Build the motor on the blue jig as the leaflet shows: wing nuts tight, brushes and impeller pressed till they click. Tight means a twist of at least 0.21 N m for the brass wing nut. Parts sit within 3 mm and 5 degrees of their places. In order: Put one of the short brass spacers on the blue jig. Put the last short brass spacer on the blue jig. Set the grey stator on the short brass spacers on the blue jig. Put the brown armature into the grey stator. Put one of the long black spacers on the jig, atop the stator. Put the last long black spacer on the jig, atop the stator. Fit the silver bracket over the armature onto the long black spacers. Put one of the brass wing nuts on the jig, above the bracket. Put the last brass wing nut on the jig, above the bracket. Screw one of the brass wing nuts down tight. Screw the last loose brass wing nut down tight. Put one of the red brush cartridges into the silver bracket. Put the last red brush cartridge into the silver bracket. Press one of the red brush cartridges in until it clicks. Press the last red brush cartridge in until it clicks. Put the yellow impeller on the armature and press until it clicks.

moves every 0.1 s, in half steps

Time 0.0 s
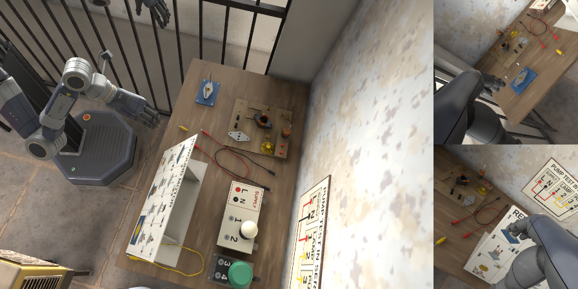C566 R449704367507600504597495477096t515488623i521606624m504606625r487607622l472604602e374711343 L446703472500600499414501551096t515512623i521394624m504394625r487393622l472396602e386711517

R498498500 L498498500
Lm500502500
Li498500500m500519499r500511501l500502501
Li496500500m500544485r500542494l502524507
Li495500500m502556462r502564467l506554496
Lm502542456r503552448l507562468
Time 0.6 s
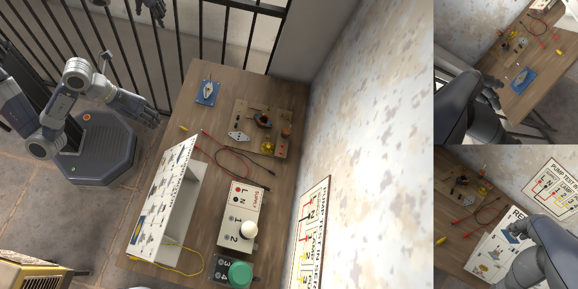C566 R449704367506600504597495477096t515488623i521606624m504606625r487607622l472604602e375711343 L446703472500600499414501551076t515512623i517395624m505447600r488449604l476436606e386711517

Li498500500m502519468r502523454l504539454
Lr501503475l502512463
Lm500501494l500499483
Lt500499500i500501500m500500495r500500497
R496482492500494500500 L498500492498494496500t500491501i500509501l500500497
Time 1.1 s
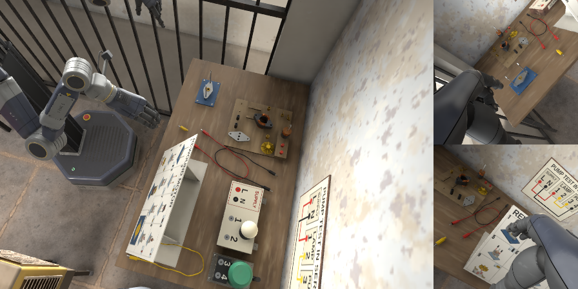C566 R449704366506600504597495478096t515488623i521606624m504606625r487607622l472604602e375711343 L447703472501600499414501551070t515511623i516396624m506457575r490460567l478461561e386711517

R492454480500484500500 L498500480494486488500t500487501i500512501r500500499
R491428468500476500500 L499500468488480482500t500485501i500515501
R489412460500470500500 L499500460486476480500t500487500i500514500
R489406456500466500500e517426442 L497500458486474478500t500487500i500513500
R489406456500466500500e499410426 L497502460486474478500t500486500i500512500
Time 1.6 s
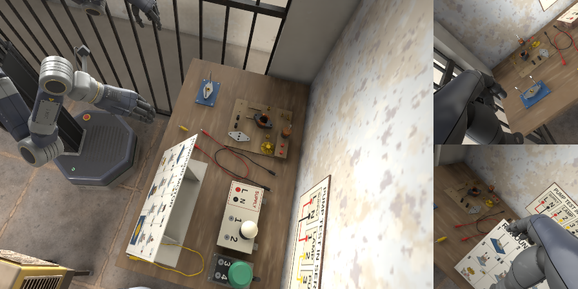C566 R447682356505600505600495504096t515488623i521606624m504606625r487607622l472604602e380698332 L447703462519598490407522531038t515490624i516418625m506457574r490460566l478461559e380718510

R489412460502470498500e487406428 L499504462486474478500t500487500i500512500
R489422466502474500500e483416442 L497504462484474480500t500490500i500512500
R492448478500482500500e487440464 L495506466484472480500t500491500i500505500
R496478494 L495506470484472480500t500499500i500504500
L495508472484474480500t500498500i499502500
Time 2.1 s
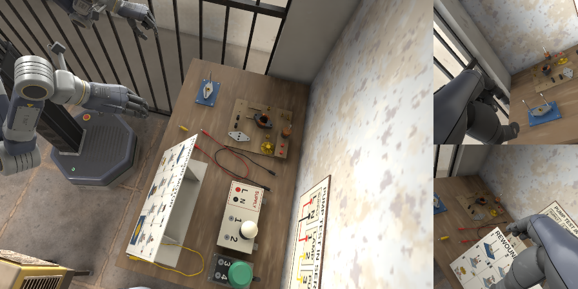C566 R445668350504600506598495521096t515488623i521606624m504606625r487607622l472604602e376680319 L448704452541590483409542502019t515478624i516430625m506457574r490460566l478461559e368727500

L494510474482472482500t500496499i500506499
L490512478482472482500t501479495i502520494m500500498r500500498l501499498
L486514484482472482500t500494499i500506499m500499500r500500499l501500500
L484516490480474486500t501484496i502514496m500500498r500500498l501500499
L484520498478474488500t499510502i498488503m500500502r500500501l500500501
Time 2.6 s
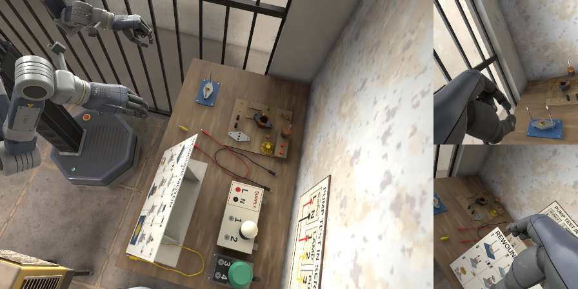C566 R445669350504600506598495521096t515488623i521606624m504606625r487607622l472604602e376680320 L446708446558579481420552471000t516463621i517445622m506456573r490460565l479461558e352731493

L480526510476474490500l500500501
L474530520472474491500t499512503
L467536539470478497500
L459542559470482503500
L455546575468488509500
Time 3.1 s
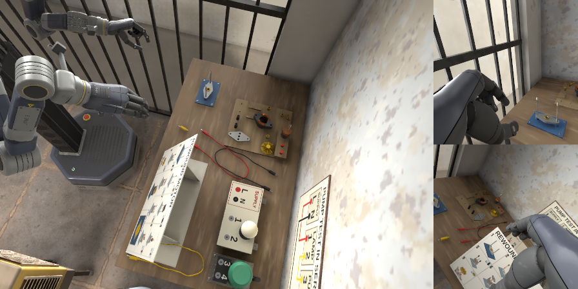C566 R445669350504600506598495521096t515488623i521606624m504606625r487607622l472604602e376680320 L437717456564572473430542443015t515475624i515432625m506457575r490460566l479461559e325729484

L454550585470494513500
L454550591472498513500
L454548593472498513500
L454546593472498513500
L454546591472498513500
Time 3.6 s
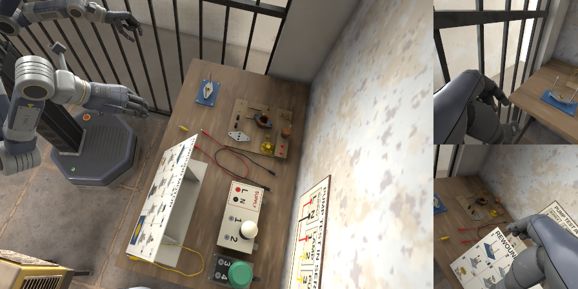C566 R446669350504600506598495521096t515488623i521606624m504606625r487607622l472604602e377680320 L425731479556570455427515433015t515475625i515432625m506457575r490460566l479461559e302718479

L458542587476498514500
L463538577478498512500
L473526554484498508500
hold
L498500506498498502500
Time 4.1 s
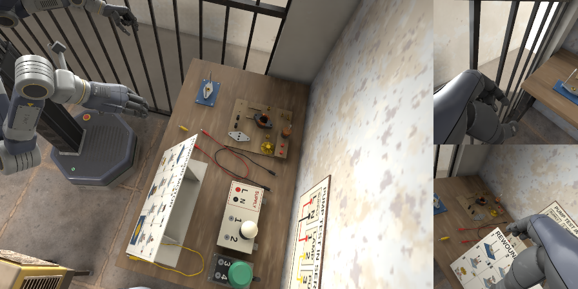C566 R445668350504600506598495521096t515488623i521606624m504606625r487607622l472604602e376680320 L418738492551567446427500432015t515475625i515432625m506457575r490460566l479461559e296715486

R498498500
hold
hold
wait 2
R496498504 L496500502
hold
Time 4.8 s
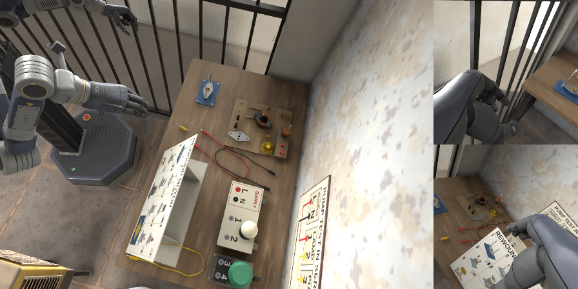C566 R445668350504600506598495521096t515488623i521606624m504606625r487607622l472604602e377680320 L418738493551567446427500431015t515475625i515432625m506457575r490460566l479461559e297715486

R496498502
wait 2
R498496502 L498498502
R498488502e500490500 L498490502e500490504
R498480502e500480500 L498480502e500478506
R496478502e500480500 L498478502e500476502
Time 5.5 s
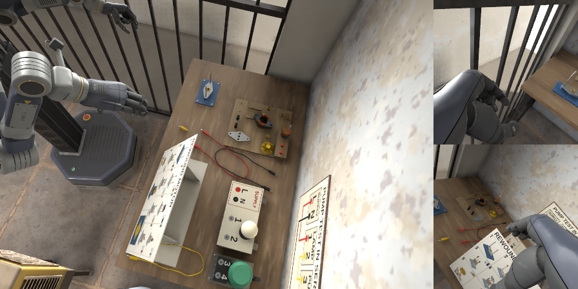C566 R445665350504600506598495521096t515488623i521606624m504606625r487607622l472604602e377678320 L418734493551567446427500431015t515475625i515432625m506457575r490460566l479461559e296713487

R496486502e500488500 L496488502e500486500
hold
hold
hold
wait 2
B502498500
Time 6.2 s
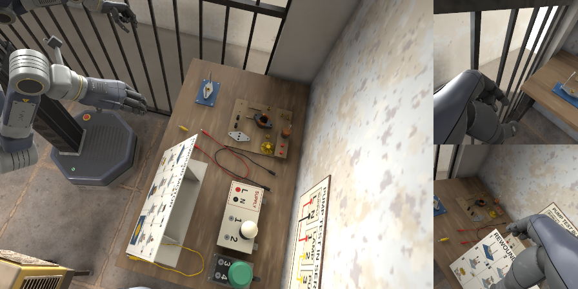C566 R445664350504600506598495521096t515488623i521606624m504606625r487607622l472604602e376676320 L418734493551567446427500431015t515475625i515432625m506457575r490460566l479461559e296711487

B507493500
L500500500 B514487501
B520481501
B526475501
B531470501
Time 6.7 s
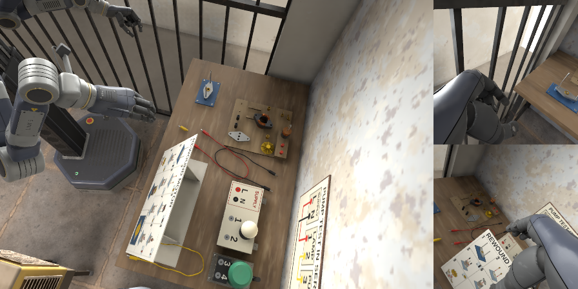C566 R453664343504600506598494521096t515488623i521606624m504606625r487607622l472604602e385676311 L426734485551567446428500431015t515475625i515432625m506457575r490460566l479461559e304711478

B535466502
B539462502
B543458502
B546456502
B547454502
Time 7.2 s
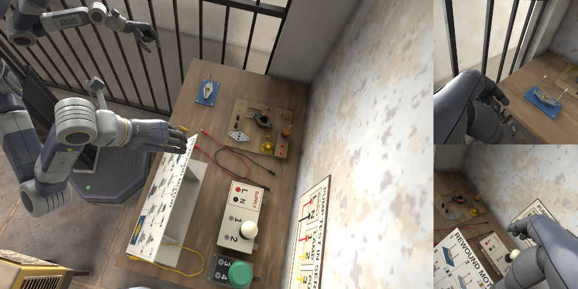C566 R476664321504600506598494521096t515488623i521606624m504606625r487607622l472604602e408676290 L447734463552567447428500430015t515475625i515432625m506457575r490460566l479461559e326711456

B549452502
B550451502
B550452502
B549453502
R496498504 B547455502
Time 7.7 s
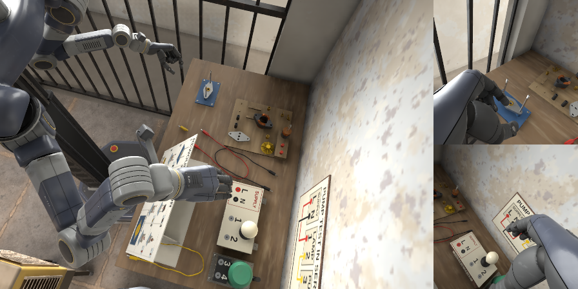C566 R503665294504600507597495522096t515488623i521606624m504606625r487607622l472604602e435676263 L474734436552567447429500430015t515475625i515432625m506457575r490460566l479461559e352711429

B544457502
B541460502
B538463502
B534468502
B529472501
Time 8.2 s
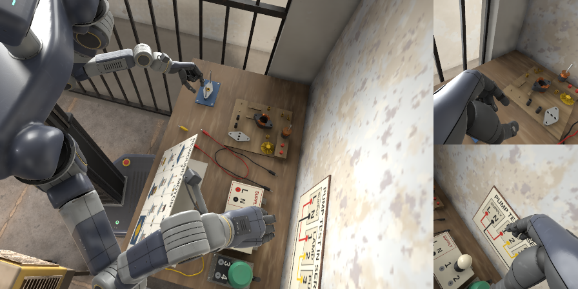C566 R526665274504600507597495523096t515488623i521606624m504606625r487607622l472604602e458676242 L495734415552567448429500429015t515475625i515432625m506457575r490460566l479461559e373711407

B523477501
B517483501
B511489501
B505495500
hold
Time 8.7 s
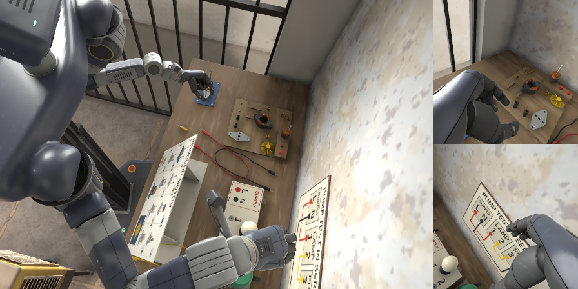C566 R535665266504600507597495523096t515488623i521606624m504606625r487607622l472604602e467676233 L503734407552567448429500429015t515475625i515432625m506457575r490460566l479461559e381711398

hold
hold
hold
hold
hold
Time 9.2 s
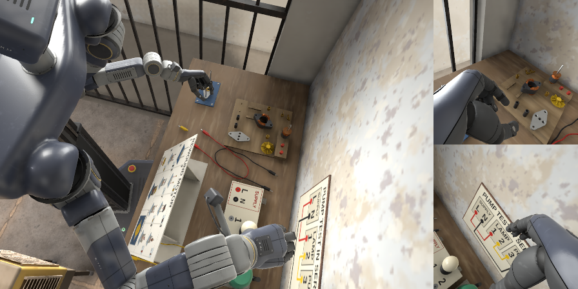C566 R534665266504600507597495523096t515488623i521606624m504606625r487607622l472604602e466676234 L503734408552567447429500429015t515475625i515432625m506457575r490460566l479461559e382711398

hold
hold
L516478507500498500500
L542464510500496500500
L567492513498494498500
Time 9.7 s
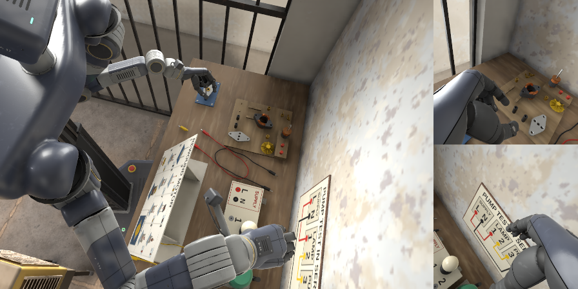C566 R534664266504600506597494523096t515488623i521606624m504606625r487607622l472604602e466676233 L508730409553567448430500428015t515475625i515432625m506457575r490460566l479461559e388716398

L587530516498492498500
L595546518500490498500
L595546520500490498500
R496498502 L593546518500490498500
L593548518500490498500
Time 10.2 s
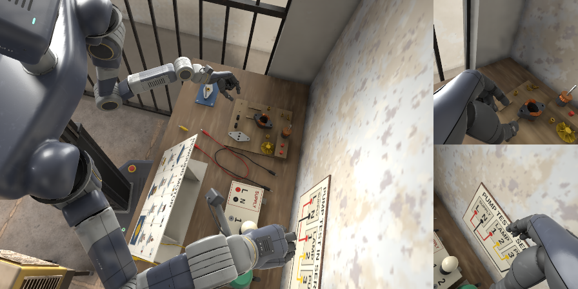C566 R534664266504600506597495523096t515488623i521606624m504606625r487607622l472604602e466676233 L534741413558566452436500423015t515475625i515432625m506457575r490460566l479461559e413726398

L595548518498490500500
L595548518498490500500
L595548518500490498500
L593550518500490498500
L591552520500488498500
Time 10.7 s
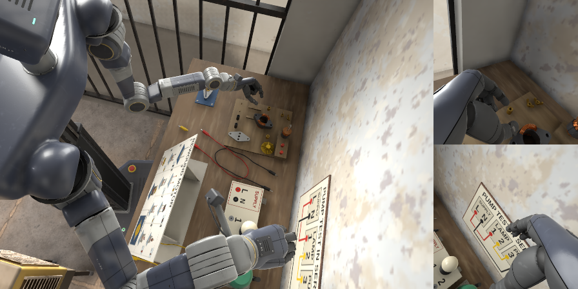C566 R534665266504600506597495523096t515488623i521606624m504606625r487607622l472604602e466676233 L561754418563565456443499418015t515475625i515432625m506457575r490460566l479461559e438727398

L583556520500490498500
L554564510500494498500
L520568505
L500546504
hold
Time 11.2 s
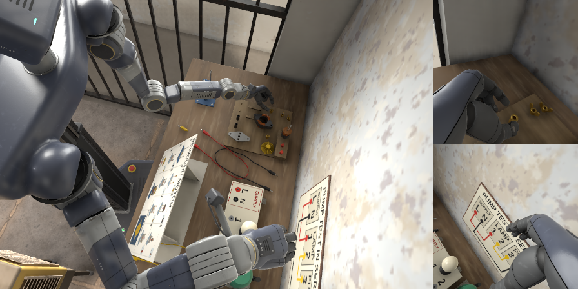C566 R534665266504600506597495523096t515488623i521606624m504606625r487607622l472604602e466676233 L574770421565564459447500415015t515475625i515432625m506457575r490460566l479461559e451725399

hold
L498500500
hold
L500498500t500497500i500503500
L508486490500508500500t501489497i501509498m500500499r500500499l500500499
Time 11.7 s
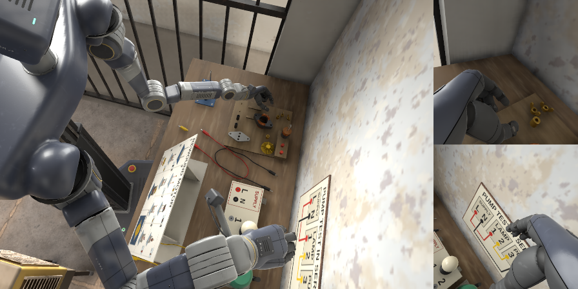C566 R534665266504600507597495523096t515488623i521606624m504606625r487607622l472604602e466676233 L574770421565564460448500415015t515474625i515432625m506457575r490460566l479461559e452724398

L521474477500518500500t500497500i500502500r500500501l501500500
L532476467500526500500t501489497i501509497m500500499r500500499l500500499
L536490462500530502500t502480493i503519493m500500497r500500497l500500498
L529508469500524500500t500497500i500503500m500499500r500500499l500500501
L517522481500516500500t499510503i498491503m500500501r500500501l500500501
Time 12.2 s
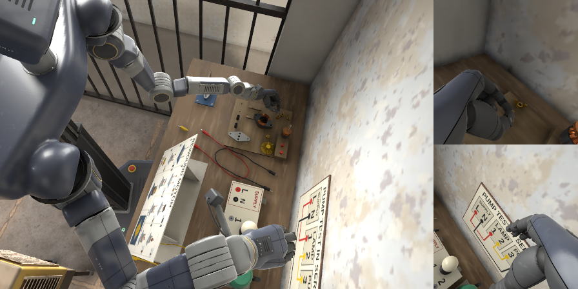C566 R534665266504600507597495523096t515488623i521606624m504606625r487607622l472604602e466676233 L582767411555564447430500428000t516459621i517447622m506456572r490460564l479461558e459721406

L506518492500508500500i498488504
hold
hold
hold
Lt500501500
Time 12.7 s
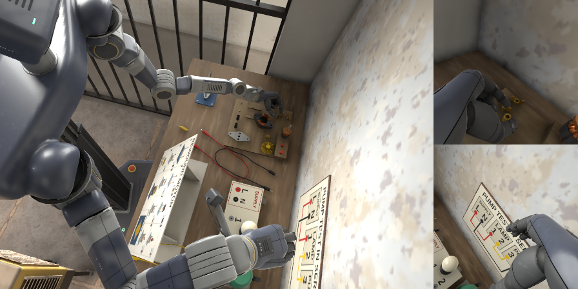C566 R534664266504600507597495523096t515488623i521606624m504606625r487607622l472604602e466676233 L583769410553564445428500431010t515471624i515435626m506457574r490460566l478461559e461720408

hold
L500504500
L504514502
L504522504
L500524504500502500500
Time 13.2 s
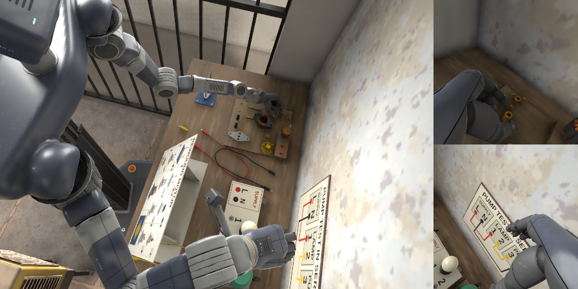C566 R534665266504600507597495523096t515488623i521606624m504606625r487607622l472604602e466676233 L584773411553564445428500431011t515471624i515435626m506457574r490460566l478461559e463719409

L498516504
hold
hold
L498498502
hold
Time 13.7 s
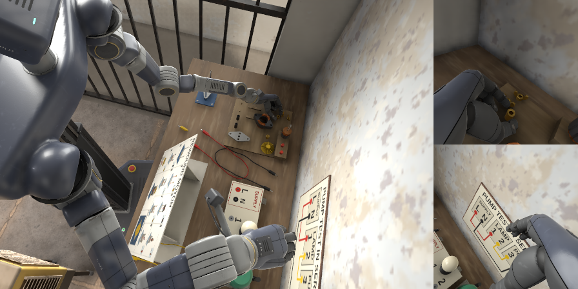C566 R534665266504600507597495523096t515488623i521606624m504606625r487607622l472604602e466676233 L584775411552564444427500431011t515471624i515435626m506457574r490460566l478461559e464718411

hold
hold
Lt500495500i500505500
hold
Lt500495500i501506500
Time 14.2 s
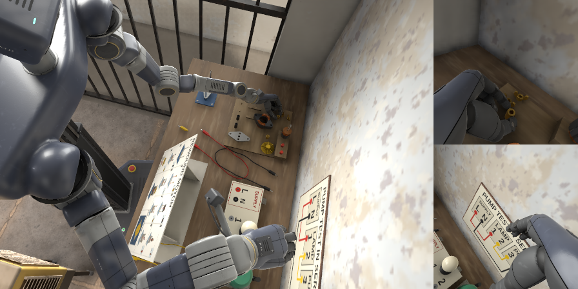C566 R534665266504600506597495523096t515488623i521606624m504606625r487607622l472604602e466676233 L584775411552564444427500431005t515468624i515439626m506457574r490460566l478461559e464718411

Lt500495500i501506500
Lt500495500i501506500
Lt500497499i500504499
Lt501493497i501508497m500500498r500500498l501500498
Lt501490496i502510496m500500497r500500497
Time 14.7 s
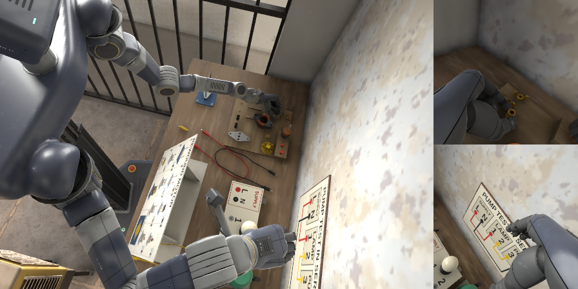C566 R534665266504600506597495523096t515488623i521606624m504606625r487607622l472604602e466676233 L584775411552564444427500431002t515467624i516442626m506456573r490460565l479461558e464718411

Lt501493498i501506498m500500497l501500497
Lt500496499i500503499m500500497r500500497
Lm500500497r500500497l500500498
Lm500500497r500499498l500499498
hold
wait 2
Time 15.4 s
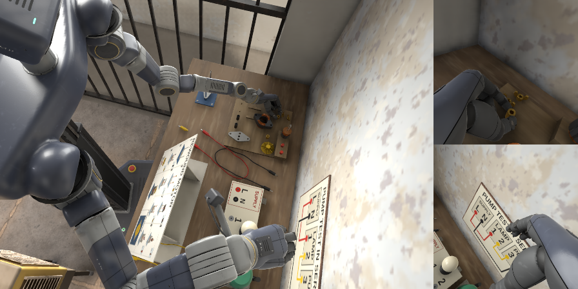C566 R534665266504600506597495523096t515488623i521606624m504606625r487607622l472604602e466676233 L584775411552564444427500431002t515467624i516442626m506456568r490459560l479460555e464718411

L498496500
hold
hold
hold
L496484500
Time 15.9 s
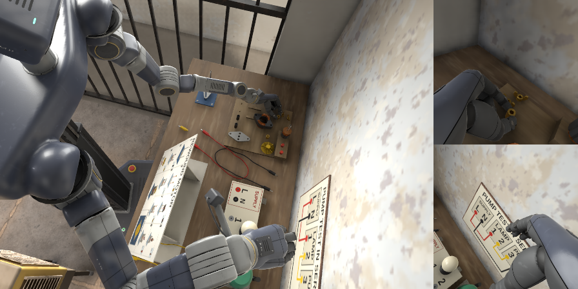C566 R534665266504600506597495523096t515488623i521606624m504606625r487607622l472604602e466676233 L584774411552564444427500432002t515467624i516442626m506456568r490459560l479460555e464718411

L496470498
L498458498
L492450502
L468446509
L437448517
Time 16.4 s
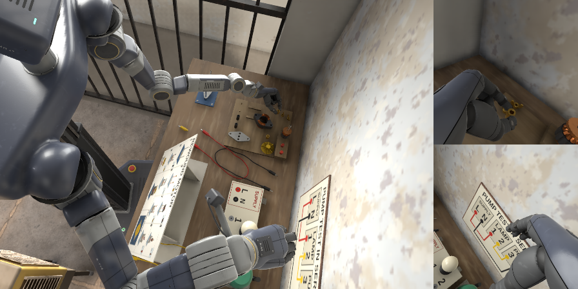C566 R534665266504600507597495523096t515488623i521606624m504606625r487607622l472604602e466676233 L579762412552565445427500431002t515467624i516442626m506456568r490459560l479460555e458722408

L415454524498498500500t501495499
L405460526t501494498i501505498m500500499r500499499
L401462525498500498500t501493498i501506498m500500498l500499499
L401462525498500498500t501492498i501507498m500500497r499499498l500499498
L403464526t501491497i501508497r499499497
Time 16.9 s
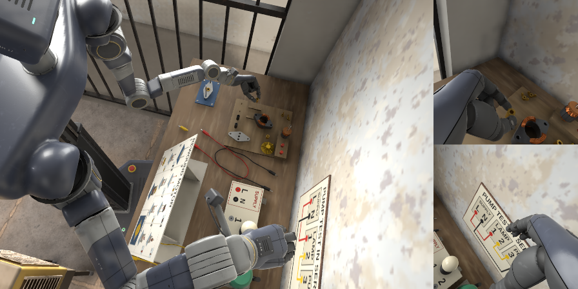C566 R534665266504600507597495523096t515488623i521606624m504606625r487607622l472604602e466676233 L553751419554564445429500430002t515466624i516442626m506456566r490458559l479459553e436728402

L403464526498500500500i501509497m500499497l500499498
L403464526t501491497r500499498
L401464525m500499498l500500499
L401462525498500498500l500500499
L401462525
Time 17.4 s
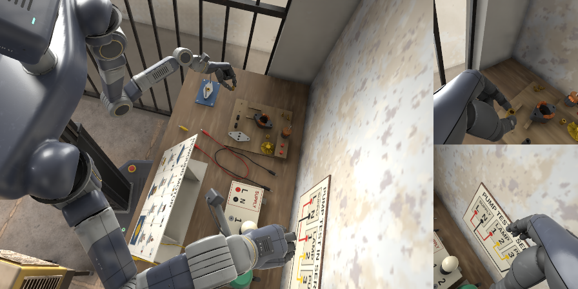C566 R534665266504600507597495523096t515488623i521606624m504606625r487607622l472604602e466676233 L526741426555563445430499429002t515466624i516442625m507455563r490457557l478458551e419727392

L403464526
L405466526498500500500
L411478524
L421498520
L453524514
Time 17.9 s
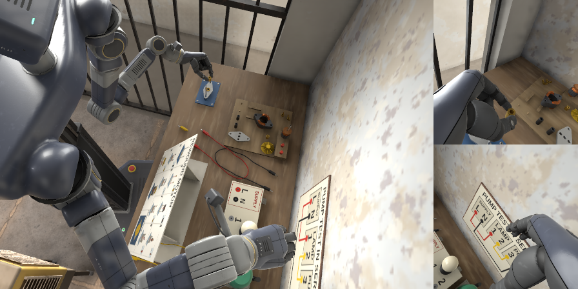C566 R534665266504600507597495523096t515488623i521606624m504606625r487607622l472604602e466676233 L503736432555563445430499428002t515466624i516442625m507455563r490457557l478458551e411724383

L484542505t501493498i501507497r500500499
L498532502i501506498
Lt500497499i500503499m500500501r500500501l501500501
Lm500501503r500501502l501501502
Lr500501503
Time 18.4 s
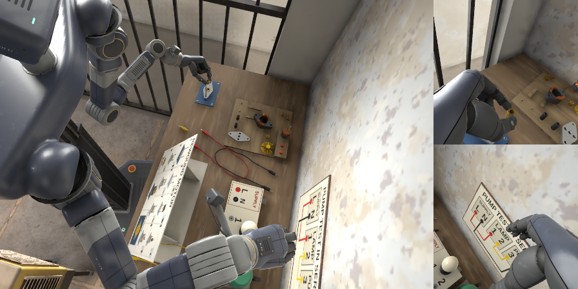C566 R534665266504600507597495523096t515488623i521606624m504606625r487607622l472604602e466676234 L502742432555563445430499429003t515466624i516441625m507456565r490458558l479459552e409723381

L498500502m500501503l500501502
L496506504
L494514506
L492518508
L492518508
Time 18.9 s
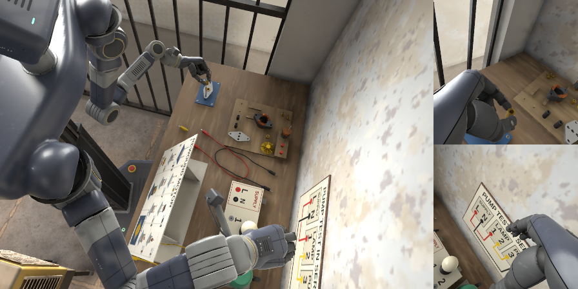C566 R534665266504600507597495523096t515488623i521606624m504606625r487607622l472604602e466676233 L501745433555563445430499429003t515466624i516441625m507456567r490458559l478460554e409723381

L494514506
L496512504
L496510504
L498510502
L498510502
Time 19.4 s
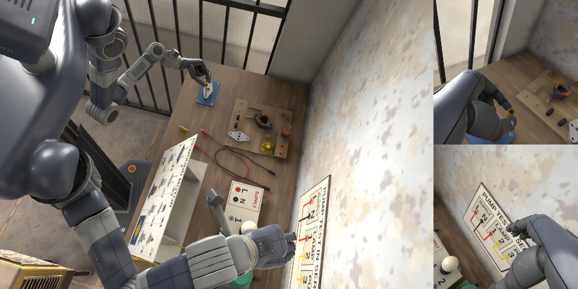C566 R534665266504600507597495523096t515488623i521606624m504606625r487607622l472604602e466676233 L501748434555563445430499429003t515466624i516441625m507456567r490458559l478460554e410723381

L498514500
L498526502
L498536500
L498542500
L498548502
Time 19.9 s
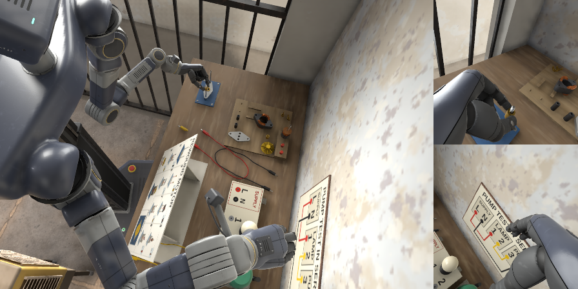C566 R534665266504600507597495523096t515488623i521606624m504606625r487607622l472604602e466676233 L501757434555563445430499429003t515466624i516441625m507456567r490458559l478460554e409723381

L498548502
L498546500
L498542500
L498536500
L498524502
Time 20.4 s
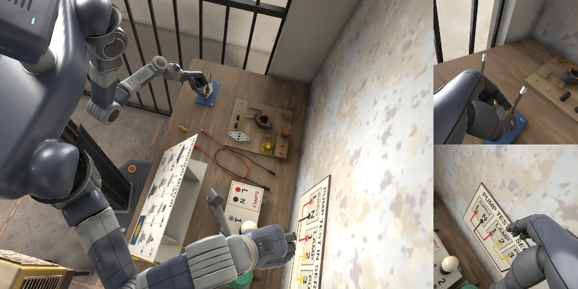C566 R534665266504600507597495523096t515488623i521606624m504606625r487607622l472604602e466676233 L501769434555563445430499429003t515466624i516441625m507456567r490458559l478460554e410724382

L498514502
L498506500
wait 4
L500502502
hold
hold
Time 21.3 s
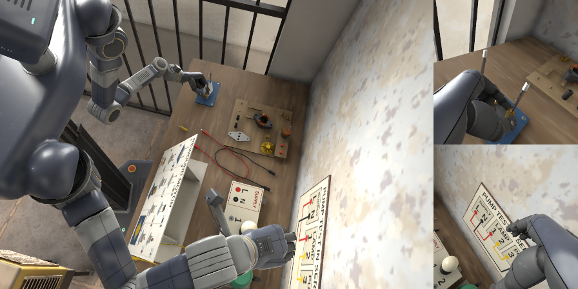C566 R534665266504600507597495523096t515488623i521606624m504606625r487607622l472604602e466676233 L501770434555563445430499429003t515466624i516442625m507456567r490458559l478460554e411724382

hold
Lt500498500i500502500
Lt499500500i500501500
Lt500502500i500498500
Lt500503500i500497500
Lt500504500i499496500
L498500500t500506500i499492500m500500502r500500502l500500501
Ll500500502
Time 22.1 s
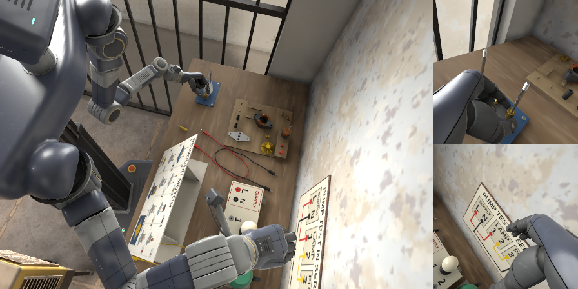C566 R534665266504600507597495523096t515488623i521606624m504606625r487607622l472604602e466676233 L501770434555563445430499429010t515471624i515437626m507456567r490458560l478460554e411724382

Lm500500502
Lm500500502r500500502l500500502
Lm500500502
Lm500500502r500500502l500500502
Lm499500502r500500502
L498492502m499500502r500500502
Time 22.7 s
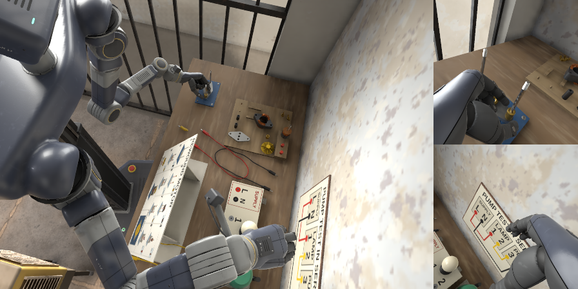C566 R534665266504600506597495523096t515488623i521606624m504606625r487607622l472604602e466676233 L501770434555563445430499429015t515474624i515432626m506456572r490458564l478460558e411724382

L498480502m500500502l501500501
L498464502m500500502r500501501
L498448500m500500502r500501501
L504430496502500500500l500501501
L512416491504502502500r500501501
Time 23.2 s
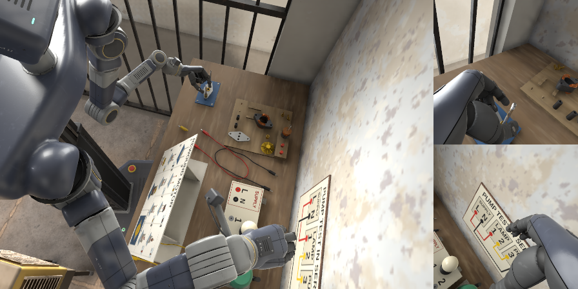C566 R534665266504600506597495523096t515488623i521606624m504606625r487607622l472604602e466676233 L502756433555564446430499429015t515474624i515432626m506457574r490459565l478460559e409723381

L535430476508508504500
L564466457516514509500
L583494444522518511500
L587508440524520511500
L587512440524520511500
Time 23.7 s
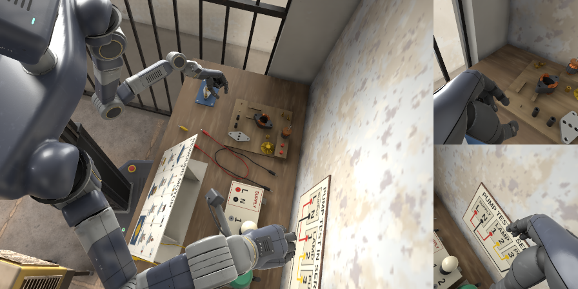C566 R534665266504600507597495523096t515488623i521606624m504606625r487607622l472604602e466676234 L521751420540577451420503440015t515474624i515432626m506457574r490460566l478461559e412725389

L587512440523518513500
L587510438523518513500
L585512438522520511500
L585512440522520511500
L585512440524518511500
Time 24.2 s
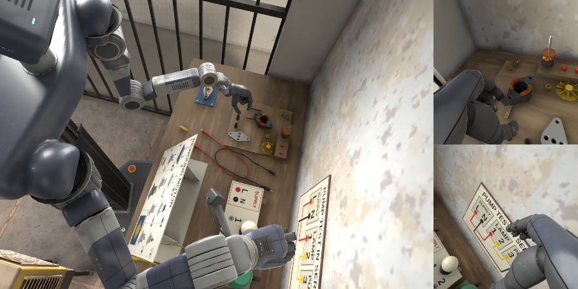C566 R534665266504600506597495523096t515488623i521606624m504606625r487607622l472604602e466676233 L545755403522590463410504457015t515474624i515432626m506457574r490460566l478461559e431728400

L587512438524518511500
L585512438524518511500
L585514438522518511500
L583518440522520511500
L564532453518516509500
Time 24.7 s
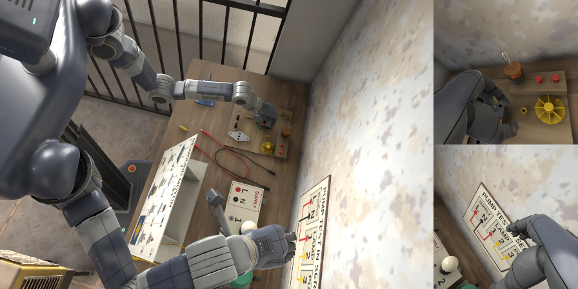C566 R534665266504600506597495523096t515488623i521606624m504606625r487607622l472604602e466676233 L568760386506598481403501475015t515474624i515432626m506457574r490460566l478461559e460721404

L531554477
L506552494502502500500
L496526502
hold
hold
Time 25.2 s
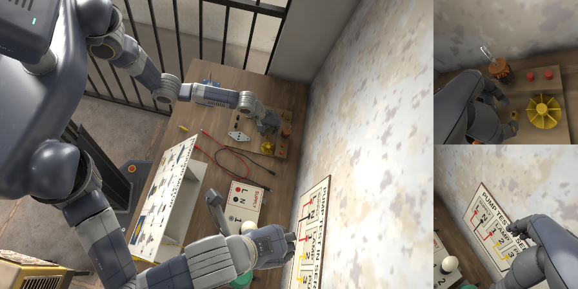C566 R534664266504600506597494523096t515488623i521606624m504606625r487607622l472604602e466676233 L570769385504598483403500477015t515474624i515432626m506457574r490460566l478461559e465719403

hold
L502512502
L504522502
L502524502
L500520502
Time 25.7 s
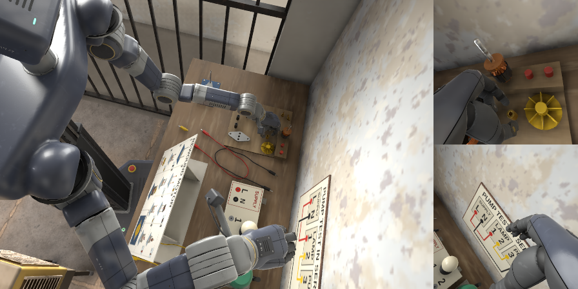C566 R534665266504600507597495523096t515488623i521606624m504606625r487607622l472604602e466676233 L571774385504598483403500477015t515474624i515432626m506457574r490460566l478461559e466718402

L498512502
hold
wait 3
Lt500497500i500505500
Lt500496500i500506500
Li500506500
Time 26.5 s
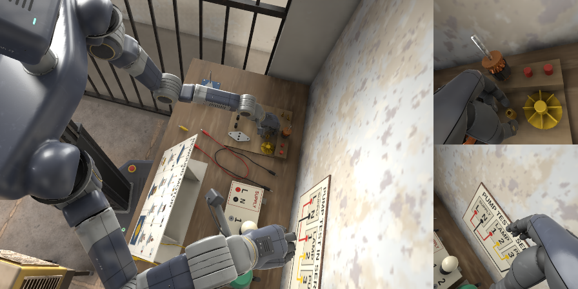C566 R534665266504600507597495523096t515488623i521606624m504606625r487607622l472604602e466676233 L571775385504598483403500477011t515472624i515435626m506457574r490460566l478461559e466718402

Lt500497501i501506500
Lt500497500i501506500
Lt500496500i501506500
Lt500495500i500506500
Lt500499500i500503500
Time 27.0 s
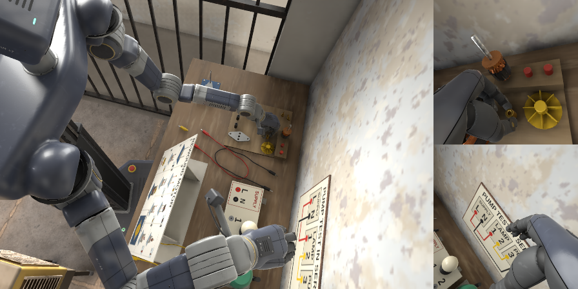C566 R534665266504600507597495523096t515488623i521606624m504606625r487607622l472604602e466676233 L571775385504598483403500477004t515468625i516442626m506457574r490460566l478461559e466718402

Lt501495499i501506498m500500499r500500499l501500500
Lt501491497i502510496m500500497r500500497l501500497
Lt501489497
Lt501488496i502511496m500500497r500500497
L498498502m500500497r500500497l501499498
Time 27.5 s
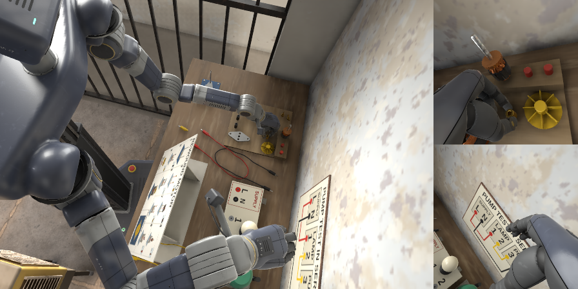C566 R534665266504600507597495523096t515488623i521606624m504606625r487607622l472604602e466676233 L571775385504598483403500477003t515468624i516444626m506456571r490460563l479461557e466718402

Lm500500497l501499498
Lt501489497m500500497r500500497l500499498
L498496502
L498486502m500500497r500499497l500500498
L498474502
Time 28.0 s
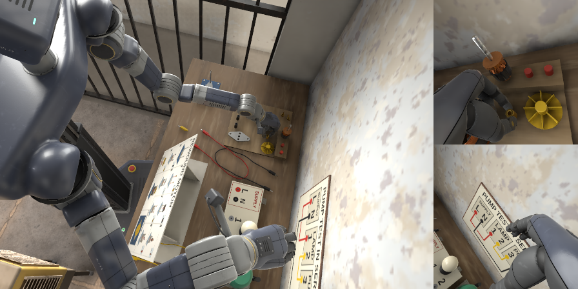C566 R534665266504600507597495523096t515488623i521606624m504606625r487607622l472604602e466676233 L571773385504598483403500477002t515468624i517444626m506456567r490460559l479460554e466718402

L498462502m500500497r500499498l500499498
L494454504e502498510
L479450521m500499498r499499498l500499498
L458452544500498500500
L443460561
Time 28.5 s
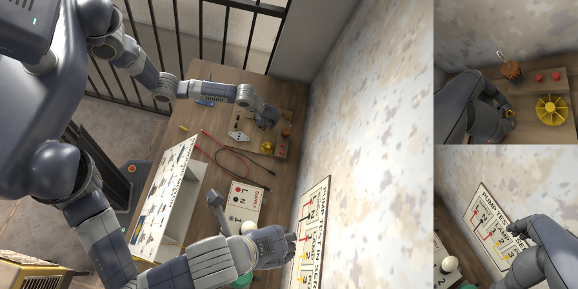C566 R534665266504600507597495523096t515488623i521606624m504606625r487607622l472604602e466676233 L567762390505598483403501476003t515468624i517444626m506455564r490458556l478458551e461721405

L433468571m500500499r500498499
L430472575500500502500
L430472575
L431472573500498502500
L431472573
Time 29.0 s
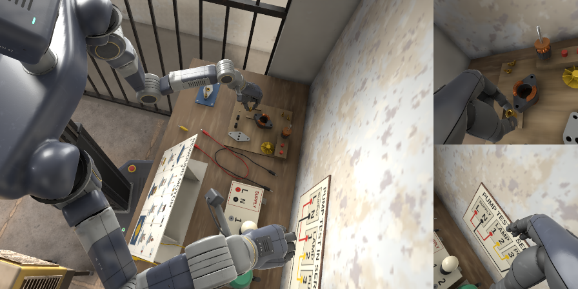C566 R534665266504600507597495523096t515488623i521606624m504606625r487607622l472604602e466676233 L548753409505598483403500475003t515468624i517444626m506455563r490457555l478458551e446726406

L430472575
L428472575500500500500
L428472575
L430472575500498500500
L433472573
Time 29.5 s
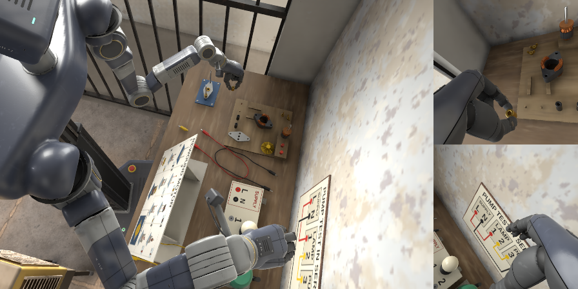C566 R534665266504600507597495523096t515488623i521606624m504606625r487607622l472604602e466676233 L529746429505598483404501474003t515468624i517444626m506455563r490457555l478458551e437727404

L431474573
L430472575
L431474573498498502500
L437488567
L447506556
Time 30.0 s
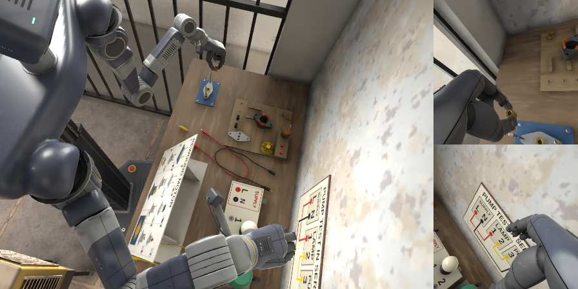C566 R534665266504600507597495523096t515488623i521606624m504606625r487607622l472604602e466676233 L511739449505598483404500473003t515468624i517444626m506455563r490457555l478458551e436727405

L469530531
L490542510
L498530500
hold
hold
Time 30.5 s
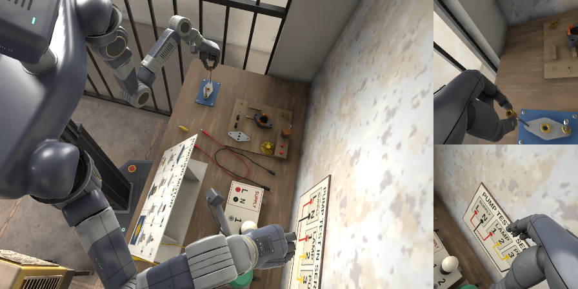C566 R534665266504600507597495523096t515488623i521606624m504606625r487607622l472604602e466676233 L507746453505598483404500473003t515468624i517444626m506455563r490457555l478458551e434728404

hold
L498502500502500500500
L498506500502500498500t502489497
L500506500
L498508500
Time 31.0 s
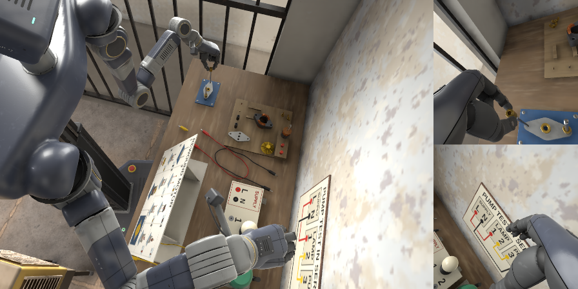C566 R534665266504600506597495523096t515488623i521606624m504606625r487607622l472604602e466676233 L507748453505598484404501473003t516468624i517444626m506455563r490457555l478458551e434728403

L498510500
L498516502
L498528502
L498538500
L498544500
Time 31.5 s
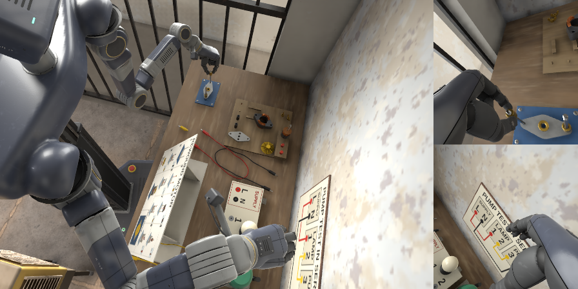C566 R534665266504600506597495523096t515488623i521606624m504606625r487607622l472604602e466676233 L507755453505598483404501473003t516468624i517444626m506455563r490457555l478458551e432728401

L498546502
L498546502
L498544500
L498540500
L498534500
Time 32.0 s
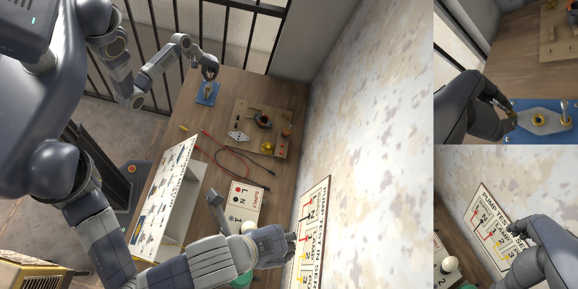C566 R534665266504600506597495523096t515488623i521606624m504606625r487607622l472604602e466676233 L507767453505598483404501473003t516468624i517444626m506455563r490457555l478458551e430728399

L498522500
L498512500
L498506502
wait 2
Lt501491498i501508498
L498500500t500497499i500503499
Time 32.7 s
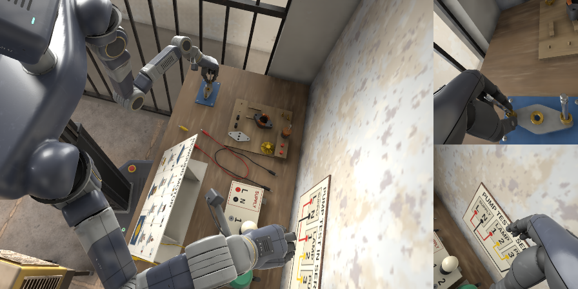C566 R534665266504600506597495523096t515488623i521606624m504606625r487607622l472604602e466676233 L507770453505598484404501473003t516468624i517444626m506455563r490457555l478458551e429728399

Lt500501500i500499500
Lt500502500i500498500
Lt500503500i500497500
Lt500504500i499496500
Lt500511500i499486500m500499503r500502504l500501504
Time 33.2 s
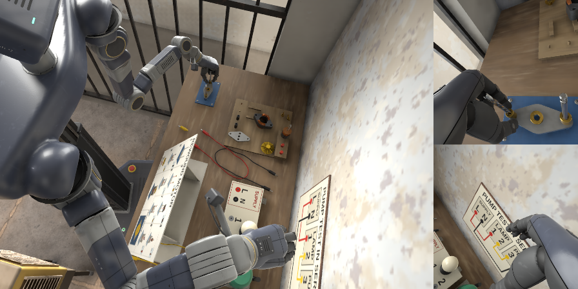C566 R534665266504600506597495523096t515488623i521606624m504606625r487607622l472604602e466676233 L507770453505598483404501473010t515472624i516439626m506455563r490457555l478458551e429728399

Lt500518500i499479500m500501504r500501503l500501503
Lt500524500i500474500m500501508r500502507l501502506
Lt500520500i500478499m500501508r500501503l500501503
Lt500512499r500503504
Lm500500503r500501503l500500502
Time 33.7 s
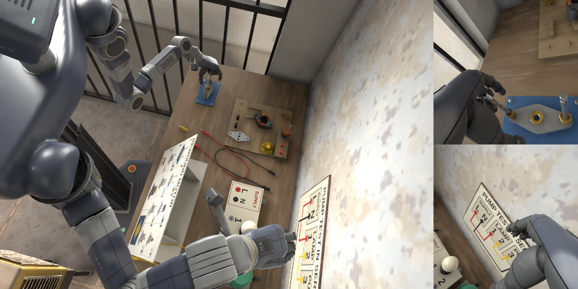C566 R534665266504600506597495523096t515488623i521606624m504606625r487607622l472604602e466676233 L507770453505598483404501473051t515498624i516408625m506456573r490460563l478460556e429728399

Lt500501500m500500502r500501503
hold
Lr500500502l501500502
hold
L498498502r500499501
L498486502
L498472500
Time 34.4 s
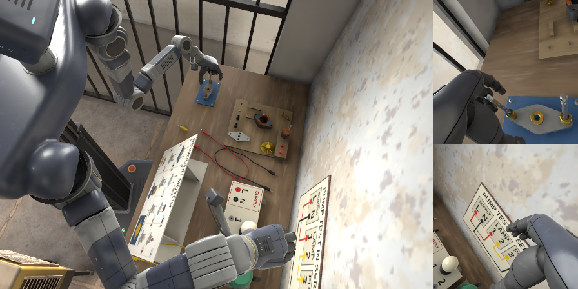C566 R534665266504600506597495523096t515488623i521606624m504606625r487607622l472604602e466676233 L507769453505598483404501473052t515499625i516408625m506456574r490460566l479461559e430728399

L498454500
L502440496
L521436481504496492500
L542444460511492484500
L559468441515488479500
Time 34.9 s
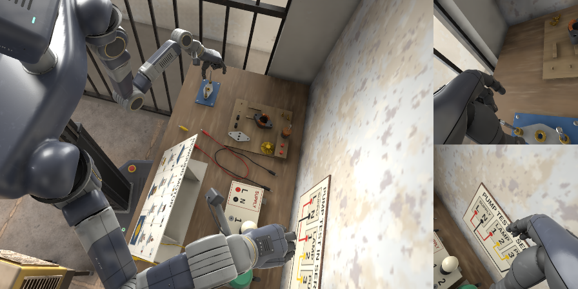C566 R534665266504600506597495523096t515488623i521606624m504606625r487607622l472604602e466676233 L512754449511599488405507470052t515499625i516408625m506456574r490460566l479461559e428728398

L569492431517486475500
L573504427519486475500
L576504425519486479500
L580504426515486487500
L582504426510486496500
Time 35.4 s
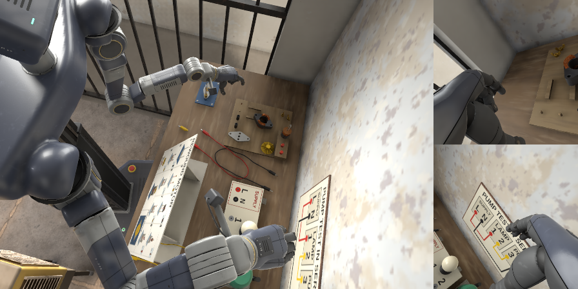C566 R534665266504600506597495523096t515488623i521606624m504606625r487607622l472604602e466676233 L534754429530595506413530461052t515499625i516408625m506456574r490460566l479461559e422727396

L581502428510486510500
L581502432507486522500
L581500436503486528500e640480545
L579500438503486532500
L577504439502486534500
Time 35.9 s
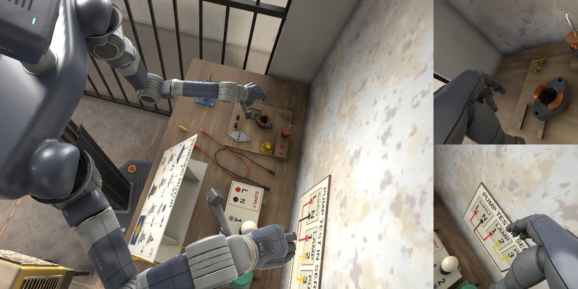C566 R534665266504600506597495523096t515488623i521606624m504606625r487607622l472604602e466676233 L556755410508599515414514451052t515499625i516408625m506456574r490460566l479461559e453724407

L571510441501486532500
L544534462499492520500
L517554485500498508500
L500542498
hold
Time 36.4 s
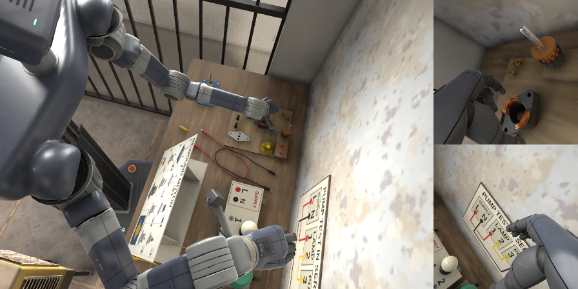C566 R534665266504600507597495523096t515488623i521606624m504606625r487607622l472604602e466676233 L566764401490598516416500446052t515499625i516408625m506456574r490460566l479461559e472714403

hold
L498500504
hold
hold
L500508504
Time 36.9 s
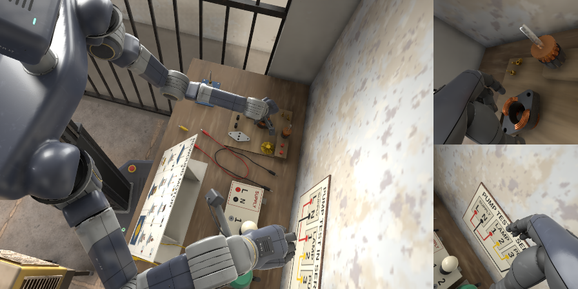C566 R534665266504600507597495523096t515488623i521606624m504606625r487607622l472604602e466676233 L566764401491598515416501446052t515499625i516408625m506456574r490460566l479461559e472714403

L502518504498498500500
L502522504
L502520504498500500500
L500518502
L498516502
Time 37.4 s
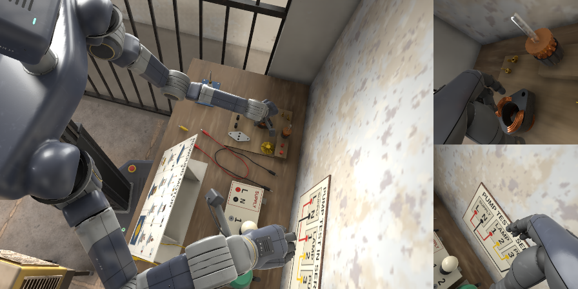C566 R534665266504600507597495523096t515488623i521606624m504606625r487607622l472604602e466676233 L567770402490599514416500445052t515499625i516408625m506456574r490460566l479461559e473714403

hold
hold
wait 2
Lt500496500i500506500
hold
Lt500496500i500506500
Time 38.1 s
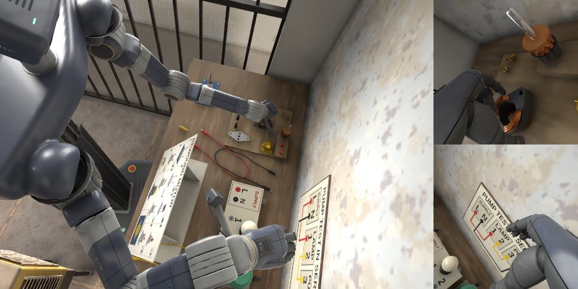C566 R534665266504600507597495523096t515488623i521606624m504606625r487607622l472604602e466676233 L567771402491599514416500446047t515496625i516412625m506456574r490460566l479461559e473714403

Lt499496500i499506500
Lt499496500i499506500
Lt500496500i500506500
Lt500497500i500505500
Lt500497500i500505500
L498500500t500496500i500500501
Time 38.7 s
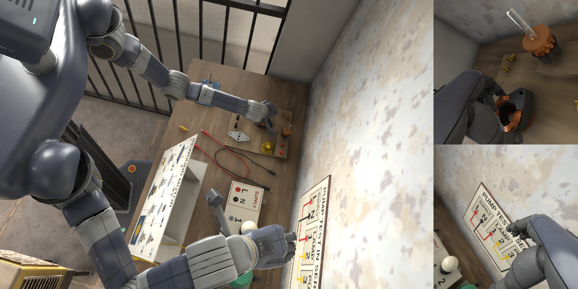C566 R534665266504600507597495523096t515488623i521606624m504606625r487607622l472604602e466676233 L567771402491599514416500446037t515491625i515420625m506456574r490460566l479461559e473714403

Lt501500500i500501500
Lt501490500i501512499m500500498r500500499l500500499
Lt502479497i503524495m500500497r500500497l500500497
Lt502471495i504530493m500500497
Lm500500497r500500497
Lt502470494i503530492m500500497r500500497l501499498
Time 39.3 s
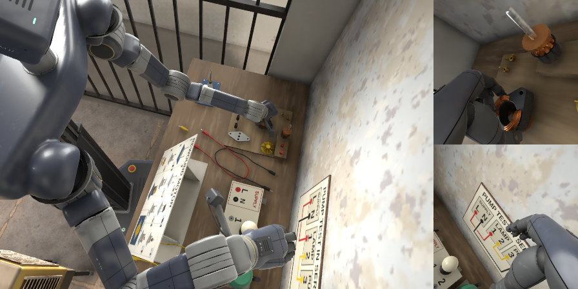C566 R534665266504600507597495523096t515488623i521606624m504606625r487607622l472604602e466676233 L567771402491599514416500446034t515488625i516422625m506456571r490460563l479460557e473714403

Lm500500497l501499498
Lm500500497r500500497l501499498
L498496502m500500497r500500497l500500498
L498486502
L498472502m500500497r500499497l500500498
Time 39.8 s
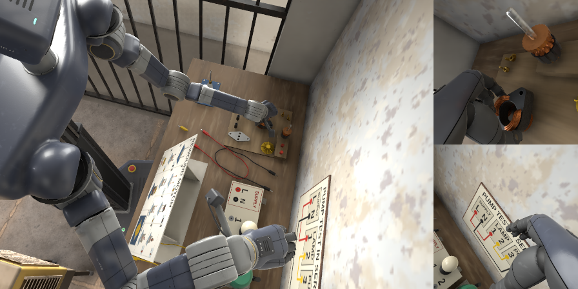C566 R535665266504600507597495523096t515488623i521606624m504606625r487607622l472604602e466676233 L567770402490599514416499445034t515488625i515422625m506456566r490460559l479460553e473714403

L500456502
L496448504500502500500
L479442515500512500500m500499498r499499499l500499499
L459446528500522500500
L440458537498528500500
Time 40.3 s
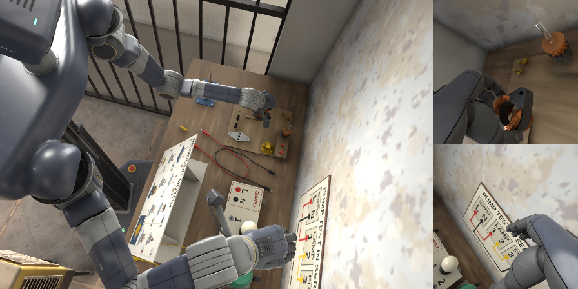C566 R534665266504600507597495523096t515488623i521606624m504606625r487607622l472604602e466676233 L561757406492599515410499456035t515488625i515422625m506455563r490458557l478459552e467717406

L434466543498532500500r500499499
L432468543500536500500
L432468543500536500500
L432470543500536500500
L432470543500536500500
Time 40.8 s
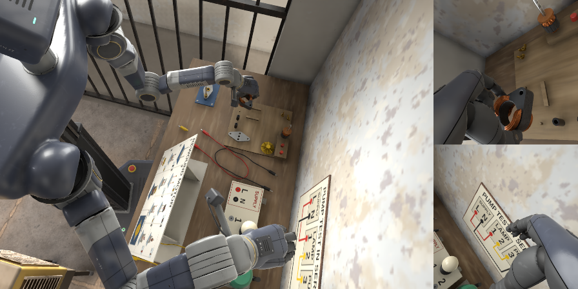C566 R534665266504600507597495523096t515488623i521606624m504606625r487607622l472604602e466676233 L543750418498599516401500487035t515488625i515422625m506455563r490458556l478458551e446725408

L432470543500536500500
L432470543500536500500
L432472545500536500500
L430472545500536500500
L430472543500536502500
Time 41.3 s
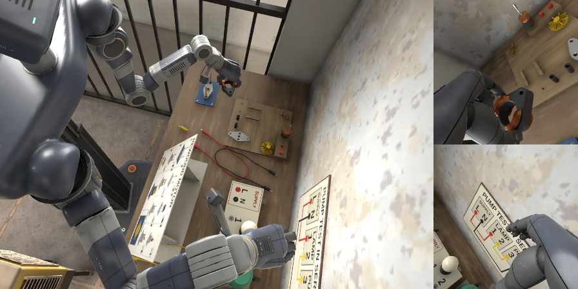C566 R534665266504600507597495523096t515488623i521606624m504606625r487607622l472604602e466676233 L524743430504599516402500521035t515488625i515422625m506455563r490458556l478458551e435727405

L432472543500536502500
L432472545498536502500
L432474545498536502500
L438488539500532500500
L446504534500528500500
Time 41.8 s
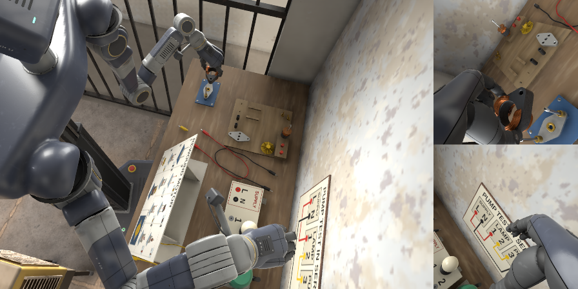C566 R534665266504600506597495523096t515488623i521606624m504606625r487607622l472604602e466676233 L507738441509599514414501551035t515488625i515422625m506455563r490458556l478458551e434727407

L467528520500518502500
L488540507
L498528498
hold
hold
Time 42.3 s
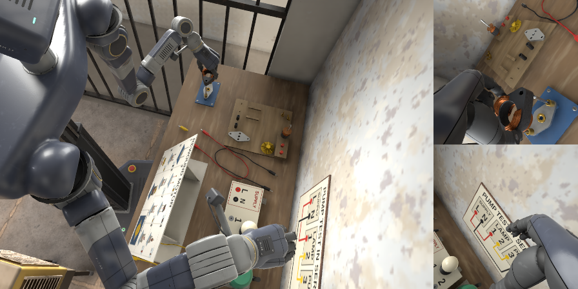C566 R534665266504600506597495523096t515488623i521606624m504606625r487607622l472604602e466676233 L505745442509599513417500555035t515488625i515422625m506455563r490458556l478458551e433728405

hold
hold
hold
L498498500498500500500
L498500498498502502500
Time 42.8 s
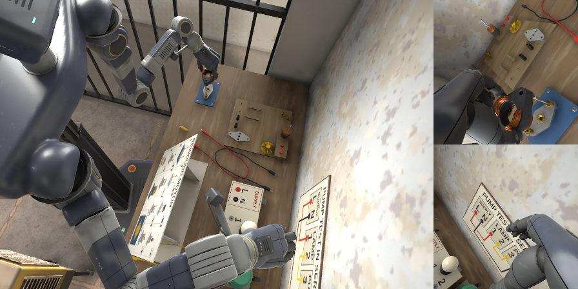C566 R534665266504600506597495523096t515488623i521606624m504606625r487607622l472604602e466676233 L505745442508599512417500555035t515488625i515422625m506455563r490458556l478458551e433728405

L496502498
L498504500
L498508500
L496510500
L496522500
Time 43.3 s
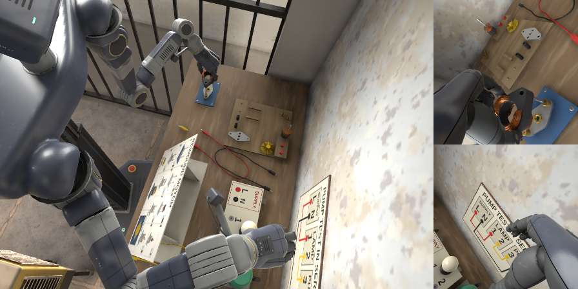C566 R534665266504600506597495523096t515488623i521606624m504606625r487607622l472604602e466676233 L505749442508599512417500556035t515488625i515422625m506455563r490458556l478458551e432728404

L498536500
L498544500
L498544500
L498540500
L498536500
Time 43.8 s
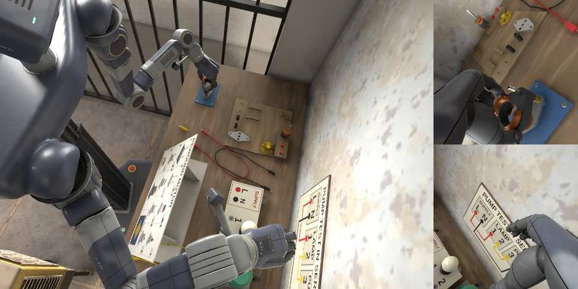C566 R534665266504600506597495523096t515488623i521606624m504606625r487607622l472604602e466676233 L505761442508599512417500556035t515488625i515422625m506455563r490458556l478458551e430728401

L496524500
L498510500
L498502500
hold
hold
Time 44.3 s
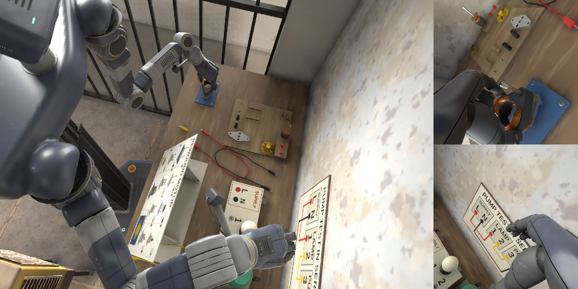C566 R534665266504600506597495523096t515488623i521606624m504606625r487607622l472604602e466676233 L505764442508599512417500556035t515488625i515422625m506455563r490458556l478458551e429728400

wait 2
L498500502t500485498i501516497
Lt499500500i500500501
Lt500501500i500498500
Lt500502500i500497500
Lt501503500i501497500
Lt500507500i500493500m500501503r500501502l500501502
Lt500508500i500491500m500501507r500503503l500502504
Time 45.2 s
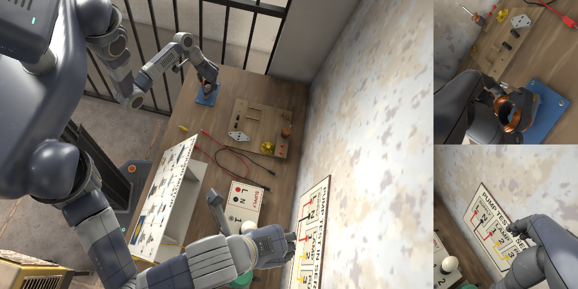C566 R534665266504600506597495523096t515488623i521606624m504606625r487607622l472604602e466676233 L505764442508599512417500556042t515493625i515416626m506455563r490458556l478459552e429728400

Lt500505500m500502507r500501506l500501503
Li500497500m500500506r500501504l501502503
Lm500500505r500500503l501502503
Lt500499500r500500502
Lr500500502l500500502
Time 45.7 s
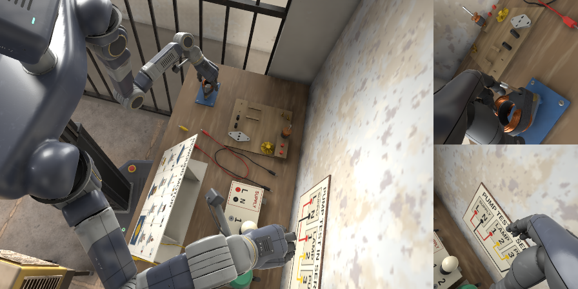C566 R534665266504600506597495523096t515488623i521606624m504606625r487607622l472604602e466676233 L505764442508599512417500556050t515498625i515409626m506457573r490460563l479462557e429728400

L498492500m500500501r500500502
L498480500r500500502l500499501
L502464498500500498500r500500502l501500501
L508450494498498494500l501500501
L527454479497494488500
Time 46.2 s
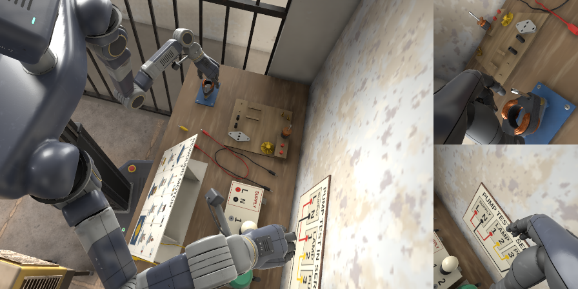C566 R534665266504600506597495523096t515488623i521606624m504606625r487607622l472604602e466676233 L506757441510599512417502555049t515497625i515409626m506457574r490460565l479461559e430728401

L554472460493490478500
L573486445491488470500
L579488442492486466500
L581490442492486466500
L581492442492486464500
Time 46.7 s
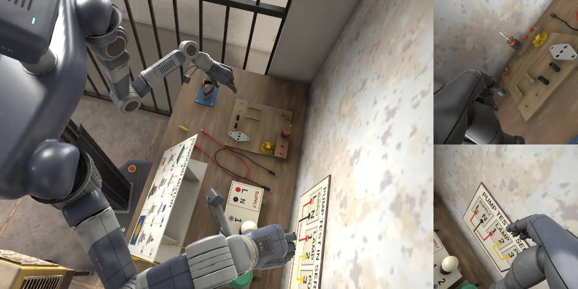C566 R534665266504600506597495523096t515488623i521606624m504606625r487607622l472604602e466676233 L526752427534594508415527545049t515497625i515409626m506457574r490460566l479461559e426728397

L581492440491486468500
L583492440491486474500
L587492440489484485500
L587492440488484499500
L587488442487486511500e572496555
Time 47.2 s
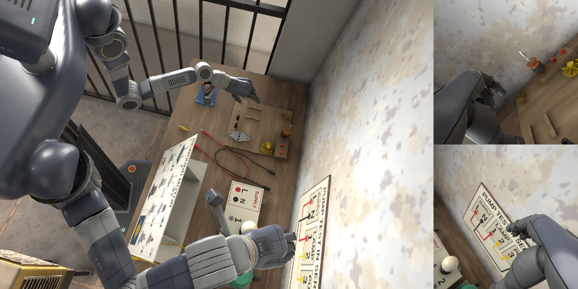C566 R534665266504600506597495523096t515488623i521606624m504606625r487607622l472604602e466676233 L550749411548587505416545529049t515497625i515409626m506457574r490460566l479461559e430728401

L585486444485486521500
L582486452485486527500
L580486450485488529500
L578486452485488531500
L576488451485486531500
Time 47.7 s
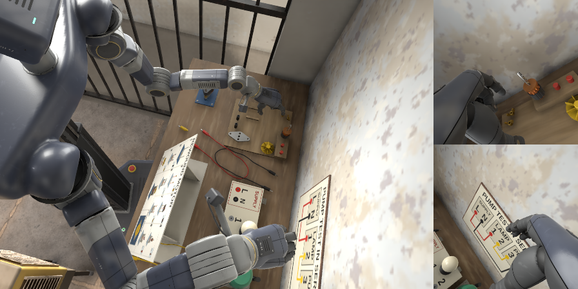C566 R534665266504600506597495523096t515488623i521606624m504606625r487607622l472604602e466676233 L572747396524597496404524514049t515497625i515409626m506457574r490460566l479461559e460720412

L574490453485486531500
L574492455485488531500
L560508463489492524500
L531540479493494512500
L508552494498498504500
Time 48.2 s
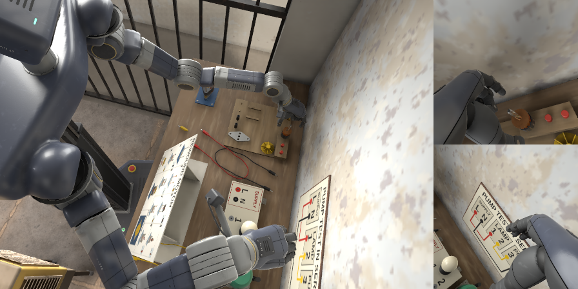C566 R535665266504600507597495523096t515488623i521606624m504606625r487607622l472604602e466676233 L589750384500599486400501503049t515497625i515409626m506457574r490460566l479461559e485703407

L498530502
hold
hold
hold
hold
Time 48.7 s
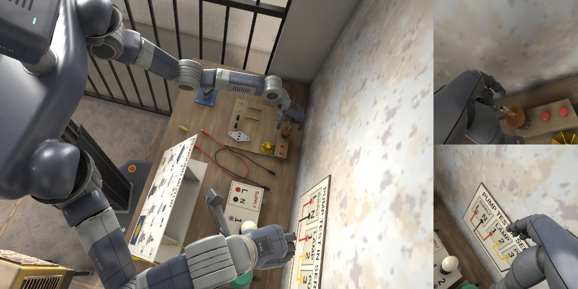C566 R534665266504600507597495523096t515488623i521606624m504606625r487607622l472604602e466676233 L589753384500599486400501503049t515497625i515409626m506457574r490460566l479461559e485703406

L498512502t500498500i500502500
L498522500498498498500t500489500i500511500
L496524500
L496520502500500500500t501488500i501511500m500500499r500500499l500499500
L496510502t500501500i500502500m500500501r500500501
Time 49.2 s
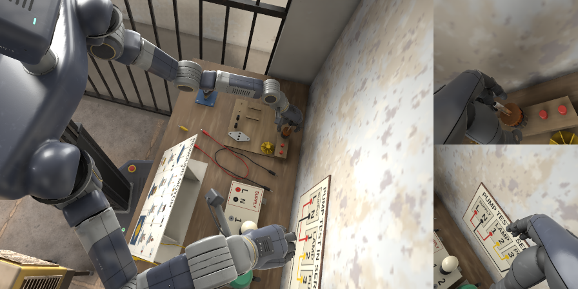C566 R534665266504600507597495523096t515488623i521606624m504606625r487607622l472604602e466676233 L589759384501599486400501502033t515487625i515420626m506457574r490460566l479461559e485703405

L498500502t500495499i500507499m500499500r500500501
Lt499500500i500499500m500500501r500500501
Lt500499500
hold
hold
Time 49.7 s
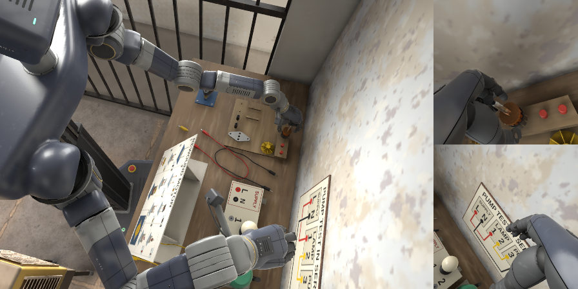C566 R534665266504600507597495523096t515488623i521606624m504606625r487607622l472604602e466676233 L589759384501599486400501502031t515485625i515421626m506457575r490460566l479461559e485703405

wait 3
Lt500495500i500505500
hold
Lt500495500i500505500
Lt500495500i500506500
Lt500496500i500506500
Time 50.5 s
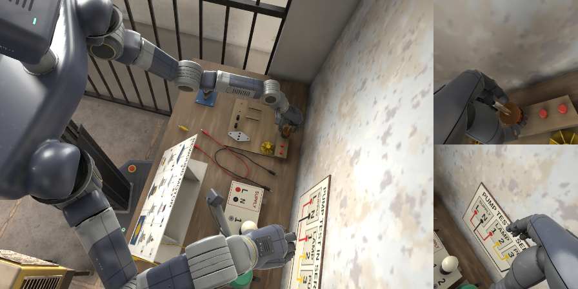C566 R534665266504600507597495523096t515488623i521606624m504606625r487607622l472604602e466676233 L589759384501599486400501502022t515479625i516428626m506457575r490460566l479461559e485703405

Lt500496500i500506500
Lt500501500i500506500
Lt500495499i500505499m500500499
Lt501486497i501513496m500500497r500500497l500500498
L496498502t502477494i503519494
Lt502477494i503520493m500500497r500500497l501500497
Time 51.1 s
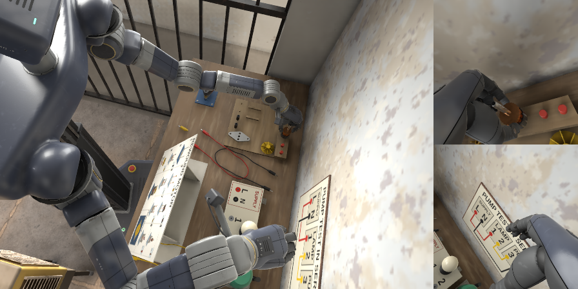C566 R534665266504600507597495523096t515488623i521606624m504606625r487607622l472604602e466676233 L589759384501599486400501502018t515477624i515432625m506457572r490460564l479460558e485703405

Lt502477494i503521493m500500497r500500497
Lm500500497r500500497l501499498
Lm500500497r500500497l500500498
Lm500500497r500500497l500500498
L498492502
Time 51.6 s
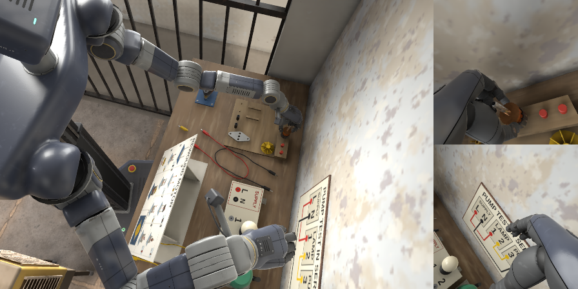C566 R534665266504600507597495523096t515488623i521606624m504606625r487607622l472604602e466676233 L589759384501599486400501502018t515477624i516432625m506456568r490460560l479460554e485703405

L498482502m500500497r500499497l500499498
L498472502
L498470500m500500497l500499498
L496468500
L498464502m500499498r499499499l500499499
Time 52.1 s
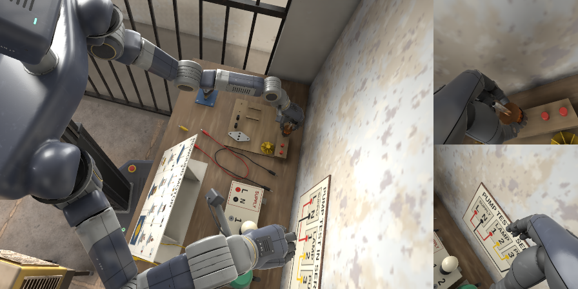C566 R534665266504600507597495523096t515488623i521606624m504606625r487607622l472604602e466676233 L589754384501599486400501502018t515477624i515432625m507456564r490459557l478459552e484703406

L492458506
L483448511
L463452524m500499500r500498499
L436468545
L417480558
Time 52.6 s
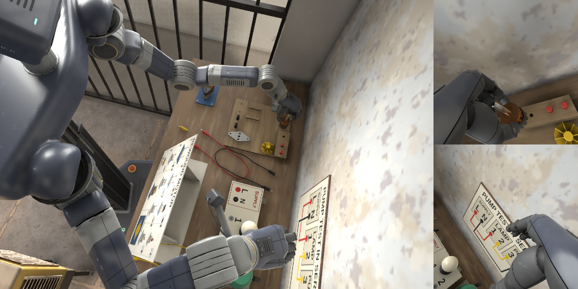C566 R535665266504600507597495523096t515488623i521606624m504606625r487607622l472604602e466676233 L581743389501599486400501502018t515477624i515432625m506455563r490457556l478458551e478709410

L413482562500498500500e435544529
L413484560500498502500
L413486558
L413486560
L413486560
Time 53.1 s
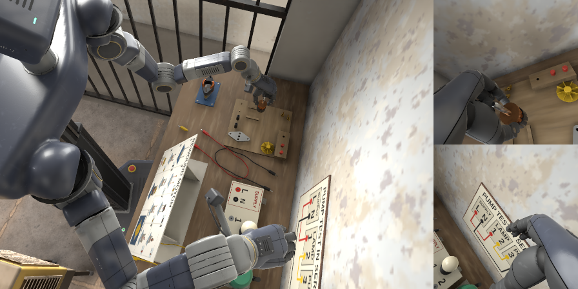C566 R534665266504600507597495523096t515488623i521606624m504606625r487607622l472604602e466676233 L558739406501599486400501501018t515477624i515432625m506455563r490457556l478458551e459720415

L413484560498500502500
L413484560498498502500
L413486562
L413486560
L413484560500500502500
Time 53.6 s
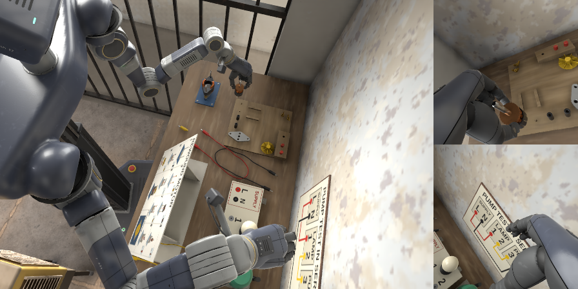C566 R534665266504600506597495523096t515488623i521606624m504606625r487607622l472604602e466676233 L534735422501599485400501499018t515477624i515432625m506455563r490457556l478458551e445725413

L413484560
L413486560500500502500
L413486560
L419494556500500502500
L428508551
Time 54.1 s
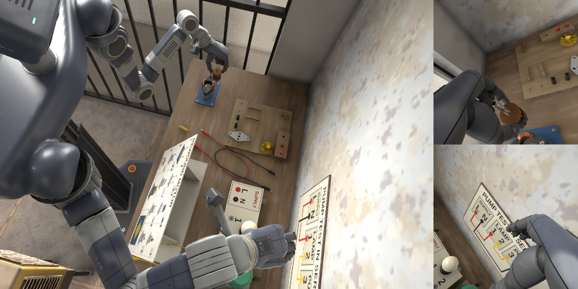C566 R534665266504600506597495523096t515488623i521606624m504606625r487607622l472604602e466676233 L511732438500599486400500499018t515477624i515432625m506455563r490457556l478458551e437727409

L448524536
L475540517
L494538504
L498518500
L500502500500498500500
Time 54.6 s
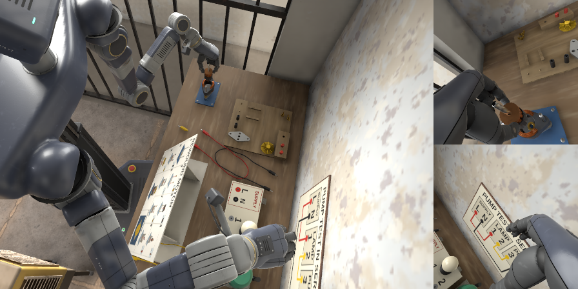C566 R534665266504600506597495523096t515488623i521606624m504606625r487607622l472604602e466676233 L505740443500599486400500499018t515477624i515432625m506455563r490457556l478458551e433728405

hold
hold
hold
L498498498
L498500498
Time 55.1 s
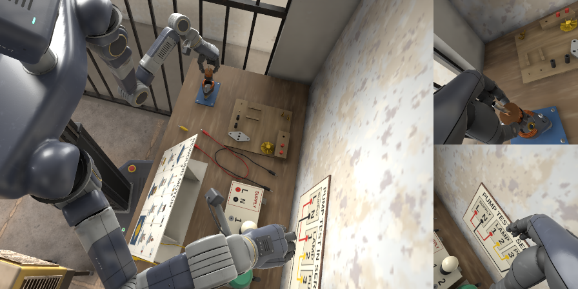C566 R534665266504600506597495523096t515488623i521606624m504606625r487607622l472604602e466676233 L505741443500599486400500498018t515477624i515432625m506455563r490457556l478458551e433728405

L498504498
L498506500
L498506500
L496506502
L496506502
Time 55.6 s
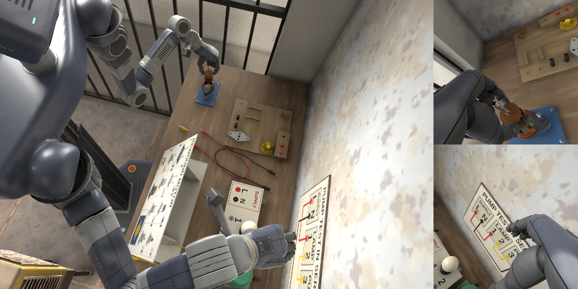C566 R534665266504600506597495523096t515488623i521606624m504606625r487607622l472604602e466676233 L505743443500599485400500498018t515477624i515432625m506455563r490457556l478458551e432728404

L498504500
L498504500
L498506500
L498506500
L498506500
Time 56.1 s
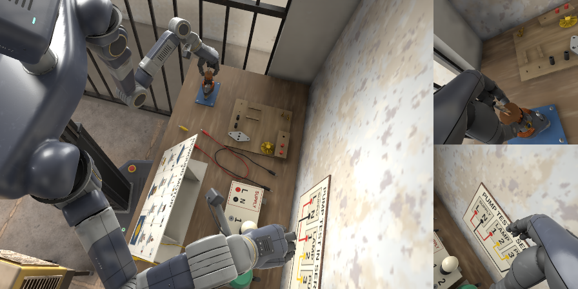C566 R534665266504600506597495523096t515488623i521606624m504606625r487607622l472604602e466676233 L505745443500599486400500498018t515477624i515432625m506455563r490457556l478458551e431728403

L498506500
L498506502
L498504502
L498504500
L498506500
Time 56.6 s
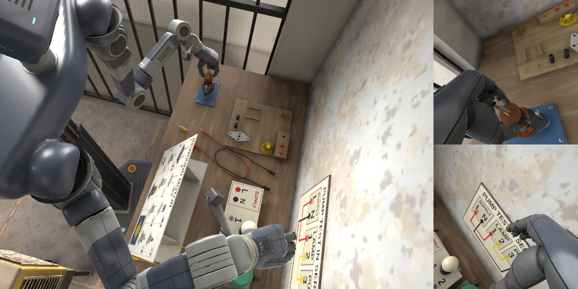C566 R534665266504600506597495523096t515488623i521606624m504606625r487607622l472604602e466676233 L505747443500599486400500498018t515477624i515432625m506455563r490457556l478458551e431728402

L498506500
L498506500
L498506500500500498500
L496508502
L496508502
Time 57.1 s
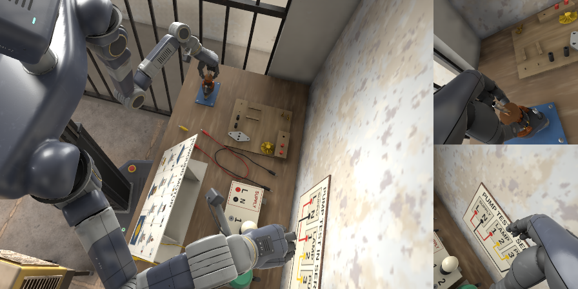C566 R534665266504600506597495523096t515488623i521606624m504606625r487607622l472604602e466676233 L505750443501599486400500498018t515477624i515432625m506455563r490457556l478458551e430728401

L498506500
L500506500
L498510500
L498512500
L498510500
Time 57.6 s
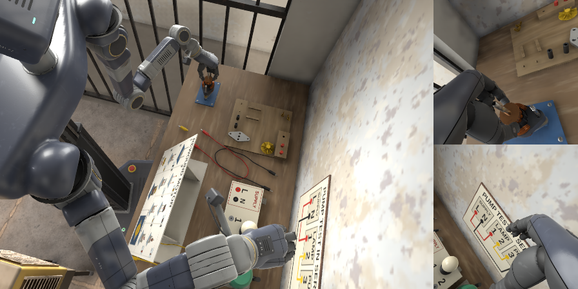C566 R534665266504600506597495523096t515488623i521606624m504606625r487607622l472604602e466676233 L505753443501599486400500498018t515477624i515432625m506455563r490457556l478458551e429728400

L498506500
L498510500
L498514500
L498514500
L498510502
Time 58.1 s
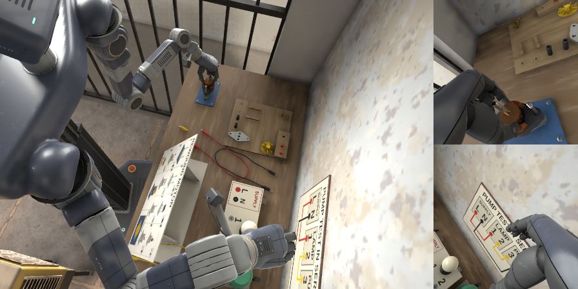C566 R534665266504600506597495523096t515488623i521606624m504606625r487607622l472604602e466676233 L505757442501599486400500498018t515477624i515432625m506455563r490457556l478458551e428728399

hold
hold
hold
L498502500t501483496i502516496
Lt500494499i500505499
Lt500501500i500499500
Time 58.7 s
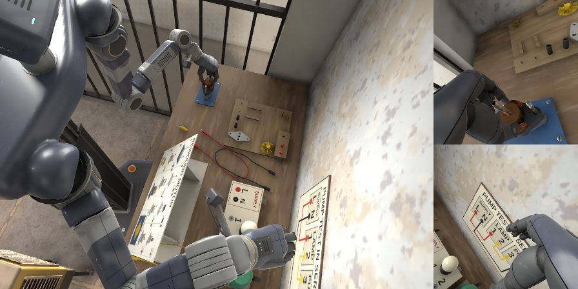C566 R534665266504600507597495523096t515488623i521606624m504606625r487607622l472604602e466676233 L505758442501599486400501498019t515477624i515431625m506455563r490457556l478458551e428728399

Lt500502500i500498500
Lt500504500i500497500
Lt500505500i500496500
Lt500507500i500492500m500501505r500502504l501502502
Lt500507500i500492500m500501506r500501503l500501503
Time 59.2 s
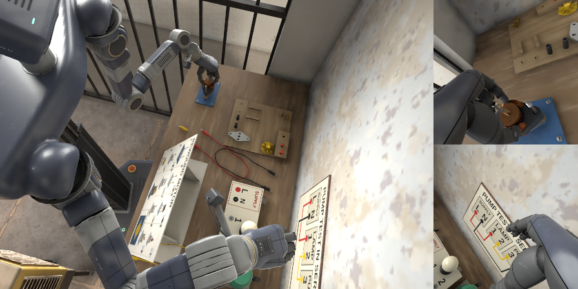C566 R534665266504600507597495523096t515488623i521606624m504606625r487607622l472604602e466676233 L505758442501599486400500498029t515484624i515425625m507456565r490458558l479459552e428728398

Lt500502500i500495500m500500506r500502507l501502506
Lt500499500i500499500m500500506r500500504
Li500501500m500501505l500500503
Lm500501504r500500502l500500502
L498496502r500500502l500500502
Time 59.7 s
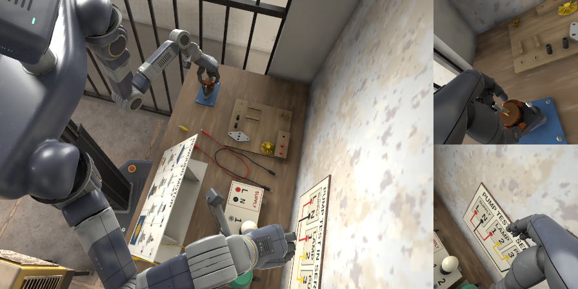C566 R534665266504600506597495523096t515488623i521606624m504606625r487607622l472604602e466676233 L505758442501599486400500498029t515484624i515422625m506457574r490459563l478460558e428728398

L498486502
L498474502r500500502
L498456500
L500442496r500501501
L513444481490494498500
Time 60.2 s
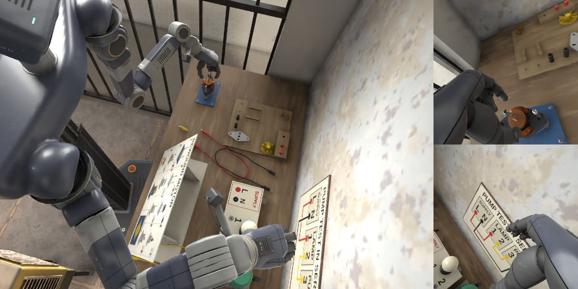C566 R534665266504600506597495523096t515488623i521606624m504606625r487607622l472604602e466676233 L505747442501599485400501497029t515484624i515423625m506457574r490459566l479460559e430728401

L528456461482488495500
L539486446476482495500
L543514438472480493500
L543526432470480491500
L545526434470480491500
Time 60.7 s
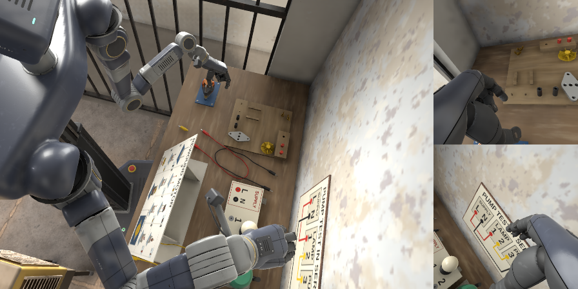C566 R534665266504600506597495523096t515488623i521606624m504606625r487607622l472604602e466676233 L517747424512592462402504480029t515484624i515423625m506457574r490460566l479460559e428728398

L545528434470478493500
L543528434470478493500
L543528434470478491500
L543528434472478491500
L543532434472480491500
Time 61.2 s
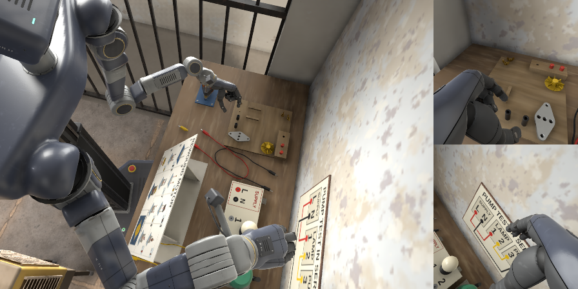C566 R534665266504600506597495523096t515488623i521606624m504606625r487607622l472604602e466676233 L531755405528577443409502459029t515484624i515423625m506457574r490460566l479460559e422727394

L539538440472482491500
L524554463482486495500
L509564486
L500542498
L498514502
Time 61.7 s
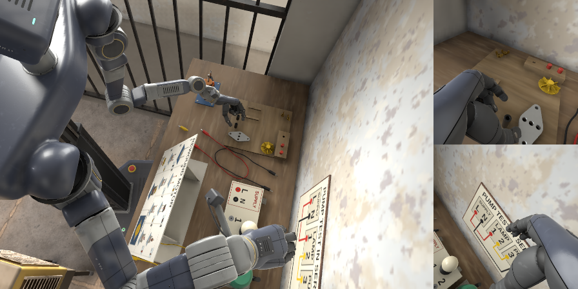C566 R534665266504600507597495523096t515488623i521606624m504606625r487607622l472604602e466676233 L536767398534570437412500452029t515484624i515423625m506457574r490460566l479460559e421727395

hold
hold
L498510502498500500500t500496500i500504500
L498522502t500495500i500505500
L498524504t500495500i500505500
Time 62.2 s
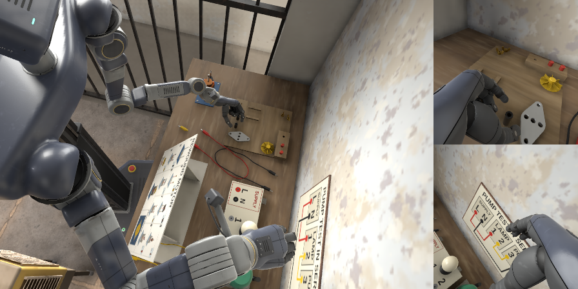C566 R534665266504600507597495523096t515488623i521606624m504606625r487607622l472604602e466676233 L536770398534569436412500452024t515480624i515426625m506457574r490460566l479460559e421727395

L498520502t500496500i500505500
Lt500496500i500505500
Lt500496500
Lt500489498i501512498m500500499r500500499
L498500502t500498500i500501500m500500501r500500501
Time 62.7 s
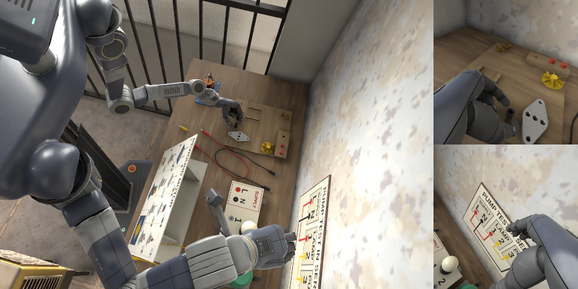C566 R534665266504600507597495523096t515488623i521606624m504606625r487607622l472604602e466676233 L536772398534569437412500452010t515472624i516436625m507457573r490460565l479460559e421727395

Lt500498500i500503500m500500501
Lt500499501i500502501r500500501
Lt500497500i500504500
Lt500496500i500505500
Lt499495500i500505500
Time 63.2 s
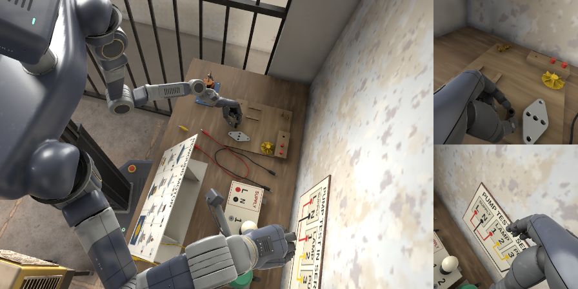C566 R534665266504600507597495523096t515488623i521606624m504606625r487607622l472604602e466676233 L536772398534569437412500452006t515469624i516439625m507457575r490460566l479460559e421727395

Li500505500
Lt500496500i501505500
Lt501498499i501503499m500500499r500500499
Lt501493498i501507497m500500497r500500498l500500499
Lt501490497i501510496r500500497l501500497
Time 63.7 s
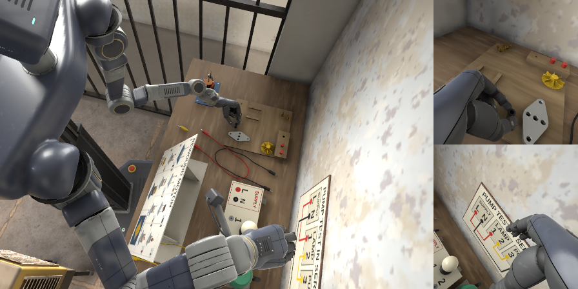C566 R534665266504600507597495523096t515488623i521606624m504606625r487607622l472604602e466676233 L536772398534569437412500452003t515467624i516443625m507456573r490460565l478460559e421727395

Lm500500497r500500497
Lt501489497m500500497r500500497
Lm500500497r500500497l500500498
Lt501490497m500500497r500500497l500500498
Lm500500497r500500497l500500498
L500498500m500500497r500500497l500499498
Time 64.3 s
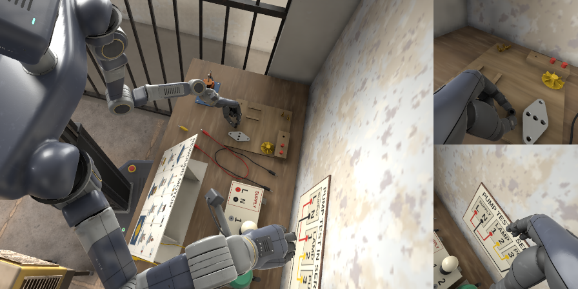C566 R534665266504600507597495523096t515488623i521606624m504606625r487607622l472604602e466676233 L536772398534569437412500452002t515466624i516443625m507456568r490460560l479460555e421727395

L500486500
L498472502m500500497r500499498l500499498
L496458502
L494450508
L483446531m500499498r499499499l500499499
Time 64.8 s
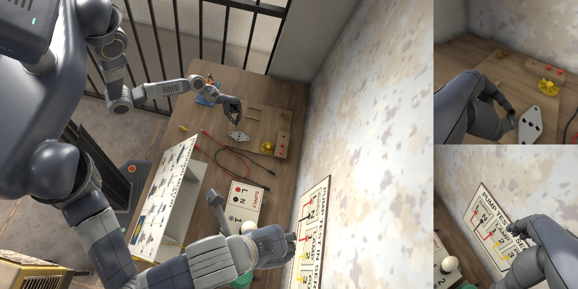C566 R534665266504600507597495523096t515488623i521606624m504606625r487607622l472604602e466676233 L535764398534569437412500452002t515466624i516443625m507456564r491459558l478459552e420727394

L469446559
L458450578498498500500
L454454588r500499499
L452456590
L452458592500498498500
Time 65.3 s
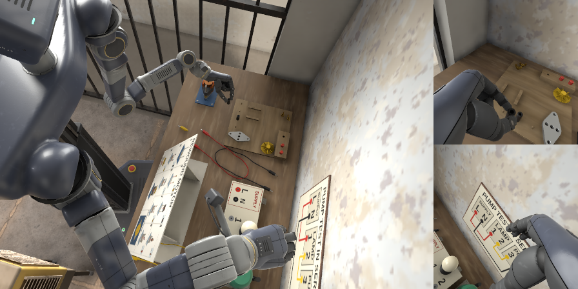C566 R534665266504600507597495523096t515488623i521606624m504606625r487607622l472604602e466676233 L525750419535569437413500451002t515466624i516443625m507455563r490458556l478458551e422727393

L452460592
L452458590
L452458590498500502500
L452460590498498502500
L454472584500498500500e526498549
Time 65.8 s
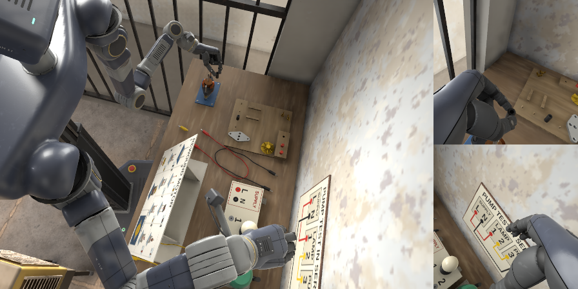C566 R534665266504600507597495523096t515488623i521606624m504606625r487607622l472604602e466676233 L512739444537569437414500449002t515466624i516443625m507455563r490458556l478458551e431728401

L461492572e516496545
L476520543
L491540514
L498532500
hold
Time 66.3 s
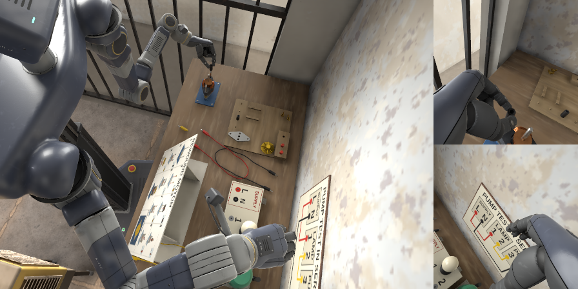C566 R534664266504600506597495523096t515488623i521606624m504606625r487607622l472604602e466676233 L506744454537569437414500449002t515466624i516443625m507455563r490458556l478458551e433727406

L498500500
hold
hold
L498502500502500500500
L498506500504500502500
L498508500
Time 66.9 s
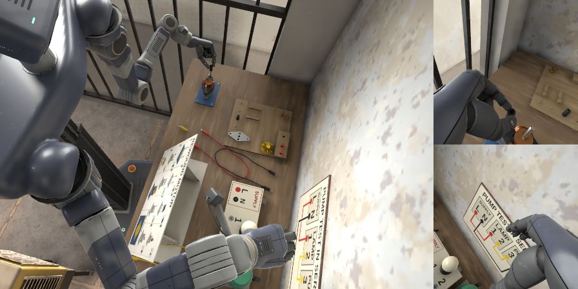C566 R534665266504600506597495523096t515488623i521606624m504606625r487607622l472604602e466676233 L506744454536570438414500449002t515466624i516443625m507455563r490458556l478458551e433727406

L498508500
L498510500
L498512500
L498524500
L498536500
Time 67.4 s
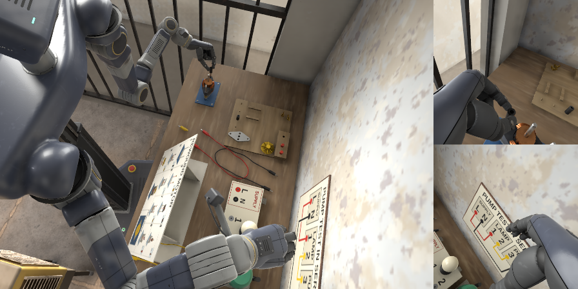C566 R534665266504600506597495523096t515488623i521606624m504606625r487607622l472604602e466676233 L506748454536570439414500449002t515466624i516443625m507455563r490458556l478458551e433728405

L498540500
L498538500
L498526502
L498514502
hold
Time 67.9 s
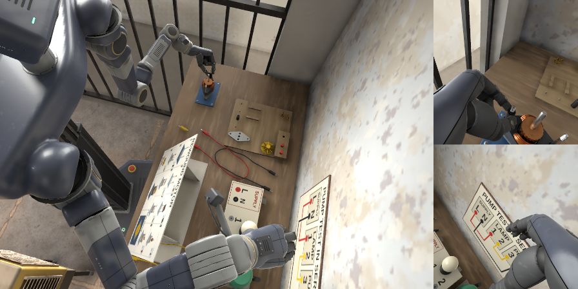C566 R534665266504600506597495523096t515488623i521606624m504606625r487607622l472604602e466676233 L506757454536570439414500449002t515466624i516443625m507455563r490458556l478458551e432728404

L498502500
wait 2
Lt501495499i501505499
Lt499500500i500501500
Lt500502500i500499500
Lt500503500i500497500
Lt500504500i500496500
Lt500507500i499491500m500500502r500501502l500501501
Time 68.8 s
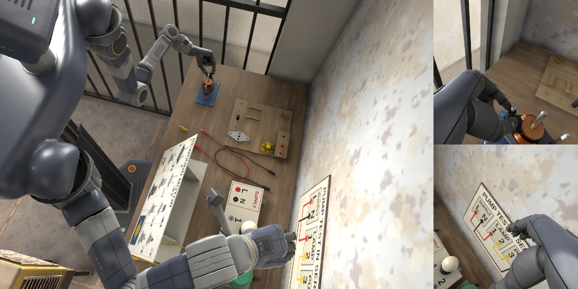C566 R534665266504600506597495523096t515488623i521606624m504606625r487607622l472604602e466676234 L506757454536570439414500449007t516470624i516440626m507455563r490458556l478458551e432728404

Lt500505500m500500504r500503503l500500503
Lm500501504r500501506l500501504
Lm499501507r500501504
Li500499500m499500504r500500503l501503504
Lm500499504r500500502l501502503
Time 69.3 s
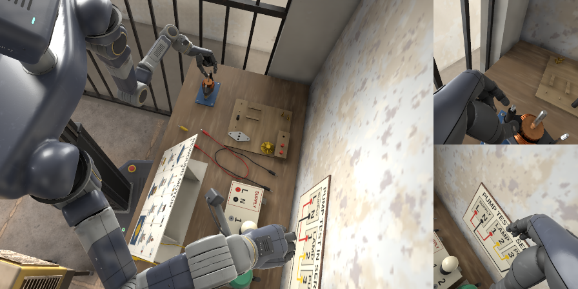C566 R534664266504600506597495523096t515488623i521606624m504606625r487607622l472604602e466676233 L506757454536570439414500449015t515474624i515432626m506456570r490460562l478460556e432728404

Lm500500502r500500502l501501503
L498492500m500500502r500500502
L498480500m500500502r500500502l500500502
L498464502m500500502r500500502
L498446502
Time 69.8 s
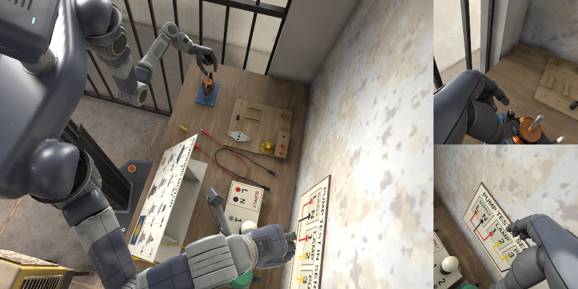C566 R534665266504600506597495523096t515488623i521606624m504606625r487607622l472604602e466676233 L506753454536570439414500449016t515475624i515431626m506456573r490460565l479461559e432728404

L502430494500496500500
L509418480500492500500m500500501
L520442459502484502500
L535490436502472504500
L546524418502466504500
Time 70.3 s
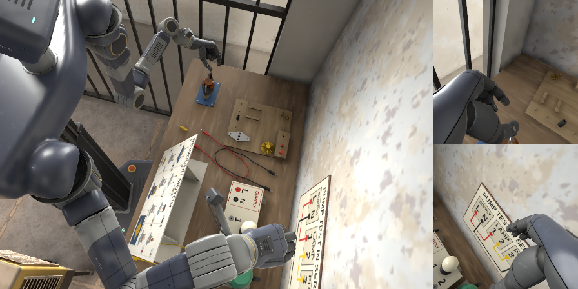C566 R534664266504600506597495523096t515488623i521606624m504606625r487607622l472604602e466676233 L511739446542572445422499438016t515475624i515431626m506456574r490460566l478461560e428728397

L548536414504464504500
L546538416506464504500
L546536418504464504500
L546534420504464504500e469492481
L544532424504466504500
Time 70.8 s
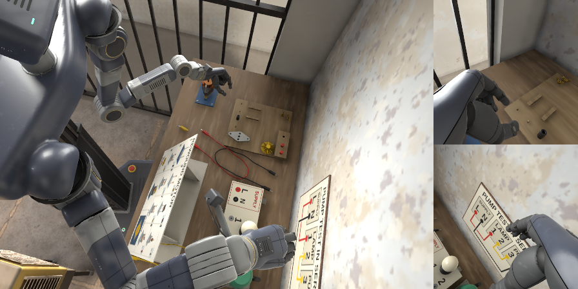C566 R534665266504600506597495523096t515488623i521606624m504606625r487607622l472604602e466676233 L525749423554576464446498416016t515475624i515431626m506456574r490460566l478461560e414725385

L543532428504468504500
L543536426504468504500
L539540432504468502500
L526552457504478500500
L511562484502490500500
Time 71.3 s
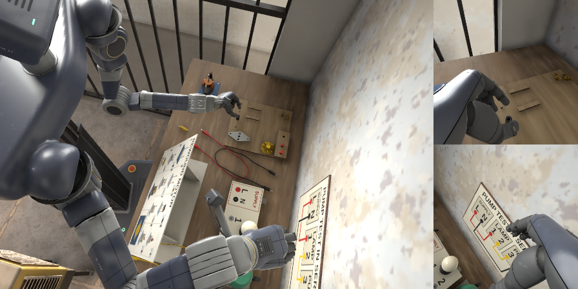C566 R534665266504600507597495523096t515488623i521606624m504606625r487607622l472604602e466676233 L536761405559579482471500404016t515475624i515431626m506456574r490460566l478461560e420727394

L500544498
hold
hold
hold
L502506508
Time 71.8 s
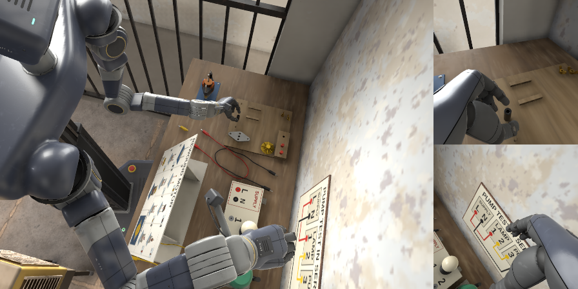C566 R534665266504600507597494523096t515488623i521606624m504606625r487607622l472604602e466676233 L537766404559579483472500404016t515475624i515431626m506456574r490460566l478461560e420727395

L503514516498500498500
L503518516
L499516512
L500514510
L498514504
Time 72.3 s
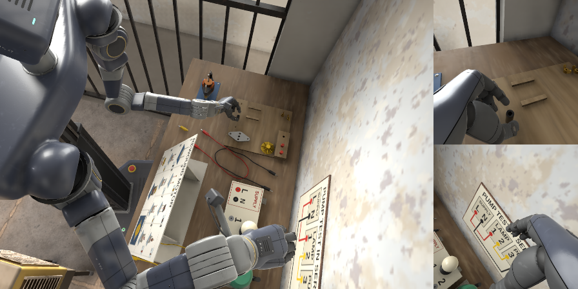C566 R534665266504600507597495523096t515488623i521606624m504606625r487607622l472604602e466676233 L538771407560578482472500404016t515475624i515431626m506456574r490460566l478461560e421727396

L498508502
L498504502
hold
hold
Lt500496500i500505500
Lt500495500i500506500
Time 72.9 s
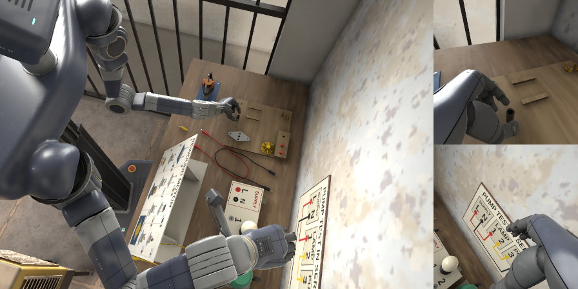C566 R534665266504600507597495523096t515488623i521606624m504606625r487607622l472604602e466676233 L538772408560578482472500404015t516474624i515432626m506456574r490460566l478461560e421727396

Li500506500
Lt499496500i500506500
Lt499496500i500506500
Lt500496500i501506500
Lt500496500i501507500
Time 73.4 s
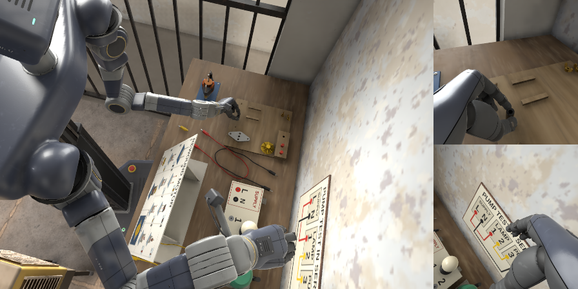C566 R534665266504600507597495523096t515488623i521606624m504606625r487607622l472604602e466676233 L538772408560578482472500404004t515468625i516441626m506456574r490460566l478461560e421727396

Lt500498499i500504499
Lt500493498i501508497m500500498r500499498l500500498
Lt501489496i502510495m500500497r500500497l501500497
hold
Lt502488497i502510497m500500497r500500497l501499497
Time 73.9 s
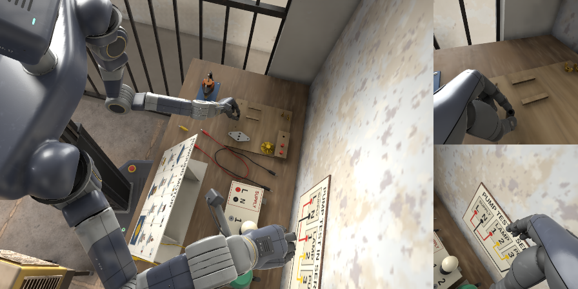C566 R534665266504600507597495523096t515488623i521606624m504606625r487607622l472604602e466676233 L538772408560578482472500404002t515467624i516443625m506456572r490460563l479461557e421727396

Lt501489497m500500497r500500497
Lm500500497l501499498
Li501511496m500500497r500500497l500500498
L498496502
L498486502m500500497r500499497l500500498
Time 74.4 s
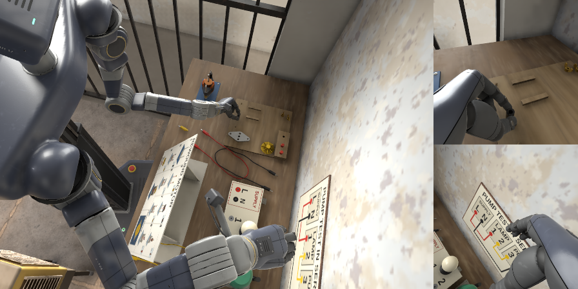C566 R534665266504600507597495523096t515488623i521606624m504606625r487607622l472604602e466676233 L538772408560578482472500404002t515467624i516443626m507456568r490460559l479460554e421727396

L498472502
L498460500
L494450504500496500500m500500497r499499498l500499499
L477444515500486500500
L459444526500476500500
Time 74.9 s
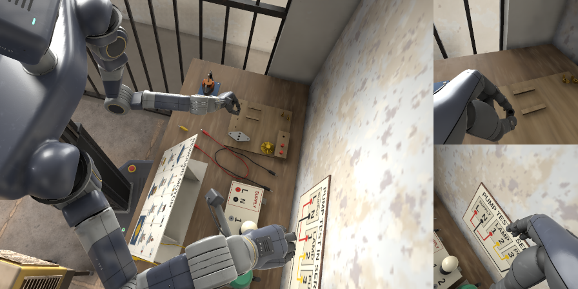C566 R534665266504600507597495523096t515488623i521606624m504606625r487607622l472604602e466676233 L536760409560578485476500403002t515467624i516443626m507456564r490459557l478459552e420727395

L446450534500468500500m500499499r500498499l500499499
L440456535500462500500e481494471
L440458537500462500500e485494475
L440458537500462500500
L440460537500462500500
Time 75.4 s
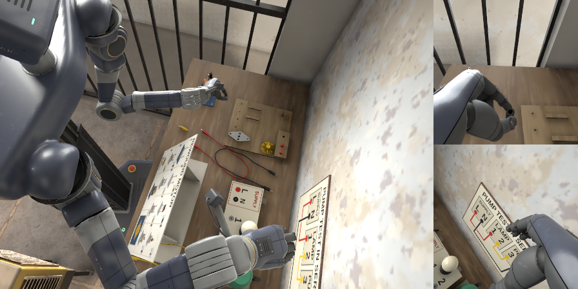C566 R534665266504600507597495523096t515488623i521606624m504606625r487607622l472604602e466676233 L520748419562579506510500400003t515467624i516443626m507455563r490457556l478458551e414726387

L442460539500462498500
L442460539500462498500
L442462537500462500500
L444474535500464500500
L452490534502468500500
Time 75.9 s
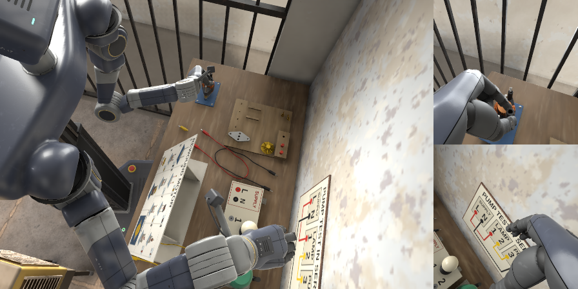C566 R534665266504600507597495523096t515488623i521606624m504606625r487607622l472604602e466676233 L505738430557578527543499410003t515467624i516443626m507455563r490457556l478458551e414725386

L471520521502480500500
L490542510
L496532502
hold
hold
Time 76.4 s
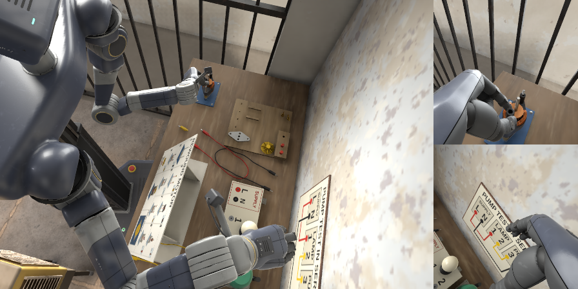C566 R534665266504600507597495523096t515488623i521606624m504606625r487607622l472604602e466676233 L501744432554578532551500414003t515467624i516443626m507455563r490457556l478458551e412724383

L498500502
hold
hold
L500502502
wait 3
L496502502500500498500
L494504502502500494500
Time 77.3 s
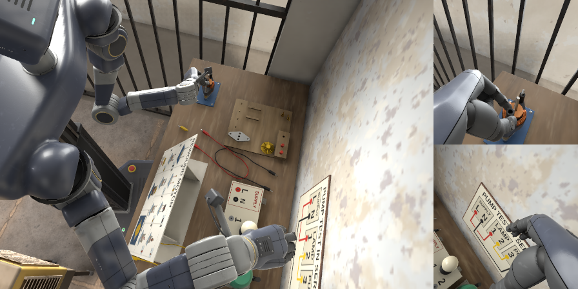C566 R534665266504600507597495523096t515488623i521606624m504606625r487607622l472604602e466676233 L501744432554578532551500414003t515467624i516443626m507455563r490457556l478458551e412724383

L494506502
L496508500
L498510502
L498514502
L498524502e498496490
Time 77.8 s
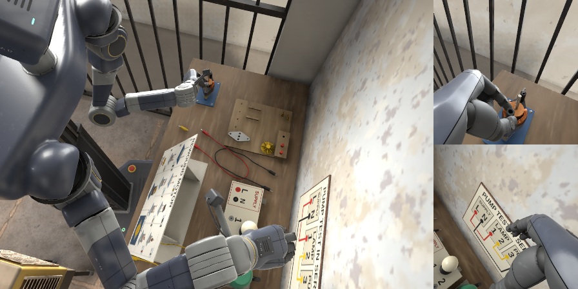C566 R534665266504600507597495523096t515488623i521606624m504606625r487607622l472604602e466676233 L501747432556576533551500414003t515467624i516443626m507455563r490457556l478458551e410723381

L498536502
L498540500
L498538500
L498528502
L498516502
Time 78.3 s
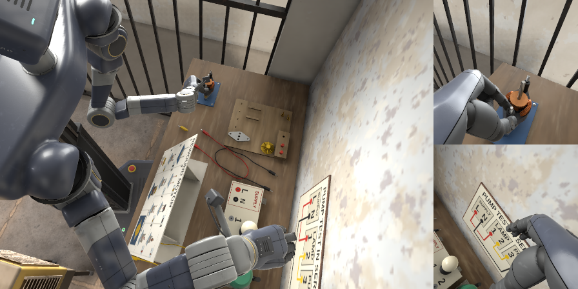C566 R534665266504600507597495523096t515488623i521606624m504606625r487607622l472604602e466676233 L501756432556576533551500414003t515467624i516443626m507455563r490457556l478458551e409722379

L498506502
hold
hold
Lt501495499i501505499
Lt500501500i500501500
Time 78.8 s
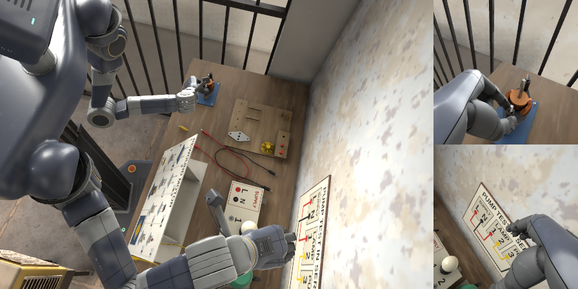C566 R534665266504600507597495523096t515488623i521606624m504606625r487607622l472604602e466676233 L501757432556576533551500414003t515467624i516443626m507455563r490457556l478458551e409722379

Lt500502500i500499500
Lt500503500i500497500
Lt500503500i500496500
Lt500507500i499490500m500500502r500501502l500501501
Lt500505500m500502506r500503503l500500503
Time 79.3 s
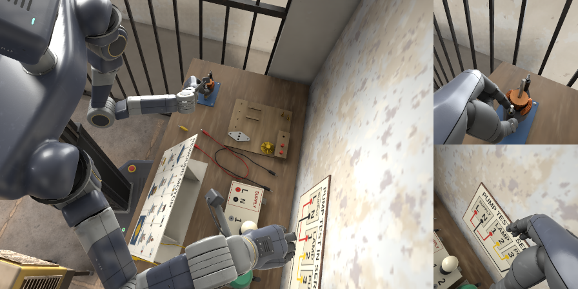C566 R534665266504600507597495523096t515488623i521606624m504606625r487607622l472604602e466676234 L501757432556576533551500414010t515472625i516438626m507455563r490457556l478458551e409722379

Lm500501504r500501505l500501503
Lm500501507r500501503l501502506
Lr500499505
Lm499500505r500501505l500500503
Lr500501505l500500502
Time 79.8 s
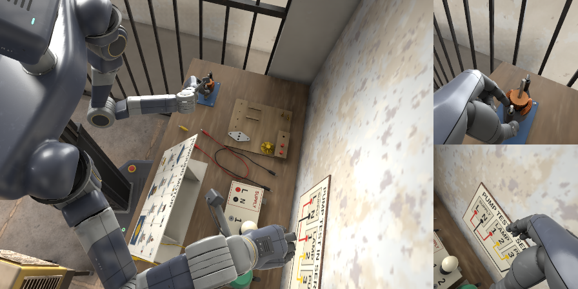C566 R534665266504600507597495523096t515488623i521606624m504606625r487607622l472604602e466676233 L501757432556576533551500414016t515475624i515431626m507457572r490459563l478461558e409722379

Lm500500502
Lm500500502
L498496502l501500501
L498488502
L498478502
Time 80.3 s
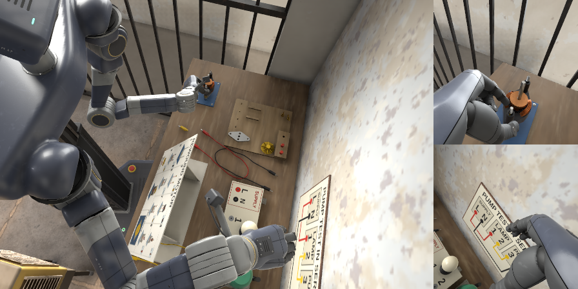C566 R534665266504600507597495523096t515488623i521606624m504606625r487607622l472604602e466676233 L500755432556576533551500414016t515475624i515431626m506457574r490460566l479461560e409722379

L498468502
L498472502
L500486502
hold
L498500502
hold
Lt500501500i500499500
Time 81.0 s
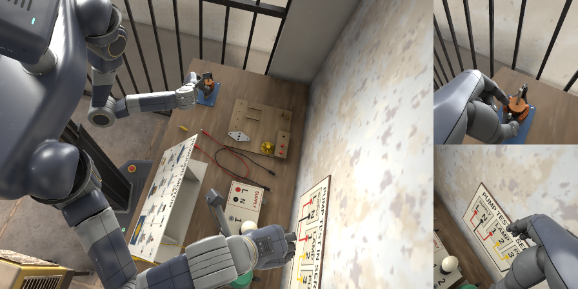C566 R534665266504600507597495523096t515488623i521606624m504606625r487607622l472604602e466676234 L501751432556576533551500414016t515475624i515431626m506457574r490460566l479461560e410723380

Lt500508501i500490501
Lt500522502i500476501
Lt500531499i500469498
Lt500529497i500474496
hold
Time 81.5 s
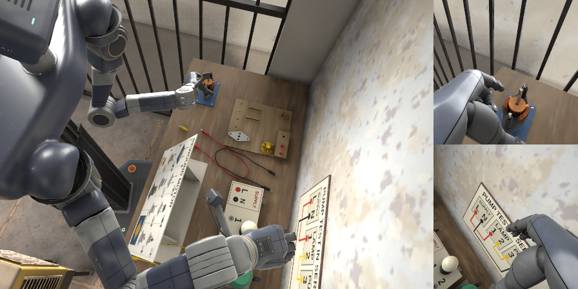C566 R534665266504600507597495523096t515488623i521606624m504606625r487607622l472604602e466676233 L501751432556576533551500414065t515507624i515398624m506456574r490460566l479461560e409723380

hold
hold
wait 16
L506476492500508502500t500487502i500514502
L515458481500516506500t500484500i500519497
L524474467500524510500t500485498i500516495
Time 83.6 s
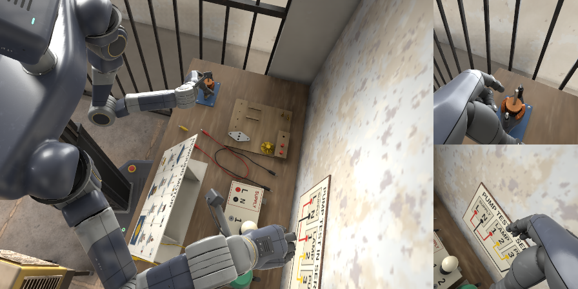C566 R534665266504600507597495523096t515488623i521606624m504606625r487607622l472604602e466676234 L502746430556577530546501411055t515502624i515407625m506456574r490460566l479461560e410723381

L532504459501532514500t500490493i500511489
L536520456501536514500t500493492i500504492
L536522454499536514500t500497495i500503494
L534522454499534514500t500496493i500501497
L534522454501534514500t500493498i500506499m500500499r500500499l500500499
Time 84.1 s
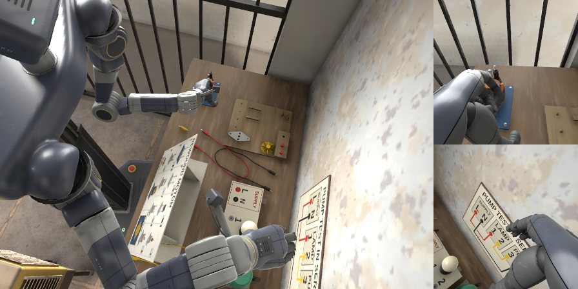C566 R534665266504600507597495523096t515488623i521606624m504606625r487607622l472604602e466676234 L512750417552585513515506401038t515490616i515418613m506456574r490460566l479461560e413725387

L536522454501536514500t500498496i500500499m500500499r500500499l500501500
L536522456499536514500m501500500r499500500
L536522456499536514500m500500501r500500501l500500501
L536522454499534514500t500501499i500499500
L536522454499534514500
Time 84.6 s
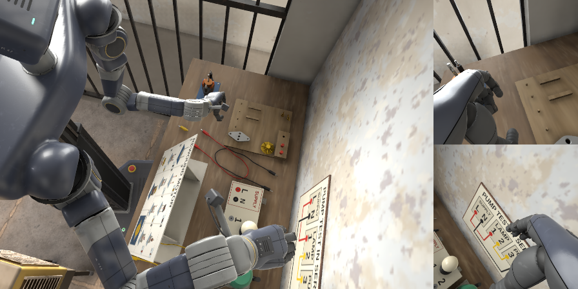C566 R534665266504600507597495523096t515488623i521606624m504606625r487607622l472604602e466676233 L522757403541591498481506402035t515488612i515419612m506456575r490460566l479461560e421727397

L536522454499536514500
L538520454499536514500
L538522454499534514500e567494559
L536526454499534514500e570490553
L534532458499532512500e564486539
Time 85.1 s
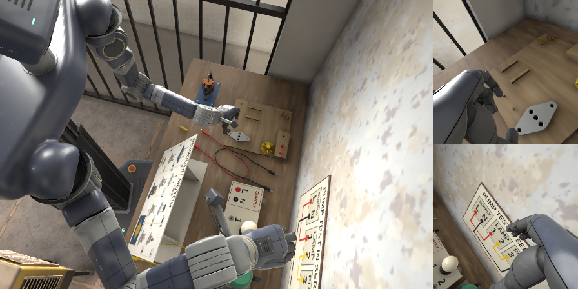C566 R534665266504600506597495523096t515488623i521606624m504606625r487607622l472604602e466676233 L532764389526596487449502414035t515488611i515419612m506456575r490460567l479461560e437727411

L523548471500522508500
L509562486500512504500
L500542498
hold
L498500502
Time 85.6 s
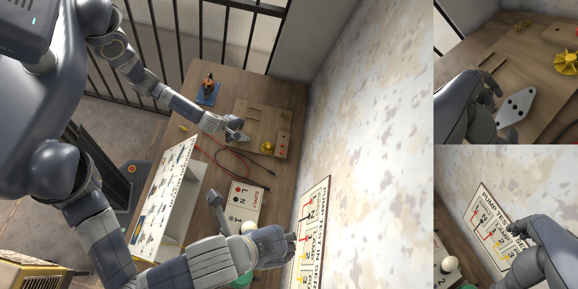C566 R534665266504600507597495523096t515488623i521606624m504606625r487607622l472604602e466676233 L536775385520597485440500420035t515488611i515419612m506456575r490460567l479461560e442725413

hold
L500500502
L506504500
L514508499
L516512499498500498500
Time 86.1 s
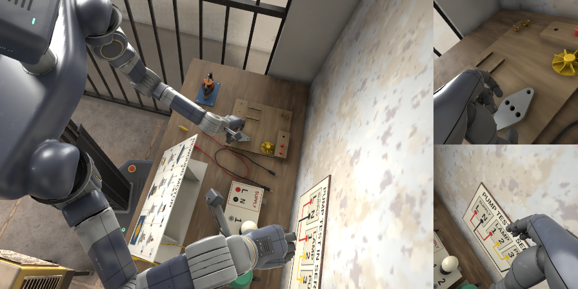C566 R534665266504600507597495523096t515488623i521606624m504606625r487607622l472604602e466676233 L537776384520597485440500420035t515488611i515419612m506456575r490460567l479461560e445725414

L516512499
L508514498
L502514500
L498510502
hold
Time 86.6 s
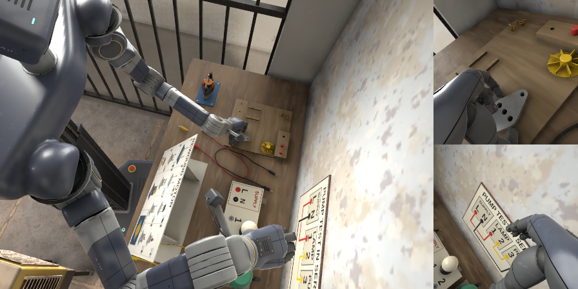C566 R534664266504600507597494523096t515488623i521606624m504606625r487607622l472604602e466676233 L540779384521596484440499420035t515488611i515419612m506456575r490460567l479461560e447724414

hold
hold
L498508502t501495496i501505496
L498510502
L498510502
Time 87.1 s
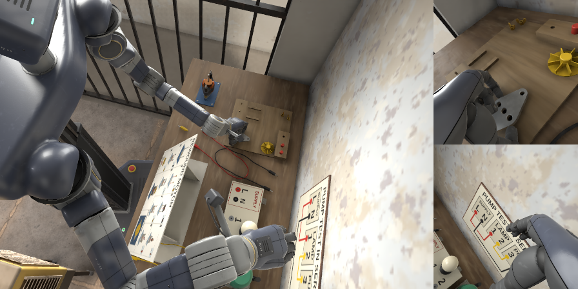C566 R534665266504600507597495523096t515488623i521606624m504606625r487607622l472604602e466676233 L540780384521596484440499420030t516484608i516422609m506456575r490460567l479461560e447724414

L498508502t500497499i501503499
Li500501500m500500499r500500499l500500499
Lt499496500i500503500m500500497r500500497l501500497
Lt499495500
Lt500494499i501505499m500500497r500500497
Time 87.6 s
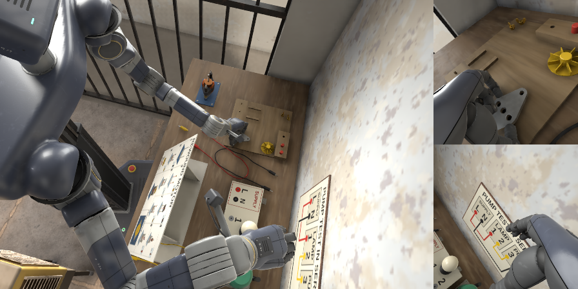C566 R534665266504600507597494523096t515488623i521606624m504606625r487607622l472604602e466676233 L540780383521596484440500420028t516482607i516423608m506456572r490460564l479461557e448724414

Lm500500497r500500497l501500497
Lm500500497r500500497
hold
Li500505499m500500497r500500497l500500498
hold
Lm500500497r500499497l500500498
hold
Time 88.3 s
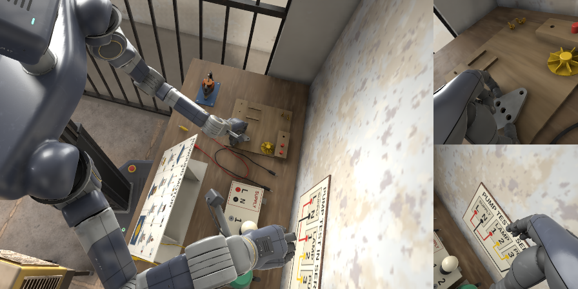C566 R534665266504600507597495523096t515488623i521606624m504606625r487607622l472604602e466676233 L540780383521596484440500420027t517482606i516423607m506456566r491460558l479461553e448724414

Lm500500497l500499498
L496496502r499499498
L496488502
L498482502m500499499r499499499l500499499
L498478502
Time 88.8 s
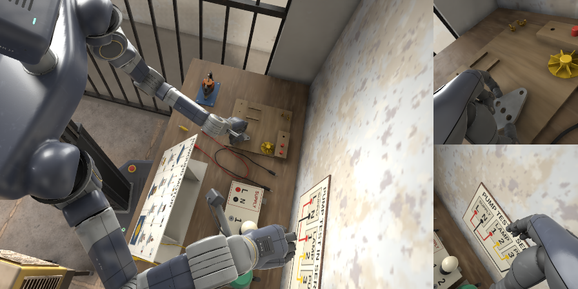C566 R534665266504600507597495523096t515488623i521606624m504606625r487607622l472604602e466676233 L540778384521597484440499420027t517482607i516423607m506456563r490459556l478459551e447724414

L498466504m500499499r500498499l500499500
L496456506500502500500e500498510
L487452521500514500500
L476456537500526500500
L470464547498532500500
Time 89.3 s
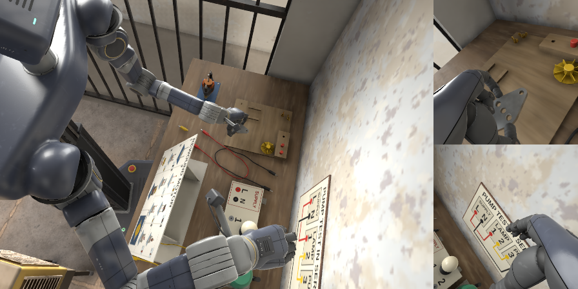C566 R534665266504600507597495523096t515488623i521606624m504606625r487607622l472604602e466676233 L537767389518597481430499429027t517482607i516423607m506455563r490457556l478459551e439726414

L468470549498536500500
L468470551500538500500
L470470551502538500500
L472474553502538500500
L470474553500538500500
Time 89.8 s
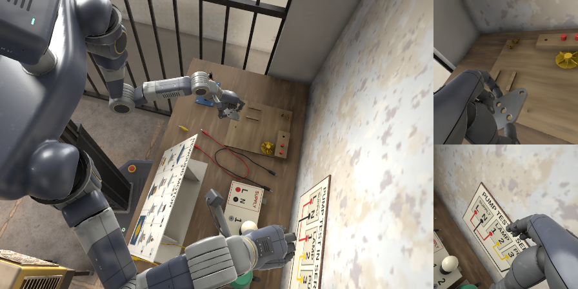C566 R534665266504600507597495523096t515488623i521606624m504606625r487607622l472604602e466676233 L529759402511596475410499457027t517482607i516423607m506455563r490457556l478459551e423728396

L468474553500538500500
L468472553500540500500
L468472553500540500500
L470472551500538500500
L470472549500538500500
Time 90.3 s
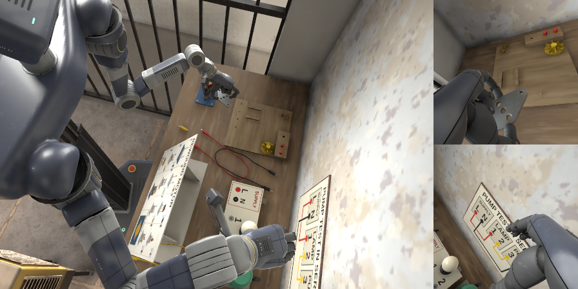C566 R534665266504600507597495523096t515488623i521606624m504606625r487607622l472604602e466676233 L520751416502596473400499492027t517482607i516423607m506455563r490457556l478459551e425728401

L470472549498538500500
L470472551498538500500e508490578
L470472551498538500500e506486582
L468472551500536500500e506482578
L468472549500536500500
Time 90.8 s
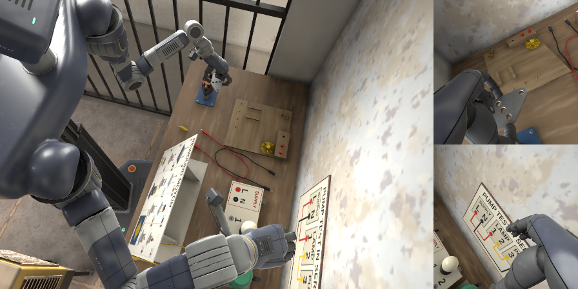C566 R534665266504600506597495523096t515488623i521606624m504606625r487607622l472604602e466676233 L512744430492596474404500527027t517482607i516423607m506455563r490457556l478459551e427725420

L470472549498536502500
L470474547498538502500
L472486545500536500500
L474502541500530500500
L483526523500518500500
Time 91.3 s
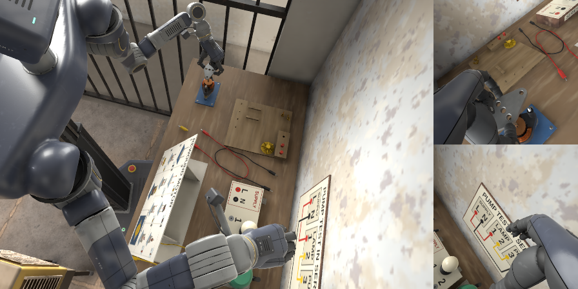C566 R534664266504600506597495523096t515488623i521606624m504606625r487607622l472604602e466676233 L504741442484596478417499556027t517482607i516423607m506455563r490457556l478459551e430718436

L494542508
L498532500
hold
L498500498500500500500
hold
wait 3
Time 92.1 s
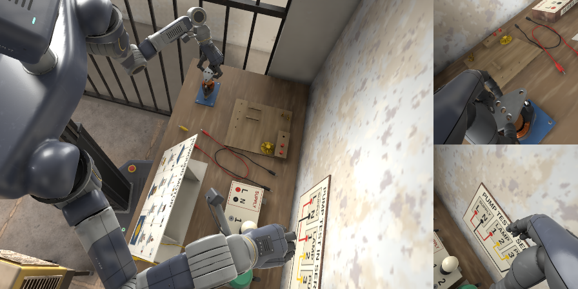C566 R534664266504600506597495523096t515488623i521606624m504606625r487607622l472604602e466676233 L504747442484596478418499557027t517482607i516423607m506455563r490457556l478459551e429719435

L498498498
hold
L498498500
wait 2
L498500500
L498504500500502500500
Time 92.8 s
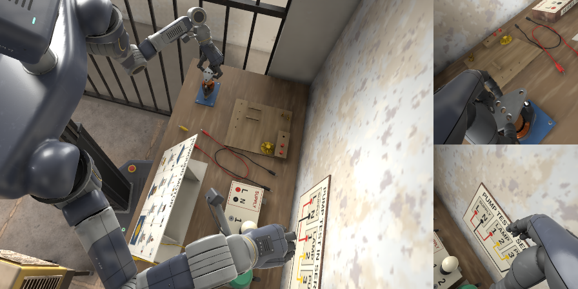C566 R534664266504600506597495523096t515488623i521606624m504606625r487607622l472604602e466676233 L504747442484596478418499557027t517482607i516423607m506455563r490457556l478459551e429719435

L498506500
L498506500
L498508500
L498510500
L498514500
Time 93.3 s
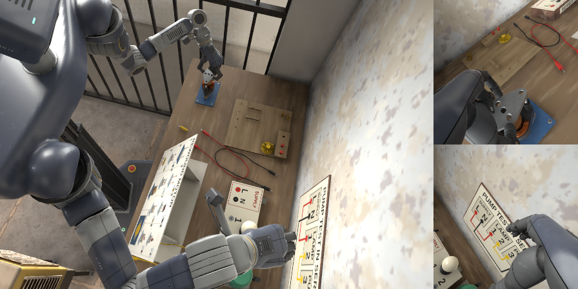C566 R534664266504600506597495523096t515488623i521606624m504606625r487607622l472604602e466676233 L504749442483596478418499558027t517482607i516423607m506455563r490457556l478459551e429719434

L498520500
L498518500
L498514500
L498510500
L498508500
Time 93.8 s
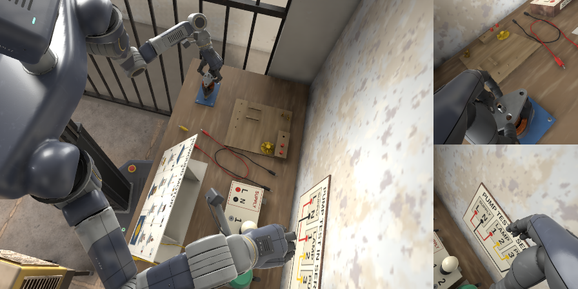C566 R534664266504600506597495523096t515488623i521606624m504606625r487607622l472604602e466676233 L504754442483596478418499558027t517482607i516423607m506455563r490457556l478459551e429720433

L498512500
L498518500
L498516500
L498510500
L498504502
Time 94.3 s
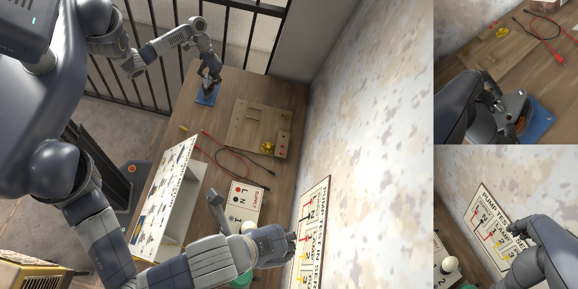C566 R534665266504600506597495523096t515488623i521606624m504606625r487607622l472604602e466676233 L504757442483596478418499558027t517482607i516423607m506455563r490457556l478459551e429721432

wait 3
Lt500497500i500502500
Lt499500500i500501500
Lt500502500i500499500
Lt499503501i499497502
Lt499504503i499496505
Lt499505505i499495507m500501503r500501502l500501501
Li500498504m500501507r500503503l501503503
Lt499502503m500502507r500501505l501502505
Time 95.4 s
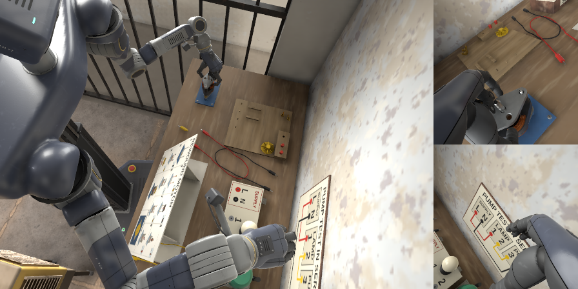C566 R534665266504600506597495523096t515488623i521606624m504606625r487607622l472604602e466676233 L504757442483596478418499558036t516488611i515417614m506456566r490458557l478460552e429721432

Lm500501507r500501503l501501503
Lm500500505r500499505l500500502
L498494500r500501505l500500502
L498484500m500499502r500501505e497494512
L498472500l501500502
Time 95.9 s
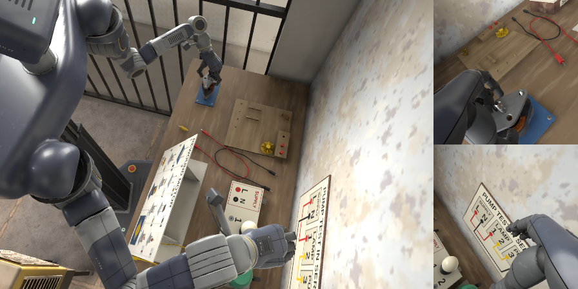C566 R534665266504600506597495523096t515488623i521606624m504606625r487607622l472604602e466676233 L504756442483596478418499558036t515488613i515418614m506457573r490460565l478461557e429720433

L498460500l501500502
L508454496
L527454489l500500502
L547464482
L565480477
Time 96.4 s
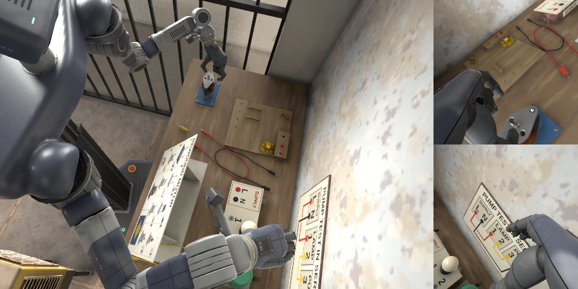C566 R534664266504600506597495523096t515488623i521606624m504606625r487607622l472604602e466676233 L510745440483596478418499558036t515488613i515418614m506456574r490460566l479461559e433717438

L569492475
L563494477
L545496484
L518498493
hold
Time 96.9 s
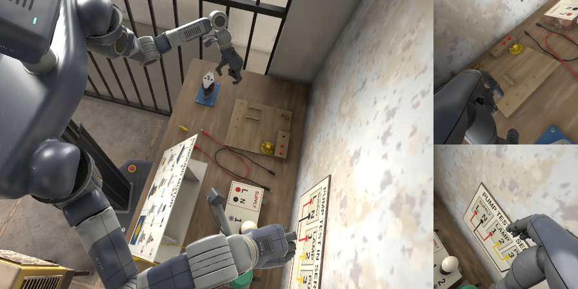C566 R534665266504600506597495523096t515488623i521606624m504606625r487607622l472604602e466676233 L524744435483596478418499558036t515488613i515418614m506456574r490460566l479461560e442714441

hold
hold
hold
hold
R498510500e502510500 L498510500e500506506
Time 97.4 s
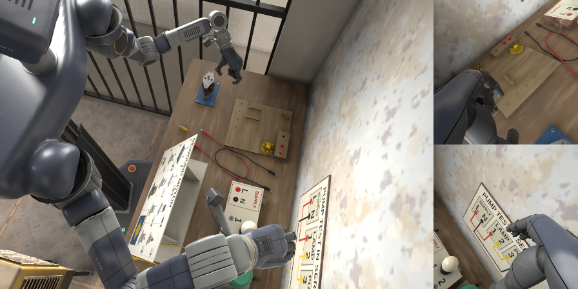C566 R534665266504600506597495523096t515488623i521606624m504606625r487607622l472604602e466676233 L524744435483596478418499558036t515488613i515418614m506456574r490460566l479461560e442714441

R496526500e502526500 L498526500e500522506
R496538500e502538500 L498538500e502536502
R498540500e502542500 L498540500e504540500
R498536500e502538500 L498536500e504540502
R498524500e504526500 L498524500e504528502
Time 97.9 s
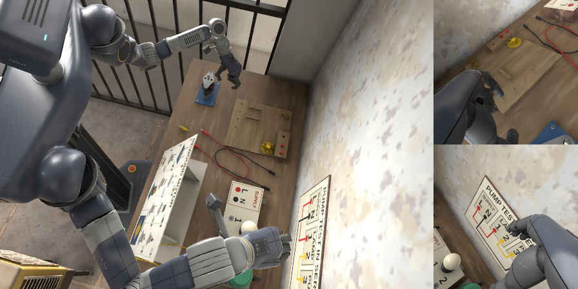C566 R534674266504600506597495523096t515488623i521606624m504606625r487607622l472604602e466686233 L524754435483596478418499558036t515488613i515418614m506456574r490460566l479461560e442723442

hold
hold
hold
hold
hold
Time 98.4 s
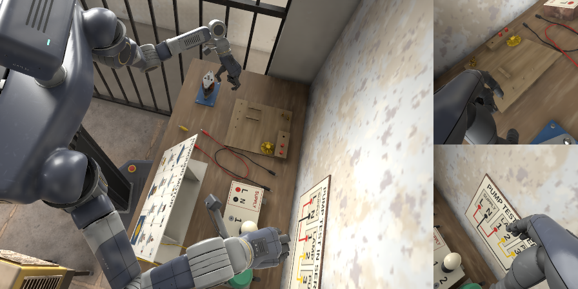C566 R534675266504600506597495523096t515488623i521606624m504606625r487607622l472604602e466687233 L524755435483596478418499558036t515488613i515418614m506456574r490460566l479461560e442724442

L498490498
L500478498
L510470496
L518470493
L512480495
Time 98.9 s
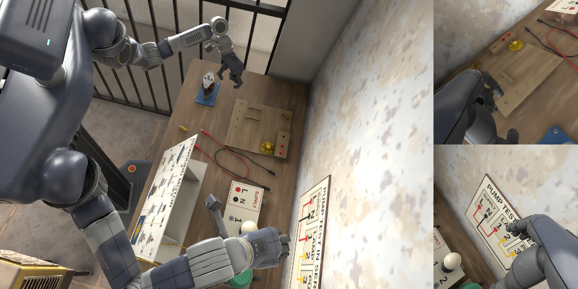C566 R534675266504600506597495523096t515488623i521606624m504606625r487607622l472604602e466687233 L526749434483596478418499558036t515488613i515418614m506456574r490460566l479461560e444722444

hold
hold
hold
hold
Lt500501500
Lt501503503i500497504
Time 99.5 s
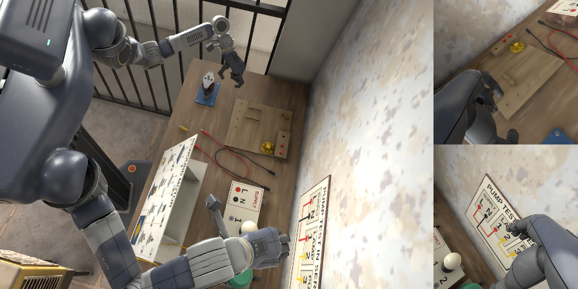C566 R534675266504600506597495523096t515488623i521606624m504606625r487607622l472604602e466687233 L527748434483596478418499558037t515489613i515418614m506456574r490460566l479461560e445722444

Lt502509508i499489509
Lt502516511i499482510
Lt498519507i500482505
Lt499514503i501491502
Li501496499
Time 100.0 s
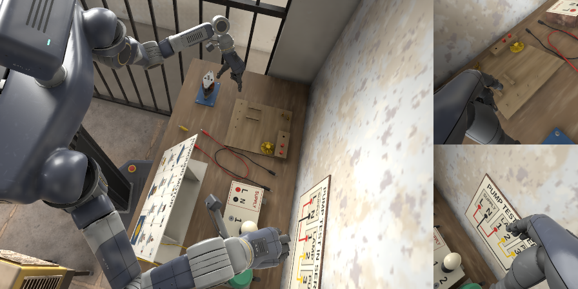C566 R534675266504600506597495523096t515488623i521606624m504606625r487607622l472604602e466687233 L527748434483596478418499558070t515511623i515396624m506456574r490460566l479461560e445722444

Lt500503500
hold
Li500499500
hold
hold
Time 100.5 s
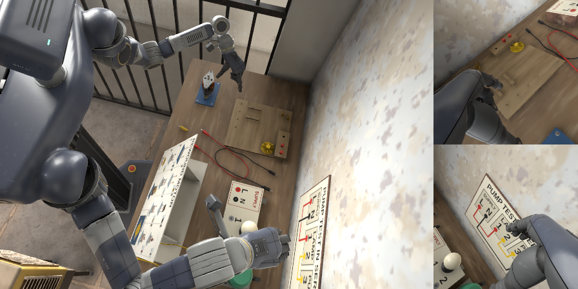C566 R534675266504600506597495523096t515488623i521606624m504606625r487607622l472604602e466687233 L527748434483596478418499558072t515512623i515394624m506456574r490460566l479461560e445722444

hold
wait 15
L514474497500494500500t500491502i500512502
L535454490500486498500t500485502i500518502
L561474481502476496500t500486501i500516501
L581508474504468496500i500511500
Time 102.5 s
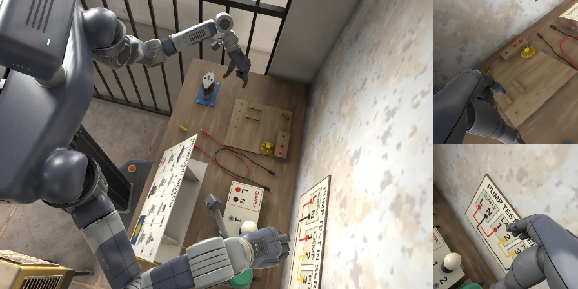C566 R534675266504600506597495523096t515488623i521606624m504606625r487607622l472604602e466687233 L535743431487596477413500549051t515500626i515411626m506456574r490460566l479461560e449720444

L591524472504464494500i500511500e537496486
L593526472504464494500t500497498i500512500e537496486
L591526472504462494500t500491500i500512500e543494480
L591526470504462494500t500488500i500512500e545492476
L593526470504462492500t500489500i500513500e551488474
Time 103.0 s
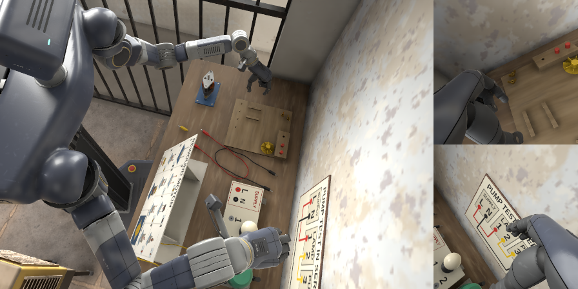C566 R534675266504600506597495523096t515488623i521606624m504606625r487607622l472604602e466687233 L561750424498597477401502517032t515489625i515428626m506456574r490460566l479461560e461718440

L593528472504462492500t500490500i500511500
L593528472504462494500t500490500i500506500
L591528470504462494500t500490500i500503500
L591530470504464492500t500488500
L583536474504466492500t500495499i501507498
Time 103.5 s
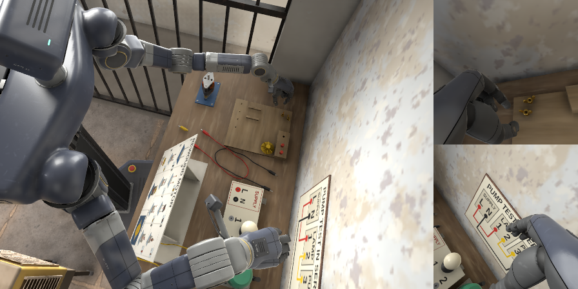C566 R534675266504600506597495523096t515488623i521606624m504606625r487607622l472604602e466687233 L587758416510598482402506483011t515473625i515438626m506456574r490460566l479461560e478712429

L553550482504476496500t502482494i504520492m500500498r500499498l500499498
L520560493t500498499i500502499m500500501r500499500l501500500
L502542502t501487496i501509496m500500499r500500498l500500499
L496516504t501488496i501507497m500500497r500500497l501500497
Lt502478491i504519491m500500497l501500497
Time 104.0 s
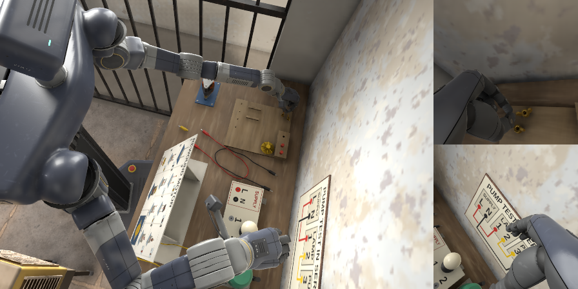C566 R534675266504600506597495523096t515488623i521606624m504606625r487607622l472604602e466687233 L595769414513598485404508473000t516461621i517450622m506456573r490460564l479461558e485709421

Lt499507503i498489504m500500502r500500502l500500502
L498500500r500500502l500500502
L502508494502502498500t499508503i498489503m500500502r500500502l500500502
L506516490502504498500m500500501r500500501l500500501
L504522492
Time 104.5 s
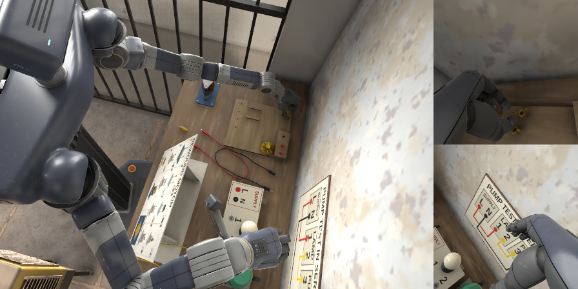C566 R534675266504600506597495523096t515488623i521606624m504606625r487607622l472604602e466687233 L596771412513598485404509474005t515467624i515439625m506456574r490460565l479461559e487708419

L502520496
Li500499500
hold
L496498502
hold
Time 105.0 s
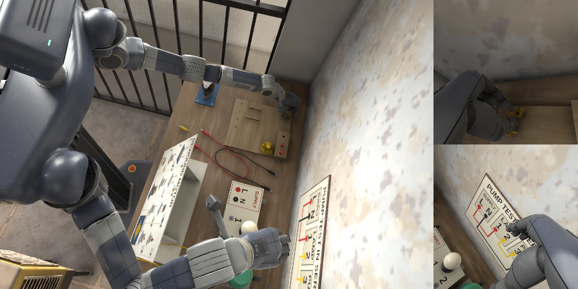C566 R534675266504600506597495523096t515488623i521606624m504606625r487607622l472604602e466687233 L597774412513598485404509474006t515468625i516438625m506456575r490460566l478461560e488707417

hold
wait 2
L494498502
L494496502
hold
hold
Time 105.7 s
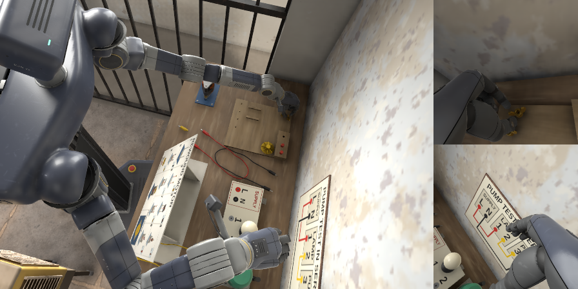C566 R534675266504600506597495523096t515488623i521606624m504606625r487607622l472604602e466687233 L596774412513598485404509474006t515468625i516438625m506456575r490460566l478461560e488707417

hold
L496498500t500494500i500504500
hold
Lt500494500i500504500
Lt500495500i500504500
Lt500495500i500504500
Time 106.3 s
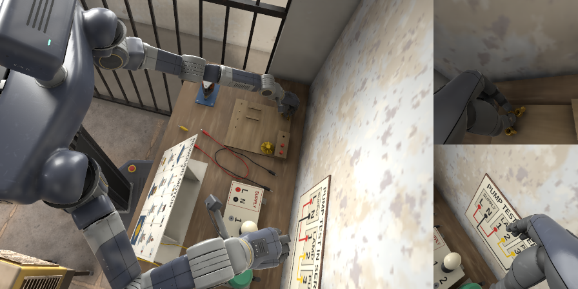C566 R534675266504600506597495523096t515488623i521606624m504606625r487607622l472604602e466687233 L596774412513598485404509474000t515461625i516443626m506456575r490460566l478461560e488707417

Lt500495500i500505500
L496498500t500498500
Lt501495498i501506498m500500499l500500499
Lt502490496i502509496m500500497r500500497l501500498
Lt502487495i502511495l501500497
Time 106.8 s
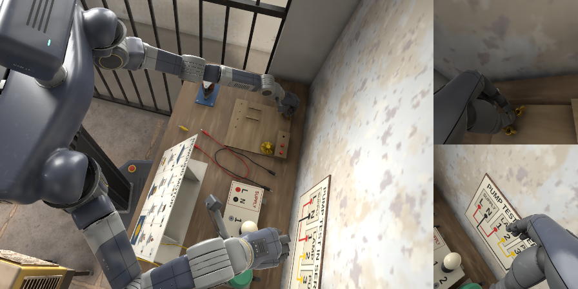C566 R534675266504600506597495523096t515488623i521606624m504606625r487607622l472604602e466687233 L596774412513598485404509474000t515459624i516445626m506456573r490460564l479461558e488707417

Lm500500497r500500497
L496490500t501488496i502512496m500500497r500500497l501500497
L496478500m500500497r500500497
L496464502m500500497r500500497l501499498
L496452502m500500497r500500497l500500498
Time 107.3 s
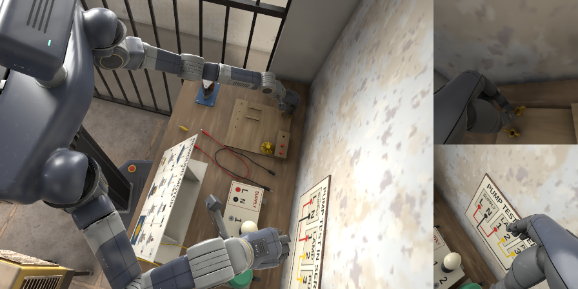C566 R534675266504600507597495523096t515488623i521606624m504606625r487607622l472604602e466687233 L596769412513598486404509474000t515458624i517446626m506456568r490460560l479460554e487708419

L480450505e480510533
L449452512498498500500m500500497r500499497l500500498
L423460518498496500500
L407464524500496500500m500500497l500499499
L399470525500496502500
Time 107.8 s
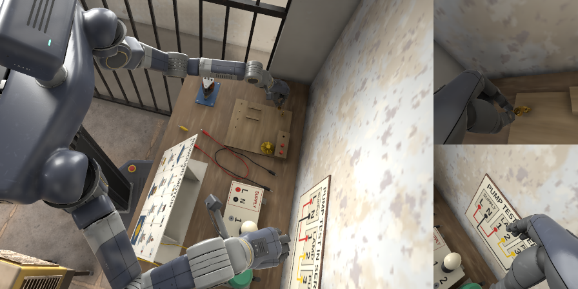C566 R534675266504600507597495523096t515488623i521606624m504606625r487607622l472604602e466687233 L579757416514598486405510471000t515458624i517446626m506456564r491459557l479460552e471718430

L397472525500496502500m500499498r499499499l500499499
L397474525500496502500e416542504
L397474527500496502500e418538496
L397474527500496502500t502488496r500498499l500499499e421536482
L397474525500496502500e423534470
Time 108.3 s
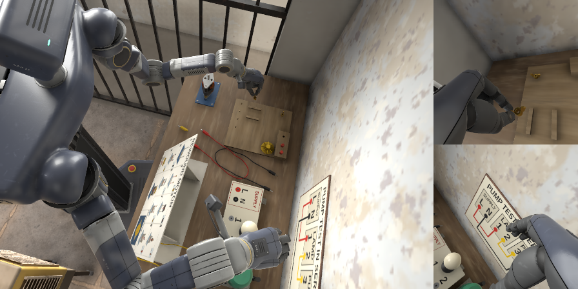C566 R534675266504600507597495523096t515488623i521606624m504606625r487607622l472604602e466687233 L551750423515598486406510467000t515458624i517446626m506455563r490457556l478459551e448730429

L397474525500496502500e428530461
L397474525500494502500e434528451
L397474525500494502500
L397474525500496502500
L397474527500496502500
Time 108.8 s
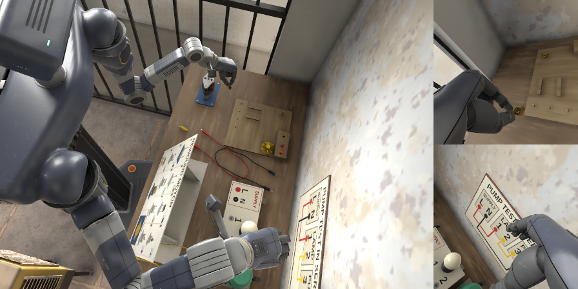C566 R534675266504600507597495523096t515488623i521606624m504606625r487607622l472604602e466687233 L523742430516598487408510462000t515458625i517446626m506455563r490457556l478458550e430738413

L395474527500496502500
L399482525500496502500
L409496522
L431516519500498502500
L465540510
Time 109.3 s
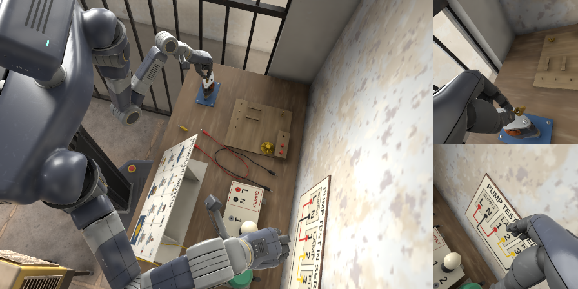C566 R534675266504600507597495523096t515488623i521606624m504606625r487607622l472604602e466687234 L501741436516598488410510458000t515458625i517446626m506455563r490457556l478458550e425738389

L490544504
L498524502
L498506502
hold
hold
hold
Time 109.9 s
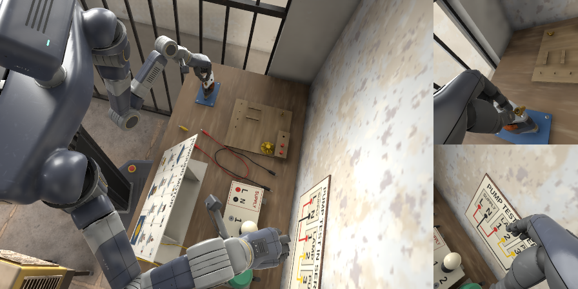C566 R534675266504600507597495523096t515488623i521606624m504606625r487607622l472604602e466687234 L500746436515598488409509459000t515458625i517446626m506455563r490457556l478458550e425737383

hold
L500502502
hold
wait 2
L498502502500500502500
L498504502498500504500
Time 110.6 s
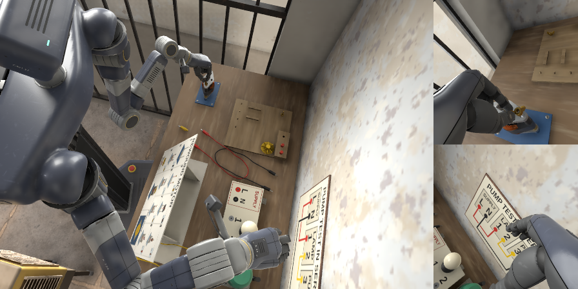C566 R534675266504600507597495523096t515488623i521606624m504606625r487607622l472604602e466687234 L501746436515598488409509459000t515458625i517446626m506455563r490457556l478458550e425737384

L498506502
L498508502
L498510502
L498508500
L498504502
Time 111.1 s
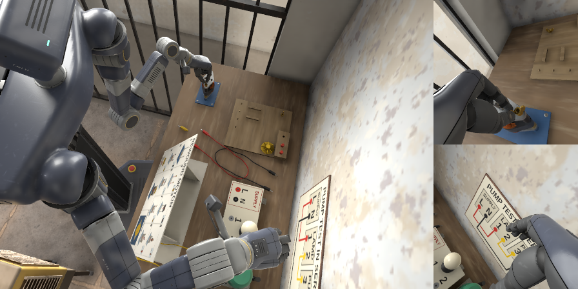C566 R534675266504600507597495523096t515488623i521606624m504606625r487607622l472604602e466687234 L501748436514598487409507459000t515458625i517446626m506455563r490457556l478458550e425737384

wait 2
Lt502491497i501509497
Lt500497499i500503499
Lt500501500i500499500
Lt500502500i500498500
Lt500503500i500497500
Lt500504500i500496500
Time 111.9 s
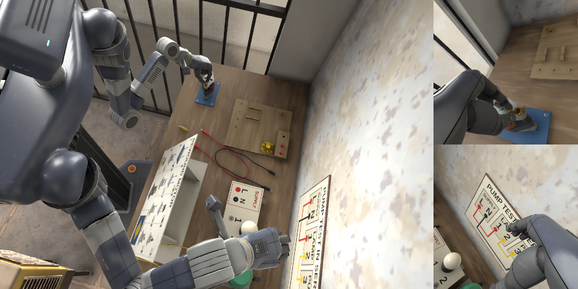C566 R534676266504600507597495523096t515488623i521606624m504606625r487607622l472604602e466687234 L501749436514598487409507459000t516461625i517443626m506455563r490457556l478458550e425737384

Lt500509500i499492500m500502503r500502504l500501503
L498500500t500507500i499495500m500501503
Lm500501507r500502507l501502506
Lr500500504l500501503
Lr500500502
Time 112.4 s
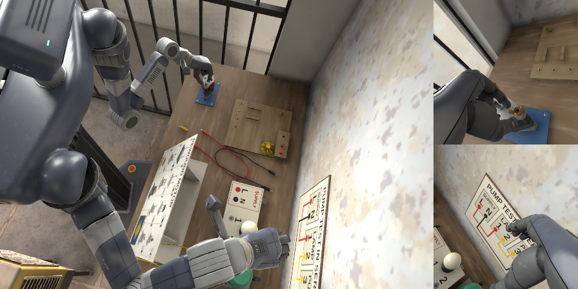C566 R534675266504600507597495523096t515488623i521606624m504606625r487607622l472604602e466687234 L501749436514598487409507459007t515469625i516437626m506456570r490459562l478460556e425737383

Lm500500502r500500502l500500502
Lm500500502
Lm500500502r500500502
L498498502m500500502r500500502l501500502
L498488502m500500502
L500478500m500500502
L510472498r500501501
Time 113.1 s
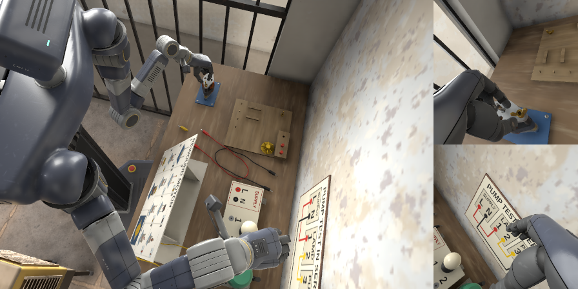C566 R534675266504600507597495523096t515488623i521606624m504606625r487607622l472604602e466687234 L501746436514598487409507459007t515469625i516437626m507457574r490459565l479461559e425738385

L518472497
L512482497
L504494498500500500500
hold
hold
hold
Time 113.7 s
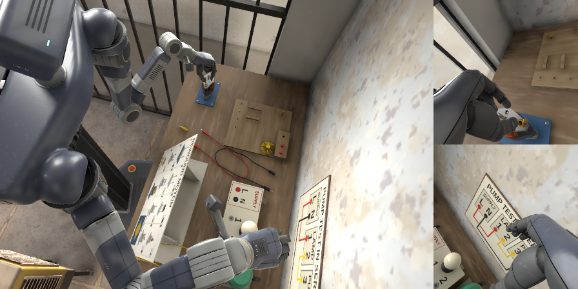C566 R534675266504600507597495523096t515488623i521606624m504606625r487607622l472604602e466687234 L504742435513598487409507459007t515469625i516437626m507457574r490460566l479461559e425739392

L498500504500502500500
L502502506504504502500
L508506508506510504500
L514508509510516506500
L519506513512518507500
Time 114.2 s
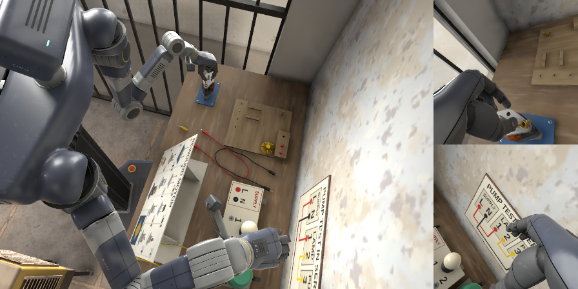C566 R534675266504600507597495523096t515488623i521606624m504606625r487607622l472604602e466687234 L505744437509599491406506466007t515469625i516437626m507457574r490460566l479461559e425739397

L529502513514522507500e515500555
L539496514516526507500e525496561
L551488512518530505500e537492564
L562478509518530501500e547490560
L570468499516530499500e560486555
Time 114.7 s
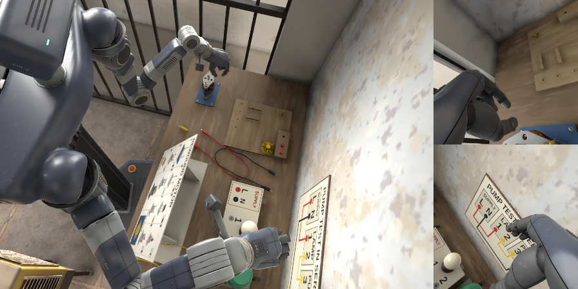C566 R534675266504600506597495523096t515488623i521606624m504606625r487607622l472604602e466687234 L518742440504600505400504491007t515469625i516437626m507457574r490460566l479461559e434737413

L577460490514532497500e568482547
L581452480512532493500e572478535
L579448470510530490500e575474523
L574446461508528490500e573474513
L566446457506524490500e568474505
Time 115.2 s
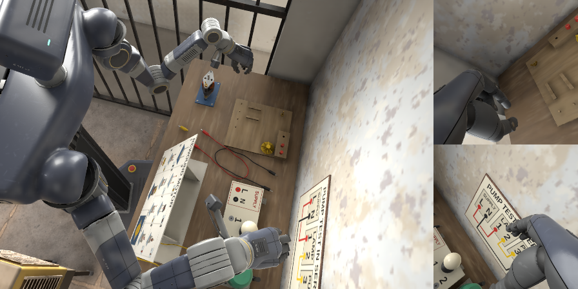C566 R534675266504600506597495523096t515488623i521606624m504606625r487607622l472604602e466687233 L540729434512598514403509521007t515469625i516437626m507457574r490460566l479461559e454731422

L556450457504520492500e558474497
L544458460502518492500e546478492
L529470469500514494500e532486493
L517482481500508496500e520492495
hold
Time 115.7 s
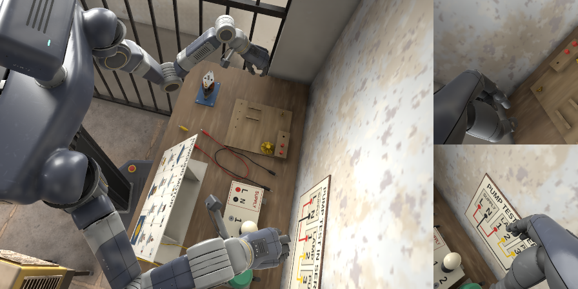C566 R534676266504600506597495523096t515488623i521606624m504606625r487607622l472604602e466687233 L552719424519597514407513535007t515469625i516437626m507457574r490460566l479461559e465726421

hold
hold
hold
L512486497t499501500i499499500
L530482493
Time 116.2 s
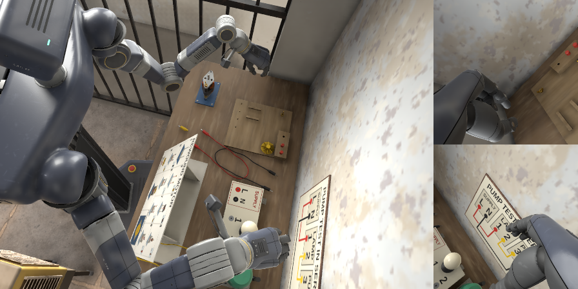C566 R534675266504600506597495523096t515488623i521606624m504606625r487607622l472604602e466687233 L553718424520597514407514535007t515469625i516437626m507457574r490460566l479461559e467725421

L549516488t500501500
L559558487
L563578487
L563582487
L561582487
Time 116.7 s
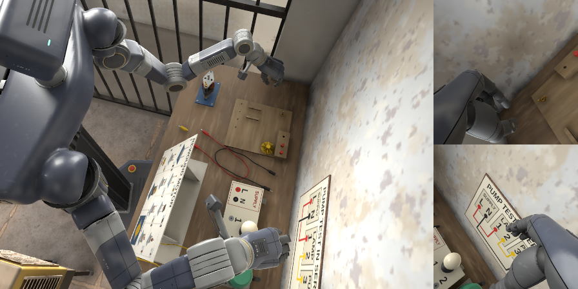C566 R534675266504600506597495523096t515488623i521606624m504606625r487607622l472604602e466687233 L569732420519597514407513535008t515470625i515436626m507457574r490460566l479461559e470724419

L561582487
L563582485
L563582485
L561582487
L553582488
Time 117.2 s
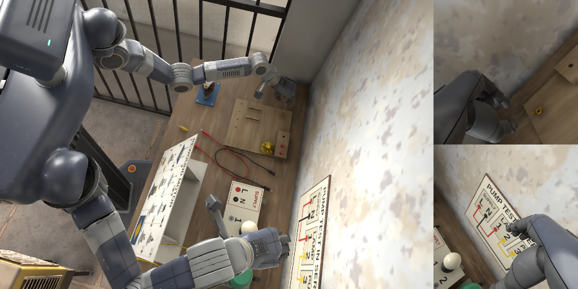C566 R534675266504600506597495523096t515488623i521606624m504606625r487607622l472604602e466687233 L587755416519597514407513535008t515470625i515436626m507457574r490460566l479461559e478719416

L530580493
L510570498
L500542500
L498512500
hold
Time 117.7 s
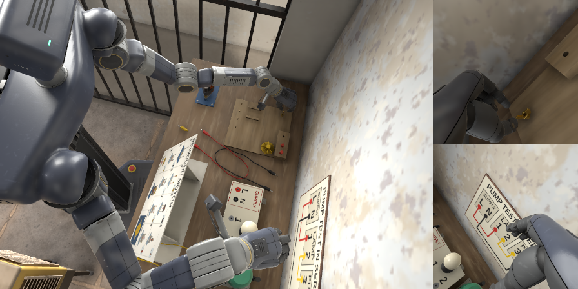C566 R534675266504600506597495523096t515488623i521606624m504606625r487607622l472604602e466687233 L592769415519597514407513535008t515470625i515436626m507457574r490460566l479461559e481716414

hold
L496510504500494498500
L496522504500490498500
L496526502
L496520502500496500500
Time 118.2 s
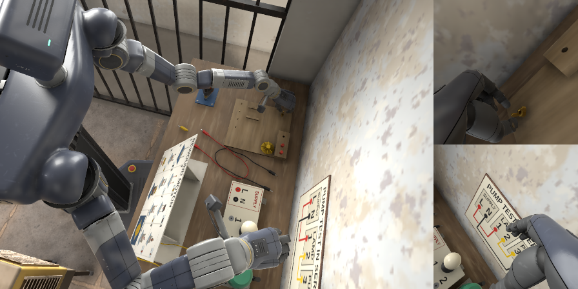C566 R534675266504600507597495523096t515488623i521606624m504606625r487607622l472604602e466687233 L591773416519597515406514531008t515470625i515436626m507457574r490460566l479461559e481717413

L496510502
hold
hold
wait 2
Lt500494500i501506500
Li501507500
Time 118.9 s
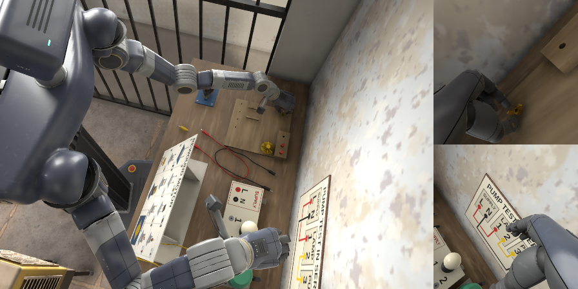C566 R534675266504600506597495523096t515488623i521606624m504606625r487607622l472604602e466687233 L591775416519597515406514530007t515469625i515437626m507457574r490460566l479461559e481717413

Lt500494500i501507500
Lt500494500i501507500
Lt500494500i501507500
Lt500494499
Lt500496499i501505499
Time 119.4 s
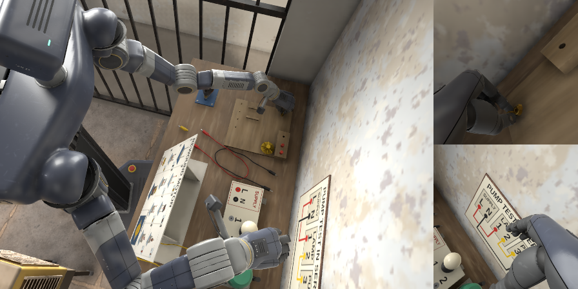C566 R534675266504600506597495523096t515488623i521606624m504606625r487607622l472604602e466687233 L591775416519597515406514530000t515461625i517446626m507457574r490460566l479461559e481717413

Lt500492497i501509497m500500498r500500498l500500499
Lt501489496i502514495m500500497r500500497l500500497
Lt501488495i502514495m500500497
Lm500500497r500500497
L498496502i502512495m500500497r500500497l501499498
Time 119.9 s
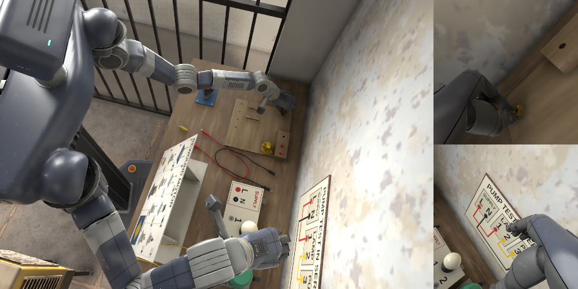C566 R534675266504600506597495523096t515488623i521606624m504606625r487607622l472604602e466687233 L591775416519597515406514530000t515461624i516448626m507456571r490460563l479461556e481717413

L498486502m500500497l501499498
L498472500m500500497r500500497l501499498
L496462500m500500497l500500498
L494456504i502512496m500500497r500500497l500500498
L473452513
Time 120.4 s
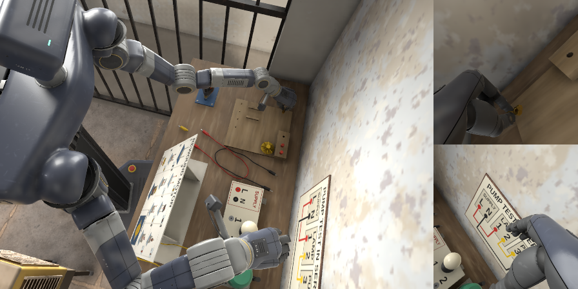C566 R534675266504600507597495523096t515488623i521606624m504606625r487607622l472604602e466687233 L591767416519597515406514530000t515460624i516448626m507456566r490460559l479460553e480718413

L447452524500502500500t502488496m500500497r500499498l500499498
L426458535
L414466540500504500500
L408472542m500499499r499499499
L408472542500504502500
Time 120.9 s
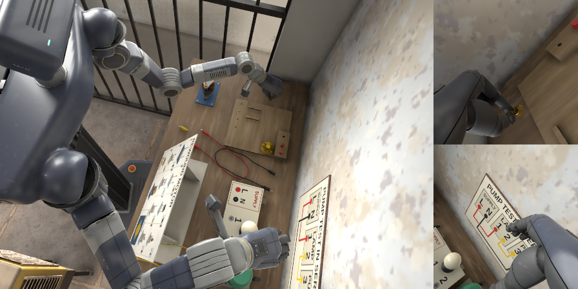C566 R534675266504600507597495523096t515488623i521606624m504606625r487607622l472604602e466687233 L572757425520597515406515532000t515461624i516448626m507456563r490459557l479459551e464728416

L408472544
L408472544500504502500r500498499
L408474542
L410472542500504502500
L410472544
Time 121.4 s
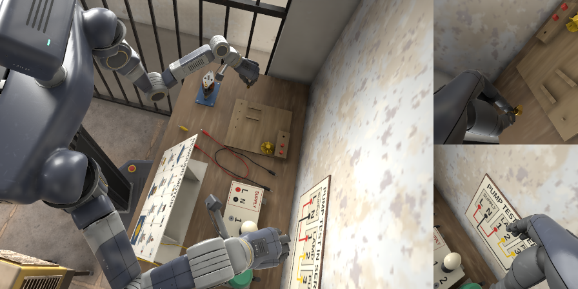C566 R534675266504600507597495523096t515488623i521606624m504606625r487607622l472604602e466687233 L547749436520597515407514535000t515461624i516448626m507455563r490457556l478459551e449735414

L408472544500504502500
L408472544
L408472542500504502500
L408472542
L410476544500504502500
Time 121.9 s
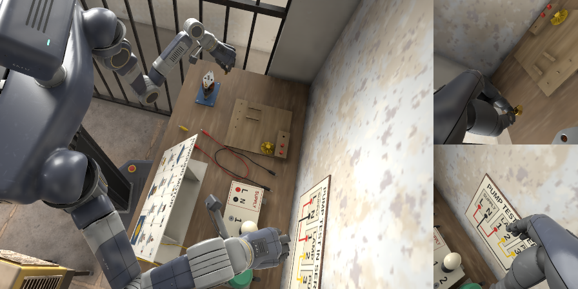C566 R534675266504600507597495523096t515488623i521606624m504606625r487607622l472604602e466687233 L522741448520597515408513537000t515461624i516448626m507455563r490457556l478459551e441737412

L418490540
L432506533
L459528518498502500500
L486542507
L498530502500500502500
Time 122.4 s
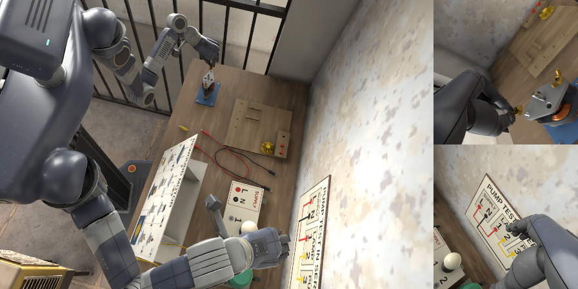C566 R534675266504600506597495523096t515488623i521606624m504606625r487607622l472604602e466687233 L508745454520597514409513539000t515461624i516448626m507455563r490457556l478459551e437738409

L500510500
hold
hold
L498500500502500502500
L500500500504500504500
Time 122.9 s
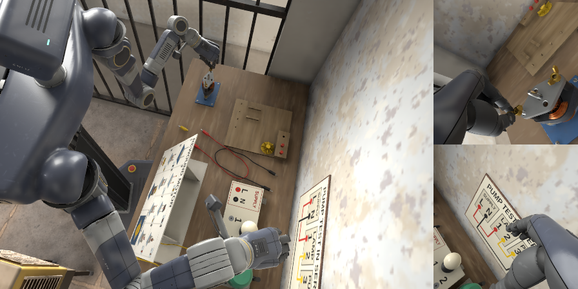C566 R534675266504600506597495523096t515488623i521606624m504606625r487607622l472604602e466687233 L508747454518597515409511539000t515461624i516448626m507455563r490457556l478459551e436738409

L500502500
L498506500
L498508500
L498506500
L498506500
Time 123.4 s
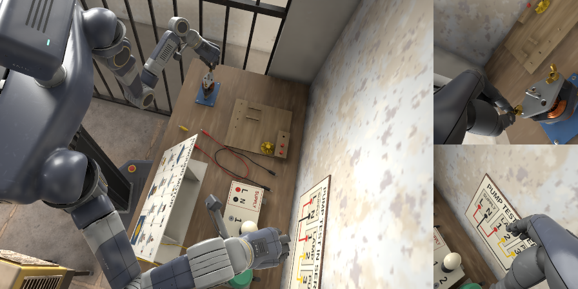C566 R534675266504600506597495523096t515488623i521606624m504606625r487607622l472604602e466687233 L508748454517597516409510539000t515461624i516448626m507455563r490457556l478459551e436738409

L498506500
L498504502
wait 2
Lt501494498i501506498
Lt500501500i500501500
Lt500502500i500499500
Lt500503500i500497500
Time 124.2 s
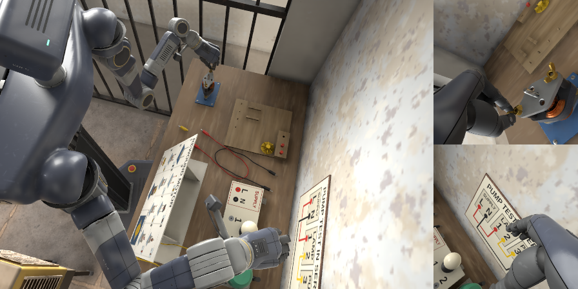C566 R534675266504600507597495523096t515488623i521606624m504606625r487607622l472604602e466687233 L508749454517597516409510539000t515462624i516447626m507455563r490457556l478459551e436738408

Lt500503500i500496500
Lt500507500i499490499m500500502r500501502l500501502
L498500500t500505500m500503504r500503503l500501504
Li499494500m500501507r500501505l500501503
Lm500500504r500501503l501501505
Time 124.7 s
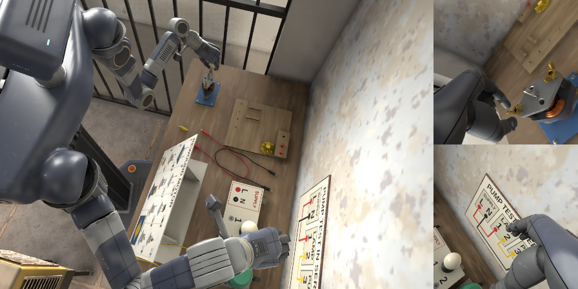C566 R534675266504600506597495523096t515488623i521606624m504606625r487607622l472604602e466687233 L508749454517597516409510539006t515469624i516437625m507457567r490459559l478460554e436738408

Lm500500503r500500502
Lm500500502r500500502l501501504
Lr500500502l500500502
L498494500m500500502r500500502l500500502
L498484500m500500502r500500502l500500501
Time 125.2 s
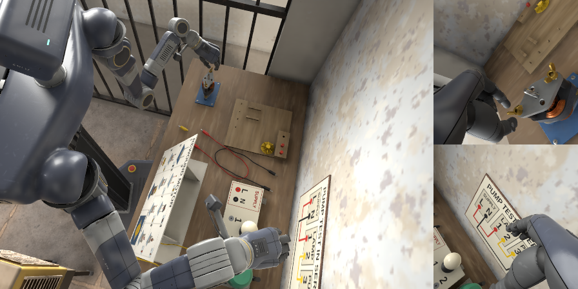C566 R534675266504600506597495523096t515488623i521606624m504606625r487607622l472604602e466687233 L508748454517597516409510539007t515469624i515437626m507457571r490459563l479461559e436738408

L504474504m499500502r500500502
L514470511m499500502r500500502
L513474513m500500502
L506488508m500499502r500501501
hold
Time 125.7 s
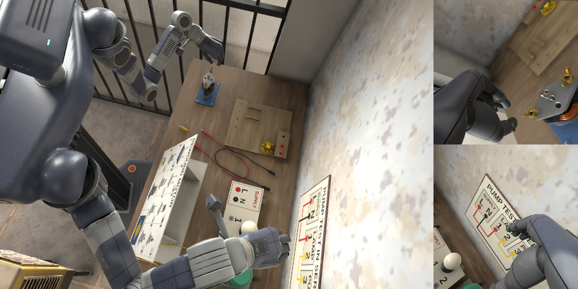C566 R534675266504600506597495523096t515488623i521606624m504606625r487607622l472604602e466687233 L511743456517597516409510539007t515469624i515437626m506457574r490460566l479461560e439737413

L498498500
L498498500500500500500
R498496500 L498496500
R498488502e502488500 L498488500e496488506
R498476502e500476500 L498476500e496476506
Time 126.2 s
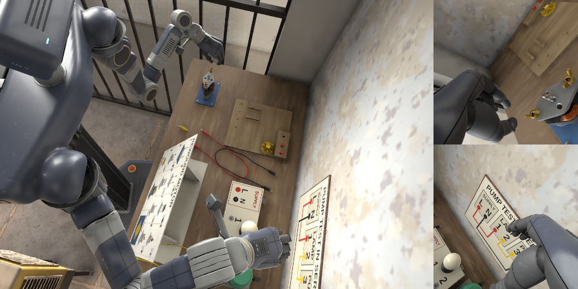C566 R534674266504600506597495523096t515488623i521606624m504606625r487607622l472604602e466686233 L511741456517597516409510539007t515469624i515437626m506456574r490460566l479461560e439736414

R496464502e500466500 L498464502e500464502
R496454500e502456500 L498456502e502458502
R498446500e506450500 L498448500e504456506
R498452500e504454500 L498452500e504458504
R498458502e502460500 L498458500e502460502
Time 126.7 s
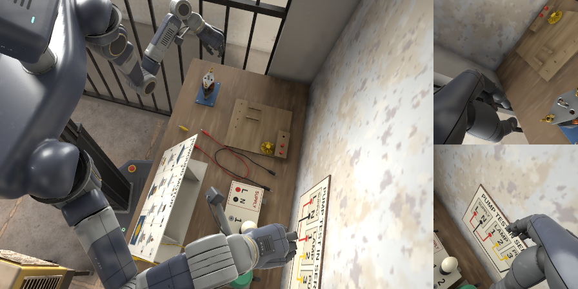C566 R534661266504600506597495523096t515488623i521606624m504606625r487607622l472604602e467674233 L511728456517597516409510539007t515469624i515437626m506456574r490460566l479461560e440725415

R498462500e500464500 L498464500e500460500
R496462500e500462500 L498462502e500460500
R496460500e500460500 L496460502e502460500
R498458502e502460500 L496458500e502460502
R498460502e502462502 L498462500e500460500
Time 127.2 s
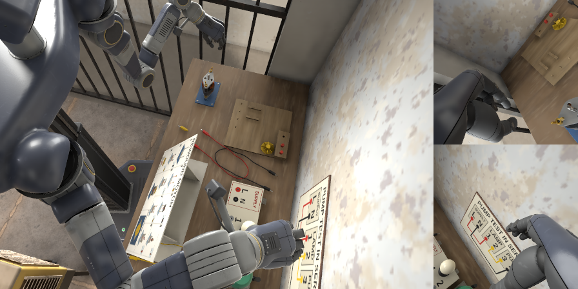C566 R534650266504600506597495523096t515488623i521606624m504606625r487607622l472604602e467663233 L511717456517597516409510539007t515469624i515437626m506456574r490460566l479461560e440714415

R498458500e502460502 L498460500e500458500
R498458500e500460500 L498460500e500458500
R496460500e500460500 L498460500e502458500
R496458500e500460500 L498458500e502458502
R496458502e502458500 L498458500e502458502
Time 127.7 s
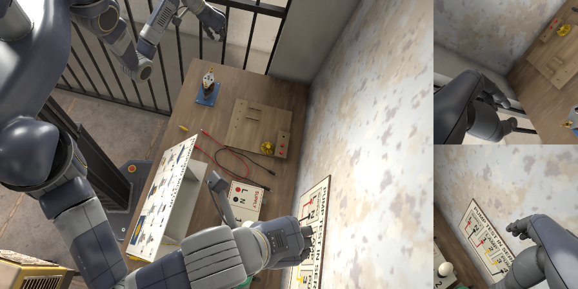C566 R534639266504600506597495523096t515488623i521606624m504606625r487607622l472604602e467652233 L511706456517597516409510539007t515469624i515437626m506456574r490460566l479461560e439703414

R498460502e500460500 L498460502e500460500
R498468500e498468502 L498470502e498460496
R498480500e498478502 L498482500e496470496
L498492500e498486498
hold
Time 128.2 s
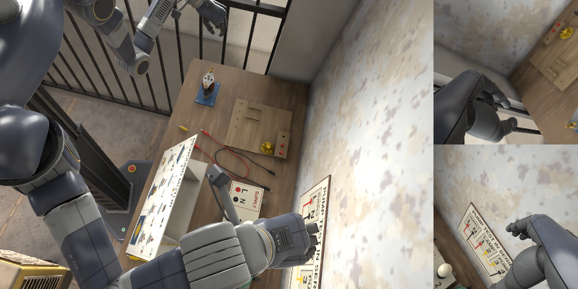C566 R534634266504600506597495523096t515488623i521606624m504606625r487607622l472604602e466645233 L511701456517597515409510539007t515469624i515437626m506456574r490460566l479461560e439695414

hold
hold
hold
L496488500t500499500i500502500
L496480500t501492498i501509497m500500499r500500499l500500499
L498482500500494500500t500498500i500503500m500500501r500500501l501500500
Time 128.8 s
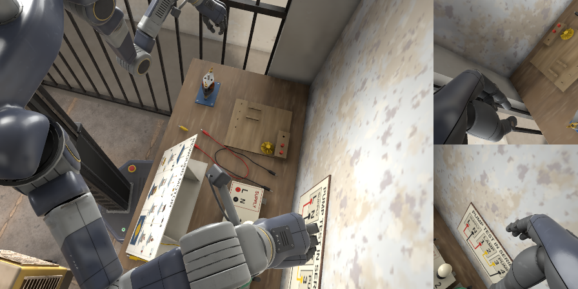C566 R534633266504600506597495523096t515488623i521606624m504606625r487607622l472604602e466645233 L511698456517597516408510539001t515465624i516442624m506456574r490460565l479461559e439694414

L498492500498488500500t500491497i501509497m500500499r500499499l500500499
L496504500498478498500t501485495i502514495m500500497r500500497l500500497
L496514498496470498500t500502501i500497501m499500500r500500501l500500501
R496498500 L496520498496466498500m500500501r500500502l500500501
L496522498496464498500i499492502r500500502
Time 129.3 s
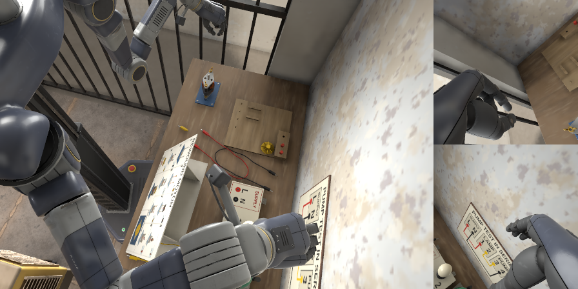C566 R534633266504600506597495523096t515488623i521606624m504606625r487607622l472604602e466645233 L510701456514598517402512514000t515464624i516442625m506456574r490460566l479461559e436696409

L496522498496462498500
L496522498496462498500
L496522498498464498500t500501500
L496522498496464498500
L496522498496464498500
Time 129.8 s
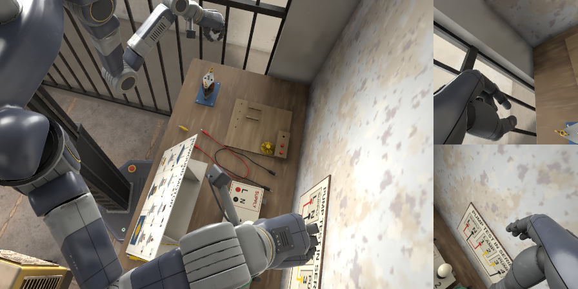C566 R534633266504600506597495523096t515488623i521606624m504606625r487607622l472604602e466645233 L510708455510598517403513479003t515466624i516440625m506456574r490460566l478461559e429697399

L498522498496464498500
L498522500496462498500
L496522500496462498500
L496522500496462498500
L496522500498462498500
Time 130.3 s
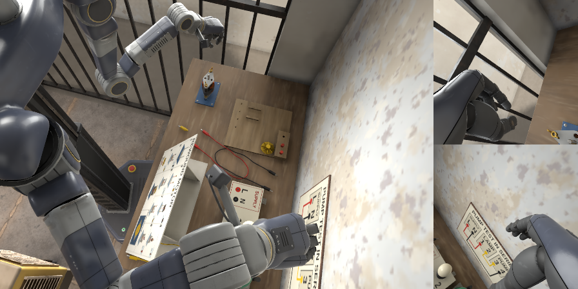C566 R534633266504600506597495523096t515488623i521606624m504606625r487607622l472604602e466645233 L509714455505599516417513445004t515467624i516440625m506456574r490460566l478461559e424696395

L496522498496464498500
L496522500496464498500
L498522500496462498500
L496522500496462498500
L496522500496462498500
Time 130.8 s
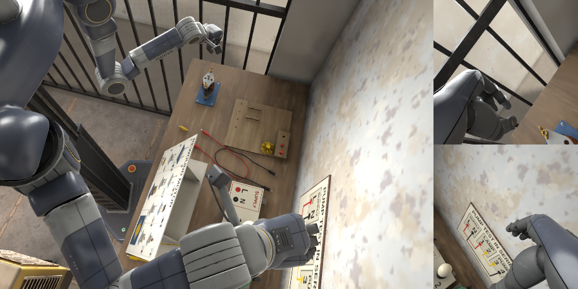C566 R534633266504600506597495523096t515488623i521606624m504606625r487607622l472604602e466645233 L509720454502599514442512420004t515467624i516440625m506456574r490460566l478461559e423696396

L496522500496462498500
L496522498496464498500
L496522500494464498500
L498522500494462498500
L498520500496462498500
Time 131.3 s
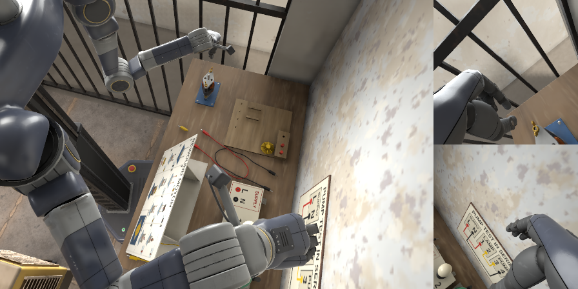C566 R534633266504600507597495523096t515488623i521606624m504606625r487607622l472604602e466645233 L508727453500600510474509404004t515467624i516440625m506456574r490460566l478461559e427697399

L496522500496462498500
L496522500496464498500
L496522500496464498500
L496522500496464498500
L496522500496462498500
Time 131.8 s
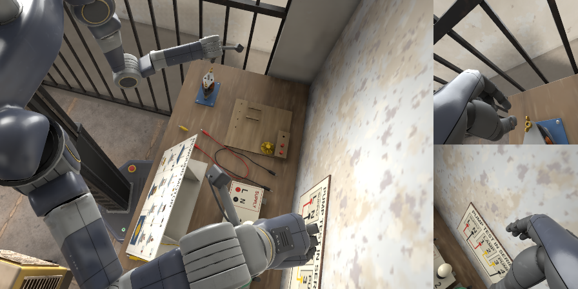C566 R534633266504600506597495523096t515488623i521606624m504606625r487607622l472604602e466645233 L508733453499600506509506401004t515467624i516440625m506456574r490460566l478461559e434696403

L496522500494462498500
L496522500494464498500
L496522500496464498500
L496520500496462498500
L494522500496464498500
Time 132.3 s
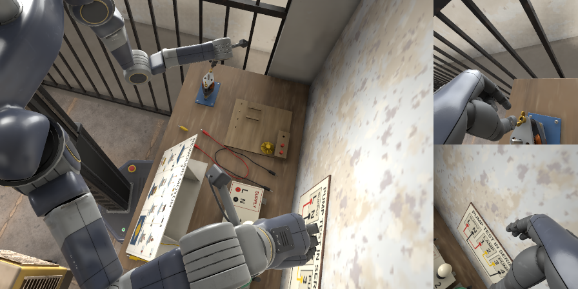C566 R534633266504600506597495523096t515488623i521606624m504606625r487607622l472604602e466645233 L507739452500600502543502410004t515467624i516440625m506456574r490460566l478461559e442695407

L496526500496470500500
L496528500496478500500
L498518500498488498500
hold
hold
hold
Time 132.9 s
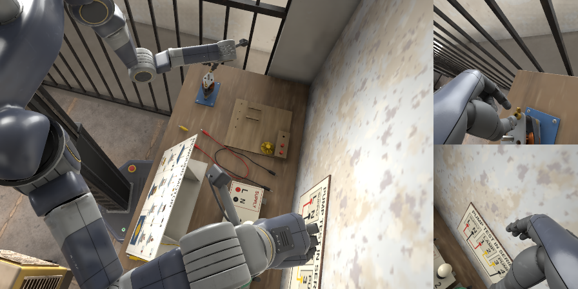C566 R534633266504600506597495523096t515488623i521606624m504606625r487607622l472604602e466645233 L507744452500600500555500417004t515467624i516440625m506456574r490460566l478461559e446694408

L496506502
L496514502
L498518502
L498516502500506500500
L498512502500528500500
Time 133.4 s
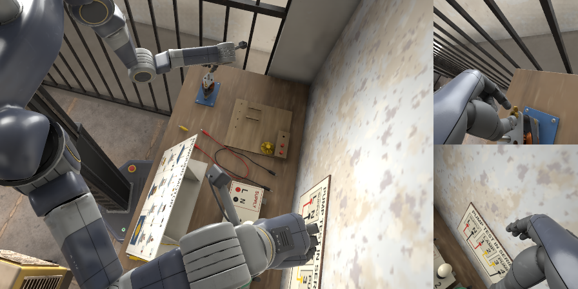C566 R534633266504600506597495523096t515488623i521606624m504606625r487607622l472604602e466645233 L507747452500600500554500416004t515467624i516440625m506456574r490460566l478461559e445694408

L498506500500554500500
L498502500500582500500
L498500500500600500500
L496500500500600500500
L496500500500596500500
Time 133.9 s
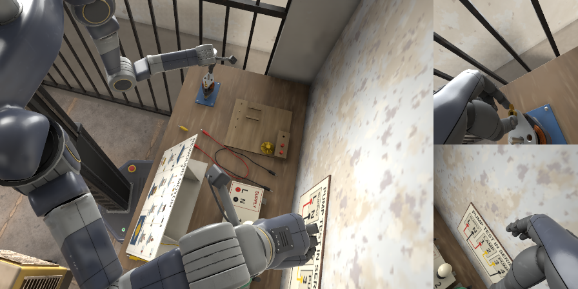C566 R534633266504600507597495523096t515488623i521606624m504606625r487607622l472604602e466645233 L507748452499600500481499402004t517467624i516439625m506456574r490460566l478461559e427697399

L498500500500588500500t498500500i500501500
L498500502500578498500t497500500
L498500502498574498500i500502500
L498500502498574500500t497500500
L496500502500574500500i500503500
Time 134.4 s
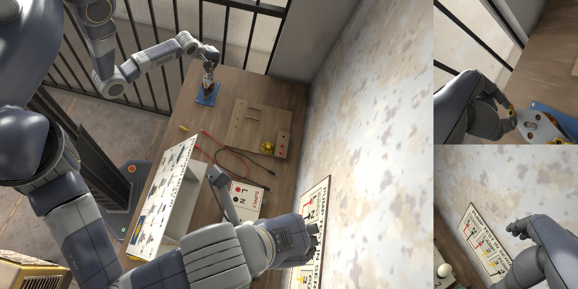C566 R534633266504600507597495523096t515488623i521606624m504606625r487607622l472604602e466645233 L507748452499600500419499441005t516467625i515438626m506456574r490460566l478461559e422696393

L496500502500574498500
L498500502500580498500i500503499
L498500502500588500500
L498500502498596500500
L498500502498606500500e560494581
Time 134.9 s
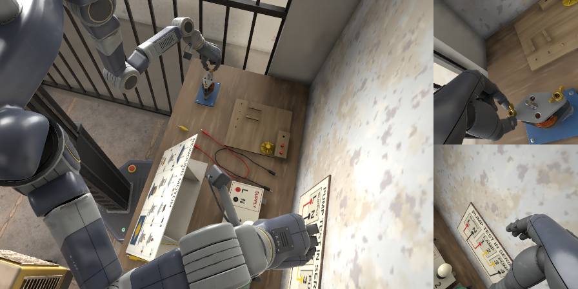C566 R534633266504600507597495523096t515488623i521606624m504606625r487607622l472604602e466645233 L507749452500600501401500516004t515467625i515439626m506456574r490460566l478461559e432697401

L498500502500610500500t498499499
L496498502500612502500
L498498500502612504500
L498498500504612504500
L496496500504580504500t498498500
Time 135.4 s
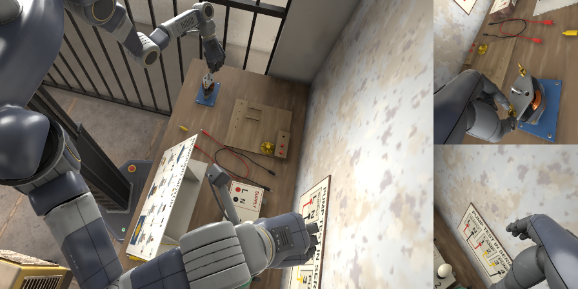C566 R534633266504600506597495523096t515488623i521606624m504606625r487607622l472604602e466645233 L507749452501600503464498593004t515467624i516440625m506456574r490460566l478461559e448690424

L496494502500504502500
L496490502496438500500
L496488500496404500500
L496488500498392500500t500499500i500499500
L496490500498390498500t502501500
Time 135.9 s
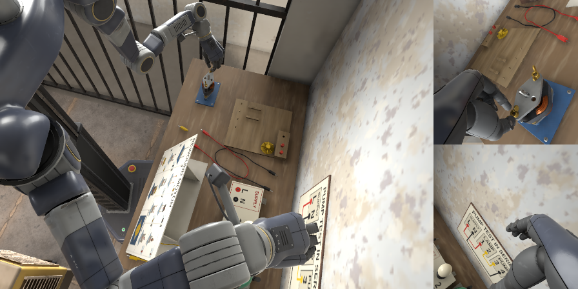C566 R534633266504600506597495523096t515488623i521606624m504606625r487607622l472604602e466645233 L507747452500600501423499563002t513466624i516441625m506456574r490460566l478461559e441695414

L498490500500392498500
L498494500500392500500
L498496500500398500500
L498498500500410500500
L500500500502420500500
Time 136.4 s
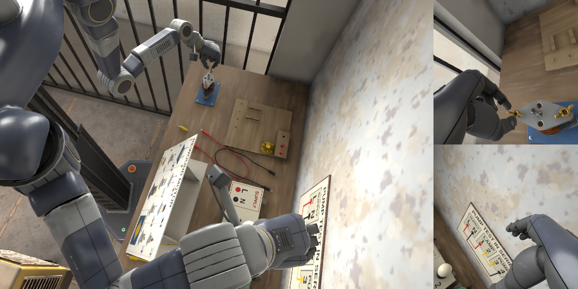C566 R534633266504600507597495523096t515488623i521606624m504606625r487607622l472604602e466645233 L506745452500600500404500472003t515467624i516440625m506456574r490460566l478461559e425697395

L500500500502424500500
L500500500500424500500
L500500500500424500500
L498500500500422500500
L498500502500416500500
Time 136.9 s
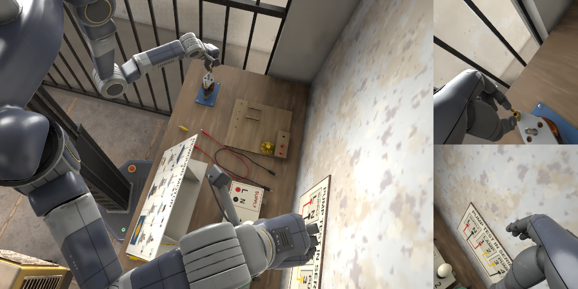C566 R534633266504600506597495523096t515488623i521606624m504606625r487607622l472604602e466645233 L507745452499600500446499416003t515467624i516440625m506456574r490460566l478461559e422696395

L498498504500410500500
L498498504502402500500
L498502504502394500500
L498508502500400500500e588488552
L498516502498416500500
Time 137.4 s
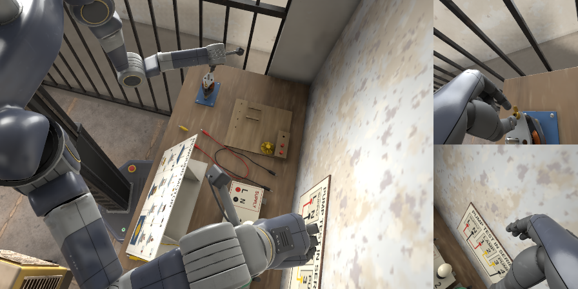C566 R534633266504600507597495523096t515488623i521606624m504606625r487607622l472604602e466645233 L507746452500600500533500406003t515467624i516440625m506456574r490460566l478461559e439696406

L498516502498470500500
L498510500498532500500
L494506502500576500500
L496502500500600500500
L496500498500602500500i500499500
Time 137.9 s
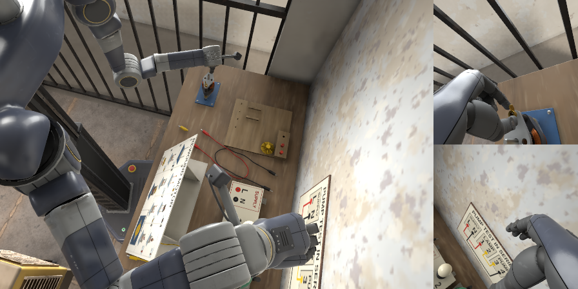C566 R534633266504600506597495523096t515488623i521606624m504606625r487607622l472604602e466645233 L507749452500600500502500400004t517467624i516440625m506456574r490460566l478461559e431697402

L498500500498596500500
L498500502500590500500t498500500
L498500502500580498500t497500500i500501500
L498500502500574498500t498496499i500505499
L498500502500574498500t500490497i502510497m500500497r500500498l501500498
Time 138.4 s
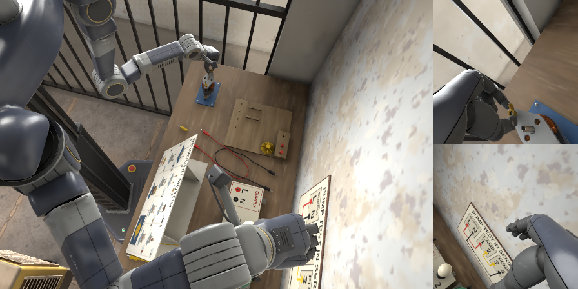C566 R534633266504600507597495523096t515488623i521606624m504606625r487607622l472604602e466645233 L507749452499600500429499430004t516467624i515439625m506456574r490460566l478461559e422696393

L496500502500574498500t501485495i502514495r500500497
L498500502500574500500t501489496i502511496m500500497l501500497
L498500502500580500500t499494498i501508497m500500497r500500497
L498500500500588500500t499498500i501504499m500500497r500500497l500500498
L498500500500596500500t498499500i500503499m500500497l500500498
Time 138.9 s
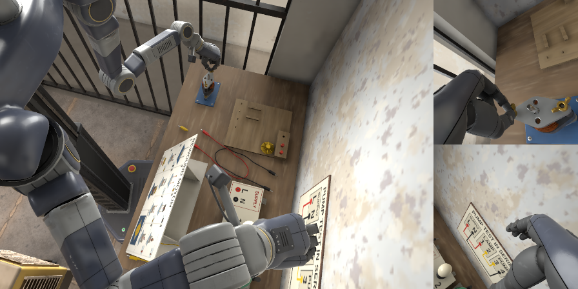C566 R534633266504600507597495523096t515488623i521606624m504606625r487607622l472604602e466645233 L507748452499600501400499496000t518458622i517446623m506456569r491460562l479461556e429697398

L498500500498604500500t498500500i500502499m500500497r500500497l500499498
L498500500498608500500t498503501i500498501m500500497l500499498
L498500498500610500500t498504501r499499499
L496500498502610502500t498504501m500500499r499498500e556470589
L496500498504610502500t498505501i500498501m500500501l500500501
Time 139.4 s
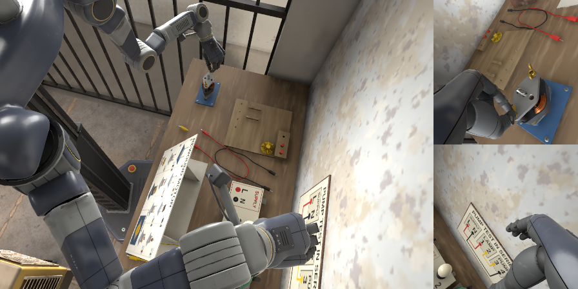C566 R534633266504600506597495523096t515488623i521606624m504606625r487607622l472604602e466645233 L507748452500600501444499583000t518459622i516445624m507456566r490459559l479460553e445692420

L494500500506596502500m500500503r500499502l500500502
L496500500504556502500t498504501i500498500r500500502
Lm500500503r500501502l501501502
Lm500500503r500501502l501501502
Lt499499500
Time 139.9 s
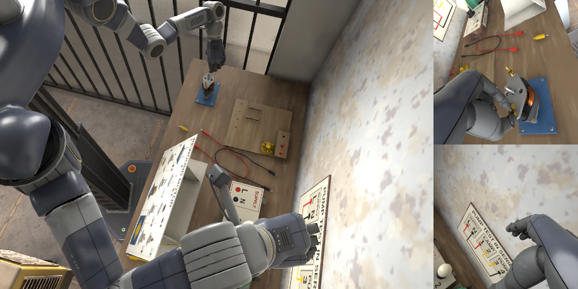C566 R534633266504600506597495523096t515488623i521606624m504606625r487607622l472604602e466645233 L507748452500600504486496599000t516464624i516442624m507456570r490459562l479461556e451687428

L496500500498488500500t500496499i501504499m500501500
L496498500496454498500t500492498i501508498m500500497r500499497l500499498
L496494500496422498500t500492498r500500497
L498490500496400498500t500496499i501505499m500500497r500500497
L498488500498390498500t499508502i499494502m500501500r500500499
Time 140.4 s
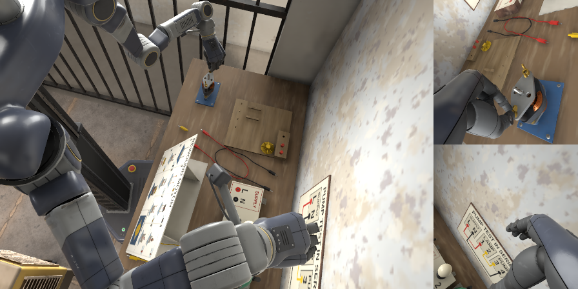C566 R534633266504600506597495523096t515488623i521606624m504606625r487607622l472604602e466645233 L507748452499600501440499580000t516459622i517446624m507456568r490459560l478460555e444693419

L498488502500388498500m500500506r500500506l500501505
L498490502502390498500
L498492502502392498500
L498494502502396498500
L498496502500408500500
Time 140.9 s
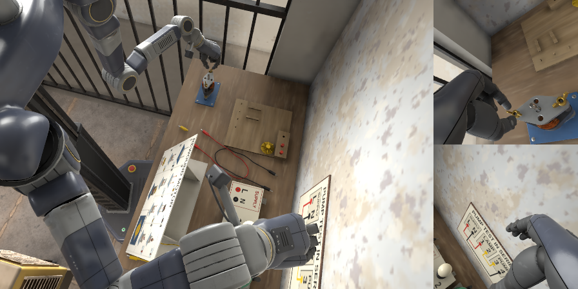C566 R534633266504600506597495523096t515488623i521606624m504606625r487607622l472604602e466645233 L507745452499600500401499490003t515466624i516440626m507456574r490459566l478461560e428697397

L498498500500418500500
L500500500502422500500
L500500500502424498500
L500498502500424498500
L498498502500422500500
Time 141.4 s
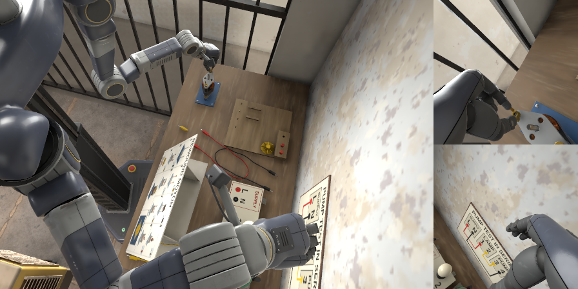C566 R534633266504600506597495523096t515488623i521606624m504606625r487607622l472604602e466645233 L507745452499600500433499426003t515466624i516440626m507456574r490459566l478461560e421696394

L498500502500416500500
L498500504502412500500
L498498504502404500500
L498500502500394500500
L498508502500398500500e588490552
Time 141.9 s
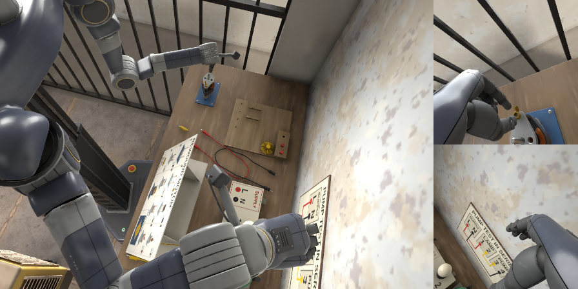C566 R534633266504600507597495523096t515488623i521606624m504606625r487607622l472604602e466645233 L507745452500600500514500401003t515466624i516440626m507456574r490459566l478461560e434697403

L498514502500412500500
L498514502500464500500
L498512500498528500500
L494508502498574500500
L496502500498598500500
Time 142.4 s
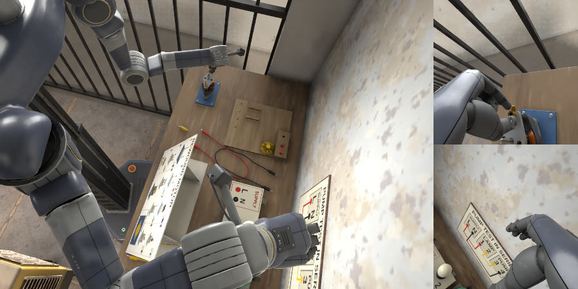C566 R535633266504600506597495523096t515488623i521606624m504606625r487607622l472604602e466645233 L507749452500600500523500403003t515467624i516440626m507456574r490459566l478461560e436696405

L498498500500602500500
L498500500500596500500
L498500500500590498500
L498500502500582498500t498500500
L498500502500576498500t498500500
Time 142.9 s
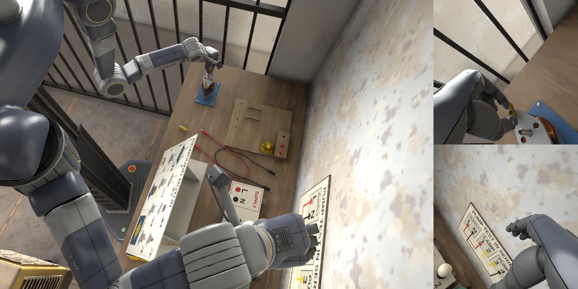C566 R534633266504600507597495523096t515488623i521606624m504606625r487607622l472604602e466645233 L507749452499600500440499420004t516467624i515439626m507456574r490459566l478461560e422696394

L498500502500574498500
L496500502500574500500t497500500i500502499
L498500502500574500500
L498500502500578500500
L498500502500586498500
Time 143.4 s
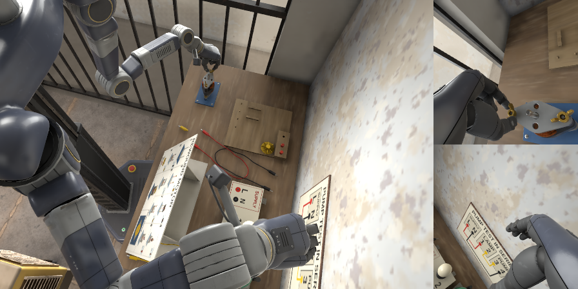C566 R534633266504600507597495523096t515488623i521606624m504606625r487607622l472604602e466645233 L507749452499600500403499477004t515467625i515439625m507456574r490459566l478461560e426697396

L498498502498596498500
L498498502498604500500t498499499
L500500502500608500500
L500498500500610502500e560476593
L498498500502612502500i500502500
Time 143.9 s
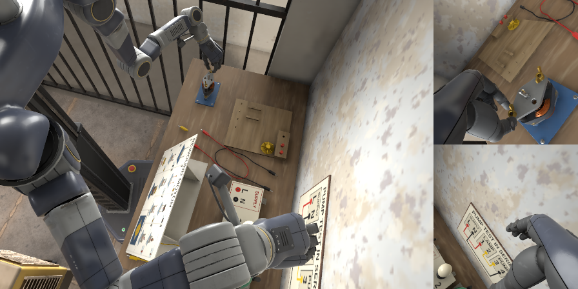C566 R534633266504600507597495523096t515488623i521606624m504606625r487607622l472604602e466645233 L507749452500600501426500567005t515468624i516440625m507456574r490459566l478461560e441694415

L496498502504612504500
L496496500504592504500t499498500
L496494502502520502500t499498500
L498492502498448500500
L496490500496408498500
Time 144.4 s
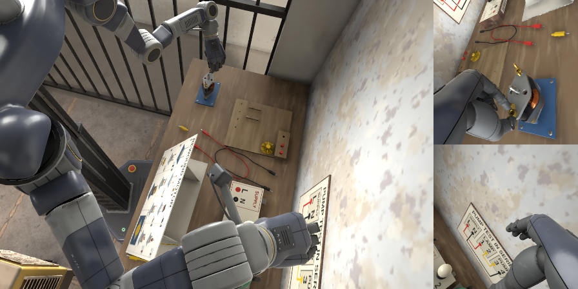C566 R535633266504600506597495523096t515488623i521606624m504606625r487607622l472604602e466645233 L507748452500600502458498591003t514467624i516441625m507456574r490459566l478461560e447690423

L496488500496394498500i500499500
L496490500498390498500t501500500
L498492500500408500500t501501500
L498494500500452500500
L500498500
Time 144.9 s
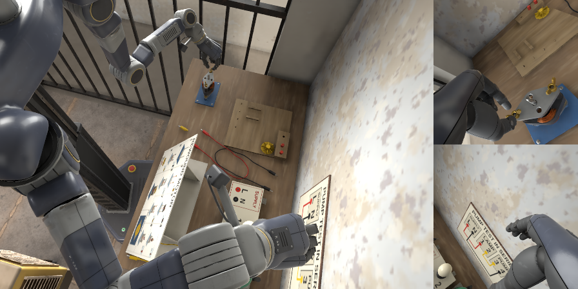C566 R534633266504600507597495523096t515488623i521606624m504606625r487607622l472604602e466645233 L507746452500600500405500531003t515467624i516440625m507456574r490459566l478461560e434696405

hold
hold
L498500502500500500500
hold
hold
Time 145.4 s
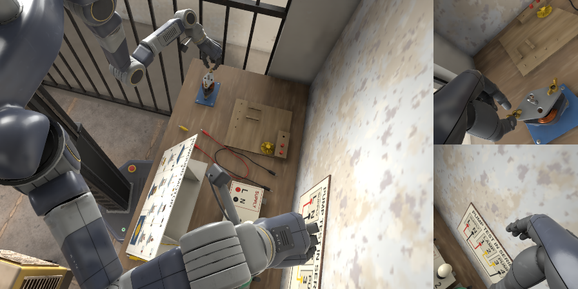C566 R534633266504600506597495523096t515488623i521606624m504606625r487607622l472604602e466645233 L507746452500600500405500530004t515467624i516440625m507456574r490459566l478461560e434696405

L498498500500496500500
L500498498500490500500
L500498498500464500500
L498498500500426500500
L496496500500408500500
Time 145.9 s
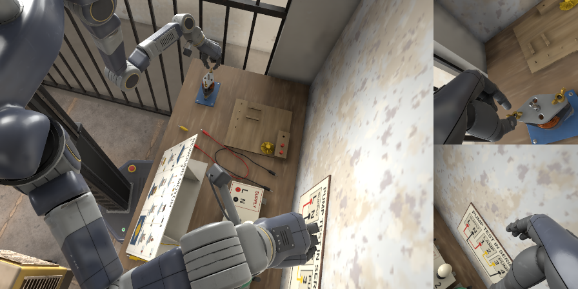C566 R535633266504600506597495523096t515488623i521606624m504606625r487607622l472604602e466645233 L507746452499600500400499500004t515467624i516440625m507456574r490459566l478461560e429697399

L496496498502414500500
L498498500502422500500
L500500500500424498500
L500500502500424498500
L500500502500426500500
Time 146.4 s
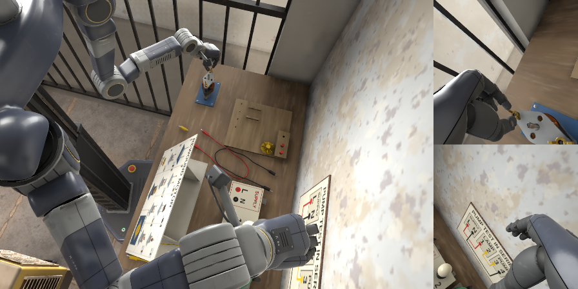C566 R534633266504600507597495523096t515488623i521606624m504606625r487607622l472604602e466645233 L507745452500600500427500431004t515467624i516440625m507456574r490459566l478461560e421696393

L500498502500422500500
L498498502500416500500
L498498504502410500500
L498500504502400500500
L498502502500394500500
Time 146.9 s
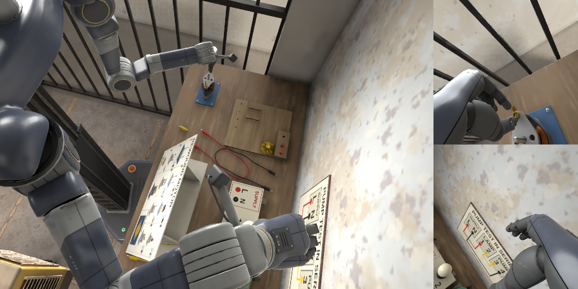C566 R534633266504600507597494523096t515488623i521606624m504606625r487607622l472604602e466645233 L507745452500600500500500400004t515467624i516440625m507456574r490459566l478461560e431697402

L498510502500402500500
L498516502500418500500
L496510500498454500500
L496502500498486500500
hold
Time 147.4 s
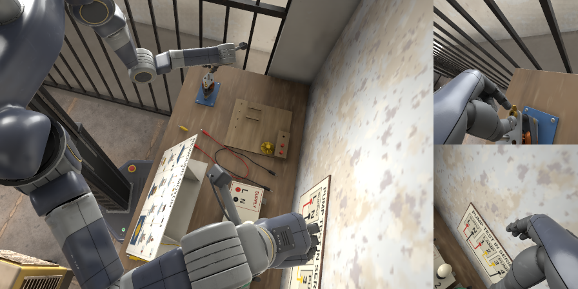C566 R535633266504600506597495523096t515488623i521606624m504606625r487607622l472604602e466645233 L507748452500600500555500417004t515467624i516440625m507456574r490459566l478461560e446694408

L498498500500500500500
hold
L500500502
hold
hold
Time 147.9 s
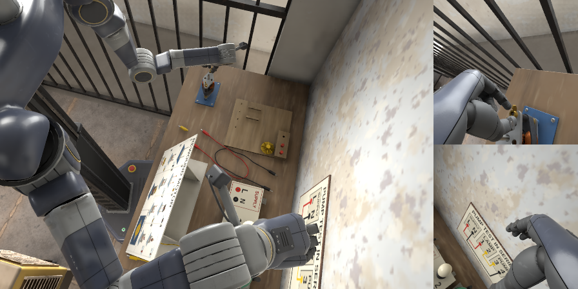C566 R534633266504600507597495523096t515488623i521606624m504606625r487607622l472604602e466645233 L507748452500600500555500417004t515467624i516440625m507456574r490459566l478461560e446694408

L496502502500516500500
L496506502500544500500
L496506500498572500500
L498502500498594500500
L498500500500602500500
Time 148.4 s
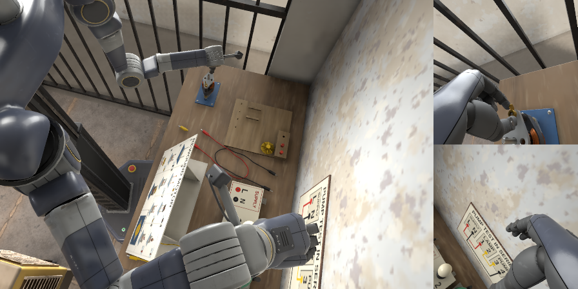C566 R534633266504600506597495523096t515488623i521606624m504606625r487607622l472604602e466645233 L507749452499600499508499400004t516467624i515439626m507456574r490459566l478461560e433697403

L498500500500598498500
L498502500500590498500
L498502500500580498500
L498502500500574498500
L498500502500572500500t498499500
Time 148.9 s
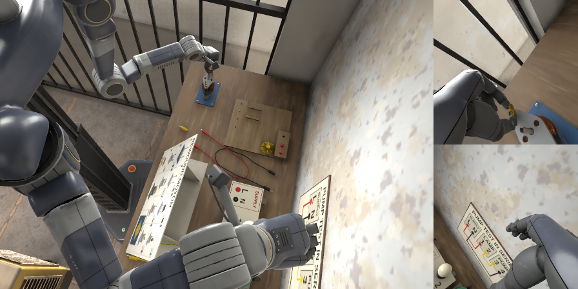C566 R534633266504600506597495523096t515488623i521606624m504606625r487607622l472604602e466645233 L507749452500600500433500426005t516467624i515439626m507456574r490459566l478461560e421696393

L498500502500572500500i500502499
L498500502500572500500
L498500500500572500500
L500500500500582500500i500502500
L500500502498592498500
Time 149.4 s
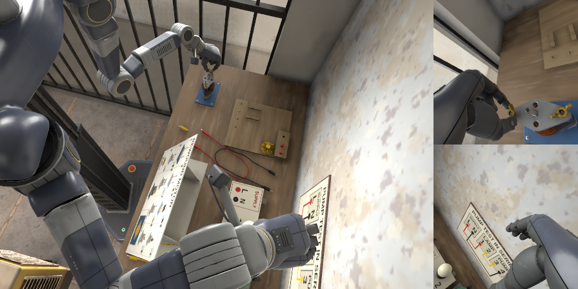C566 R534633266504600507597495523096t515488623i521606624m504606625r487607622l472604602e466645233 L507749452499600500401499487004t515467625i515439625m507456574r490459566l478461560e427697397

L498500502498600498500
L498500500500606500500e560490581
L500500500500610500500
L498500502502612502500
L498500500504612502500
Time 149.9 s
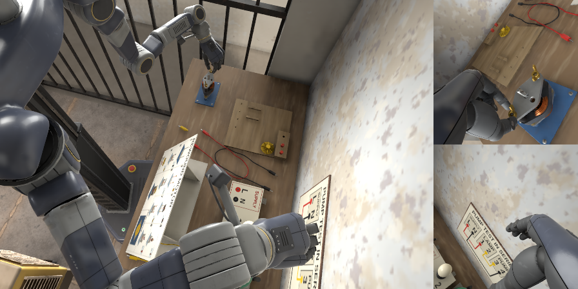C566 R534633266504600506597495523096t515488623i521606624m504606625r487607622l472604602e466645233 L507749452500600501435500576005t515468625i516440626m507456574r490459566l478461560e443693417

L498498500506608502500
L498496500504550502500t498498499
L498494502498472502500
L498492500496420500500t498498499
L498490500498398498500i500499500
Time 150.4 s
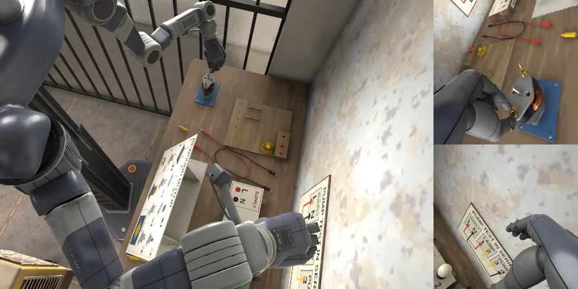C566 R535633266504600506597495523096t515488623i521606624m504606625r487607622l472604602e466645233 L507748452499600501447499585003t514466624i516441625m507456574r490459566l478461560e446691421

L496490500498390498500t500499500
L496490500500390498500t501501500
L498492500502392500500
L500494500500394500500
L500496500500402500500
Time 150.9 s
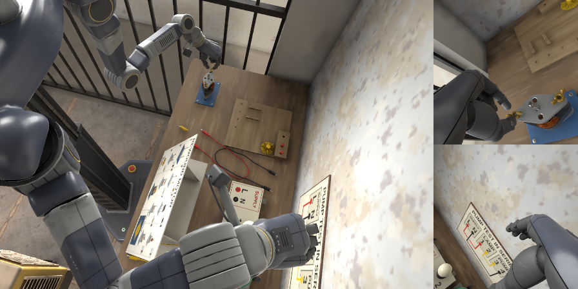C566 R534633266504600506597495523096t515488623i521606624m504606625r487607622l472604602e466645233 L507745452500600500400500498004t515467624i516440625m507456574r490459566l478461560e429697399

L498498500502414500500
L498500500502422500500
L500500500500426500500
L500500500500426500500
L498500500500426500500
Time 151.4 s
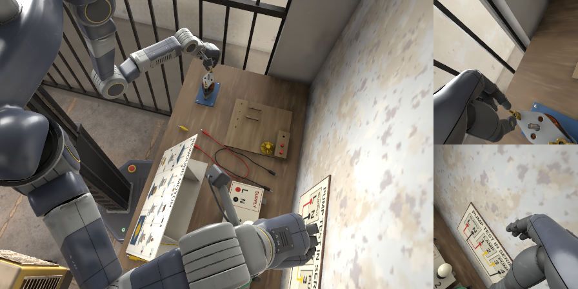C566 R534633266504600506597495523096t515488623i521606624m504606625r487607622l472604602e466645233 L507745452499600500428499431004t515467624i516440625m507456574r490459566l478461560e421696393

L498500502500422500500
L500500504502414500500
L500498504502408498500
L498500502500400498500
L498504502500396500500
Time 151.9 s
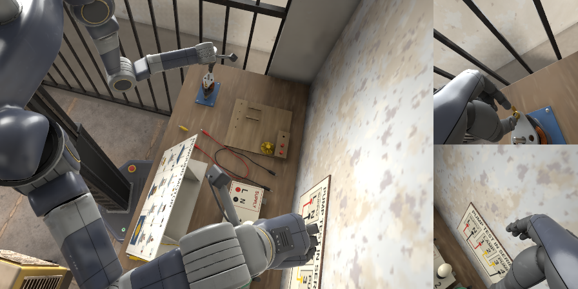C566 R534633266504600507597495523096t515488623i521606624m504606625r487607622l472604602e466645233 L507746452501600500502500400004t515467624i516440625m507456574r490459566l478461560e431697401

L498510502500402502500e590488548
L498514502500430502500
L496514502500490500500
L496510500498548500500
L494504500498584500500
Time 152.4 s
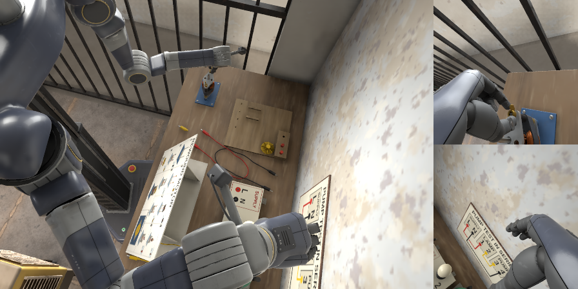C566 R535633266504600506597495523096t515488623i521606624m504606625r487607622l472604602e466645233 L507749452500600500534500406004t515467624i516440625m507456574r490459566l478461560e439696406

L496500500498600500500
L498500500500600500500t500500501
L500502500500594500500t499500501
L500502500500586498500i500502500
L498500502498578498500t498499500
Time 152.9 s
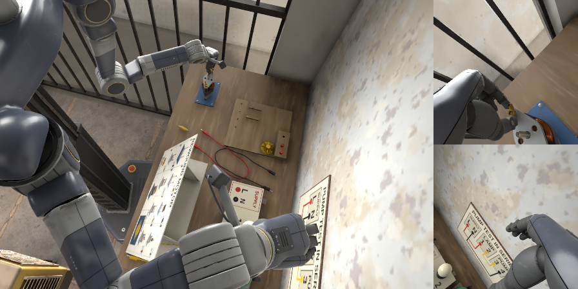C566 R534633266504600507597495523096t515488623i521606624m504606625r487607622l472604602e466645233 L507749452499600500448500415005t516467625i515438626m507456574r490459566l478461560e422696395

L498500502500572500500
L498500502500570500500
L498500500500570500500t499499499i501502499
L498500500500572498500
L498500502500580498500
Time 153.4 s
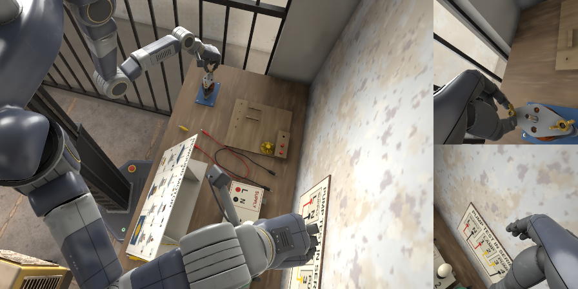C566 R534633266504600507597495523096t515488623i521606624m504606625r487607622l472604602e466645233 L507749452500600500406500465005t515467624i516439626m507456574r490459566l478461560e424696394

L500500500500590500500i500503499
L500500500500596500500
L498498500498604500500t499498499
L498498500498610500500t499498500
L498498500500610500500e560474593
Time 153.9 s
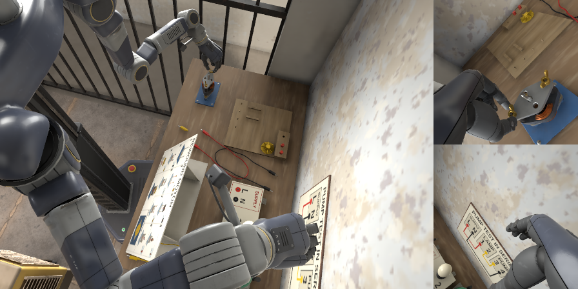C566 R534633266504600506597495523096t515488623i521606624m504606625r487607622l472604602e466645233 L507749452500600500416500554005t515468624i516440625m507456574r490459566l478461560e440695411

L498498500502610500500t499497500
L498498500506610502500i500501500
L498498500506594502500
L498500500504550502500t498497499
L498500500502514502500
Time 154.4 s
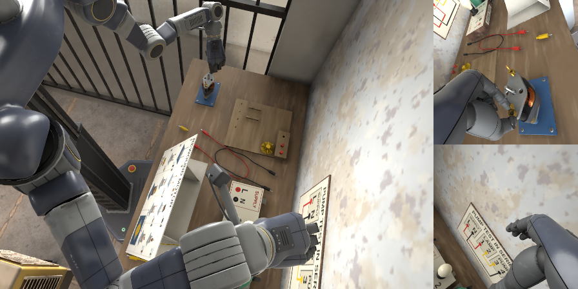C566 R535633266504600506597495523096t515488623i521606624m504606625r487607622l472604602e466645233 L507749452500600503484497599003t516466625i516440625m507456574r490459566l478461560e451687428

hold
hold
hold
hold
L498498498i500501500
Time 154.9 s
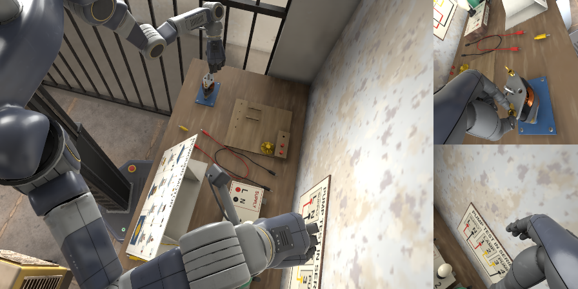C566 R534633266504600506597495523096t515488623i521606624m504606625r487607622l472604602e466645233 L507749452499600504485496599003t515466624i516440625m507456574r490459566l478461560e452687428

L498498496
Lt499499499
hold
hold
L500496500498464498500
L500494500496426498500
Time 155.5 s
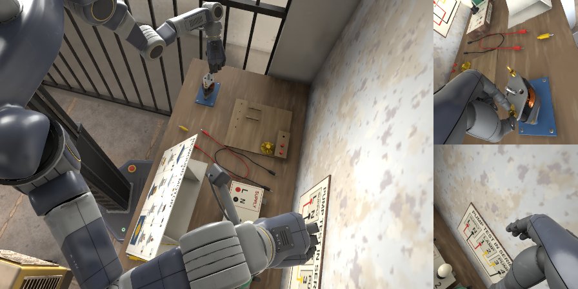C566 R534633266504600506597495523096t515488623i521606624m504606625r487607622l472604602e466645233 L507749452499600503474497597004t515467624i516441625m507456574r490459566l478461560e450688426

L498490500496404498500i500499500
L496488502496394496500t499498500
L496488502498390498500t501500500
L498490500500392500500t501501501
L498492500502396500500
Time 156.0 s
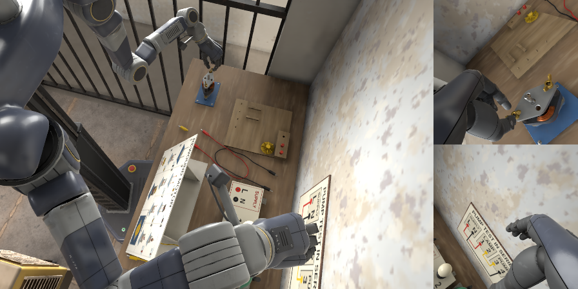C566 R534633266504600506597495523096t515488623i521606624m504606625r487607622l472604602e466645233 L507746452500600500405500532003t515466624i516440625m507456574r490459566l478461560e435696405

L498494500502398500500
L498496500500408498500
L500500500500418498500
L500502500500422500500
L500500500500426500500
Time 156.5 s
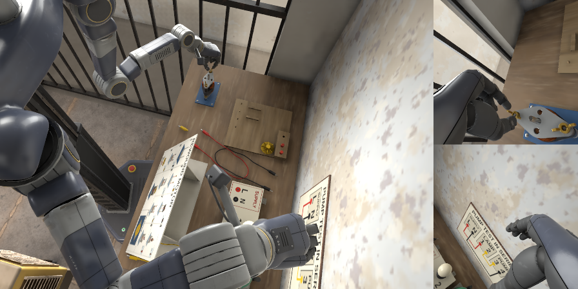C566 R534633266504600506597495523096t515488623i521606624m504606625r487607622l472604602e466645233 L507746452500600500413499450004t515467625i516440625m507456574r490459566l478461560e422696393

L500498500500426500500
L498500500500426500500
L498500502500420500500
L498500504502414500500
L500498504502406500500
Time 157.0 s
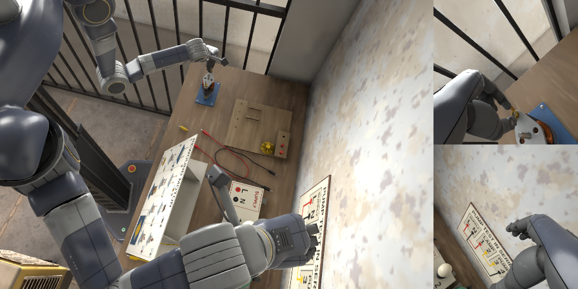C566 R534633266504600507597495523096t515488623i521606624m504606625r487607622l472604602e466645233 L507746451500600500469500405003t515467625i516440625m507456574r490459566l478461560e425696397

L498500504500398500500
L498504504500396500500
L498512502500404500500
L498516500500440502500e559488531
L498512500498502502500
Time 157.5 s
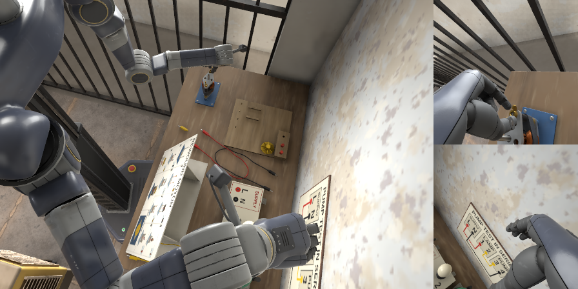C566 R535633266504600506597495523096t515488623i521606624m504606625r487607622l472604602e466645233 L507748452500600501549501413003t515467625i516440625m507456574r490459566l478461560e444695408

L496508502498556500500
L494504500498590500500
L496500500500602500500
L498500500500600498500
L500500500498592498500
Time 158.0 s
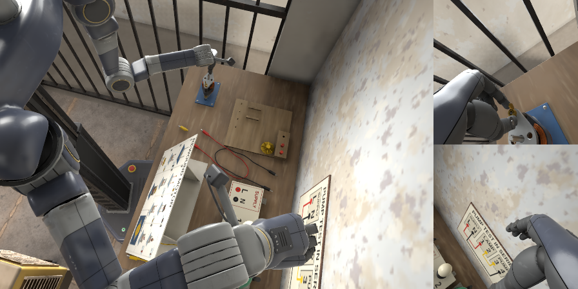C566 R534633266504600507597494523096t515488623i521606624m504606625r487607622l472604602e466645233 L507749452499600500475500403005t516467625i515438626m507456574r490459566l478461560e426697398

L500500500500584500500
L500500500500576498500i500503499
L498500500500572498500
L498500500500570500500
L498500500500570500500
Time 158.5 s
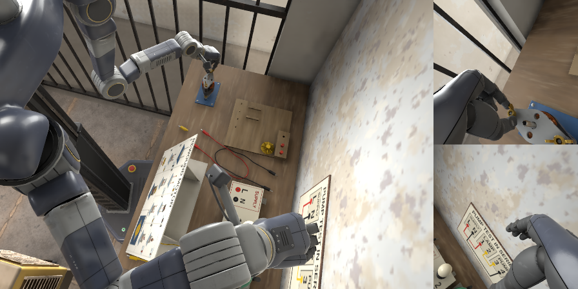C566 R534633266504600506597495523096t515488623i521606624m504606625r487607622l472604602e466645233 L507749452499600500417499444004t515467625i515439625m507456574r490459566l478461560e422696393

L498500500500572500500
L498500500500582500500i500503500
L500500500498592498500
L500500500498598498500
L498500500500604500500
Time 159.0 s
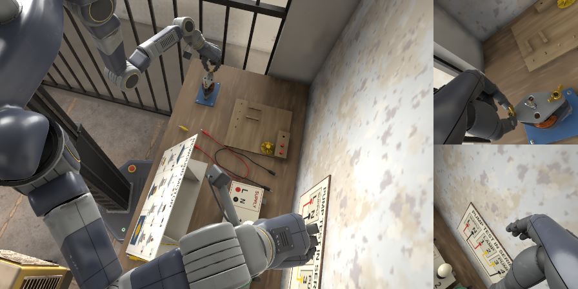C566 R534633266504600507597495523096t515488623i521606624m504606625r487607622l472604602e466645233 L507749452500600500402500520004t515467625i516440626m507456574r490459566l478461560e433696403

L498500500500610500500t499499499
L498498500500612500500i500501499
L498498500502610502500e558466589
L498498500506610502500t499498499
L498496500504566502500
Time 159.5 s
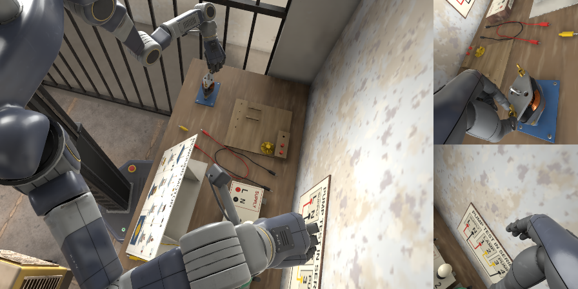C566 R534633266504600506597495523096t515488623i521606624m504606625r487607622l472604602e466645233 L507749452500600502468498595004t516468624i516441625m507456574r490459566l478461560e449689425

L498494500500486500500t498498500i500500499
L498492500498426498500t498498500
L498488500496400498500i500499501
L496488500498392498500
L496490500500390500500t501500500i500499501
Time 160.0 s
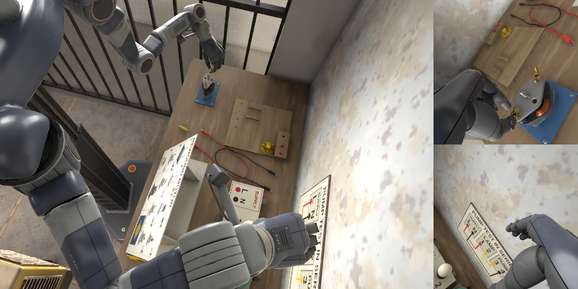C566 R534633266504600506597495523096t515488623i521606624m504606625r487607622l472604602e466645233 L507747452500600500420500560003t514466624i516440625m507456574r490459566l478461560e440695412

L498492500500392500500
L500494500502396500500t501501500
L500496500502402500500t500501500
L498498500500414498500
L498500500500422498500
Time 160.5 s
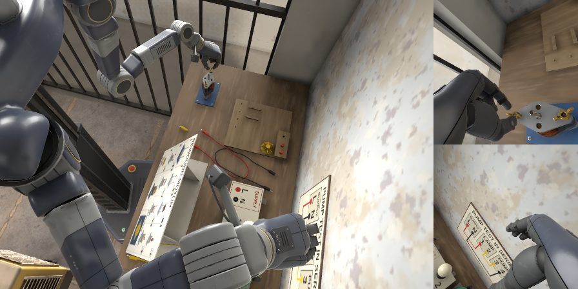C566 R534633266504600506597495523096t515488623i521606624m504606625r487607622l472604602e466645233 L507746452500600500404500470004t515467624i516440626m507456574r490459566l478461560e425696395

L498500500500424500500
L500500500500426500500
L500500500500426500500
L500500500500422500500
L498500502502416500500
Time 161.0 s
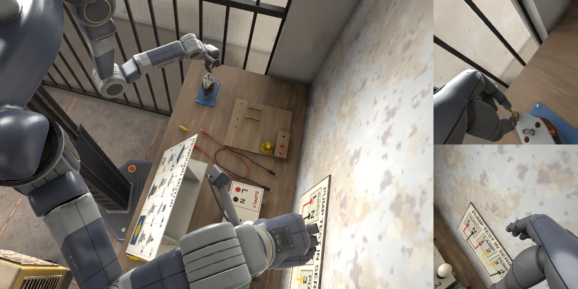C566 R534633266504600506597495523096t515488623i521606624m504606625r487607622l472604602e466645233 L507746451500600499447499415004t515467624i516440626m507456574r490459566l478461560e422696395

L498498504502412500500
L498498504500402500500
L498502504500394500500
L500508502500400500500
L498514500500414500500e582484540
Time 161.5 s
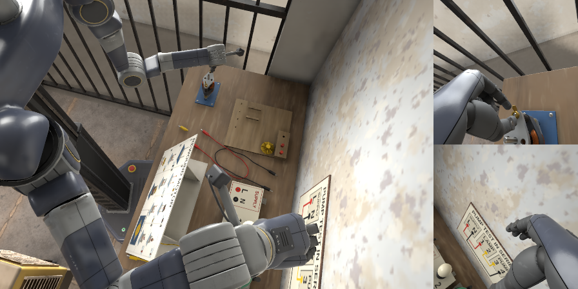C566 R534633266504600506597495523096t515488623i521606624m504606625r487607622l472604602e466645233 L507747452500600501534500406004t515467624i516440626m507456574r490459566l478461560e440696405

L498512500500446502500
hold
hold
hold
hold
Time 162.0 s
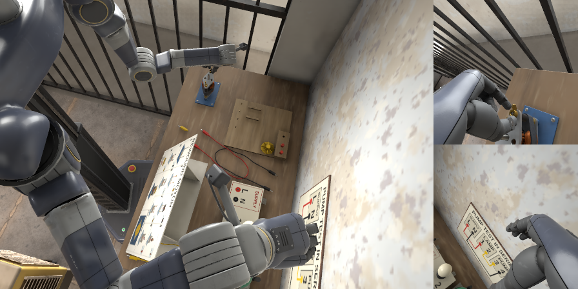C566 R534633266504600506597494523096t515488623i521606624m504606625r487607622l472604602e466645233 L507748452499600501555501417004t515467624i516440626m507456574r490459566l478461560e446694409

hold
hold
L498500504
L498500504
hold
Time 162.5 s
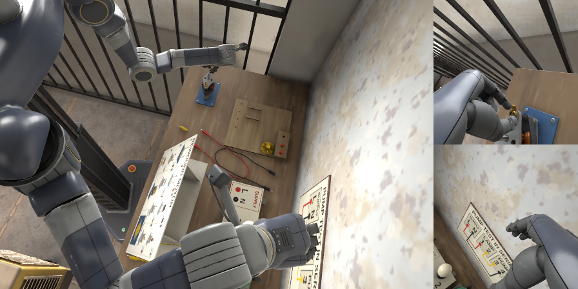C566 R534633266504600506597495523096t515488623i521606624m504606625r487607622l472604602e466645233 L507748452499600500555501417004t515467624i516440626m507456574r490459566l478461560e446694409

hold
hold
L498504500500526498500
L498506500500556498500
L496504500498584500500
L498502500498600500500
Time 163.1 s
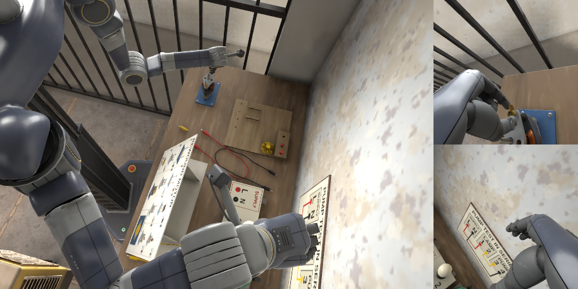C566 R534633266504600506597495523096t515488623i521606624m504606625r487607622l472604602e466645233 L507749452500600500520500402004t515467624i516439626m507456574r490459566l478461560e436696405

L498500500500600500500
L498502500500596500500
L500502500500588500500
L500502500500578498500i500502499
L498502500500572498500
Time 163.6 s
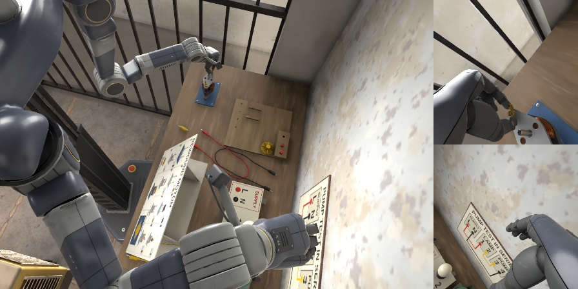C566 R534633266504600507597495523096t515488623i521606624m504606625r487607622l472604602e466645233 L507749452499600500439499421005t515467624i515439626m507456574r490459566l478461560e422696394

L498500502500570500500
L498500502500570500500
L498500500500572500500t499499500i500502500
L498500500500578500500
L498500500498588498500t498499500
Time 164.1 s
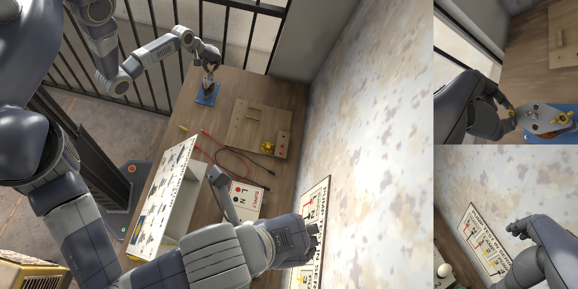C566 R534633266504600507597495523096t515488623i521606624m504606625r487607622l472604602e466645233 L507749452499600500403499477004t516467624i515439626m507456574r490459566l478461560e426696396

L500500500498596498500
L500500500500602500500
L500500502500608500500
L498500502500610500500
L498500500502610502500t498498500e558470591
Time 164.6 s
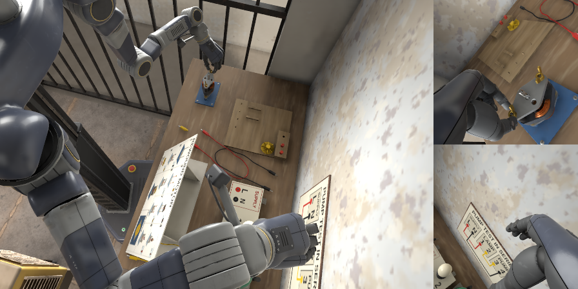C566 R534633266504600507597494523096t515488623i521606624m504606625r487607622l472604602e466645233 L507749452500600500426500567004t516468625i516440625m507456574r490459566l478461560e442694414

L498500500506610502500
L498498502506592502500
L500496502502520502500t498498499
L500494502498446500500i499500500
L498490500496408498500i500499500
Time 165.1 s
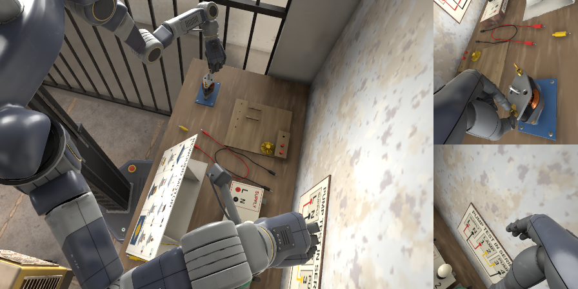C566 R535633267504600506597495523096t515488623i521606624m504606625r487607622l472604602e466645233 L508749452500600502457498590003t515467625i516441625m507456574r490459566l478461560e447690423

L496488500498394498500t498498499
L496490500500390498500t500499500
L498490500500392500500t501501500
L498492500500396500500
L498496500502400500500
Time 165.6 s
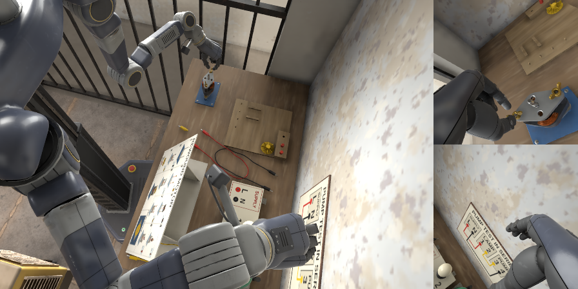C566 R534633266504600506597495523096t515488623i521606624m504606625r487607622l472604602e466645233 L507746452500600500401500511003t514466624i516440625m507456574r490459566l478461560e431697401

L498498500502408500500
L500500500500418500500
L500500500500424500500
L500500500500426500500
L500500500500426498500
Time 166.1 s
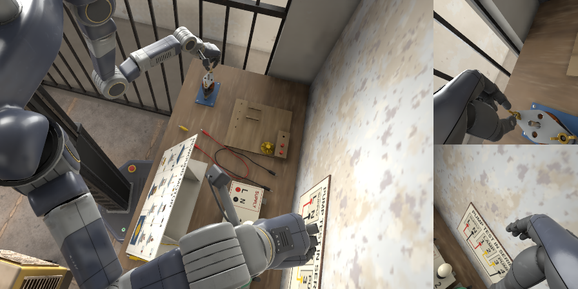C566 R534633266504600506597495523096t515488623i521606624m504606625r487607622l472604602e466645233 L507746452499600500422499438003t515466624i516440625m507456574r490459566l478461560e422696393

L498500500500424500500
L498500500500420500500
L498498504502414500500
L498500504502406500500
L498500504500396500500
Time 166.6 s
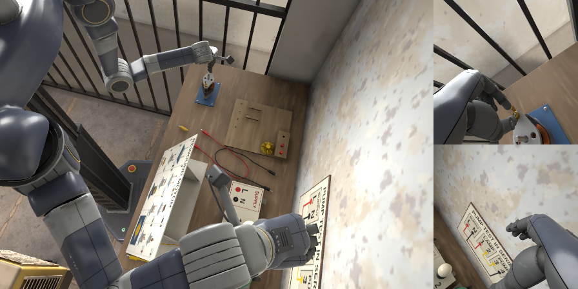C566 R534633266504600507597495523096t515488623i521606624m504606625r487607622l472604602e466645233 L507746452500600500488500401003t515466624i516440625m507456574r490459566l478461560e428697400

L498504504500396500500
L500512502500406500500e588486544
L498516500500446500500
L496512502500508502500
L496508500498562500500
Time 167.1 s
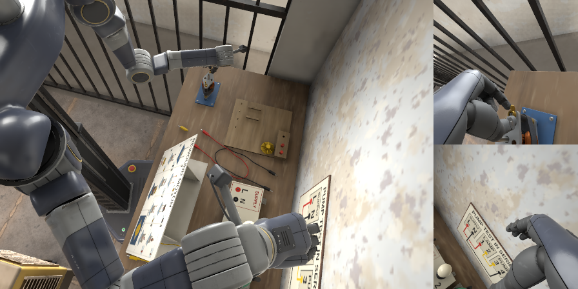C566 R535633266504600506597495523096t515488623i521606624m504606625r487607622l472604602e466645233 L507749452499600501543501410003t515466624i516440625m507456574r490459566l478461560e442695407

L496504500498592500500
L496500500498602500500
L498500500500598500500
L500502500500592498500
L500502500500582498500i500502500
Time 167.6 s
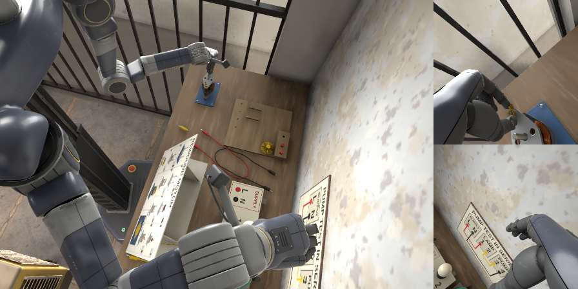C566 R534633266504600507597495523096t515488623i521606624m504606625r487607622l472604602e466645233 L507749452499600500457499410004t516467624i515438626m507456574r490459566l478461560e423696396

L498500502500574498500
L498500502500572500500
L498500502500572500500i500502499
L498500502500572500500
L498502500500572500500t498500500i500502499
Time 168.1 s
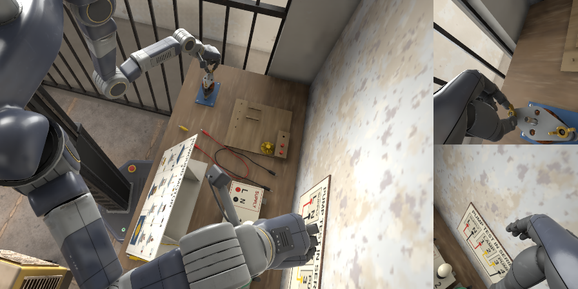C566 R534633266504600507597495523096t515488623i521606624m504606625r487607622l472604602e466645233 L507749452499600500410499457004t516467624i515439625m507456574r490459566l478461560e423696394

L498500500500580500500t498500501
L498500500498592498500
L500500502498600498500i500502500
L500500502500606500500t499499500
L500498500500610500500t499498499e562482591
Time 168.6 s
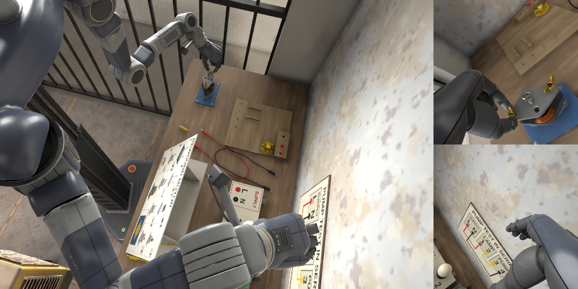C566 R534633266504600507597494523096t515488623i521606624m504606625r487607622l472604602e466645233 L507750452500600500409500541005t515468625i516440626m507456574r490459566l478461560e437696407

L498498500500610500500
L498500502504610502500
L500500500506612504500t498497499
L498498500506582502500
L498498502504536502500
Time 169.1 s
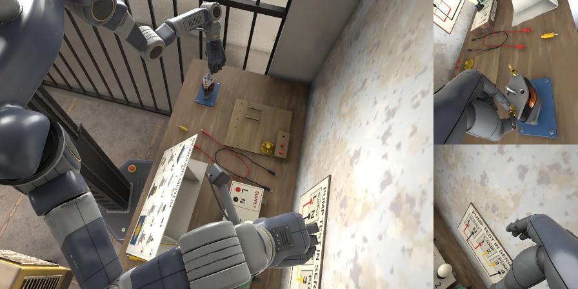C566 R534633266504600506597495523096t515488623i521606624m504606625r487607622l472604602e466645233 L507750452500600503481497598005t516468625i515440626m507456574r490459566l478461560e451688427

Lt496497498
L498498500502502500500
hold
Lt496497499i500502499
L500500500500500500500
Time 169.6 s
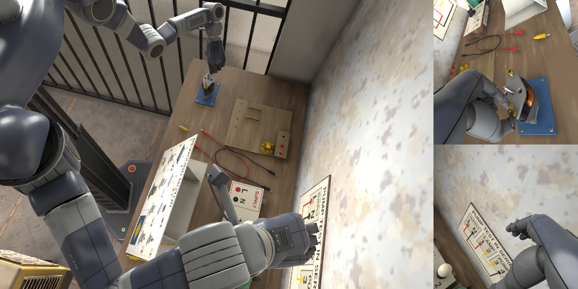C566 R534633266504600506597495523096t515488623i521606624m504606625r487607622l472604602e466645233 L507750452499600504485496599004t516467624i515439626m507456574r490459566l478461560e452687428

L500498500498478500500
L500494500496442498500
L498490500496412496500
L498488500496398498500i500499500
L498488500498392498500t498498500
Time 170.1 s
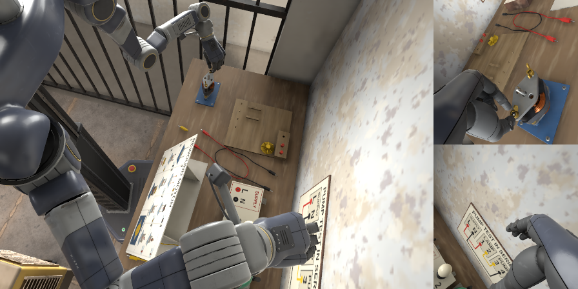C566 R534633266504600506597495523096t515488623i521606624m504606625r487607622l472604602e466645233 L507748452500600500432500574001t512465623i516441625m507456574r490459566l478461560e443693417

L498490500500390500500t502501501
L496492500500392500500
L496494500500398500500t503502501
L498496500500404500500
L500498500502414500500
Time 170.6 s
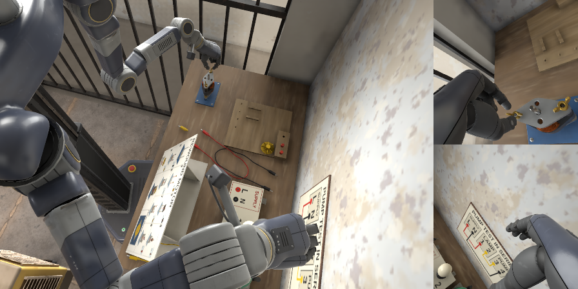C566 R534633266504600506597495523096t515488623i521606624m504606625r487607622l472604602e466645233 L507746452499600500401499484003t515467625i516440625m507456574r490459566l478461560e427697397

L498500500502422500500
L498500500500426500500
L500500500500426498500
L500500500500426500500
L498502500500422500500
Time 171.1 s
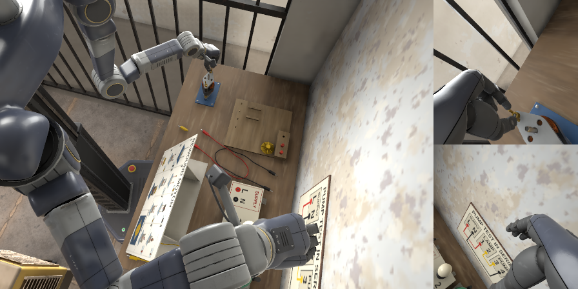C566 R534633266504600506597495523096t515488623i521606624m504606625r487607622l472604602e466645233 L507746452500600500436499423004t515467625i516440625m507456574r490459566l478461560e421696394

L498500502500416500500
L498498504502410500500
L498500504502400500500
L500502504500394500500
L500508502500402500500
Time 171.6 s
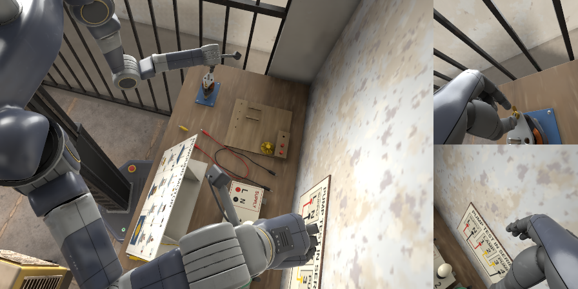C566 R534633266504600507597495523096t515488623i521606624m504606625r487607622l472604602e466645233 L507746452500600500518500402004t515467625i516440625m507456574r490459566l478461560e436696404

L498514500500422500500e574484537
L496514500498476500500
L496510504498536500500
L496506500498578500500i500500501
L496502500500596500500
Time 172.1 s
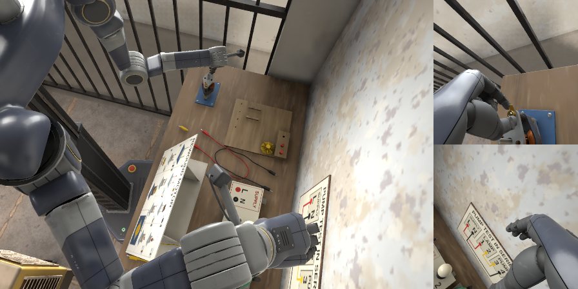C566 R534633266504600506597495523096t515488623i521606624m504606625r487607622l472604602e466645233 L507750452500600500521500402004t515467625i516439625m507456574r490459566l478461560e436696405

L498500500500600500500
L500502500500596500500
L500502500500588498500t497500499
L500502498498578498500i500503499
L498502498500572500500t496499499
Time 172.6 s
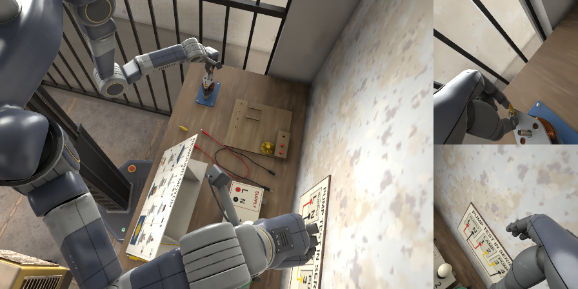C566 R534633266504600507597495523096t515488623i521606624m504606625r487607622l472604602e466645233 L507749452500600500440500420005t517467624i515437626m507456574r490459566l478461560e422696394

L498502498500572500500i501504498
L498502498500572500500t496499499
L498502496500572500500t494499499i501505498
L498500494498568500500t493499500i501506499
L498500494498562500500
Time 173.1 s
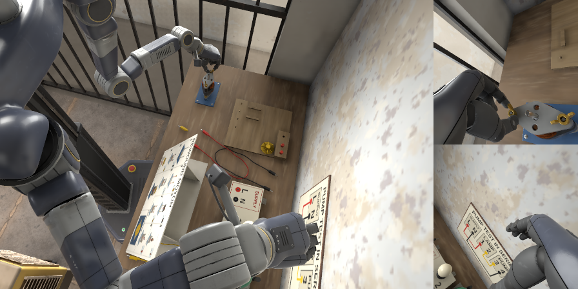C566 R534633266504600506597495523096t515488623i521606624m504606625r487607622l472604602e466645233 L507749452500600500404500472006t518467624i515437626m507456574r490459566l478461560e425696395

L498500492500558500500t492499500i501507499
L496500492500556500500
L496500492498540500500t491498499i502508498
L496500494498518500500t491497499i501508498
Li502509497
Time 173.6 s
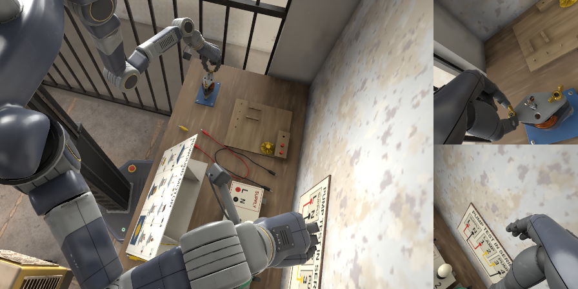C566 R534633267504600506597495523096t515488623i521606624m504606625r487607622l472604602e466645233 L507749452501600501400501510007t517468625i515437626m507456574r490459566l478461560e430697400

hold
L496500494498502502500t490496498i502510497
L496502496498476502500i502511497
L498502500498438502500t489496498
L498500502500420502500t490495498i502511497
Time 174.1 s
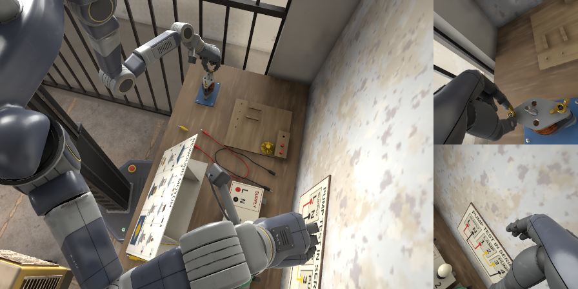C566 R534633266504600506597495523096t515488623i521606624m504606625r487607622l472604602e466645233 L507750452500600499402500479004t513467625i516440625m507456574r490459566l478461560e427697397

L498498502502422502500t492496498
L498494504502436500500t495496498
L498488504500456498500t497497498
L498482504500474498500t500498499i501505498
L498476502t501498499i500503499
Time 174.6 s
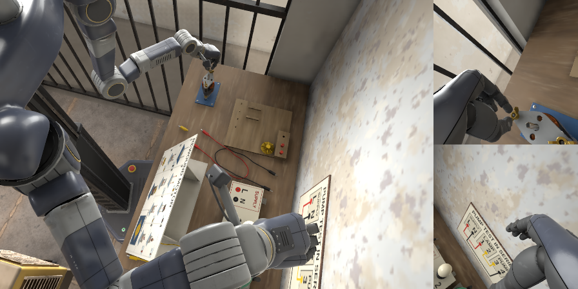C566 R534633266504600506597495523096t515488623i521606624m504606625r487607622l472604602e466645233 L507747452501600500421501439000t508464623i517448623m507456574r490459566l478461560e421696393

L498482500t504500500i499496501
L498492500t506502501i499493502
Lt505503502i499493502
hold
hold
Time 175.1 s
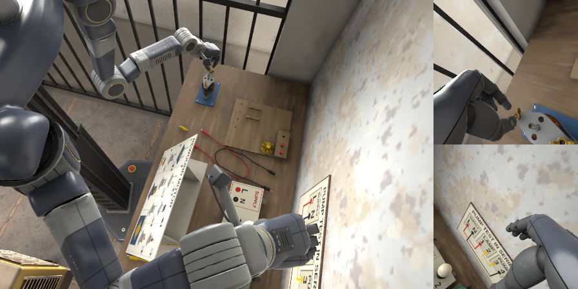C566 R534633266504600507597495523096t515488623i521606624m504606625r487607622l472604602e466645233 L507745452500600500421500439004t514467624i516440625m507456574r490459566l478461560e421696393

L498490500
L498480500
L496472498500504500500
L496470494500510500500
L493480484500520500500
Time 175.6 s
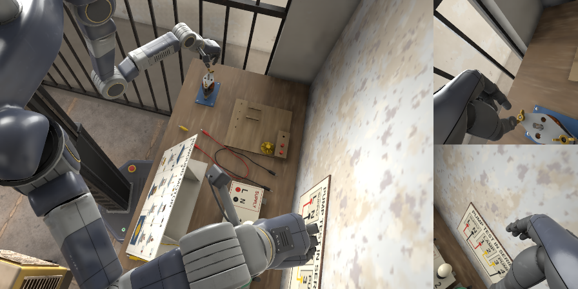C566 R534633266504600506597495523096t515488623i521606624m504606625r487607622l472604602e466645233 L507739451500600500418501443004t515467625i516440625m507456574r490459566l478461560e421696393

L491492476500530500500
L491500472500536500500
L489500471500536500500
L489502469498538500500
L489502469498538500500
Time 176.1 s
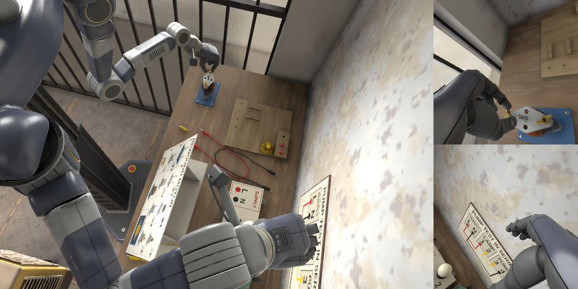C566 R534633266504600507597495523096t515488623i521606624m504606625r487607622l472604602e466645233 L505739442500600500403500474004t515467625i516440625m507456574r490459566l478461560e419695391

L489502469500538500500
L491500470500538500500
L489502469500538500500
L489504471500536500500
L491520478498530500500
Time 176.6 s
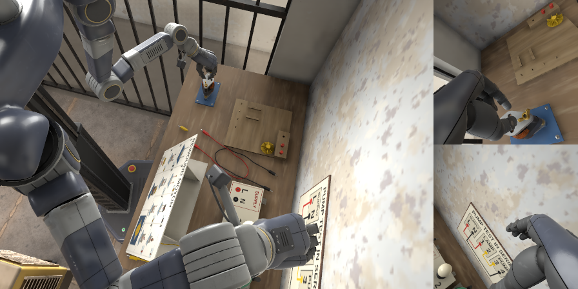C566 R534633266504600507597495523096t515488623i521606624m504606625r487607622l472604602e466645233 L502740434500600501400500509004t515467625i516440625m507456574r490459566l478461560e418695390

L495532486498520500500
L496524494500510500500
hold
hold
hold
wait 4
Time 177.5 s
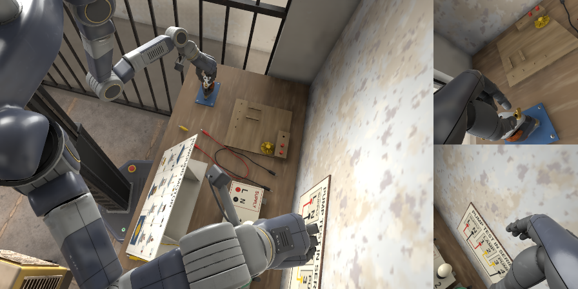C566 R534633266504600507597495523096t515488623i521606624m504606625r487607622l472604602e466645233 L502744433500600500401500516004t515467625i516440625m507456574r490459566l478461560e418695390

L498506502
L498514502498500500500
L498518502
L498516502500504500500
L498510502500526500500
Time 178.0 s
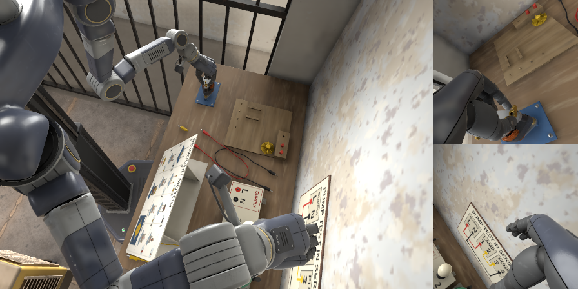C566 R534633266504600507597495523096t515488623i521606624m504606625r487607622l472604602e466645233 L502748433500600500402500520004t515467625i516440625m507456574r490459566l478461560e419695391

L498506502500552500500
L498502502500574500500
L500500500500586500500
L500498500500588500500
L498498502500588500500e561494563
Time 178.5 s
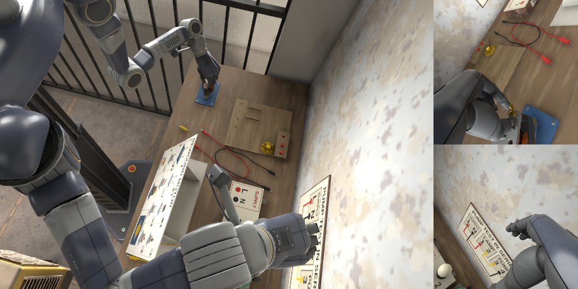C566 R534633266504600506597495523096t515488623i521606624m504606625r487607622l472604602e466645233 L502748432500600500441500580005t516468625i516440625m507456574r490459566l478461560e434696402

L496500502500590502500
L496498502500578502500t499498499
L498496500498514500500i500501500
L498494500500446500500
L496490500500408500500t498499500
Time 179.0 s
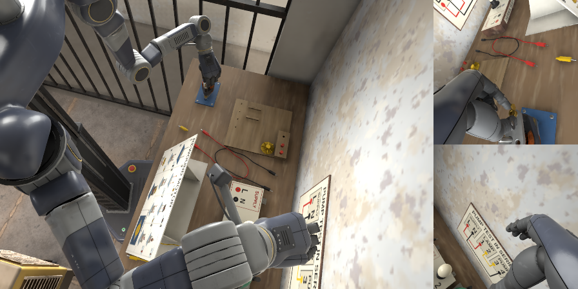C566 R535633266504600506597495523096t515488623i521606624m504606625r487607622l472604602e466645233 L502748433499600500451499587004t515466624i516440626m507456574r490459566l478461560e439696408

L496488500500394500500
L496488500502390500500t500501500
L500490500502390498500t501500500
L500494502500396498500
L498496502500402500500e438484447
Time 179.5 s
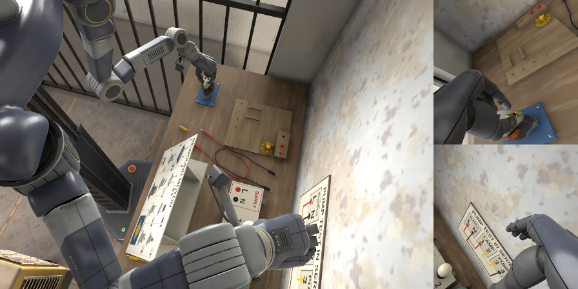C566 R534633266504600507597495523096t515488623i521606624m504606625r487607622l472604602e466645233 L502745433499600499400499505004t515467624i516440626m507456574r490459566l478461560e419695390

L498496502502410500500
L500498500502418498500
L500500500502422498500
L498498500500424500500
L498500500500424500500
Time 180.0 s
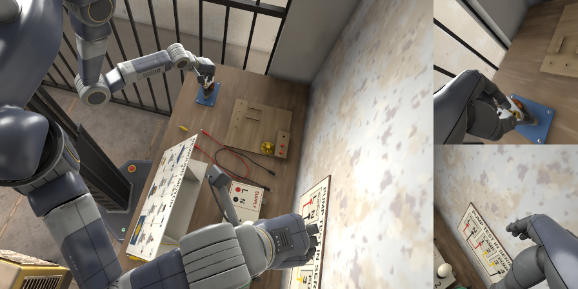C566 R534633266504600507597495523096t515488623i521606624m504606625r487607622l472604602e466645233 L502745432500600499425499434003t515466624i516440626m507456574r490459566l478461560e411692383

L500500502500422500500
L500500504500416500500
L498498506502410500500
L498500504502404500500
L498502504500396500500
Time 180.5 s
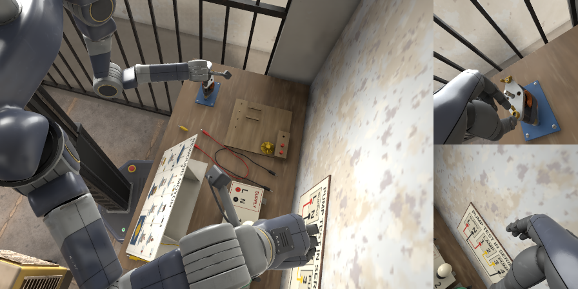C566 R534633266504600507597495523096t515488623i521606624m504606625r487607622l472604602e466645233 L502745432501600500498500400003t515466624i516440626m507456574r490459566l478461560e420696394

L496506506500396500500
L498512504500406500500
L498514500500448500500
L498510500498508502500
L496508500496560502500
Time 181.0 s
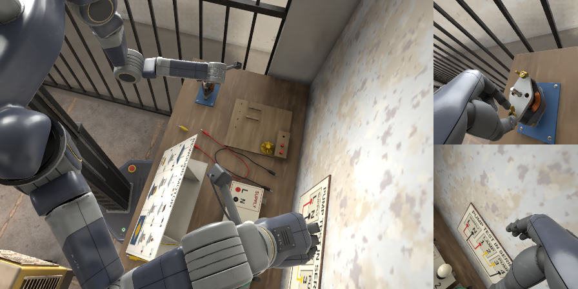C566 R535633266504600506597495523096t515488623i521606624m504606625r487607622l472604602e466645233 L502748433500600501537500407004t515466624i516440626m507456574r490459566l478461560e435696408

L494506498496592500500
L496502498498602500500e413494390
L498500498500600500500t498500500
L500500500500594498500
L498500502500586498500t497501500
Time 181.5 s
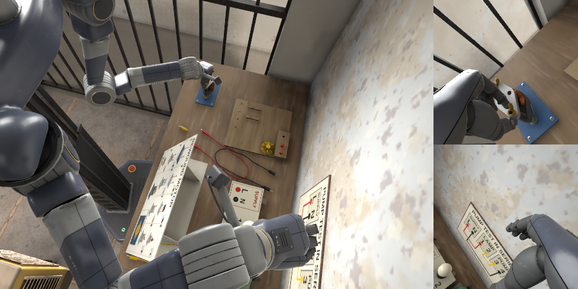C566 R534633266504600507597495523096t515488623i521606624m504606625r487607622l472604602e466645233 L502749432499600499450498413005t516467624i515438626m507456574r490459566l478461560e416694384

L498500502502580498500i500503499
L498500502500576498500t497500500
L498500504500574498500t498500500
L498500504500574498500
L498500502500576500500i500502499
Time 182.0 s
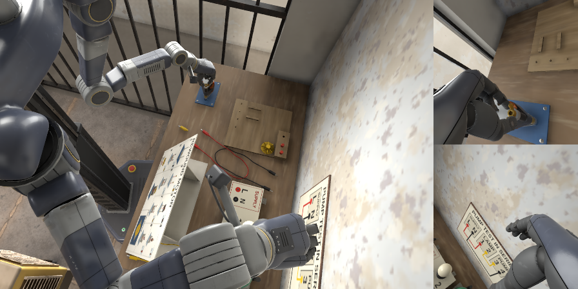C566 R534633266504600507597495523096t515488623i521606624m504606625r487607622l472604602e466645233 L502749433500600499406500467005t515467625i515439625m507456574r490459566l478461560e412693383

L498500502500580500500
L498500502500586500500i500502499
L498498502498596500500
L498498500498606500500t499499500
L500500500498610500500i501503500
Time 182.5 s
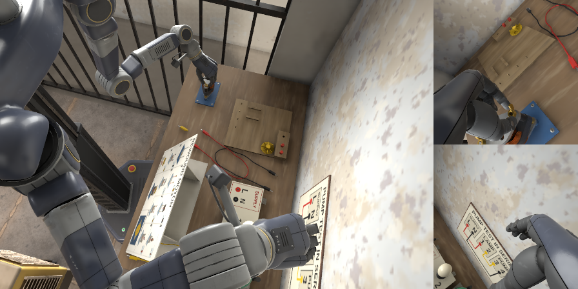C566 R534633266504600507597495523096t515488623i521606624m504606625r487607622l472604602e466645233 L502749433500600500415500552005t515468625i516440625m507456574r490459566l478461560e425696395

L498500500498612500500t499499499
L496498502498612500500t499498499i500502500
L496498502500610502500e568484577
L496498502500578502500
L496498502500532502500t499497499i500501500
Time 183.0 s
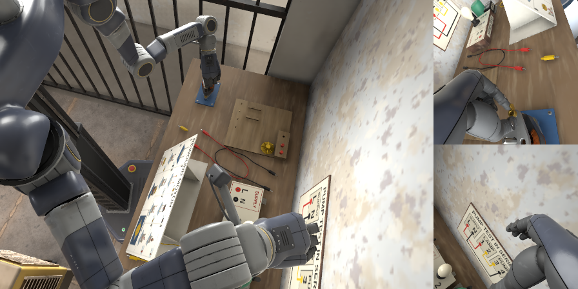C566 R535633266504600506597495523096t515488623i521606624m504606625r487607622l472604602e466645233 L502749433500600499484501599004t515468624i516441625m507456574r490459566l478461560e443694413

hold
Li500501500
hold
Lt498497500
L498498502500490500500i500501499
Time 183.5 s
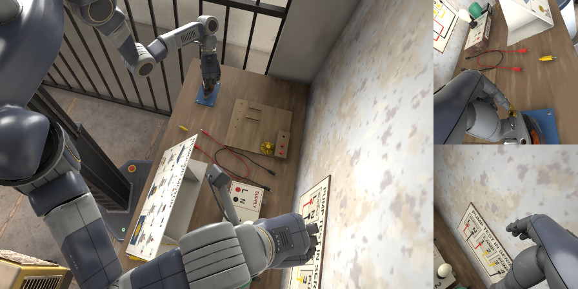C566 R534633266504600506597495523096t515488623i521606624m504606625r487607622l472604602e466645233 L502749433499600500484500599004t515467624i516440626m507456574r490459566l478461560e443694413

L498496502500458500500
L498494500500424500500i500500499
L496490500500402500500
L496488500502394500500t500500499i500499501
L498488500502390500500t502502500i500499501
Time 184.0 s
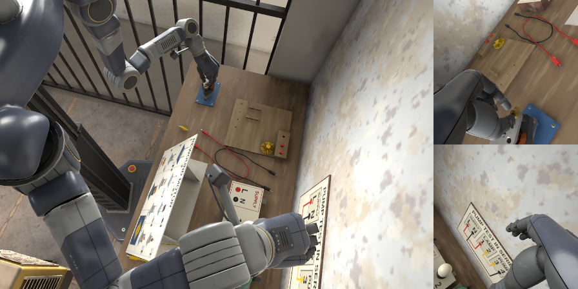C566 R534633266504600506597495523096t515488623i521606624m504606625r487607622l472604602e466645233 L502746433499600500417499556001t513465624i516440625m507456574r490459566l478461560e430697400

L498490500500392500500
L498494500500398498500
L498496500502402500500e442484445
L498498500502412500500
L500498500502420498500
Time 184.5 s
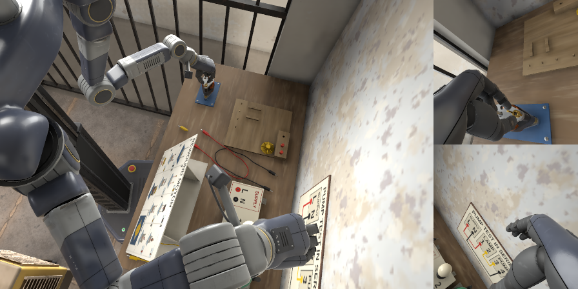C566 R534633266504600507597495523096t515488623i521606624m504606625r487607622l472604602e466645233 L501745433499600500405499469003t515466624i516440626m507456574r490459566l478461560e413693384

L500500500500424498500
L500500500500424500500
L500500502500424500500
L498500502500422500500
L498500504500416500500
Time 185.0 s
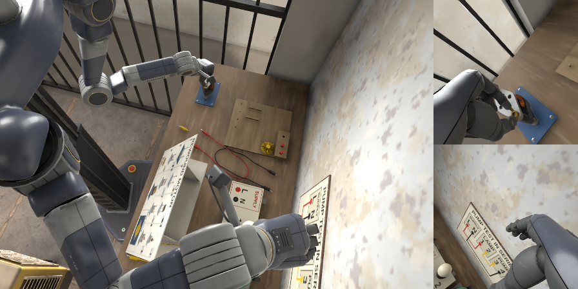C566 R534633266504600507597495523096t515488623i521606624m504606625r487607622l472604602e466645233 L502745432500600499450499414003t515466624i516440626m507456574r490459566l478461560e413693382

L498500506502410500500
L498500504500402500500
L498502504500394500500
L496506506500396500500
L496512506500410502500
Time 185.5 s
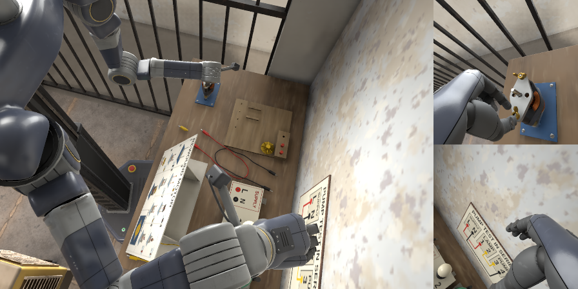C566 R534633266504600506597495523096t515488623i521606624m504606625r487607622l472604602e466645233 L502746433501600501539500408003t515466624i516440626m507456574r490459566l478461560e431696406

L498514500498460502500
L498512498498520502500
L496510498498568500500
L496502498498596498500
L498498498498604500500
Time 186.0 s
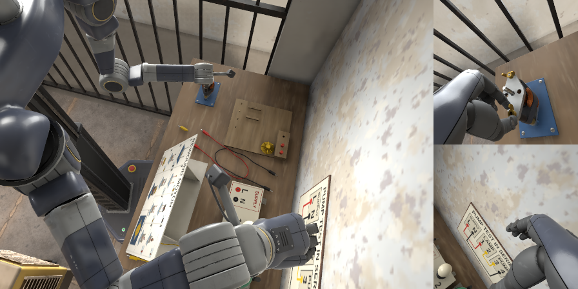C566 R534633266504600507597494523096t515488623i521606624m504606625r487607622l472604602e466645233 L502749432500600499497499400004t517467624i516439626m507456574r490459566l478461560e424697399

L498498500500600500500
L498500500500596500500t498500500
L498502502500590498500e457486470
L498502502500586498500t497500500i500503499e462492508
L498500502500584498500t498500500i500503499e471498527
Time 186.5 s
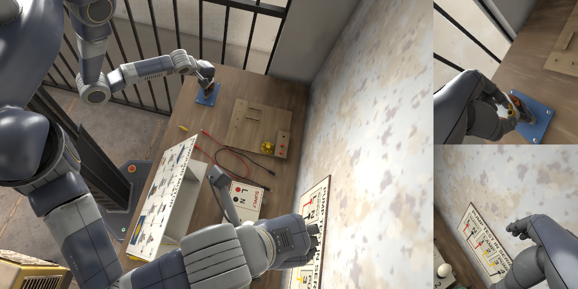C566 R534633266504600507597495523096t515488623i521606624m504606625r487607622l472604602e466645233 L502749432499600499422499437005t515467624i515438626m507456574r490459566l478461560e411693384

L498500504500582498500i500503499e484502535
L498498504500582498500i500504499e498506540
L498498502500582500500
L500500502500582500500
L500500502500588498500t499499500
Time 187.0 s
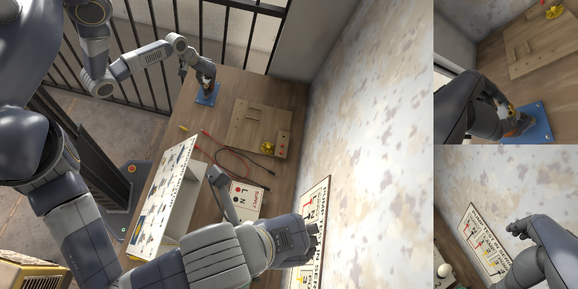C566 R534633266504600507597495523096t515488623i521606624m504606625r487607622l472604602e466645233 L502749433499600500400499510005t515468625i515440625m507456574r490459566l478461560e413695392

L498498500498600498500
L498498500498608500500
L500498500500610500500i500503499
L498498500500610500500
L496498500500610500500t499498499
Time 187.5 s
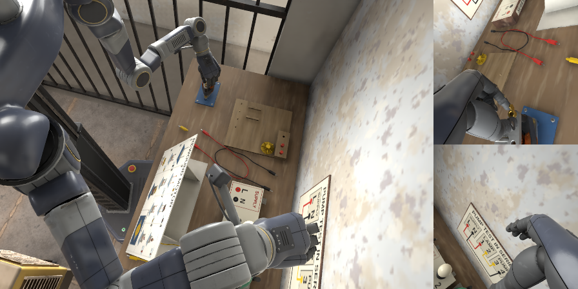C566 R534633266504600506597495523096t515488623i521606624m504606625r487607622l472604602e466645233 L502749432500600500455500589005t515468625i516441625m507456574r490459566l478461560e440696401

L496496502500574502500t499497499
L498494502500496502500i500501500
L496492502502432500500
R494498500 L496490500502402500500t499497499i500499500
L496490500500392500500i500498500
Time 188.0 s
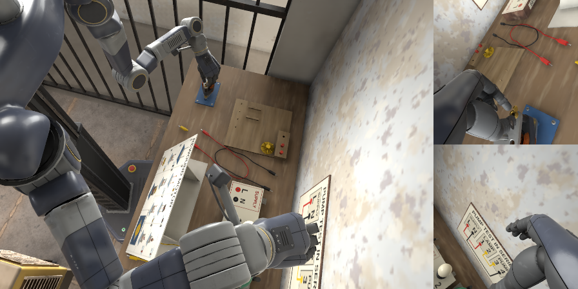C566 R534633266504600506597495523096t515488623i521606624m504606625r487607622l472604602e466645233 L502747433499600500428500570002t514465624i516441625m507456574r490459566l478461560e437696400

L496490502500388500500t501501500
L498492502500394500500
L500494502502406500500
L500496502502414498500
L498498500502420498500
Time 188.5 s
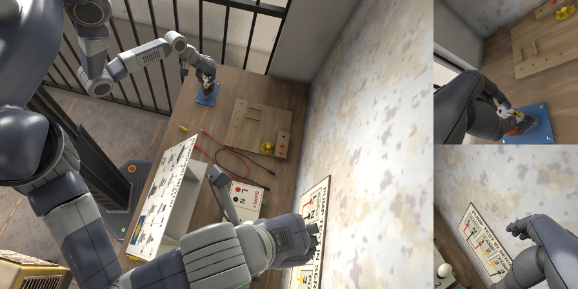C566 R534633266504600507597495523096t515488623i521606624m504606625r487607622l472604602e466645233 L502745433499600500401499486003t515467624i516440625m507456574r490459566l478461560e411694393

L498498500500424498500
L498498500500426498500
L498500500500426500500
L500500500500424500500
L500500502500422500500
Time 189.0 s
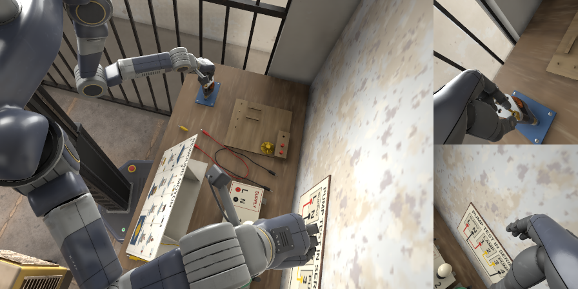C566 R534633266504600506597495523096t515488623i521606624m504606625r487607622l472604602e466645233 L502745432500600499434499425003t515467624i516440625m507456574r490459566l478461560e407693391

L498500504500414500500
L498498506502402500500
L498498504502394500500
L500500502502390500500
L498506502500396500500
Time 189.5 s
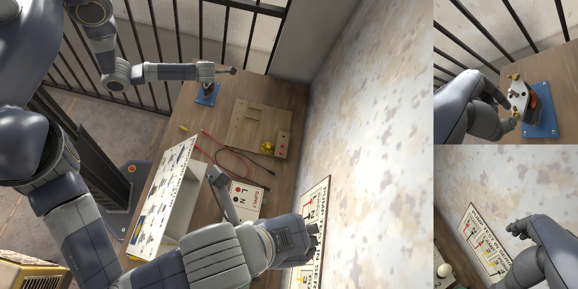C566 R534633266504600506597495523096t515488623i521606624m504606625r487607622l472604602e466645233 L502746433501600501522501403004t515467624i516440625m507456574r490459566l478461560e426697399

L498514502498408500500
L498514502498440502500
L496506500498476502500
L496500500
L496498500500500500500
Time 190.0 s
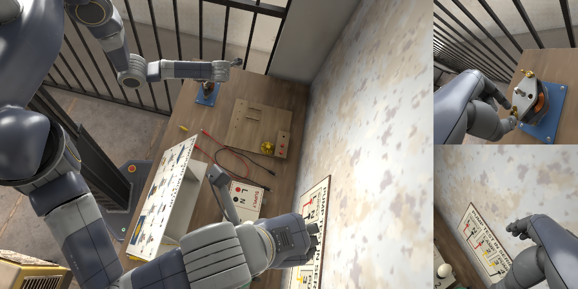C566 R534633266504600506597495523096t515488623i521606624m504606625r487607622l472604602e466645233 L502748433500600500555500417004t515467624i516440625m507456574r490459566l478461560e438696403

hold
hold
L500504502498520500500
L500508502498546500500
L496506502500574500500
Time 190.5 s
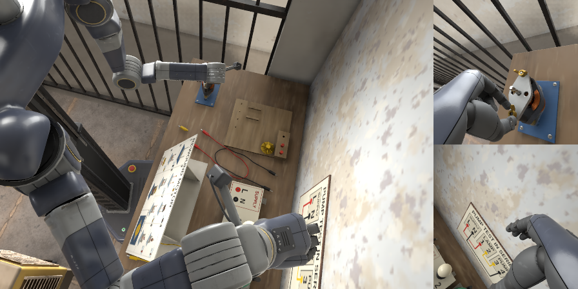C566 R535633266504600507597495523096t515488623i521606624m504606625r487607622l472604602e466645233 L502749433500600500534500406004t515467624i516440625m507456574r490459566l478461560e434696402

L496502502500596498500
L496500500500606498500t500498500i500502500
L498500500500606500500t499491498i501508498m500500498r500500498l501500498
L498502500500598500500t499485495i502515495m500500497r500500497
L498500502500588498500m500500497l501500497e449486484
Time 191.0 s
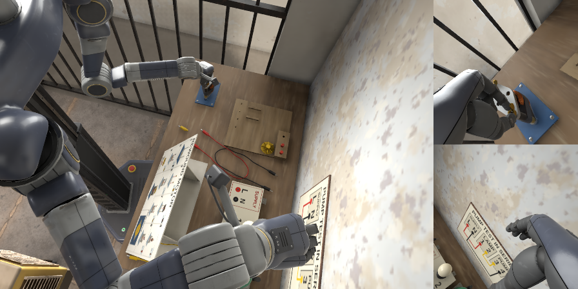C566 R534633266504600507597495523096t515488623i521606624m504606625r487607622l472604602e466645233 L502749433499600500444499417000t516460622i516443624m507456572r490459564l479461558e411694393

L498500502498580498500t499494498i501508497m500500497r500500497
L498502500498578498500t499501500i500502499m500500497r500500497l501500497
L498502502500574498500t499502501i500499500m500500497
L498502502500574500500t499503501i500498501m500500497r500500497l500500498
L498502502500574500500t498504501r500499498l500499499
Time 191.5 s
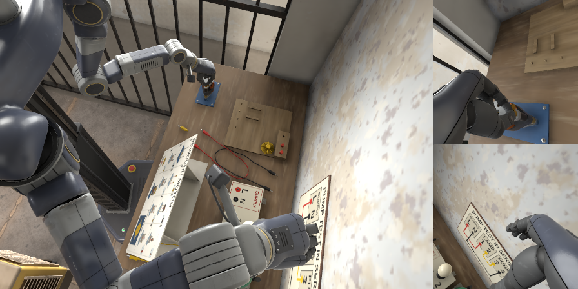C566 R534633266504600507597495523096t515488623i521606624m504606625r487607622l472604602e466645233 L502749433500600500403500474000t518459622i516445624m507456567r490460560l479461554e407693393

L498502500500576500500t498505501i500498501m499500500r500499499
L498502500500578500500i500497501m500500502r500499501l500500501
L498504500498588502500r500500502l500500502
L498502498498600502500t497504501i499497501m500501503r500500503
L498502498498608500500t498503501l500500502
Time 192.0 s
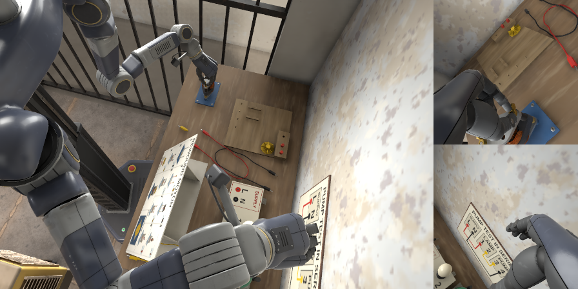C566 R534633266504600507597494523096t515488623i521606624m504606625r487607622l472604602e466645233 L502749433500600500416500554000t516464623i516444624m507456570r491459562l479460556e425697396

L498502496498610500500t498500501
L498502498500612502500
L496498500500606502500t499498500
L496494502500544502500m500500501
L498494502500464502500t499499499r500501501
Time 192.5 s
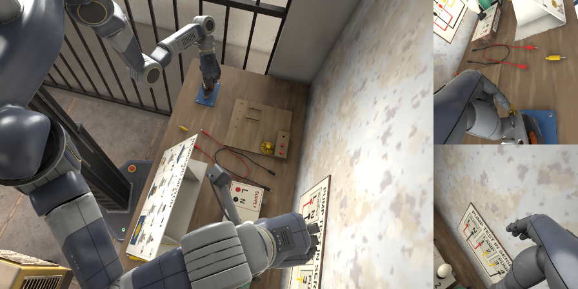C566 R535633266504600506597495523096t515488623i521606624m504606625r487607622l472604602e466645233 L502749433500600500468500595001t516465625i516441625m506457571r490459563l478460557e449694404

L498492500500416500500l500500501
L496488500500396500500t499501500i500498500m500500502r499500502l500500502
L496488502502390500500r500500502
L496490504502390500500m500500502r500500502
L498492504500396500500
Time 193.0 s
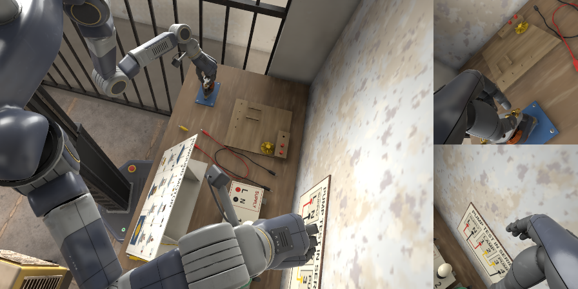C566 R534633266504600507597495523096t515488623i521606624m504606625r487607622l472604602e466645233 L501746433499600500404499527003t515466624i516440625m506457573r490460565l478460559e422696395

L500494502500402498500m500500501l501501501e415484480
L500496500502408498500e445484467
L500498498502414498500e472488463
L500498498500418498500e492492462
L498500500500418498500e508496462
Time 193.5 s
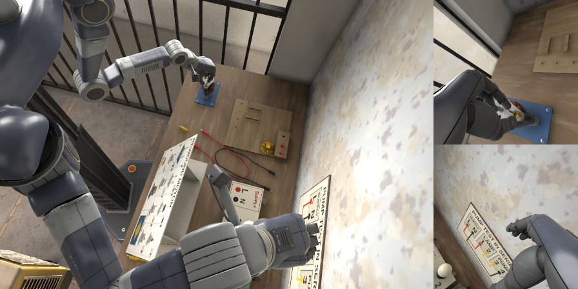C566 R534633266504600506597495523096t515488623i521606624m504606625r487607622l472604602e466645234 L502745433500600499415499447003t515466624i516439625m506457574r490460566l479461560e409693387

L498500500500416500500e521500471
L500500500500414500500e533506487
L502498502502412500500
L500498504502408500500
L500498504500402498500
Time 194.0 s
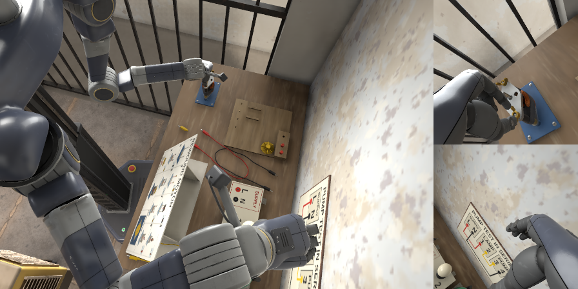C566 R534633266504600507597495523096t515488623i521606624m504606625r487607622l472604602e466645233 L502745432501600500483500401003t515466624i516439625m506457574r490460566l479461560e417695389

L498502504500396500500
L496508502500398502500
L498514502500410502500
L498514500498460500500
L498510498498522500500
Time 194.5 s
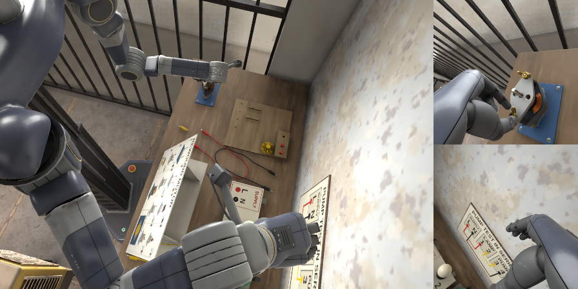C566 R535633266504600506597495523096t515488623i521606624m504606625r487607622l472604602e466645233 L502748433501600501546500411003t515466624i516439625m506457574r490460566l479461560e436695410

L496508496496568500500
L496502496498596500500
L498500498500604500500
L498500498500598500500t498500500i500501500
L498500500500592500500
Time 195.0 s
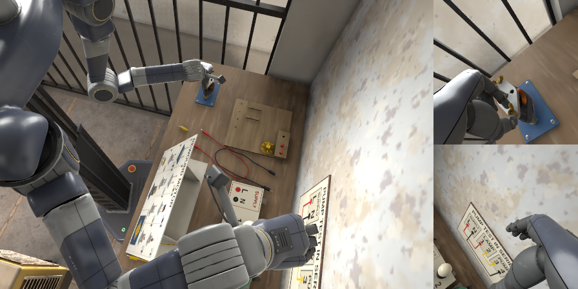C566 R534633266504600507597494523096t515488623i521606624m504606625r487607622l472604602e466645233 L502749432500600499463499407004t516466625i515437626m506457574r490460566l479461560e417695388

L498502502500586498500t497501500
L498502502500580498500i500503500
L498500502500576498500i500503500
L498500502500574498500
L498500502500574498500i500503499
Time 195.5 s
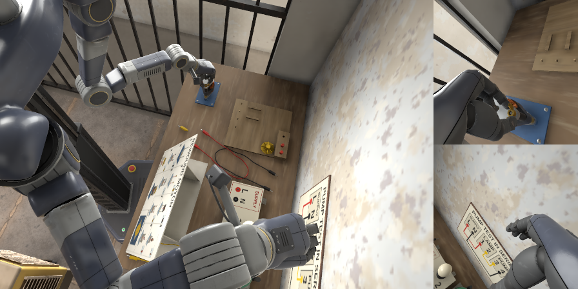C566 R534633266504600507597495523096t515488623i521606624m504606625r487607622l472604602e466645233 L502749433500600499410499456005t515467625i515439626m506457574r490460566l479461560e412693382

L498500502500576500500i500503499
L498500502500582500500t498499499i500503499
L500498502500588498500i500503499
L500498500500598498500
L498498500500606500500i500503499
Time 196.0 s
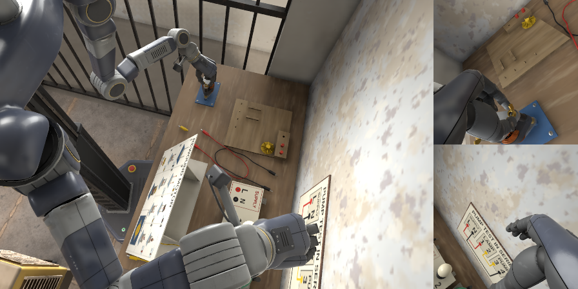C566 R534633266504600507597495523096t515488623i521606624m504606625r487607622l472604602e466645233 L502749433500600500407500537004t514468624i515440625m506457574r490460566l479461560e421696392

L498498502498610500500
L498498502498610500500
L498498500500610500500e572490579
L498498500500606500500
L496498504500568502500t500497500
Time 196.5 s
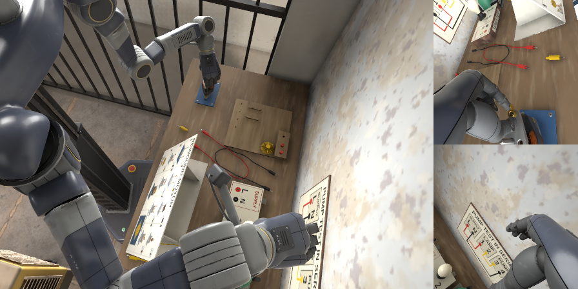C566 R534633266504600506597495523096t515488623i521606624m504606625r487607622l472604602e466645233 L502749433500600499480501598004t515468624i516441625m506457574r490460566l479461560e441695411

L498498502500526502500
Lt500497500
Li500501500
L496500500500496500500
L496498500500466500500
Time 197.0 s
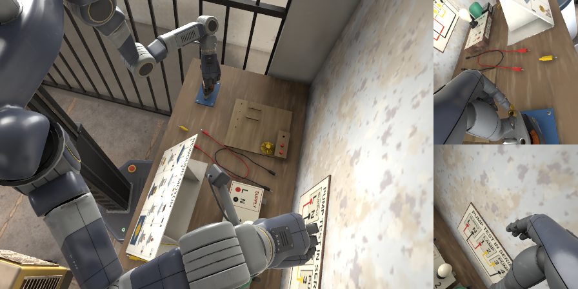C566 R534633266504600506597495523096t515488623i521606624m504606625r487607622l472604602e466645233 L502749433499600499481500598003t515467625i516440625m506457574r490460566l479461560e443694413

L498494500502432500500
L498492500502408500500
L498490500500396500500t500501500i500499500
L496488500500390498500
L498488500502390498500
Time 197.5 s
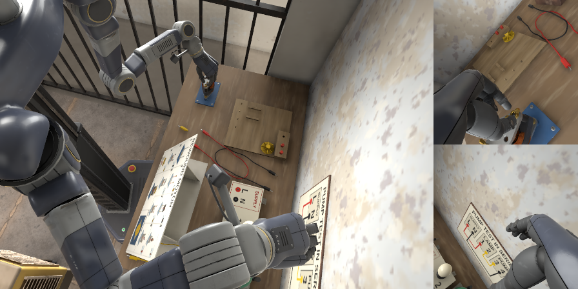C566 R534633266504600506597495523096t515488623i521606624m504606625r487607622l472604602e466645233 L502746433499600500410500543002t515466624i516440625m506457574r490460566l479461560e427697397

L498492502502396500500
L498496502500402500500e440484445
L498498500500408500500
L500498500502418500500
L500498500502424498500
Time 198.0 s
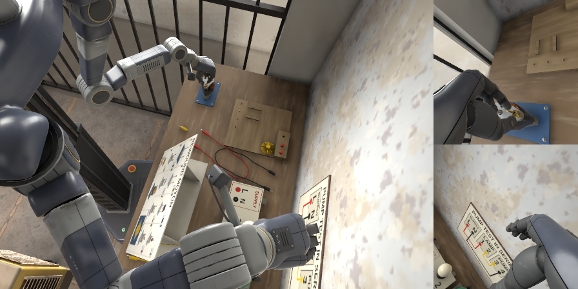C566 R534633266504600506597495523096t515488623i521606624m504606625r487607622l472604602e466645233 L502745433499600500409499460003t515466624i516440625m506457574r490460566l479461560e412693384

L500500500500424498500
L500500500500424500500
L498500502500422500500e518506503
L498500504500418500500
L498500504500412500500
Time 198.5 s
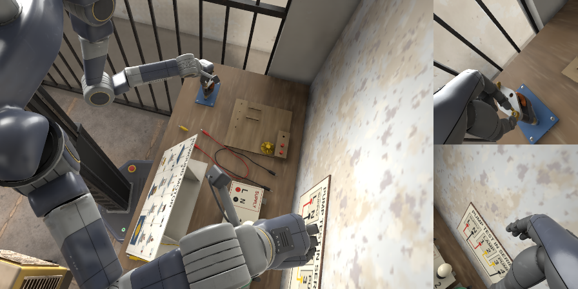C566 R534633266504600507597495523096t515488623i521606624m504606625r487607622l472604602e466645233 L502746432500600499460499408003t515466624i516440625m506457574r490460566l479461560e414694383

L498500504502404500500
L498500506502396500500
L498504506500396500500
L498512504500404500500
L498514502498440502500
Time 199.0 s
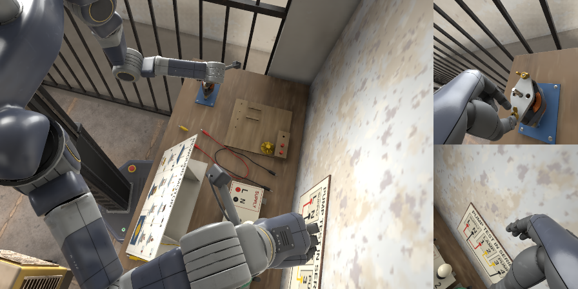C566 R535633266504600506597495523096t515488623i521606624m504606625r487607622l472604602e466645233 L502747433501600502547501412003t515466624i516440625m506457574r490460566l479461560e434696410

L498512500498502502500
L496510498496556502500
L494506496496590500500
L496500496498604498500
L498498498500602500500
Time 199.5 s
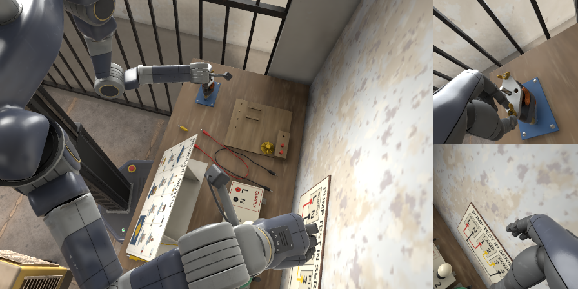C566 R534633266504600507597494523096t515488623i521606624m504606625r487607622l472604602e466645233 L502749432500600498484498401004t516467624i515438626m506457574r490460566l479461560e421696394

L500500500502598500500e448480417
L500502502502592498500e454484462
L498500502500588498500e458490498
L496500504500586498500t499500500e469496523
L498500504500582498500i500503500e480500533
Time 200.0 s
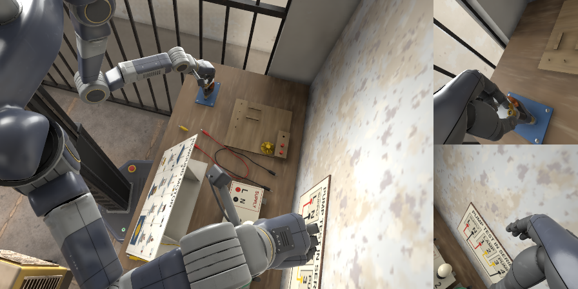C566 R534633266504600507597495523096t515488623i521606624m504606625r487607622l472604602e466645233 L502749432500600499416499446004t516467624i515438626m506457574r490460566l479461560e409693385

L498500504500582500500e496504540
L498500502500582500500i500503499
L500500502500582500500t498500500
L498500502498584500500
L498498500498596498500
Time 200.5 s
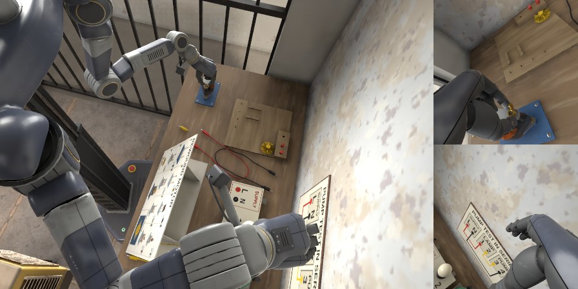C566 R534633266504600507597495523096t515488623i521606624m504606625r487607622l472604602e466645233 L502749433499600500402499522004t515467625i515439625m506457574r490460566l479461560e416695393

L498498500500606498500i500502499
L500498500500610500500
L498498500498610500500
L498498500500610500500t499498499
L496498502500592500500i500501500
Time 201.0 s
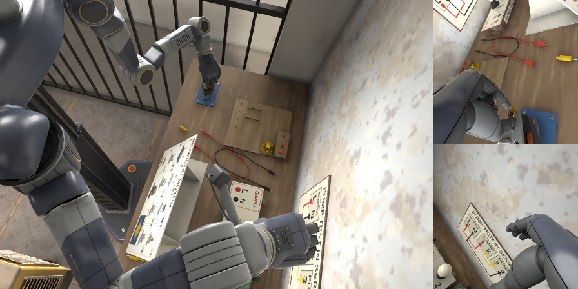C566 R534633266504600506597495523096t515488623i521606624m504606625r487607622l472604602e466645233 L502749432501600500467501594005t515469625i516441625m506457574r490460566l479461560e444695404

L496494502500520502500
L498492502502448502500t498497499
L496492500502408502500i500499500
L494490500502394500500
L496490502500390500500t501500500
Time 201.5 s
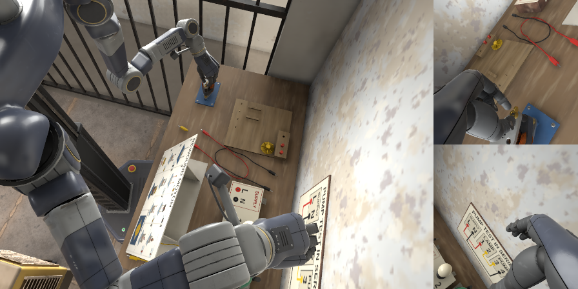C566 R534633266504600506597495523096t515488623i521606624m504606625r487607622l472604602e466645233 L502747433499600500419499558002t513466624i516440625m506457574r490460566l479461560e433696398

L498490502500392500500
L498494502502402500500
L498496502502412498500
L500498500502418498500
L500498500500424498500
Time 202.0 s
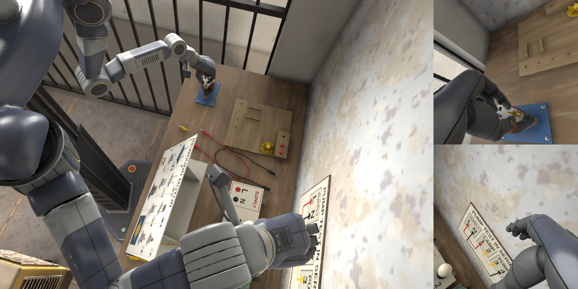C566 R534633266504600506597495523096t515488623i521606624m504606625r487607622l472604602e466645233 L502746433499600500403499476003t514466624i516440625m506457574r490460566l479461560e409694392

L498498500500426498500
L498500500500426500500
L500498500500424500500
L500498502500422500500
L498500504502416500500
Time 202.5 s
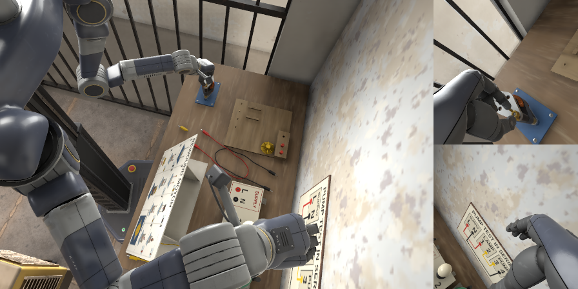C566 R534633266504600506597495523096t515488623i521606624m504606625r487607622l472604602e466645233 L502746432500600499442499418003t514466624i516440625m506457574r490460566l479461560e409693391

L498500504502406500500
L498498504502396500500
L498500504500390500500
L498504502500394500500
L498512502500404500500
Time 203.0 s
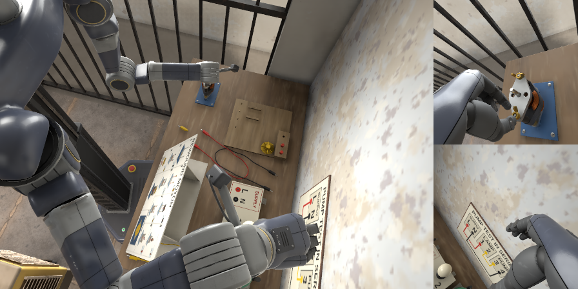C566 R535633266504600506597495523096t515488623i521606624m504606625r487607622l472604602e466645233 L502746433501600501534501406003t514466624i516440625m506457574r490460566l479461560e429697401

L498514500498428500500
L498508500498466502500
L496502500498492502500
hold
hold
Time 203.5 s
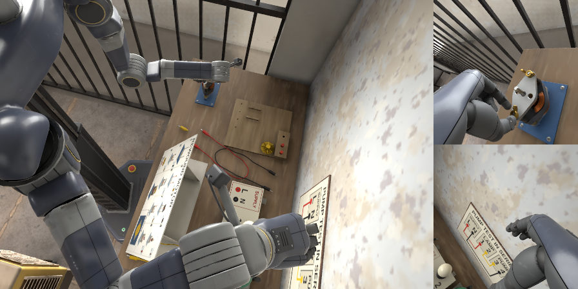C566 R534633266504600507597494523096t515488623i521606624m504606625r487607622l472604602e466645233 L501748432500600500555500417003t514466624i516440625m506457574r490460566l479461560e438696403

L500504502500526500500
L500508502500558500500
L498506502498584500500
L496502500498600498500
L496500500500606498500t500500501
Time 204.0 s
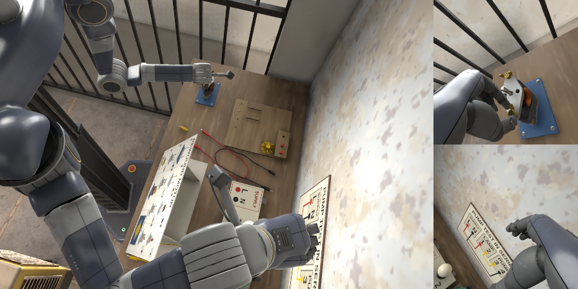C566 R534633266504600507597495523096t515488623i521606624m504606625r487607622l472604602e466645233 L502749432500600499490499400003t516467624i516439625m506457574r490460566l479461560e423696398

L498500500500606500500
L498502500500596500500i500501501e435486477
L498502502500584498500t498500500
L498500502500578498500i500502500
L498500502500574498500
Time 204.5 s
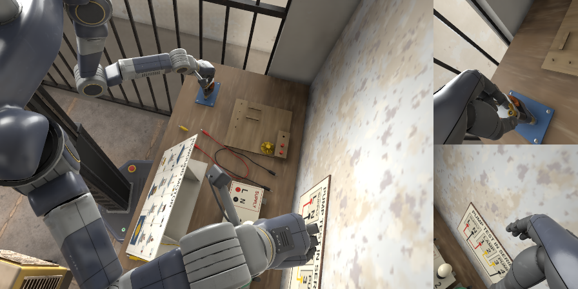C566 R534633266504600507597495523096t515488623i521606624m504606625r487607622l472604602e466645233 L502749432499600499420499440004t516467625i515439626m506457574r490460566l479461560e407693392

L498500502500574498500i500502499
L498500502500572500500t498500499i500502499
L498500502500574500500
L498500502500576500500i500502499
L500500502498580500500
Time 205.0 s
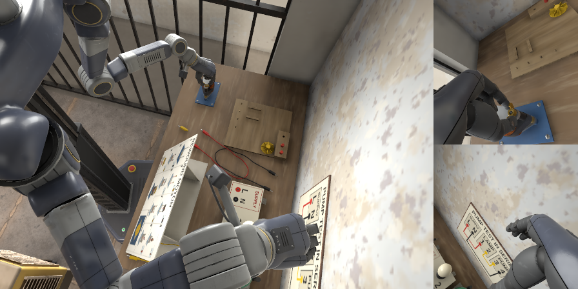C566 R534633266504600507597495523096t515488623i521606624m504606625r487607622l472604602e466645233 L502749433499600500400499506004t516467624i515439625m506457574r490460566l479461560e411694394

L500500500498590500500
L498498498498602500500i500502500
L498498498498608500500
L498498500498610500500t498499500
L498498500500612500500
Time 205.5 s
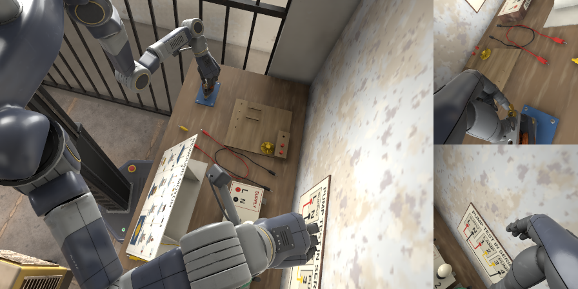C566 R535633266504600506597495523096t515488623i521606624m504606625r487607622l472604602e466645233 L502750433500600500448500585004t515468624i516440626m507457574r490460566l479461560e440696399

L498496500500598502500t498498500
L496494502500528502500
L496492502500452502500t498497499
L496490500500410502500t499497499i500499500
L496490500502396500500t501499500
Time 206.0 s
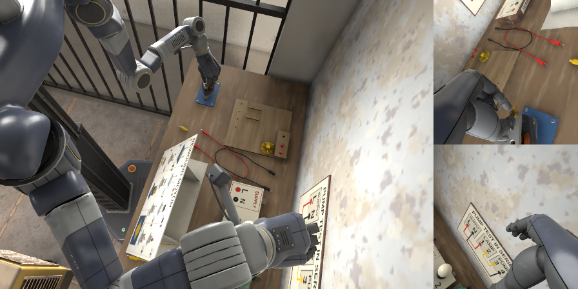C566 R534633266504600506597495523096t515488623i521606624m504606625r487607622l472604602e466645233 L502748433499600500434500575002t513466624i516441625m506457574r490460566l479461560e441696400

L496490502502390500500
L498490504500390500500t502501500
L498492502500396500500t501501500e389486485
L498496500502404498500e417484478
L500498500502410498500e449486470
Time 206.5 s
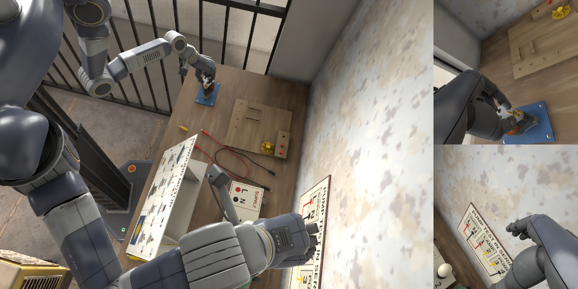C566 R534633266504600506597495523096t515488623i521606624m504606625r487607622l472604602e466645233 L501746433499600500401499488003t515466624i516440625m506457574r490460566l479461560e412694393

L500498498500416498500e476490465
L500498498500418498500e496492462
L500498500500416500500e512496463
L500498500500416500500e525500471
L498500500502414500500e532506491
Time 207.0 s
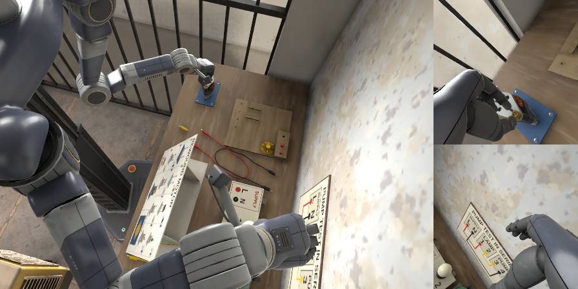C566 R534633266504600507597495523096t515488623i521606624m504606625r487607622l472604602e466645233 L502746432500600499439499421003t515467624i516440625m507457574r490460566l479461560e411693383

L500500502502410500500
L500498504500408498500
L500500504500402498500
L498502504500394500500
L496508504500400502500
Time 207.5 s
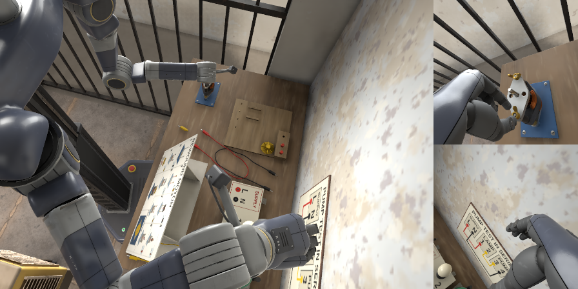C566 R534633266504600507597494523096t515488623i521606624m504606625r487607622l472604602e466645233 L502746433501600501526500404003t515467624i516440625m507457574r490460566l479461560e427697402

L498514502500418502500
L498514498498472502500
L498510498498532502500
L496508498496576500500
L496502496496598500500
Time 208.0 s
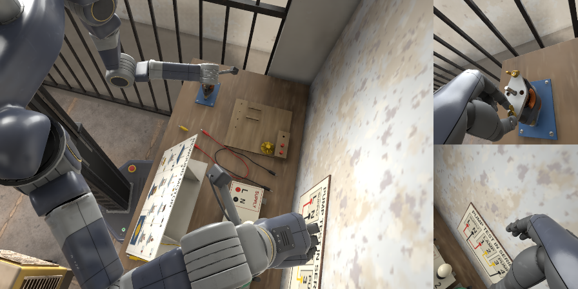C566 R534633266504600506597495523096t515488623i521606624m504606625r487607622l472604602e466645233 L502750433500600499513499401004t516467624i516440626m506457574r490460566l479461560e428696404

L498498496500602500500
L498500500502598498500
L498500502500592498500t498500500
L498500502500584498500
L500500502500578498500t497500500
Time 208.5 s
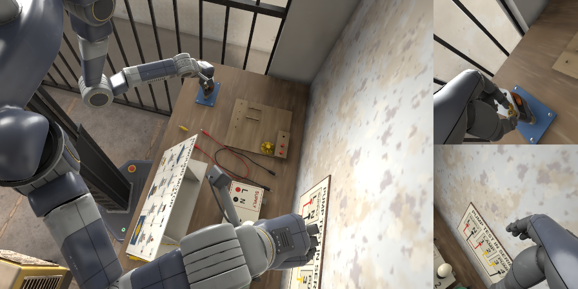C566 R534633266504600507597495523096t515488623i521606624m504606625r487607622l472604602e466645233 L502749432499600499434499425004t516467624i515438626m507457574r490460566l479461560e413693381

L498500502500576498500i500502499
L498500502500574498500
L498500502502574500500i500502499
L498500502500578500500
L498500502498584500500t498499500i500502500
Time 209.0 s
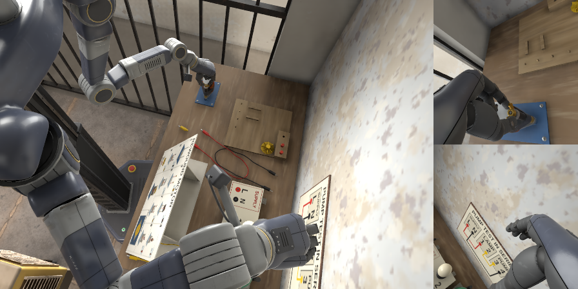C566 R534633266504600507597495523096t515488623i521606624m504606625r487607622l472604602e466645233 L502750433499600499401499487004t515467624i515439625m507457574r490460566l479461560e414694385

L500498502500590498500
L500498500500600498500i500503500
L498500500498608500500
L498500500498610500500t499498499
L498498502498610500500
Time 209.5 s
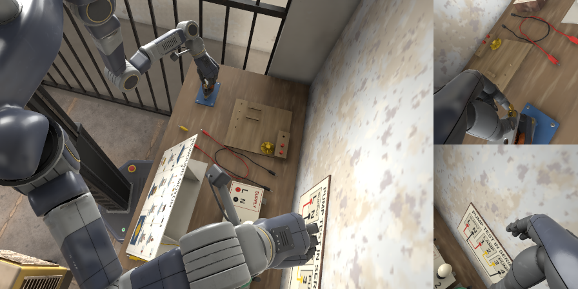C566 R534633266504600506597495523096t515488623i521606624m504606625r487607622l472604602e466645233 L502750433500600500433500574004t514468625i515440626m507457574r490460566l479461560e431697400

L498498502500610500500t500498499i500502499e572488579
L498498502500600500500
L496498502500560502500t499497499i500501499
hold
Lt499497500
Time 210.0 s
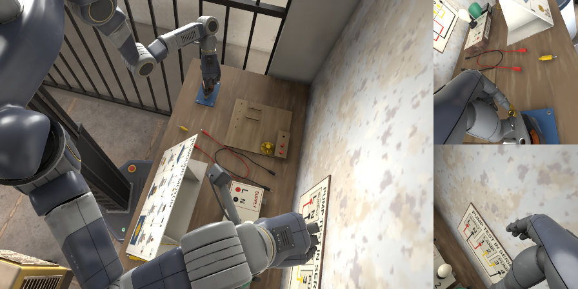C566 R535633266504600506597495523096t515488623i521606624m504606625r487607622l472604602e466645233 L502749433500600499485501599004t515468624i516440625m507457574r490460566l479461560e443694413

Li500501500
L496498502500492500500
L498496500502460500500i500501500
L498494500502426500500i500501500
L498490500500404500500t500498499
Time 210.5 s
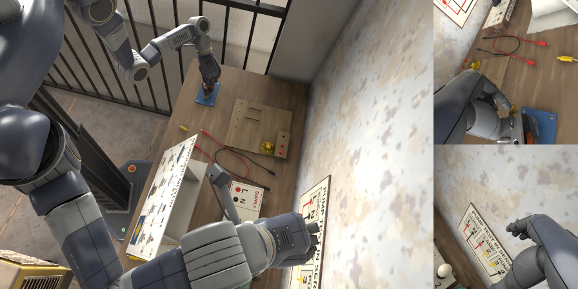C566 R534633266504600506597495523096t515488623i521606624m504606625r487607622l472604602e466645233 L502748433499600500448500586001t514465624i516441625m507457574r490460566l479461560e438696408

L496490500500394500500t501500500i500499500
L496490500500392500500t501502500
L498490500502392498500
L500492502502396498500
L498496502500402500500e442486447
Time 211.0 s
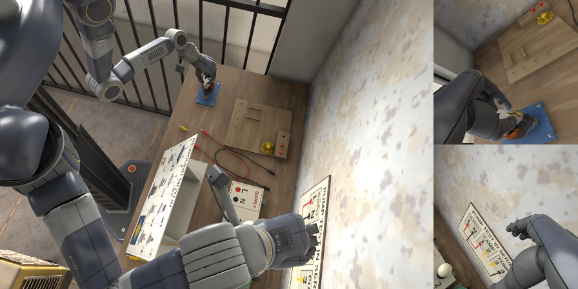C566 R534633266504600507597495523096t515488623i521606624m504606625r487607622l472604602e466645233 L502746433499600500400499502003t515467624i516440625m507457574r490460566l479461560e418695389

L498498500500412500500
L500498500502420500500
L500498500502424500500
L500500500500424498500
L498500500500422498500e508498490
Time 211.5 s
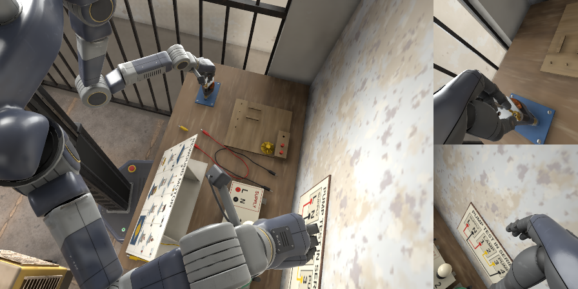C566 R534633266504600507597495523096t515488623i521606624m504606625r487607622l472604602e466645233 L502746432500600499425500433003t515467624i516440625m507457574r490460566l479461560e411693382

L498500502500422500500
L498500504500416500500
L500500504500410500500
L500500506500402500500
L498502506500394500500
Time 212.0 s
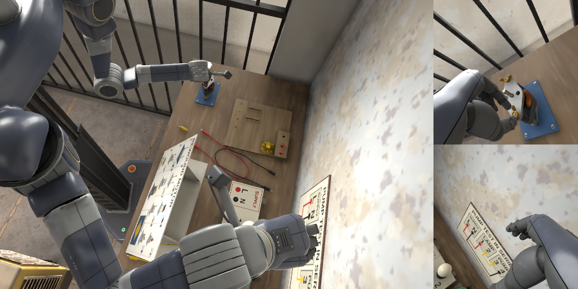C566 R534633266504600507597495523096t515488623i521606624m504606625r487607622l472604602e466645233 L502746432501600499501499400003t515467624i516440625m507457574r490460566l479461560e421696393

L496506506502398500500
L496512504502408502500
L498514500498452502500
L498510498496514502500
L496508498496566500500
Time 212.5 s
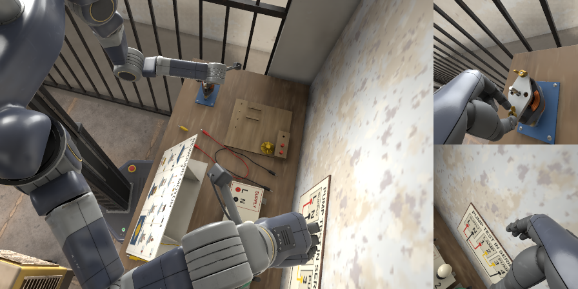C566 R535633266504600506597495523096t515488623i521606624m504606625r487607622l472604602e466645233 L502749433500600500536500407003t515467624i516440625m507457574r490460566l479461560e435696410

L496504498498594500500
L498500498498604500500
L498500498500602500500t499500500
L498500500502596498500t498500500e448480421
L498500502500592498500e455486470
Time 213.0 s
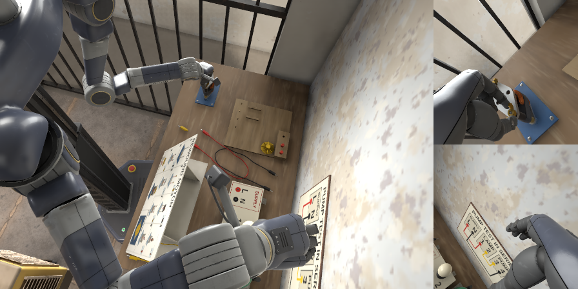C566 R534633266504600507597495523096t515488623i521606624m504606625r487607622l472604602e466645233 L502750432499600499448499415005t516467624i515438626m507457574r490460566l479461560e415694384

L498502502500588498500e462492504
L498500502500584498500t498499500i500503500e471498525
L496500504500582498500e482502535
L498500504500582500500e498506540
L500500502500582500500i501503499
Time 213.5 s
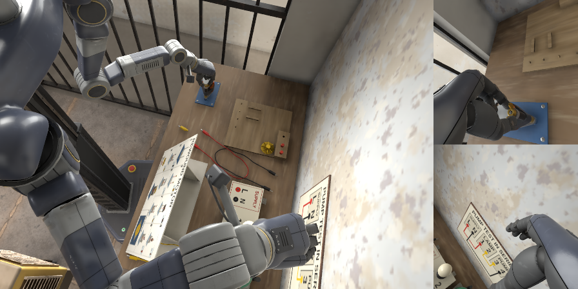C566 R534633266504600507597495523096t515488623i521606624m504606625r487607622l472604602e466645233 L502750433499600500403499477004t515467625i515439626m507457574r490460566l479461560e409693390

L500500502500582500500i501503499
L500500502498586498500
L500498500498598498500i500503499
L498498500500606500500
L498498500500610500500t499499499
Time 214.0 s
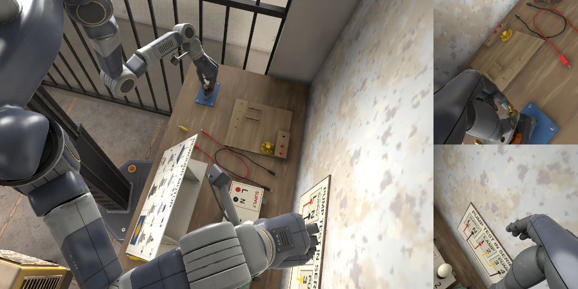C566 R534633266504600506597495523096t515488623i521606624m504606625r487607622l472604602e466645233 L502750433500600500421500562004t515468625i515440626m507457574r490460566l479461560e428697396

L498498500500612500500
L498498500500612500500t499498499
L496496502500580502500t498497499
L496494502500504502500t497496499i500502499
L496492500500436502500t496496499
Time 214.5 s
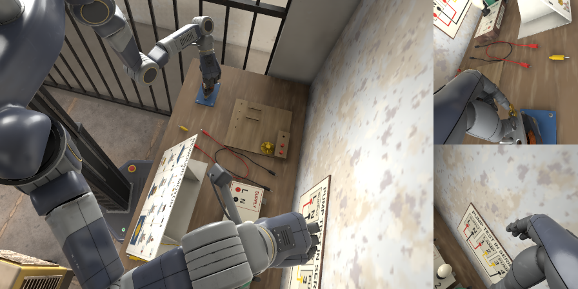C566 R535633266504600506597495523096t515488623i521606624m504606625r487607622l472604602e466645233 L502749433500600499462500592005t516468625i516440625m507457574r490460566l479461560e446695405

L496488500502404500500t495495499
L496488502502392500500t497496499
L496490502500390500500t499498500i499499501
L498492502500394500500t502502501i500498501
L500494502502406500500
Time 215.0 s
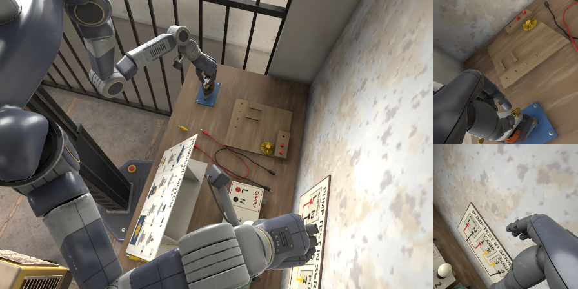C566 R534633266504600507597495523096t515488623i521606624m504606625r487607622l472604602e466645233 L502746433499600499402499519002t514465624i516440625m507457574r490460566l479461560e420696394

L498496502502414500500i500499500
L498498500502420498500
L498500500502424498500
L498500500500426498500
L500500500500426498500
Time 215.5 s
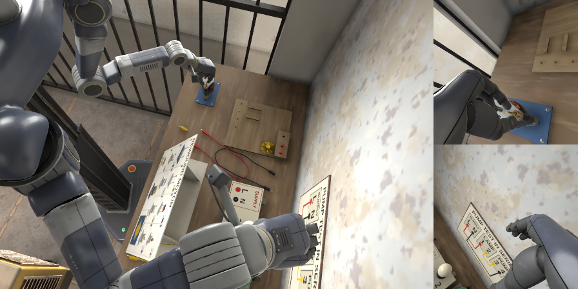C566 R534633266504600506597495523096t515488623i521606624m504606625r487607622l472604602e466645233 L502746432500600500414500448003t515466625i516440625m507457574r490460566l479461560e406693391

L500498500500424500500
L500498502500422500500
L498500504500414500500
L498500506500402500500
L498498506502394500500
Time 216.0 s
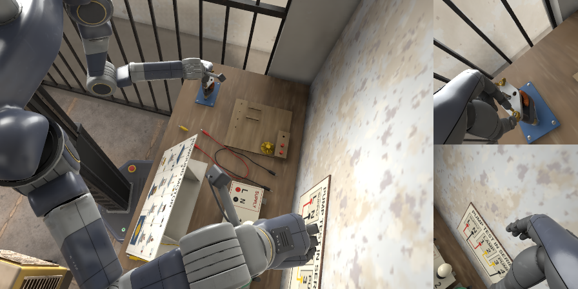C566 R534633266504600507597495523096t515488623i521606624m504606625r487607622l472604602e466645233 L502746432500600499480499402003t515466625i516440625m507457574r490460566l479461560e415695395

L498500504502390500500
L498506502500396500500
L498514500498408500500
L498514500498436502500
L496506500500472502500
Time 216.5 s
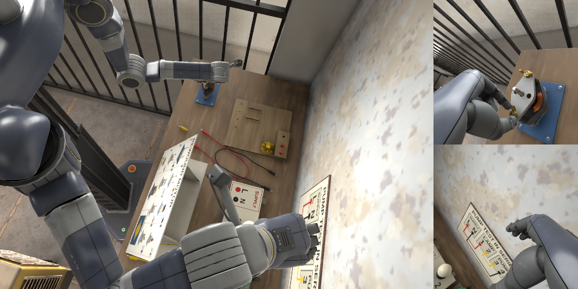C566 R535633266504600506597495523096t515488623i521606624m504606625r487607622l472604602e466645233 L502748433500600501555501416003t515466625i516440625m507457574r490460566l479461560e438696403

hold
L496500500498500500500
hold
hold
L500502502500518500500
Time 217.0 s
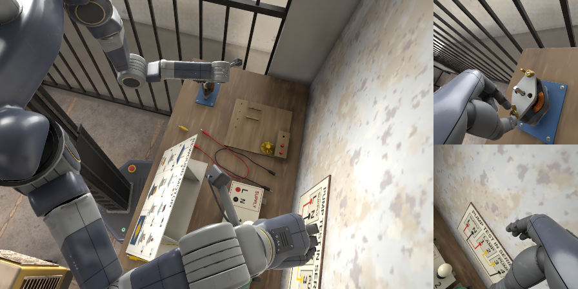C566 R534633266504600507597495523096t515488623i521606624m504606625r487607622l472604602e466645233 L502748433500600500554500416003t515467625i516440625m507457574r490460566l479461560e439696403

L500506502500544500500t499500499
L496506502500570500500
L496504500498592500500
L498502498498606500500t498499500
L502502498500610498500t496499500
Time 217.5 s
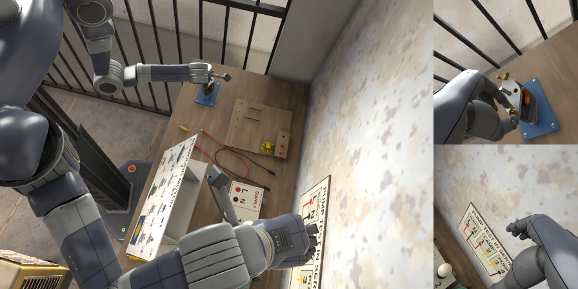C566 R534633266504600507597494523096t515488623i521606624m504606625r487607622l472604602e466645233 L502749432499600499479499402005t519467624i515437626m507457574r490460566l479461560e420696397

L502504498500596498500i501503499
L502502496500574498500t494500500i501504499
L504502496500560498500t492500500i501505499
L504504494498556498500t491500500i501506499
L502502492498542498500t490500500i501506499
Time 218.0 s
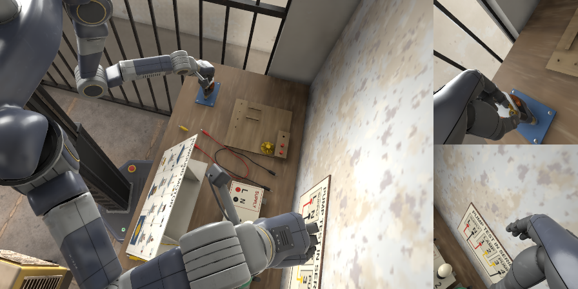C566 R534633266504600506597495523096t515488623i521606624m504606625r487607622l472604602e467645234 L502749433500600500426500432005t520467625i515437626m507457574r490460566l479461560e408693391

L502502492500522498500t489499499i501507498
Lt488499499i501508498
Lt487499499
Lt487499498i502509498
Lt487498498
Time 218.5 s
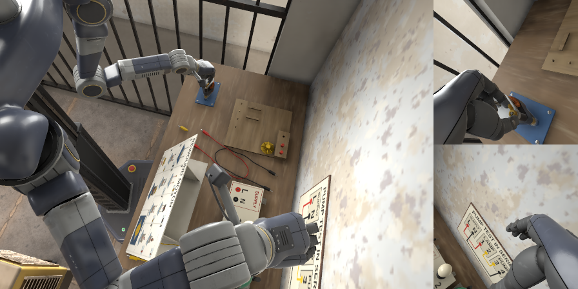C566 R534633266504600506597495523096t515488623i521606624m504606625r487607622l472604602e466645234 L502749433500600501423501436006t518468625i515436626m507457574r490460566l479461560e407693391

Lt486498498i502510498
L500504494498482500500t486498498i502511497
L498504498496448500500t485498498
L498502502498424500500t486498498i502511497
L496500502500418500500
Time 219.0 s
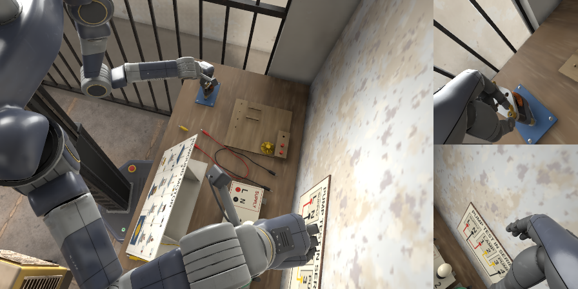C566 R535633266504600507597495523096t515488623i521606624m504606625r487607622l472604602e466645233 L502749432501600500456500410003t511467624i516440625m507457574r490460566l479461560e411694392

L494496502500428500500
L494490502500450502500t494498499
L496484502500472502500t498498500i501506498
L498478502t501497500i501503499
L498480502t505499501i499496501
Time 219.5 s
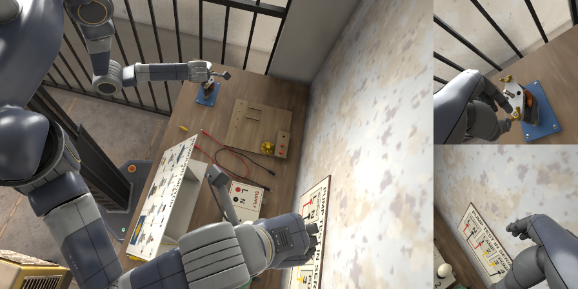C566 R534633266504600506597494523096t515488623i521606624m504606625r487607622l472604602e466645233 L501746433500600500488500401000t506465623i517448623m506457574r490460566l479461560e419696396

Lt508501501i498493502
L500498500t508501501i499493502
hold
Lt503501500i500498500
L498494502
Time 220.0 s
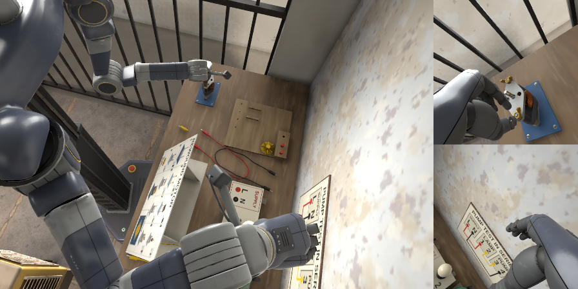C566 R534633266504600507597495523096t515488623i521606624m504606625r487607622l472604602e466645233 L502745432500600500488500401003t515467625i516440625m506457574r490460566l479461560e419696397

L498486502
L498474502
L498462502
L504454496
L519454483
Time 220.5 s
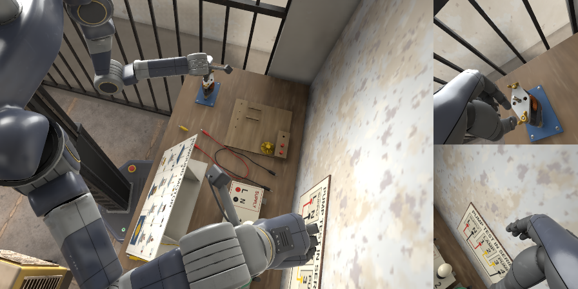C566 R534633266504600507597495523096t515488623i521606624m504606625r487607622l472604602e466645233 L503736432500600500488500401003t515467624i516440625m506457574r490460566l479461560e420696397

L535464470
L552478458
L556490455
L552496456
L538496468
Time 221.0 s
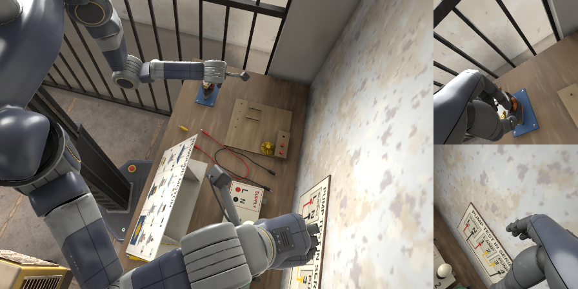C566 R535633266504600506597495523096t515488623i521606624m504606625r487607622l472604602e466645233 L517731420500600500488500401003t515467624i516440625m506457574r490460566l479461560e435696403

L517498485
hold
hold
L496498504
R498502502 L498502504
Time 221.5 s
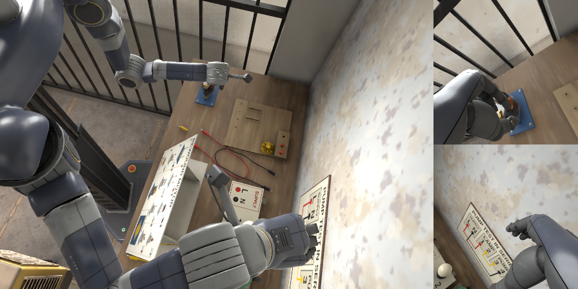C566 R534633266504600507597494523096t515488623i521606624m504606625r487607622l472604602e466645233 L518731419500600500487500401003t515467624i516440625m506457574r490460566l479461560e438696403

R500512502e502512500 L498512502e502512502
R498524502e502526500 L498526502e502528502
R498536502e502538500 L498538502e502538500
R498546502e500548502 L498548500e500540500
R496548502e498548502 L498548500e500540500
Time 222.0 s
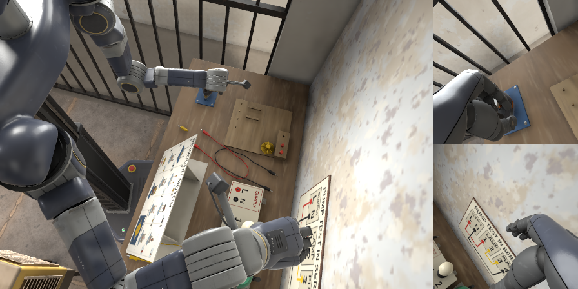C566 R534643266504600507597495523096t515488623i521606624m504606625r487607622l472604602e466653234 L518741419500600500488500401003t515467624i516440625m506457574r490460566l479461560e437703403

R496544502e498544500 L498544502e500540500
R498540502e500540500 L498540502e502540500
R498538502e502540502 L498538502e502540500
R498536502e504538502 L498536502e504540500
R498538502e502538500 L498538502e504540500
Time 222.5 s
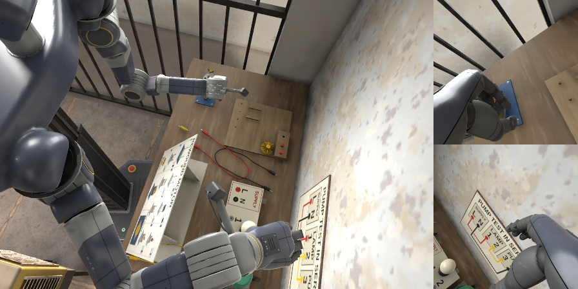C566 R534655266504600506597495523096t515488623i521606624m504606625r487607622l472604602e466665234 L518753419500600500487500401003t515467624i516440625m506457574r490460566l479461560e437715403

R496536502e502538500 L498538502e504540500
R496538502e502540500 L498540500e502540500
R498536504e502538500 L498538500e504540502
R498528502e506530500 L498528502e506540502
R498514502e506518500 L500514502e506528500
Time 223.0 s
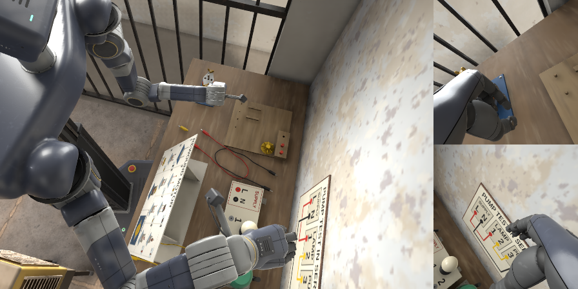C566 R534664266504600507597495523096t515488623i521606624m504606625r487607622l472604602e466675234 L518762419500600500487500401003t515467624i516440625m506457574r490460566l479461560e437726403

Le504510500
hold
hold
R496500502
Lt500501500i500498500
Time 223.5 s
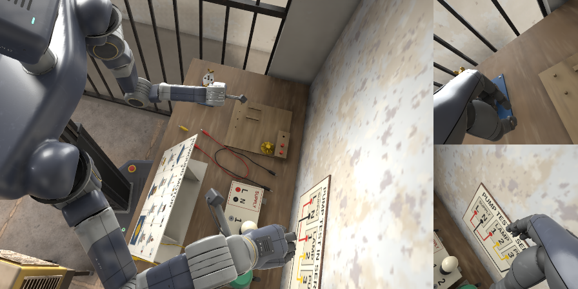C566 R534664266504600507597494523096t515488623i521606624m504606625r487607622l472604602e466676233 L518762419500600500487500401004t515467624i516440625m506457574r490460566l479461560e438727403

L504482498500502496500t500506500i499493500
L512456491500504492500
L527456477503512486500
L544476466503520480500
L556492461503522476500
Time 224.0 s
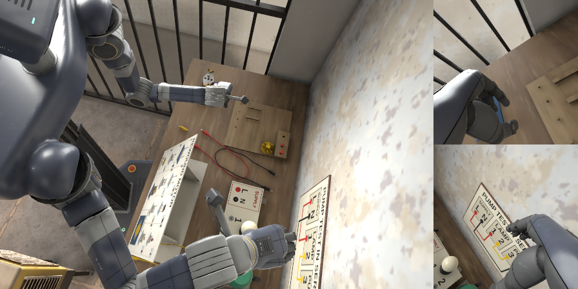C566 R534664266504600507597495523096t515488623i521606624m504606625r487607622l472604602e466676233 L526755413512599501477504403013t515473624i515433625m507457574r490460566l479461560e439727403

L558500459503524474500
L556502459503524474500
L556502459503524474500
L562500457503526476500
L566502453503528480500
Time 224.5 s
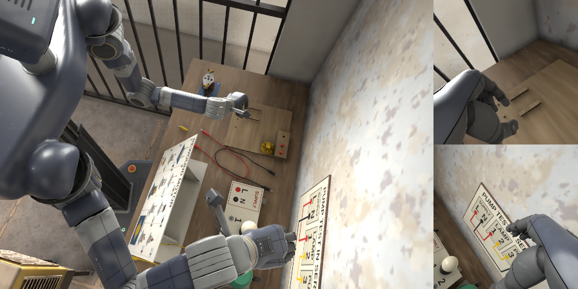C566 R534664266504600507597495523096t515488623i521606624m504606625r487607622l472604602e466676233 L544755401534594499457515411013t515473624i515433625m507457574r490460566l479461560e441727403

L572502449503530486500
L579502448502532494500
L581502448502532502500
L578500450504532510500
L574498451503532516500e592460502
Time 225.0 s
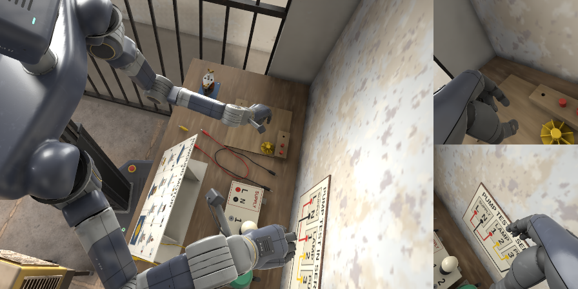C566 R534664266504600506597495523096t515488623i521606624m504606625r487607622l472604602e466676233 L566756386532594491432516428013t515473624i515433625m507457574r490460566l479461560e457722404

L574498451503530518500
L574502453503528518500
L570510453503528518500
L552526466501522512500
L523548485
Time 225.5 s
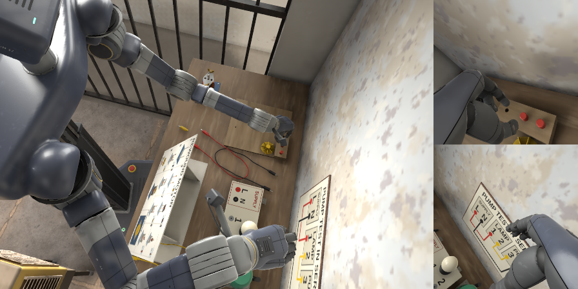C566 R535664266504600507597495523096t515488623i521606624m504606625r487607622l472604602e466676233 L583760374515598489416507446013t515473624i515433625m507457574r490460566l479461560e480708399

L502546498498504502500
L496522504
hold
hold
L500500500
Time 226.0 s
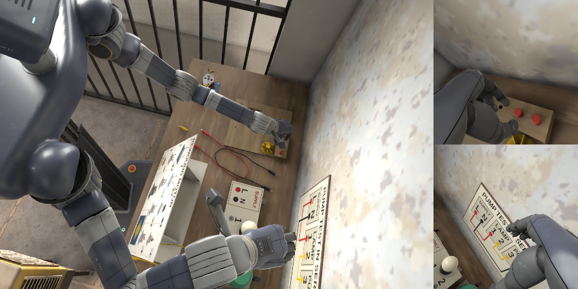C566 R534664266504600507597495523096t515488623i521606624m504606625r487607622l472604602e466676233 L583765374515598488415506447013t515473624i515433625m507457574r490460566l479461560e480707398

L506510496
L510518494502500498500
L506522496
L502518498
L498510500
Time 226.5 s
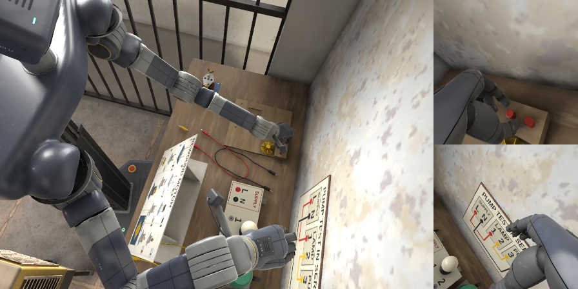C566 R534664266504600507597495523096t515488623i521606624m504606625r487607622l472604602e466676233 L585770373515598489415507447013t515473624i515433625m507457574r490460566l479461560e483704395

L496502502
hold
hold
Lt500495500i500503500
Li500504500
Lt500495500
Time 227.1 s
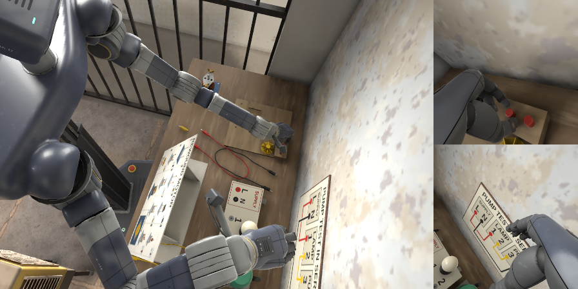C566 R534664266504600507597495523096t515488623i521606624m504606625r487607622l472604602e466676233 L585770373515598489415507447007t515469624i515436625m507457574r490460566l479461560e483704395

Lt499495500i500504500
L498498502i500504500
Lt500496500i501504500
Lt500501500i500504500
Lt501495499i501504499
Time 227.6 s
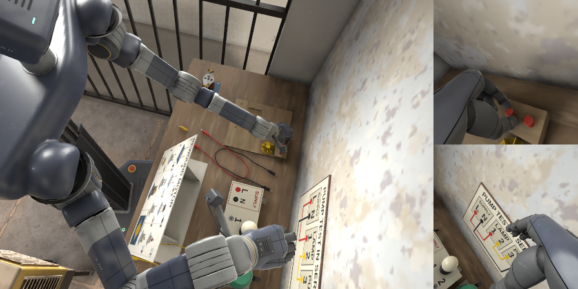C566 R534664266504600507597495523096t515488623i521606624m504606625r487607622l472604602e466676233 L585770373515598489415507447003t515467625i516440626m507457574r490460566l479461560e483704395

Lt501484495i502514495m500500498r500500498l500500498
Lt503473489i504522490m500500497r500500497l500500497
Lt504471487i505525488m500500497l501500497
Lt504471487i505525488m500500497r500500497l501500497
Li505526488m500500497r500500497
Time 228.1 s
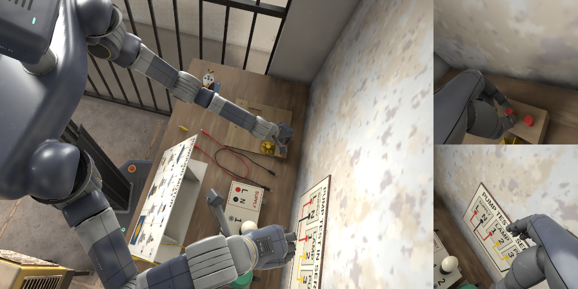C566 R534664266504600507597495523096t515488623i521606624m504606625r487607622l472604602e466676233 L585770373515598489415507447000t515464624i516442625m507457570r490460562l479461556e483704395

Lm500500497l500500498
Lm500500497r500500497l500500498
L498496502
L498486502m500500497r500499497l500499498
L498472502
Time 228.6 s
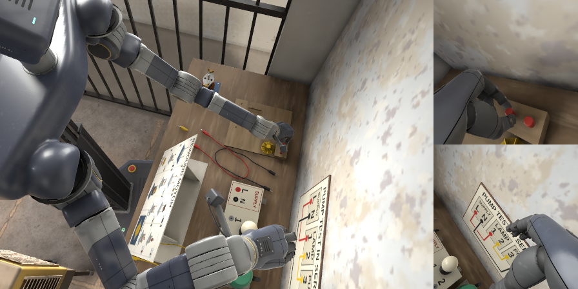C566 R534664266504600507597495523096t515488623i521606624m504606625r487607622l472604602e466676233 L586768373515598489415507447000t515464624i516441625m507456566r491460558l479460553e483705395

L496466502t504473488m500500497l500499498
L496462504r499499499
L487454511500498500500
L475446521m500499498r499499499l500499499
L452456542500496500500
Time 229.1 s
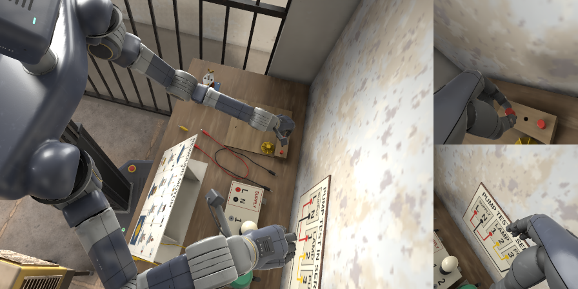C566 R534664266504600507597495523096t515488623i521606624m504606625r487607622l472604602e466676233 L582756376516598489416508446000t515464624i516441625m507456563r490458557l478459551e480708399

L431470563500492500500
L421478570500490500500r500499499l500499500
L419478570500492500500e428540533
L419480570500492502500
L421480570500492502500
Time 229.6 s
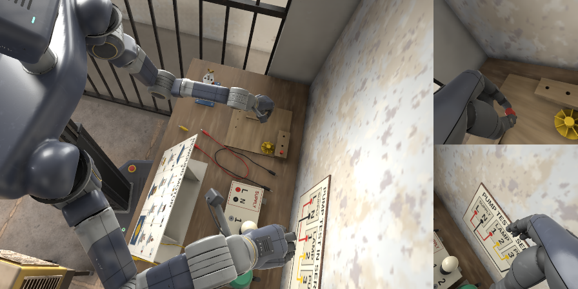C566 R534664266504600507597495523096t515488623i521606624m504606625r487607622l472604602e466676233 L561750394517598490421507440000t515464624i516441625m507455563r490457556l478458551e460720408

L421480570500492500500
L421480570500490500500
L421480570500490500500
L421480570500492500500
L421480570500492502500
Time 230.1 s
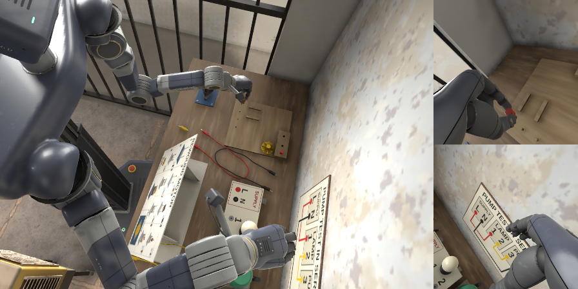C566 R534664266504600507597495523096t515488623i521606624m504606625r487607622l472604602e466676233 L539744413518598491426507433000t515464624i516441625m507455562r490457556l478458551e439726406

L421480570500492502500
L421478570500492500500
L421478568500492500500
L421480568500490500500
L423482569500490500500
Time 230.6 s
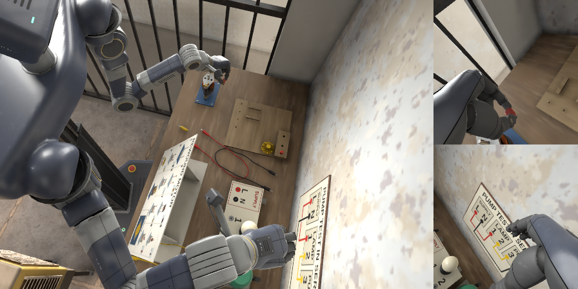C566 R534664266504600507597495523096t515488623i521606624m504606625r487607622l472604602e466676233 L518738432519598492432507427000t515464624i516441625m507455562r490457556l478458551e425727398

L429494563500492500500
L439510553500494502500
L464532532
L487544511
L496532502
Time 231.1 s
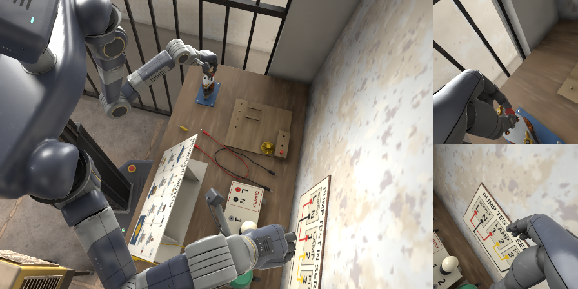C566 R534664266504600507597495523096t515488623i521606624m504606625r487607622l472604602e466676234 L507745442518598493434507425000t515464624i516441625m507455562r490457556l478458551e418726390

hold
hold
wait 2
L500502502
L500504502
L500506502
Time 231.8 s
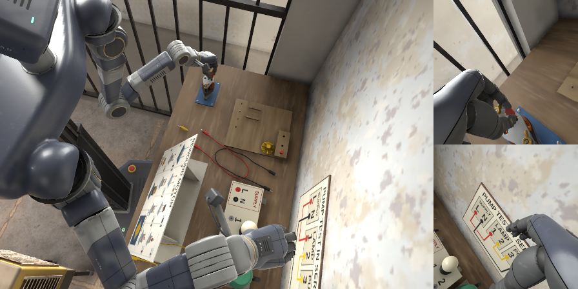C566 R534664266504600507597495523096t515488623i521606624m504606625r487607622l472604602e466676233 L508746442518598493434507425000t515464624i516441625m507455562r490457556l478458551e417726390

L498508502
L498508500
L498508500
hold
hold
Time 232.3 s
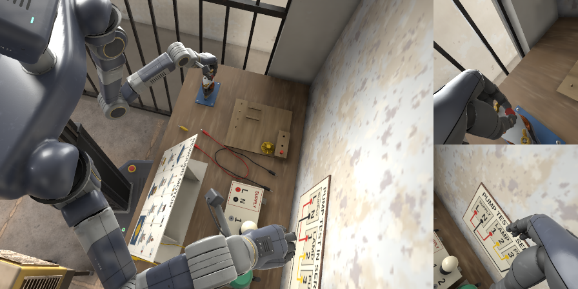C566 R534664266504600507597495523096t515488623i521606624m504606625r487607622l472604602e466676233 L508747442518598493434507425000t515464624i516441625m507455562r490457556l478458551e417726389

L498506502
L498510502
L498512502
L498516502
L498518502
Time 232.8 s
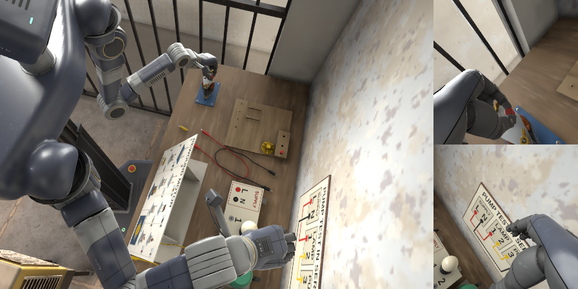C566 R534664266504600507597494523096t515488623i521606624m504606625r487607622l472604602e466676234 L508748442519598494434508425000t515464624i516441625m507455562r490457556l478458551e416726389

L498520502
hold
hold
L498506502
L498502502
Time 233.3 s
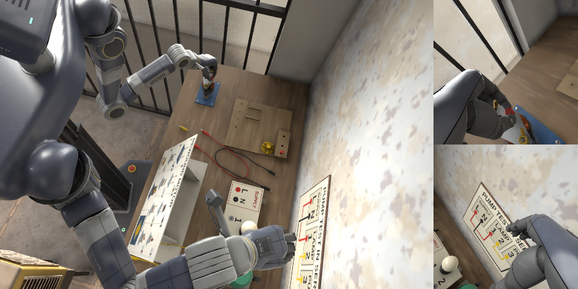C566 R534664266504600507597494523096t515488623i521606624m504606625r487607622l472604602e466676234 L508749441519598493434507425000t515464624i516441625m507455562r490457556l478458551e416726389

hold
L498502502
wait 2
Lt502486495i503514495
Lt501500500i500501500
Lt500501500i500499500
L498502502t500502500i499497500
Lt500503500i500497500
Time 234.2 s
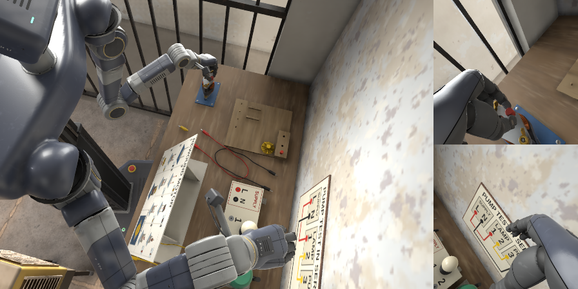C566 R534664266504600507597495523096t515488623i521606624m504606625r487607622l472604602e466676234 L508749442518598493434507425004t515466624i516439625m507455562r490457556l478458551e416726389

Lt500508500i500493500m500500502r500501502l500501501
Li500495500m500501507r500503503l500500503
Lt500505500i499497500m500501505r500502506l500501503
Lt500501500m499500506r500501504l501502506
Lm499499504r500500503
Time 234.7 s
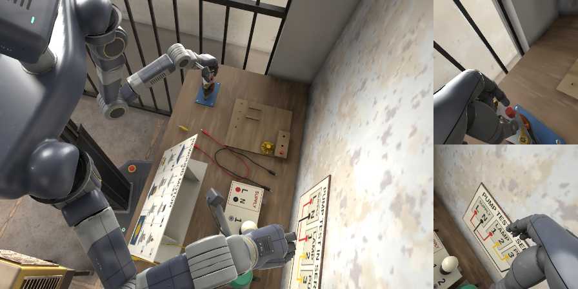C566 R534664266504600507597495523096t515488623i521606624m504606625r487607622l472604602e466676233 L508749442518598493434507425014t515473624i515433626m507456568r490460561l478459555e416726389

Lr500500502l500500503
Lm500500502r500500502l500500502
L498492502m500500502r500500502
L498480502m500500502r500500502
L502466496500500498500m500500502r500500502
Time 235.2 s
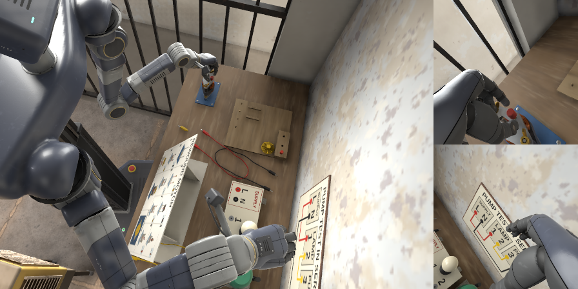C566 R534664266504600507597495523096t515488623i521606624m504606625r487607622l472604602e466676233 L508747442518598493435507425014t515473624i515433626m506456572r490460564l478461559e417726389

L511454488500502494500r500500502l501500501
L527462469505508488500
L549490444509514480500m500500501
L563512429511516474500
L570518423511518470500
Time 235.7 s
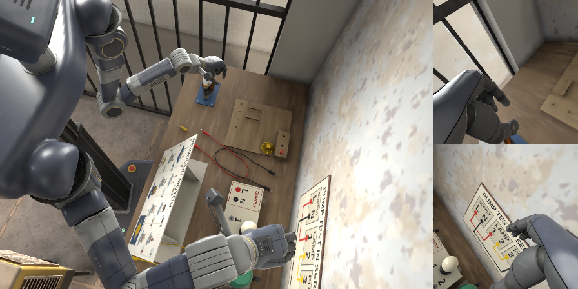C566 R534664266504600506597495523096t515488623i521606624m504606625r487607622l472604602e466676233 L518742431531595497430521431013t515473624i515433626m506456574r490460566l479461560e414725390

L570518421511520468500
L570518421511518470500
L572518421511518472500
L572518421509522476500
L572518423507522486500
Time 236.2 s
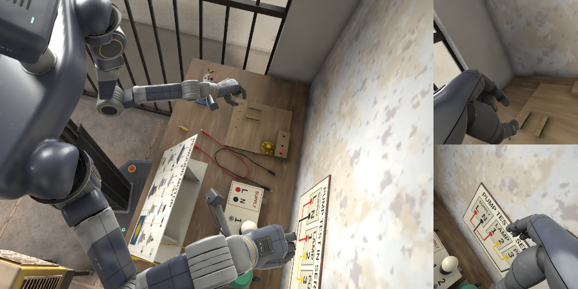C566 R534664266504600507597495523096t515488623i521606624m504606625r487607622l472604602e466676234 L539746409554584498427545448013t515473624i515433626m506456574r490460566l479461560e415726393

L574516425506524498500
L573514429504524508500
L573512431501526518500e607500563
L573512433501526526500
L571512435501526528500
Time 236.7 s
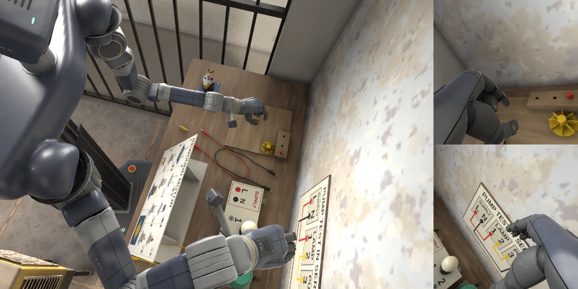C566 R534664266504600506597495523096t515488623i521606624m504606625r487607622l472604602e466676233 L560751388543590489413538468013t515473624i515433626m506456574r490460566l479461560e440726408

L569510431501526528500
L569510433501526528500
L569512433501526528500
L569516433501526528500
L555528446499520522500
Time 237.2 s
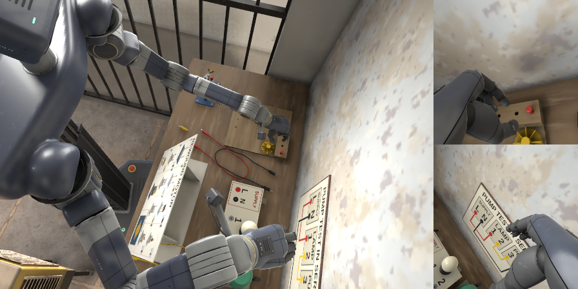C566 R534664266504600506597494523096t515488623i521606624m504606625r487607622l472604602e466676233 L579756369513598484401512492013t515473624i515433626m506456574r490460566l479461560e475711412

L529550471497510512500
L506552492
L498528502
L496506504
hold
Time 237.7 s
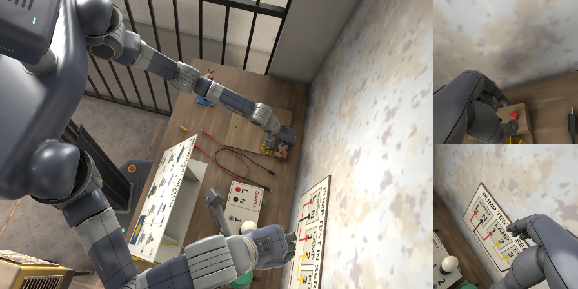C566 R534664266504600507597494523096t515488623i521606624m504606625r487607622l472604602e466676233 L583765365507598482400507497013t515473624i515433626m506456574r490460566l479461560e482706406

hold
L502512502
L504522502500502500500
L502522500
L500518502
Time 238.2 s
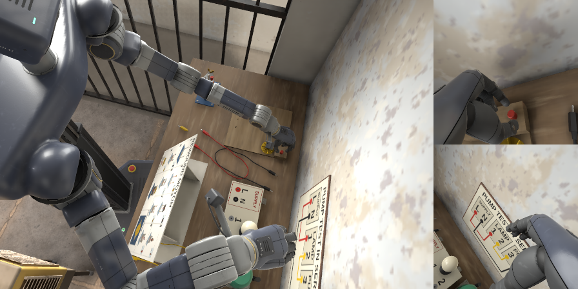C566 R534664266504600507597495523096t515488623i521606624m504606625r487607622l472604602e466676233 L584769364507598482400507498013t515473624i515433626m506456574r490460566l479461560e483705405

L498512502
hold
hold
hold
Lt500495500i501506500
hold
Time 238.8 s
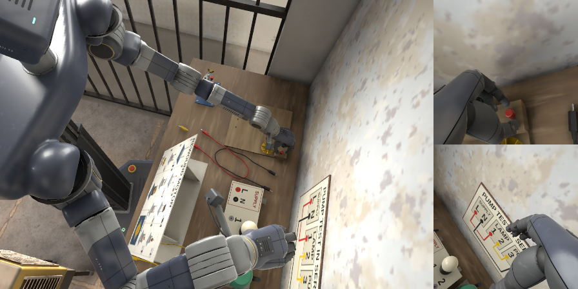C566 R534664266504600507597495523096t515488623i521606624m504606625r487607622l472604602e466676233 L584770364507598482400507497012t515472624i515434626m506456574r490460566l479461560e483705404

Lt500495500i501506500
Lt500495500i500506500
Lt500496500i500506500
Lt500495500i500504500
Lt500495498i501507497
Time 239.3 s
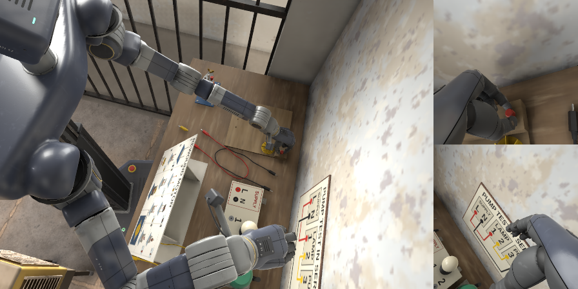C566 R534664266504600507597495523096t515488623i521606624m504606625r487607622l472604602e466676233 L584770364507598482400507497003t515467625i516441626m506456574r490460566l479461560e483705404

Lt501484494i503517493m500500497r500500497l500500498
Lt503475489i505526487
Lt503472488i505527487m500500497r500500497l501500497
Lm500500497r500500497
Lm500500497r500500497l501500498
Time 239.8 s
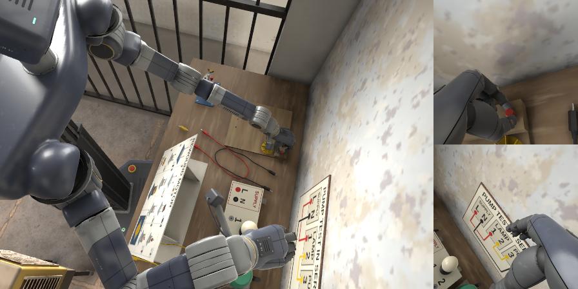C566 R534664266504600507597495523096t515488623i521606624m504606625r487607622l472604602e466676233 L584771364507598482400507497001t515465624i517443625m506456571r490460563l479460557e483705404

Lm500500497r500500497l500500498
Lm500500497r500500497l500500498
hold
L498490502m500500497r500499497l500499498
L498478502
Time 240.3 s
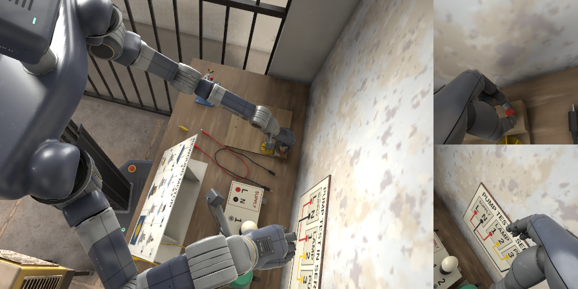C566 R534664266504600507597495523096t515488623i521606624m504606625r487607622l472604602e466676233 L584769364507598482400507497001t515465624i517443625m506456566r490460558l479460553e483705404

L498468502m500500497l500499498
L496464502
L492456508500498500500m500499498r500499499l500499498
L481446517500494500500
L462448534500490500500e470520537
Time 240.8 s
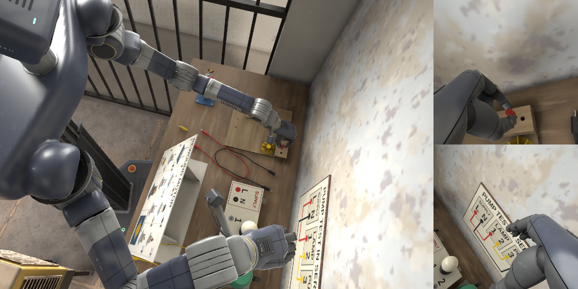C566 R534664266504600507597495523096t515488623i521606624m504606625r487607622l472604602e466676233 L581757367508598483400507494001t515465624i517443625m506455563r490459557l478458551e480707408

L439464557500484502500t504473489r499499499e446536544
L425476571500480502500
L420478574500478500500
L421476572500478500500
L421478572500478502500
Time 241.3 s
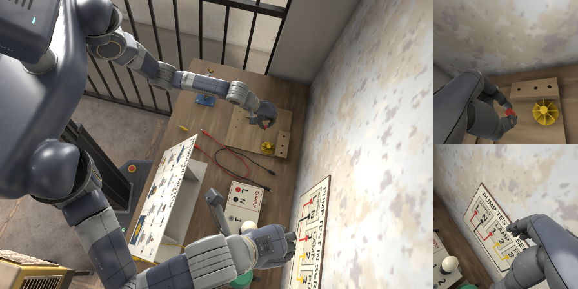C566 R534664266504600507597495523096t515488623i521606624m504606625r487607622l472604602e466676233 L561750386512598484403507475001t515465624i517443625m506455563r490458556l478458551e460719416

L423480572502480502500
L422480575502480502500
L420478574500478502500
L421478572500478502500
L421478572500478502500
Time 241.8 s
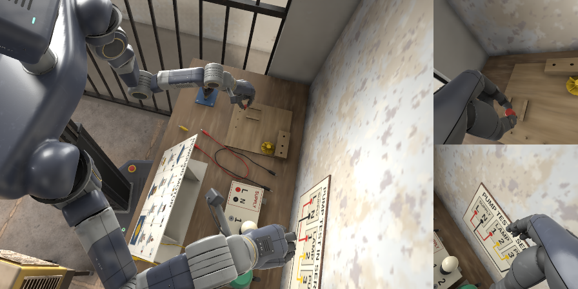C566 R534664266504600507597495523096t515488623i521606624m504606625r487607622l472604602e466676233 L540744406514598487411507456001t515465624i517443625m506455563r490458556l478458551e439726411

L423480573500480500500
L422480575502480500500
L421478572502478502500
L421478572500478502500
L422480575500478502500
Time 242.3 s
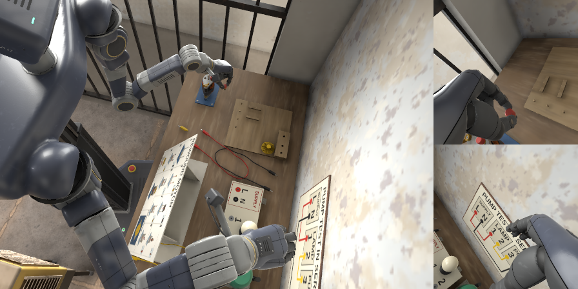C566 R534664266504600507597495523096t515488623i521606624m504606625r487607622l472604602e466676233 L519737426516598490422507438001t515465624i517443625m506455563r490458556l478458551e425728398

L422478575500478502500
L423478573500480500500
L431494565500482500500
L443524553500484502500t505473488r500499500
L462546534500488502500
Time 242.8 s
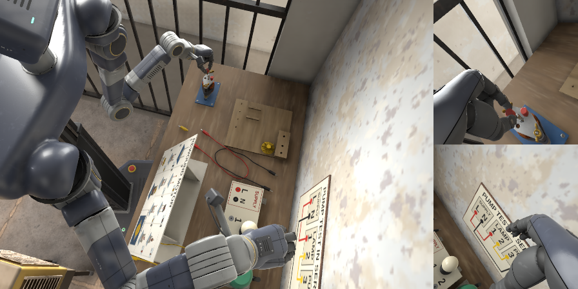C566 R534664266504600507597495523096t515488623i521606624m504606625r487607622l472604602e466676233 L502738443517598493434506425001t516465624i517443625m506455563r490458556l478458551e420726388

L481554515e486490457
L494542504
L500520500
hold
L498500502
hold
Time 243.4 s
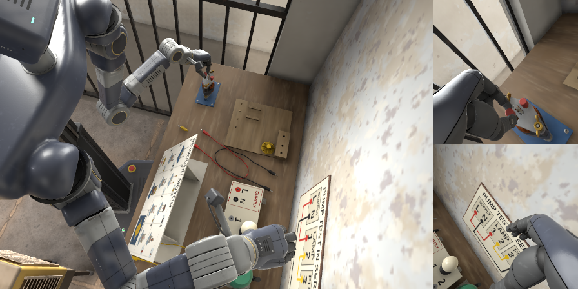C566 R534664266504600507597495523096t515488623i521606624m504606625r487607622l472604602e466676233 L501745444517598493434506425001t516465624i517443625m506455563r490457556l478458551e418725382

hold
L498502502502500500500
L498504502
L498506502
L498508502
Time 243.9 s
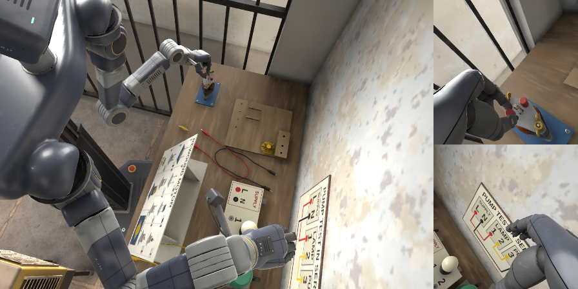C566 R534664266504600507597495523096t515488623i521606624m504606625r487607622l472604602e466676233 L501746444517598494434507425001t516465624i517443625m506455563r490457556l478458551e418725381

L498510502
hold
L498502502
hold
hold
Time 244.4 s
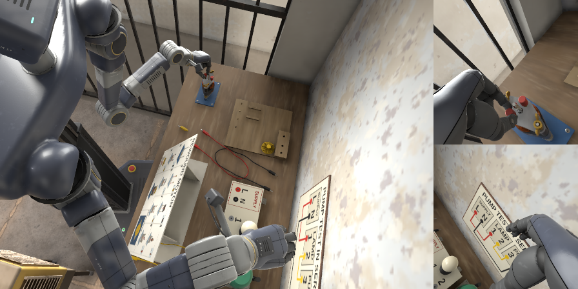C566 R534664266504600507597495523096t515488623i521606624m504606625r487607622l472604602e466676233 L501747444517598494434507425001t517465624i517443625m506455563r490457556l478458551e417724381

L498504502
L498510502
L498512500
L498514500
L498516502t502474489
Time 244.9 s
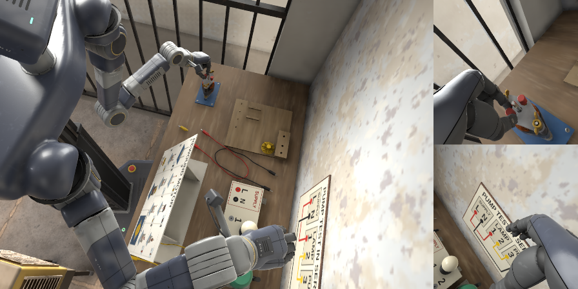C566 R534664266504600507597494523096t515488623i521606624m504606625r487607622l472604602e466676234 L500749444517598494434507425001t518465624i517442625m506455563r490457556l478458551e417724380

L500516502
hold
L498510500
hold
hold
L498504502
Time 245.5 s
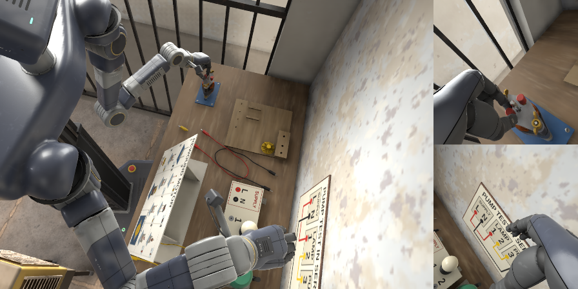C566 R534664266504600507597495523096t515488623i521606624m504606625r487607622l472604602e466676234 L501749444517598494434507425001t518465624i517442625m506455563r490457556l478458551e417724380

L498502502
L498500502
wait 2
Lt500486496i502515495
Lt500499500i500501500
Lt500501500i500499500
Lt500502500i500498500
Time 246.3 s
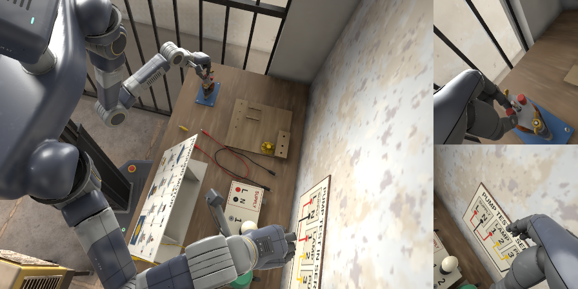C566 R534664266504600507597495523096t515488623i521606624m504606625r487607622l472604602e466676233 L501749444517598494434507425003t518466624i516441626m506455563r490457556l478458551e417724380

Lt500503499i500497499
Lt500504499i500496499
hold
Lt499502500i499498500m500502503r500502503l500501503
Lm500500506r500503504
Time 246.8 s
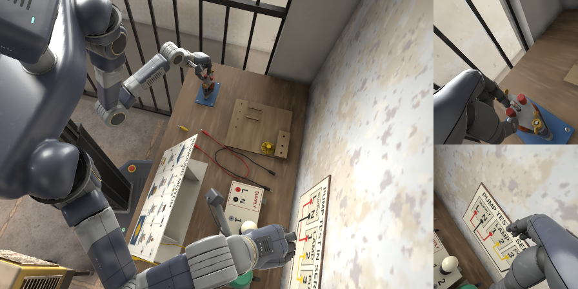C566 R534664266504600507597495523096t515488623i521606624m504606625r487607622l472604602e466676234 L500749444517598494434507425010t517471623i516436625m506455564r490458557l478459551e417724380

Lt498500501m500500506r500502506l501502506
L498496500i499500500m500500503l500501504
L498486500m500500502l500500503
L494476504m500500502r500500502l500500502
L486468507r500500502
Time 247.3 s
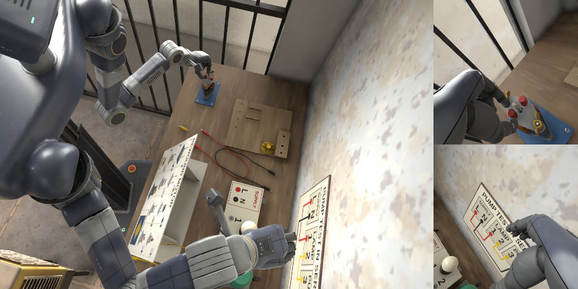C566 R534664266504600507597495523096t515488623i521606624m504606625r487607622l472604602e466676234 L500746444517598494434507425010t515471624i515436625m507456570r490460563l478460557e417724381

L484474507m500500502r500500502
L490488506m500500502r500500502l501500501
Lm500500502r500500502l501500501
Lm500500502
hold
Lt504498500i500496501m499500502
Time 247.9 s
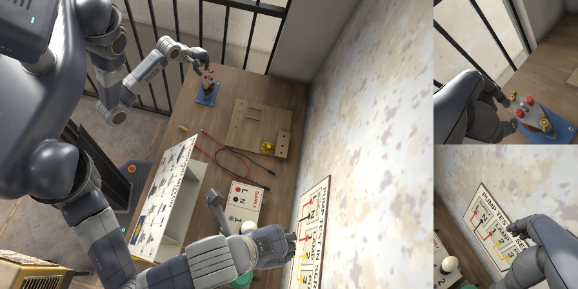C566 R534664266504600507597495523096t515488623i521606624m504606625r487607622l472604602e466676234 L498743445517598494434507425010t515471624i515436625m507456573r490460566l479460559e418725381

Lt527486497i499477501m499500514r500501505l500500501
Lt546468485i501450493m497472546r499491534l499500516
Lt546451469i509432476m497420545r494449554l492480540
Lt521444457i508447474m497399517r493405532l483438538
Lt496454463i509470478m501422488r494405497l480422513
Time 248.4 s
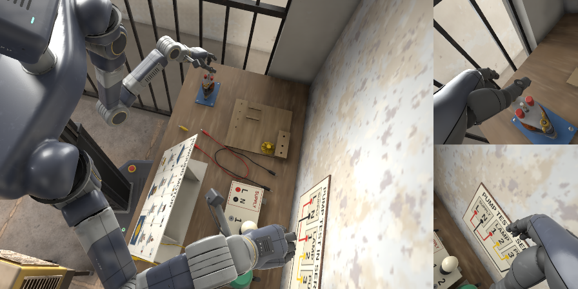C566 R534664266504600507597495523096t515488623i521606624m504606625r487607622l472604602e466676233 L498743445517598494434507425032t570424597i521368608m503386625r486414621l473441600e418725381

Lt491475478i506489490m502465482r497442477l484439489
Lt495493494i502500500m502492494l494474485
Lt499507506i495523519m500519511r500504503l499496496
Lt493521513i491555529m499568515r502545521l503520511
Lt482534512i492580522m501597483r505589504l513561509
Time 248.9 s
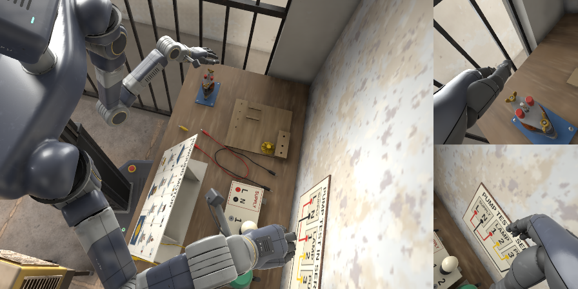C566 R534664266504600507597495523096t515488623i521606624m504606625r487607622l472604602e466676233 L498743445517598494434507425013t559407584i520381617m504378622r483370609l458386593e418725381

Lt470542501i497571507m502579457r507590466l518574482
Lt470537492i501545497m503537456r506557450l515556461
Lt480523493i502519496r503517464l510521462
Lt490510496i500505499m500502493
Lt496502498i500502499m500500495r500500494l501500493
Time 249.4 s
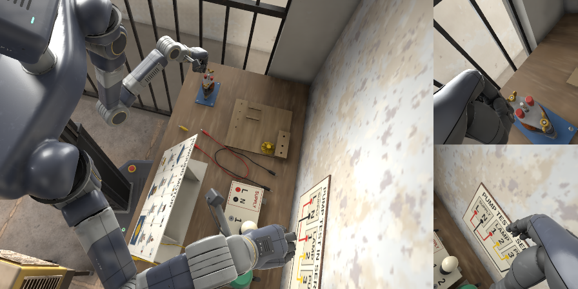C566 R534664266504600507597495523096t515488623i521606624m504606625r487607622l472604602e466676233 L498743445517598494434507425000t524454582i517450625m506456578r490460570l478461562e418725381

L502494498504496500500t497502499i500502499m500500496
L508486496510490498500t498501499i500501500
L514486493514482495500t499500499i500499500
L519490489518476493500t499500499i500498501
L521494487520476493500
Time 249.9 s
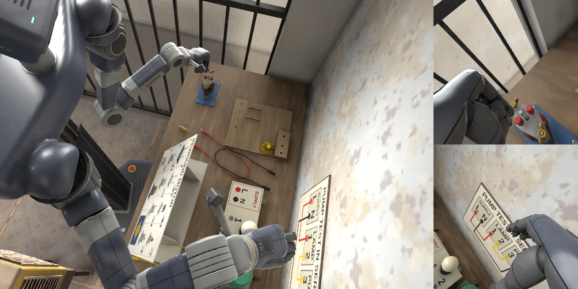C566 R534664266504600506597495523096t515488623i521606624m504606625r487607622l472604602e466676234 L501741443520598506445516418000t521456581i518453624m506456574r490460567l478461560e415724380

L523494489522476493500
L520498491520478493500i500499500
L516508493516480493500
L510510496512486495500e502500498
Li499498501
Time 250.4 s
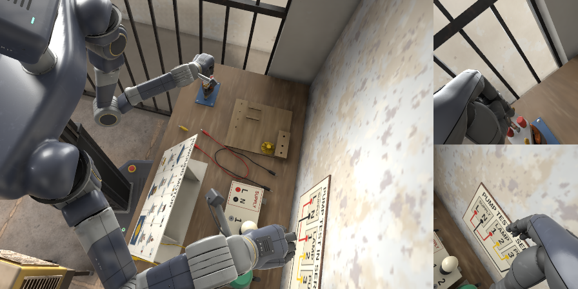C566 R534664266504600507597495523096t515488623i521606624m504606625r487607622l472604602e466676234 L507741441522594526462533414000t521457580i518455624m506456574r490460567l478461560e413723380

Li499498501
hold
L498500502i500499500
L498506502
L498518502498500500500
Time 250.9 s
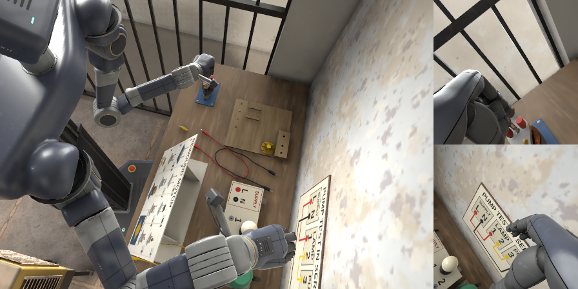C566 R534664266504600507597495523096t515488623i521606624m504606625r487607622l472604602e466676233 L507742441522594527462534414000t521456580i518454624m506456574r490460567l478461560e413723380

L498524502i500498501
L498524502498500500500i500498501
L498522502
L498516502
L496516502i499499500
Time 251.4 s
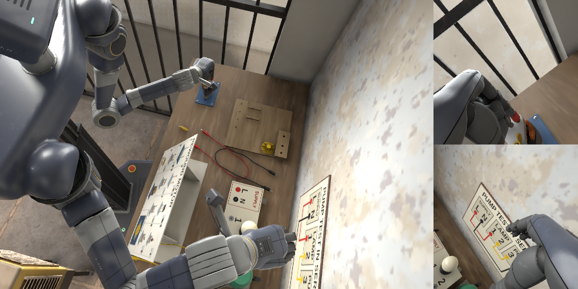C566 R534664266504600507597495523096t515488623i521606624m504606625r487607622l472604602e466676233 L507747441522594526462533413000t521456580i518453624m506456574r490460567l478461560e412723378

L498522502
L498528502
L498534502
L498536500
L498534498
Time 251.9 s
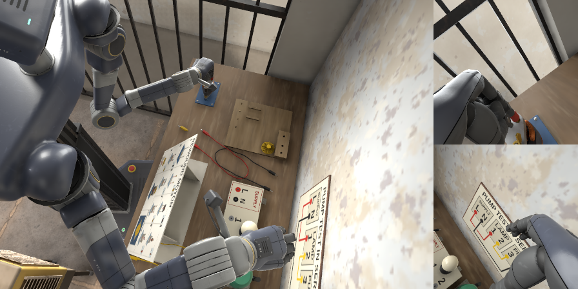C566 R534664266504600507597494523096t515488623i521606624m504606625r487607622l472604602e466676234 L507747442524593528463535414000t521456580i517453624m506456574r490460567l478461560e412722378

L498534496
hold
L496534496
L496534494i500498501
L496534494
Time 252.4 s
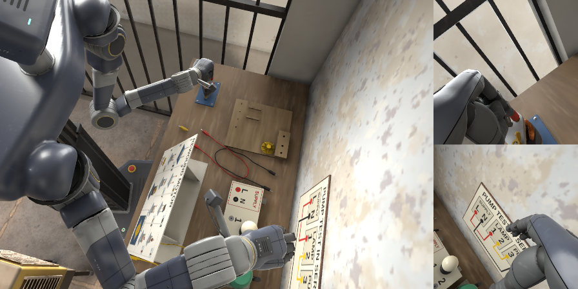C566 R534664266504600507597494523096t515488623i521606624m504606625r487607622l472604602e467676234 L507748441524593528463535414000t521456580i517452625m506456574r490460567l478461560e412722378

Li500499500
L496534496
hold
Li500502499
L496532496i500502499
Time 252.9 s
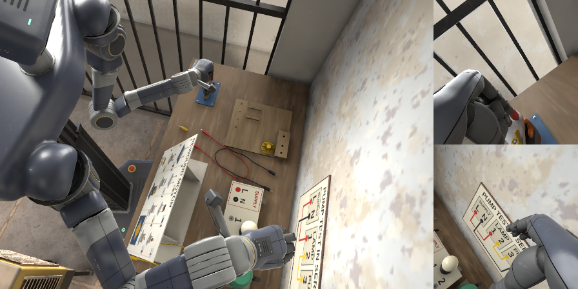C566 R534664266504600507597494523096t515488623i521606624m504606625r487607622l472604602e467676234 L507748441524593528463535414000t521456580i517450625m506456574r490460567l478461560e411722377

L496532494
L496530496i500502499
L496526494
L494526494
hold
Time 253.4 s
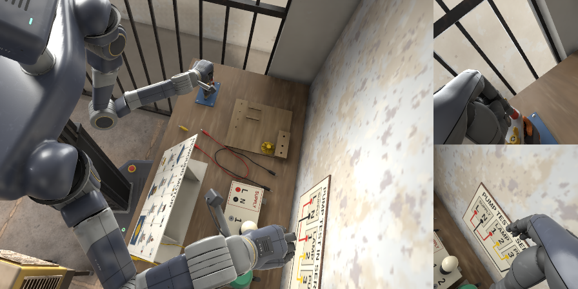C566 R534664266504600507597494523096t515488623i521606624m504606625r487607622l472604602e467676234 L507748440524593528463535414000t521456580i517450625m506456574r490460567l478461560e411722377

L496526498
L498526500
L498526502i500503498
L498526502
Li500502499
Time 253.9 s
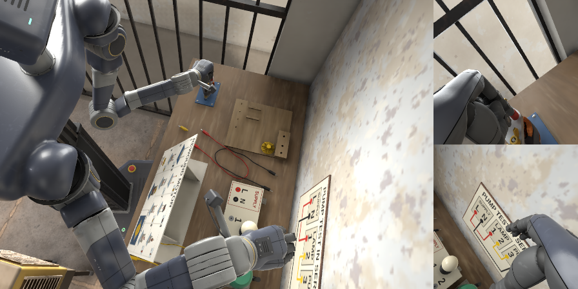C566 R534664266504600507597494523096t515488623i521606624m504606625r487607622l472604602e466676234 L507748441524593528463535414000t521456580i517452625m506456574r490460567l478461560e411722377

L498526500i500501499
Li500500499
Li500499500
L498522500
L498512500i499498500
L500500502i499498500
L500488504i499497500
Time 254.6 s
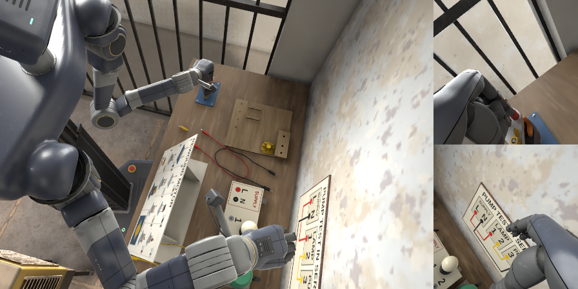C566 R534664266504600507597495523096t515488623i521606624m504606625r487607622l472604602e467676234 L507748441522594526463533413000t521456580i517452624m506456574r490460567l478461560e412723378

L500474504
L498462504i500498501
L490466504500494500500i500499500
L478480507500486500500
L472494509500480500500
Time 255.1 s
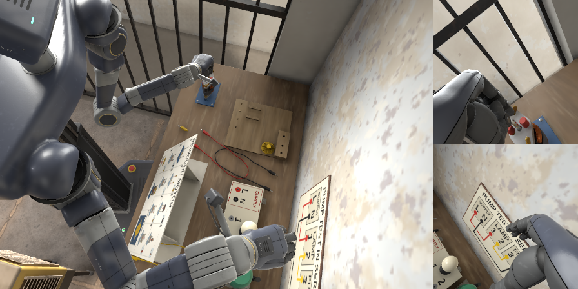C566 R534664266504600507597494523096t515488623i521606624m504606625r487607622l472604602e466676233 L505741442521594527467533412000t521456580i517453624m506456574r490460567l478461560e413723380

L468502509500478500500
L474504507500482500500
L486502503500490500500
hold
hold
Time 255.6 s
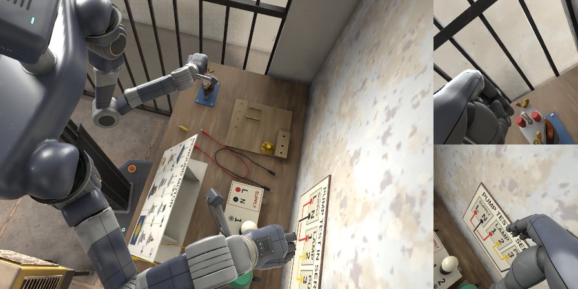C566 R534664266504600507597495523096t515488623i521606624m504606625r487607622l472604602e466676233 L500741443517594530478533408000t521456580i517452624m506456574r490460567l478461560e413723379

hold
hold
L500512502
L500522502e499496488
L498526502e499496486
L498524502
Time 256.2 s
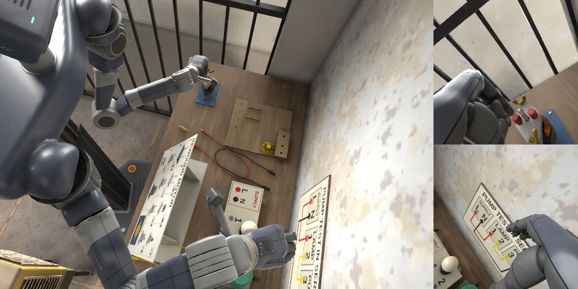C566 R534664266504600507597495523096t515488623i521606624m504606625r487607622l472604602e466676234 L500745443517594530478533408000t521456580i517452624m506456574r490460567l478461560e412722377

L498520502
L498516504
L498520502i499496502
L498526502
L500532502i499497501
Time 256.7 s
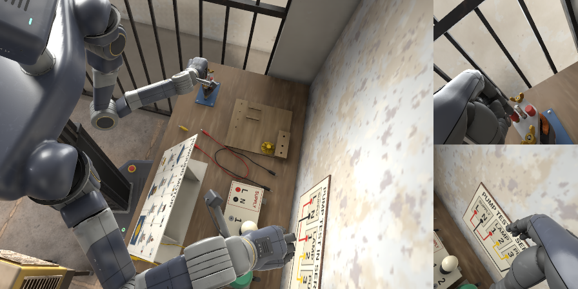C566 R534664266504600507597494523096t515488623i521606624m504606625r487607622l472604602e466676234 L500747443518593531478534409000t521456580i517450625m506456574r490460567l478461560e412722377

L500536504i500499500
L498536502i500501500
Li500499500
L498536500
Li501505498
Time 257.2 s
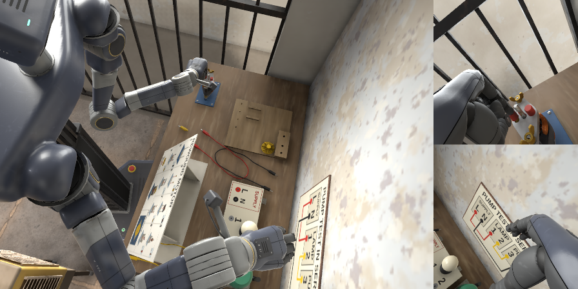C566 R534664266504600507597494523096t515488623i521606624m504606625r487607622l472604602e467676234 L500748443519593532479536409000t521456580i517451625m506456574r490460567l478461560e412722376

L498534498i500502499
L496534494i500502499
hold
L496532494
L496532494
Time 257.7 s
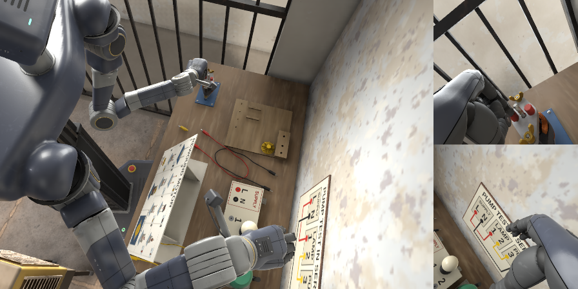C566 R534664266504600507597494523096t515488623i521606624m504606625r487607622l472604602e467676234 L500748443518593531479535409000t521456580i517452624m506456574r490460566l478461560e411722376

L498526496i500501500
L496526494
L496526494
L496526496i501504499
L496526496i501506498
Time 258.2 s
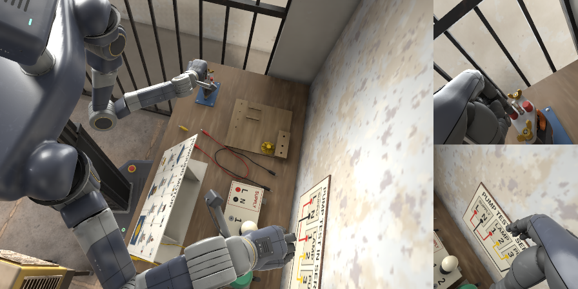C566 R534664266504600507597494523096t515488623i521606624m504606625r487607622l472604602e467676234 L500749442518593532479535409000t521456580i517448626m506456574r490460566l478461560e411722376

L496526496
Li501508497
hold
L498526502i501508497
L498526504i501509497
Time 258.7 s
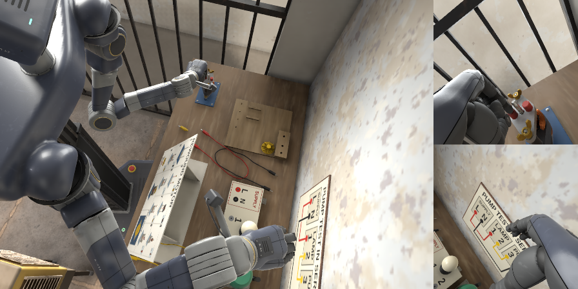C566 R534664266504600507597494523096t515488623i521606624m504606625r487607622l472604602e467676234 L500748442519593532479535409000t521456580i516448626m506456574r490460566l478461560e411721376

L498528504
Li501509497
L498528502
Li502510497
Li502510496
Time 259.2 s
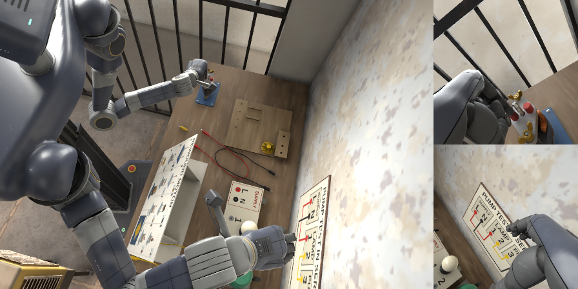C566 R534664266504600507597494523096t515488623i521606624m504606625r487607622l472604602e467676234 L500748442519593532479535409000t521456580i517451625m506456574r490460566l478461560e411722376

L498526498i502510496
L498516498i501507497
L498506496i501507497
L498496498
L498482500i501507497
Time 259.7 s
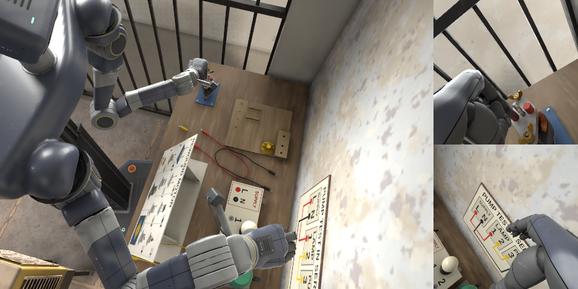C566 R535664266504600506597495523096t515488623i521606624m504606625r487607622l472604602e467676234 L500748443517594530478533408000t521457581i518457623m506456574r490460566l478461560e412722377

L498466504i501506498
L498462504i500499500
L498476504i499497501
L498492504
Li499496502
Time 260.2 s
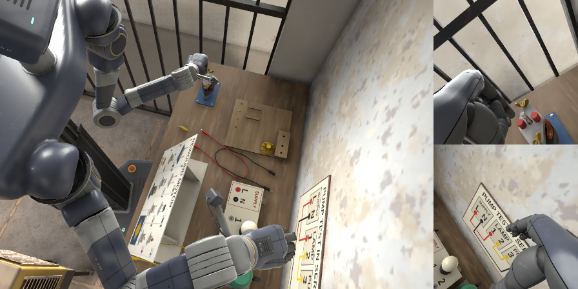C566 R534664266504600507597494523096t515488623i521606624m504606625r487607622l472604602e466676233 L500741443517594529478533408000t521456580i518457623m506456574r490460566l478461560e413723379

Li499496502
L498498502
L498486502
L500476498
L515474485
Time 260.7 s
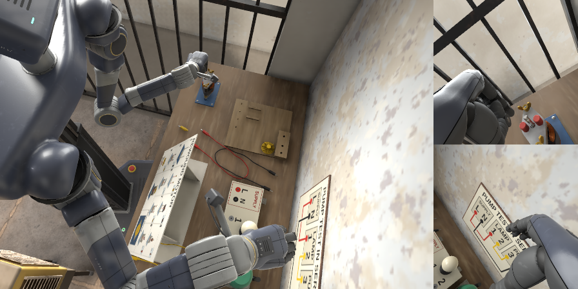C566 R534664266504600507597495523096t515488623i521606624m504606625r487607622l472604602e466676233 L501738442517594530478533408000t521456580i517454624m506456574r490460566l478461560e414724380

L532478467
L546486456
L548494452
L529498469
hold
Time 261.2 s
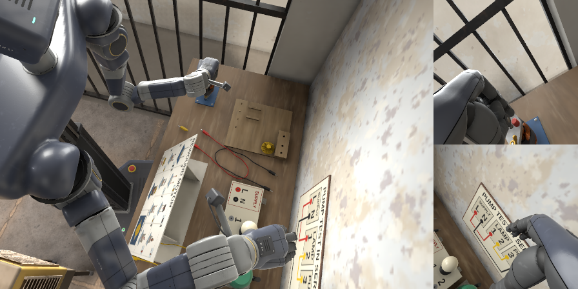C566 R535664266504600506597495523096t515488623i521606624m504606625r487607622l472604602e466676233 L511735432517594530478533408000t521456580i517454624m506456574r490460566l478461560e423727399

hold
hold
L498500502i499498501
Lt500499507i498490503
Lt498507528i497471505
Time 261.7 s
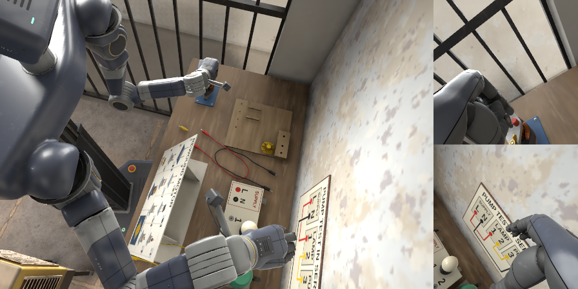C566 R534664266504600507597495523096t515488623i521606624m504606625r487607622l472604602e466676233 L511735432517594529478533408000t521456584i516448626m506456574r490460566l478461560e424727399

Lt496530542i498454502
Lt495553534i500453497l501500500
Lt497549516i501467495
Lt498529502
Lt499511498i500494498
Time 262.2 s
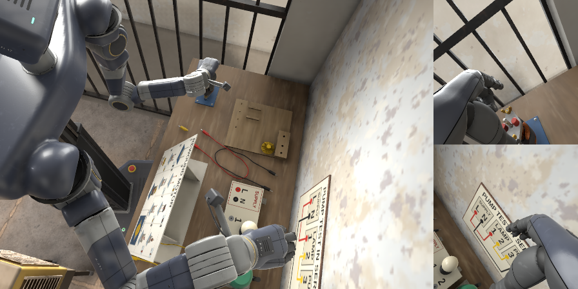C566 R534664266504600507597495523096t515488623i521606624m504606625r487607622l472604602e466676233 L511735432517594529478533408069t515510624i516395624m506456574r490460566l478461560e424727399

hold
L500496500t500493501i500504501
L511476488498502498500t500484501i499512502
L523462475494506498500i500516501
L542486456488510495500t500488500i500514500e567490577
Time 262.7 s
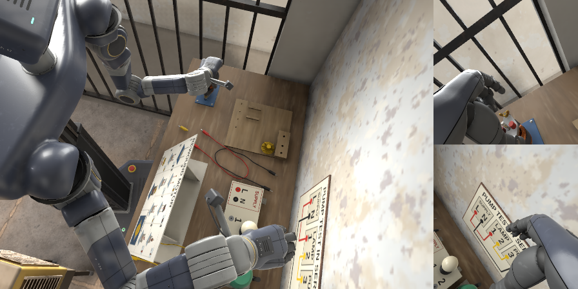C566 R534664266504600507597494523096t515488623i521606624m504606625r487607622l472604602e466676233 L515730428519595526476530408049t515496624i515409625m506456574r490460566l478461560e430727407

L559520439486510493500t500488500i500511500e567486561
L565536431484512493500t500485500i500513500
L567538429484512493500t500487500i500513500
L565538431484512493500t500496500i500504500
L565538431482512493500t502481496i502518497m500500498r500500498l500499498
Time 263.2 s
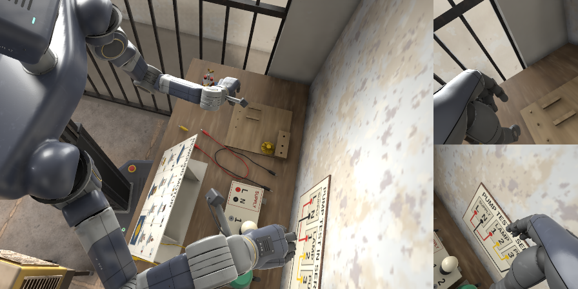C566 R534664266504600506597495523096t515488623i521606624m504606625r487607622l472604602e466676233 L534740408527596510467519407026t515481624i515424625m506456574r490460566l478461560e446724417

L565538431482512493500t500499500i500503500m500500501r500500499l500499500
L565538431484514493500t501486497i502517497m500500499r500500499l501500499
L565538431484514491500t499507501i499494501m500500501r500500501l501500501
L565538433484512491500
L565538433484512493500l500500501e555476487
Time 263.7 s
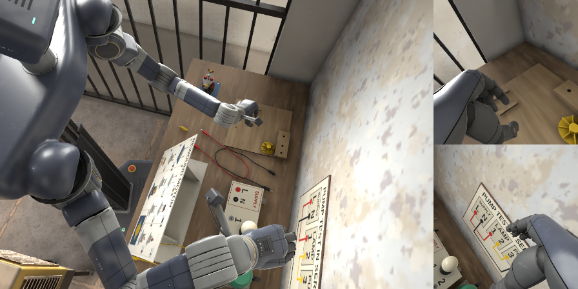C566 R534664266504600506597495523096t515488623i521606624m504606625r487607622l472604602e466676233 L553751388533594493458508410019t515477624i516429625m506456574r490460566l479461559e461719414

L567538431484512493500t500504501e555474485
L565542433484512491500
L559546441484512491500
L538558464490508496500
L513564487496504498500
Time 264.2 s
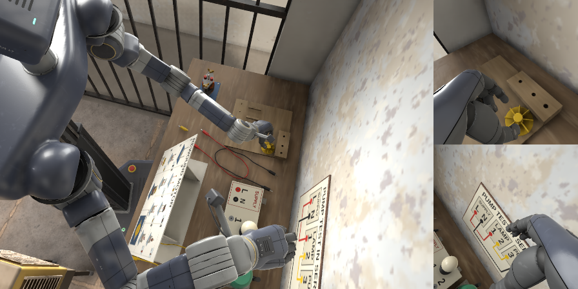C566 R534664266504600507597495523096t515488623i521606624m504606625r487607622l472604602e466676233 L568765372536591480450500413023t515480624i515427625m506456574r490460566l479461560e473713408

L500542500
L496514504
hold
hold
L506506502500506500500
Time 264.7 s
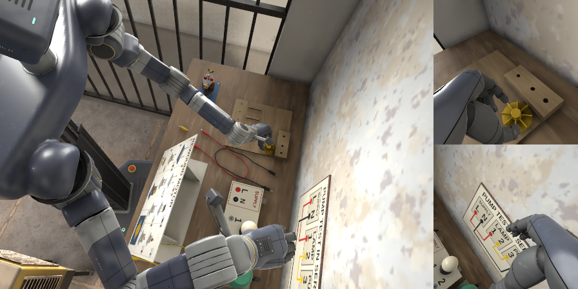C566 R534664266504600507597495523096t515488623i521606624m504606625r487607622l472604602e466676233 L568769372536591479449500414023t515480624i515427625m506456574r490460566l479461560e472714407

L512514503498512500500
L510516504498510500500
L508514504500508500500
L504514502
L500514502500502498500
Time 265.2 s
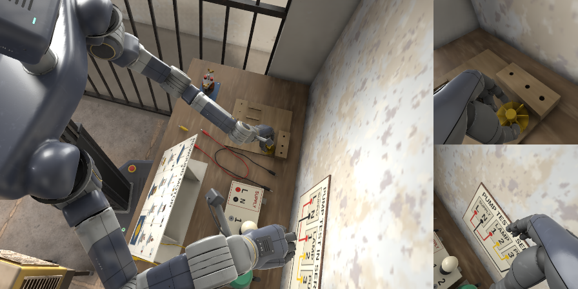C566 R534664266504600507597495523096t515488623i521606624m504606625r487607622l472604602e466676233 L570774372535591476443500418023t515480624i515427625m506456574r490460566l479461560e473713407

hold
hold
hold
L498500502t500494500i500504500
hold
Lt500494500
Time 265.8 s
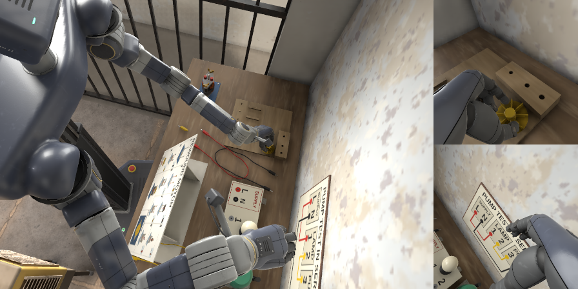C566 R534664266504600507597495523096t515488623i521606624m504606625r487607622l472604602e466676233 L570774372535590476443500418016t515475625i516430625m506456574r490460566l479461560e473713407

Lt500495500i500504500
Lt500495500i500504500
Lt500496500
Lt500496500i500504500
Lt500495500i500504500
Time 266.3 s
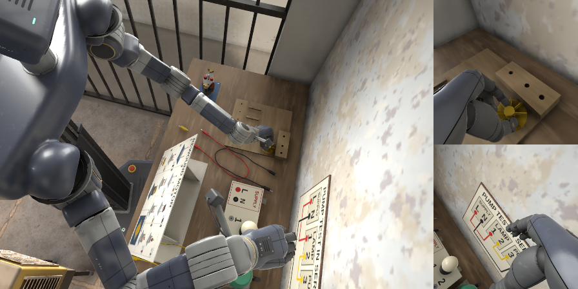C566 R534664266504600507597495523096t515488623i521606624m504606625r487607622l472604602e466676233 L570774372535590476443500418009t515469625i516434625m506456574r490460566l479461560e473713407

Li500504500
Lt500495500i500505500
Lt500494500i500506500
Lt500493499i500501499
Lt499495499i500503499
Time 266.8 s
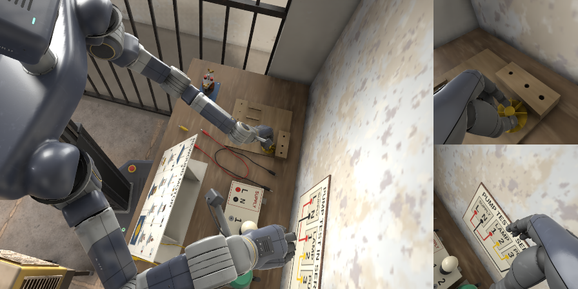C566 R534664266504600507597495523096t515488623i521606624m504606625r487607622l472604602e466676233 L570774372535590476443500418005t516466626i515435626m506456574r490460566l479461560e473713407

Lt500492497i501510497m500500499r500500499l500500499
Lt500488496i502516496m500500497r500500497l500500497
Lt501484494i503520494l501500497
Lt501485495i503516495m500500497r500500497
Lt501484495i503516495m500500497r500500497l501499497
Lt501488497i502512497m500500497
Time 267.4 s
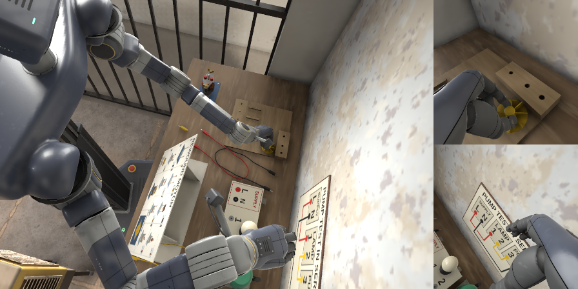C566 R534664266504600507597495523096t515488623i521606624m504606625r487607622l472604602e466676233 L570774372535590476443500418004t516465625i516437626m506456570r490460562l479461556e473713407

Lt500491498i501509498m500500497r500500497
Lm500500497r500500497l500500498
L498492502t500489496i501512496m500500497l500500498
L498480502t501488496i502513496m500500497r500499498
L498466502t501491497i501509497l500499499
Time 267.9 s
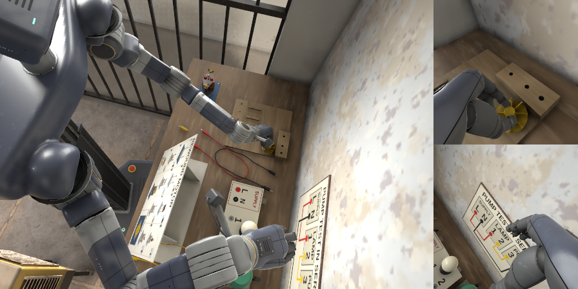C566 R534664266504600507597495523096t515488623i521606624m504606625r487607622l472604602e466676233 L570772372535590476443500418004t515466625i516438626m506456566r490460558l479460553e473713407

L498454502m500499499e505494512
L485448515r499498499
L464448538
L445454558500498502500
L433460569500496500500t501489497i501511497
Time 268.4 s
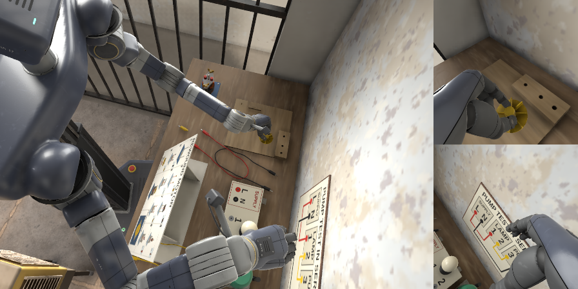C566 R534664266504600507597495523096t515488623i521606624m504606625r487607622l472604602e466676233 L564759379535591476444500417004t515466625i515437626m506455565r490458557l478459552e465717414

L428466575500496500500t502487496i502513496m500500499r500499499l500499499
L426468575t501486496i502514496
L428468575500496500500t502485495i503515495e408526496
L428468575t502483495i503516495m500500499
L428468575500498500500r500500499
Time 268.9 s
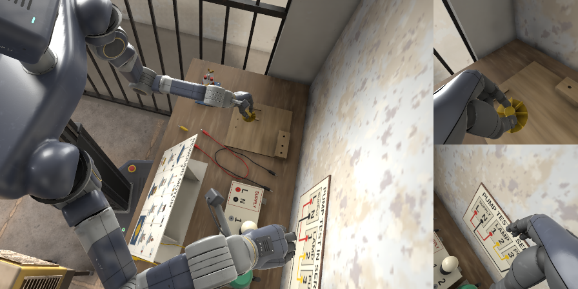C566 R534664266504600507597495523096t515488623i521606624m504606625r487607622l472604602e466676233 L544750400536590477446500416004t515465625i516438626m507455564r490457556l478458551e439726414

L428468575500496500500
L426468575500496502500
L426468575500496502500
L428468575
L428470575500498500500
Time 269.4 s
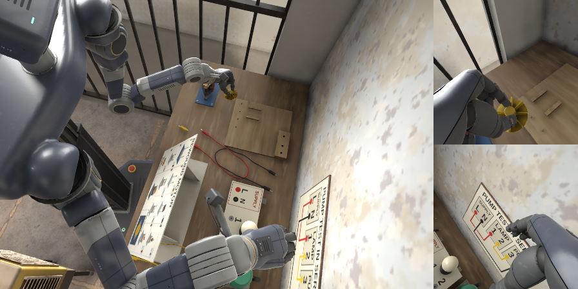C566 R534664266504600507597495523096t515488623i521606624m504606625r487607622l472604602e466676233 L525741420536590477449499414004t515465625i516437626m507455563r490457556l478458551e422727393

L428468575500496500500
L428468575t502486495i502515495
L431476571500498500500t502487496i501514496
L435490567500496500500t501491497i500509497
L452512548t501492498i500509498m500500501r500500501
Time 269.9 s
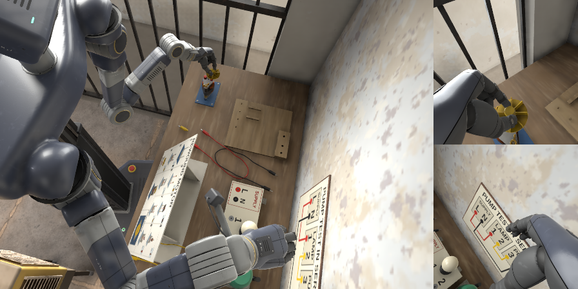C566 R534664266504600507597495523096t515488623i521606624m504606625r487607622l472604602e466676233 L506734440538590479452499412004t516465625i515437626m507455563r490457556l478458551e421726384

L477538523l501501501
L494542506t501490497i502510497
Lt501491497i502509497m500500501
L500504500r500500501
Li501509498
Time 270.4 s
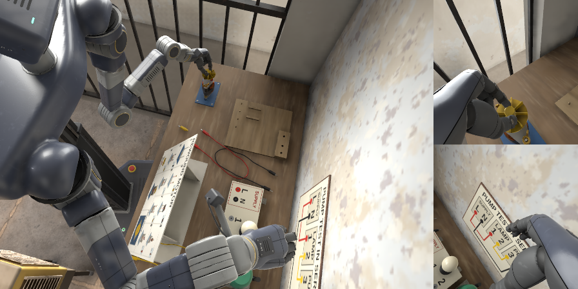C566 R534664266504600507597495523096t515488623i521606624m504606625r487607622l472604602e466676234 L503741443537590479452499412004t516466625i516437626m507455564r490457557l479459552e420724379

Lm500500501
L498500502502500502500
L498500500504500506500
L500502500504500506500
L498506500502500504500
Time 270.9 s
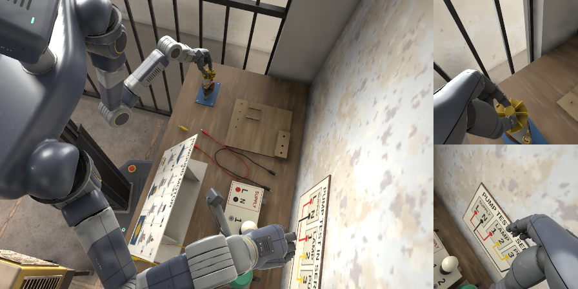C566 R534664266504600507597495523096t515488623i521606624m504606625r487607622l472604602e466676233 L504741443535592481452500412004t516465625i515437626m507455565r490457558l479459552e420725380

L498508500
L498508500
L498510502
L498512502
L498510502
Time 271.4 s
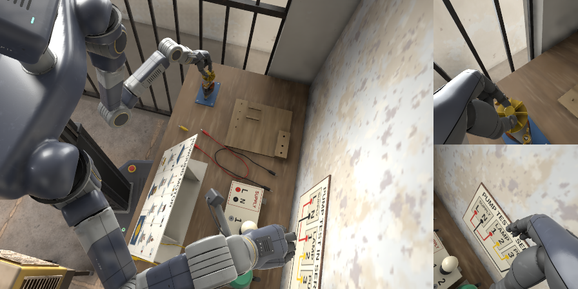C566 R534664266504600507597495523096t515488623i521606624m504606625r487607622l472604602e466676233 L504744442534592481452499412004t516466625i515437626m507455565r490457558l479459552e420724379

L498510502
L498512502t500490497i501510497
L498516500t500488496i501512496m500500499r500500499
L498520500t501487496i502513496m500500498l500499499e503498488
L498522502t501485496i502514496r500500498
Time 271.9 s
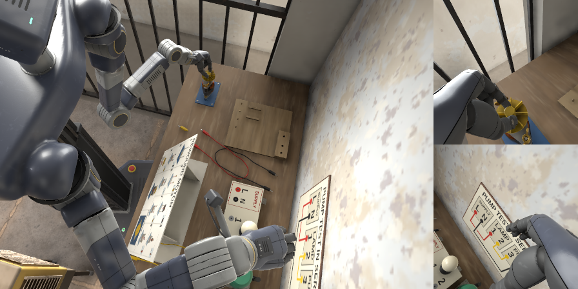C566 R534664266504600507597494523096t515488623i521606624m504606625r487607622l472604602e466676234 L504744443535592482452501412004t517466625i515438626m507455564r490458557l479459552e420724378

L498524500t500483495i503515495
L498526500r500499499
L498530500i502516495
L500534500t499482494
hold
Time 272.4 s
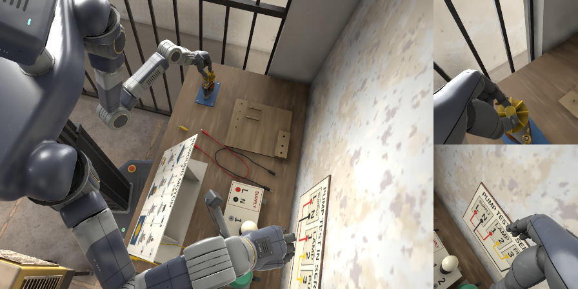C566 R534664266504600507597494523096t515488623i521606624m504606625r487607622l472604602e467676234 L503745443536592482452501412004t518466625i516439626m507455563r490457556l478458551e420724378

L498536500
hold
hold
L500528498
L500522498
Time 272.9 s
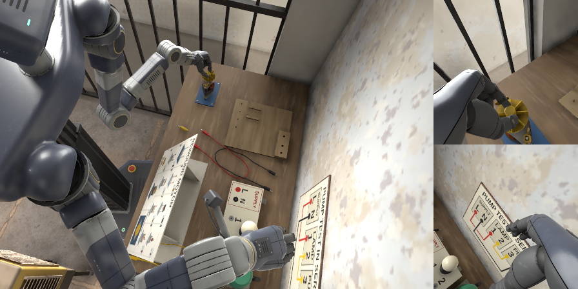C566 R534664266504600507597494523096t515488623i521606624m504606625r487607622l472604602e467676234 L503745443536592482452501412004t518466625i515439626m507455563r490457556l478458551e420724378

L500516498
L498508498
L498504498
L498500500
L498498500
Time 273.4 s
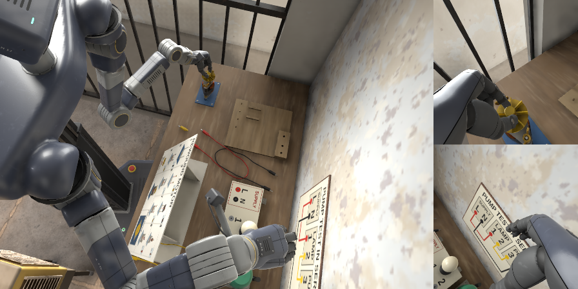C566 R534664266504600507597495523096t515488623i521606624m504606625r487607622l472604602e467676234 L503744443534592481452499412004t517466625i515438626m507455563r490457556l478458551e420724379

L498498500
L498496502t500486495i502514495
L498496502t501490497i502510497
Lt501492498i501508498
Lt502490497i502510497m500500501r500501501
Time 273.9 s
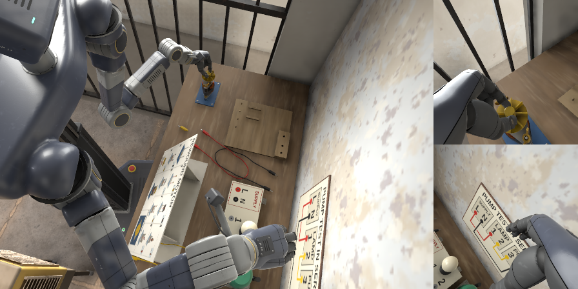C566 R534664266504600506597495523096t515488623i521606624m504606625r487607622l472604602e466676233 L504744442534592481452499412004t516466625i515438626m507455563r490457556l478458551e420724379

Lt502488497i502512497
Lt502486496i502513496m500499500r499500500
Lt501489497i501510497m500500499
Lt500497499i500504499r500500499
Lt500501500i500499500m500501500r501500500
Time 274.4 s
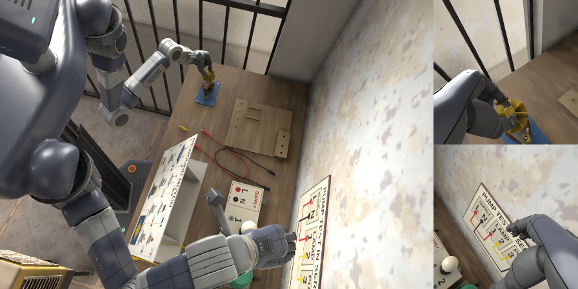C566 R534664266504600506597495523096t515488623i521606624m504606625r487607622l472604602e466676233 L504744443534592481452499412005t516466625i515437626m507455563r490457556l478458551e420724379

Lt500503500i500498500
Lt500503500i500496500
Lt500504500i500496500
Lt500511499i500490499m500500502r499501502l501502502
Lt500518499i500483499m500501507r499502506l500501503
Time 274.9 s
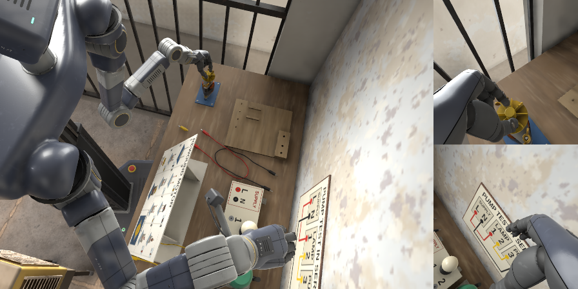C566 R534664266504600507597495523096t515488623i521606624m504606625r487607622l472604602e466676233 L503743442534592481452499412013t515472625i515432626m507456563r491457557l479458551e420724379

Lt500524499i500478499m499501509l500502506
Lt500519500i500483500r500501503l500500504
Lm500500505r500500502l500501502
Lr500500502l500500502
hold
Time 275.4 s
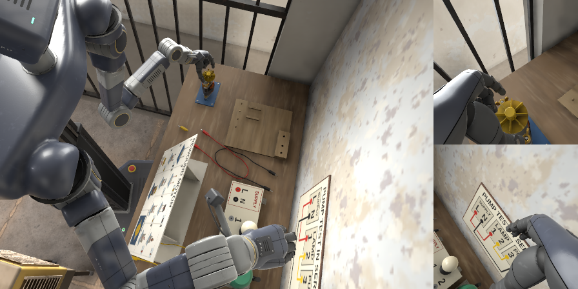C566 R534664266504600507597495523096t515488623i521606624m504606625r487607622l472604602e466676233 L503744442534592481452499412049t515497625i515409625m507457574r490459564l478460557e420724379

Lr500500502
Lr500500502l501500501
hold
L498498502
L498490502l500501501
L498480500
L498468500
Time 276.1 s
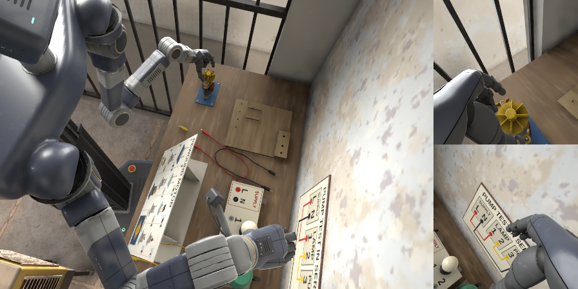C566 R534664266504600507597495523096t515488623i521606624m504606625r487607622l472604602e466676233 L503741442534592481452499412049t515497625i515409625m507457574r490459566l479461559e420725380

L496456502
L486440501
L474430501
L466430502
L464442502
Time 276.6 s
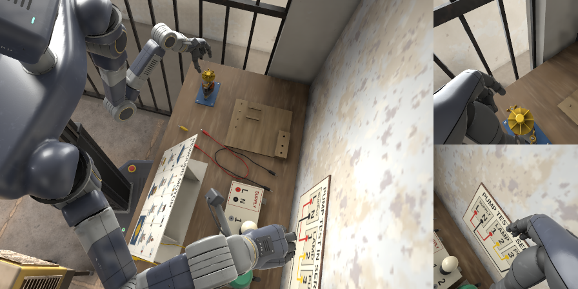C566 R534664266504600507597495523096t515488623i521606624m504606625r487607622l472604602e466676233 L499725442534592481452499412049t515497625i515409626m507457574r490459566l478461560e423727388

L476466503
hold
L498500502
hold
hold
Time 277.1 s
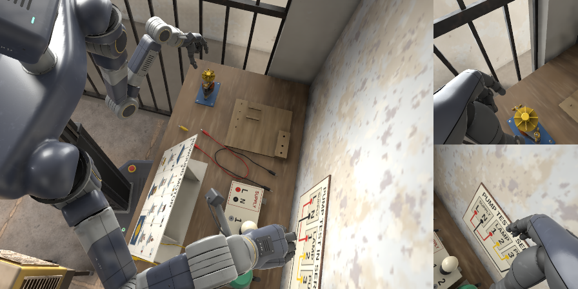C566 R534664266504600507597495523096t515488623i521606624m504606625r487607622l472604602e466676233 L496721442534592481452499412049t515497625i515409626m507457574r490459566l478461560e424727391

hold
hold
hold
hold
hold
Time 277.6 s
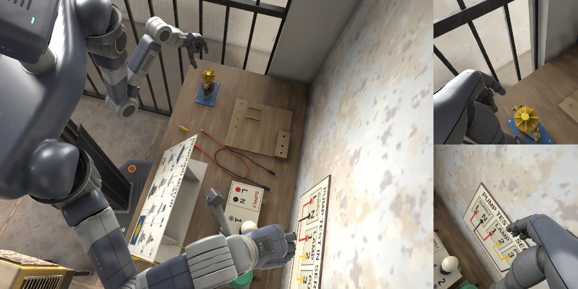C566 R534664266504600507597495523096t515488623i521606624m504606625r487607622l472604602e466676233 L496721442534592481452499412049t515497625i515409626m507457574r490459566l478461560e424727390

done
